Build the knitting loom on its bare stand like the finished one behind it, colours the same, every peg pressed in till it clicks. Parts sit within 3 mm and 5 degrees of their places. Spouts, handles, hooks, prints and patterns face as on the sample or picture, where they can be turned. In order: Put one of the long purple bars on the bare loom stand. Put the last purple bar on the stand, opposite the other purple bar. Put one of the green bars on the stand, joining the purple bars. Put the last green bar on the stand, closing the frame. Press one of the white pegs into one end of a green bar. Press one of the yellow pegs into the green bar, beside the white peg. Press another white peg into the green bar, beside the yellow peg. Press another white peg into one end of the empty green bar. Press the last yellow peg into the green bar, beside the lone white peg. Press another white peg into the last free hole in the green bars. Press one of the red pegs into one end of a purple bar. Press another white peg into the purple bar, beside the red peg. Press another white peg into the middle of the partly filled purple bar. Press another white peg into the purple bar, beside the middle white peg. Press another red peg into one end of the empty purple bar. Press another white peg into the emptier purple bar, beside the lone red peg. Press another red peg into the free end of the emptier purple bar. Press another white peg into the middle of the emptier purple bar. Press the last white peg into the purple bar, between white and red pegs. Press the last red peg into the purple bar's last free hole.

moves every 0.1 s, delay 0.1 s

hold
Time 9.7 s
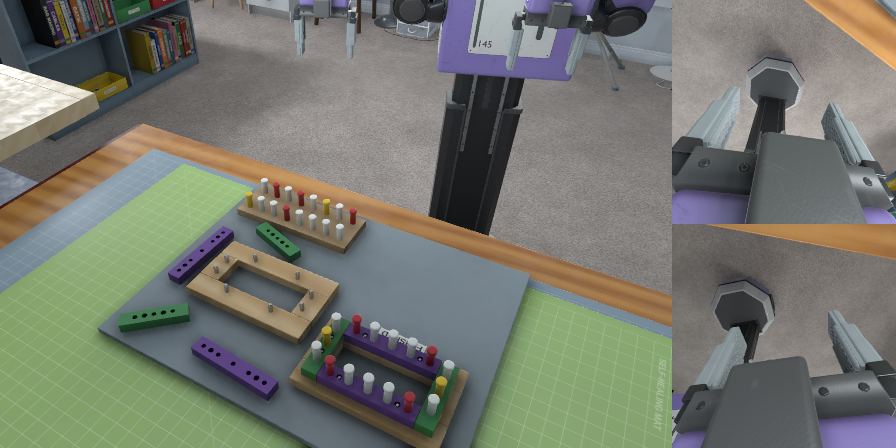C540 R493608517500600500401500516094e562534562 L591597476500600500401500516094e651539534

Re496497505
Re489493513
Re482489521
Re481490521
hold
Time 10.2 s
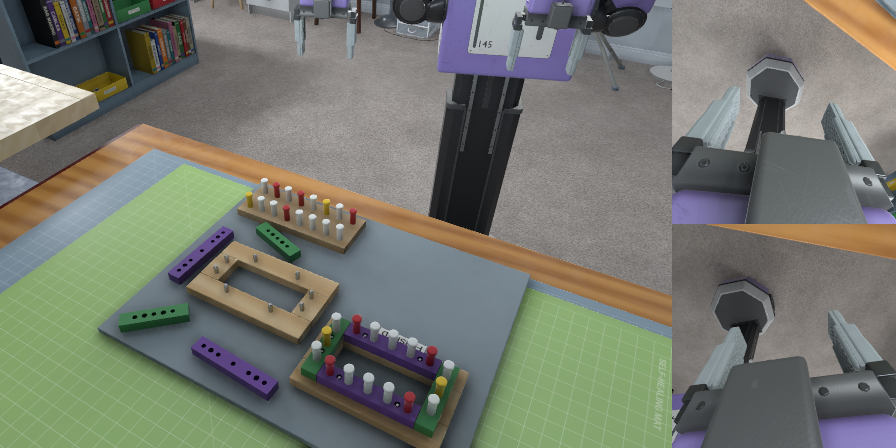C540 R493608517500600500401500516094e559533565 L591597476500600500401500516094e651539534

hold
hold
hold
B503500497
B511500488
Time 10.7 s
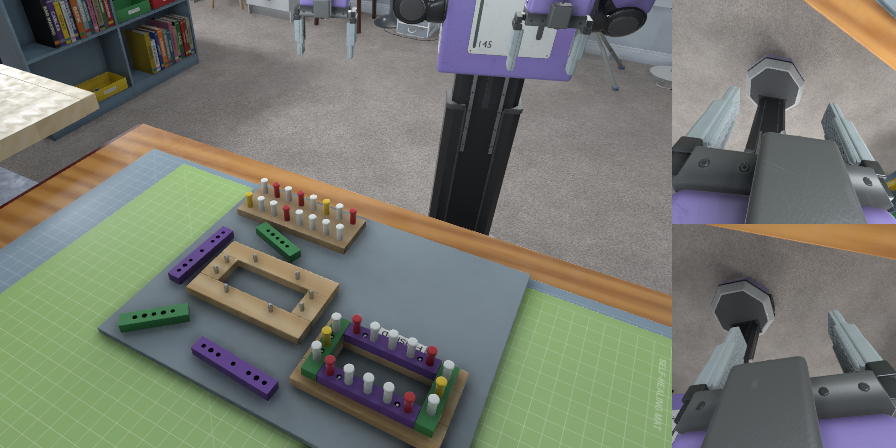C540 R493608517500600500401500516094e556531568 L591597476500600500401500516094e651539534

B525499472
R498501498 L498501497 B539498456
L496503495 B551497444
R496503496 B559497437
B564496431
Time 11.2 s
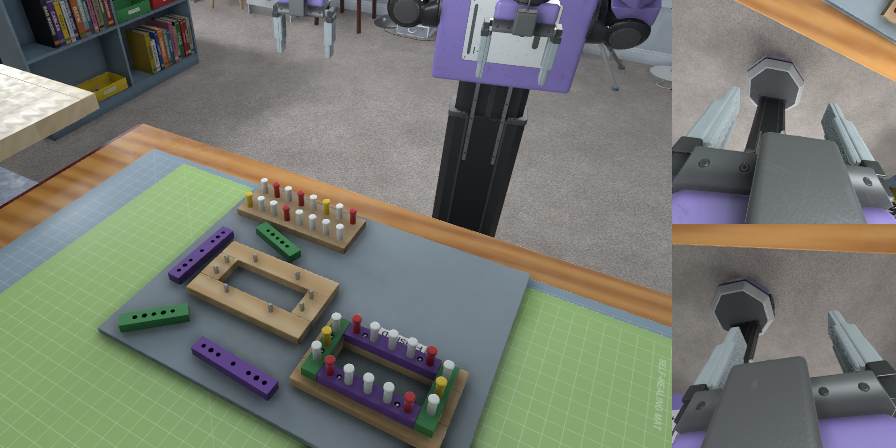C540 R480607517500600500404500529094e550531561 L571597463500600500404500529094e641539515

B566496427
B564496428
L499499502 B559496435
B550497444
B539498457
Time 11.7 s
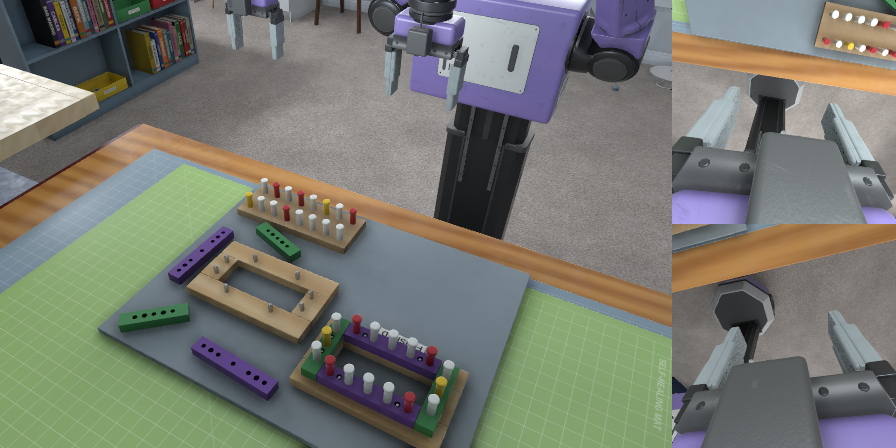C540 R455608521500600500414500552094e534531546 L529598446500600500414500552094e611539479

B526499473
L505497503 B513499487
R504498501 B509499492
L505498501 B517499485
R501499499 B531499473
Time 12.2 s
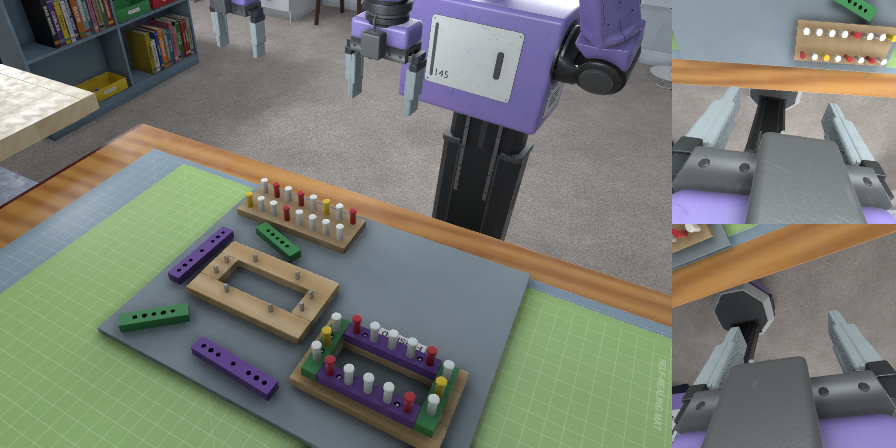C540 R448607523500600500419500558094e527531541 L517597443500600500419500558094e597539467

R495503497 L494503496 B545498463
B555497456
B563497450
R499500501 B566497448
B565497447
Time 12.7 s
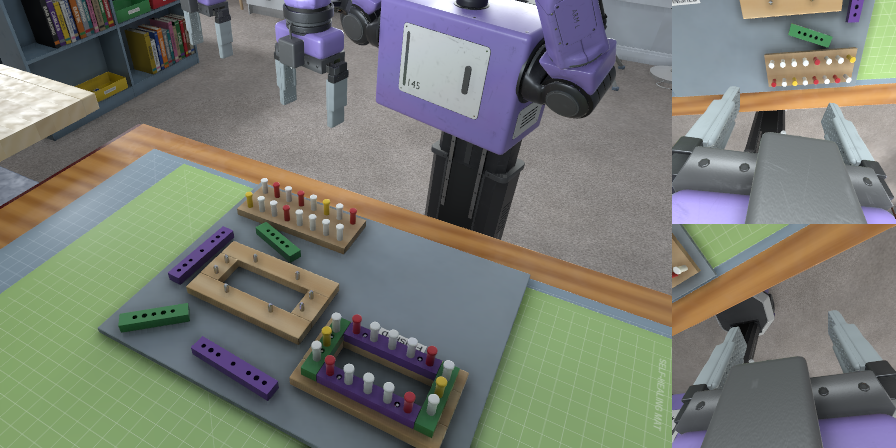C540 R429608524500600500428500570094e513531531 L485598434500600500428500570094e572539449

B561497448
B555497454
B546498462
R501500501 B533498473
B519499485
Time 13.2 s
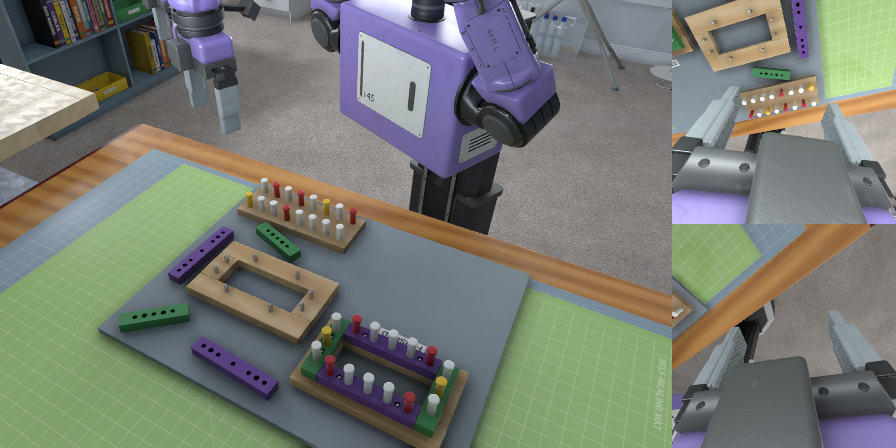C540 R410608529500600500441500581094e493531522 L450598431501600500441500581094e537539430

R505498500 L506498501
hold
hold
R500499500 L501499500
hold
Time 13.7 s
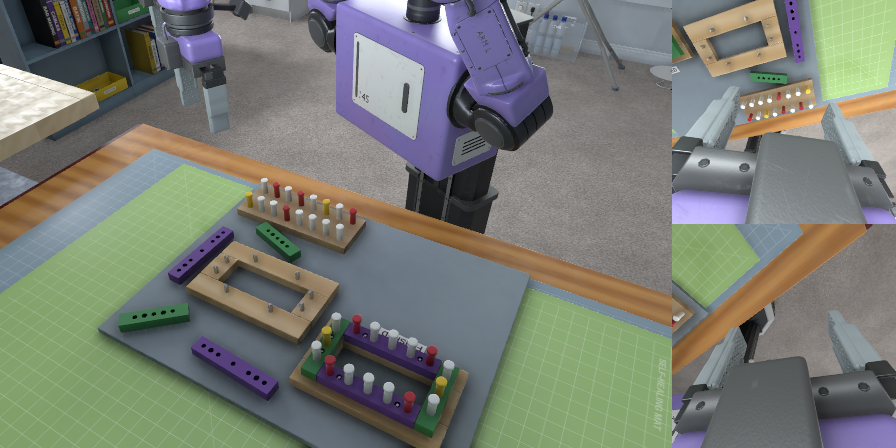C540 R410607529500600500442500581094e490531520 L449597431500600500442500581094e532539428

hold
hold
hold
hold
hold
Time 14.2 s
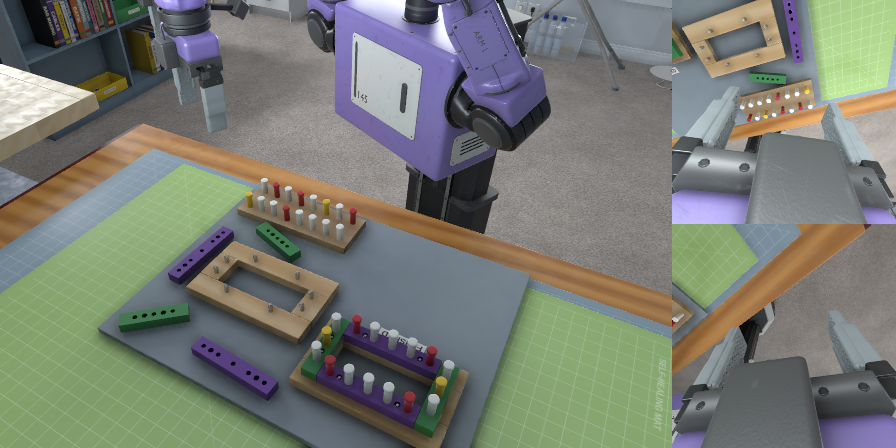C540 R409608529500600500442500582094e490531520 L448597431500600500442500582094e531539428

hold
L501510491500507500460
L504520480500515500460
L508533466500521500470
L510541456500523500500
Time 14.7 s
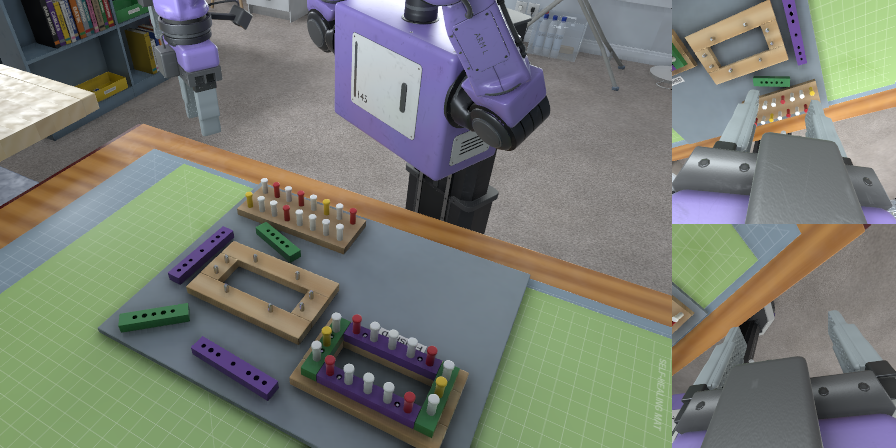C540 R409608530500600500442500582094e490531521 L448601428500600500450500587054e532539426

L510547451500523500500
L510549450500523500500
L510549450500523500500
L511549451500523500500e504520460
L511549450500522500500e504523460
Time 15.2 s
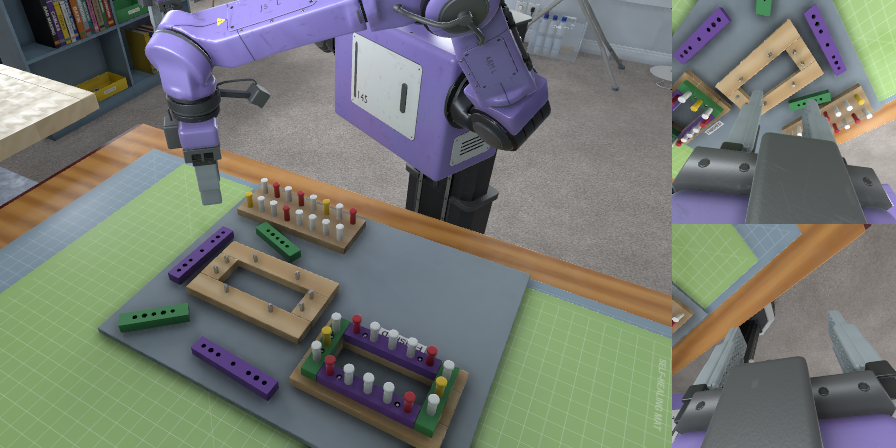C540 R409608529500600500442500582094e490531521 L452620408500600500481500598046e533544412

L511549450500523500500e504526461
L511549449499523501500
L511549450499523501500
L511549450499523500500
L511549451500523500500
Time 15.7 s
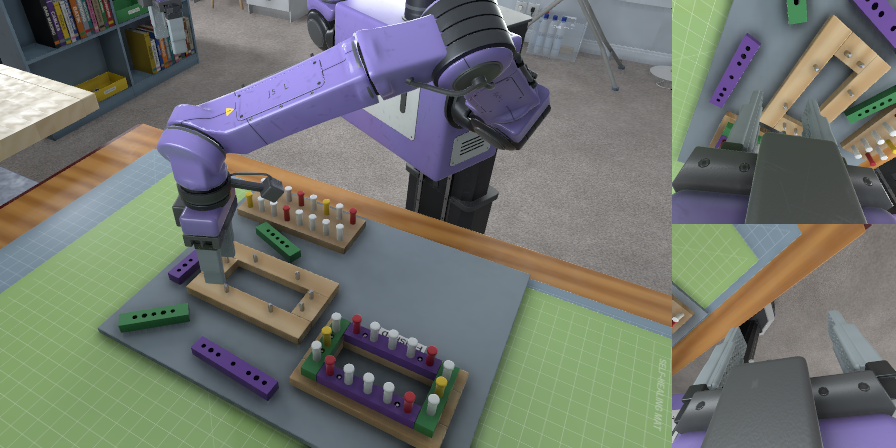C540 R409608529500600500442500582094e490531521 L456640387500600500513500599046e535554396

L510548452500523500500
L509545455500523500500
L508536462499522500500
L506527472499521500500
L503515484499515501500e504516489
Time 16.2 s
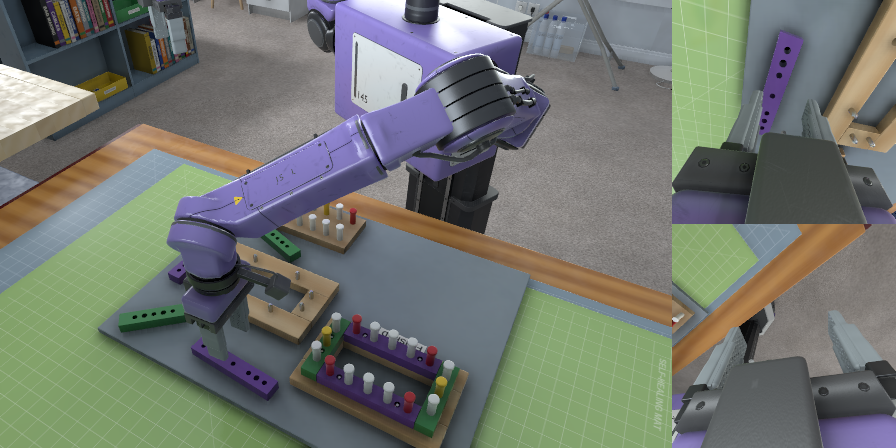C540 R409608529500600500442500582094e490531521 L460658369501600501544499590046e535568385

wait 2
L500500500500501500500
hold
L500500500
hold
L500504500
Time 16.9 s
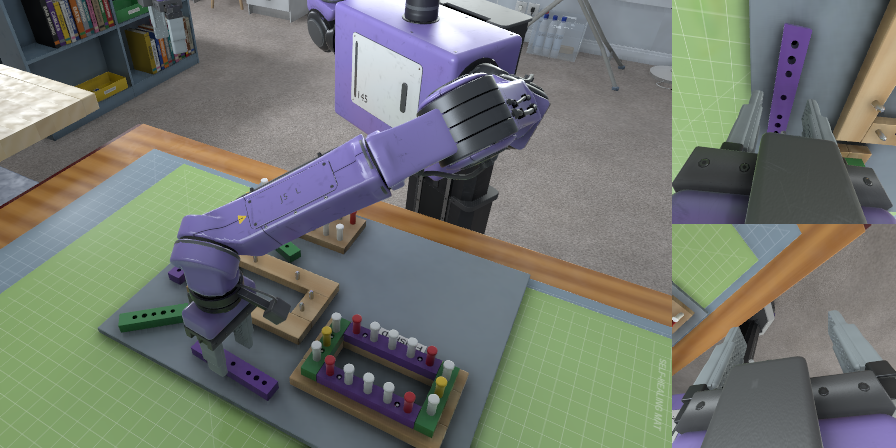C540 R409608529500600500442500582094e490531520 L461661366500600500554500584046e536572382

L501513500
L501520501
L500523501
L500518500
L500511500
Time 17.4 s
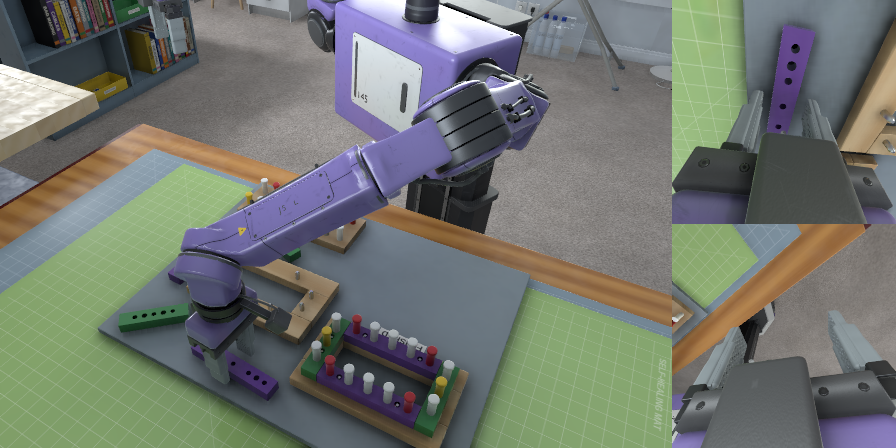C540 R409608529500600500442500582094e490531521 L461667366500600500554500584046e534574382

hold
hold
hold
hold
L500499500500500500460
L500499500500500500460
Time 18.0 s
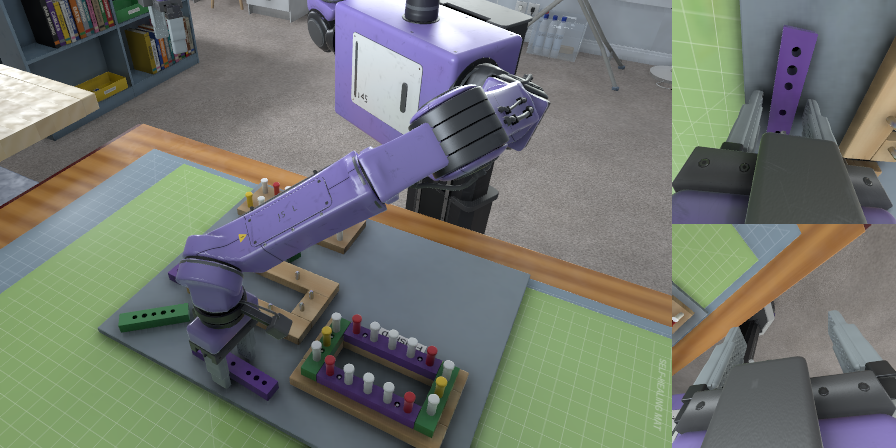C540 R409608529500600500442500582094e490531521 L461669366500600500554500584046e534576382

L500500500500500500462
L500500500
L500498500
L500489501
L500478504500499500500
L501471517500498500500
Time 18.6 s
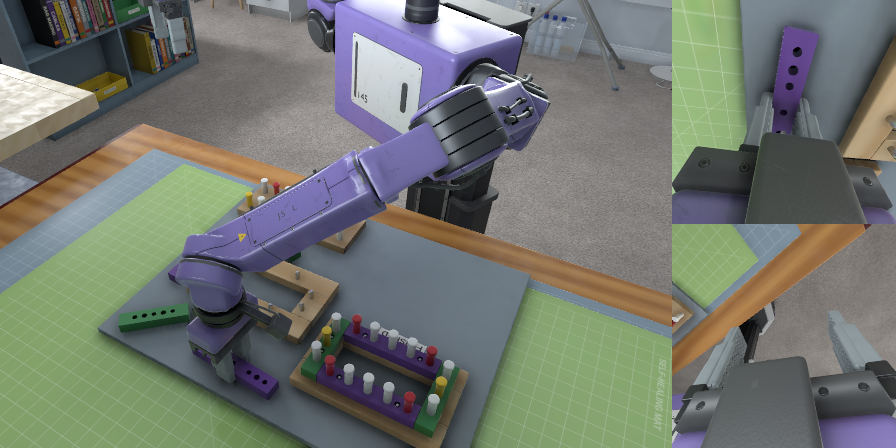C540 R409608529500600500442500582094e490531521 L461668366500600500554500584025e534575382

L502470533500497500500
L503477548
L503486556500498500500e502477513
L504495557500498500500e499481513
L503499553500497500500e496485513
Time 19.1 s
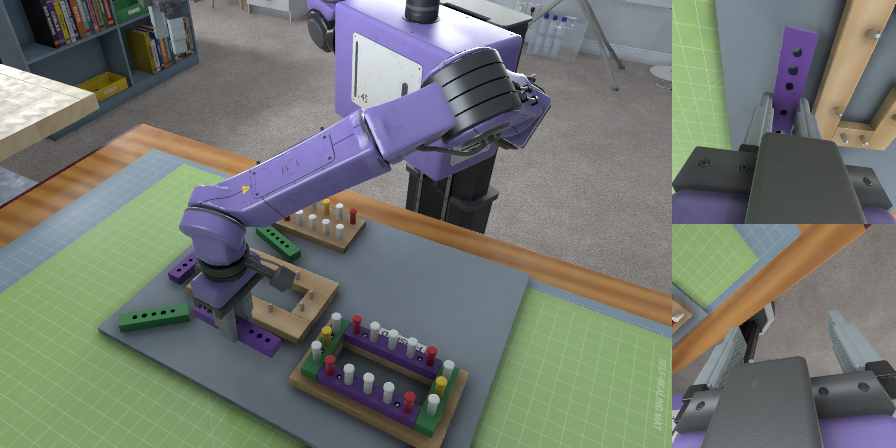C540 R409608529500600500442500582094e490531520 L461658379500600500551500586025e536565386

L503500543
L502499532501498500500
L501499519501498500500
hold
hold
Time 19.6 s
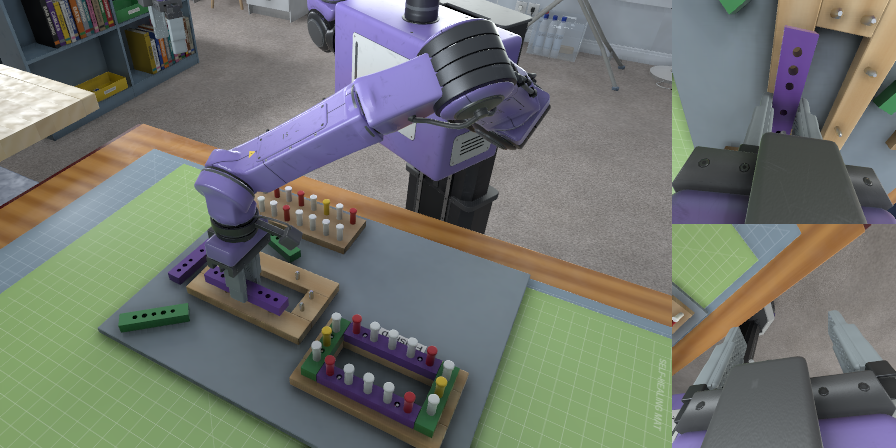C540 R409608530500600500442500582094e490531521 L462658396500600500548500588025e535560390

hold
L501502500
L501504500
L501508501
L500510500
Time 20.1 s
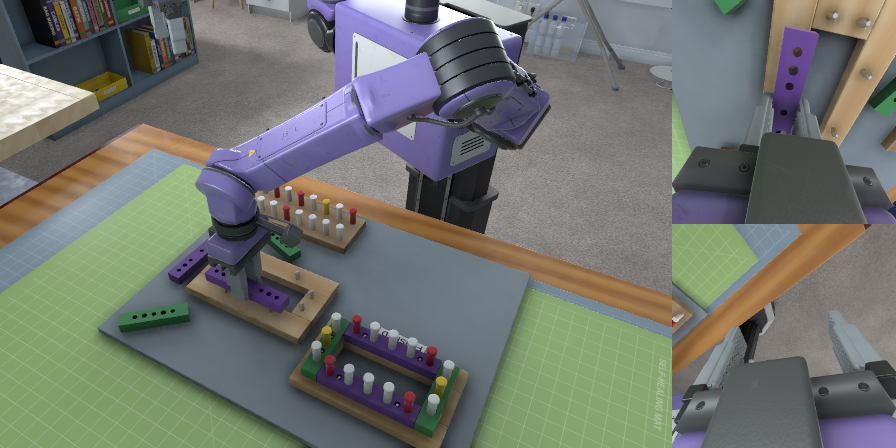C540 R409608529500600500442500582094e490531521 L463658397500600500548500588025e535560391

L500513500
L500515500
L500516501
L500516501
L500512500
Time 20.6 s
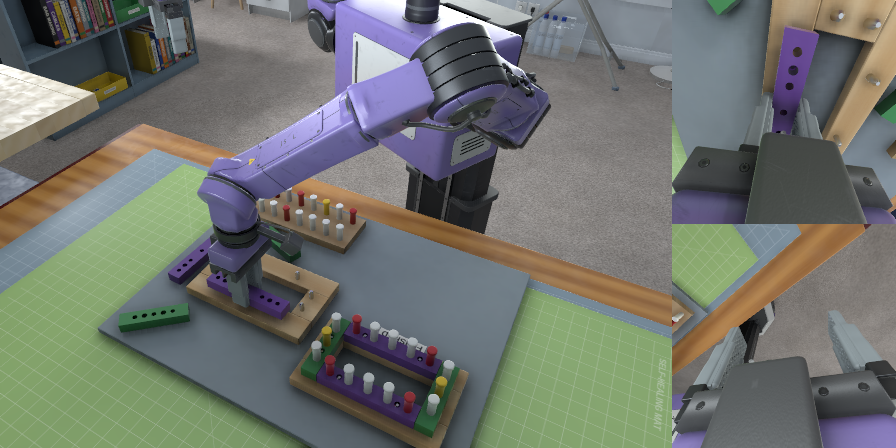C540 R409608530500600500442500582094e490531521 L463663397500600500548500588025e533562391

hold
L500504500
L500501500
L500500500
hold
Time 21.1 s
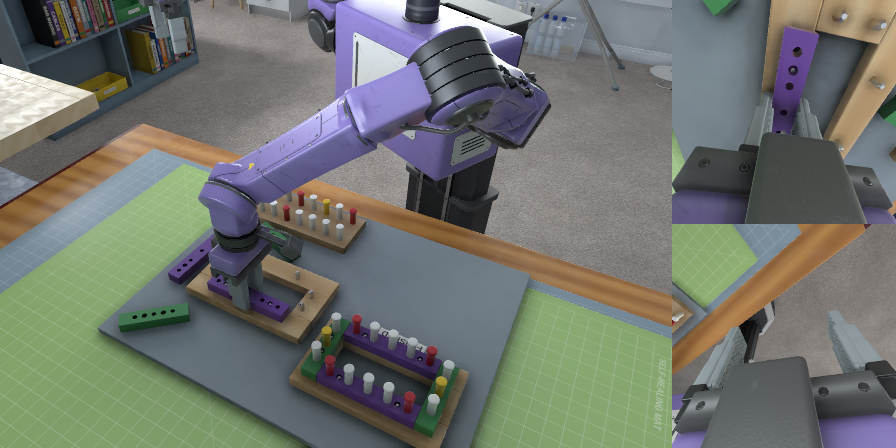C540 R409608530500600500442500582094e490531521 L462664397500600500548500588025e532563391

hold
hold
L500500500500500500511
hold
hold
hold
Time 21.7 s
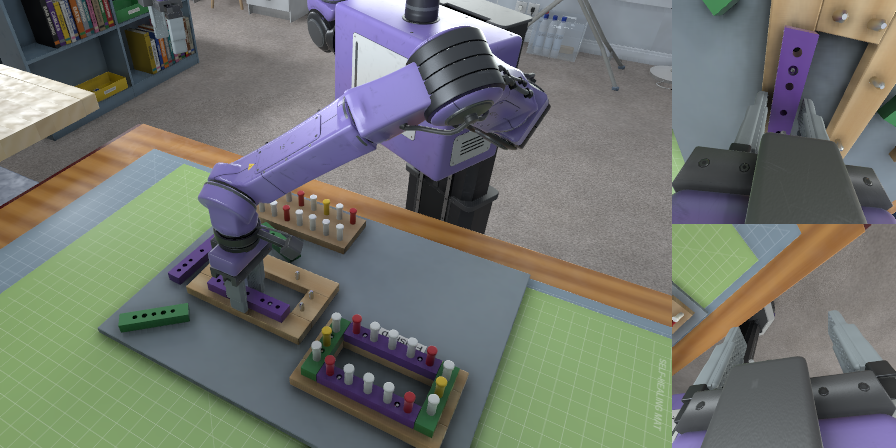C540 R409608529500600500442500582094e490531521 L462664397500600500548500588036e532563391

L501495500500493500500
L501486500500482500500
L496477505500471500500
L489472514500465500500e495481521
L480475525500462500500e485484528
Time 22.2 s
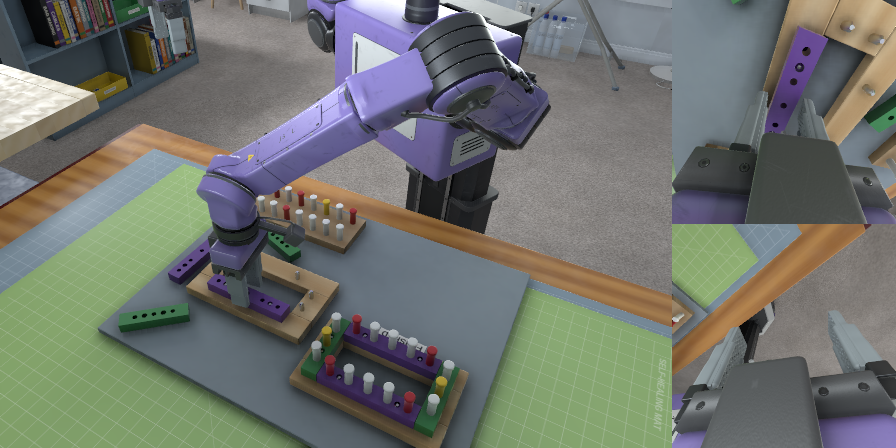C540 R409608529500600500442500582094e490531521 L462660397500600500529500596036e533560393

L472484534500462500500e475490533
L466493540500461500500e468496538
L463498543500462500500
L463500544500462500500
L464501544500462500500
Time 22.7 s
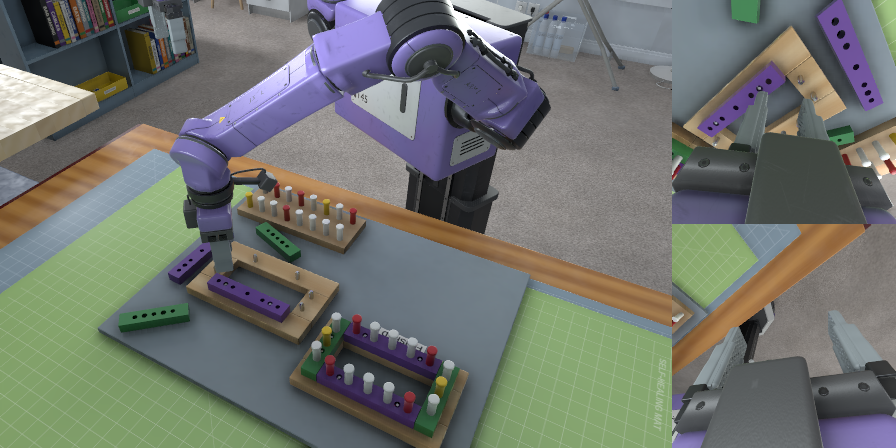C540 R409608529500600500442500582094e490531520 L450654412500600500475500597036e523556406

L466505542500462501500
L470511537500462501500
L477516528500462501500e478516527
L486518516501462501500e485515514
L494516507501468501500e491511504
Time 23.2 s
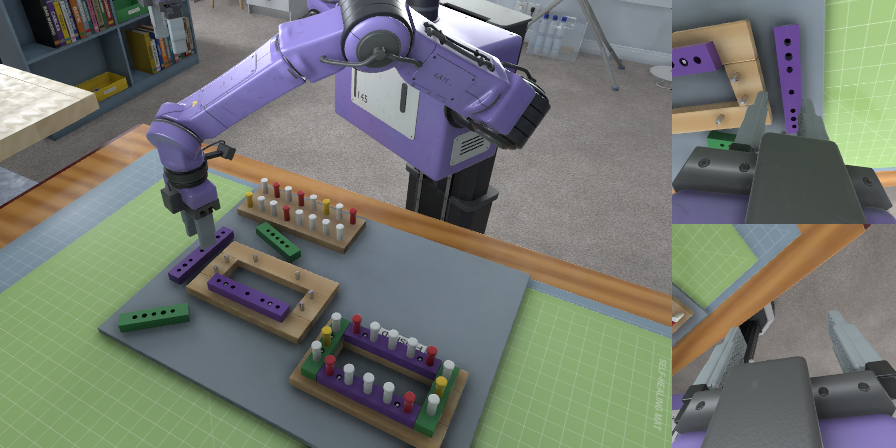C540 R409608530500600500442500582094e490531520 L438658427501600499428501570036e511560423

L498510502501480501500
L500504500500491500500
hold
hold
hold
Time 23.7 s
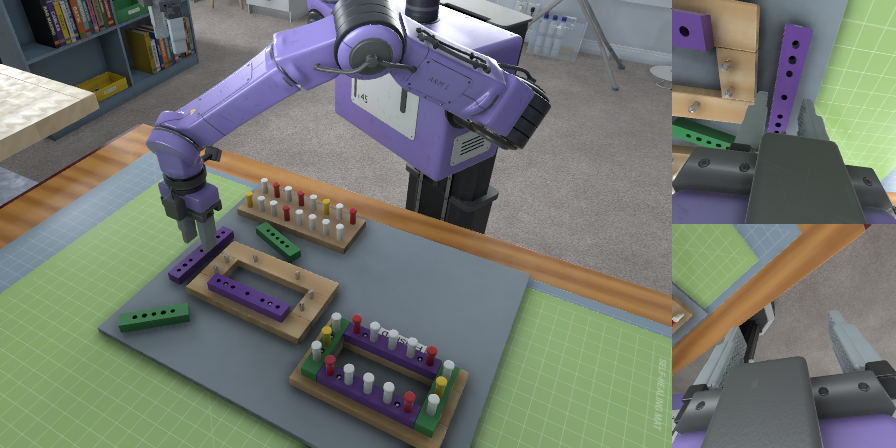C540 R409608529500600500442500582094e490531521 L437661428500600500414500551036e509563424

L500509500e498506495
L500518500e496512491
L500523501e495514492
L500522500e495513495
L500515500
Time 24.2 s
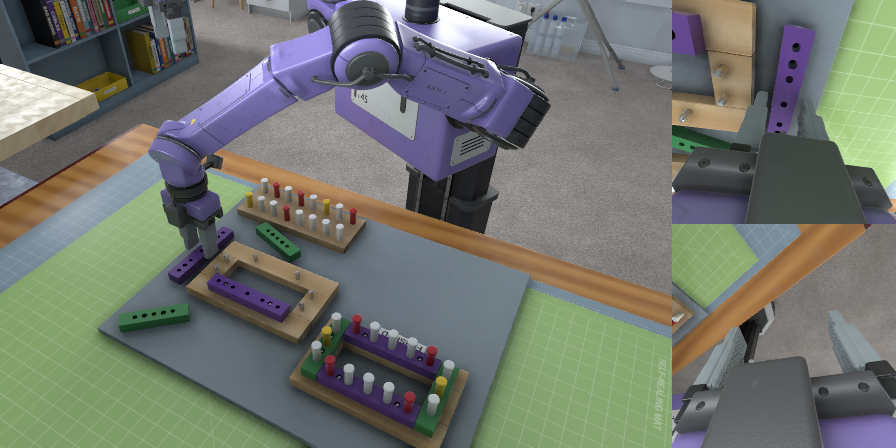C540 R409608529500600500442500582094e490531521 L437666428500600500414500551036e507566422

hold
hold
hold
hold
L500500500500500500463
hold
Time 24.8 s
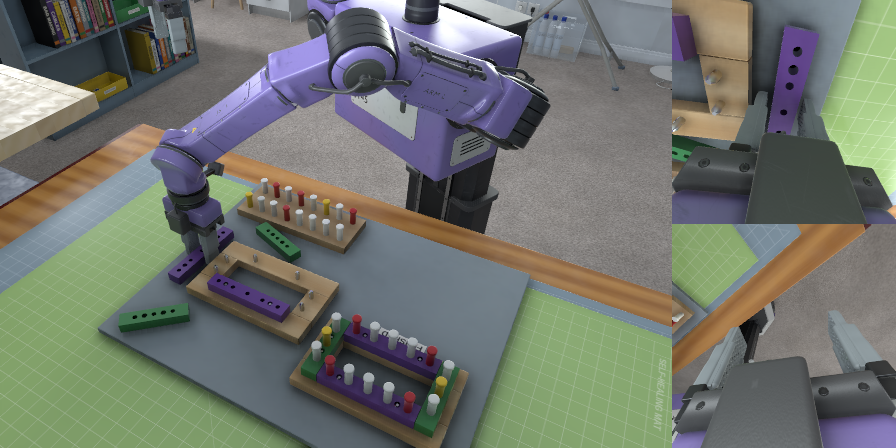C540 R409608529500600500442500582094e490531521 L437669428500600500414500551036e506568422

hold
hold
L501493500500501500500
L503482499500503500500
L508472497500510500500
L515469495500522500500
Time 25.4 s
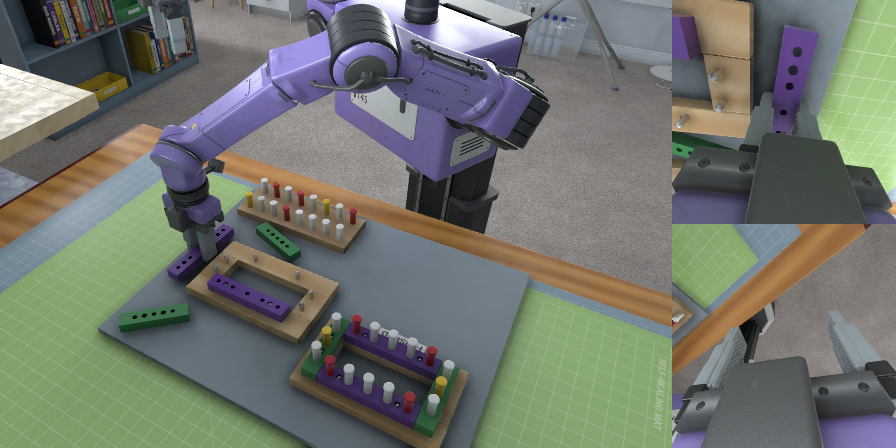C540 R409608529500600500442500582094e490531521 L437666428500600500415500553025e507567422

L522473493500533500500
L527479491500540500500
L531486490500542500500e526484470
L533490489500542500500
L534494488500542499500
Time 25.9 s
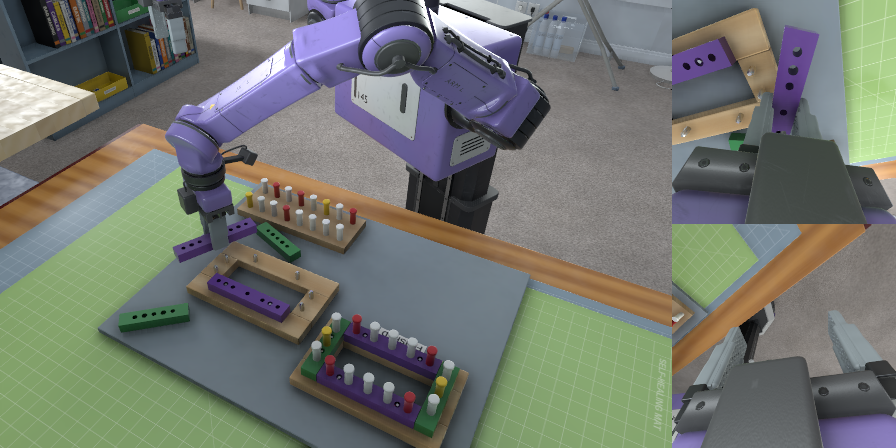C540 R409608529500600500442500582094e490531521 L447657425500600500449500586025e516558415

L534497488500542499500
L535499488500542499500
L535500488500542500500e528500469
L535500488500541500500e530502468
L534501488500541500500
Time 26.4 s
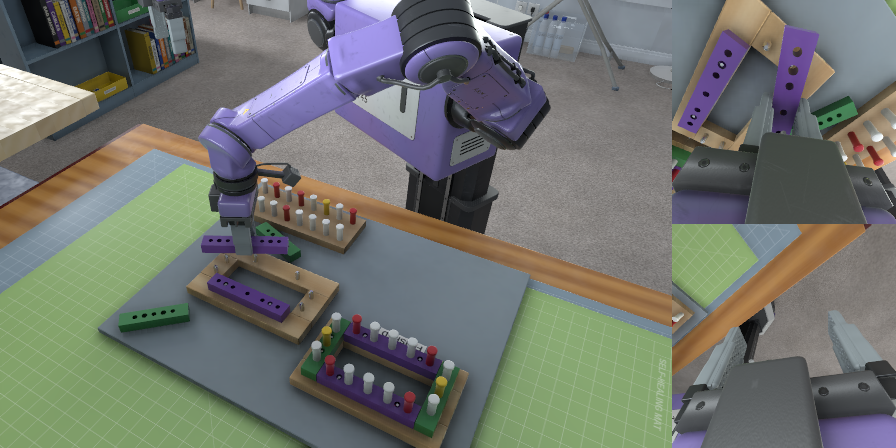C540 R409608530500600500442500582094e490531521 L461656420500600500507500600025e527555402

L532503489500536499500
L527506491500527499500
L520507494500516499500
hold
hold
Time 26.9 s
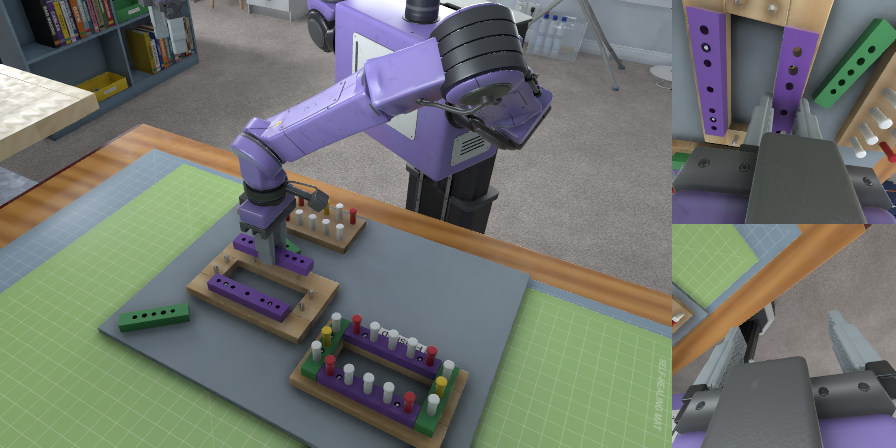C540 R409608529500600500442500582094e490531521 L472658416500600500547500588025e538557392

hold
hold
L501502499
L501504498500501500500
L501508498
L501510499
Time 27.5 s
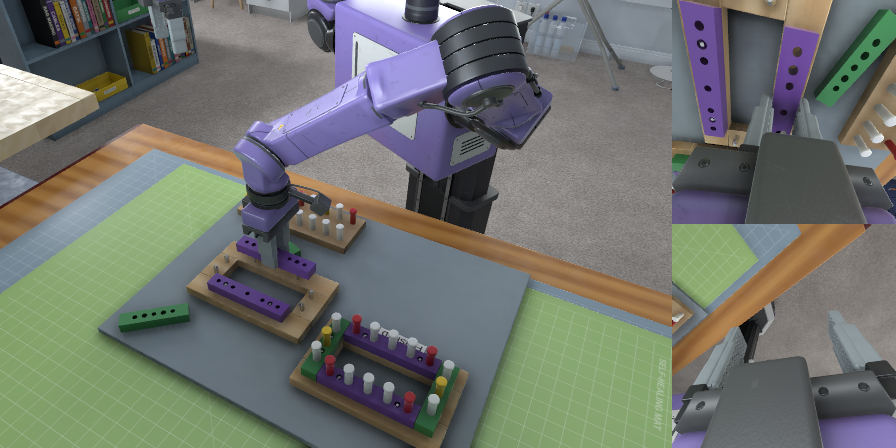C540 R409608529500600500442500582094e490531521 L473659415500600500548500588025e538557391

L500513500
L500515500
L501516500
L501515500e495508497
L501512500
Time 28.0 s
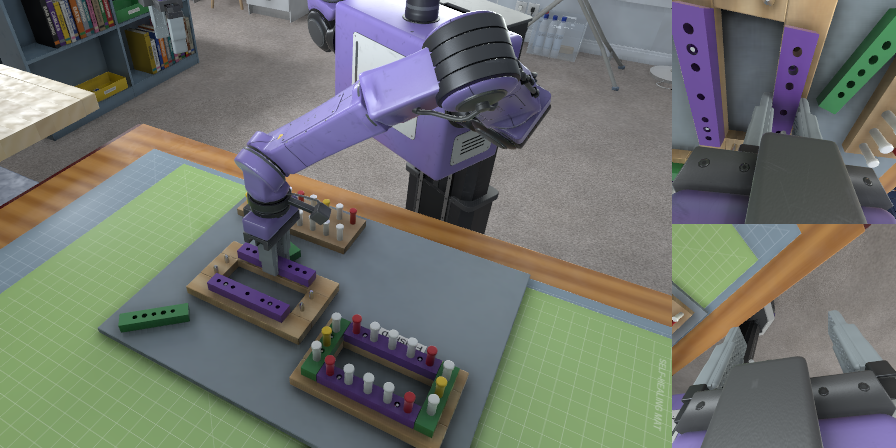C540 R409608530500600500442500582094e490531521 L473663415500600500548500587025e536559391

L501507500
L501503500
L501500500
hold
hold
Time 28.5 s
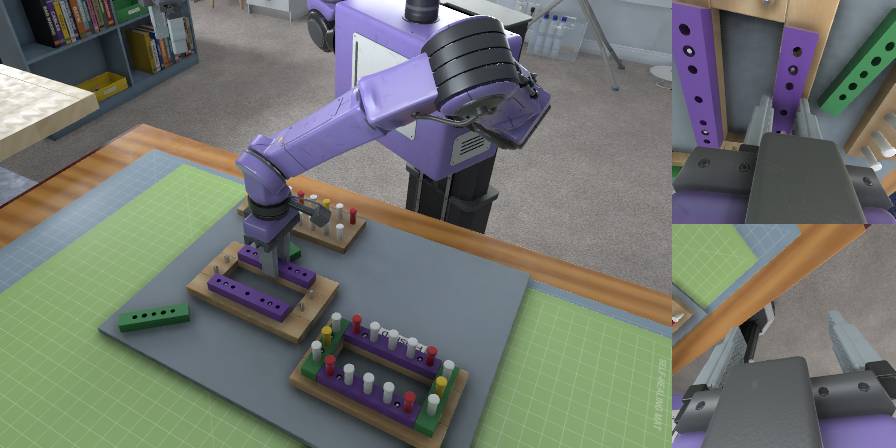C540 R409608530500600500442500582094e490531520 L473664415500600500549500587025e536560390

hold
L501500500500499500521
hold
hold
hold
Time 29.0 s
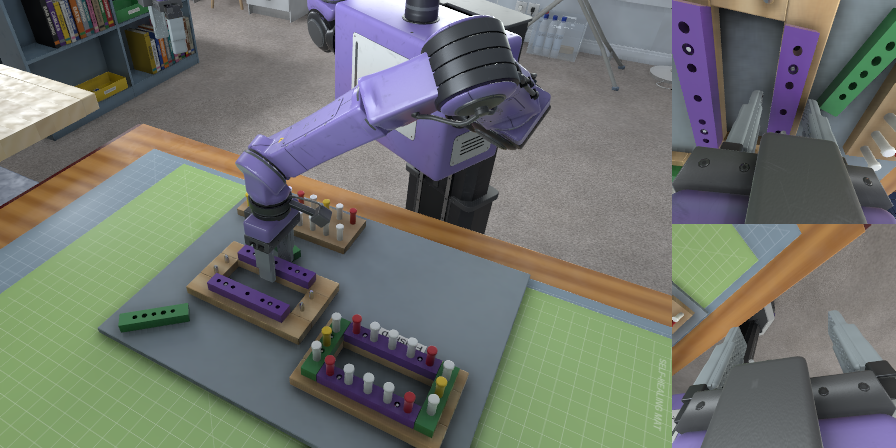C540 R409608529500600500442500582094e490531521 L473664415500600500548500588046e536560390

L500498500
L500488500500495500500
L497477499500489500500
L483476491500484500500
L467482483500482500500e488502507
L451491474500482500500e475514506
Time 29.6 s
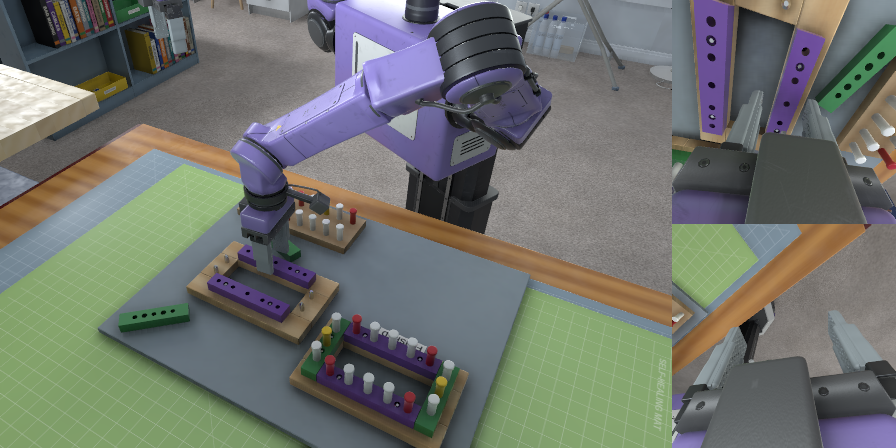C540 R409608530500600500442500582094e490531521 L470658414500600500537500593046e537557392

L443497470500482500500e468521507
L441500469500482500500e464525510
L441501469500482501500e462529512
L441500469500482501500e461533515
L441501469500482501500e459540518
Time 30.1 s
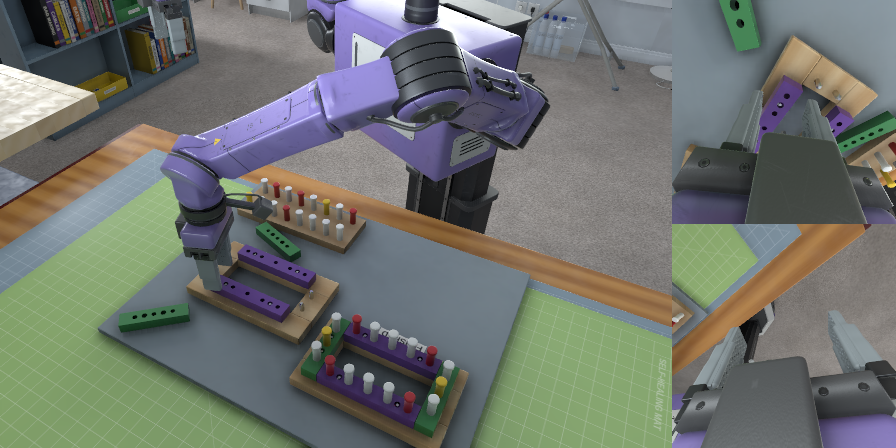C540 R409608529500600500442500582094e490531520 L448657402501600500512500599046e525565395

L443504470499482501500e458546522
L448507473499482501500e459553525
L460511480499482501500
L474513487500483501500
L487511493499487501500
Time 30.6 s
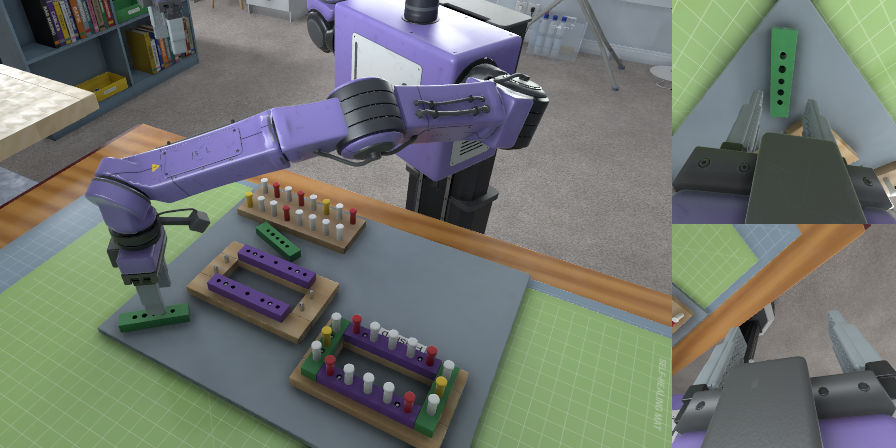C540 R409608529500600500442500582094e490531521 L427659391501600501486499599046e508583404

hold
hold
hold
hold
L499509500
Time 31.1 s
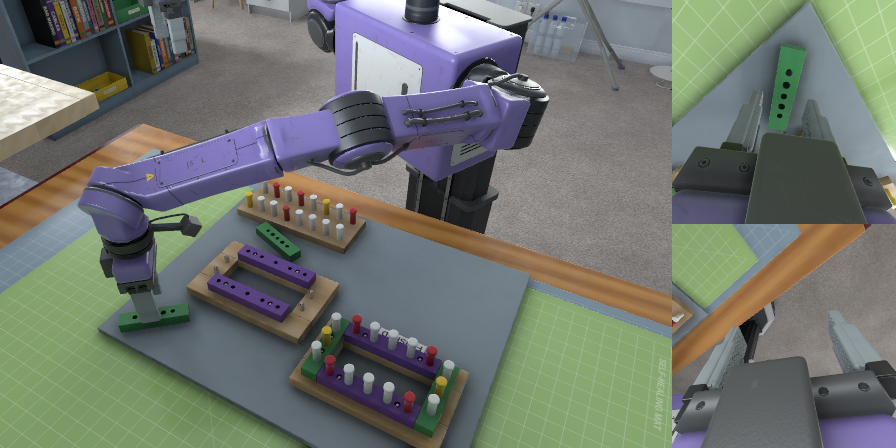C540 R409608529500600500442500582094e490531521 L425661390500600500478500597046e505590407

L499518500
L500524500
L500522499
L500515499
hold
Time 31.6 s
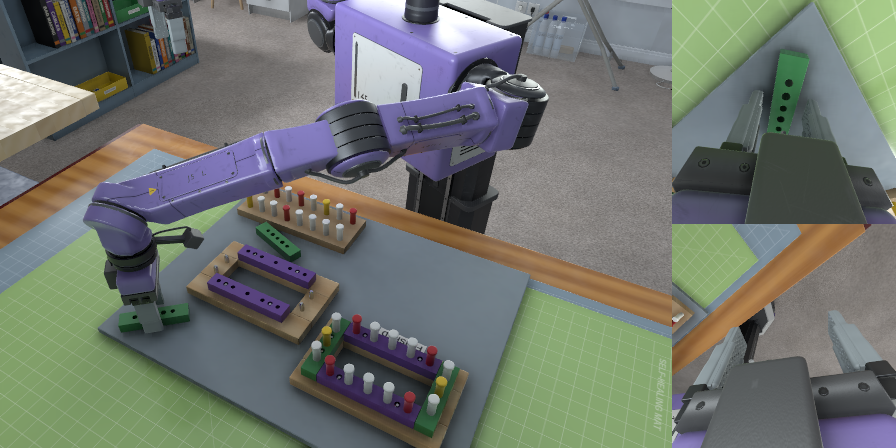C540 R409608529500600500442500582094e490531521 L424668390500600500478500597046e504593408

L500502500
hold
hold
hold
L500500500500500500460
L500500500500500500460
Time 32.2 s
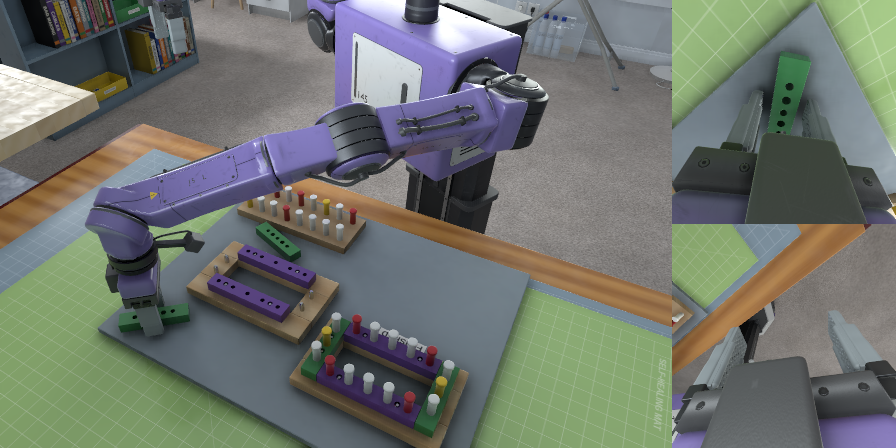C540 R409608529500600500442500582094e490531521 L424669390500600500478500597046e504595408

L500500500500500500471
hold
L500494500500499500500
L501483501
L504474504500494500500
L509473510500488500500
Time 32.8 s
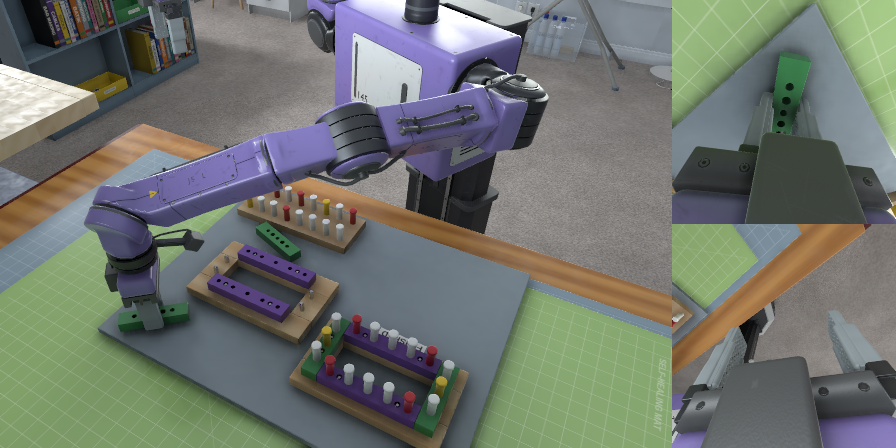C540 R409608529500600500442500582094e490531521 L424668390500600500477500597026e504594408

L515477517501481500500
L519484521501478500500
L521489523501477500500
L522494524500477499500
L522496525500477499500e513470501
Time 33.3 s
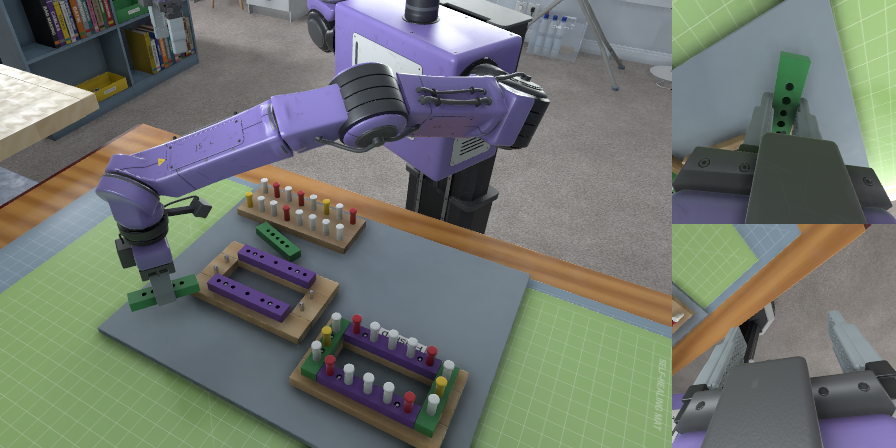C540 R409608529500600500442500582094e490531521 L430659396499600500455500589026e509578406

L523498525500476499500
L522499525501476500500
L523500525501477500500
L522500525500477500500
L522499526500477500500
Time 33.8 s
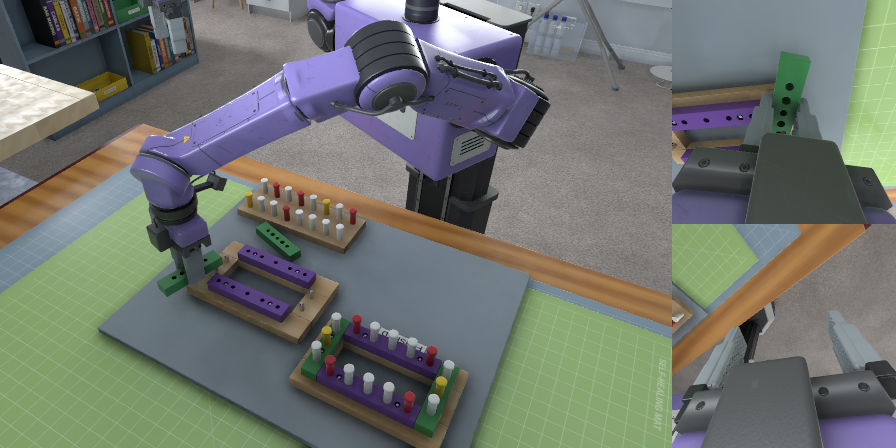C540 R409608529500600500442500582094e490531521 L439658406500600500428500569026e514566407

L521499524500480500500
L520500522500486500500
L516500516500492499500
hold
hold
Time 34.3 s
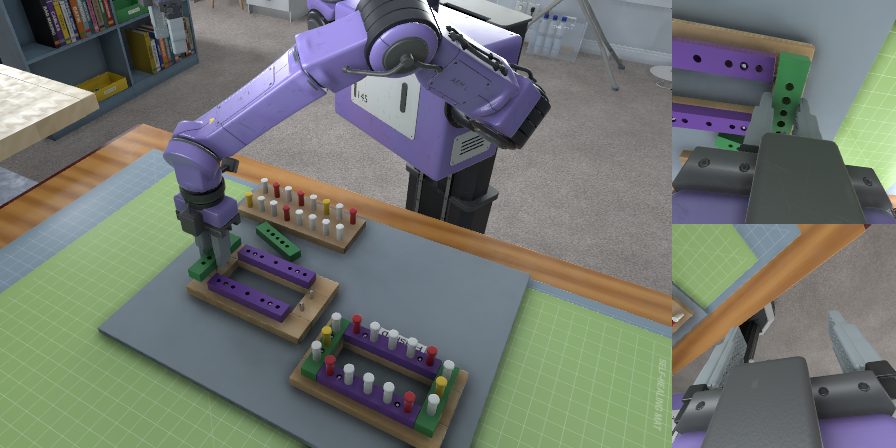C540 R409608530500600500442500582094e490531521 L447658416500600499413500549026e517557413

L501500501
hold
hold
L500501501
L499504502
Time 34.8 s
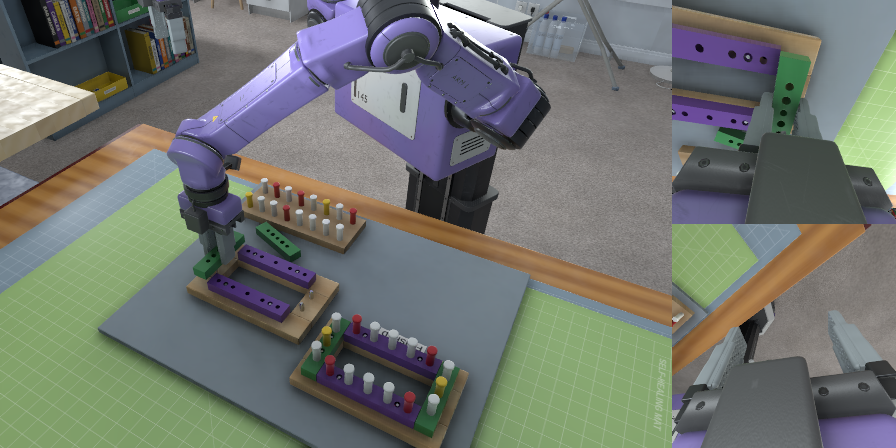C540 R409608529500600500442500582094e490531521 L448658417500600500412500548026e518556414

L499507502
L499510501
L500513500
L500515500
L500516501501500501500
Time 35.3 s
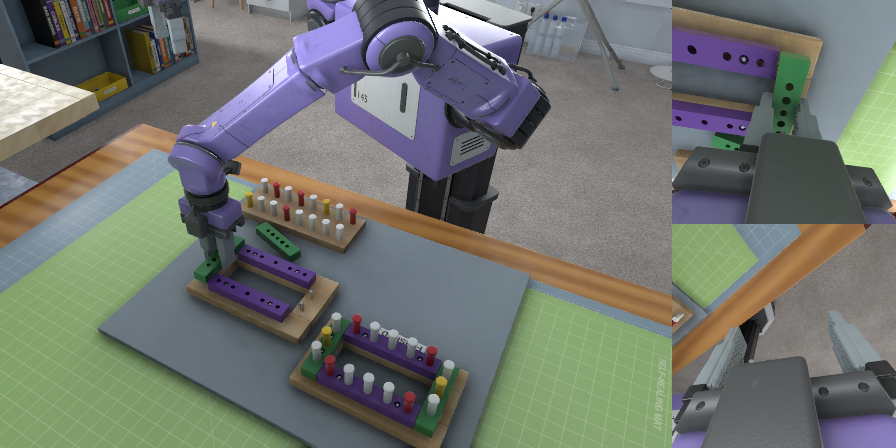C540 R409608529500600500442500582094e490531521 L448661417500600499412501548026e516558414

L500516501
L500513501
hold
L500503501
L500501501
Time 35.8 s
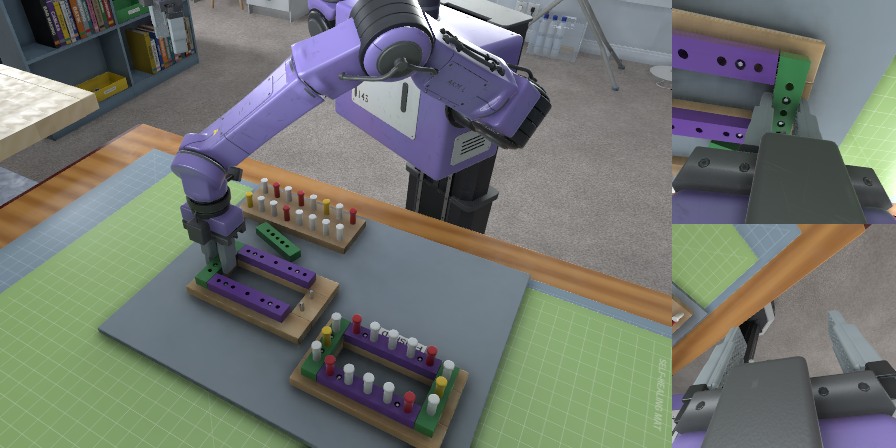C540 R409608530500600500442500582094e490531520 L448664417500600500412500548026e515559414

L500500501
hold
hold
L500500501500500500518
hold
hold
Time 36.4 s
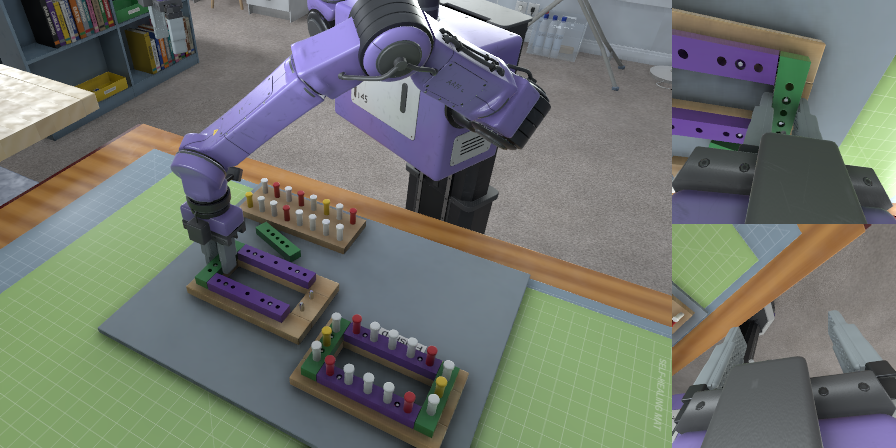C540 R409608529500600500442500582094e490531521 L448664417500600500412500548027e515559414

hold
L500498500500502500500
L500492500500513500500e505500491
L500483500500526500500
L500470500500536500500
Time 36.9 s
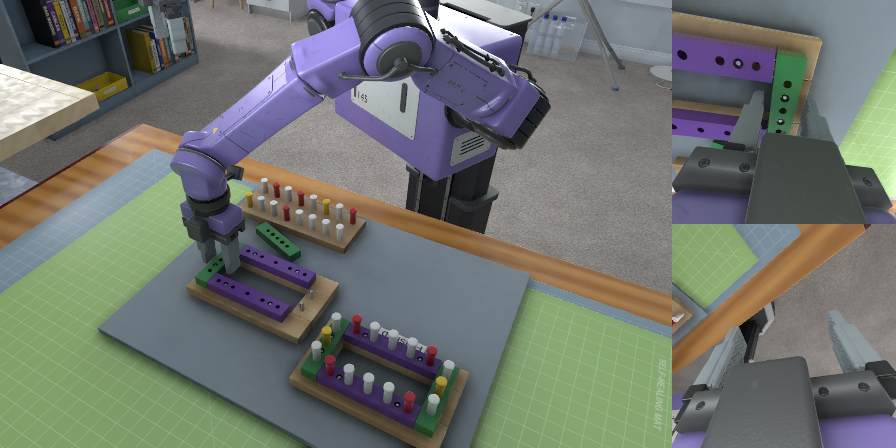C540 R409608530500600500442500582094e490531521 L448663417500600500416500554044e515559413

L501460500500541500500
L507460505500542500500
L514467512500542500500
L524480521500542499500e522489486
L532490528500541499500e521491486
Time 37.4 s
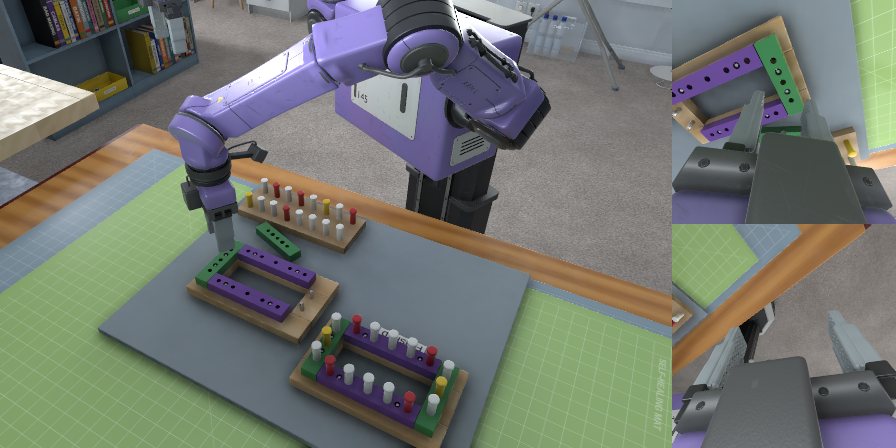C540 R409608529500600500442500582094e490531521 L450649419499600500458500591044e523555407

L537498532500541499500
L539503533500541500500
L537511532500542500500
L534519529500542500500
L526527522500542499500e498514486
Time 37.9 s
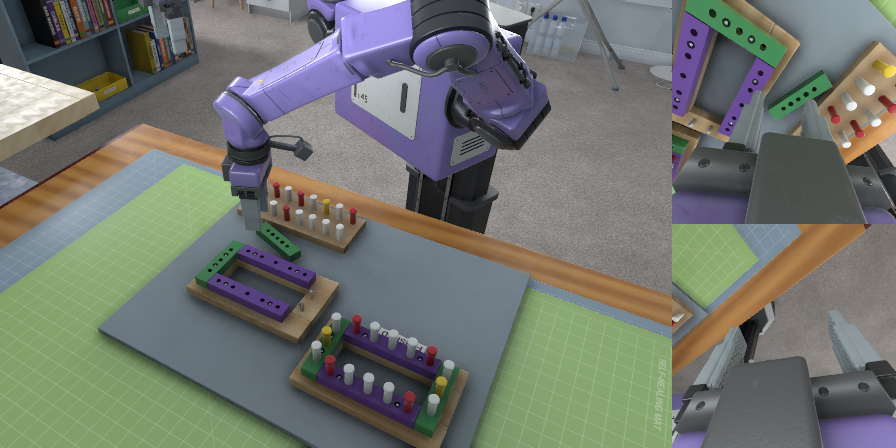C540 R409608529500600500442500582094e490531521 L465649432500600500517500599044e531552402

L518530515500541499500e493521484
L510528508500541499500
L504522504501539500500
L502514501501528500500
L501507500500516500500
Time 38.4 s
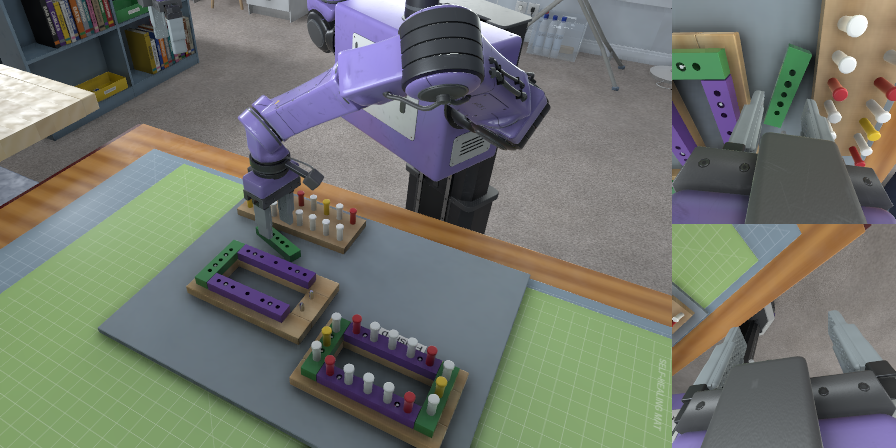C540 R409608529500600500442500582094e490531521 L471660437500600500568500573044e529559397

hold
hold
hold
L500509500
L500517500
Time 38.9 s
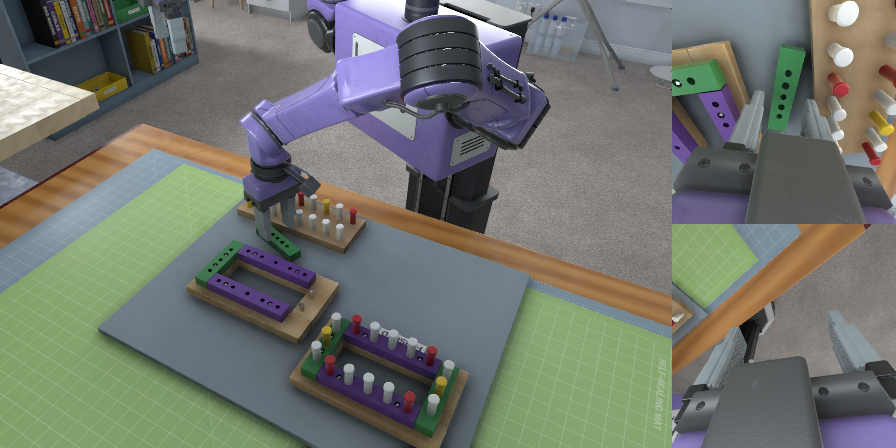C540 R409608529500600500442500582094e490531521 L471661437500600500574500567044e528561395

L500523500
L500522500
L500515500
hold
hold
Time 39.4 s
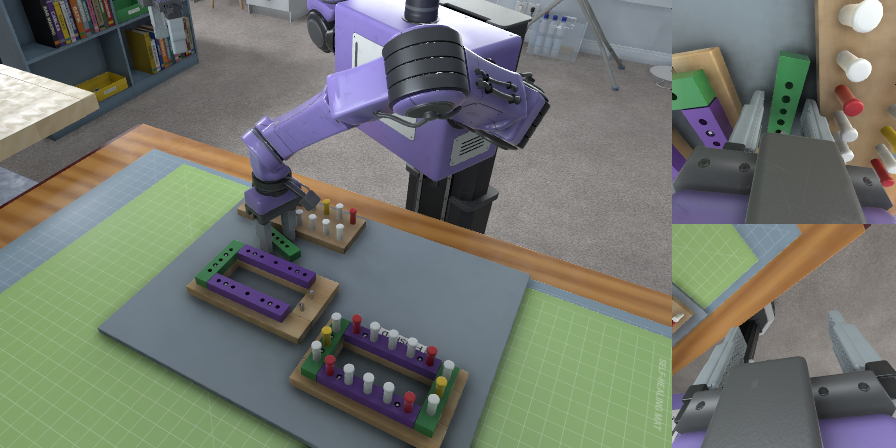C540 R409608529500600500442500582094e490531521 L471669437500600500574500567044e525564396

hold
L500500500
hold
L500500500500501500460
L500500500500501500460
L500500500500500500460
L500500500500500500490
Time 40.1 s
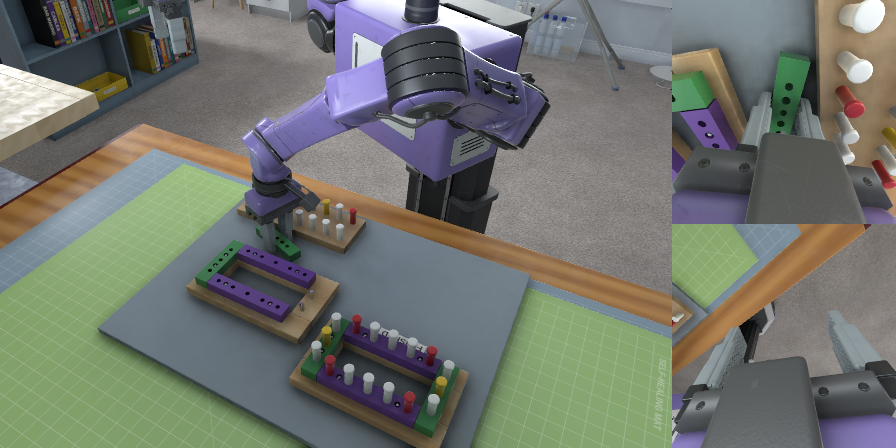C540 R409608529500600500442500582094e490531521 L471669437500600500575500566025e524564396

L500493500500501500490e504500496
L500481500500502500490
L502469495500510500500
L506463486500521500500
L511468474500532500500
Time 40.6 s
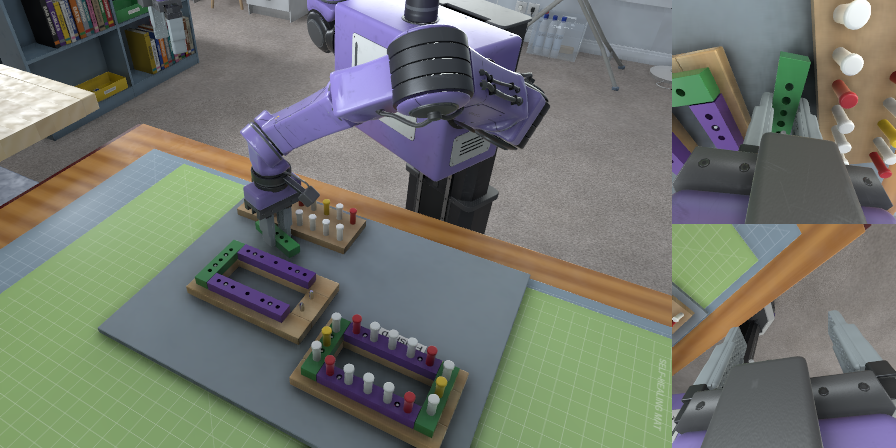C540 R409608529500600500442500582094e490531521 L471664437500600500577500564026e527563395

L515479462500538500500e538511466
L518490454500540500500
L520497450500541500500
L520499449500541499500
L520500449500541499500
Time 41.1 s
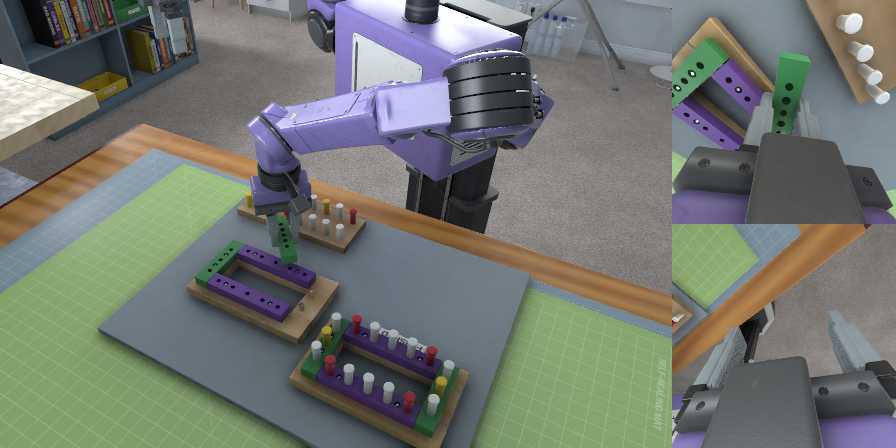C540 R409608529500600500442500582094e490531521 L477656422499600500598501519026e542566382

L520500449499541499500e542526477
L520501450499541500500
L518503455499535500500
L514507465500524500500
L509508477500513500500
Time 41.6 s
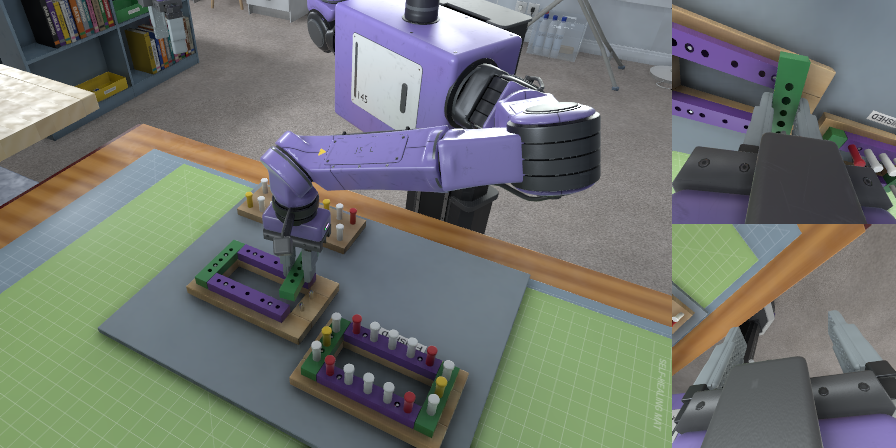C540 R409608529500600500442500582094e490531521 L485656402500600500593500463026e560576373

hold
hold
hold
hold
hold
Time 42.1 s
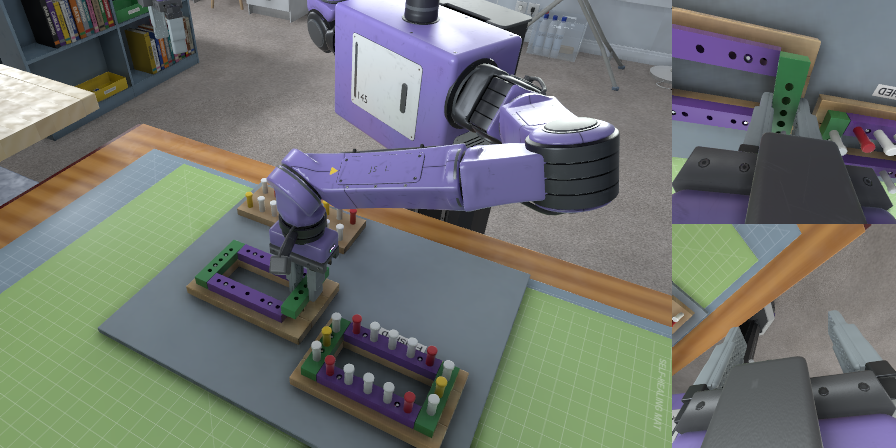C540 R409608529500600500442500582094e490531521 L487658396500600500588500452026e564579371

L501501499500501500500
L501503499
L501507499
L500510500
L500514500
L500515500
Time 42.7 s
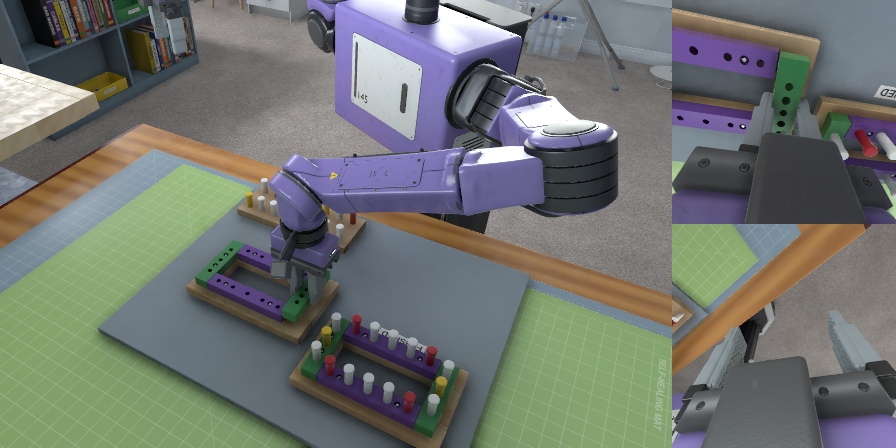C540 R409608529500600500442500582094e490531521 L487660396500600500588500452026e564580371

L501516500
L501515500
L501512500
hold
L501503500
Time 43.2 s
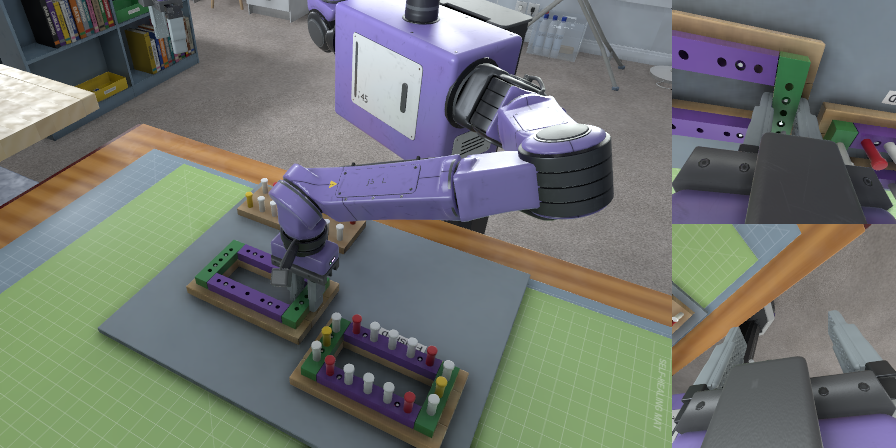C540 R409608530500600500442500582094e490531521 L487664395500600500588500452026e562581371

L501500500
hold
hold
hold
L501500500500500500511
hold
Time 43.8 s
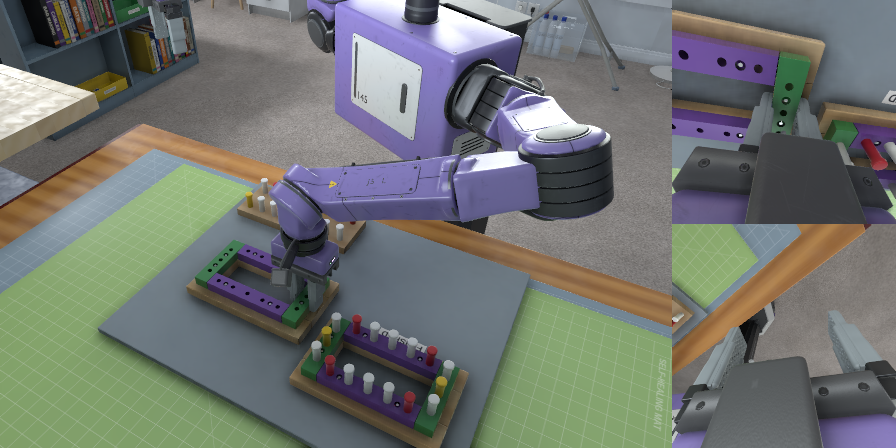C540 R409608530500600500442500582094e490531521 L487664395500600500587500452026e562581371

hold
hold
L500497500
L500487500500499500500e504498500
L500475501500497500500e505493502
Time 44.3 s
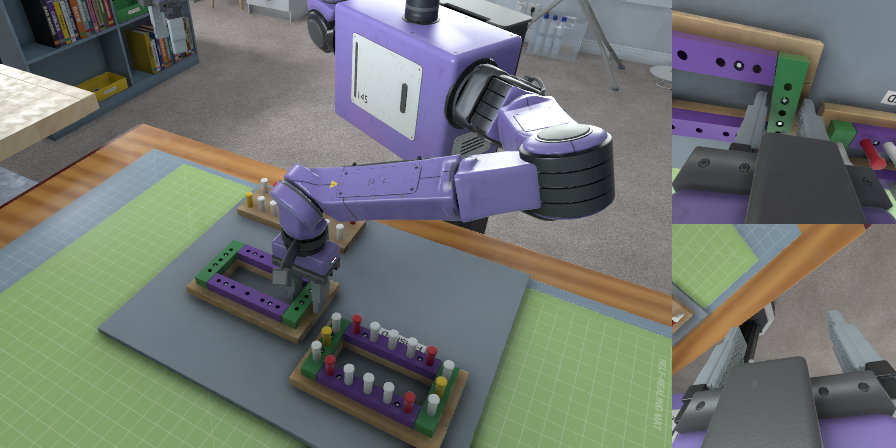C540 R409608529500600500442500582094e490531521 L487664395500600500588500452037e563581371

L501460506500487500500e508485504
L502453515500476500500e505475508
L505459532500468500500
L507472548500464499500
L509486560501463499500
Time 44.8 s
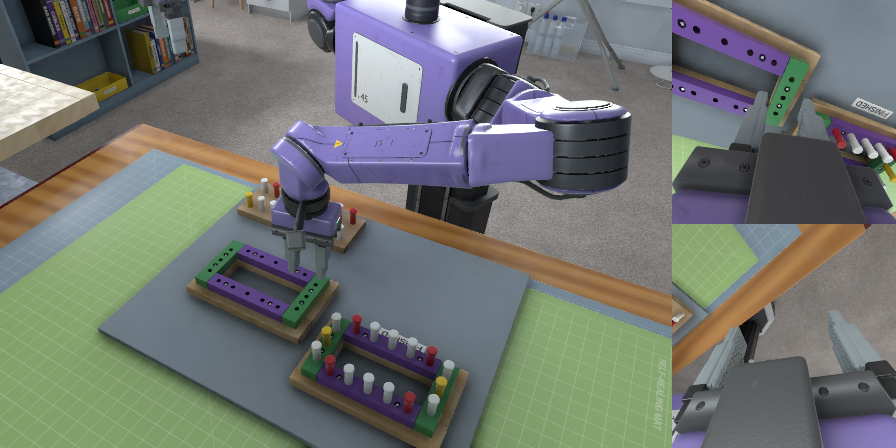C540 R409608529500600500442500582094e490531521 L488648401499600500597501476037e565574373

L510494564501463499500
L510499565501463500500e475469521
L511503565500463500500e470469525
L511511564500463500500
L510520560501463500500
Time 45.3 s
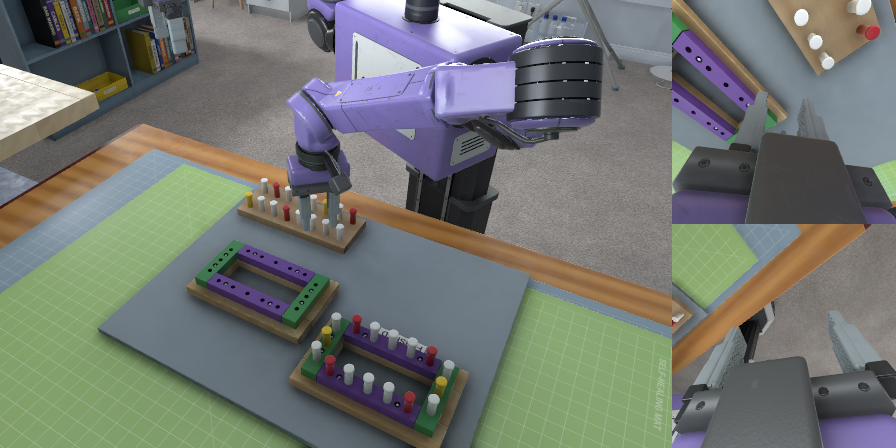C540 R409608529500600500442500582094e490531520 L492646427500600499596500528037e557561381

L507534543501465500500
L504543525501468500500
L502543510501477500500e469504513
L501535503501486500500
L500521500
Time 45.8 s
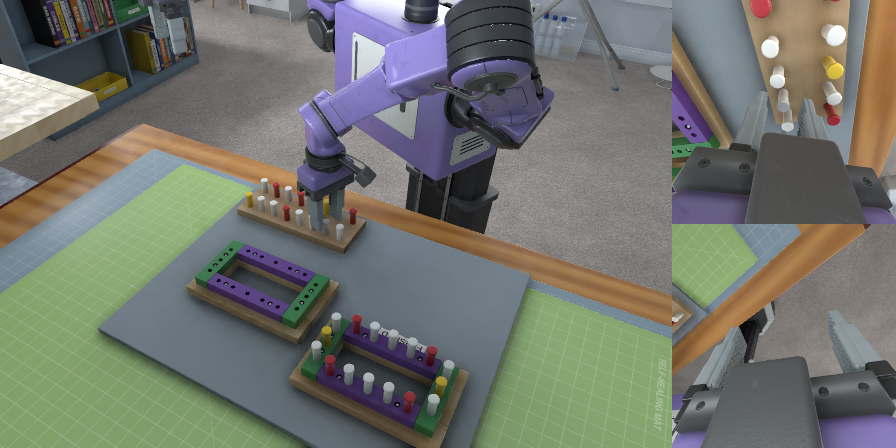C540 R409608530500600500442500582094e490531520 L495660441500600499575500567037e541553393

L500510500
hold
hold
hold
hold
L500500500500500500463
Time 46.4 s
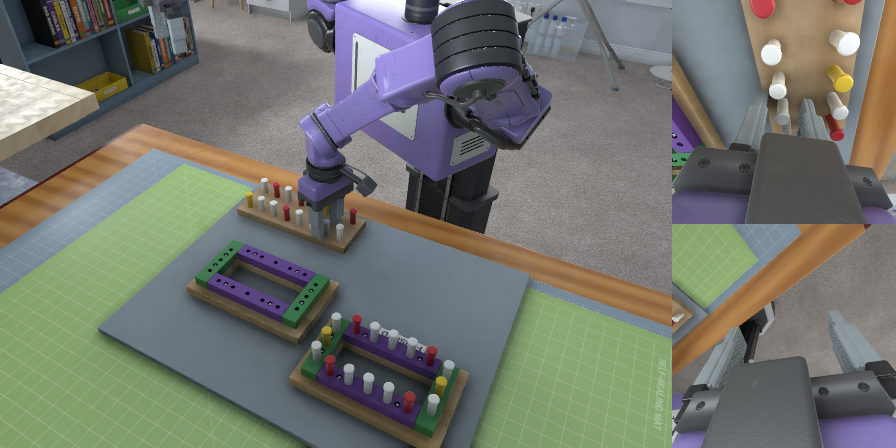C540 R409608529500600500442500582094e490531521 L494664441500600500573500569037e537555393

hold
hold
hold
L500493500
L500481500500499500500
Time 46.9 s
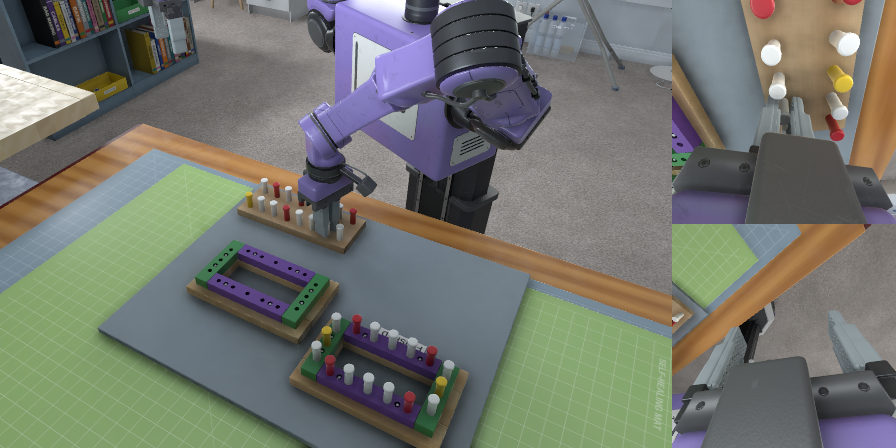C540 R409608530500600500442500582094e490531521 L494664441500600500572500569013e537555393

L499470494
L497465483500498500500
L493470467500498500500e535501482
L490481451
L487492439500498500500
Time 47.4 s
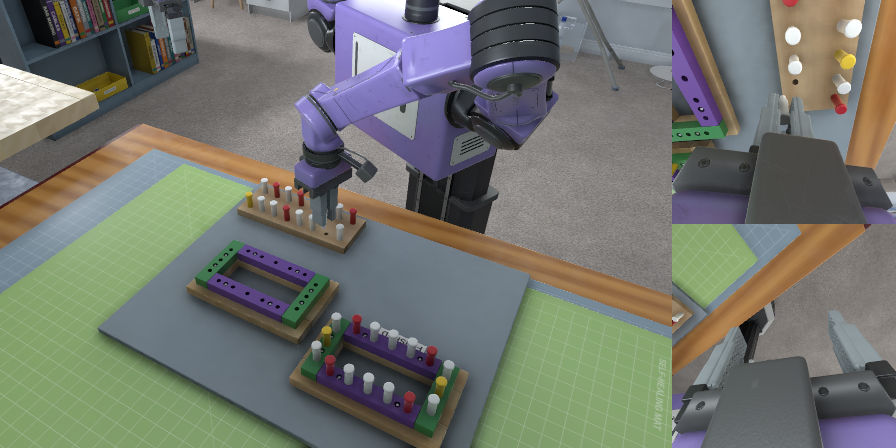C540 R409608530500600500442500582094e490531521 L493653435500600500571500570013e546553391

L486499433
L486501432500498500500
L486501432499498500500e518520482
L487501434499498500500
L487502436499498500500
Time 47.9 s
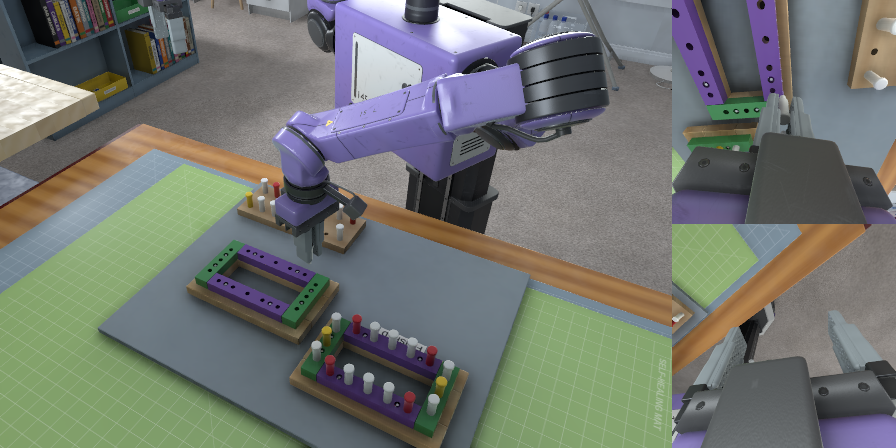C540 R409608529500600500442500582094e490531521 L487652408500600501569499572013e557560381

L489505445
L491507458499498500500
L494507474
L497505487
L499502495
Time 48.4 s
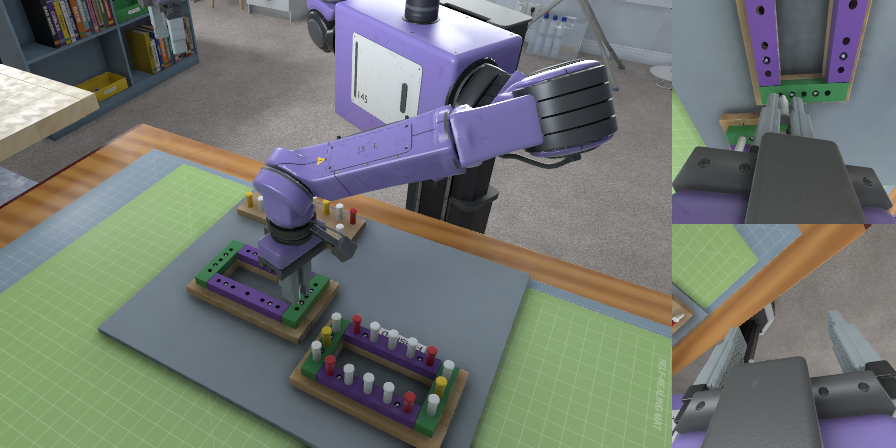C540 R409608529500600500442500582094e490531521 L483654390500600500567500574013e560565378

hold
hold
L501501500501500499500
L501503500502500498500
L501506501
L501509500
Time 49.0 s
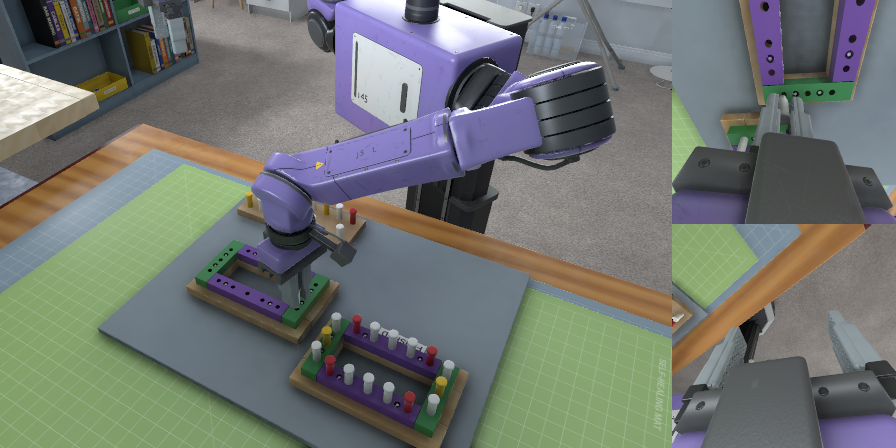C540 R409608529500600500442500582094e490531521 L483655389501600501567498574013e559566377

L500516500
L500521500e495512495
L500520500e495511496
Le497508497
L499501498500500500500 B500500500
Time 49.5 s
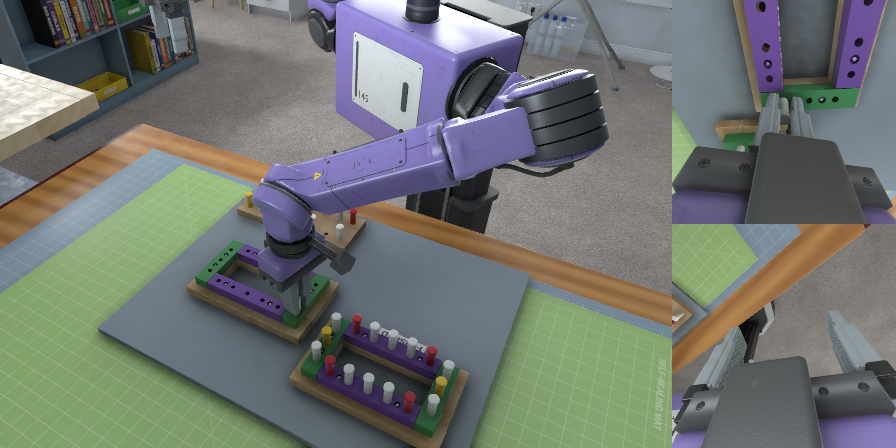C540 R409608530500600500442500582094e490531521 L484659389502600501567498574013e557568376

hold
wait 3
L500500499500500500500
hold
hold
hold
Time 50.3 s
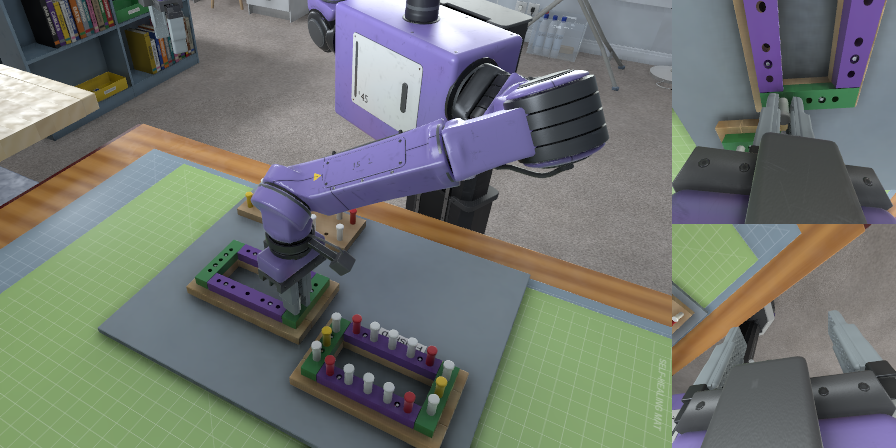C540 R409608530500600500442500582094e490531521 L484659389502600502567497574013e558568376

hold
L500500500500500500500
hold
hold
hold
L500500500500500500513
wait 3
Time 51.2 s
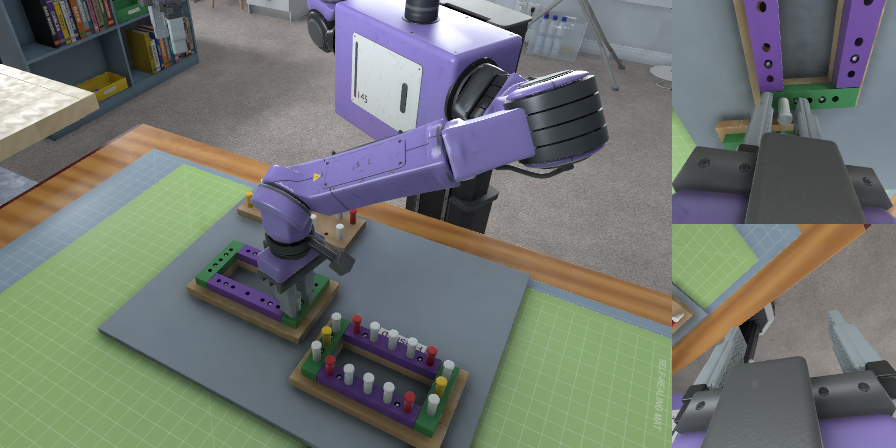C540 R409608529500600500442500582094e490531521 L484659389502600502567497574026e558568376

L500495500
L499482499499500501500
L500468504
L502457518
L505458535
L508471553e502478514
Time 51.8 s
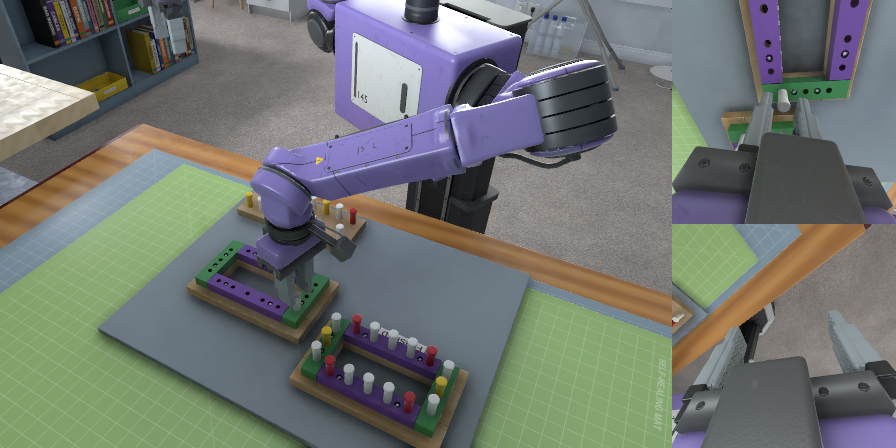C540 R409608529500600500442500582094e490531521 L484651390501600501567498574026e560564378

L510485565e494480515
L511495572500500500500e487481516
L512499573e482479519
L512500574500500500500e478478523
L512501574500500500500e474478526
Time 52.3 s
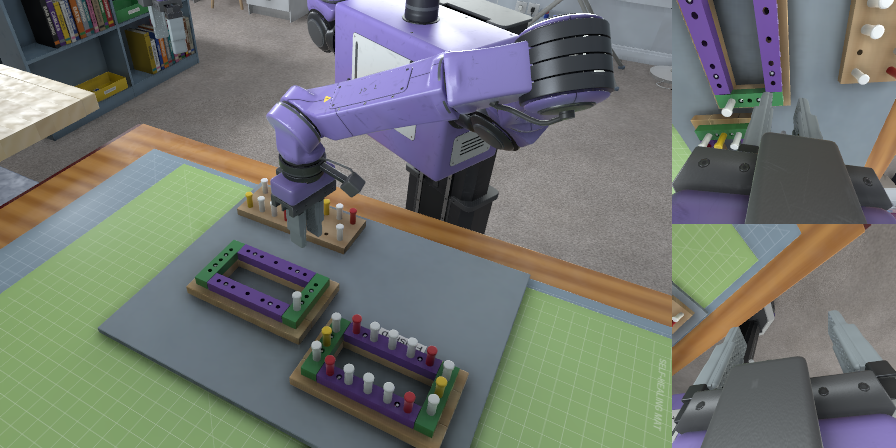C540 R409608529500600500442500582094e490531521 L487643415501600500567499574026e558555385

L512501575e472479530
L512504573e468481533
L511514569e463485535
L510528559e458492535
L507545543501500500500e454502531
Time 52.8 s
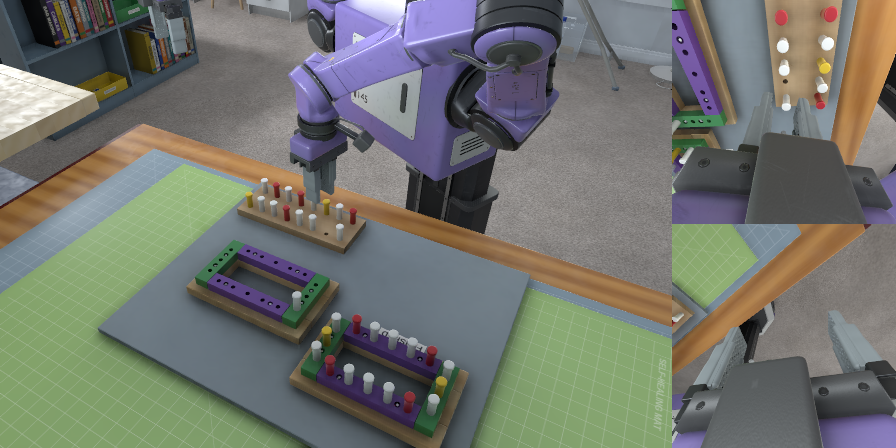C540 R409608530500600500442500582094e490531520 L492644445501600499567500574026e546546397

L504552526e455509526
L501548512501500501500e463512518
L500536504e474510512
L500521501e486507506
Le494504503
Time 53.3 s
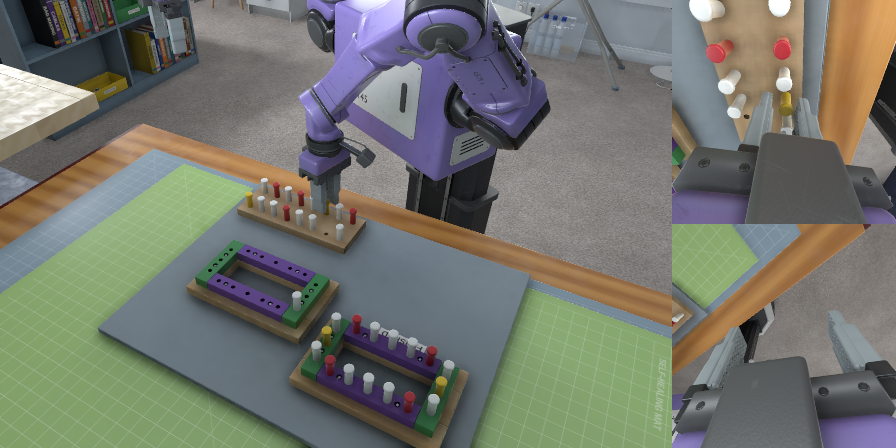C540 R409608529500600500442500582094e490531520 L494662456501600500567500574026e530548408

hold
hold
L500500500
hold
hold
L501500501
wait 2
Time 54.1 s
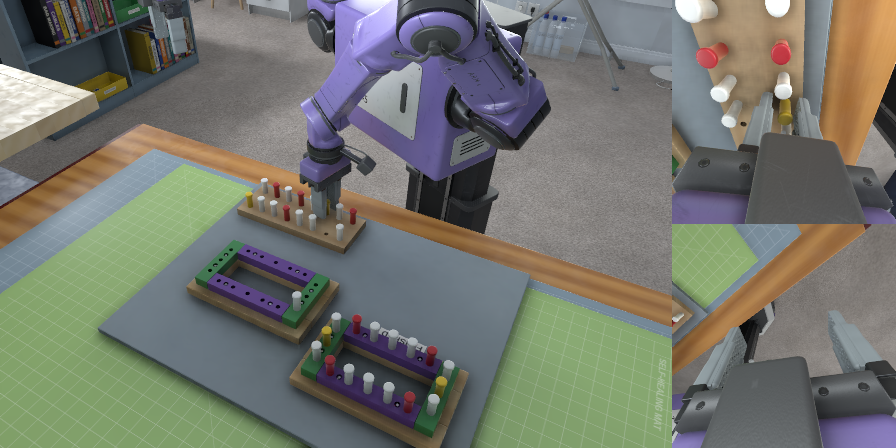C540 R409608529500600500442500582094e490531521 L494665456500600500567500574026e528549409

hold
L500500500499500500474
hold
hold
hold
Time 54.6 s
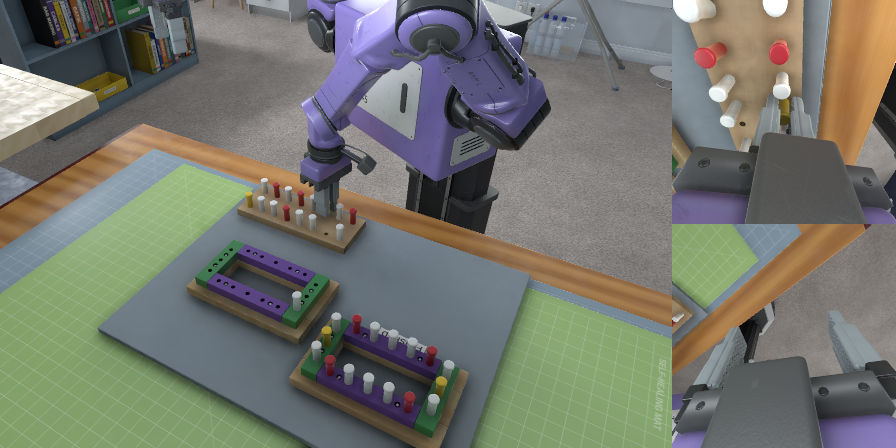C540 R409608529500600500442500582094e490531521 L494665456500600499567500574014e528549409

L500499501
L500489500500506500500
L500476500500514500500
L499462493501521500500
L499455483500524500500e536502464
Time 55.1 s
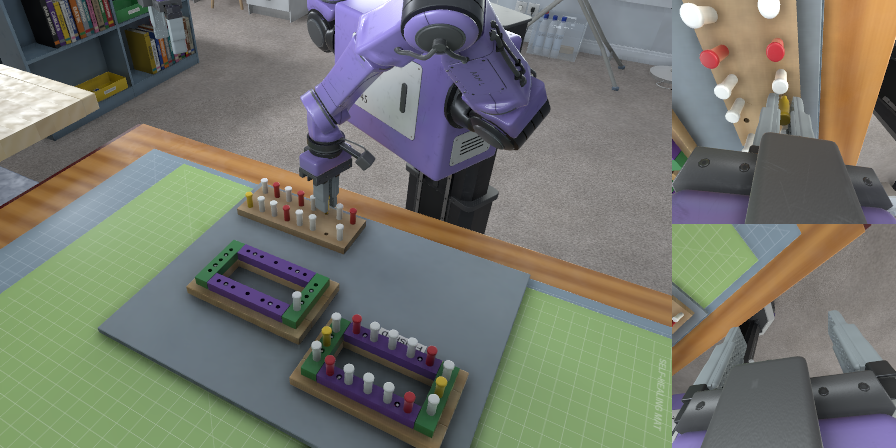C540 R409608530500600500442500582094e490531521 L494660457500600499573501568014e530548408

L497461465500524500500
L495474449500524500500
L493488437500524499500
L493496432500525499500
L493499430499525499500e536531462
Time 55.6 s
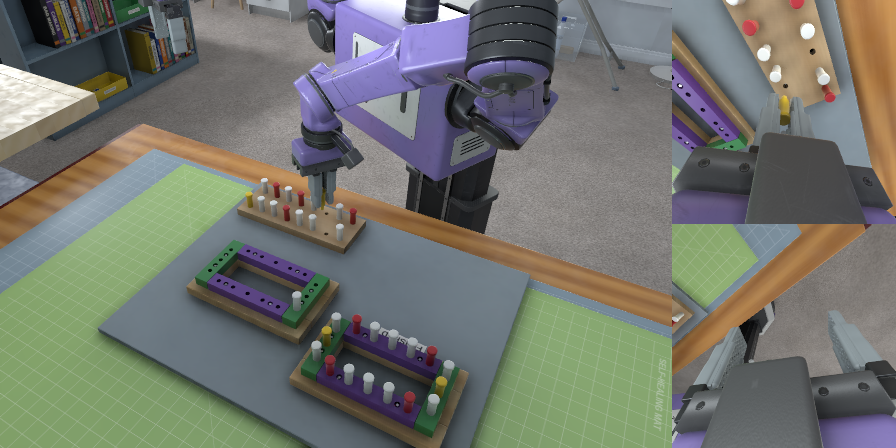C540 R409608529500600500442500582094e490531521 L492648440499600501592500539014e546552391

L493500430499525500500e535532467
L493502429499524500500e532532472
L493503430499524500500e529531478
L493507432499524500500
L493512437499525500500
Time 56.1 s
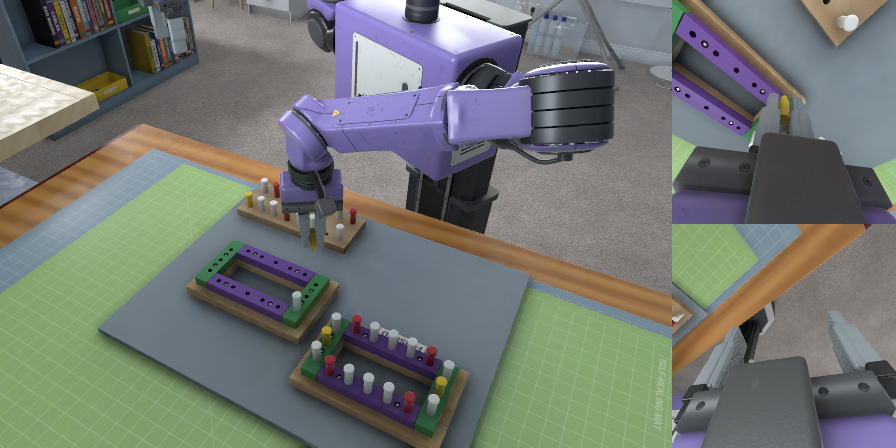C540 R409608529500600500442500582094e490531521 L489648412500600501600500506014e560565378

L495517451499525500500
L497520467499524500500
L499517483499518500500
hold
hold
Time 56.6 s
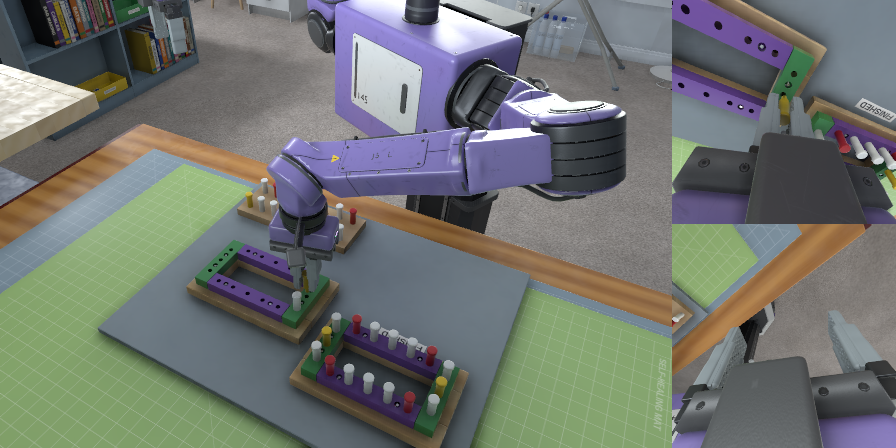C540 R409608529500600500442500582094e490531521 L487654396500600500597500474014e564575373

hold
hold
L499501500
L499503500
L499506501
L499509501
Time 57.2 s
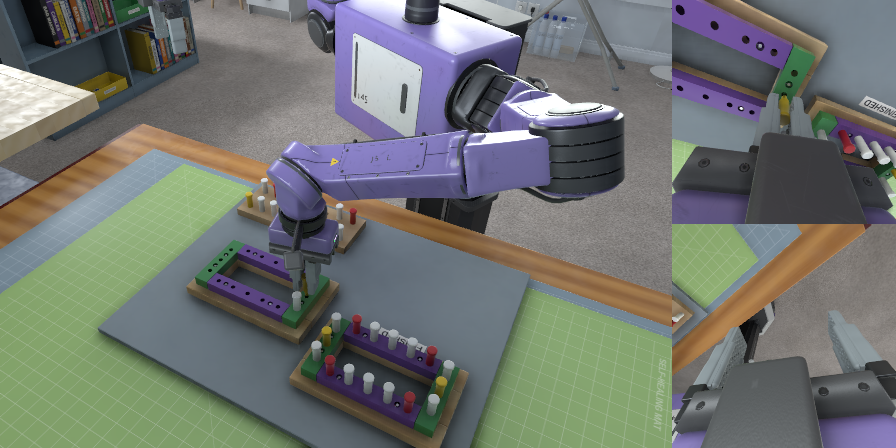C540 R409608529500600500442500582094e490531521 L487655395500600500596500472014e564575373

L500516500
L500521500
L501520500
hold
L501509500
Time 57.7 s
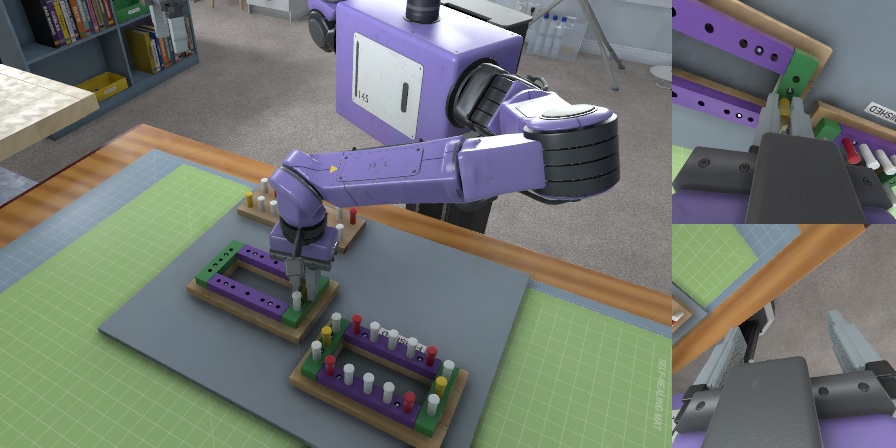C540 R409607530500600500442500582094e490531521 L487659396499600499596501473014e563576372

L501501500e501503499
L501499500
hold
hold
hold
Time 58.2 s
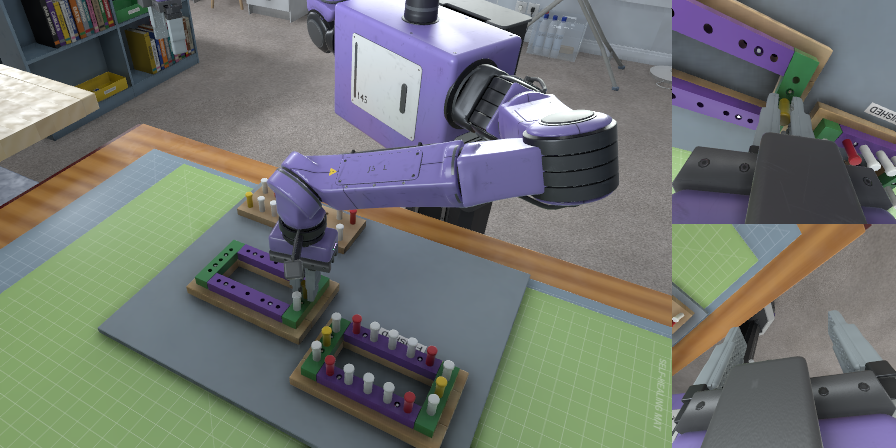C540 R409608529500600500442500582094e490531521 L487659396500600500596500472014e563577372

L500499500500501500513
hold
hold
hold
L500498500500498500500
L500487502500491500500
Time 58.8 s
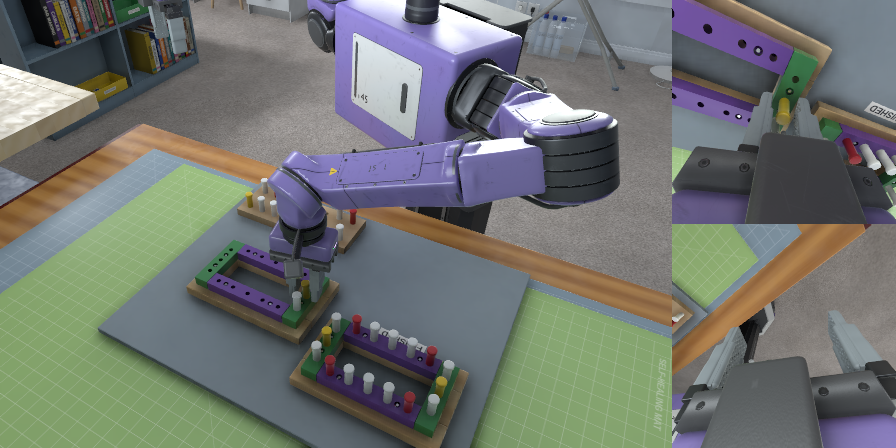C540 R409608529500600500442500582094e490531521 L487659396500600500596500472027e563577372

L500475507500482500500
L501469524500476500500
L501472544500473500500
L501481561500472500500e479470517
L501489568500472499500e471469520
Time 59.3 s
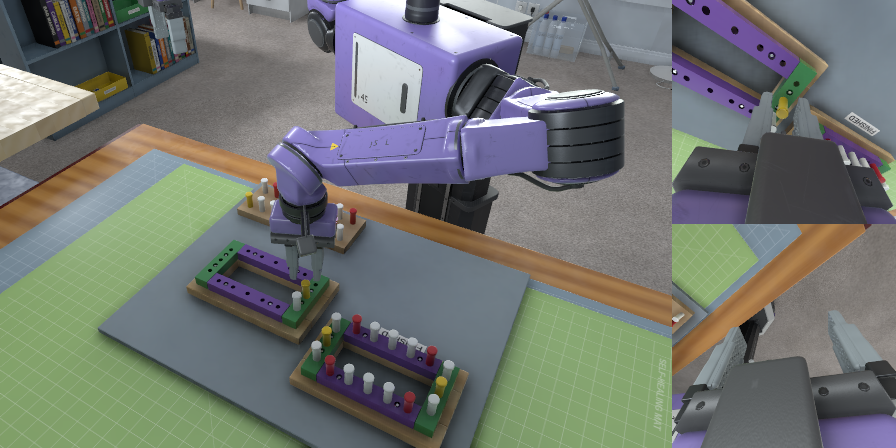C540 R409608529500600500442500582094e490531521 L487651402499600500600501495027e563570375

L501496571500472499500e466470524
L502500571500472500500e462469530
L502505572501472500500e459471535
L502511568501472500500e457475538
L501526554501472500500e456485535
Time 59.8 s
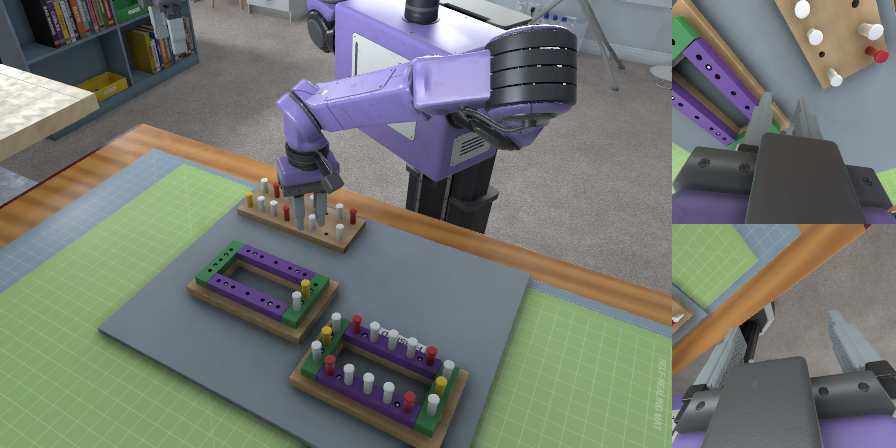C540 R409608529500600500442500582094e490531520 L487648430500600499594501534027e549557386

L501540535501472500500e458495529
L500543517501472500500e466501522
L500537506501474501500e475502516
L500523501501481501500
hold
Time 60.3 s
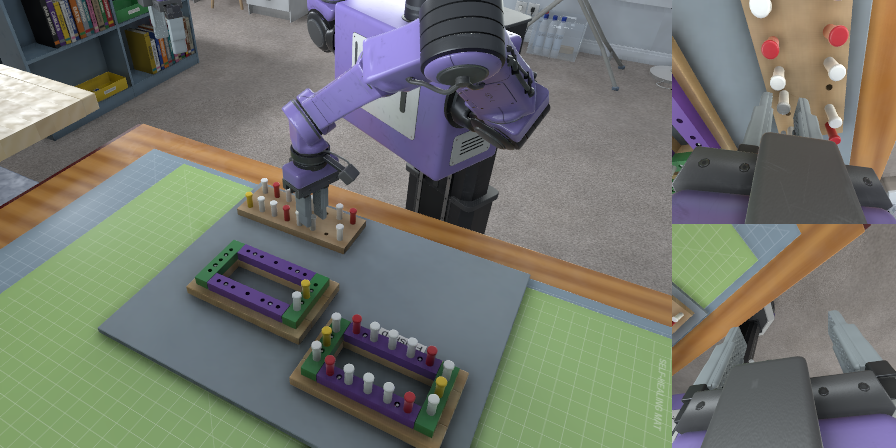C540 R409608530500600500442500582094e490531521 L488661444500600499574500568027e533554398

hold
hold
hold
hold
L500500500500500500473
hold
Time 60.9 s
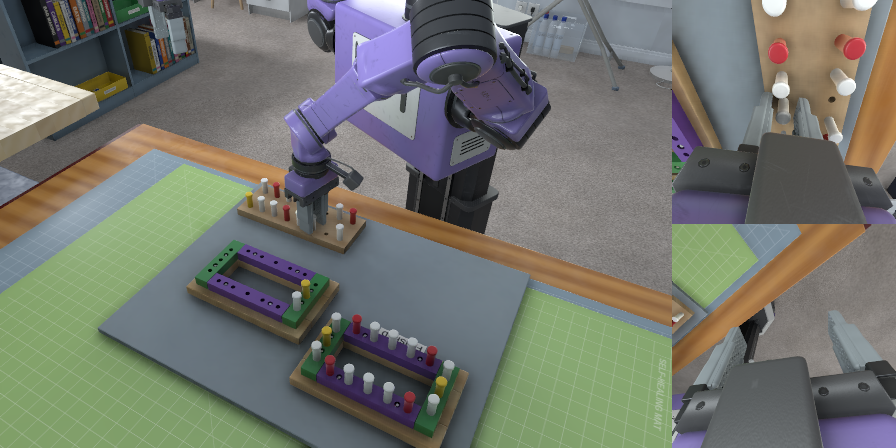C540 R409608529500600500442500582094e490531521 L488664444500600500567500574027e532554399

hold
hold
L500494500500506500500
L500482500500516500500
L500471492500525500500
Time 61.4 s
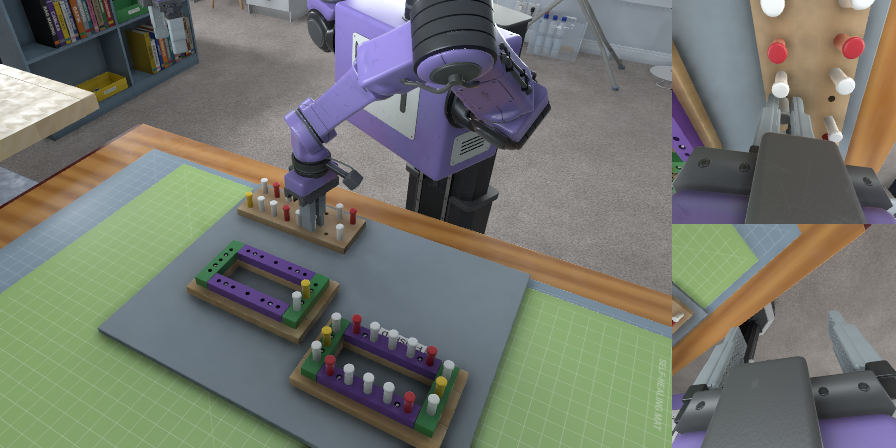C540 R409608529500600500442500582094e490531521 L488663444500600500569500572013e532554399

L502466477500530500500
L503471459500532500500e543513463
L504481445500532500500e546522460
L505491437499533499500e546528461
L505498433499533499500
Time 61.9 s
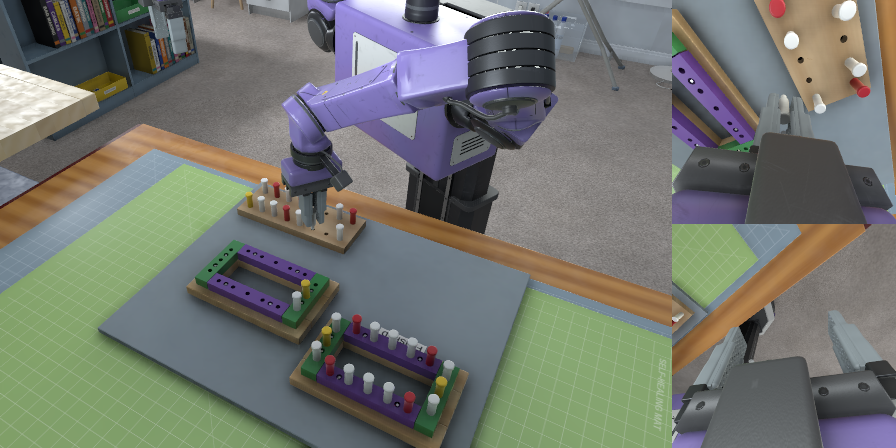C540 R409608530500600500442500582094e490531521 L489652432499600501593501537013e545557387

L505501434499533500500
L505502438499532500500
L505504447499532500500
L503507460499532500500
L502508474499527500500
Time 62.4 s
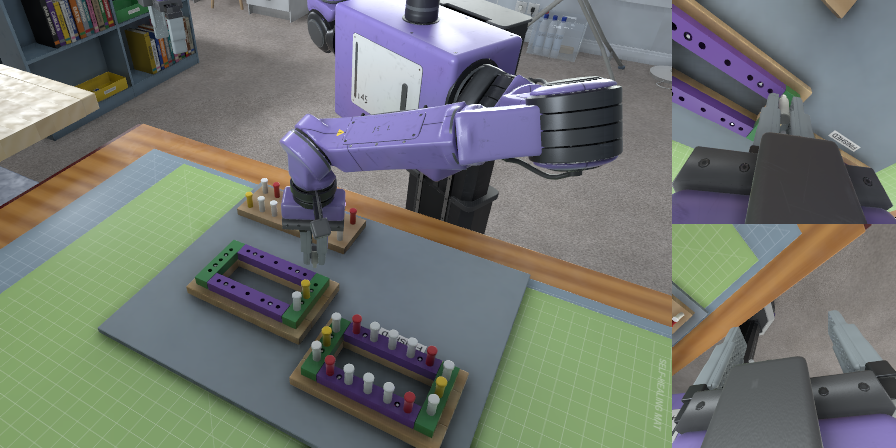C540 R409608529500600500442500582094e490531521 L490652407499600500600501491013e562569376

L500506487499517500500
hold
L500500499
L500500500500501500500
hold
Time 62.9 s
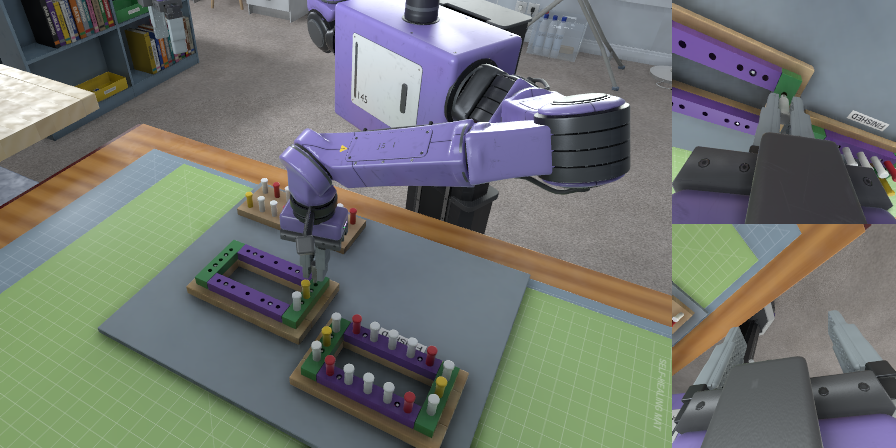C540 R409608530500600500442500582094e490531521 L491654402499600500596500472013e565573374

L500500500
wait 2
L500501500
L500503499
L500506499e500506497
L500509499
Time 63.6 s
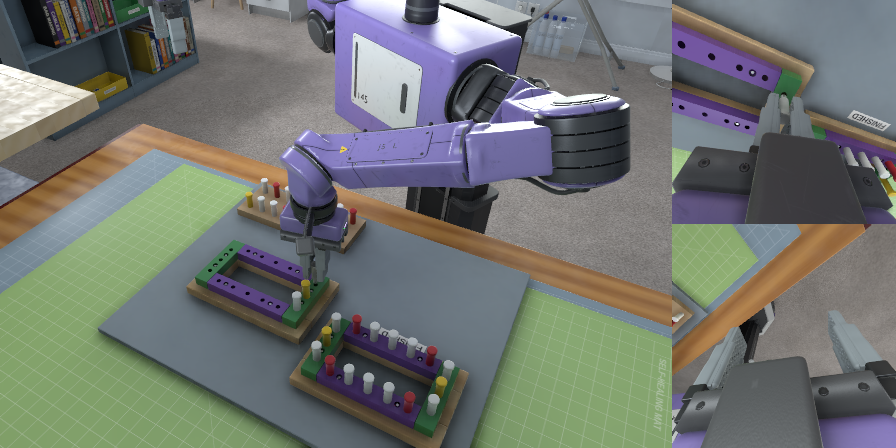C540 R409608529500600500442500582094e490531521 L491655402500600500596500472013e565573374

L500516500
L500520500
L501520500
hold
L501507500
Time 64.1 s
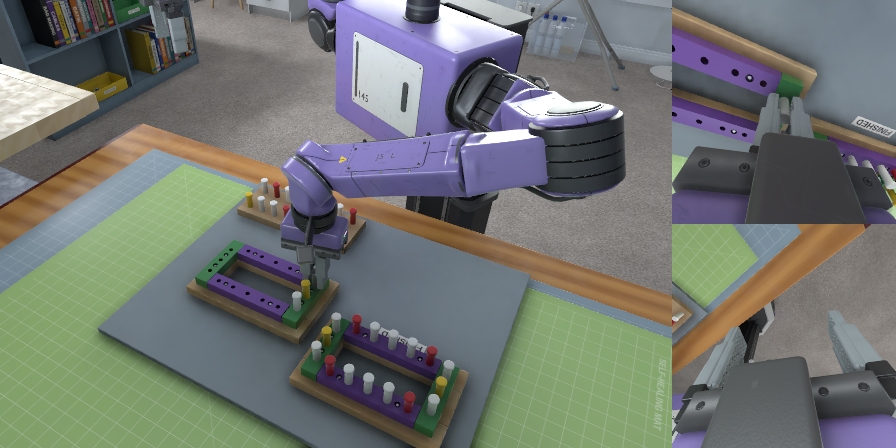C540 R409607530500600500442500582094e490531521 L490659402499600499596501472013e564575373

L501501500
L501500500
hold
hold
hold
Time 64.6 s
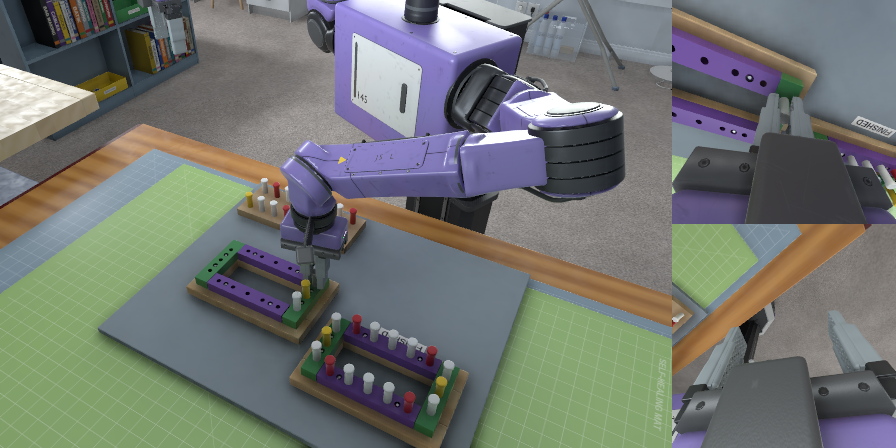C540 R409608529500600500442500582094e490531521 L490659402499600500596501472013e564575373

hold
hold
L500499500500500500513
hold
L500500500
hold
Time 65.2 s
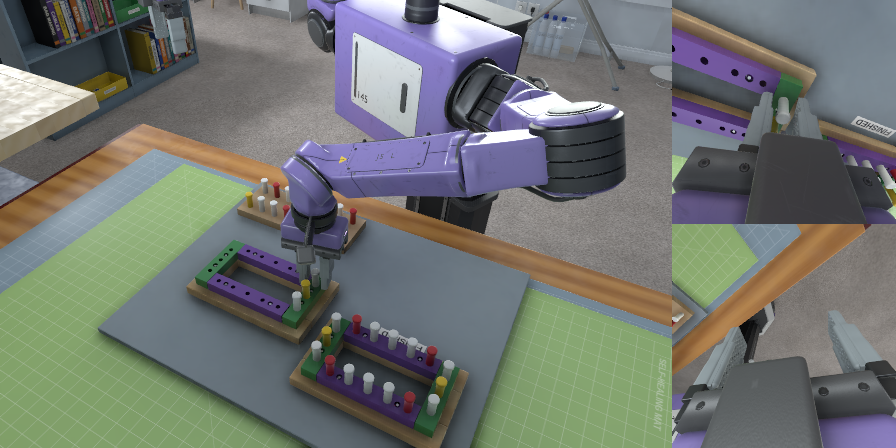C540 R409608529500600500442500582094e490531521 L491659402499600500596501472026e564575373

L500492500500499500500
L500478500500497500500
L497466509500491500500
L490462524500483499500e488474512
L482468542500475499500e471467519
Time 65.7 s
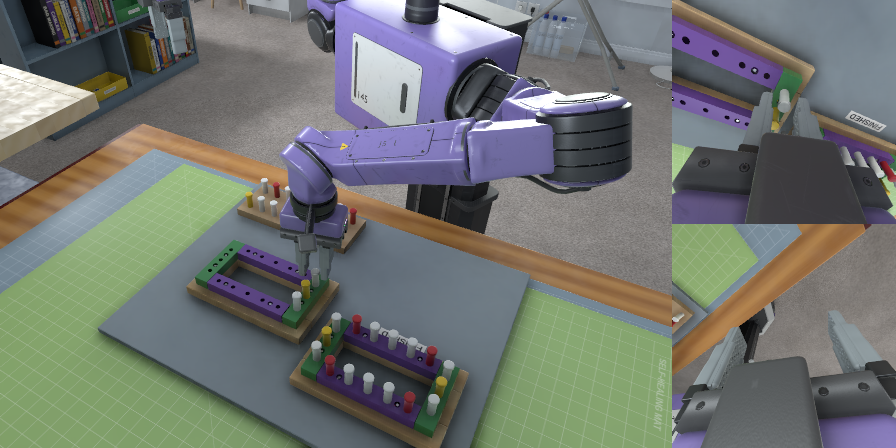C540 R409608529500600500442500582094e490531521 L490652403499600500597501477026e566572374

L475480556500471499500e456467524
L472492564500469500500
L471498568500469500500
L471500569501468500500
L472500569501468501500e447477548
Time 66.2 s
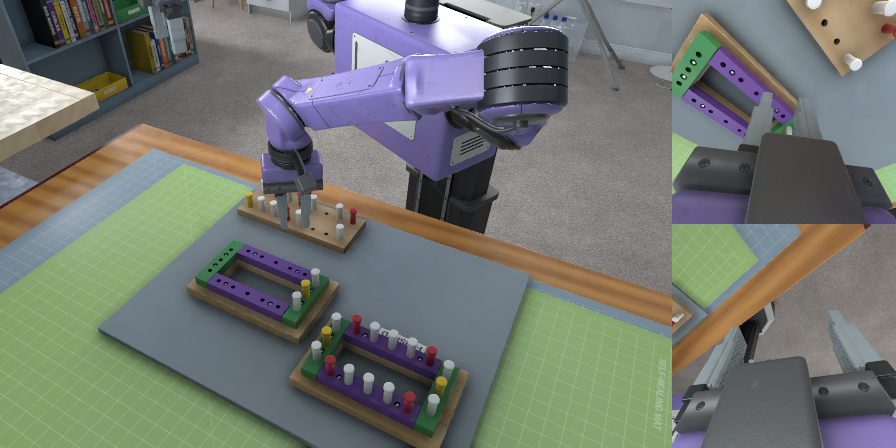C540 R409608529500600500442500582094e490531520 L480645426500600499598500518026e549559384

L472504568501468501500e450483550
L472511567500469501500e451490553
L477525555501469500500
L484542538501470500500
L492549519501475501500
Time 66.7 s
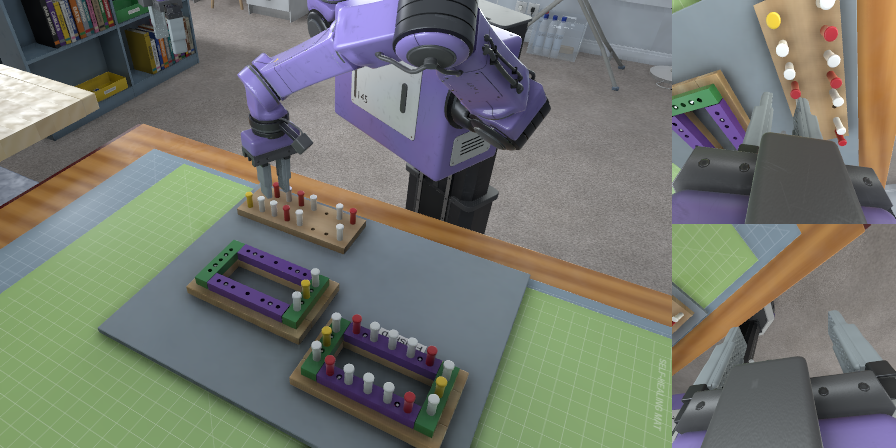C540 R409608530500600500442500582094e490531520 L469649452501600499581500559026e528552405

L497546507501483501500
L499533501501491501500
L500518499
hold
hold
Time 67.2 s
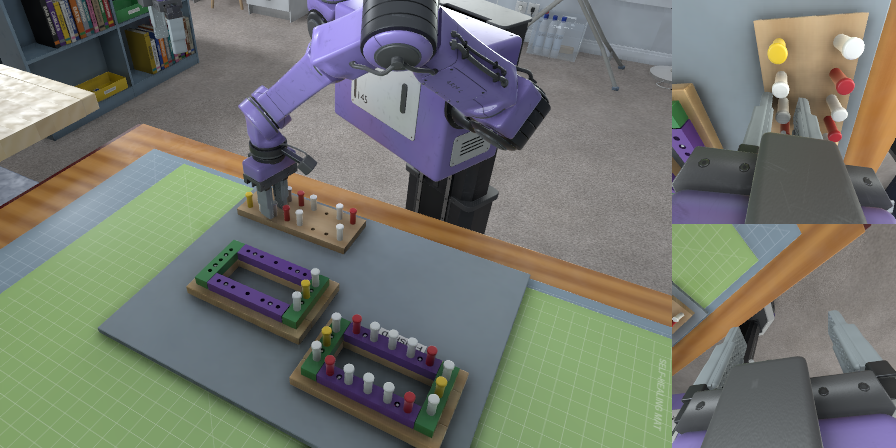C540 R409608529500600500442500582094e490531521 L468664455500600500568500574026e518556414

hold
hold
L500500500500500500474
hold
hold
L500500500
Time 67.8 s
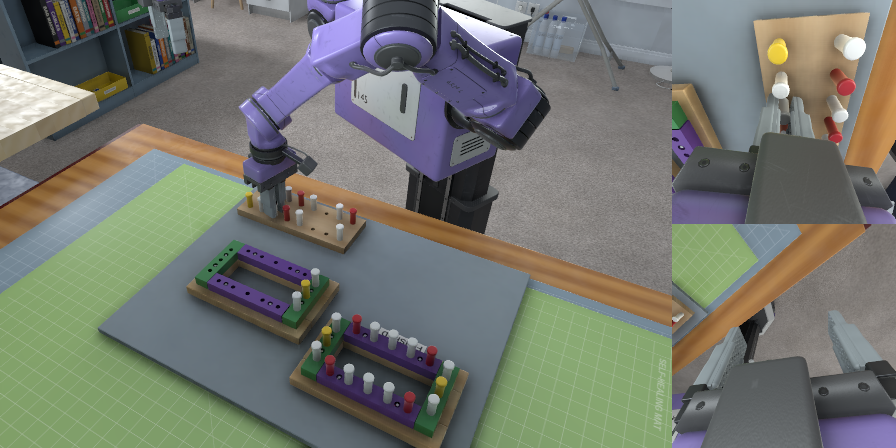C540 R409608529500600500442500582094e490531521 L468664455500600500567500574013e518556414

L500498500
L500489500
L499477498
L494469487e515491488
L487468474e516495481
L479475459e512503476
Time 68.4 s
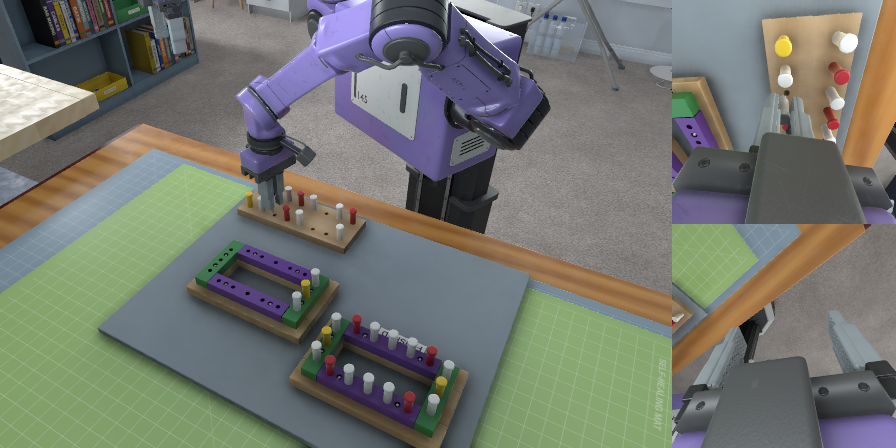C540 R409608530500600500442500582094e490531521 L467657453500600500568500574013e521554413

L474485450e508510476
L471494444e503515477
L470498443e501518479
L470500443e498519481
L471500443e497520484
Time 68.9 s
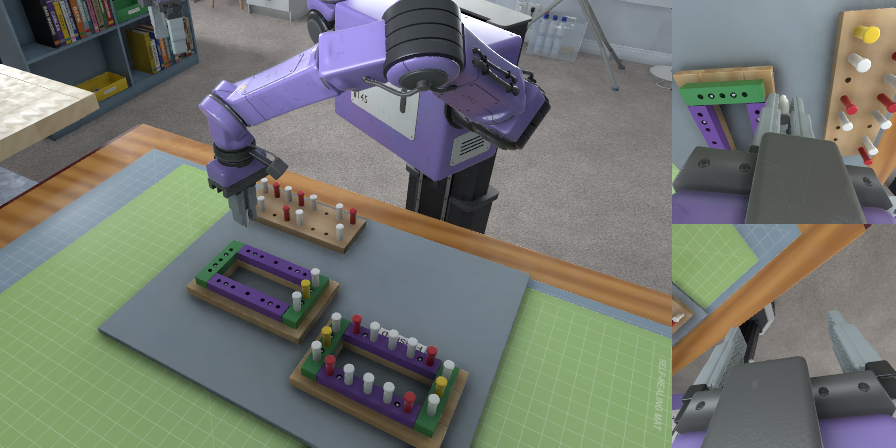C540 R409608529500600500442500582094e490531521 L456652433500600501568499574013e524558403

L472501446e495521486
L474503450
L479505461
L486507473
L493506486
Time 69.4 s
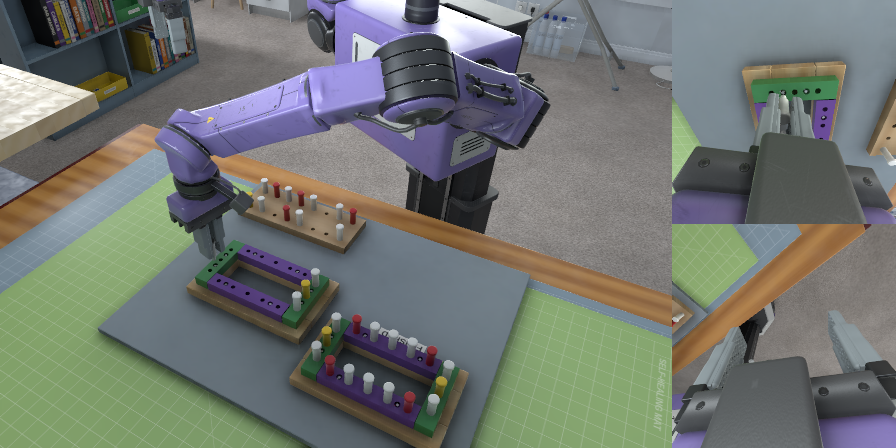C540 R409608529500600500442500582094e490531521 L445653413501600501567499574013e522566397

hold
L499501499
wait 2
L500501500
L501503500501500500500
L501506500
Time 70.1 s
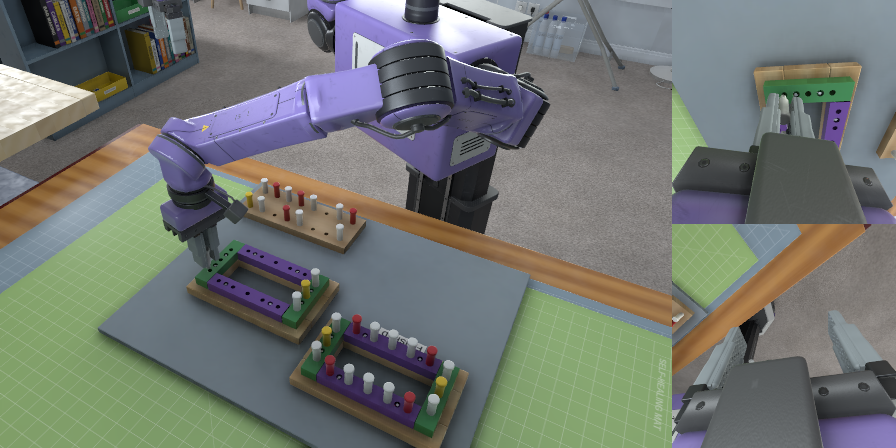C540 R409608529500600500442500582094e490531521 L444654410500600500567500574013e521568397

L501509500
L500516500
L500521500
L500520500
hold
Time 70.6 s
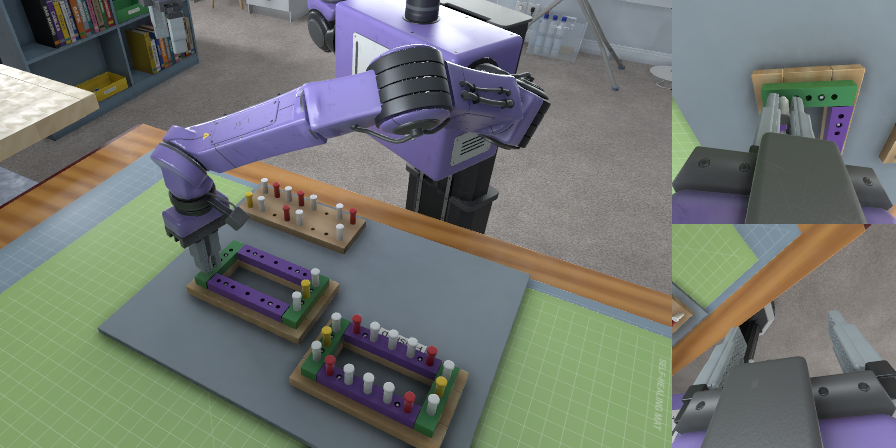C540 R409608530500600500442500582094e490531521 L444658410500600501568500574013e520570396

L500510500
L500501500501500498500
L500500500
hold
hold
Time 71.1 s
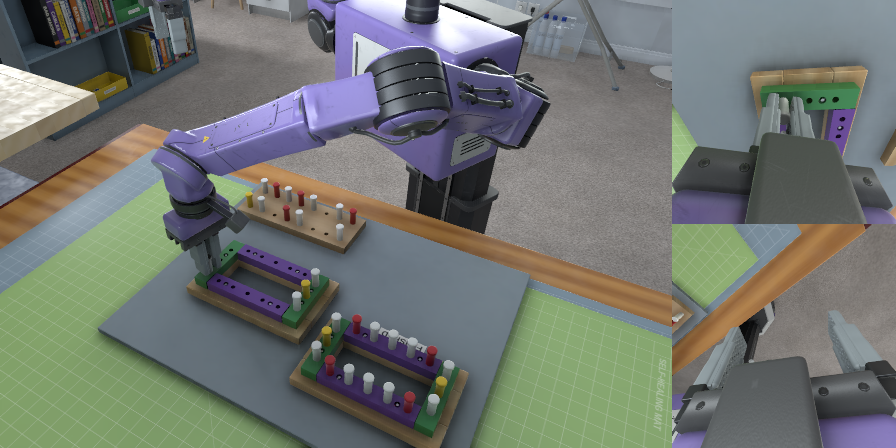C540 R409608529500600500442500582094e490531521 L444659410501600501568499574013e520570396

hold
L500500500500500500513
hold
hold
hold
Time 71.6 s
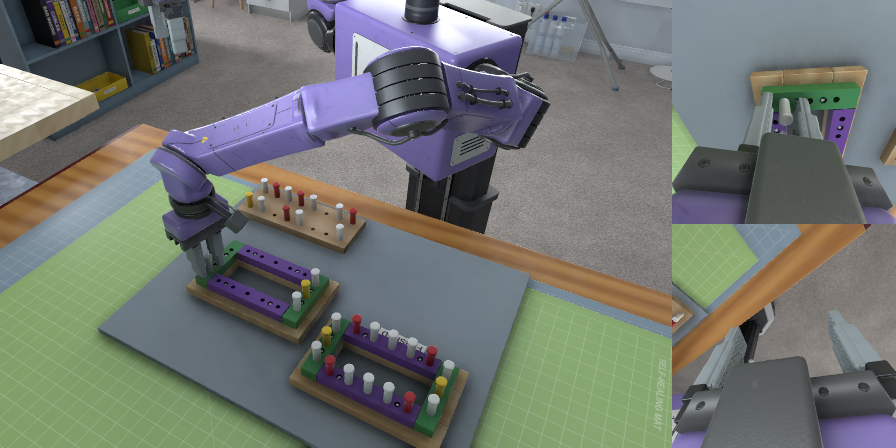C540 R409608529500600500442500582094e490531521 L444659410501600501568499574026e520570397

L501492500
L501479500
L501464507e509484502
L504455519e510478506
L507459537e508475512
L511473553499500500500e503476518
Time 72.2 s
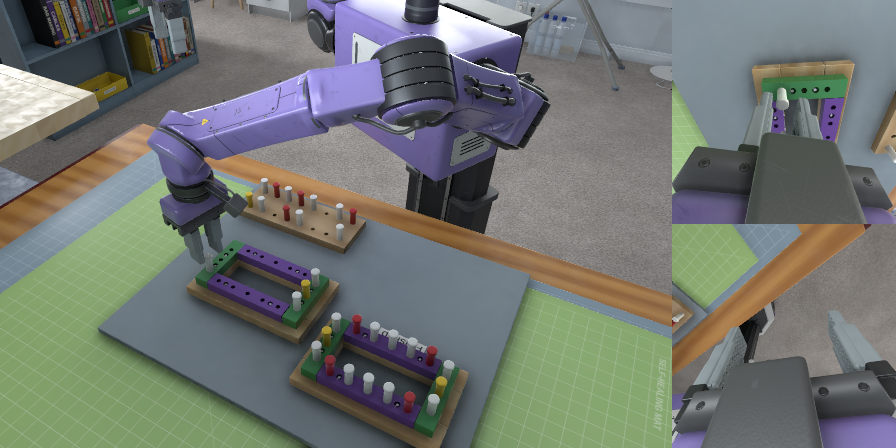C540 R409608529500600500442500582094e490531521 L445650412501600501568499574026e522566397

L513488564
L514497569
L514500571
L514500570
L514506568
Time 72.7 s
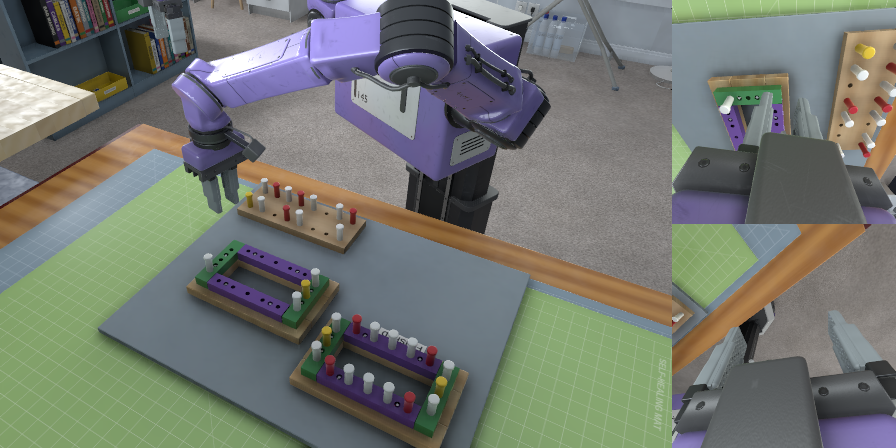C540 R409608530500600500442500582094e490531521 L450643437500600500567500574026e521557406

L513518563e485498530
L511534551500500500500e481508525
L507548534
L503552518
L501545507
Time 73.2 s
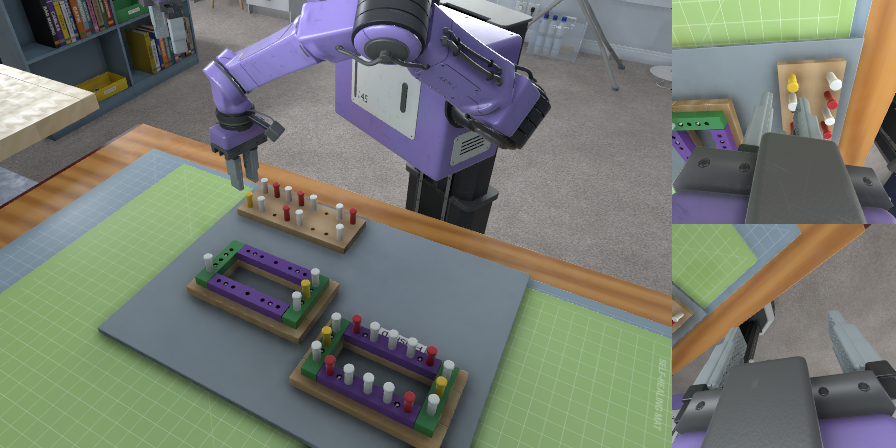C540 R409608530500600500442500582094e490531521 L455652460501600499567500574026e515557419

L501531502
L501516500500500501500
hold
hold
hold
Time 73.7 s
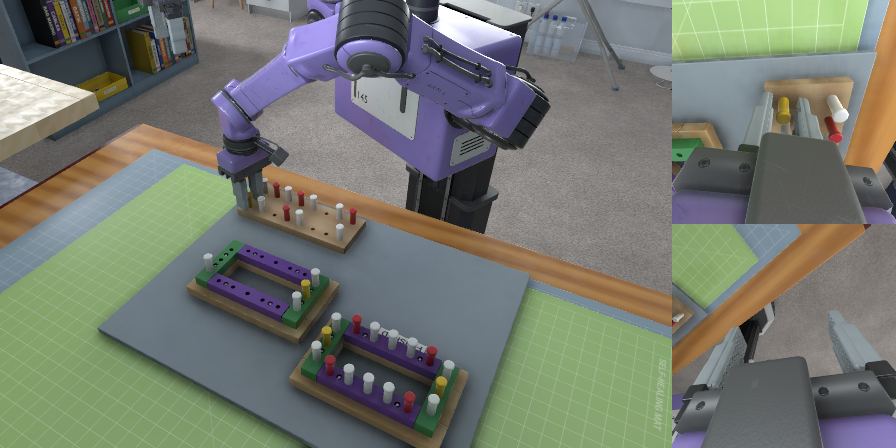C540 R409608529500600500442500582094e490531521 L455664462500600499567500574026e510562421

hold
L500500500500500500474
L500500500
hold
hold
L500492500500505500500
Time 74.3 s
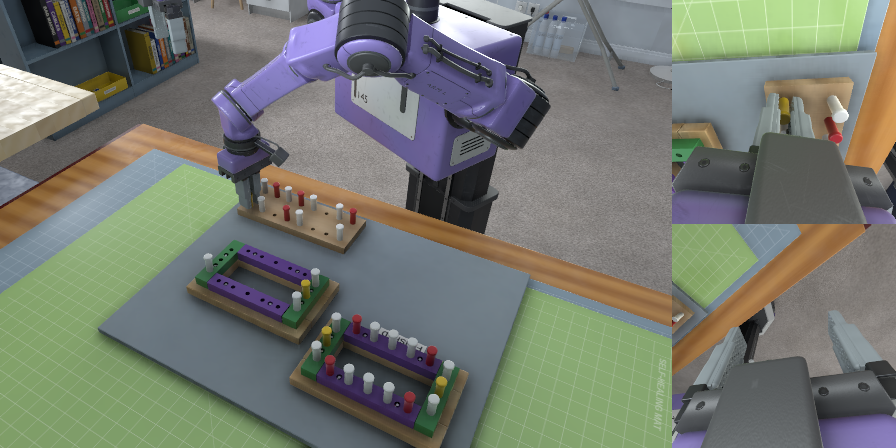C540 R409608529500600500442500582094e490531521 L455664462500600499567500574014e510562421

L500478500500515500500
L499464491500525500500
L497456476500531500500e518495468
L494460457500532500500e520501458
L491471441500532500500
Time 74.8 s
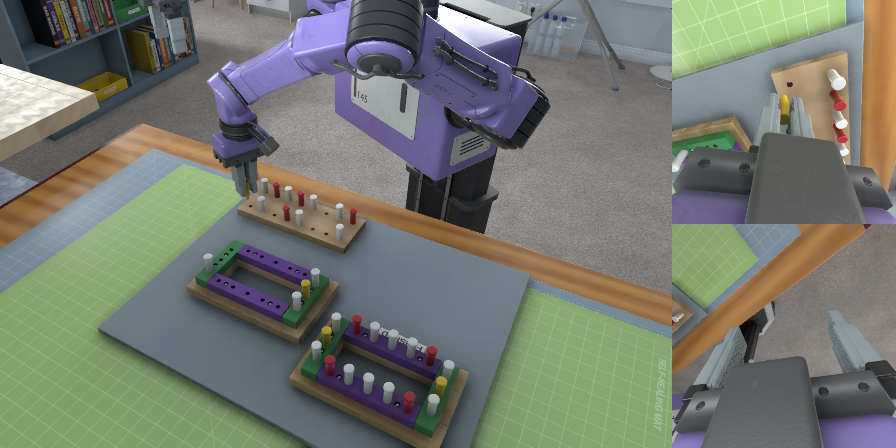C540 R409608530500600500442500582094e490531521 L454653459499600500585501553014e514559416

L490485431500532500500
L489495427500533499500
L489502427500533500500
L490508430499533500500
L492514441499532500500e510530471
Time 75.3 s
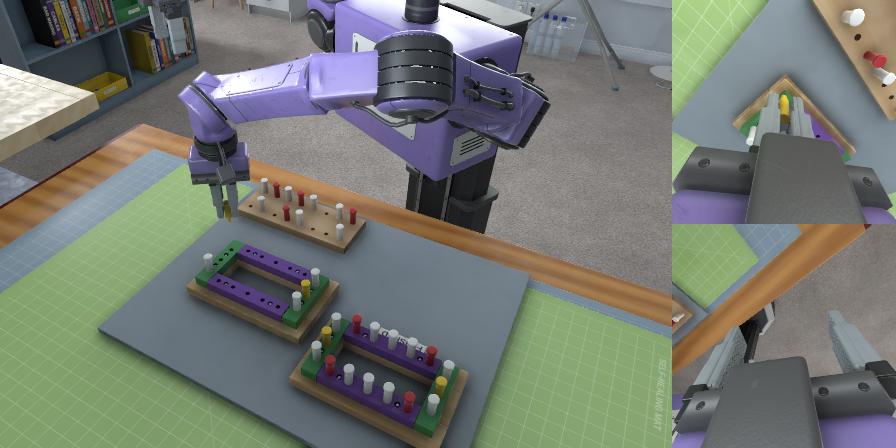C540 R409608529500600500442500582094e490531521 L450648431500600501600500510014e521565398

L495519458499532500500
L497518476499527500500
L498512490
L499505497500508501500
hold
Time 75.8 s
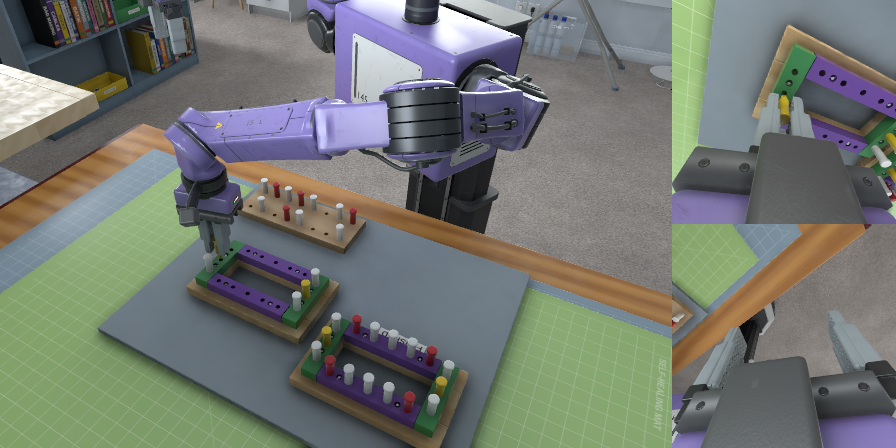C540 R409608529500600500442500582094e490531521 L448654417500600500596500473014e524576389

hold
L500500500500500500500
hold
L500501501
L501503501
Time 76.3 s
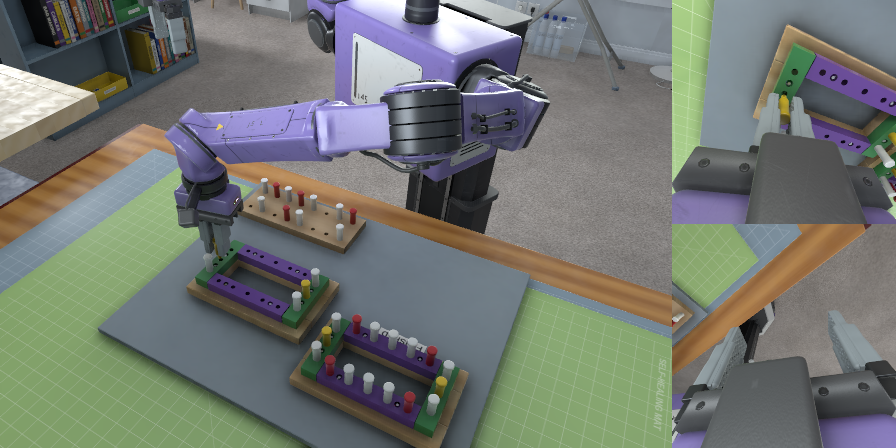C540 R409608529500600500442500582094e490531521 L448654417500600500596500472014e524576389

L501506501
L501509500
L500515500
L500520500
L500519500
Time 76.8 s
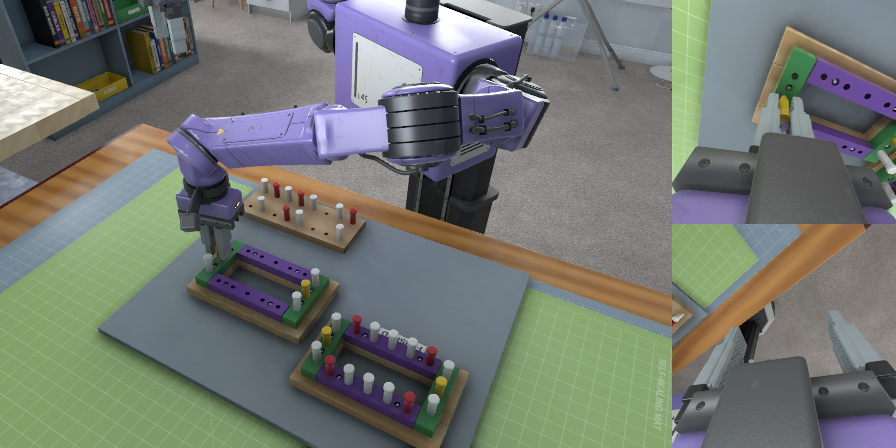C540 R409608529500600500442500582094e490531521 L448657417499600500596501472014e523577389

L501516500
L500508500
L501501500
L501500500
hold
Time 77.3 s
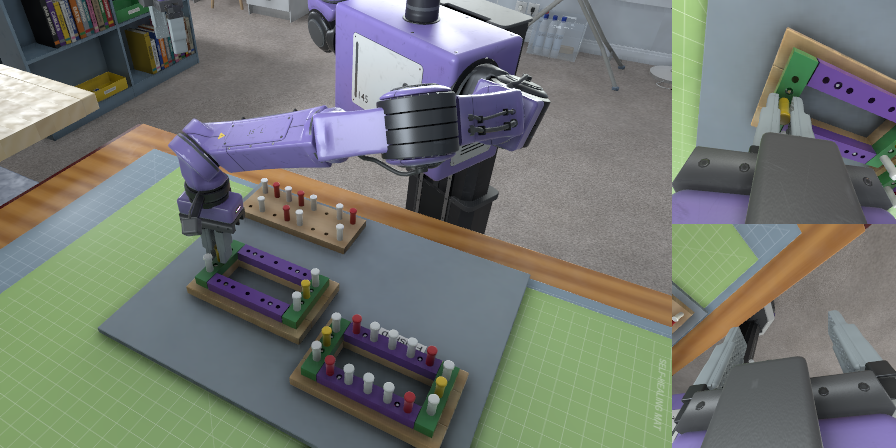C540 R409608530500600500442500582094e490531521 L448659417499600500596501472014e523578389

hold
hold
L500499500500500500513
hold
hold
hold
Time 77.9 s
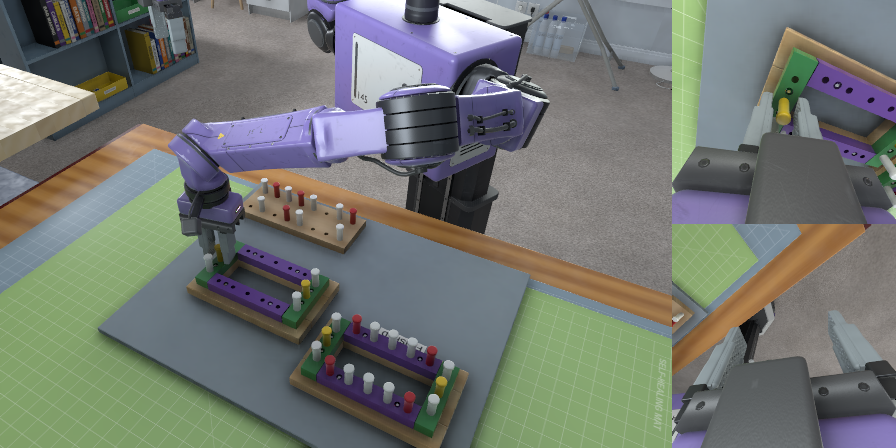C540 R409608529500600500442500582094e490531521 L448659417499600500596501472027e523577389

L501493500
L501481501e504494499
L504475513
L510481534
L517491553
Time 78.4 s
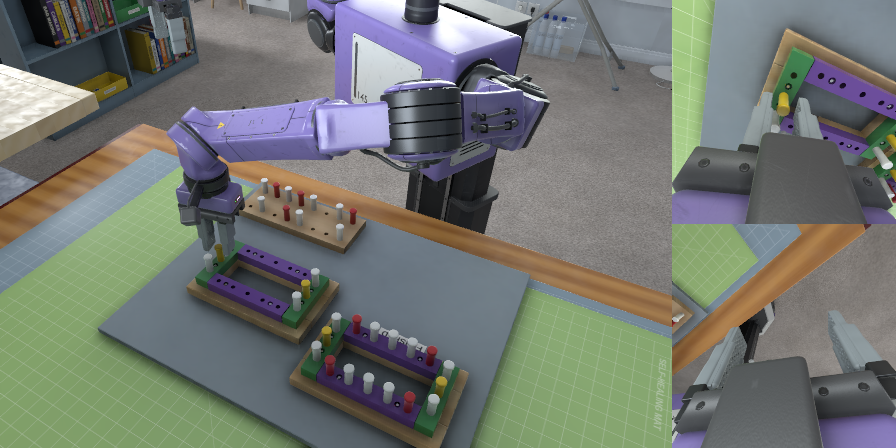C540 R409608529500600500442500582094e490531521 L448653419499600500596501472027e524576389

L521498565
L522501567e488487520
L522504568e485490522
L520512564
L518522557
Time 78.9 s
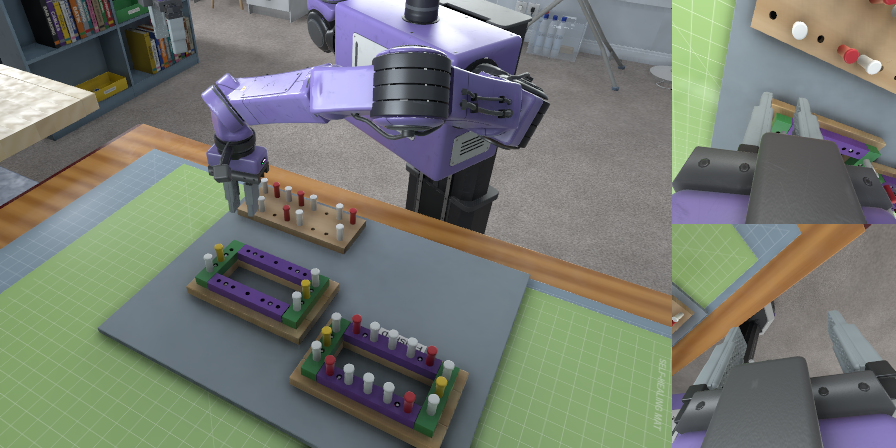C540 R409608530500600500442500582094e490531521 L457653444499600500596501472027e521569396

L514530543
L509532527
L504525513
hold
L501506501
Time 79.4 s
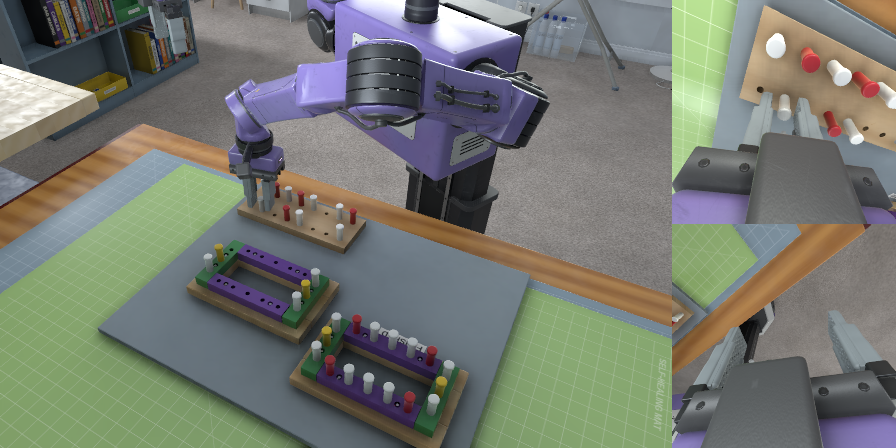C540 R409608530500600500442500582094e490531520 L461664459500600500596500472027e514570404

hold
hold
hold
L500500500500500500473
hold
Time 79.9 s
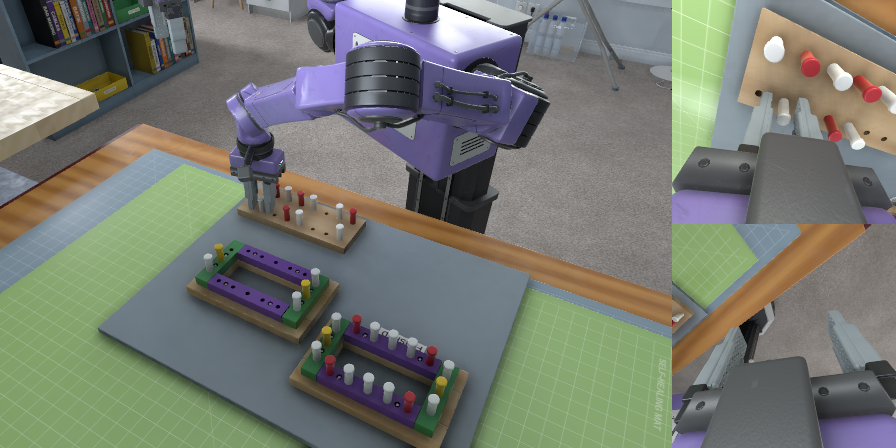C540 R409608530500600500442500582094e490531521 L461664459499600500596501472027e513571404

hold
hold
L500497500
L500486500
L499473496500499500500e509489496
L495466481500498500500e515489488
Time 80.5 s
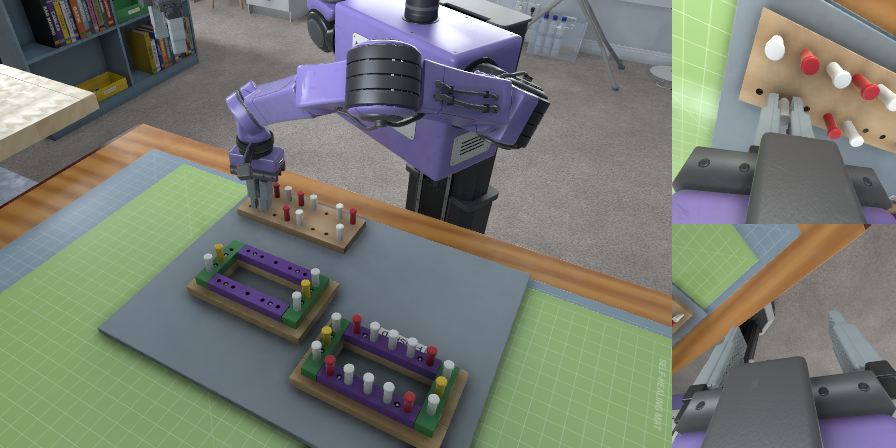C540 R409608529500600500442500582094e490531521 L461662459499600500596501472014e513570404

L490468462500497499500e519493480
L485478445500497500500e521500474
L483489435500497500500e520506473
L482497433e517511475
L483501436500498500500e513513479
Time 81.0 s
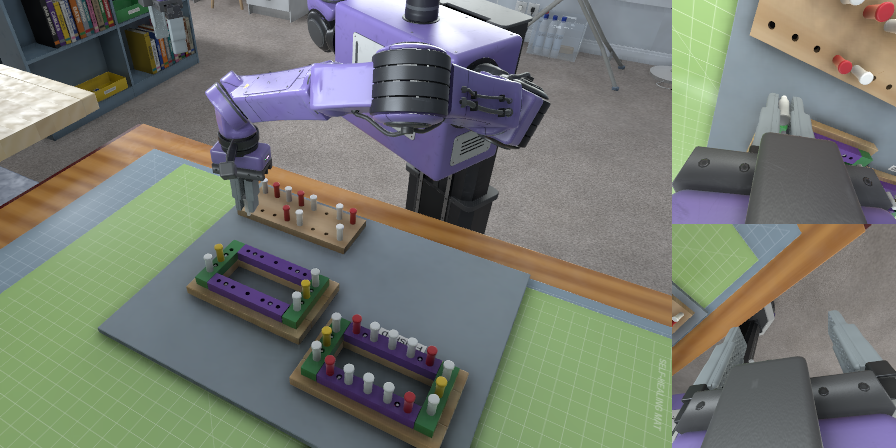C540 R409608529500600500442500582094e490531521 L456652441499600500597501476014e521568397

L487504449499498500500e508512485
L491507464499497500500
L495506480
L497504491500499500500
hold
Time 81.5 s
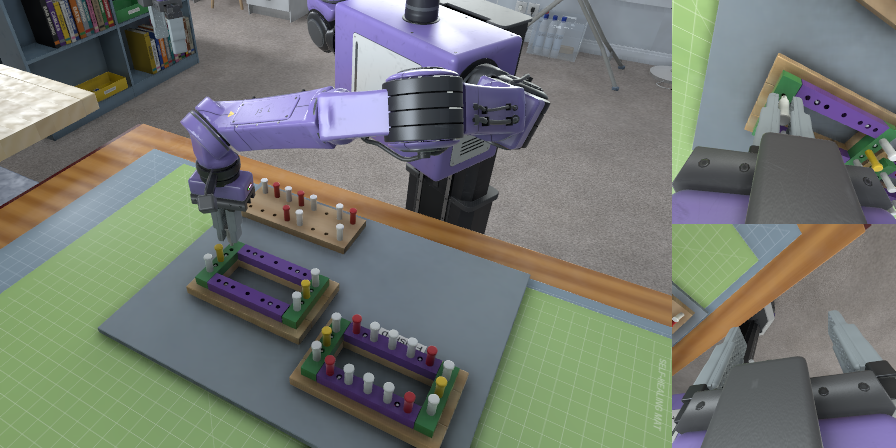C540 R409608529500600500442500582094e490531521 L452654424500600500598500479014e524573390

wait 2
L500501500
L500503500
L500506500
L500509500
L500515500
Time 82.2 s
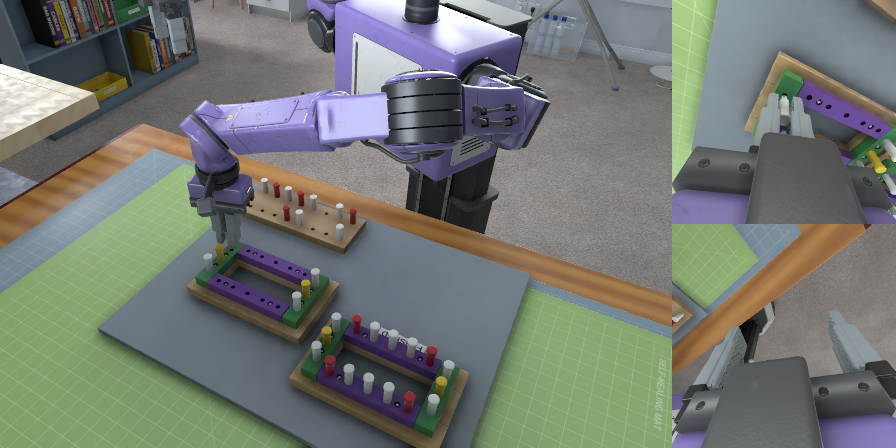C540 R409608529500600500442500582094e490531521 L451655424500600500598500479014e524574390

L500520500
L501519500
L501516500
L501510500
L500501500
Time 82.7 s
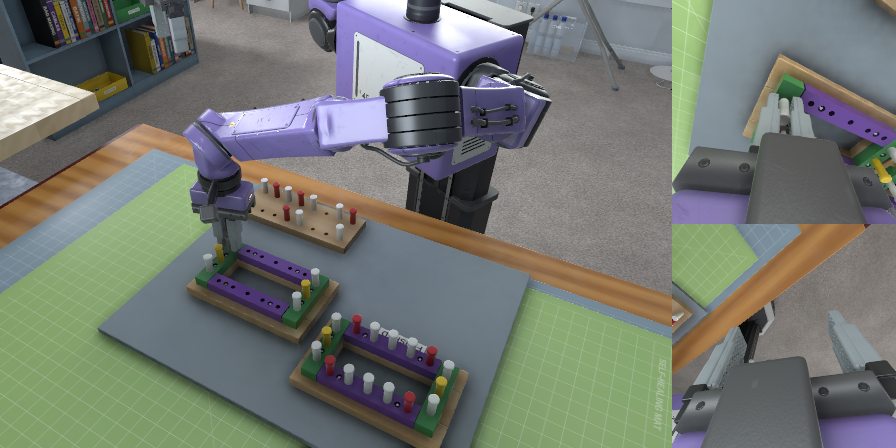C540 R410607530500600500442500582094e490531521 L451659424498600500598501479014e523575390

L500499500
hold
hold
L501499500
hold
hold
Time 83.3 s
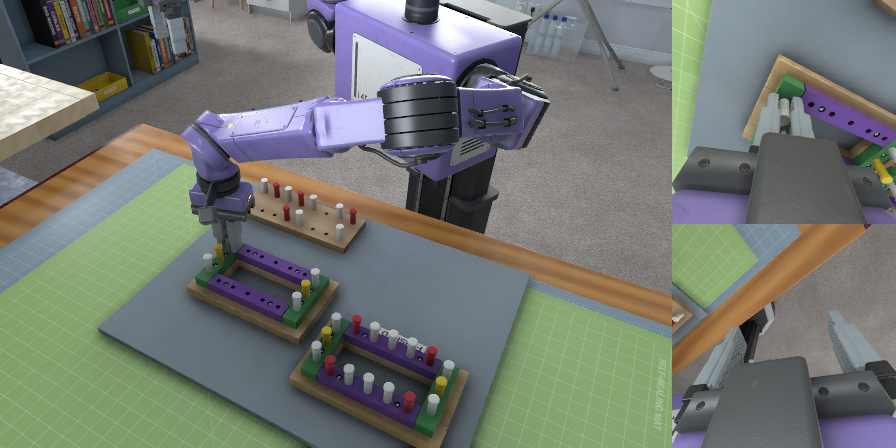C540 R409608529500600500442500582094e490531521 L451659424500600500598500479014e523575390

hold
L500500500500500500513
hold
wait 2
L500494500500495500500
L500482500500487500500
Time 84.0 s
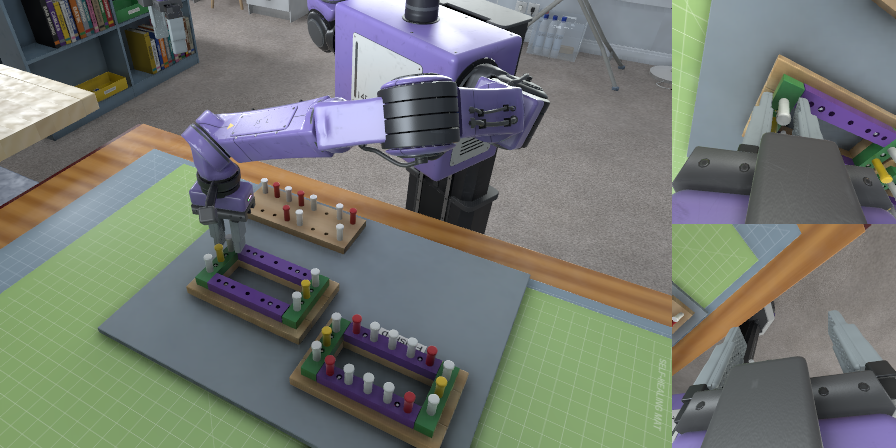C540 R409608529500600500442500582094e490531521 L452659424500600500598500479027e523575390

L503470504500480500500e507480505
L509462511500476500500e511473507
L519466523500474500500e513469509
L529477535500474500500e513467512
L537489545500474499500e511468516
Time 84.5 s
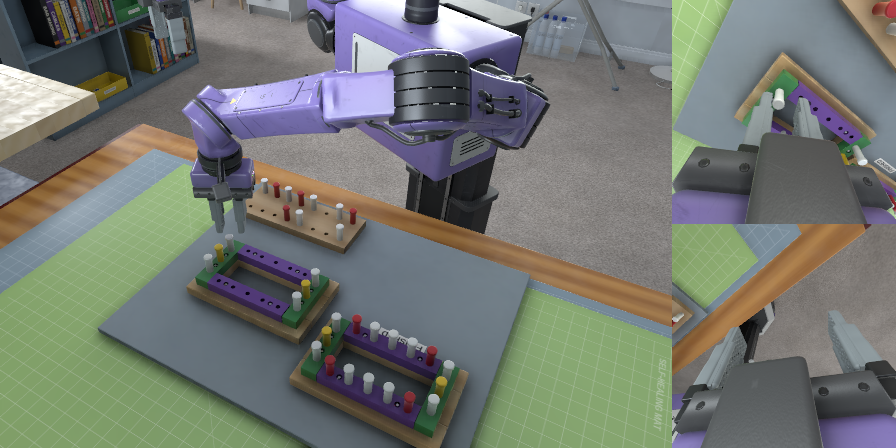C540 R409608529500600500442500582094e490531521 L454648426499600500600501504027e526567392

L541498550500474499500e508470519
L541507550500474499500e504473522
L540517548500474500500e499478524
L532529538500474500500
L521542524501474500500
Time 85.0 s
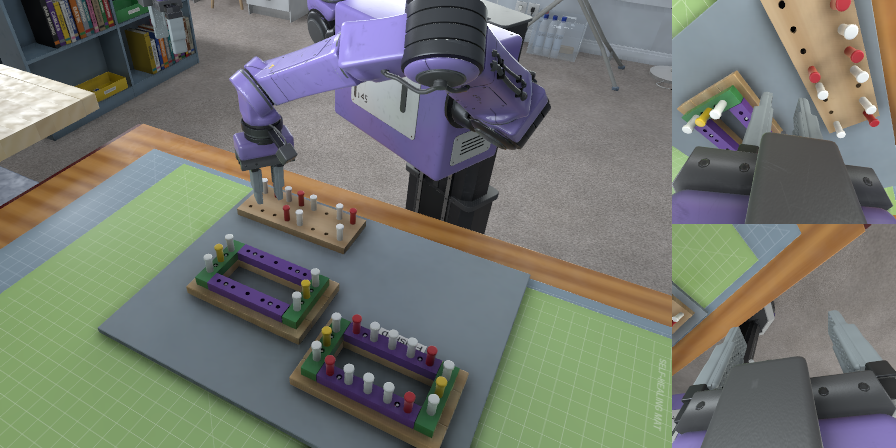C540 R409608530500600500442500582094e490531521 L469647445499600499592501540027e529554400

L510545511501474499500
L503540504501474499500
L500527501501478500500
L500514500
hold
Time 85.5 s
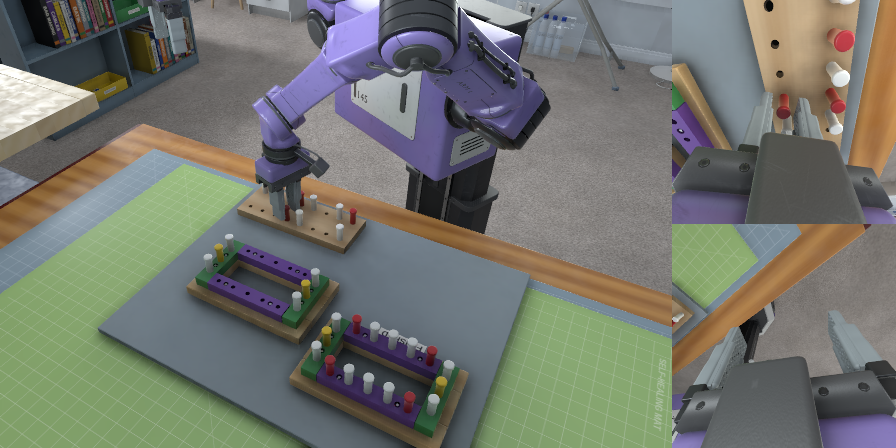C540 R409608529500600500442500582094e490531521 L474663452500600500571500570027e523554409

hold
hold
hold
L500500500500500500473
L500500500
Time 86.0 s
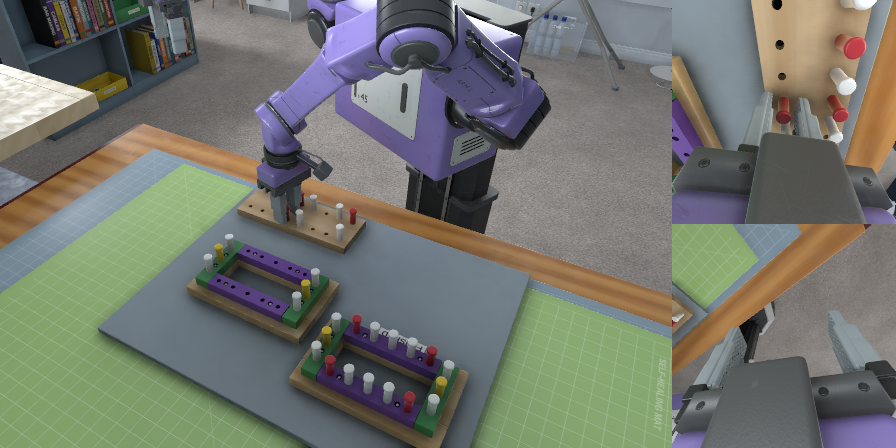C540 R409608529500600500442500582094e490531521 L475664451500600500567500574027e522554410

hold
L500500500
L500498500
L500485500500497500500
L500472497500494500500e516489495
L501465481500492500500e526487486
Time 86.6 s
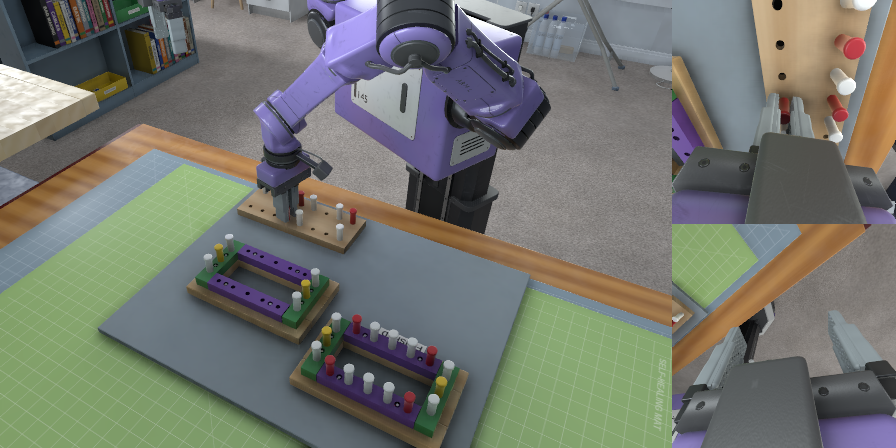C540 R409608529500600500442500582094e490531521 L475663451500600500567500574013e523553410

L501467461500492500500e532491476
L502478442500492499500e534497469
L502489431500491499500e532503466
L502497426499491499500e530508467
L501500425499491500500
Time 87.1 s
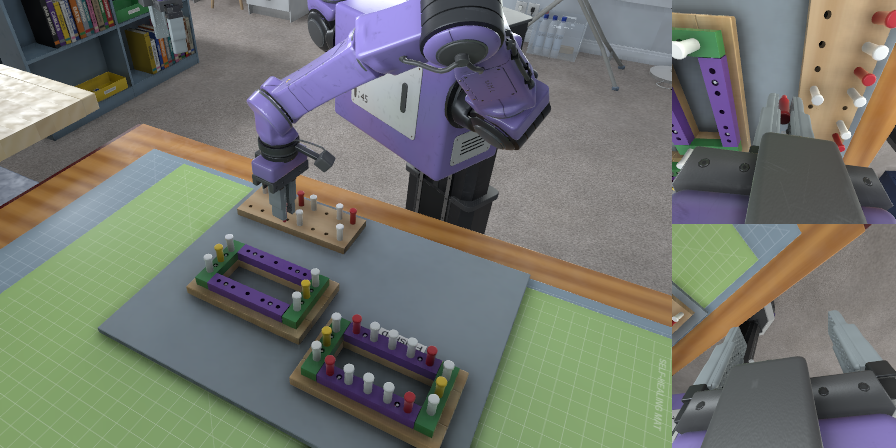C540 R409608530500600500442500582094e490531521 L475652436500600500558500581013e535550400

L502501425499491500500
L502500425499491500500
L502501427499491500500
L501502431499491500500e518514480
L501505445499491500500
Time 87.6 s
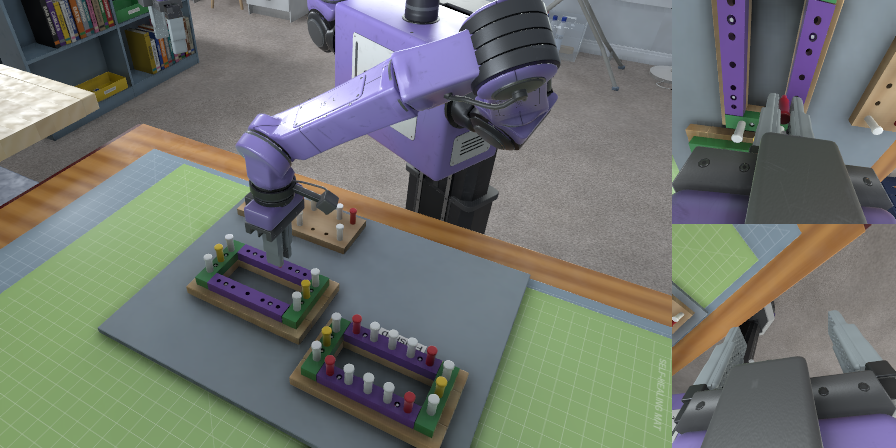C540 R409608529500600500442500582094e490531521 L475652406500600500547500588013e546555389

L501508460499492500500
L501507478
L500504490500497500500
hold
hold
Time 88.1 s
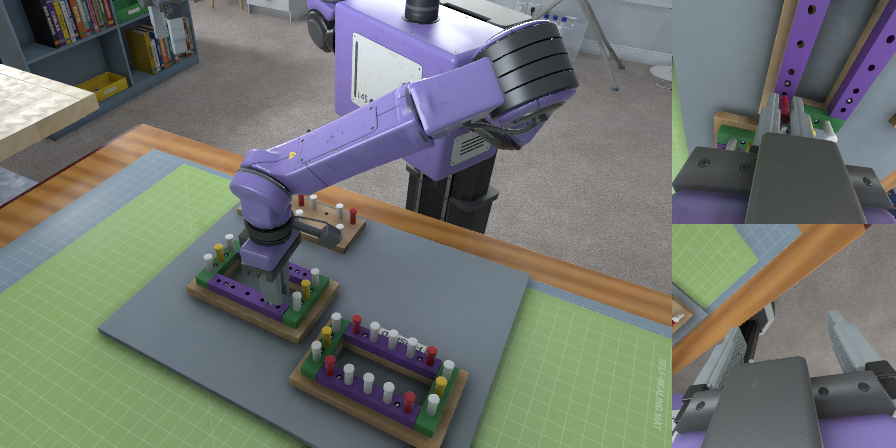C540 R409608529500600500442500582094e490531521 L476654390500600500539500592013e549559384

hold
L500501501499500501500
L500503501
L500506501
L501509501
L501515501
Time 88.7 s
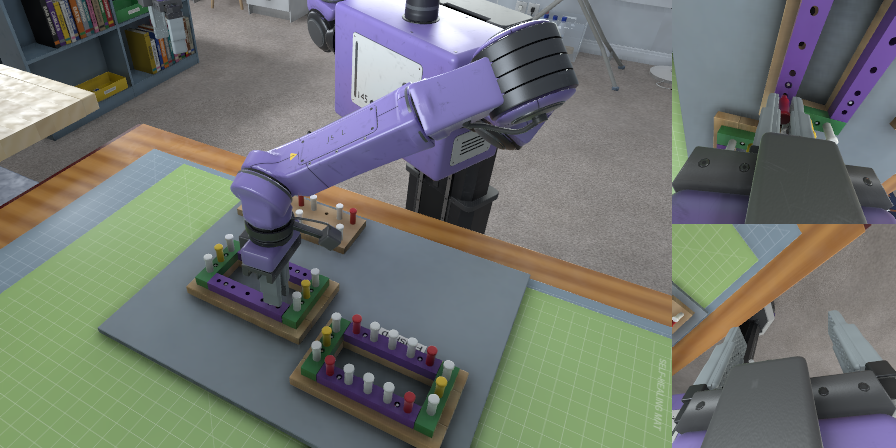C540 R409608529500600500442500582094e490531521 L476655390499600499538501593013e549559384

L500520500
L500519500
hold
L500506500
L500501500
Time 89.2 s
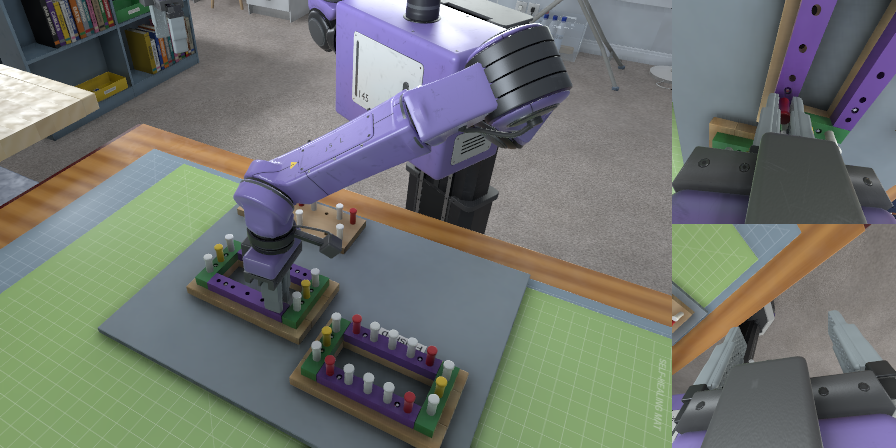C540 R410607530500600500442500582094e490531520 L476659390498600499538502592013e547560384

L501500500
hold
hold
hold
L500499500500500500513
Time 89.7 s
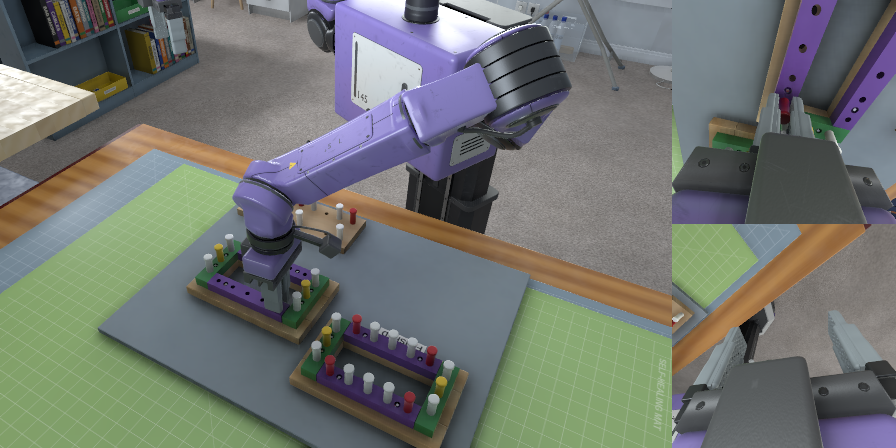C540 R409608529500600500442500582094e490531521 L476659390499600499538501592013e547560384

hold
hold
L500500500
L500493500
L500480500e509495501
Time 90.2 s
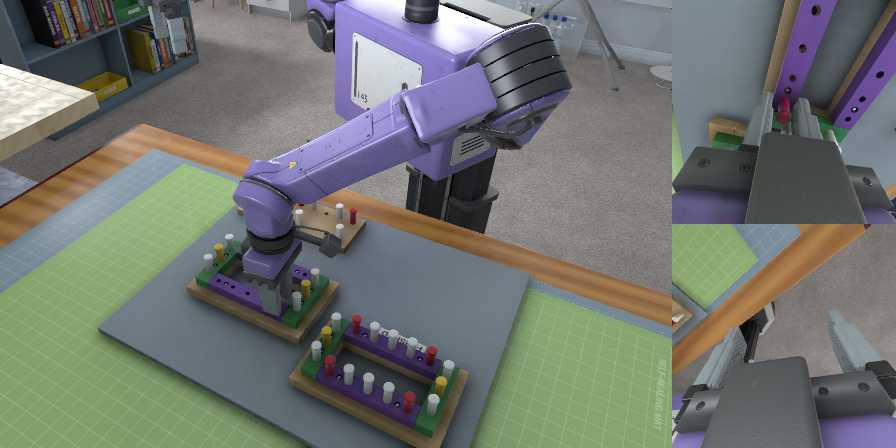C540 R409608529500600500442500582094e490531521 L476659390499600499538501592026e547560384

L500465505500501500500
L501454512
L503455527500502500500
L505466545
L506480559e498480519
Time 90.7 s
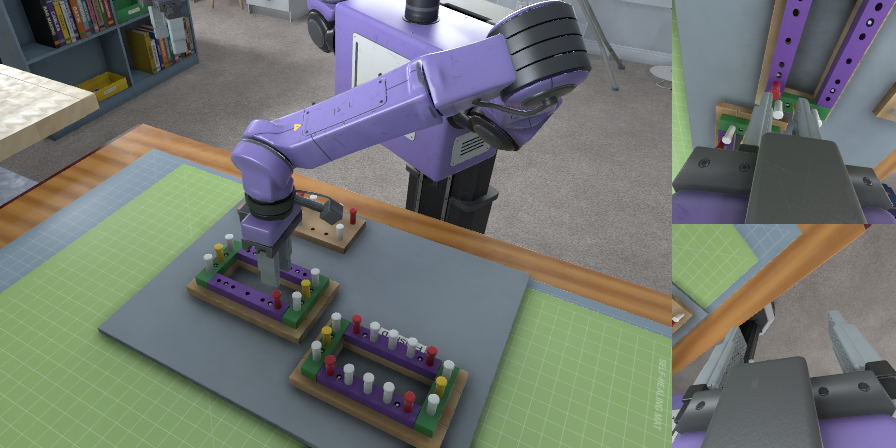C540 R409608529500600500442500582094e490531521 L476644395499600499539501592026e552554387

L506491567500501499500
L506497569501501499500
L506500570501502499500
L507502570
L507505570501502500500e479488528
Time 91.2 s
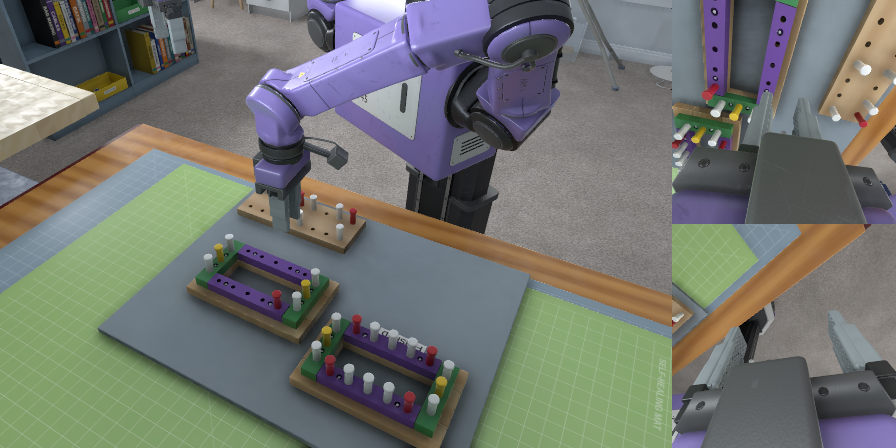C540 R409608529500600500442500582094e490531521 L479640422499600499541501591026e549546396

L506514566e474492528
L505527560e467498528
L504541546501501499500e462505525
L503552529e460512520
L501552514501502500500e464516513
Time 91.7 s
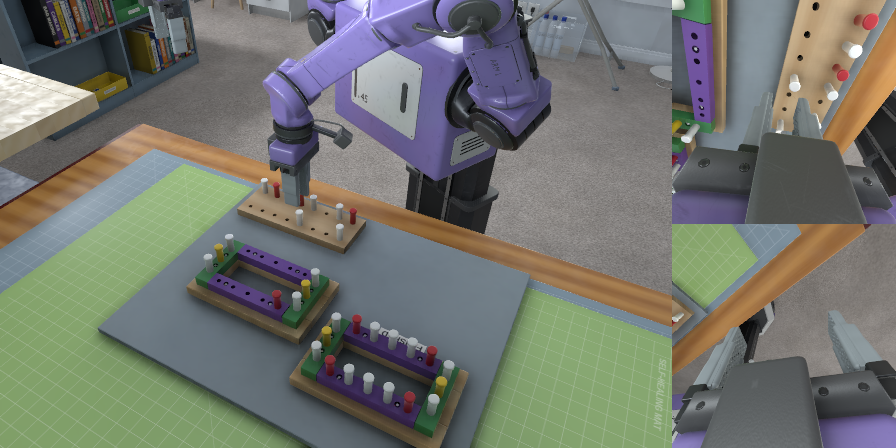C540 R409608530500600500442500582094e490531520 L481650446500600499542501591026e538543408

L501544505
L500530501
L500516500
hold
L500502500
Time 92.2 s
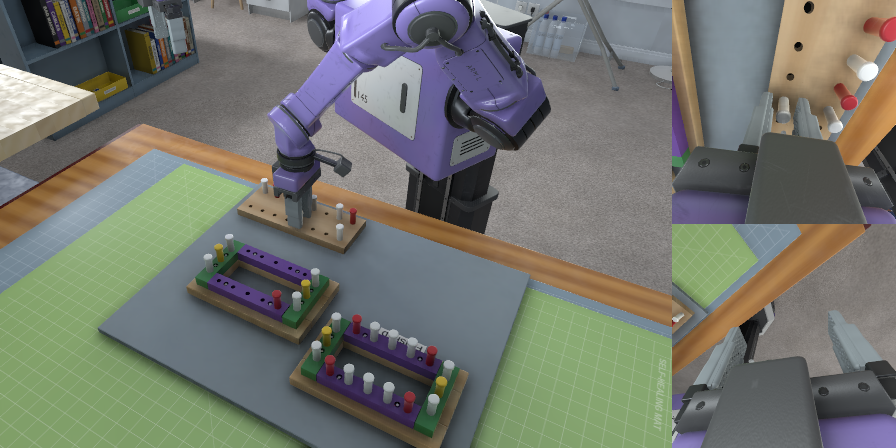C540 R409608529500600500442500582094e490531521 L481664448500600499544500590026e527548413

hold
hold
L500500500500501500474
hold
hold
hold
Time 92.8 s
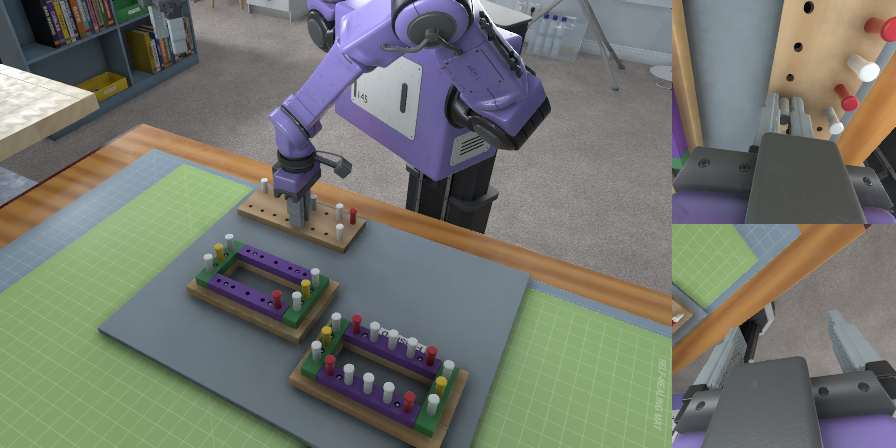C540 R409608529500600500442500582094e490531521 L481664448500600500544500590014e527548413

L500497500
L500487500
L500475497500501500500
L497468483
L493468466500502499500
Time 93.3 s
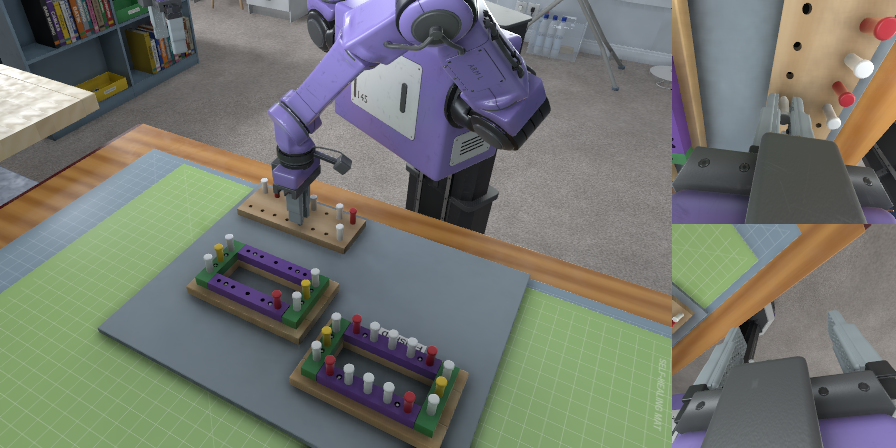C540 R409608529500600500442500582094e490531521 L481661448500600500545501589013e529547412

L489477449e526505466
L487487439500502499500e522511464
L486495434e518515466
L485498432e515516470
L485500433499502500500e513518473
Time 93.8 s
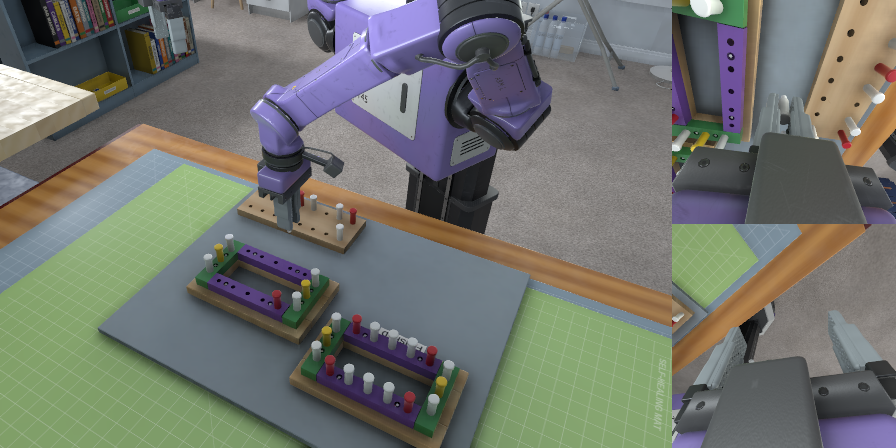C540 R409608529500600500442500582094e490531521 L477652429500600500547500588013e539549399

L486500433e511519475
L486502435499502501500
L487503439
L490506453500502500500
L493507467
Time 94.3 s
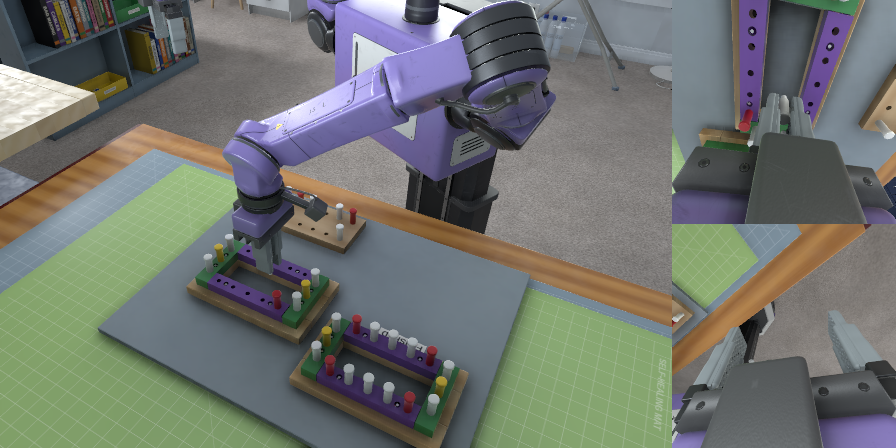C540 R409608529500600500442500582094e490531521 L471652402500600500549500587013e543556389

L496506483
L498503492
hold
hold
hold
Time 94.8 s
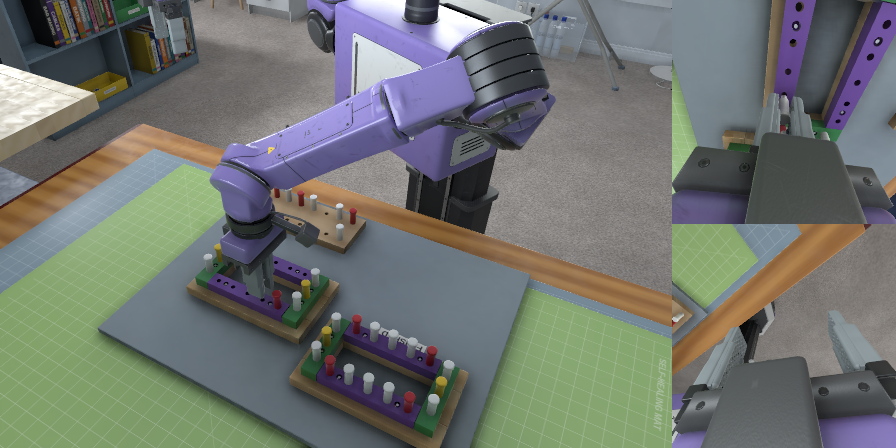C540 R409608529500600500442500582094e490531521 L469654393500600500550500587013e543560387

L500501500
L500503500
L500506501
L501509501
L501515500
L500520500
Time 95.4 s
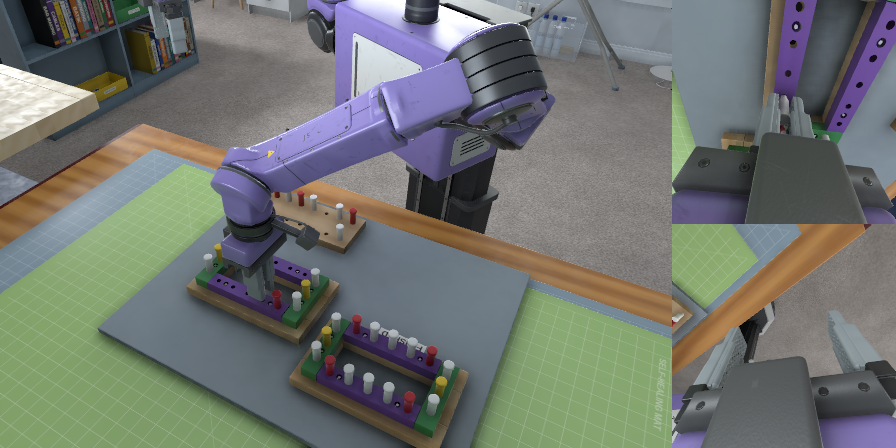C540 R409608529500600500442500582094e490531521 L469656393500600500550500587013e542560386

L500519500
L500516500500500500500
L501510499
L501501499
L501499499
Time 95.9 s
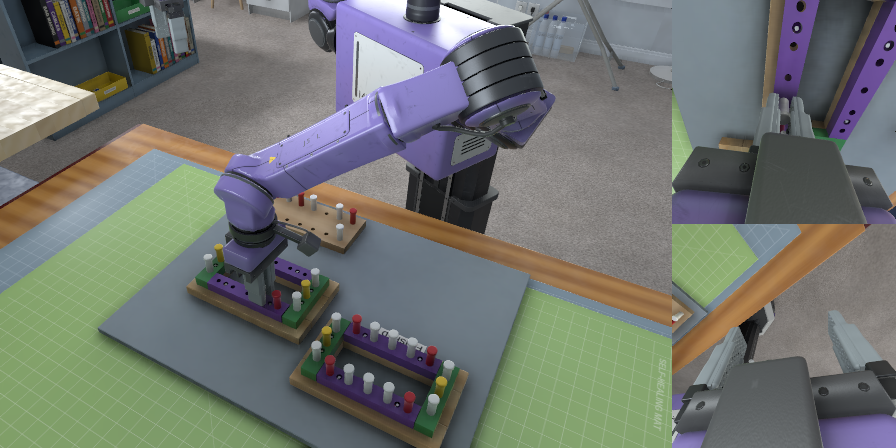C540 R409608530500600500442500582094e490531521 L469659394499600499550501586013e541561386

hold
hold
hold
hold
hold
L500500500500500500513
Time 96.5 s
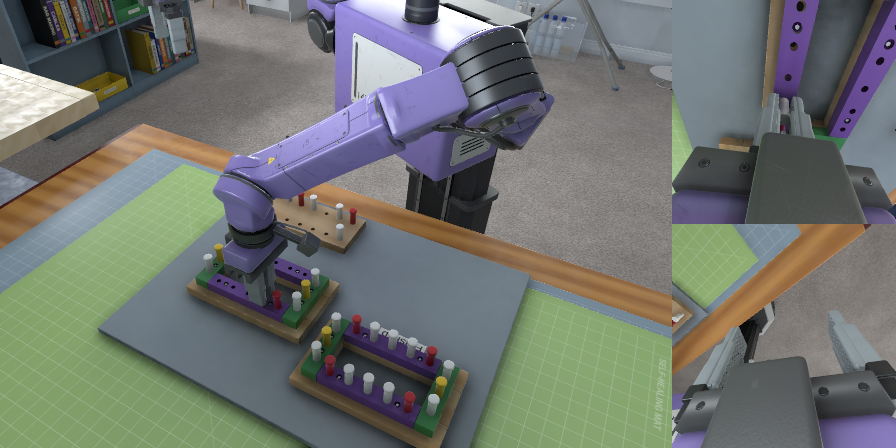C540 R409608529500600500442500582094e490531521 L469659393500600500550500586013e541561386

hold
hold
hold
L500493501e503499499
L500481501500501500500e508495500
L501466505e513488503
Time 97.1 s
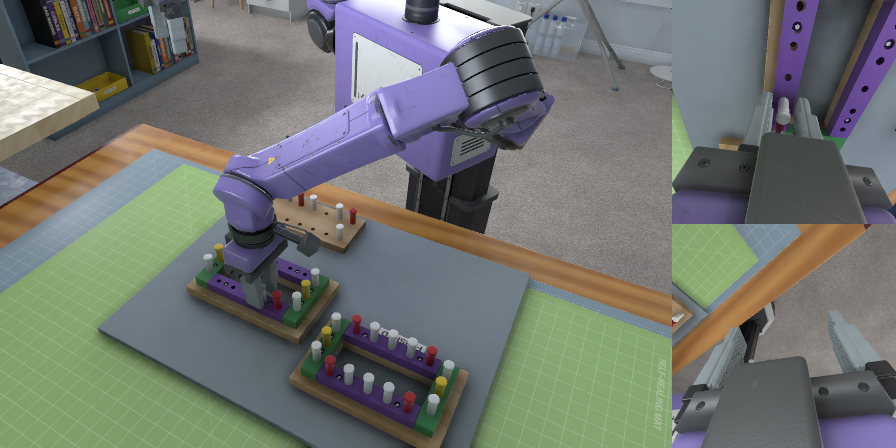C540 R409608529500600500442500582094e490531521 L469658393500600500550500586026e541561386

L504456512e515481507
L507458526500501500500e514478511
L512472543500501500500e510478515
L516487557500502500500e504479518
L518496564e499480520
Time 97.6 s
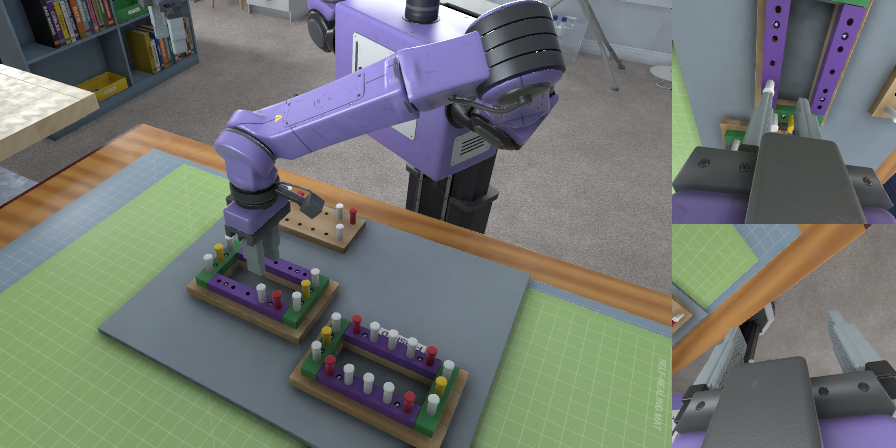C540 R409608529500600500442500582094e490531521 L471644400500600500551500586026e547554389

L518499566e496481521
L518500566500501499500e493483523
L519500566
L519500567500502500500
L519500567
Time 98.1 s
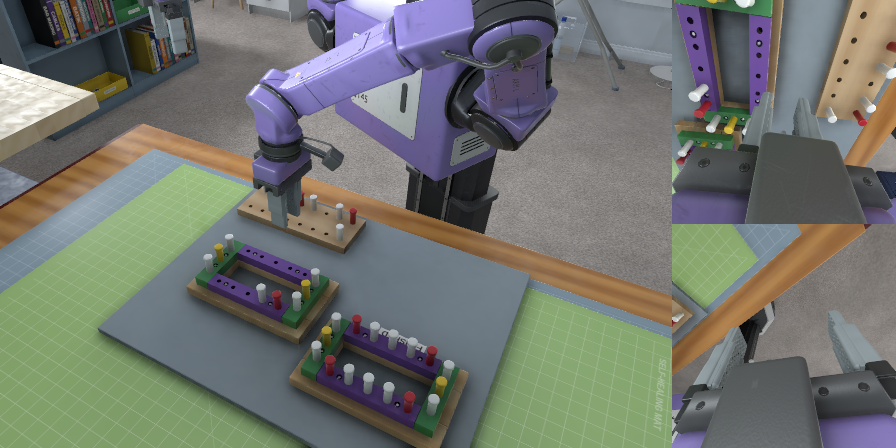C540 R409608529500600500442500582094e490531521 L478643427500600499553501585026e545546398

L519501567501502500500
L517508563
L515522557e474497530
L512537544501501500500
L507549528
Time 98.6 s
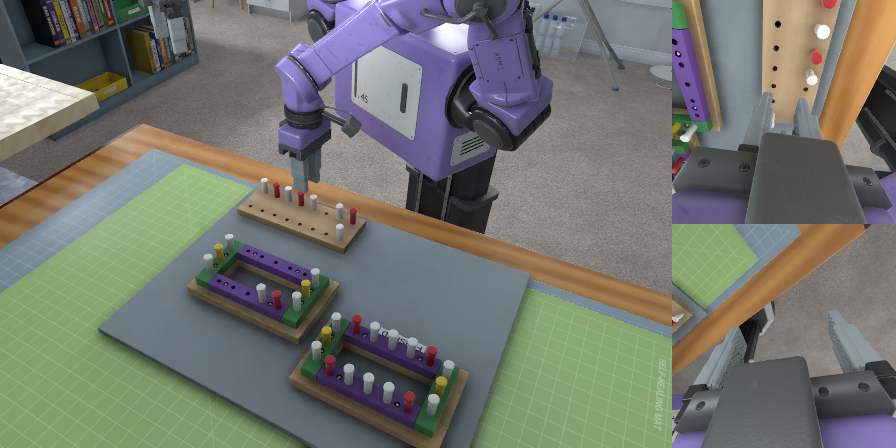C540 R409608530500600500442500582094e490531521 L486645453500600499555501584026e539540412

L504550514501502500500
L501543505
L500529502
L500515501
hold
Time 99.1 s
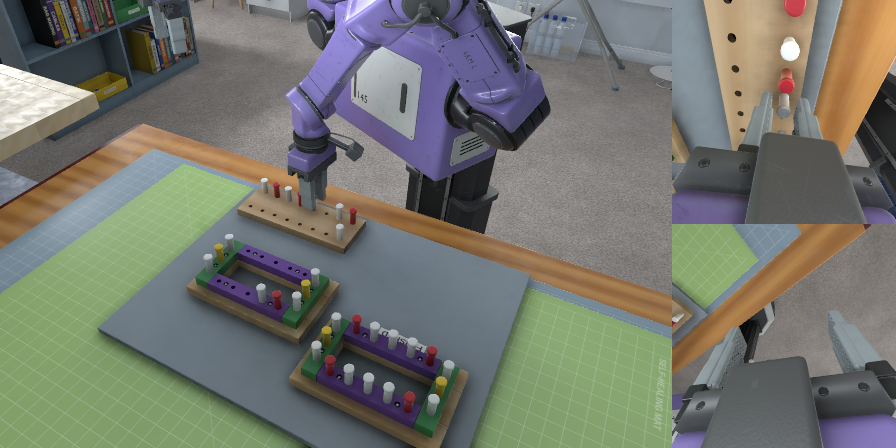C540 R409608529500600500442500582094e490531521 L488663460500600499556500583026e527544421

hold
hold
hold
L500500499500500500473
hold
hold
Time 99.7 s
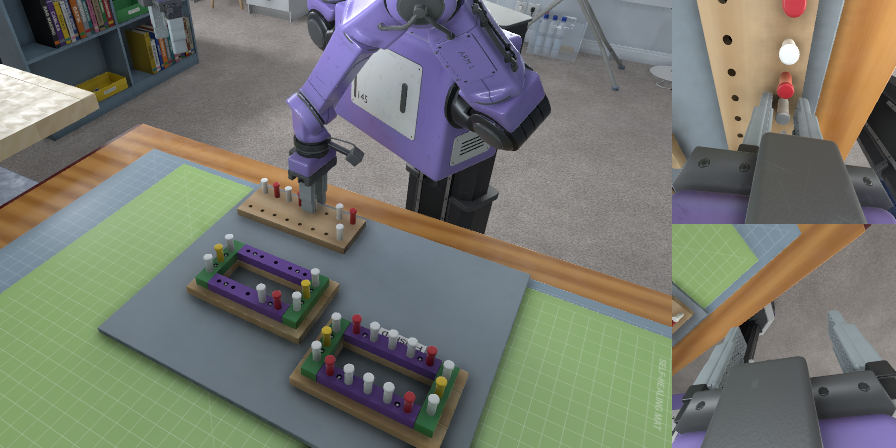C540 R409608529500600500442500582094e490531521 L488664460500600500556500583015e526545422

L500500500
L500493500
L500481500
L496470492
L491466476
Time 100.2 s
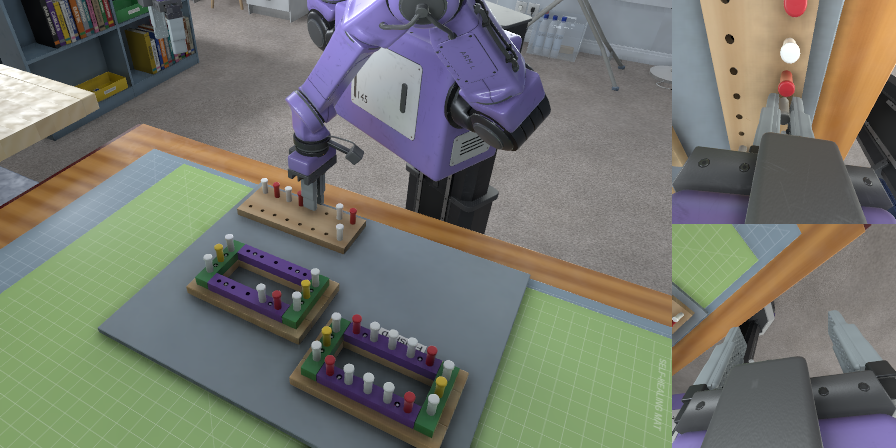C540 R409608529500600500442500582094e490531521 L488662460500600500556501583013e527544421

L484472458e523502463
L479482445e519509459
L476492438
L474497435
L474499435
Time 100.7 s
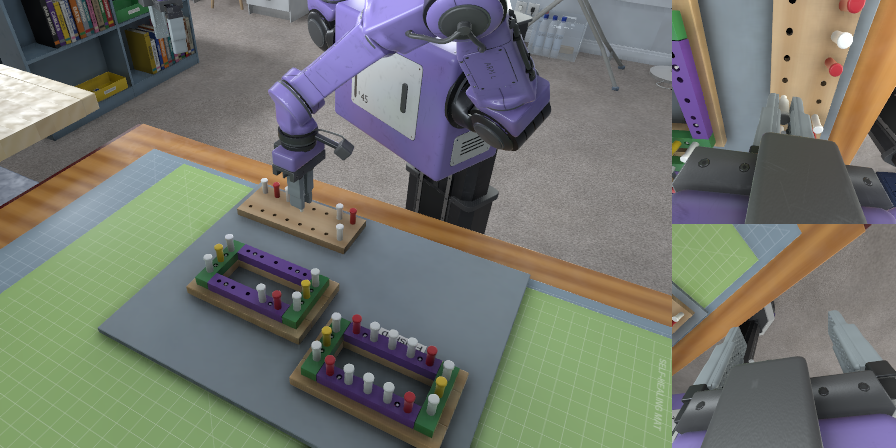C540 R409608529500600500442500582094e490531521 L481652444500600500556500583013e536545407

L474500435
L475500435
L475501435e502521475
L475501436
L476502439
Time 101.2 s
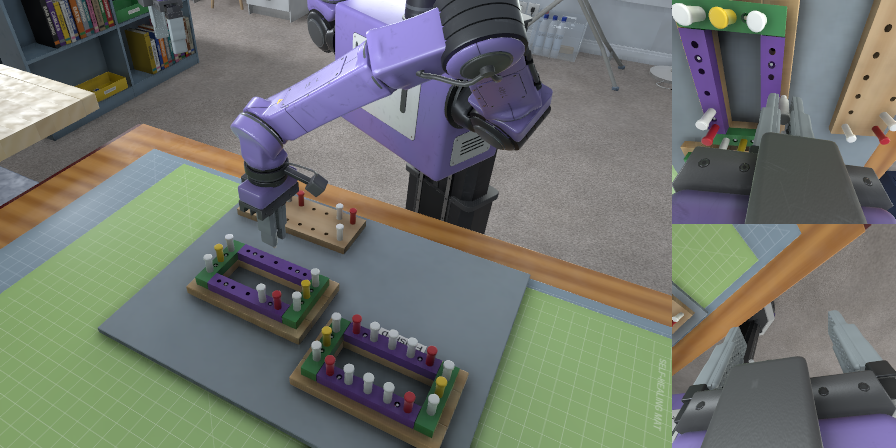C540 R409608530500600500442500582094e490531521 L471652418500600500556500583013e538552396

L479504448
L484507461
L490507476
L495505488
hold
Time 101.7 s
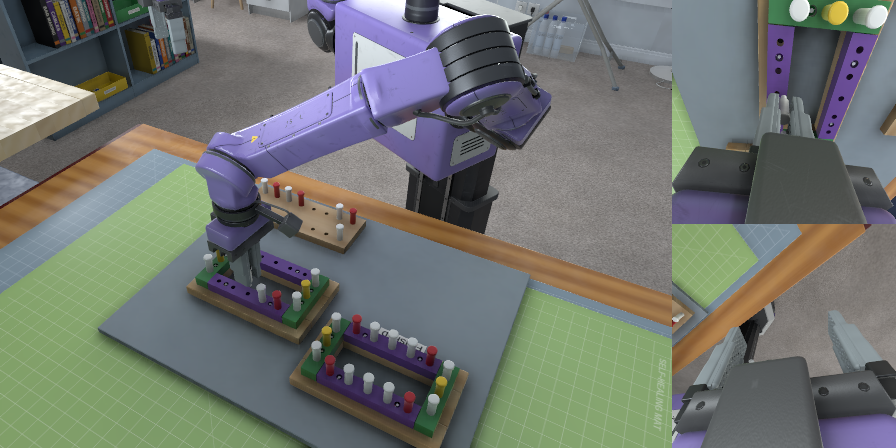C540 R409608529500600500442500582094e490531521 L463654398500600500556500583013e537560390

L499500499
hold
hold
L500501500
L501503500
L501506500
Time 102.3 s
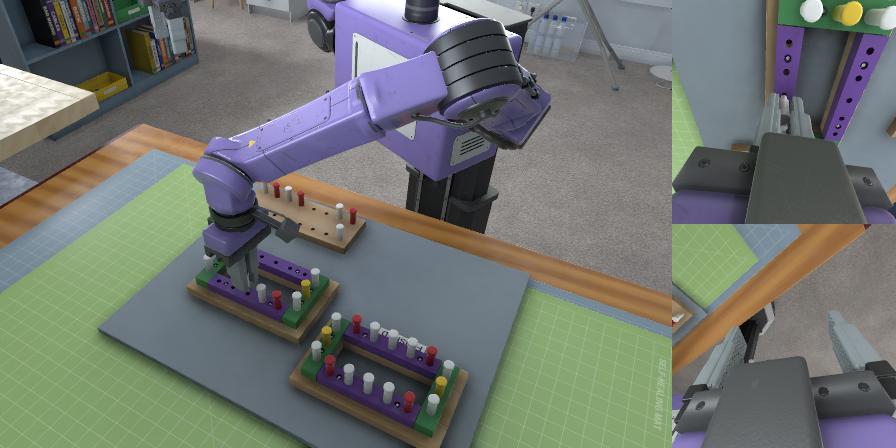C540 R409608529500600500442500582094e490531521 L462654397500600500556500583013e536560390

L501509500
L500516500
L500520500
L500519500
hold
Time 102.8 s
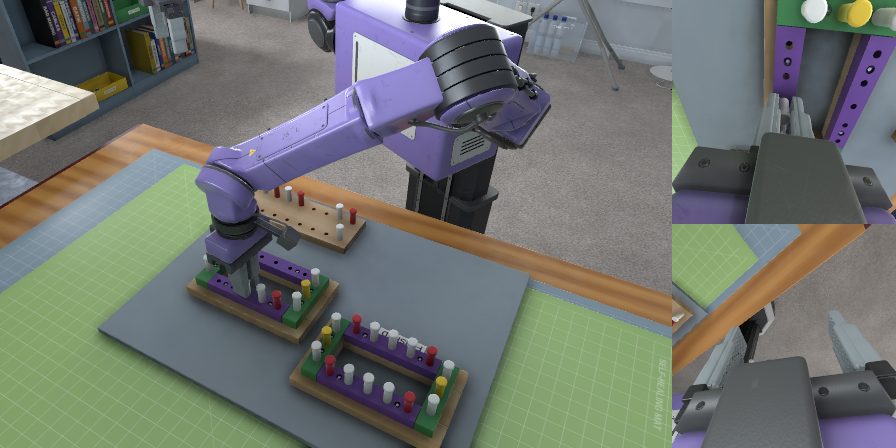C540 R409608530500600500442500582094e490531521 L462658397500600499556501583013e535561389

L500506500e500505497
L500501500
L500500500
hold
hold
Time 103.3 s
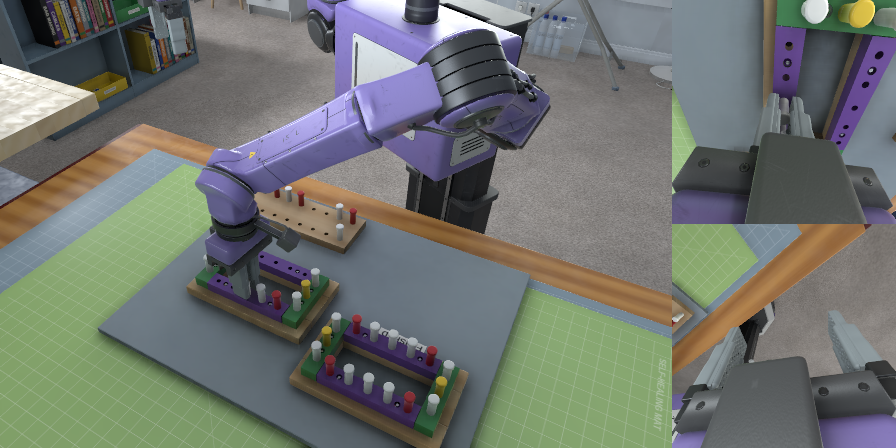C540 R409608529500600500442500582094e490531521 L462659397500600500556500583013e535562389

hold
L500500500500500500513
hold
hold
hold
L500492500
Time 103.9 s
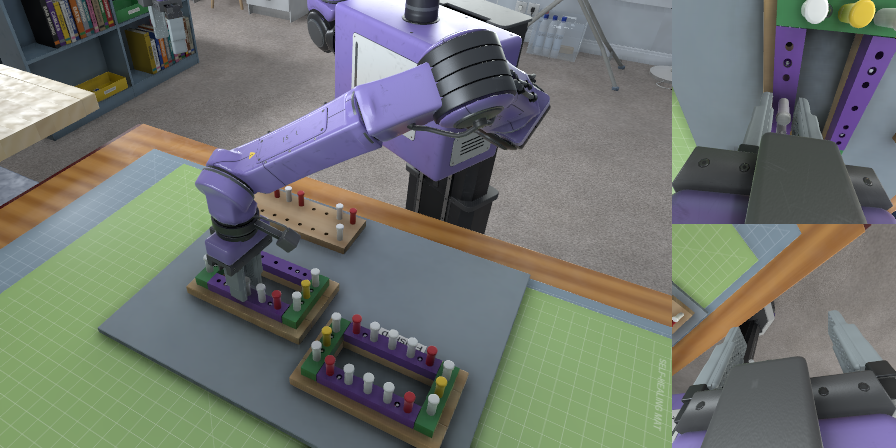C540 R409608529500600500442500582094e490531521 L462659397500600500556500583026e535562389

L501480500
L501466505
L503456513
L505459529
L508471546e506478516
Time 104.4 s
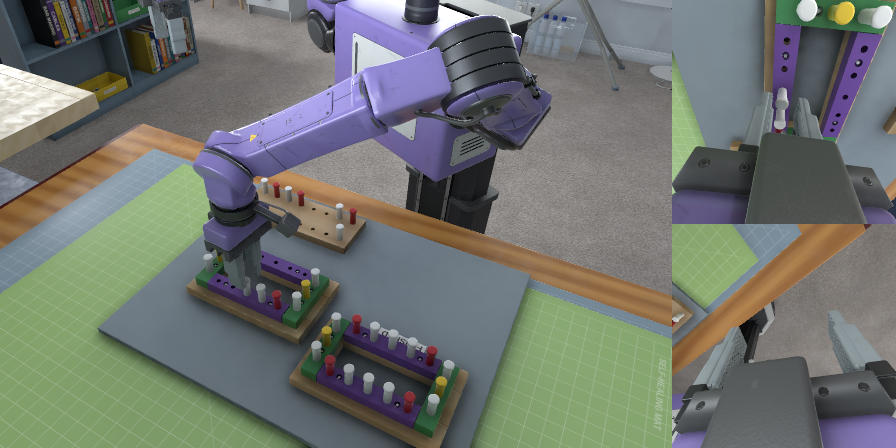C540 R409608529500600500442500582094e490531521 L463650398500600500556501583026e538558390

L510486560e499481519
L511496567
L512500569
L512500569
L513500569
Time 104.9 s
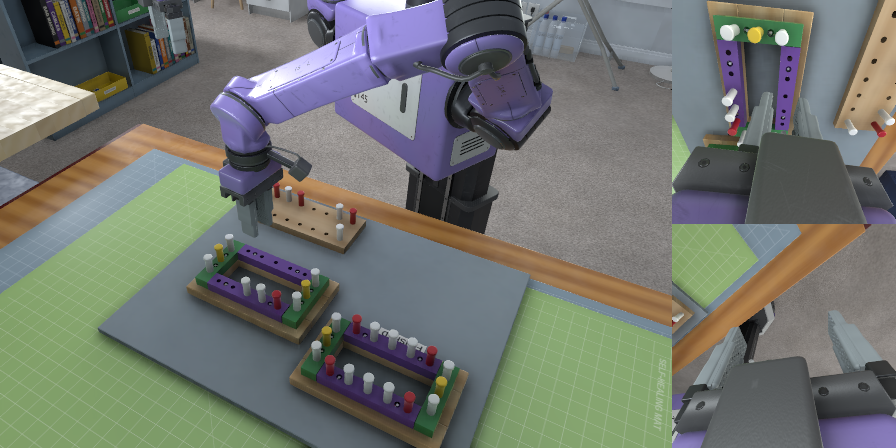C540 R409608529500600500442500582094e490531521 L466643421500600499556501583026e538550399

L512500569
L512500569e486490532
L512501569
L511508566
L510520560
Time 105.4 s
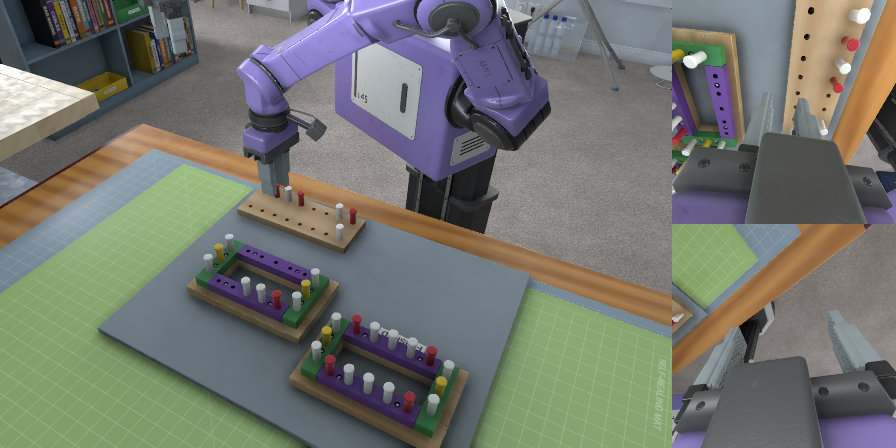C540 R409608529500600500442500582094e490531520 L471643449500600499556501583026e533544412

L508536546
L505548530
L503551515
L501544505
L501530501
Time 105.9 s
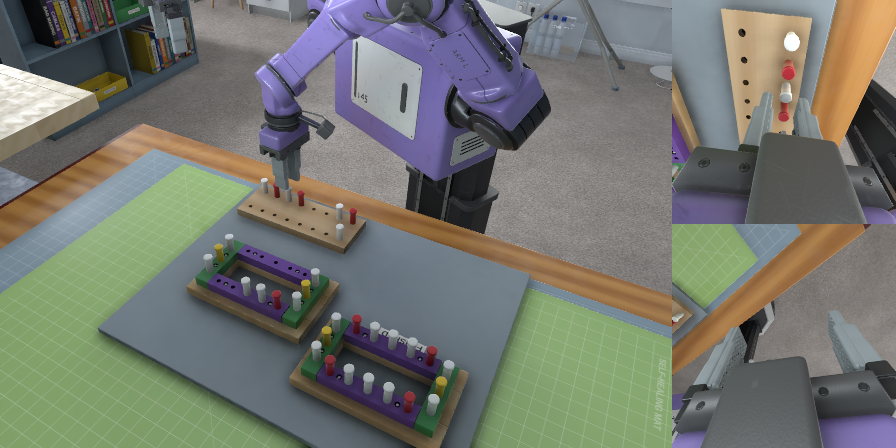C540 R409608530500600500442500582094e490531521 L474657467500600499556501583026e522546426

hold
L500506500
hold
hold
hold
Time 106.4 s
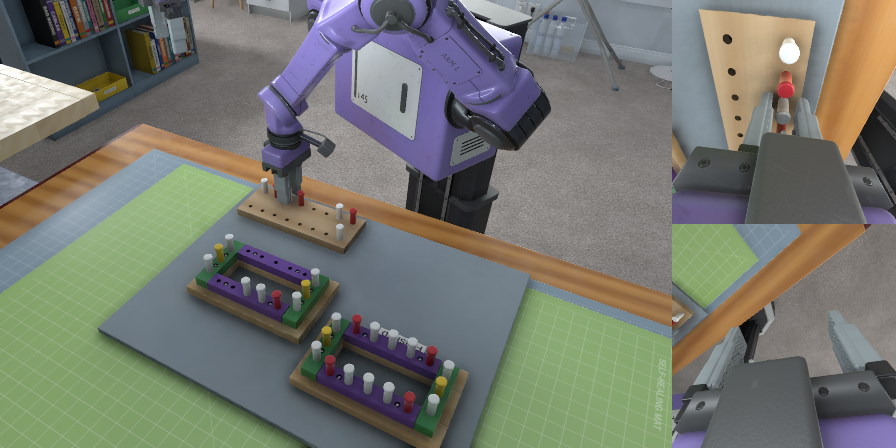C540 R409608530500600500442500582094e490531521 L475664467500600500556500583026e518549428

L500500500500500500474
hold
hold
hold
L500497499e500501495
L500486499
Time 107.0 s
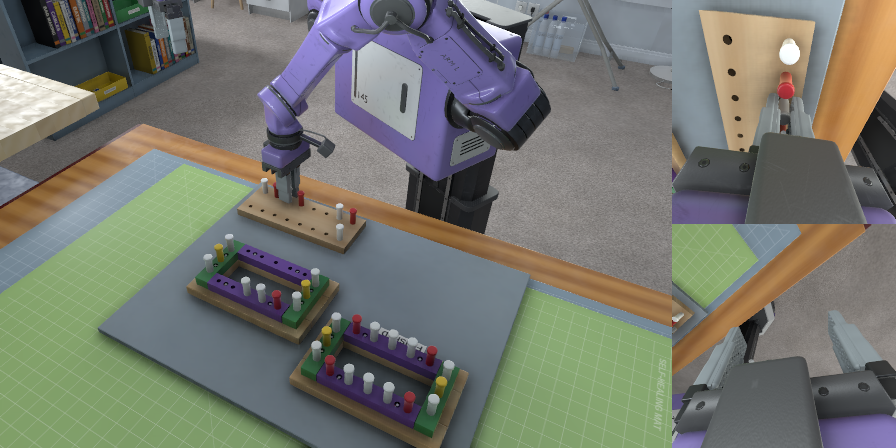C540 R409608529500600500442500582094e490531521 L475664467500600500556500583014e518549428

L499474497
L495467483
L491468465
L486478447
L483487437
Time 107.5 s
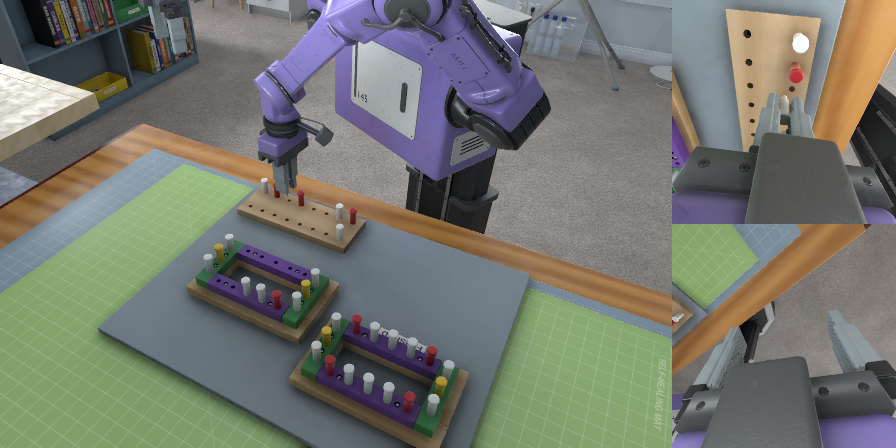C540 R409608530500600500442500582094e490531521 L473655463500600500556501583014e523546422

L482495433
L482498432e510513463
L482500432e509516464
L482500432
L481501431
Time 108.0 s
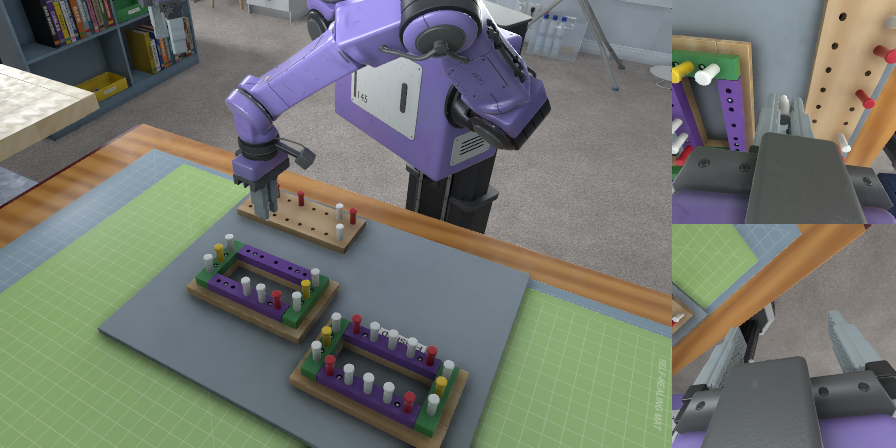C540 R409608529500600500442500582094e490531521 L466652437500600500556500583014e529550407

L482501432
L482501435
L483502440
L487505452
L491507466
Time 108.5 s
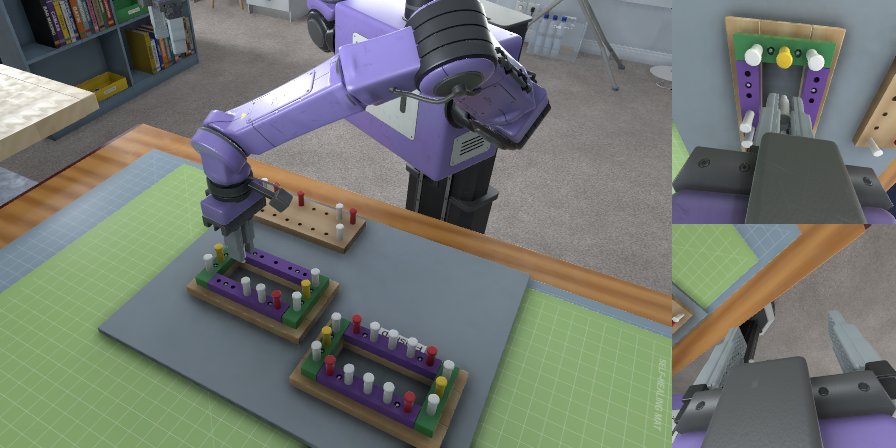C540 R409608529500600500442500582094e490531521 L458652409500600500556500583014e531557396

L495506481
hold
L499501498
hold
hold
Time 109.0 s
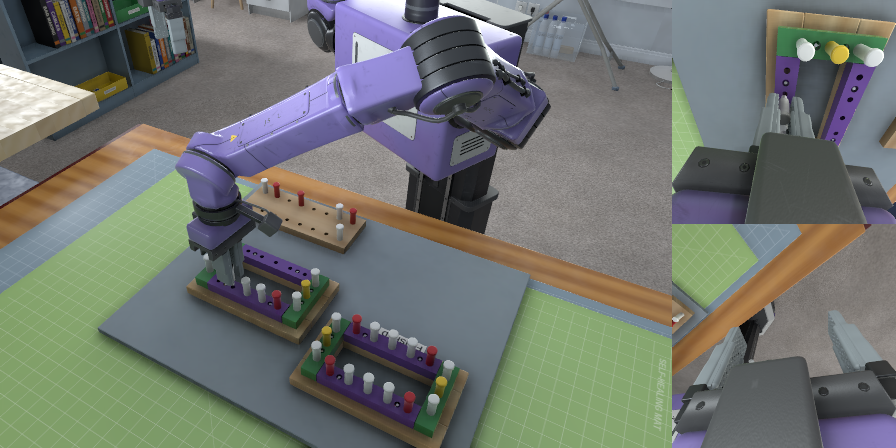C540 R409608529500600500442500582094e490531521 L456654400500600500556500583014e530561394

hold
L500501501
L500503501e500504497
L500506501
L501509500
L500515500
L500520500
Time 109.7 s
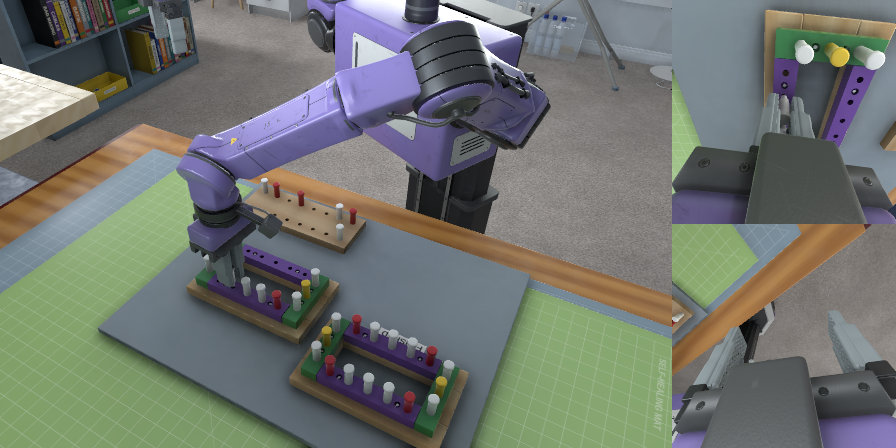C540 R409608529500600500442500582094e490531521 L456656401500600500556500583014e530562393

L500519500
hold
L500506500
L501500500
L501499500
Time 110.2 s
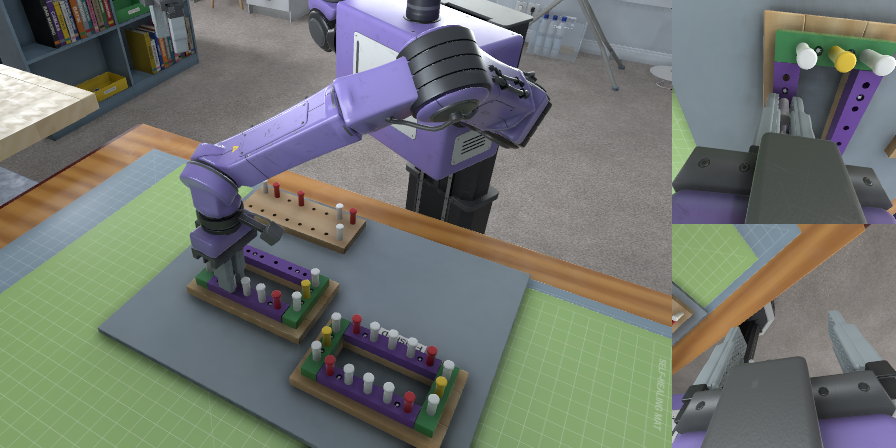C540 R410607530500600500442500582094e490531521 L456659401499600499556501583014e529563393

hold
hold
hold
L500499500
L500500500500500500513
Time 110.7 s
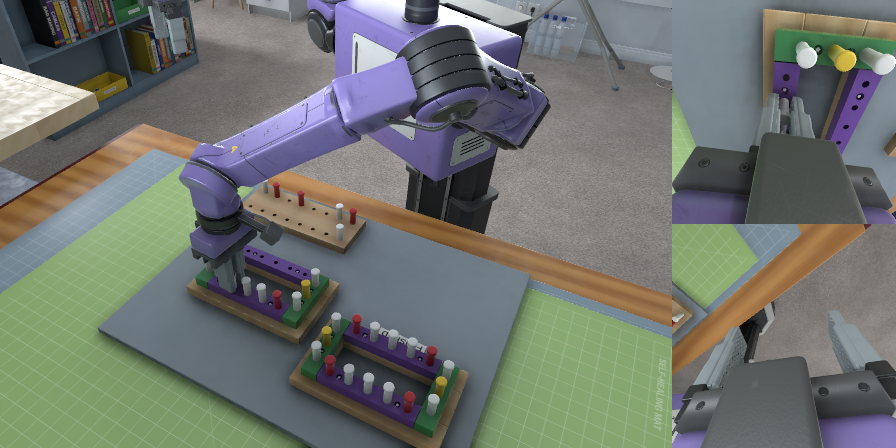C540 R409608529500600500442500582094e490531521 L456659401500600500556500583014e529563393

hold
L500499500
L500490500
L500476500
L503463508
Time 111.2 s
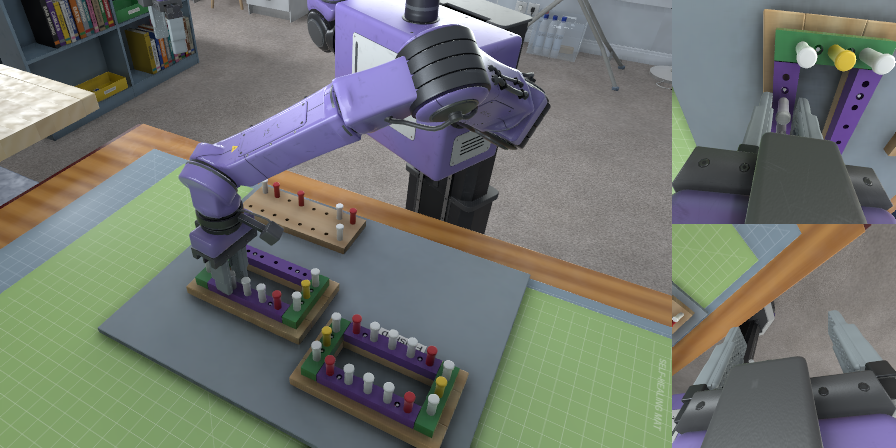C540 R409608529500600500442500582094e490531521 L456658401500600500556500583027e529563393

L507457519e516477507
L515463537e516475511
L521475552
L525488563
L527496568
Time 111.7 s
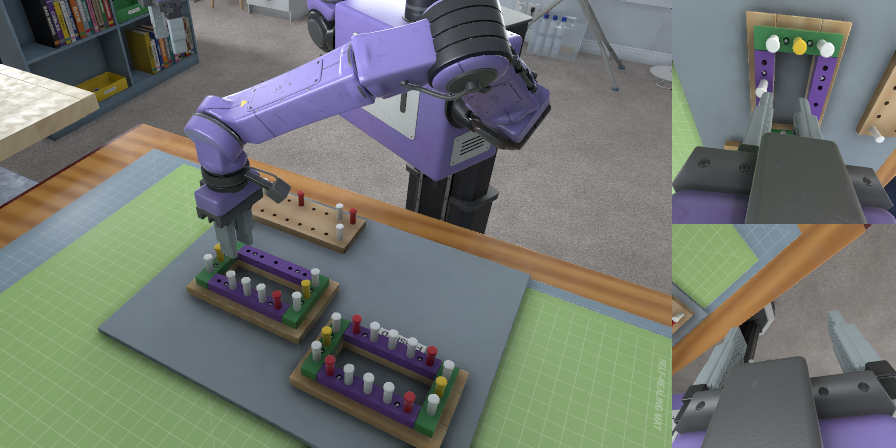C540 R409608529500600500442500582094e490531521 L460644410499600499556501583027e535554396

L528499570
L528500570e500481526
L528501570
L528503569
L528509568
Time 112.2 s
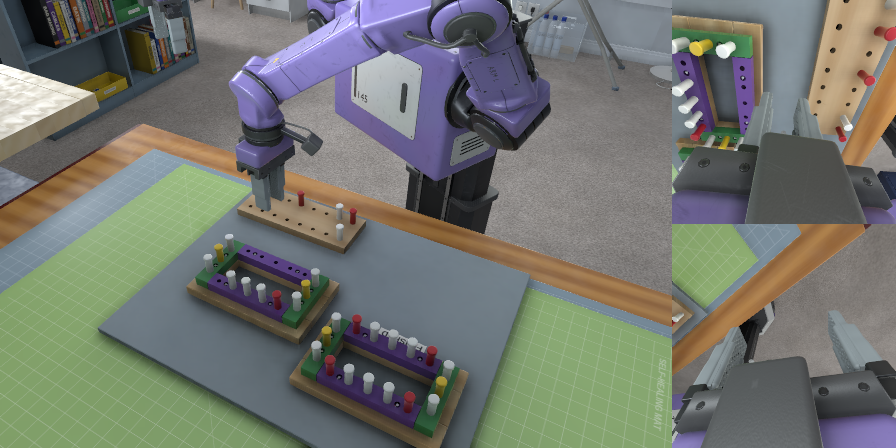C540 R409608530500600500442500582094e490531521 L471643438500600499556501583027e536545407

L527518565
L522533553
L514547536e470510528
L507552518
L502546507
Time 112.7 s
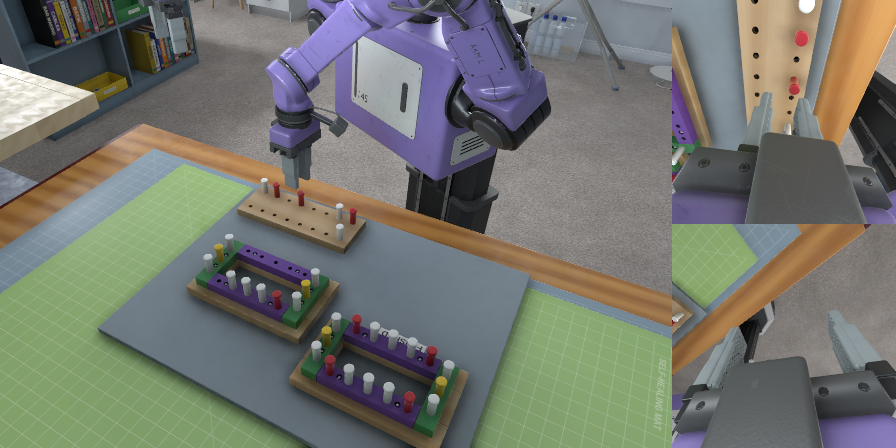C540 R409608530500600500442500582094e490531520 L481651462500600499556501583027e530542422

L501532502
hold
hold
hold
hold
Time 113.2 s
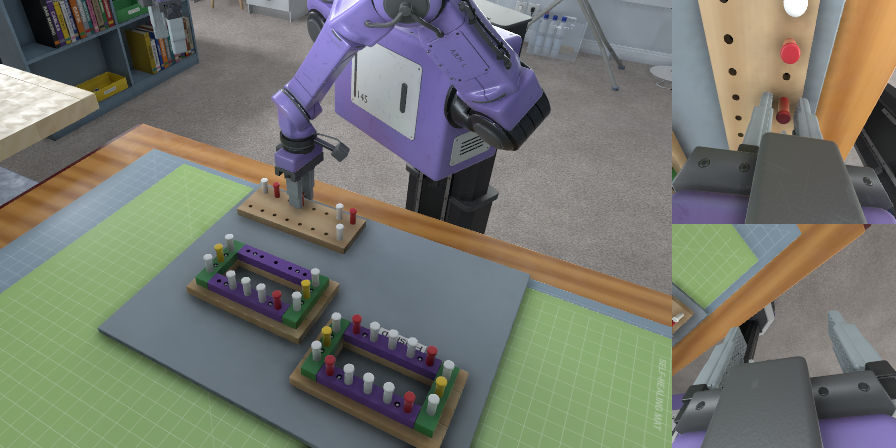C540 R409608529500600500442500582094e490531520 L481664464500600499556500583027e522546426

hold
L499500499500500500473
hold
L500500500
hold
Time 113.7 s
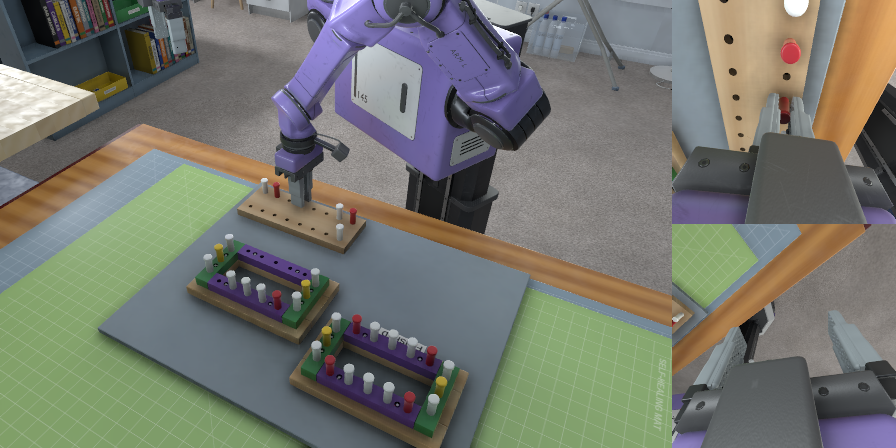C540 R409608529500600500442500582094e490531521 L481664463500600500556500583013e522546426

L500497500
L500487500
L500476496
L502472481
L504475462
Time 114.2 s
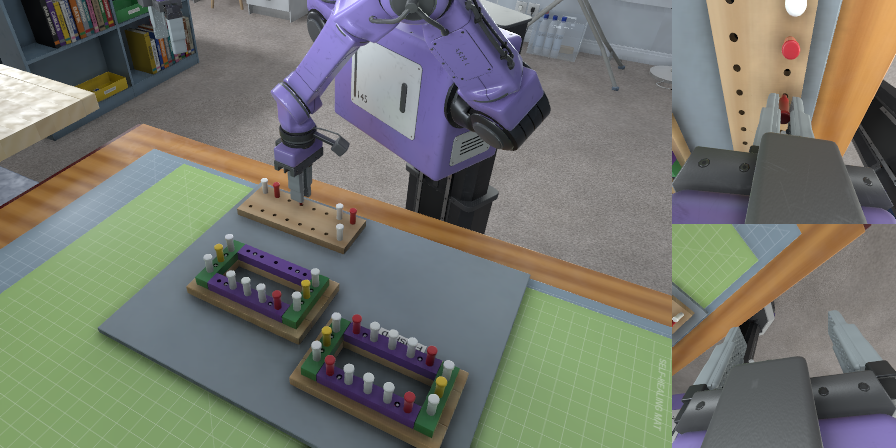C540 R409608530500600500442500582094e490531521 L481660463500600499556501583013e524545425

L505484446
L505491437e529501457
L506497434
L506499433
L507500433
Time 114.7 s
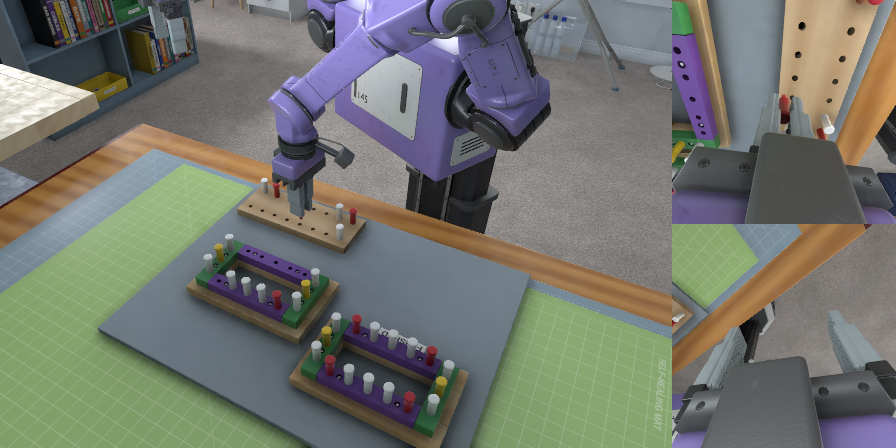C540 R409608529500600500442500582094e490531521 L483654441500600500556500583013e536543410

L506500434
L506501436
L505501441e524512472
L504501452
L503500465
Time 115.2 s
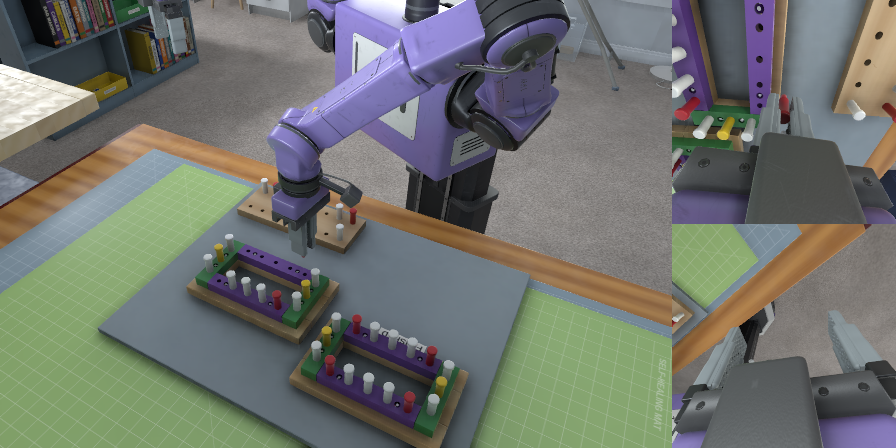C540 R409608529500600500442500582094e490531521 L485654415500600500556500583013e547547396

L502500480
hold
hold
hold
hold
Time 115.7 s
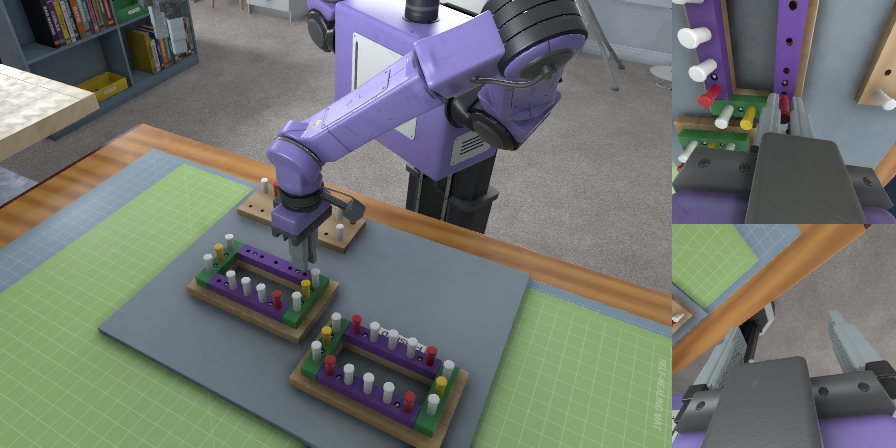C540 R409608530500600500442500582094e490531521 L486654408500600500556500583013e551549392

L500501499
L500503499
L500506500
L500509500
L500515501
L500520500
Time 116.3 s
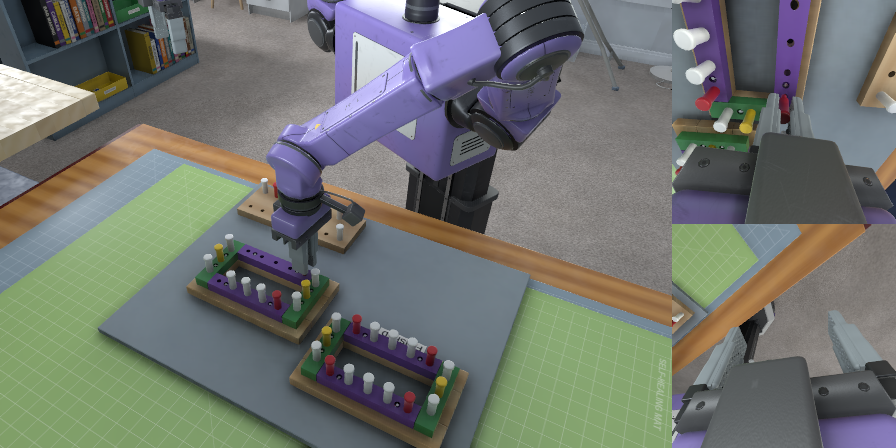C540 R409608529500600500442500582094e490531521 L486656408500600499556500583013e550549392

L500519500
hold
L500506500
L500501499
L500499499
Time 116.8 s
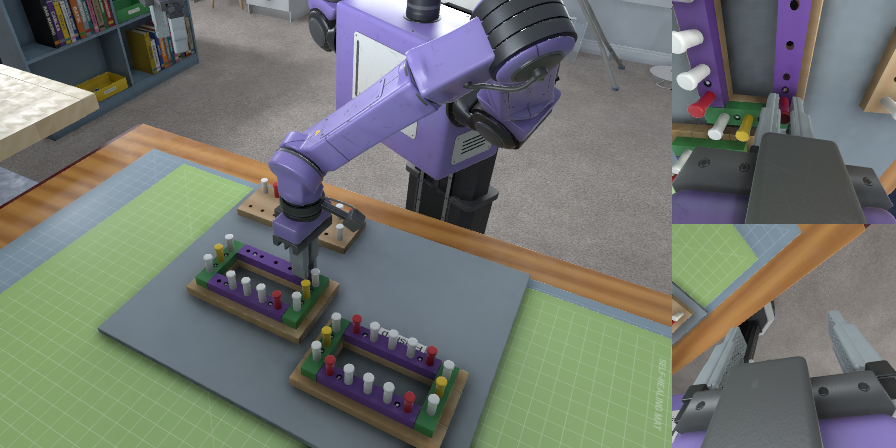C540 R409608530500600500442500582094e490531520 L486659408499600499556501583013e548550392

hold
hold
hold
hold
L500500500
L500500500500500500513
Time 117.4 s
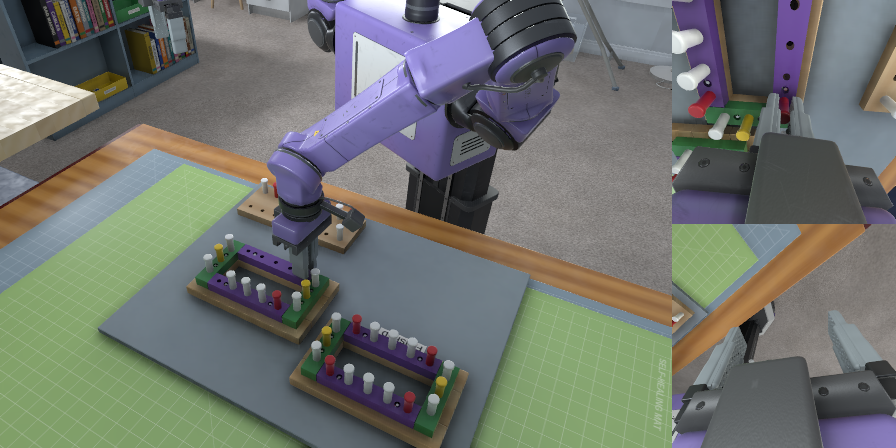C540 R409608530500600500442500582094e490531521 L486659408500600500556500583013e548550392

hold
hold
hold
Le504508491
Le509519480
Le513530470
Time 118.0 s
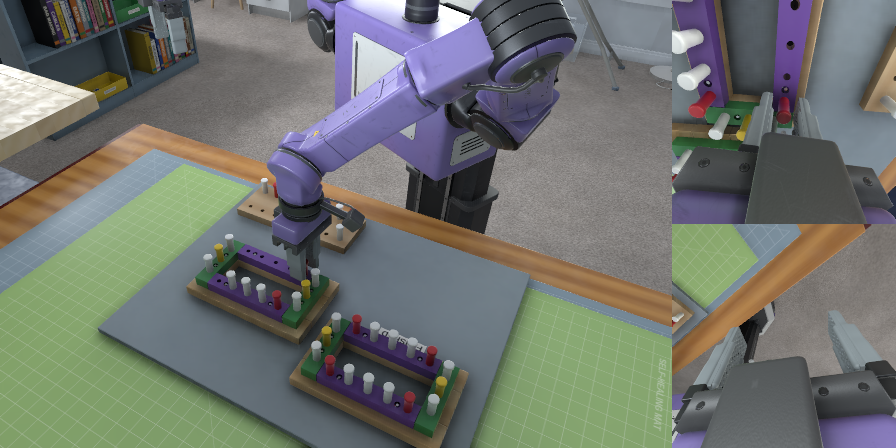C540 R409608529500600500442500582094e490531521 L486659408500600500556500583026e549550392

Le515537466
L500500499500500500500e515541467
L500499499e514542471
L500488500e514528481
L500474501e514509492
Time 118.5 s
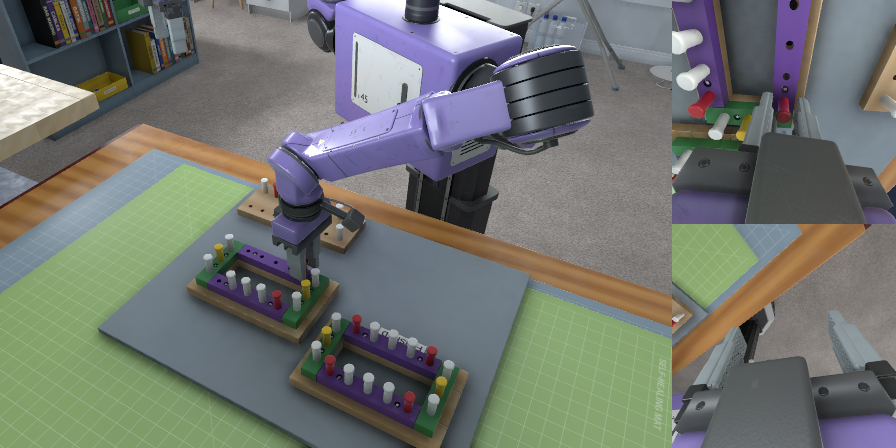C540 R409608529500600500442500582094e490531521 L486658408500600500556500583026e554565379

L496464511e505491504
L491463525e493481512
L484472543e475478519
L479484556e460479525
L475494565e451482530
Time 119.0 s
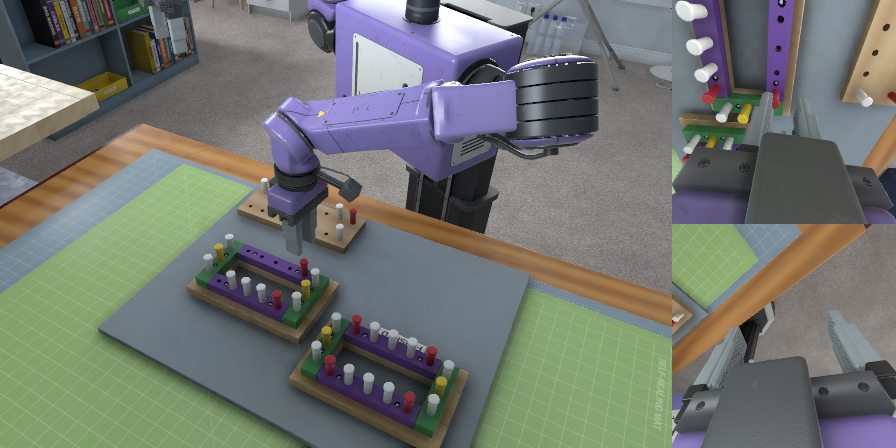C540 R409608529500600500442500582094e490531521 L484647414500600500556500583026e554563380

L474499569e448485534
L474500570e448489537
L475500571e450492540
L475501571e452496543
L475502570e454499546
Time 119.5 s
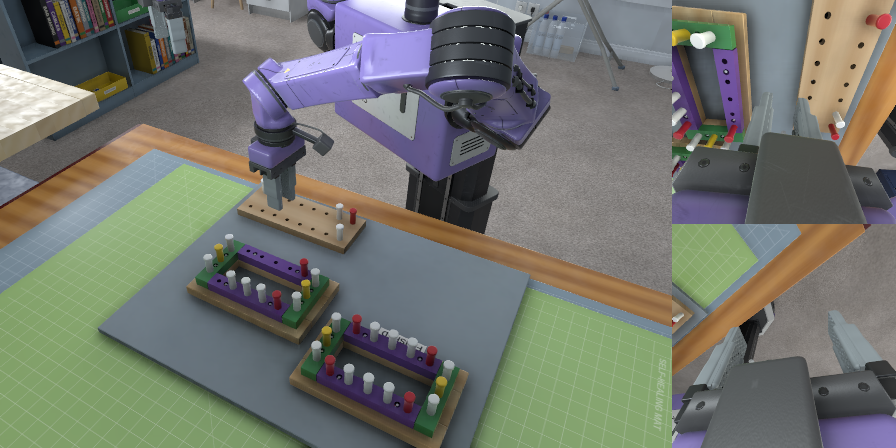C540 R409608529500600500442500582094e490531520 L473645441501600499556500583026e534557394

L475509569e455504548
L475516567e457510549
L480531555e461518543
L485544539e466527530
L492548522e474529516
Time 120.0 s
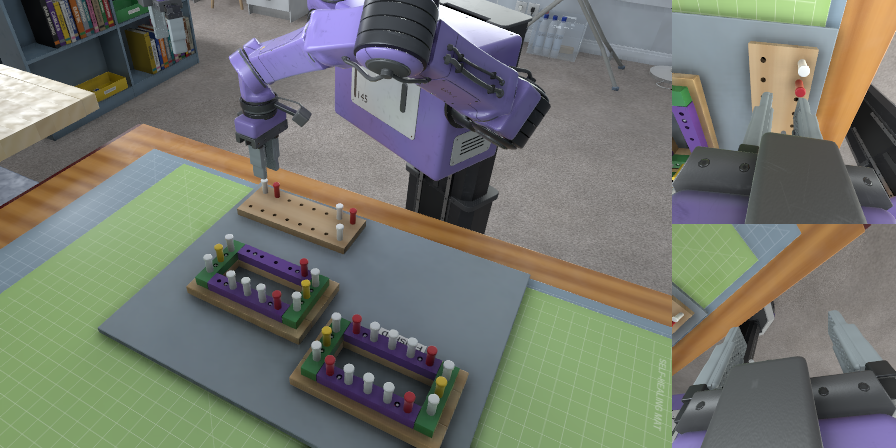C540 R409608530500600500442500582094e490531520 L463649469501600499556500583026e515559414

L496542510e481525507
L499528502
hold
hold
L500501500
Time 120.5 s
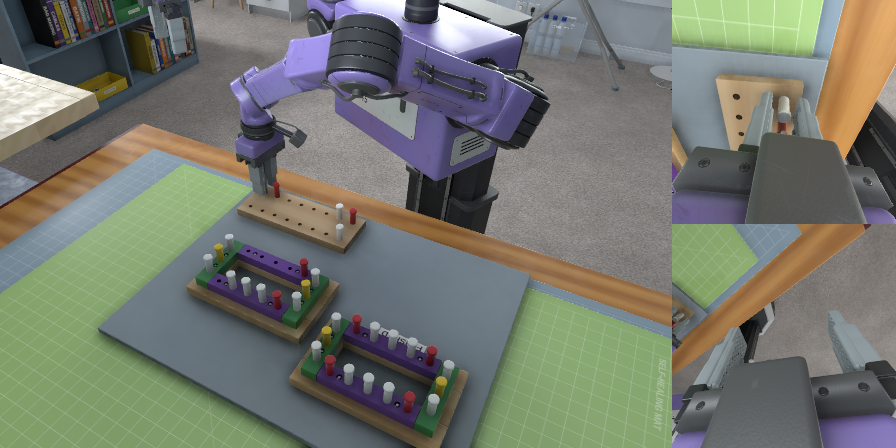C540 R409608529500600500442500582094e490531521 L461664474500600500556500583026e508568418

hold
hold
L500500500500500500474
hold
hold
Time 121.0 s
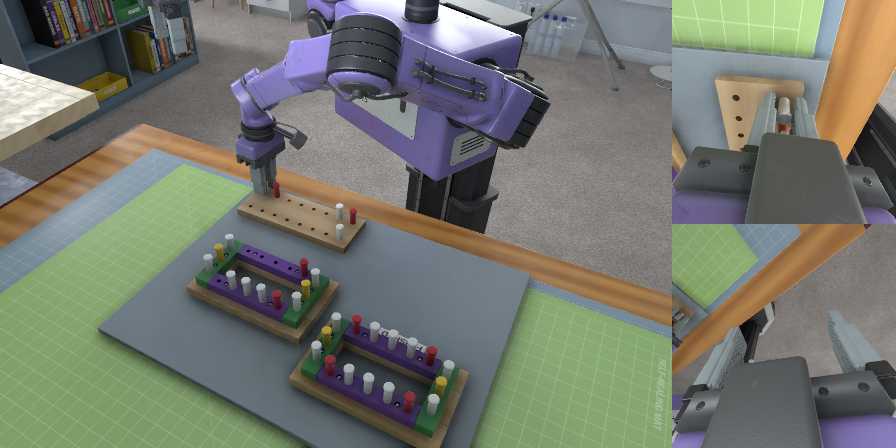C540 R409608529500600500442500582094e490531521 L461664474500600500556500583014e508568418

hold
L500495500
L500483499
L501470495
L505461486
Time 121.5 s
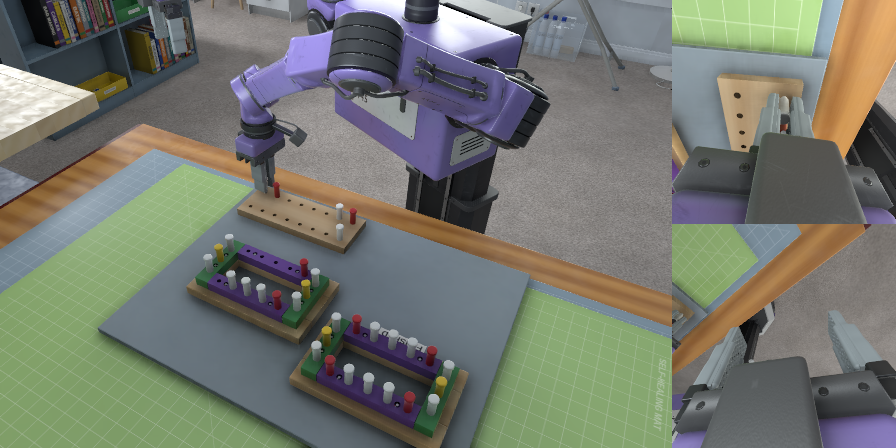C540 R409608529500600500442500582094e490531521 L461661474500600500556500583013e508567418

L509462472e525482474
L514473455e530487462
L517486441e534493455
L519495434e537497453
L520499431e539501454
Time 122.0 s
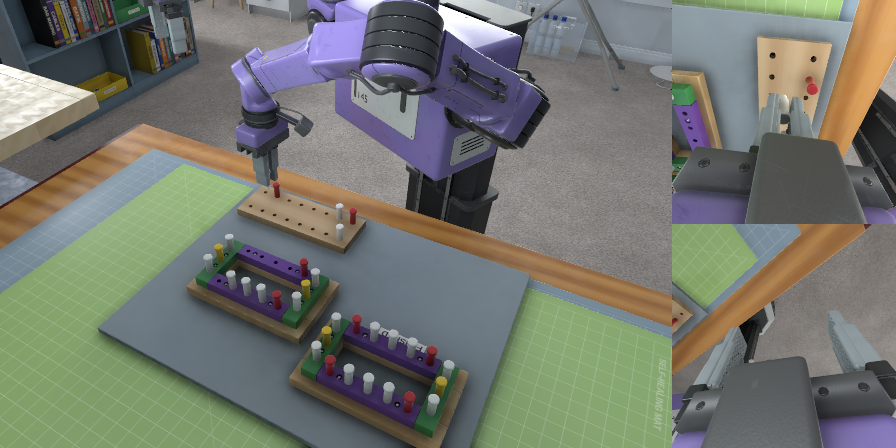C540 R409608530500600500442500582094e490531521 L466650459500600500556500583013e518560407

L520500432e541504456
L520501432e543506459
L520501432e545508463
L520503432e545510466
L519505434e543513470
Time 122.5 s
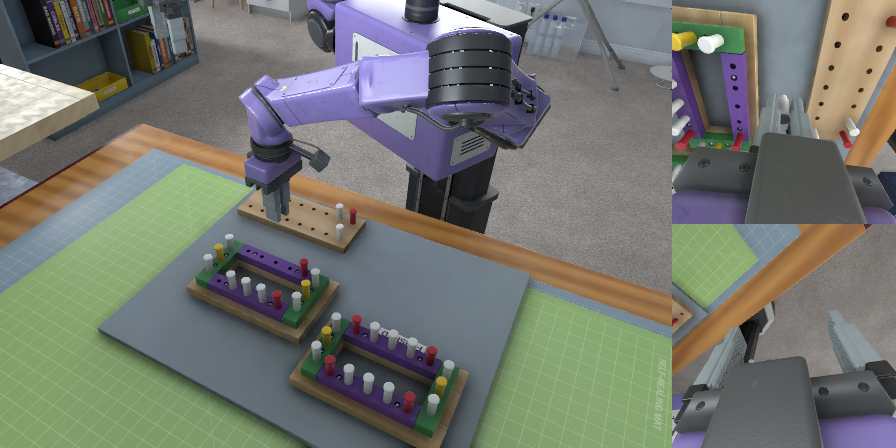C540 R409608530500600500442500582094e490531521 L473649432500600500556500583013e535562389

L518509442e537514475
L513513457
L509514473
L504510487
hold
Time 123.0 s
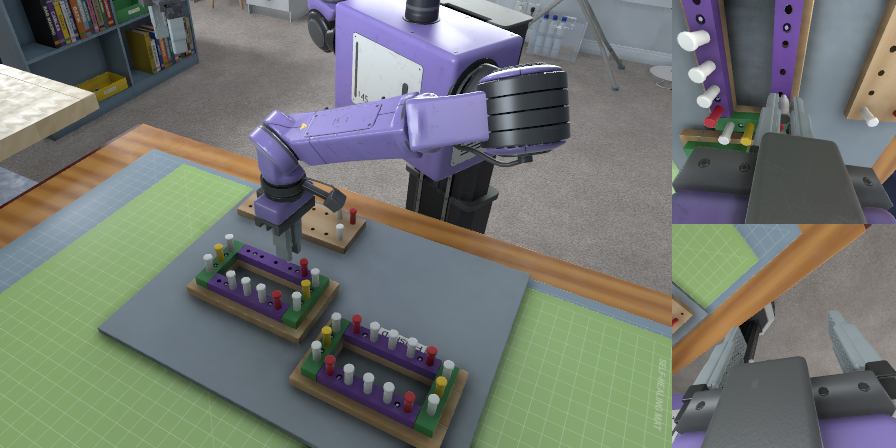C540 R409608529500600500442500582094e490531521 L479653412500600500556500583013e549567379

hold
hold
L500502499
L501503499
L500506500
L500509500
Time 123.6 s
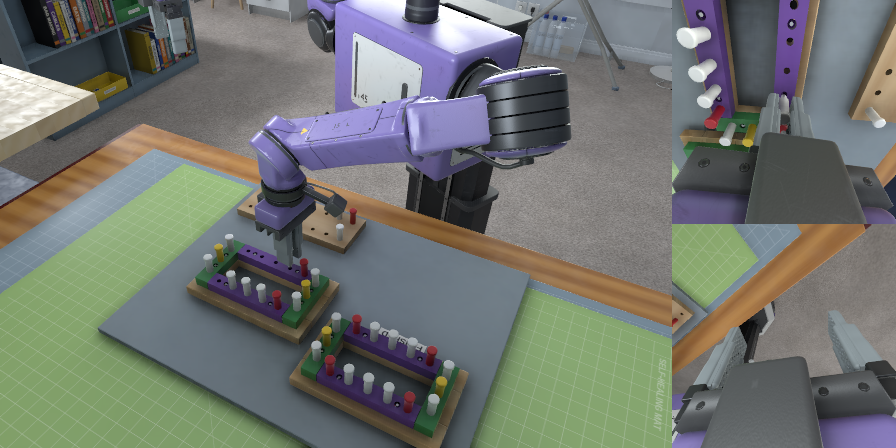C540 R409608529500600500442500582094e490531521 L479655411500600500556500583013e549567379

L500515501
L500520500
L501519500
hold
L501506499
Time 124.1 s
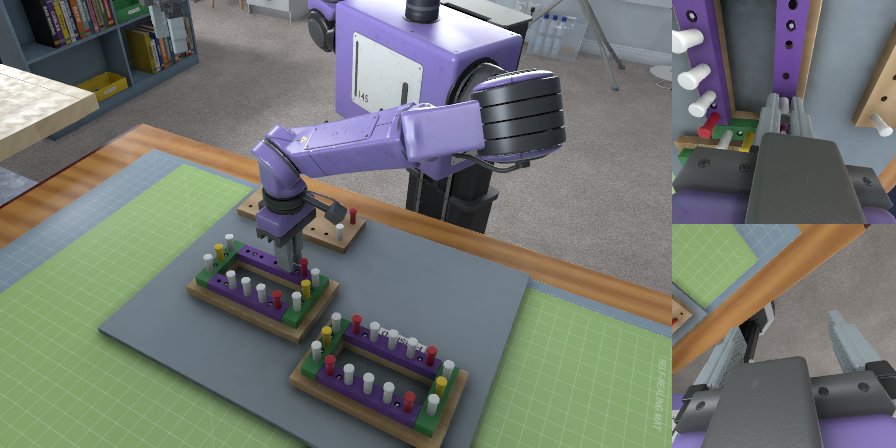C540 R409607530500600500442500582094e490531521 L479659412500600499556501583013e548569379

L501501499
L501500499
hold
hold
hold
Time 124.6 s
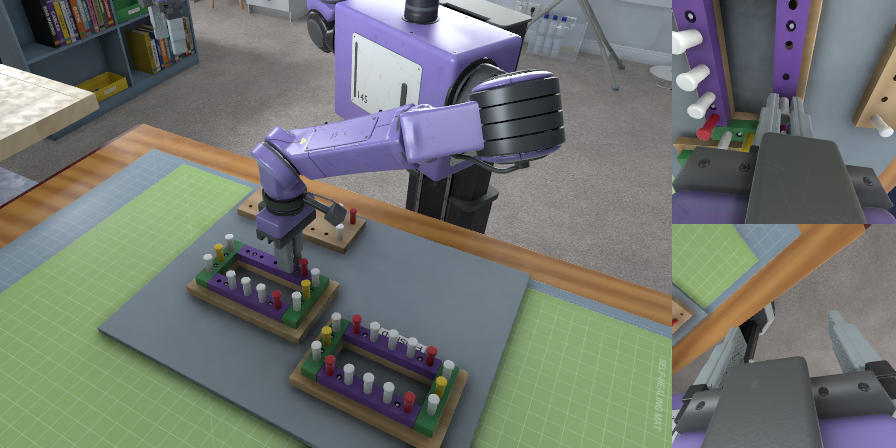C540 R409608529500600500442500582094e490531521 L479659412500600500556500583013e548569379

hold
hold
L500500500500500500513
Le501503498
L500500500
hold
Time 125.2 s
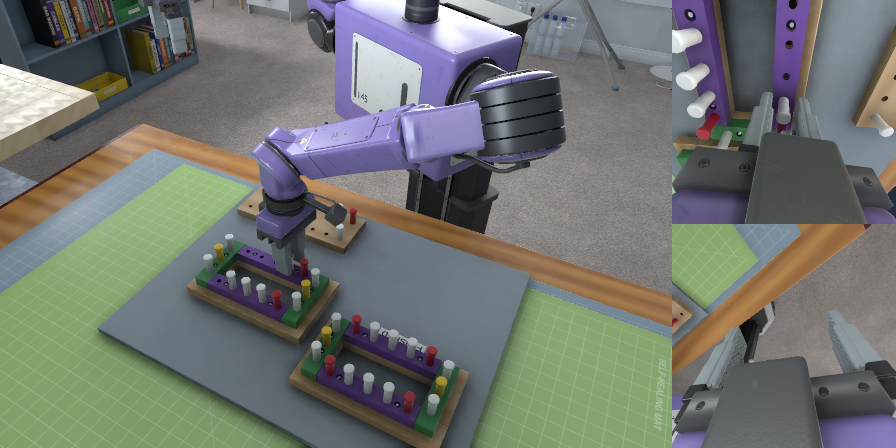C540 R409608529500600500442500582094e490531521 L479659412500600500556500583026e548569379

L500493500
L500482500
L499470505500499500500
L497462515
L495466530500498500500e493480514
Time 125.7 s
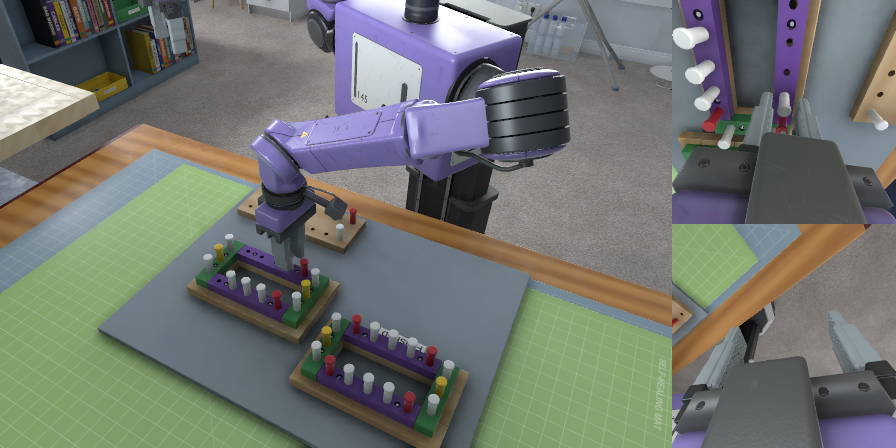C540 R409608529500600500442500582094e490531521 L479654412500600500556500583026e550567379

L491477546e479482519
L489489558e468484524
L487497564500499500500e461485529
L487499565500499500500e460487532
L488500566500498500500e460490535
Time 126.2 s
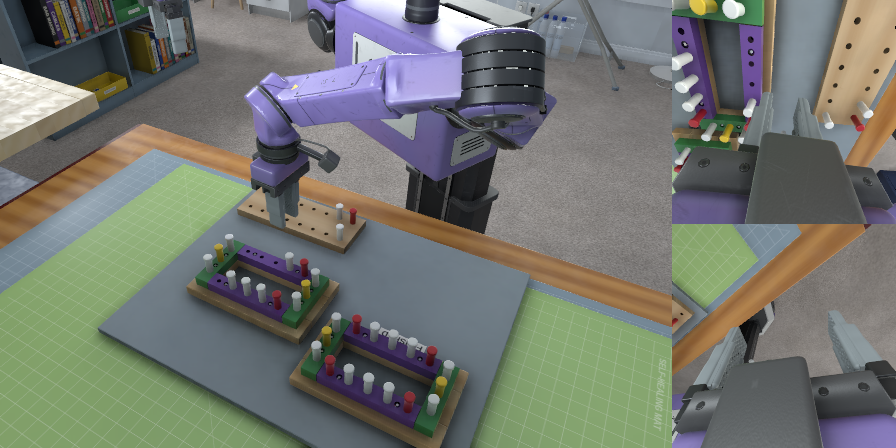C540 R409608529500600500442500582094e490531520 L476645429500600499554500584026e541559387

L488501566
L488503566
L487509565501499500500
L488518562e462505541
L490530551501498501500e464513536
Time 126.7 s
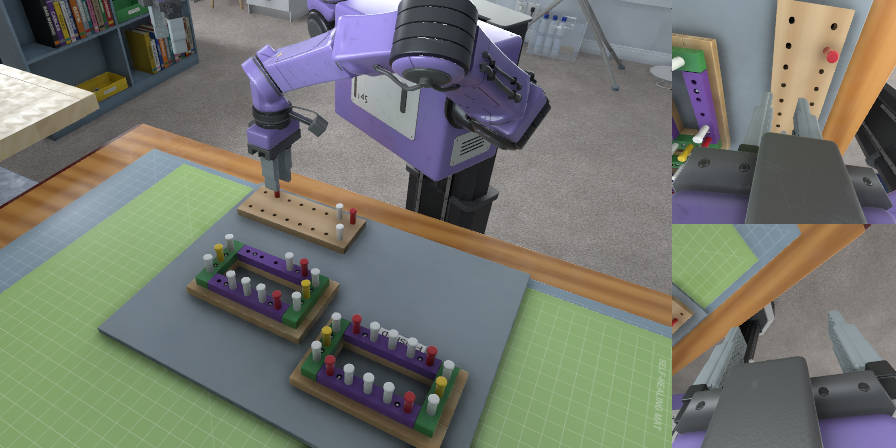C540 R409608529500600500442500582094e490531520 L471646456501600499553501585026e525556404

L493541536e468519527
L496544520501498501500
L498539508
L499528502
hold
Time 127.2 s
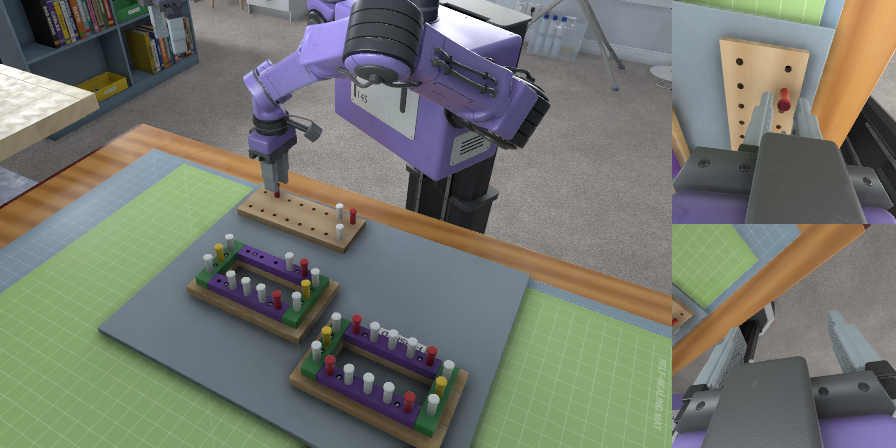C540 R409608530500600500442500582094e490531521 L468660471501600499551500586026e513562415

L500506500
hold
hold
hold
L500500500500499500474
hold
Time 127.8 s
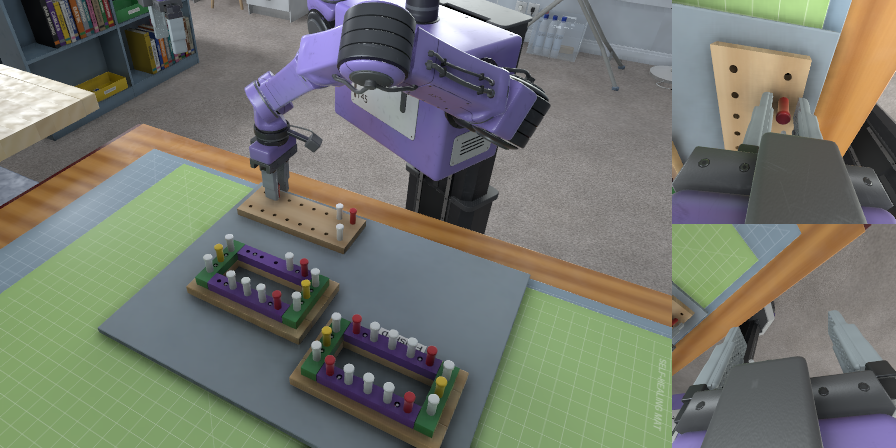C540 R409608529500600500442500582094e490531521 L468664471500600500551500586026e512563416

L500500500
hold
L500493500
L500480500500499500500
L498471489500497500500e514488489
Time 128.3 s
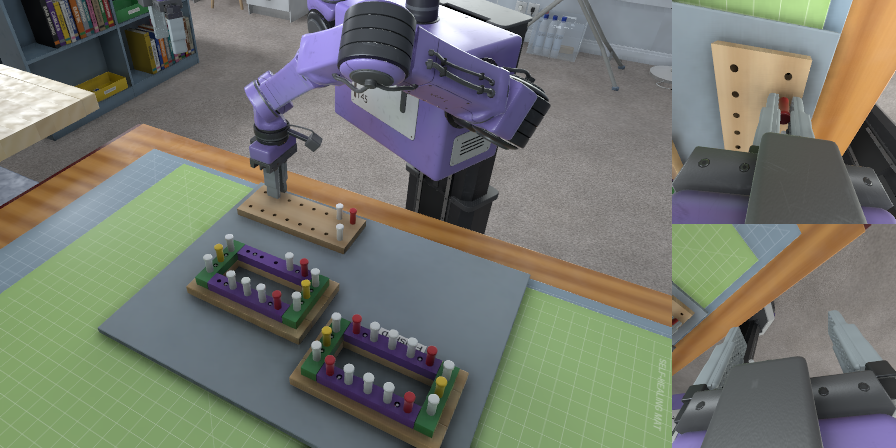C540 R409608529500600500442500582094e490531521 L468663471500600500550500587013e512563416

L495472469500496500500e519490477
L492480449500496500500e522496466
L489489436500496500500e523502462
L488495431500496500500e523506463
L488499429499496500500e522509465
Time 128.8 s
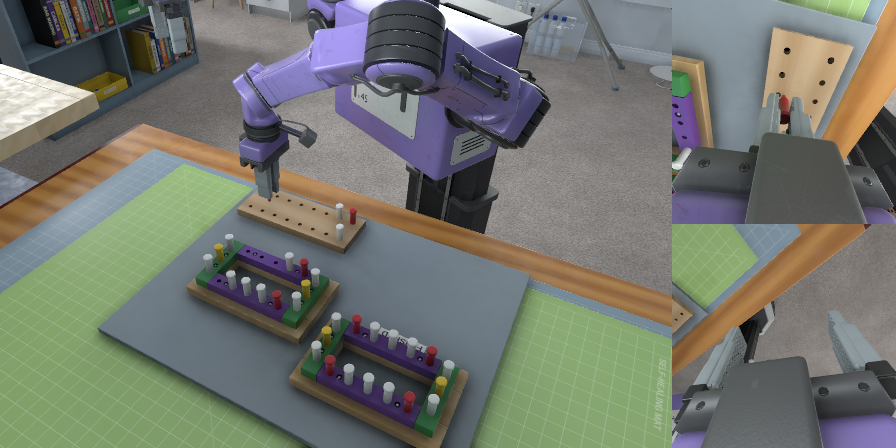C540 R409608529500600500442500582094e490531521 L465654455500600500546500589013e519560406

L488500431499496500500
L489500434499496500500
L491500442500496500500
L493500453500496500500
L495500469500496500500
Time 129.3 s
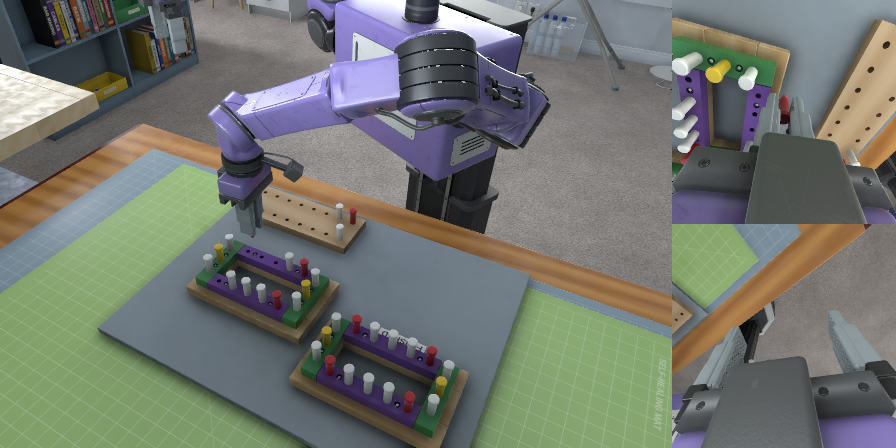C540 R409608529500600500442500582094e490531521 L460654428500600500540500591013e527564393

L497500484
hold
L500499499499500500500
hold
L500500500
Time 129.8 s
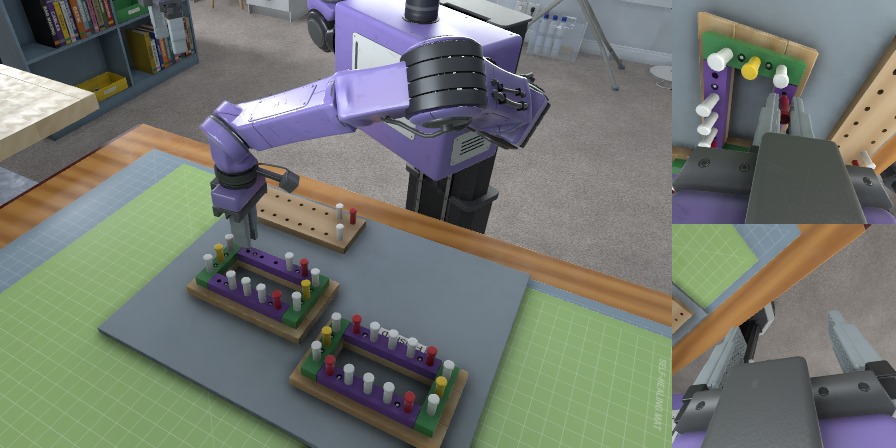C540 R409608530500600500442500582094e490531521 L459654422500600500538500593013e529565391

hold
L500502500
L500503500
L500506500
L500509500e498507497
L500515500
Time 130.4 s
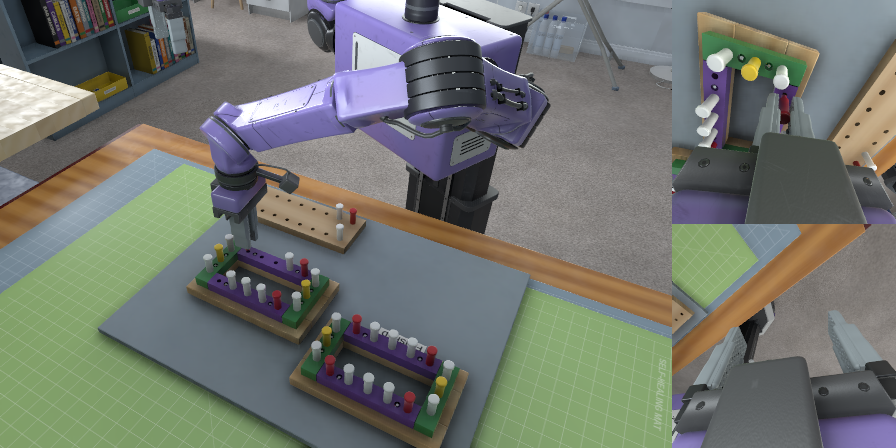C540 R409608529500600500442500582094e490531521 L459655422500600499538501592013e529565391

L500520500
L500519500
hold
L500506499
L501501499
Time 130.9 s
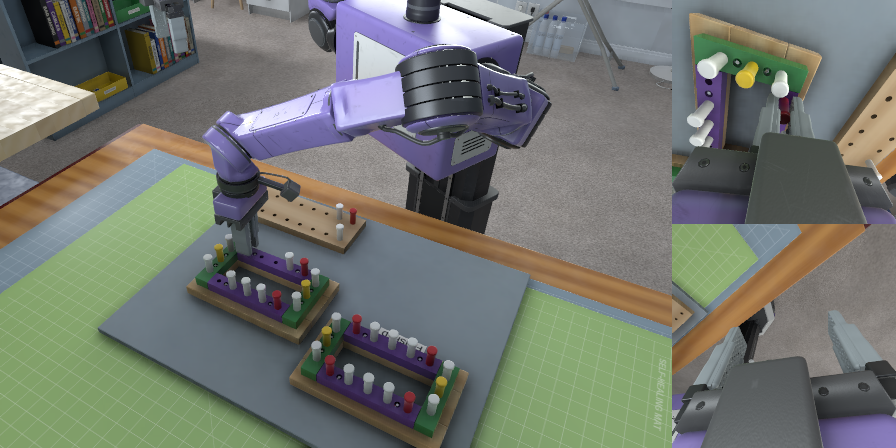C540 R410607530500600500442500582094e490531521 L459659422499600499538501592013e528567391

L501500499
hold
hold
hold
L500500500500500500513
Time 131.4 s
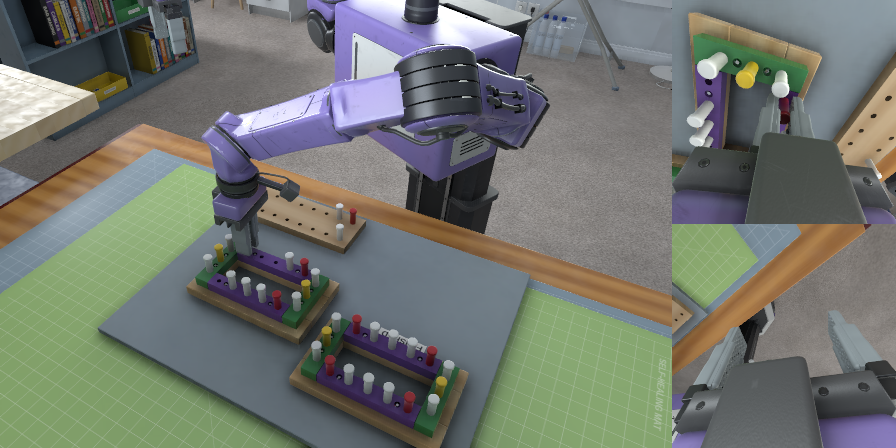C540 R409608530500600500442500582094e490531521 L459659422500600500538500592013e528567391

hold
hold
hold
L500492500
L500478500500502500500
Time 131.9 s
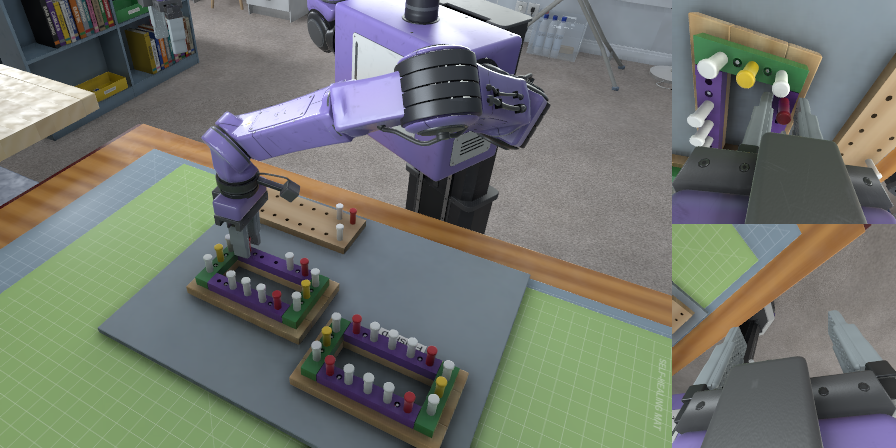C540 R409608529500600500442500582094e490531521 L459659422500600500538500592026e528567391

L507466502500503500500e514486499
L520462507500503500500e523481497
L537468514500503500500e531479494
L552480519500503500500e537480493
L563491523500504499500e539483492
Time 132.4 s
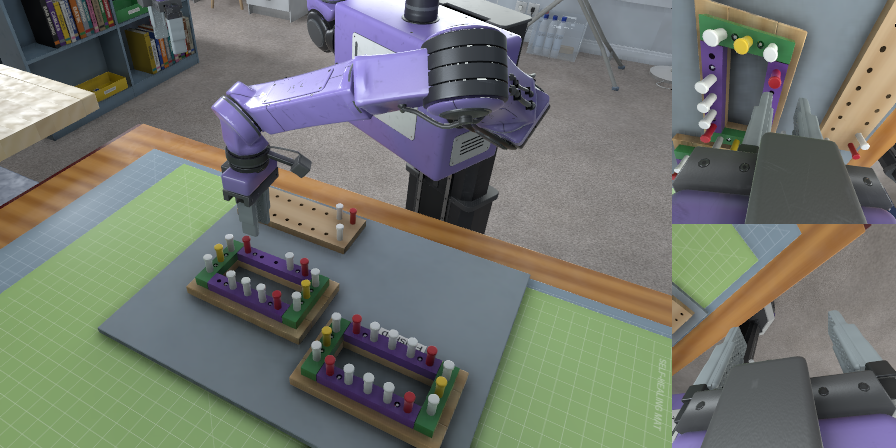C540 R409608529500600500442500582094e490531521 L466647425499600500541501591026e535561390

L568498525500504499500e539486492
L568505525500504499500e537489493
L567512525500503499500e532492494
L557526521500503499500
L541541514500503499500
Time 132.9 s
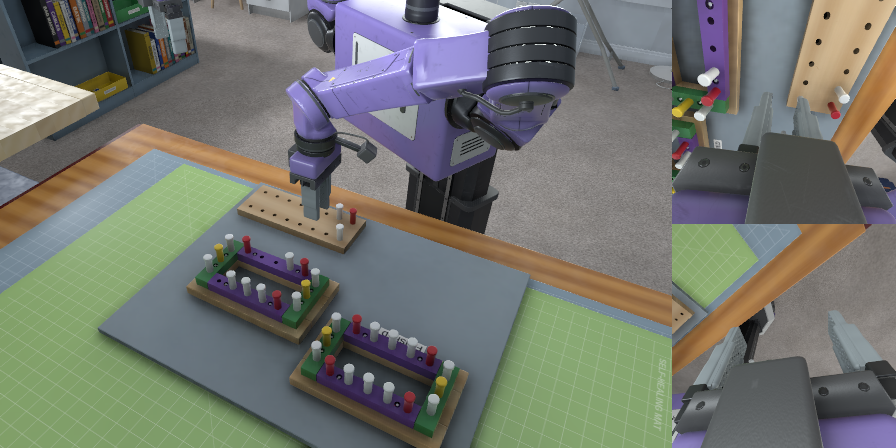C540 R409608529500600500442500582094e490531521 L493647434499600499546501589026e550555387

L523548508501504499500
L510544504501504499500e476516496
L503531502
L501517501500502500500
L501507500
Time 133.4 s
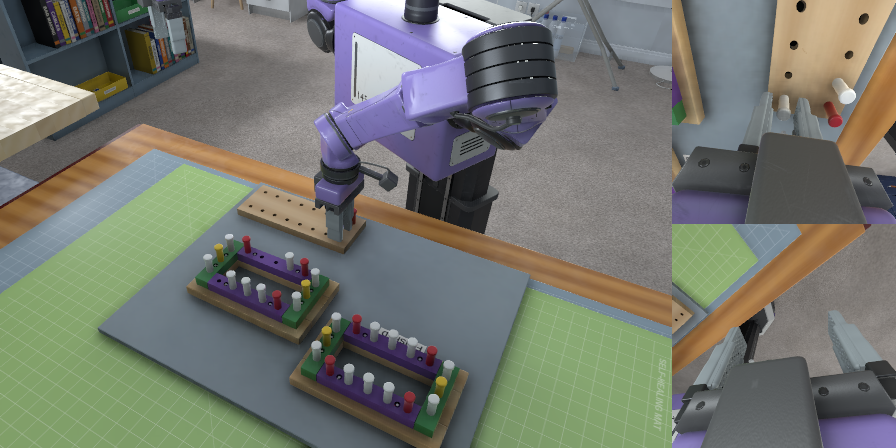C540 R409608529500600500442500582094e490531521 L501663437500600500550500587026e546559386

hold
hold
hold
hold
hold
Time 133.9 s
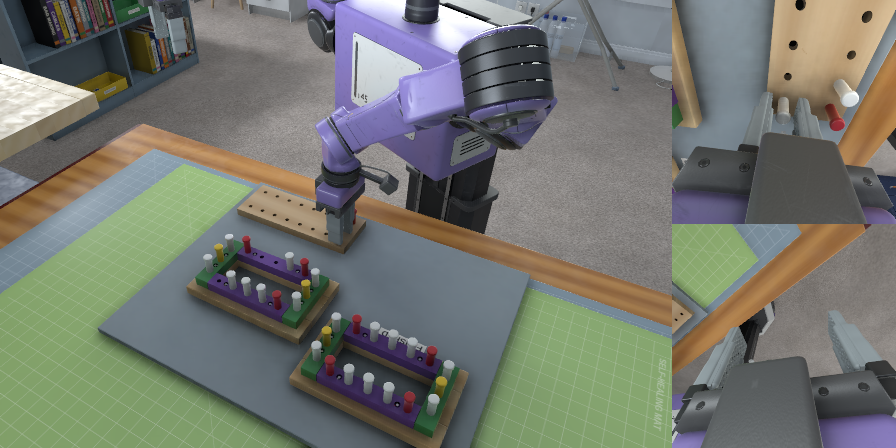C540 R409608529500600500442500582094e490531521 L501664437500600500551500586026e545560386

L500500500500500500473
hold
hold
hold
L500494500
L500483500
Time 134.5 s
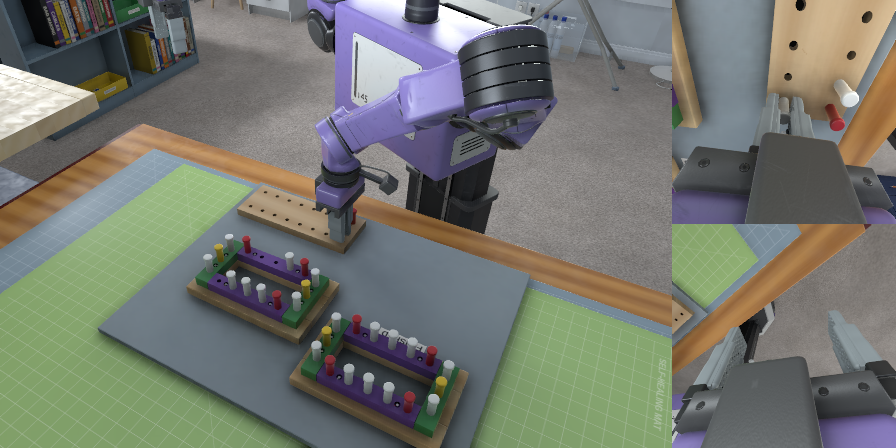C540 R409608529500600500442500582094e490531521 L501664437500600500551500586014e544560386

L494471495
L484463488e522492497
L472465478e516498496
L462474470e506505494
L455485464e495509495
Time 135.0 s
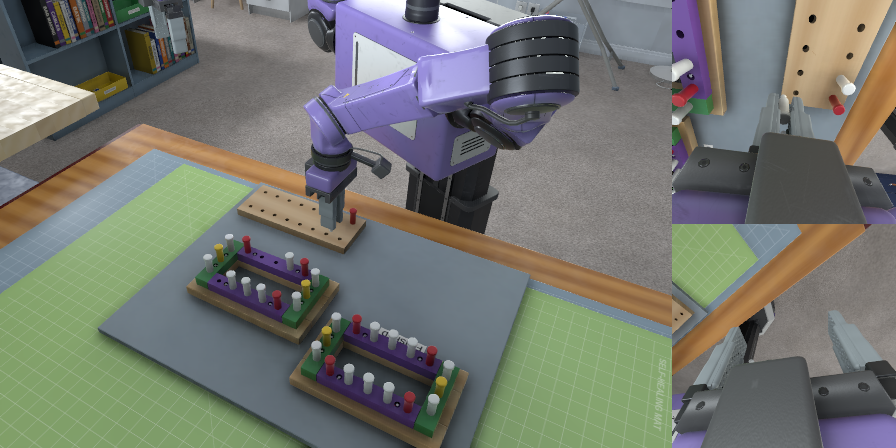C540 R409608530500600500442500582094e490531521 L496652433500600500551500586014e551557385

L452493462e486512496
L452499462
L455502464
L464507471
L478513482
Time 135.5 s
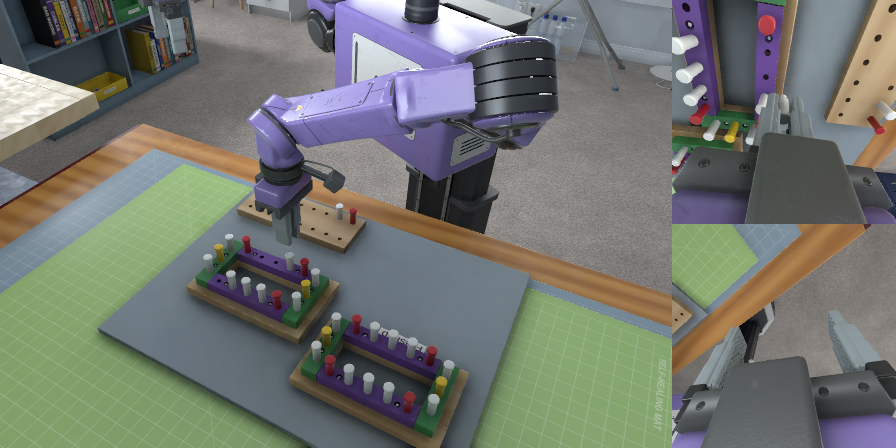C540 R409608529500600500442500582094e490531521 L477650418501600500551500586014e546561384

L490515492
hold
hold
hold
hold
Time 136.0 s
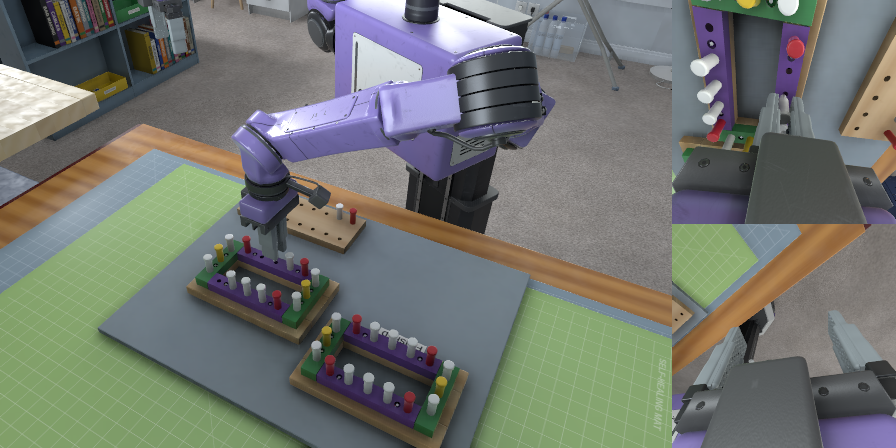C540 R409608529500600500442500582094e490531521 L473654415500600500551500586014e542564384

hold
L501502501501500500500
L501503501502500500500
L501506501
L501509501e498508496
L500516501
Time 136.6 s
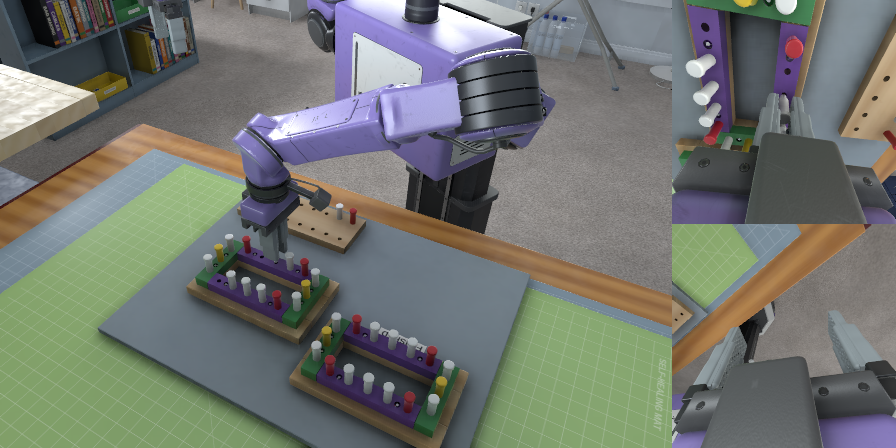C540 R409608529500600500442500582094e490531521 L473655415500600501551499586014e542565383

L500520501
L500519500
hold
L501507500501500499500
L501501500
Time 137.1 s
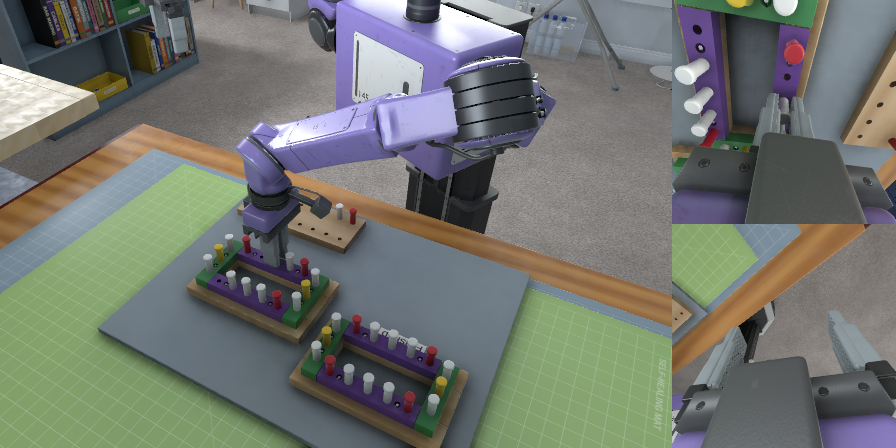C540 R410607530500600500442500582094e490531520 L473659415499600501551500586014e541567382

L501500500
hold
hold
hold
hold
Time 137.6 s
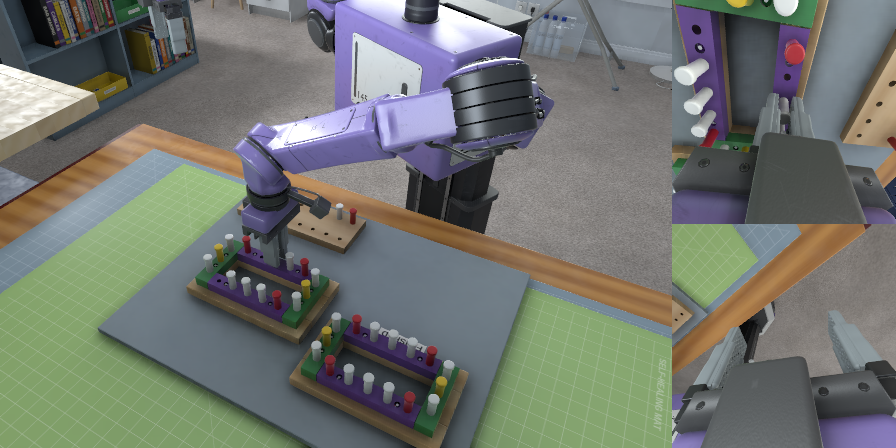C540 R409608529500600500442500582094e490531521 L473659415500600502551498586014e541567382

hold
L501500500500500500513
hold
hold
hold
L499493500
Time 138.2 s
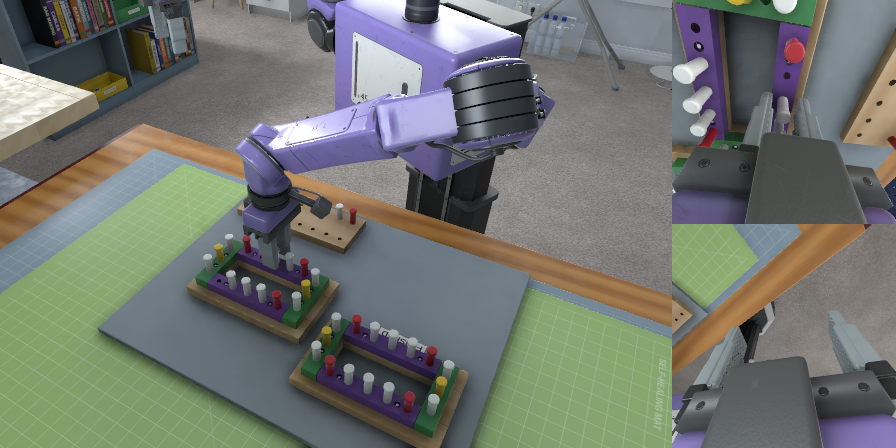C540 R409608529500600500442500582094e490531521 L473659415500600502551498586027e541567382

L499480500
L502465503499501500500e511486504
L507453509e517481505
L517455522499502500500
L527466536
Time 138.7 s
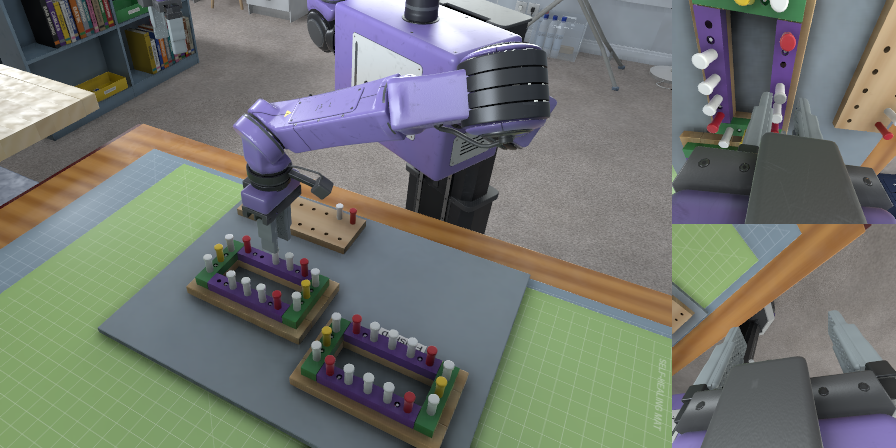C540 R409608529500600500442500582094e490531521 L474648417500600501551499586027e544563383

L536481548500502499500
L540492554500502499500e508480513
L541499556e503483514
L541504556500502500500e498484515
L540514553e490486517
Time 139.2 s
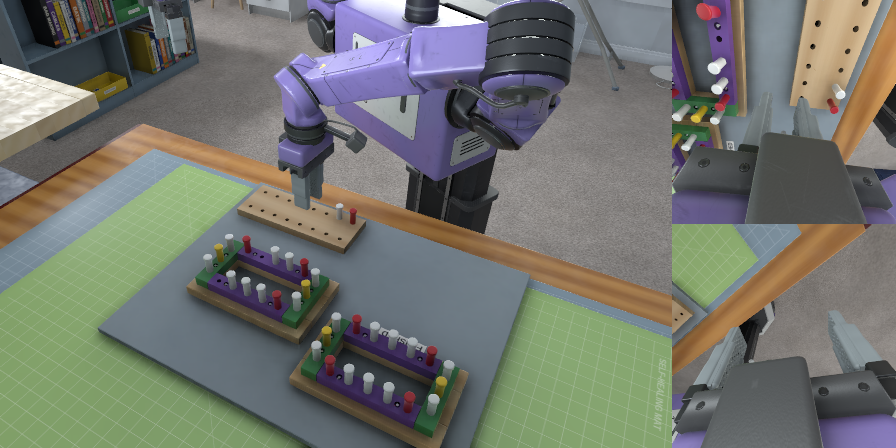C540 R409608530500600500442500582094e490531521 L488641436500600500553500585027e550554388

L537527548e480489519
L529540538500501499500e469497519
L518551524500502499500e462506516
L508552512
L503545504501502500500
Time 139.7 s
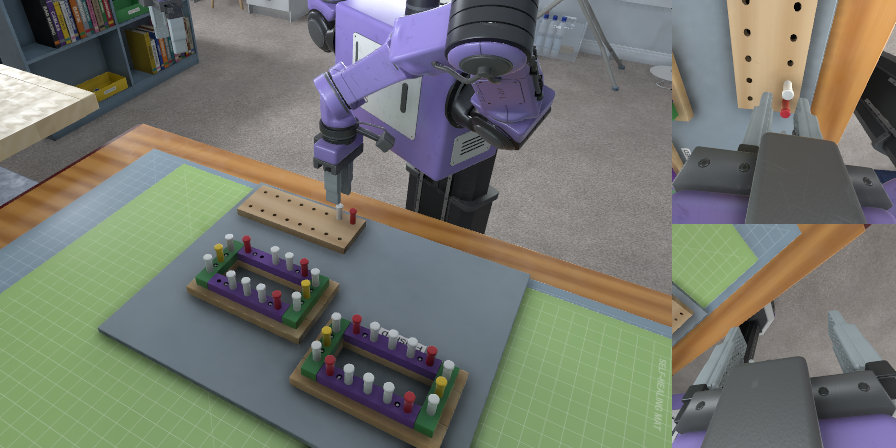C540 R409608530500600500442500582094e490531520 L501654452500600499555501584027e541550396

L501530501
L501516500
hold
hold
hold
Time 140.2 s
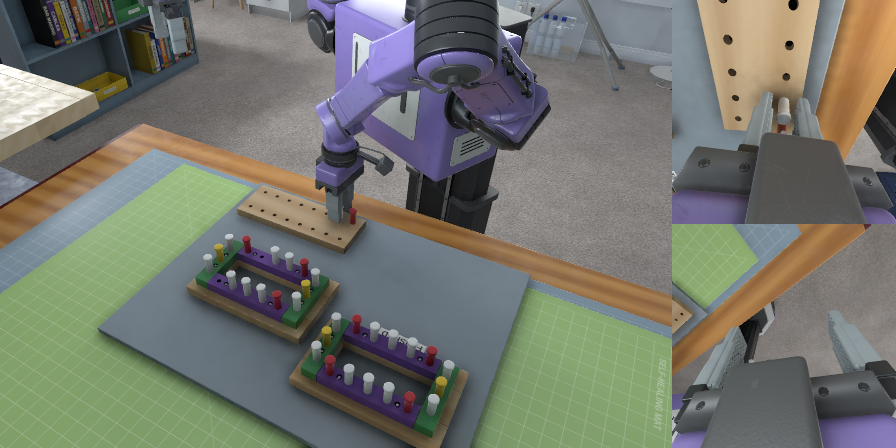C540 R409608529500600500442500582094e490531521 L501664453500600500556500583027e532554398

hold
L500500500500500500473
hold
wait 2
L500494500
L499483499
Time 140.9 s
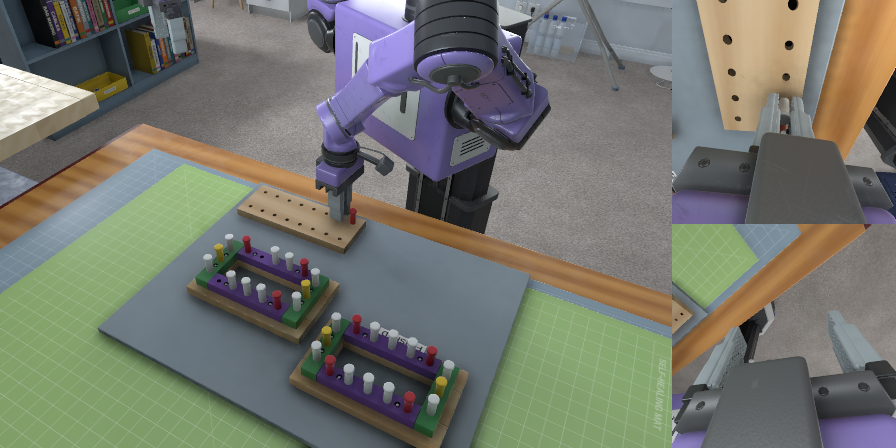C540 R409608529500600500442500582094e490531521 L501664453500600500556500583014e532554398

L494471494
L484463484e527496485
L473465473e524502481
L463474464e516509481
L458485458e507513484
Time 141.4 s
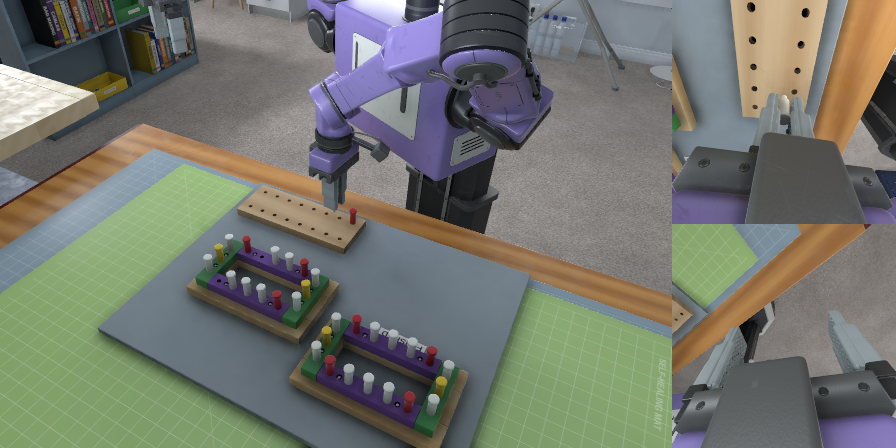C540 R409608530500600500442500582094e490531521 L497654449500600500556500583014e540552394

L455493455e500516486
L454497454e495517488
L454500454e491517491
L455501456499500501500e488517493
L458503458e487517495
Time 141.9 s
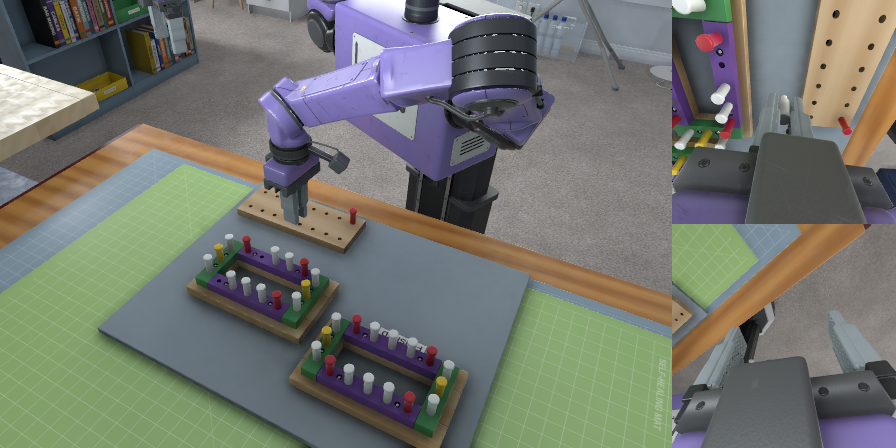C540 R409608529500600500442500582094e490531521 L479650431501600500556499583014e541558388

L466507466
L478513479
L490515491
hold
hold
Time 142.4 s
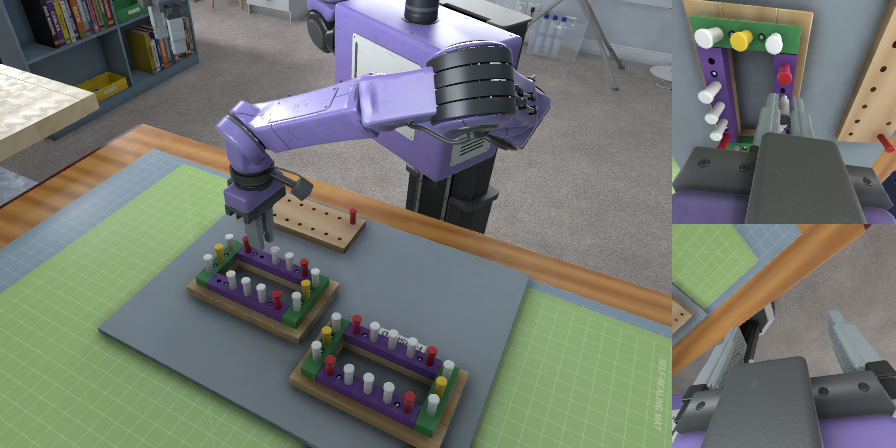C540 R409608529500600500442500582094e490531521 L466653419500600500556500583014e536564387

L500501500
hold
hold
L500501499
L500503499
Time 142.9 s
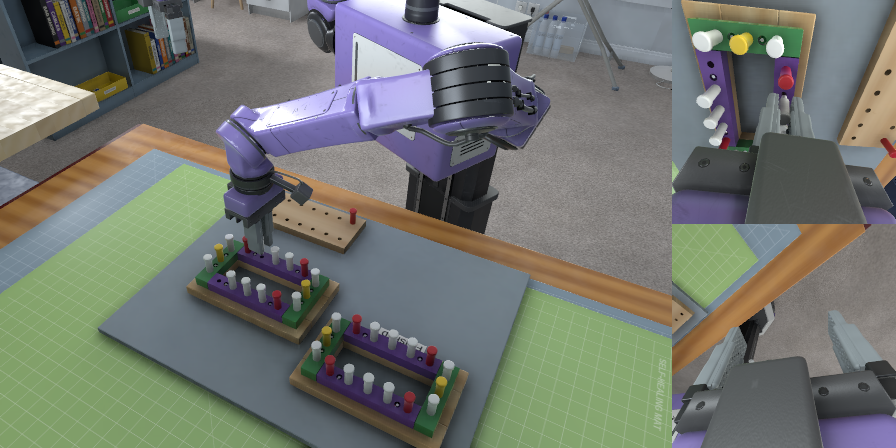C540 R409608529500600500442500582094e490531521 L466654419500600500556500583014e536565387

L500506499
L500509500
L500516500
L500520500
L500519500
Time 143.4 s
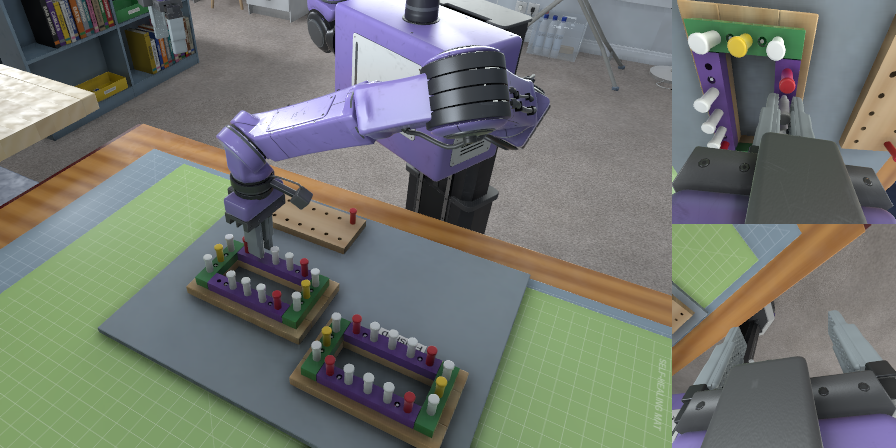C540 R409608529500600500442500582094e490531521 L466657419500600500556500583014e535566387

hold
L500506500
L501501499e501502498
L501499499
hold
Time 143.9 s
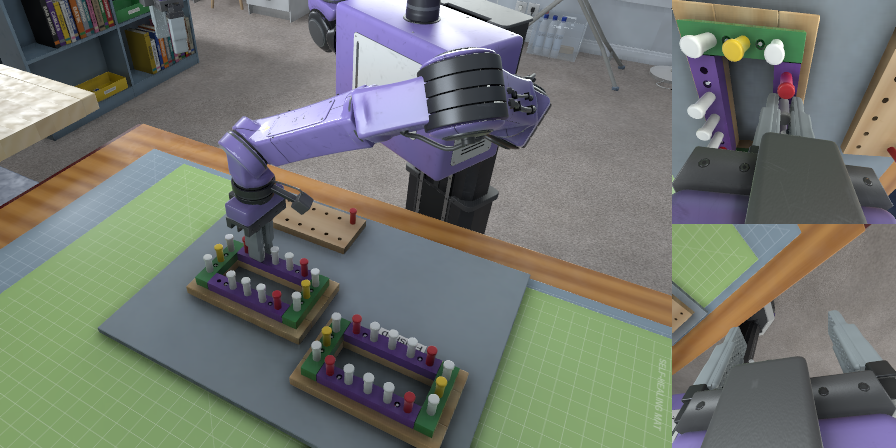C540 R409608530500600500442500582094e490531521 L466659419499600500556501583014e534567387

hold
hold
L500499500
hold
L500500500500500500513
hold
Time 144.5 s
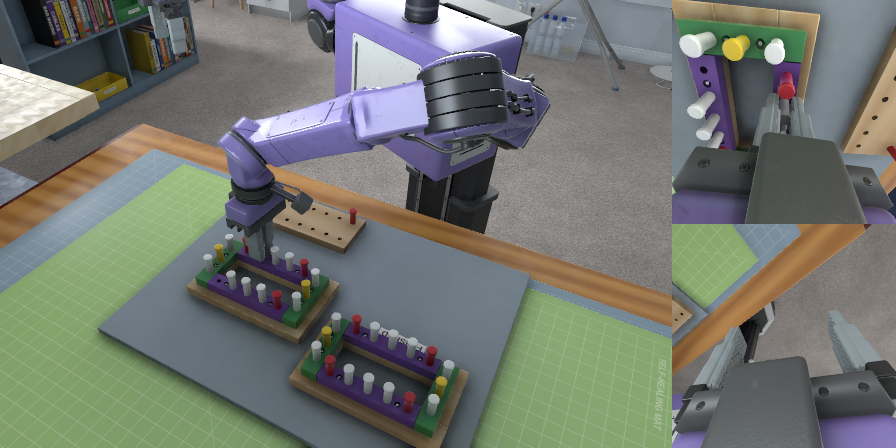C540 R409608529500600500442500582094e490531521 L466659419500600500556500583014e534567386

hold
hold
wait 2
R500498500 L500497500
R500491500e500491500 L500491500e500492500
R500482500e500482500 L500481500e500482500
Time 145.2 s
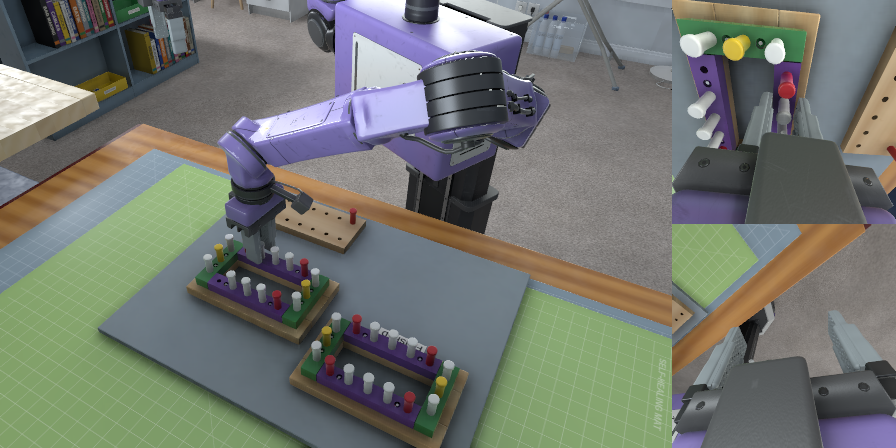C540 R409607529500600500442500582094e490531521 L466659419500600500556500583027e534567386

R500473500e501474500 L500473500e500474500
R501468500e501472501 L501468500e501470501
R501468500e501472501 L501468500e501470501
R500472500e500473500 L500472500e500472500
R500481500e498476499 L500481500e498479500
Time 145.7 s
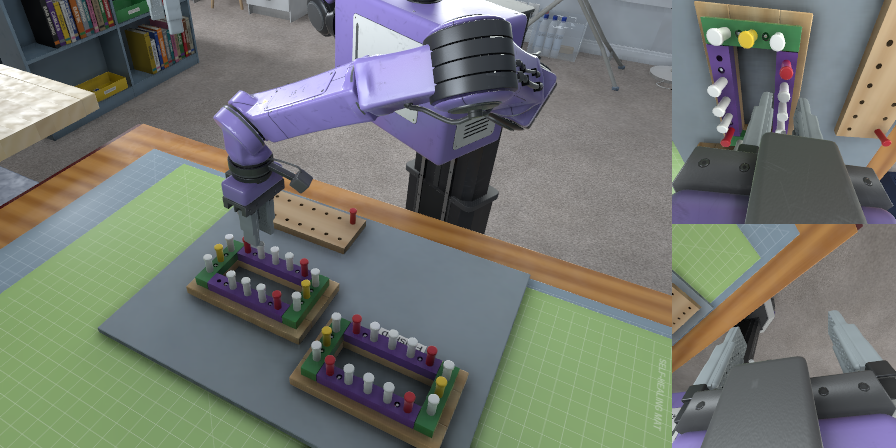C540 R409596529500600500442500582094e490522521 L466647419500600500556500583027e535557386

hold
hold
hold
hold
hold
L511499508
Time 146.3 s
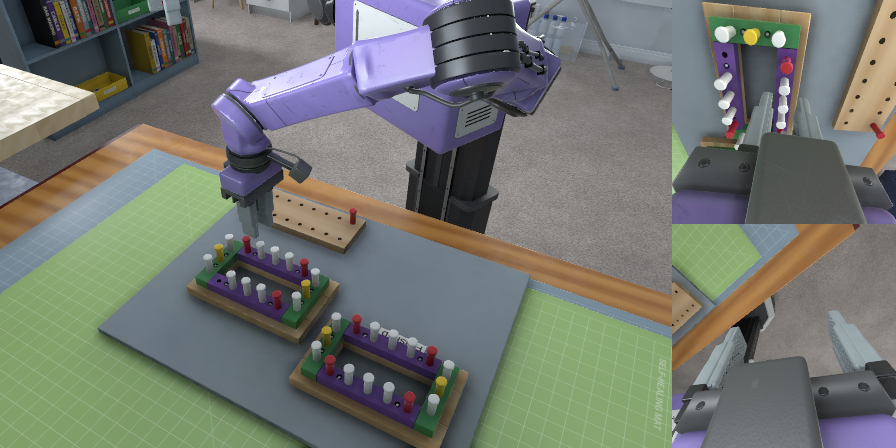C540 R409593529500600500442500582094e490516521 L466644419500600500556500583027e534552386

L522500517
L537500528e513487501
L547499535e515484502
L553499540e515483503
L555500542e513482506
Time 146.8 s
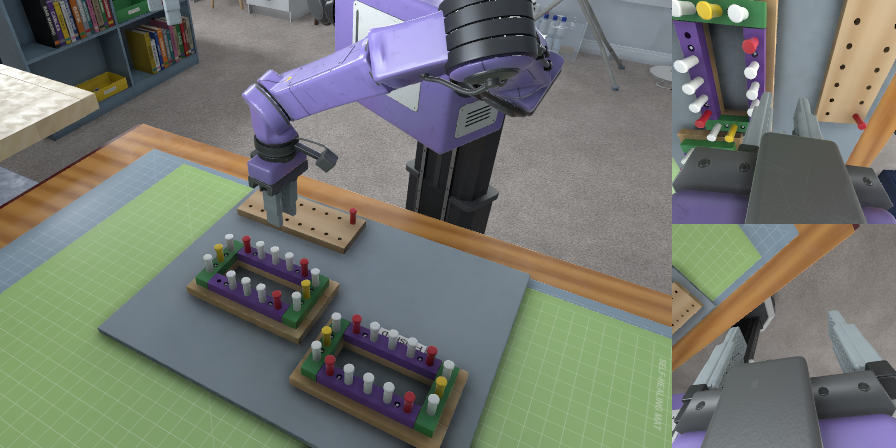C540 R409593529500600500442500582094e490516521 L478644428499600500556501583027e538548386

L556502542e509483509
L555505542e504483512
L553513540e494486515
L549523537e482492518
L536537526e469503518
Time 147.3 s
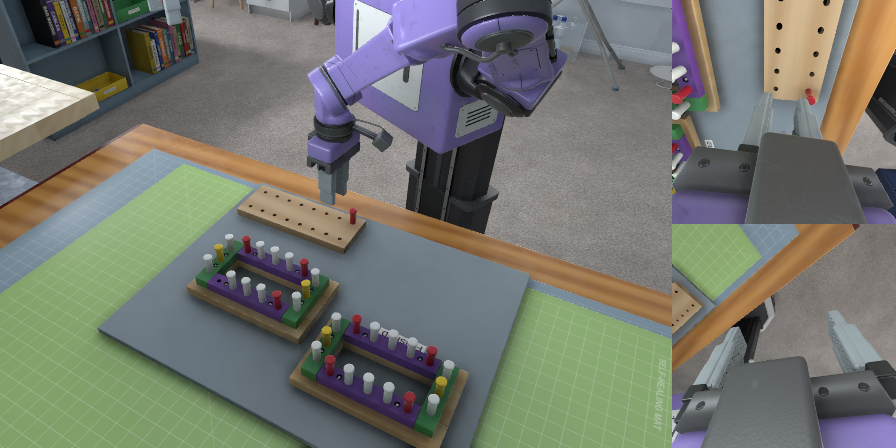C540 R409593529500600500442500582094e490516521 L500646444499600499556501583027e541541390

L521547515e461514516
L508545506e463520512
L502537502e471519508
L501522501e483513504
hold
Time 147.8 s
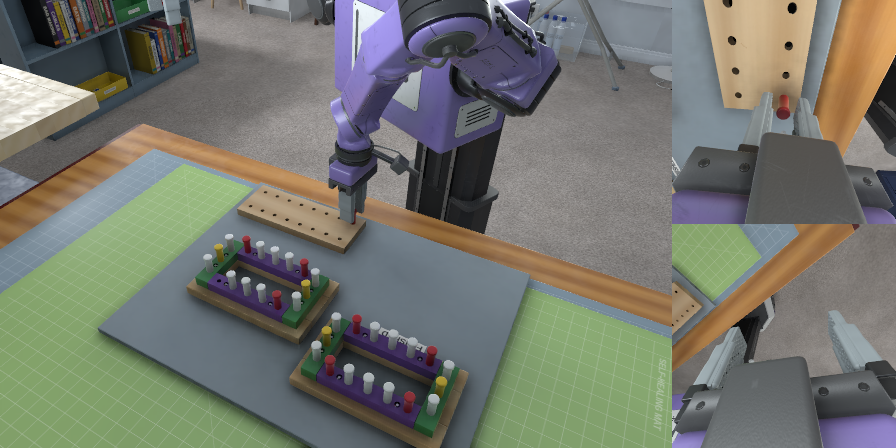C540 R409593529500600500442500582094e490516521 L507663450500600500556500583027e528545397

hold
hold
hold
hold
L499500499500500500473
hold
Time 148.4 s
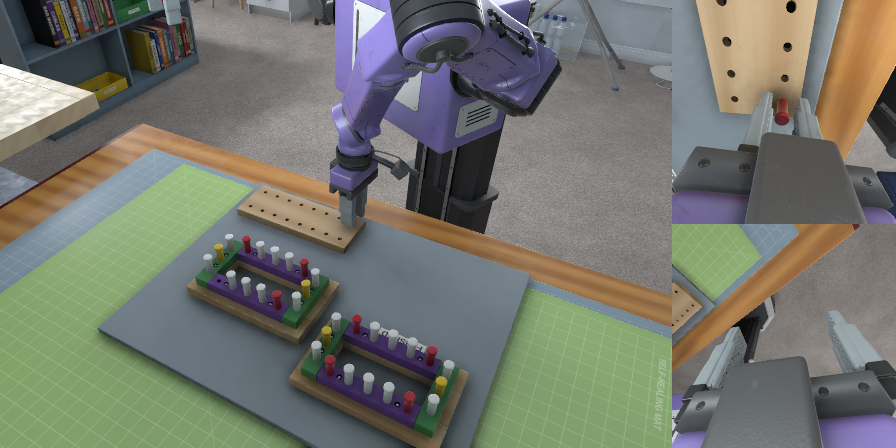C540 R409593529500600500442500582094e490516521 L507664450500600500556500583027e526547397

L500500500
hold
L500493500
L500480499
L494465495e529483491
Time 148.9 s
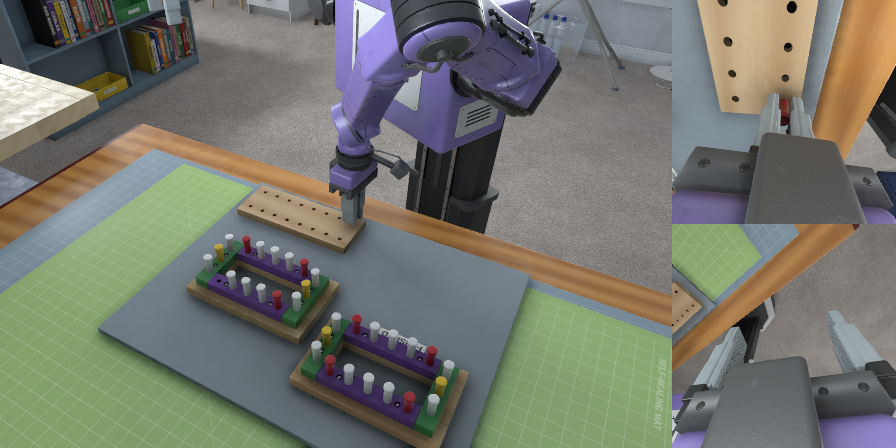C540 R409593529500600500442500582094e490516521 L507663450500600500556500583013e526546397

L485454488e539482485
L473454479e539490481
L461463469e530499481
L452476462e516509484
L447488458e504515486
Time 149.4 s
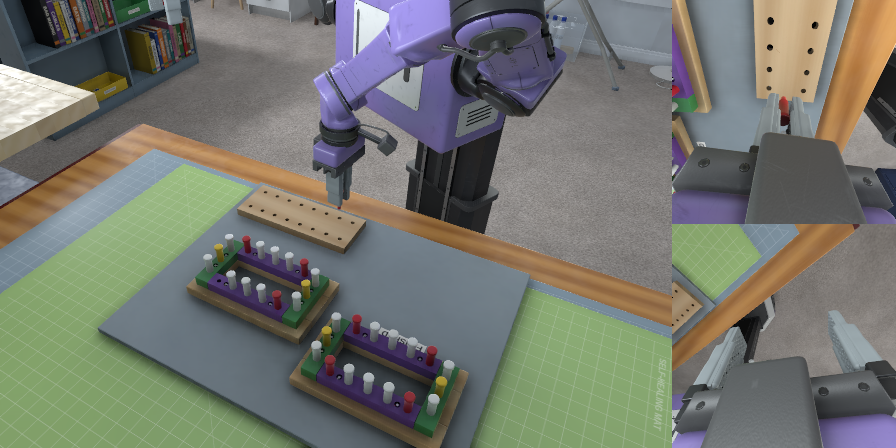C540 R409593529500600500442500582094e490516521 L498647443499600500556500583013e539541391

L445495456e495518490
L445499456e490519492
L445500456e486519495
L445500456e483520497
L444501456e480521499
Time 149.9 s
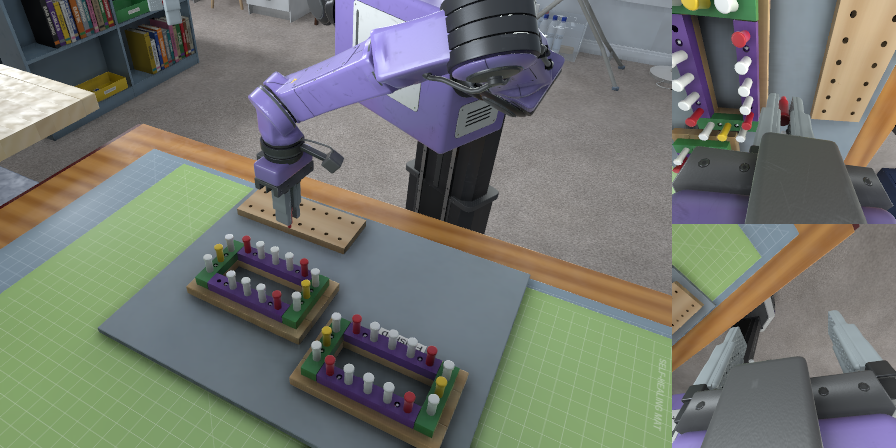C540 R409593529500600500442500582094e490516521 L476645425500600500556500583013e538548386

L444502456e477523501
L446507458e474525503
L450514461e472528505
L460521469e475527505
L474524479e480524504
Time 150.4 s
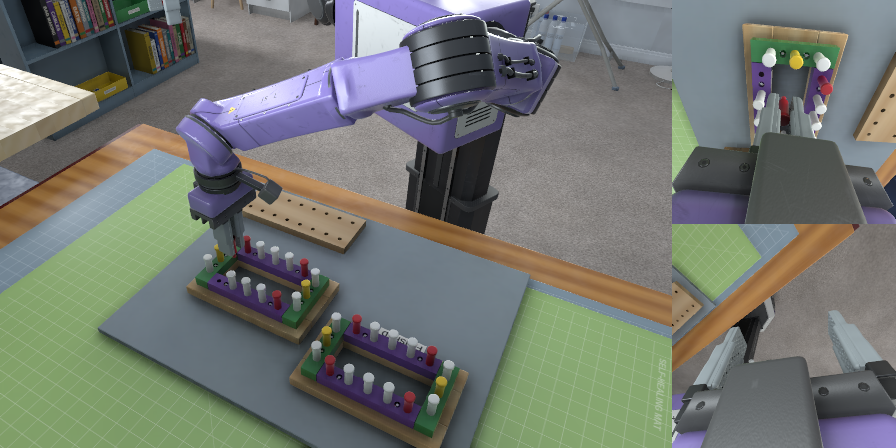C540 R409593529500600500442500582094e490516521 L454648408501600500556499583013e529558387

L486521489
hold
hold
hold
L500501501
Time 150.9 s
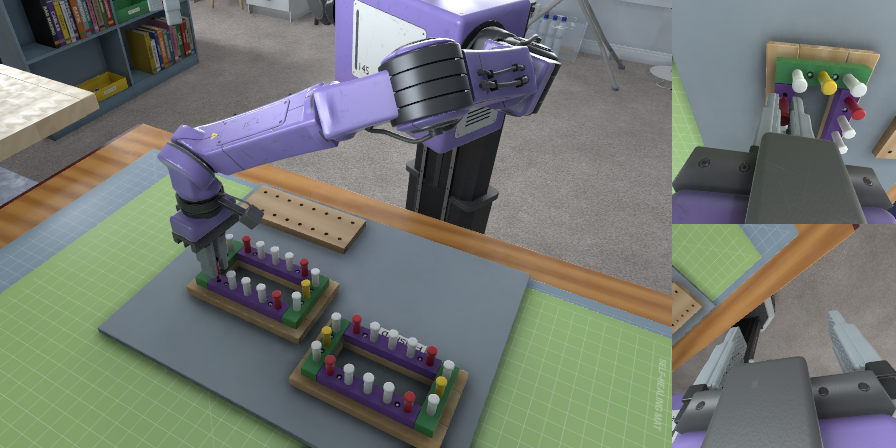C540 R409593529500600500442500582094e490516521 L449654404500600500556500583013e524564388

hold
hold
L500501500
L501503501
L501506501
L501509501
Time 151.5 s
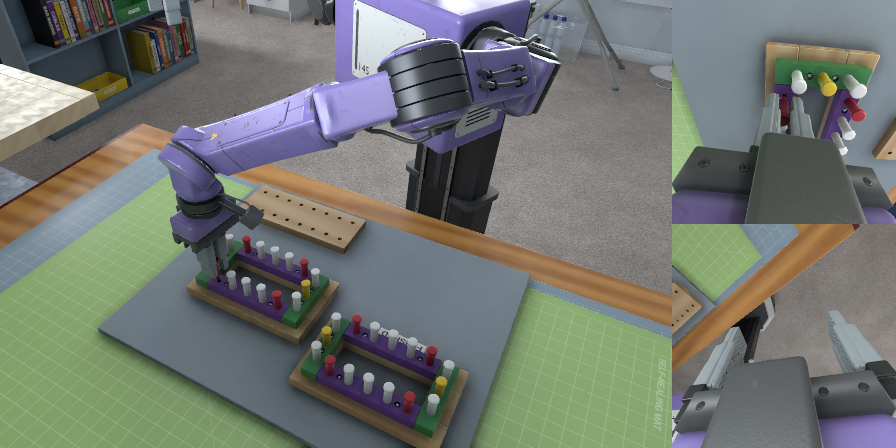C540 R409593529500600500442500582094e490516521 L449654404500600500556500583013e524564388

L500515500
L500520500
L500519500
L501515500
L501506500
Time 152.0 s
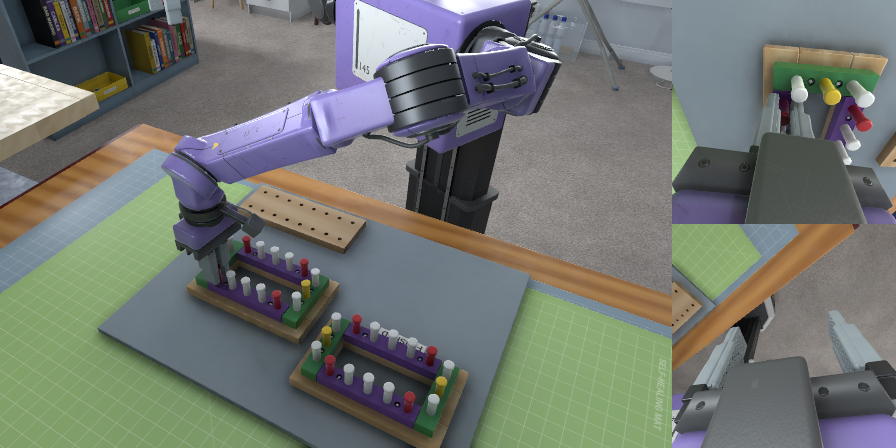C540 R409592530500600500442500582094e490516521 L449659404499600499556501583013e522566388

L501501500
L501500500
hold
hold
hold
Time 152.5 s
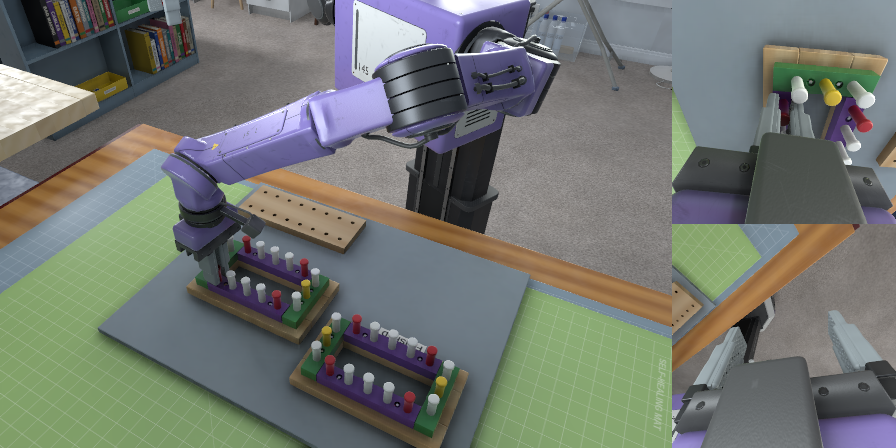C540 R409593529500600500442500582094e490516521 L449659404500600500556500583013e522566388

L500500500500500500540
L500500500500500499540
L500500500500500499540
L500499500500500500515
hold
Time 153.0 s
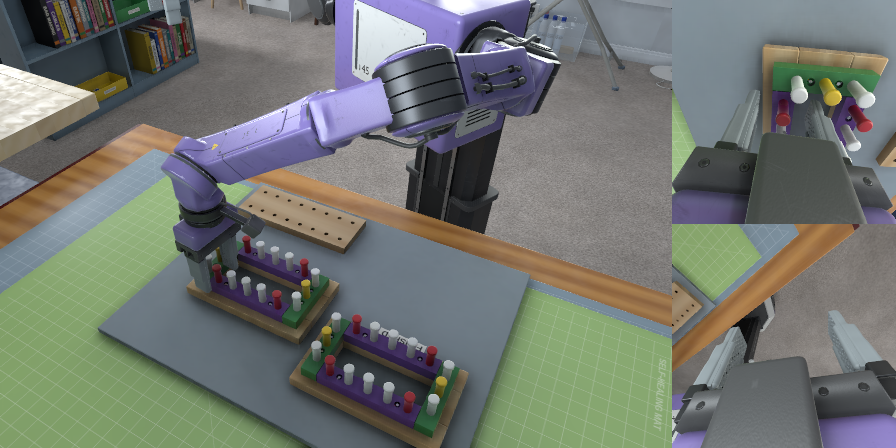C540 R409593529500600500442500582094e490516521 L449659404500600500556500583058e522566388

hold
L500494500
L500484500e505494498
L500468500e508487498
L502454500e512479499
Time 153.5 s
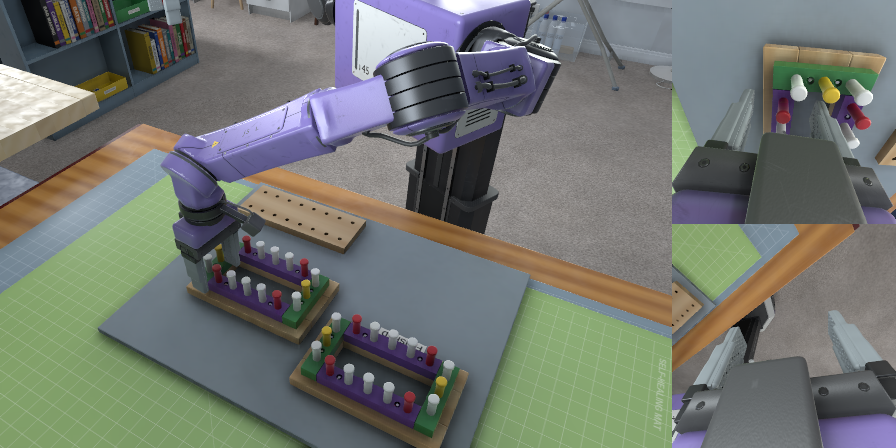C540 R409593529500600500442500582094e490516521 L449657405500600500556500583064e523565388

L505444501e515473500
L510440503e519469501
L518447506e524471498
L529461510e529474495
L535478511
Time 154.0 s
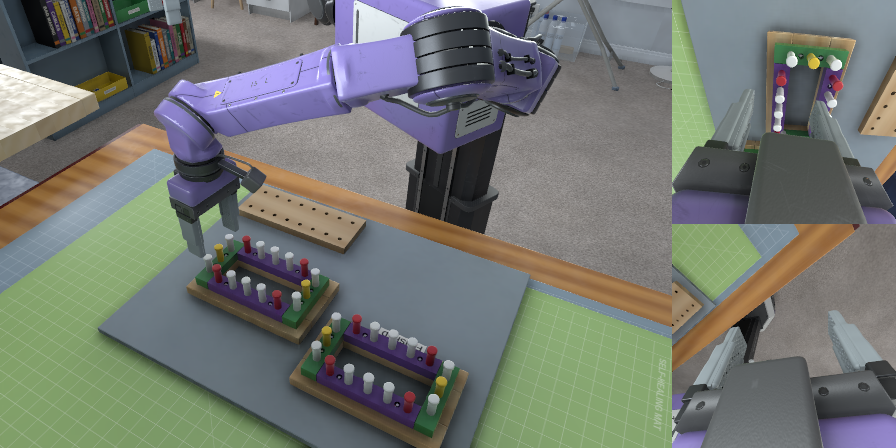C540 R409593529500600500442500582094e490516521 L451636405499600500556501583064e530555388

L533490510
L525497507
hold
hold
hold
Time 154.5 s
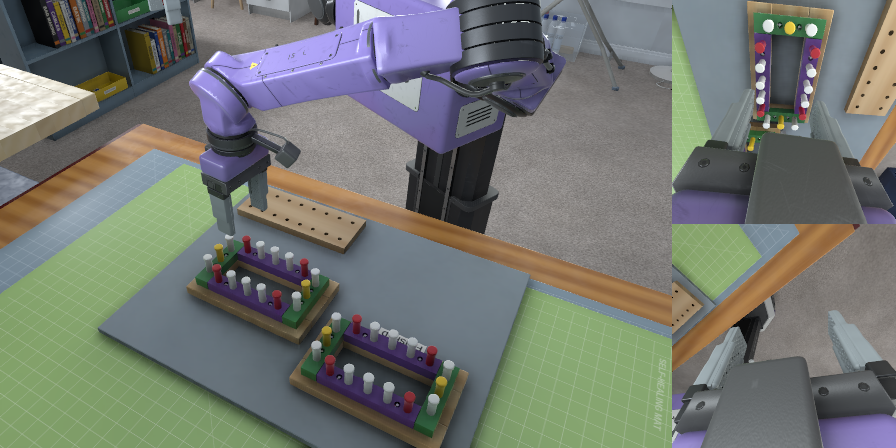C540 R409593529500600500442500582094e490516521 L463630409499600500556501583064e539549385

hold
hold
hold
hold
hold
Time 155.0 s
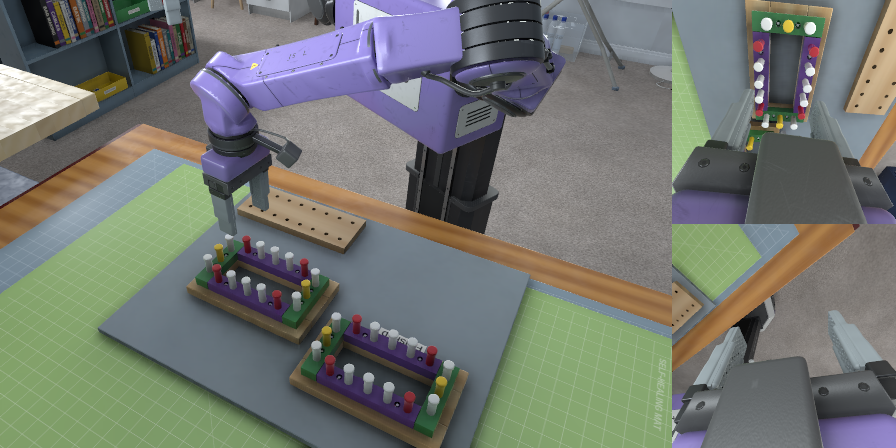C540 R409593529500600500442500582094e490516521 L463630409500600500556500583064e539549385

hold
hold
hold
hold
hold
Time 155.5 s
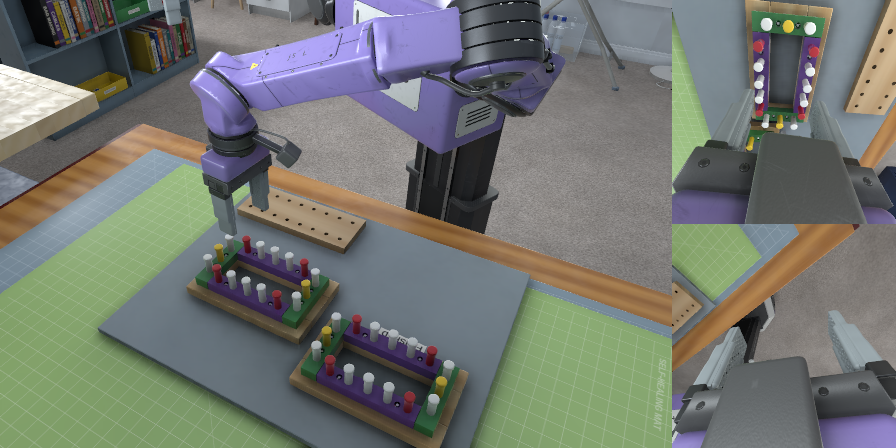C540 R409593529500600500442500582094e490516521 L463630409500600500556500583064e539549385

hold
hold
hold
hold
hold
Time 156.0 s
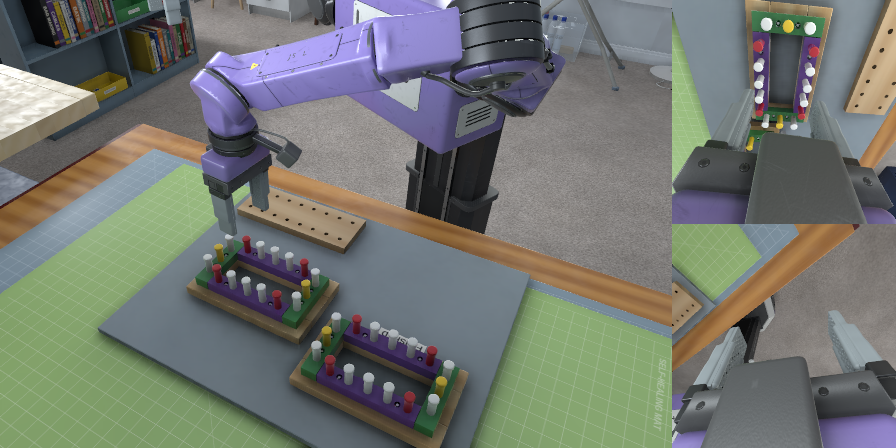C540 R409593529500600500442500582094e490516521 L463630409500600500556500583064e539549385

done
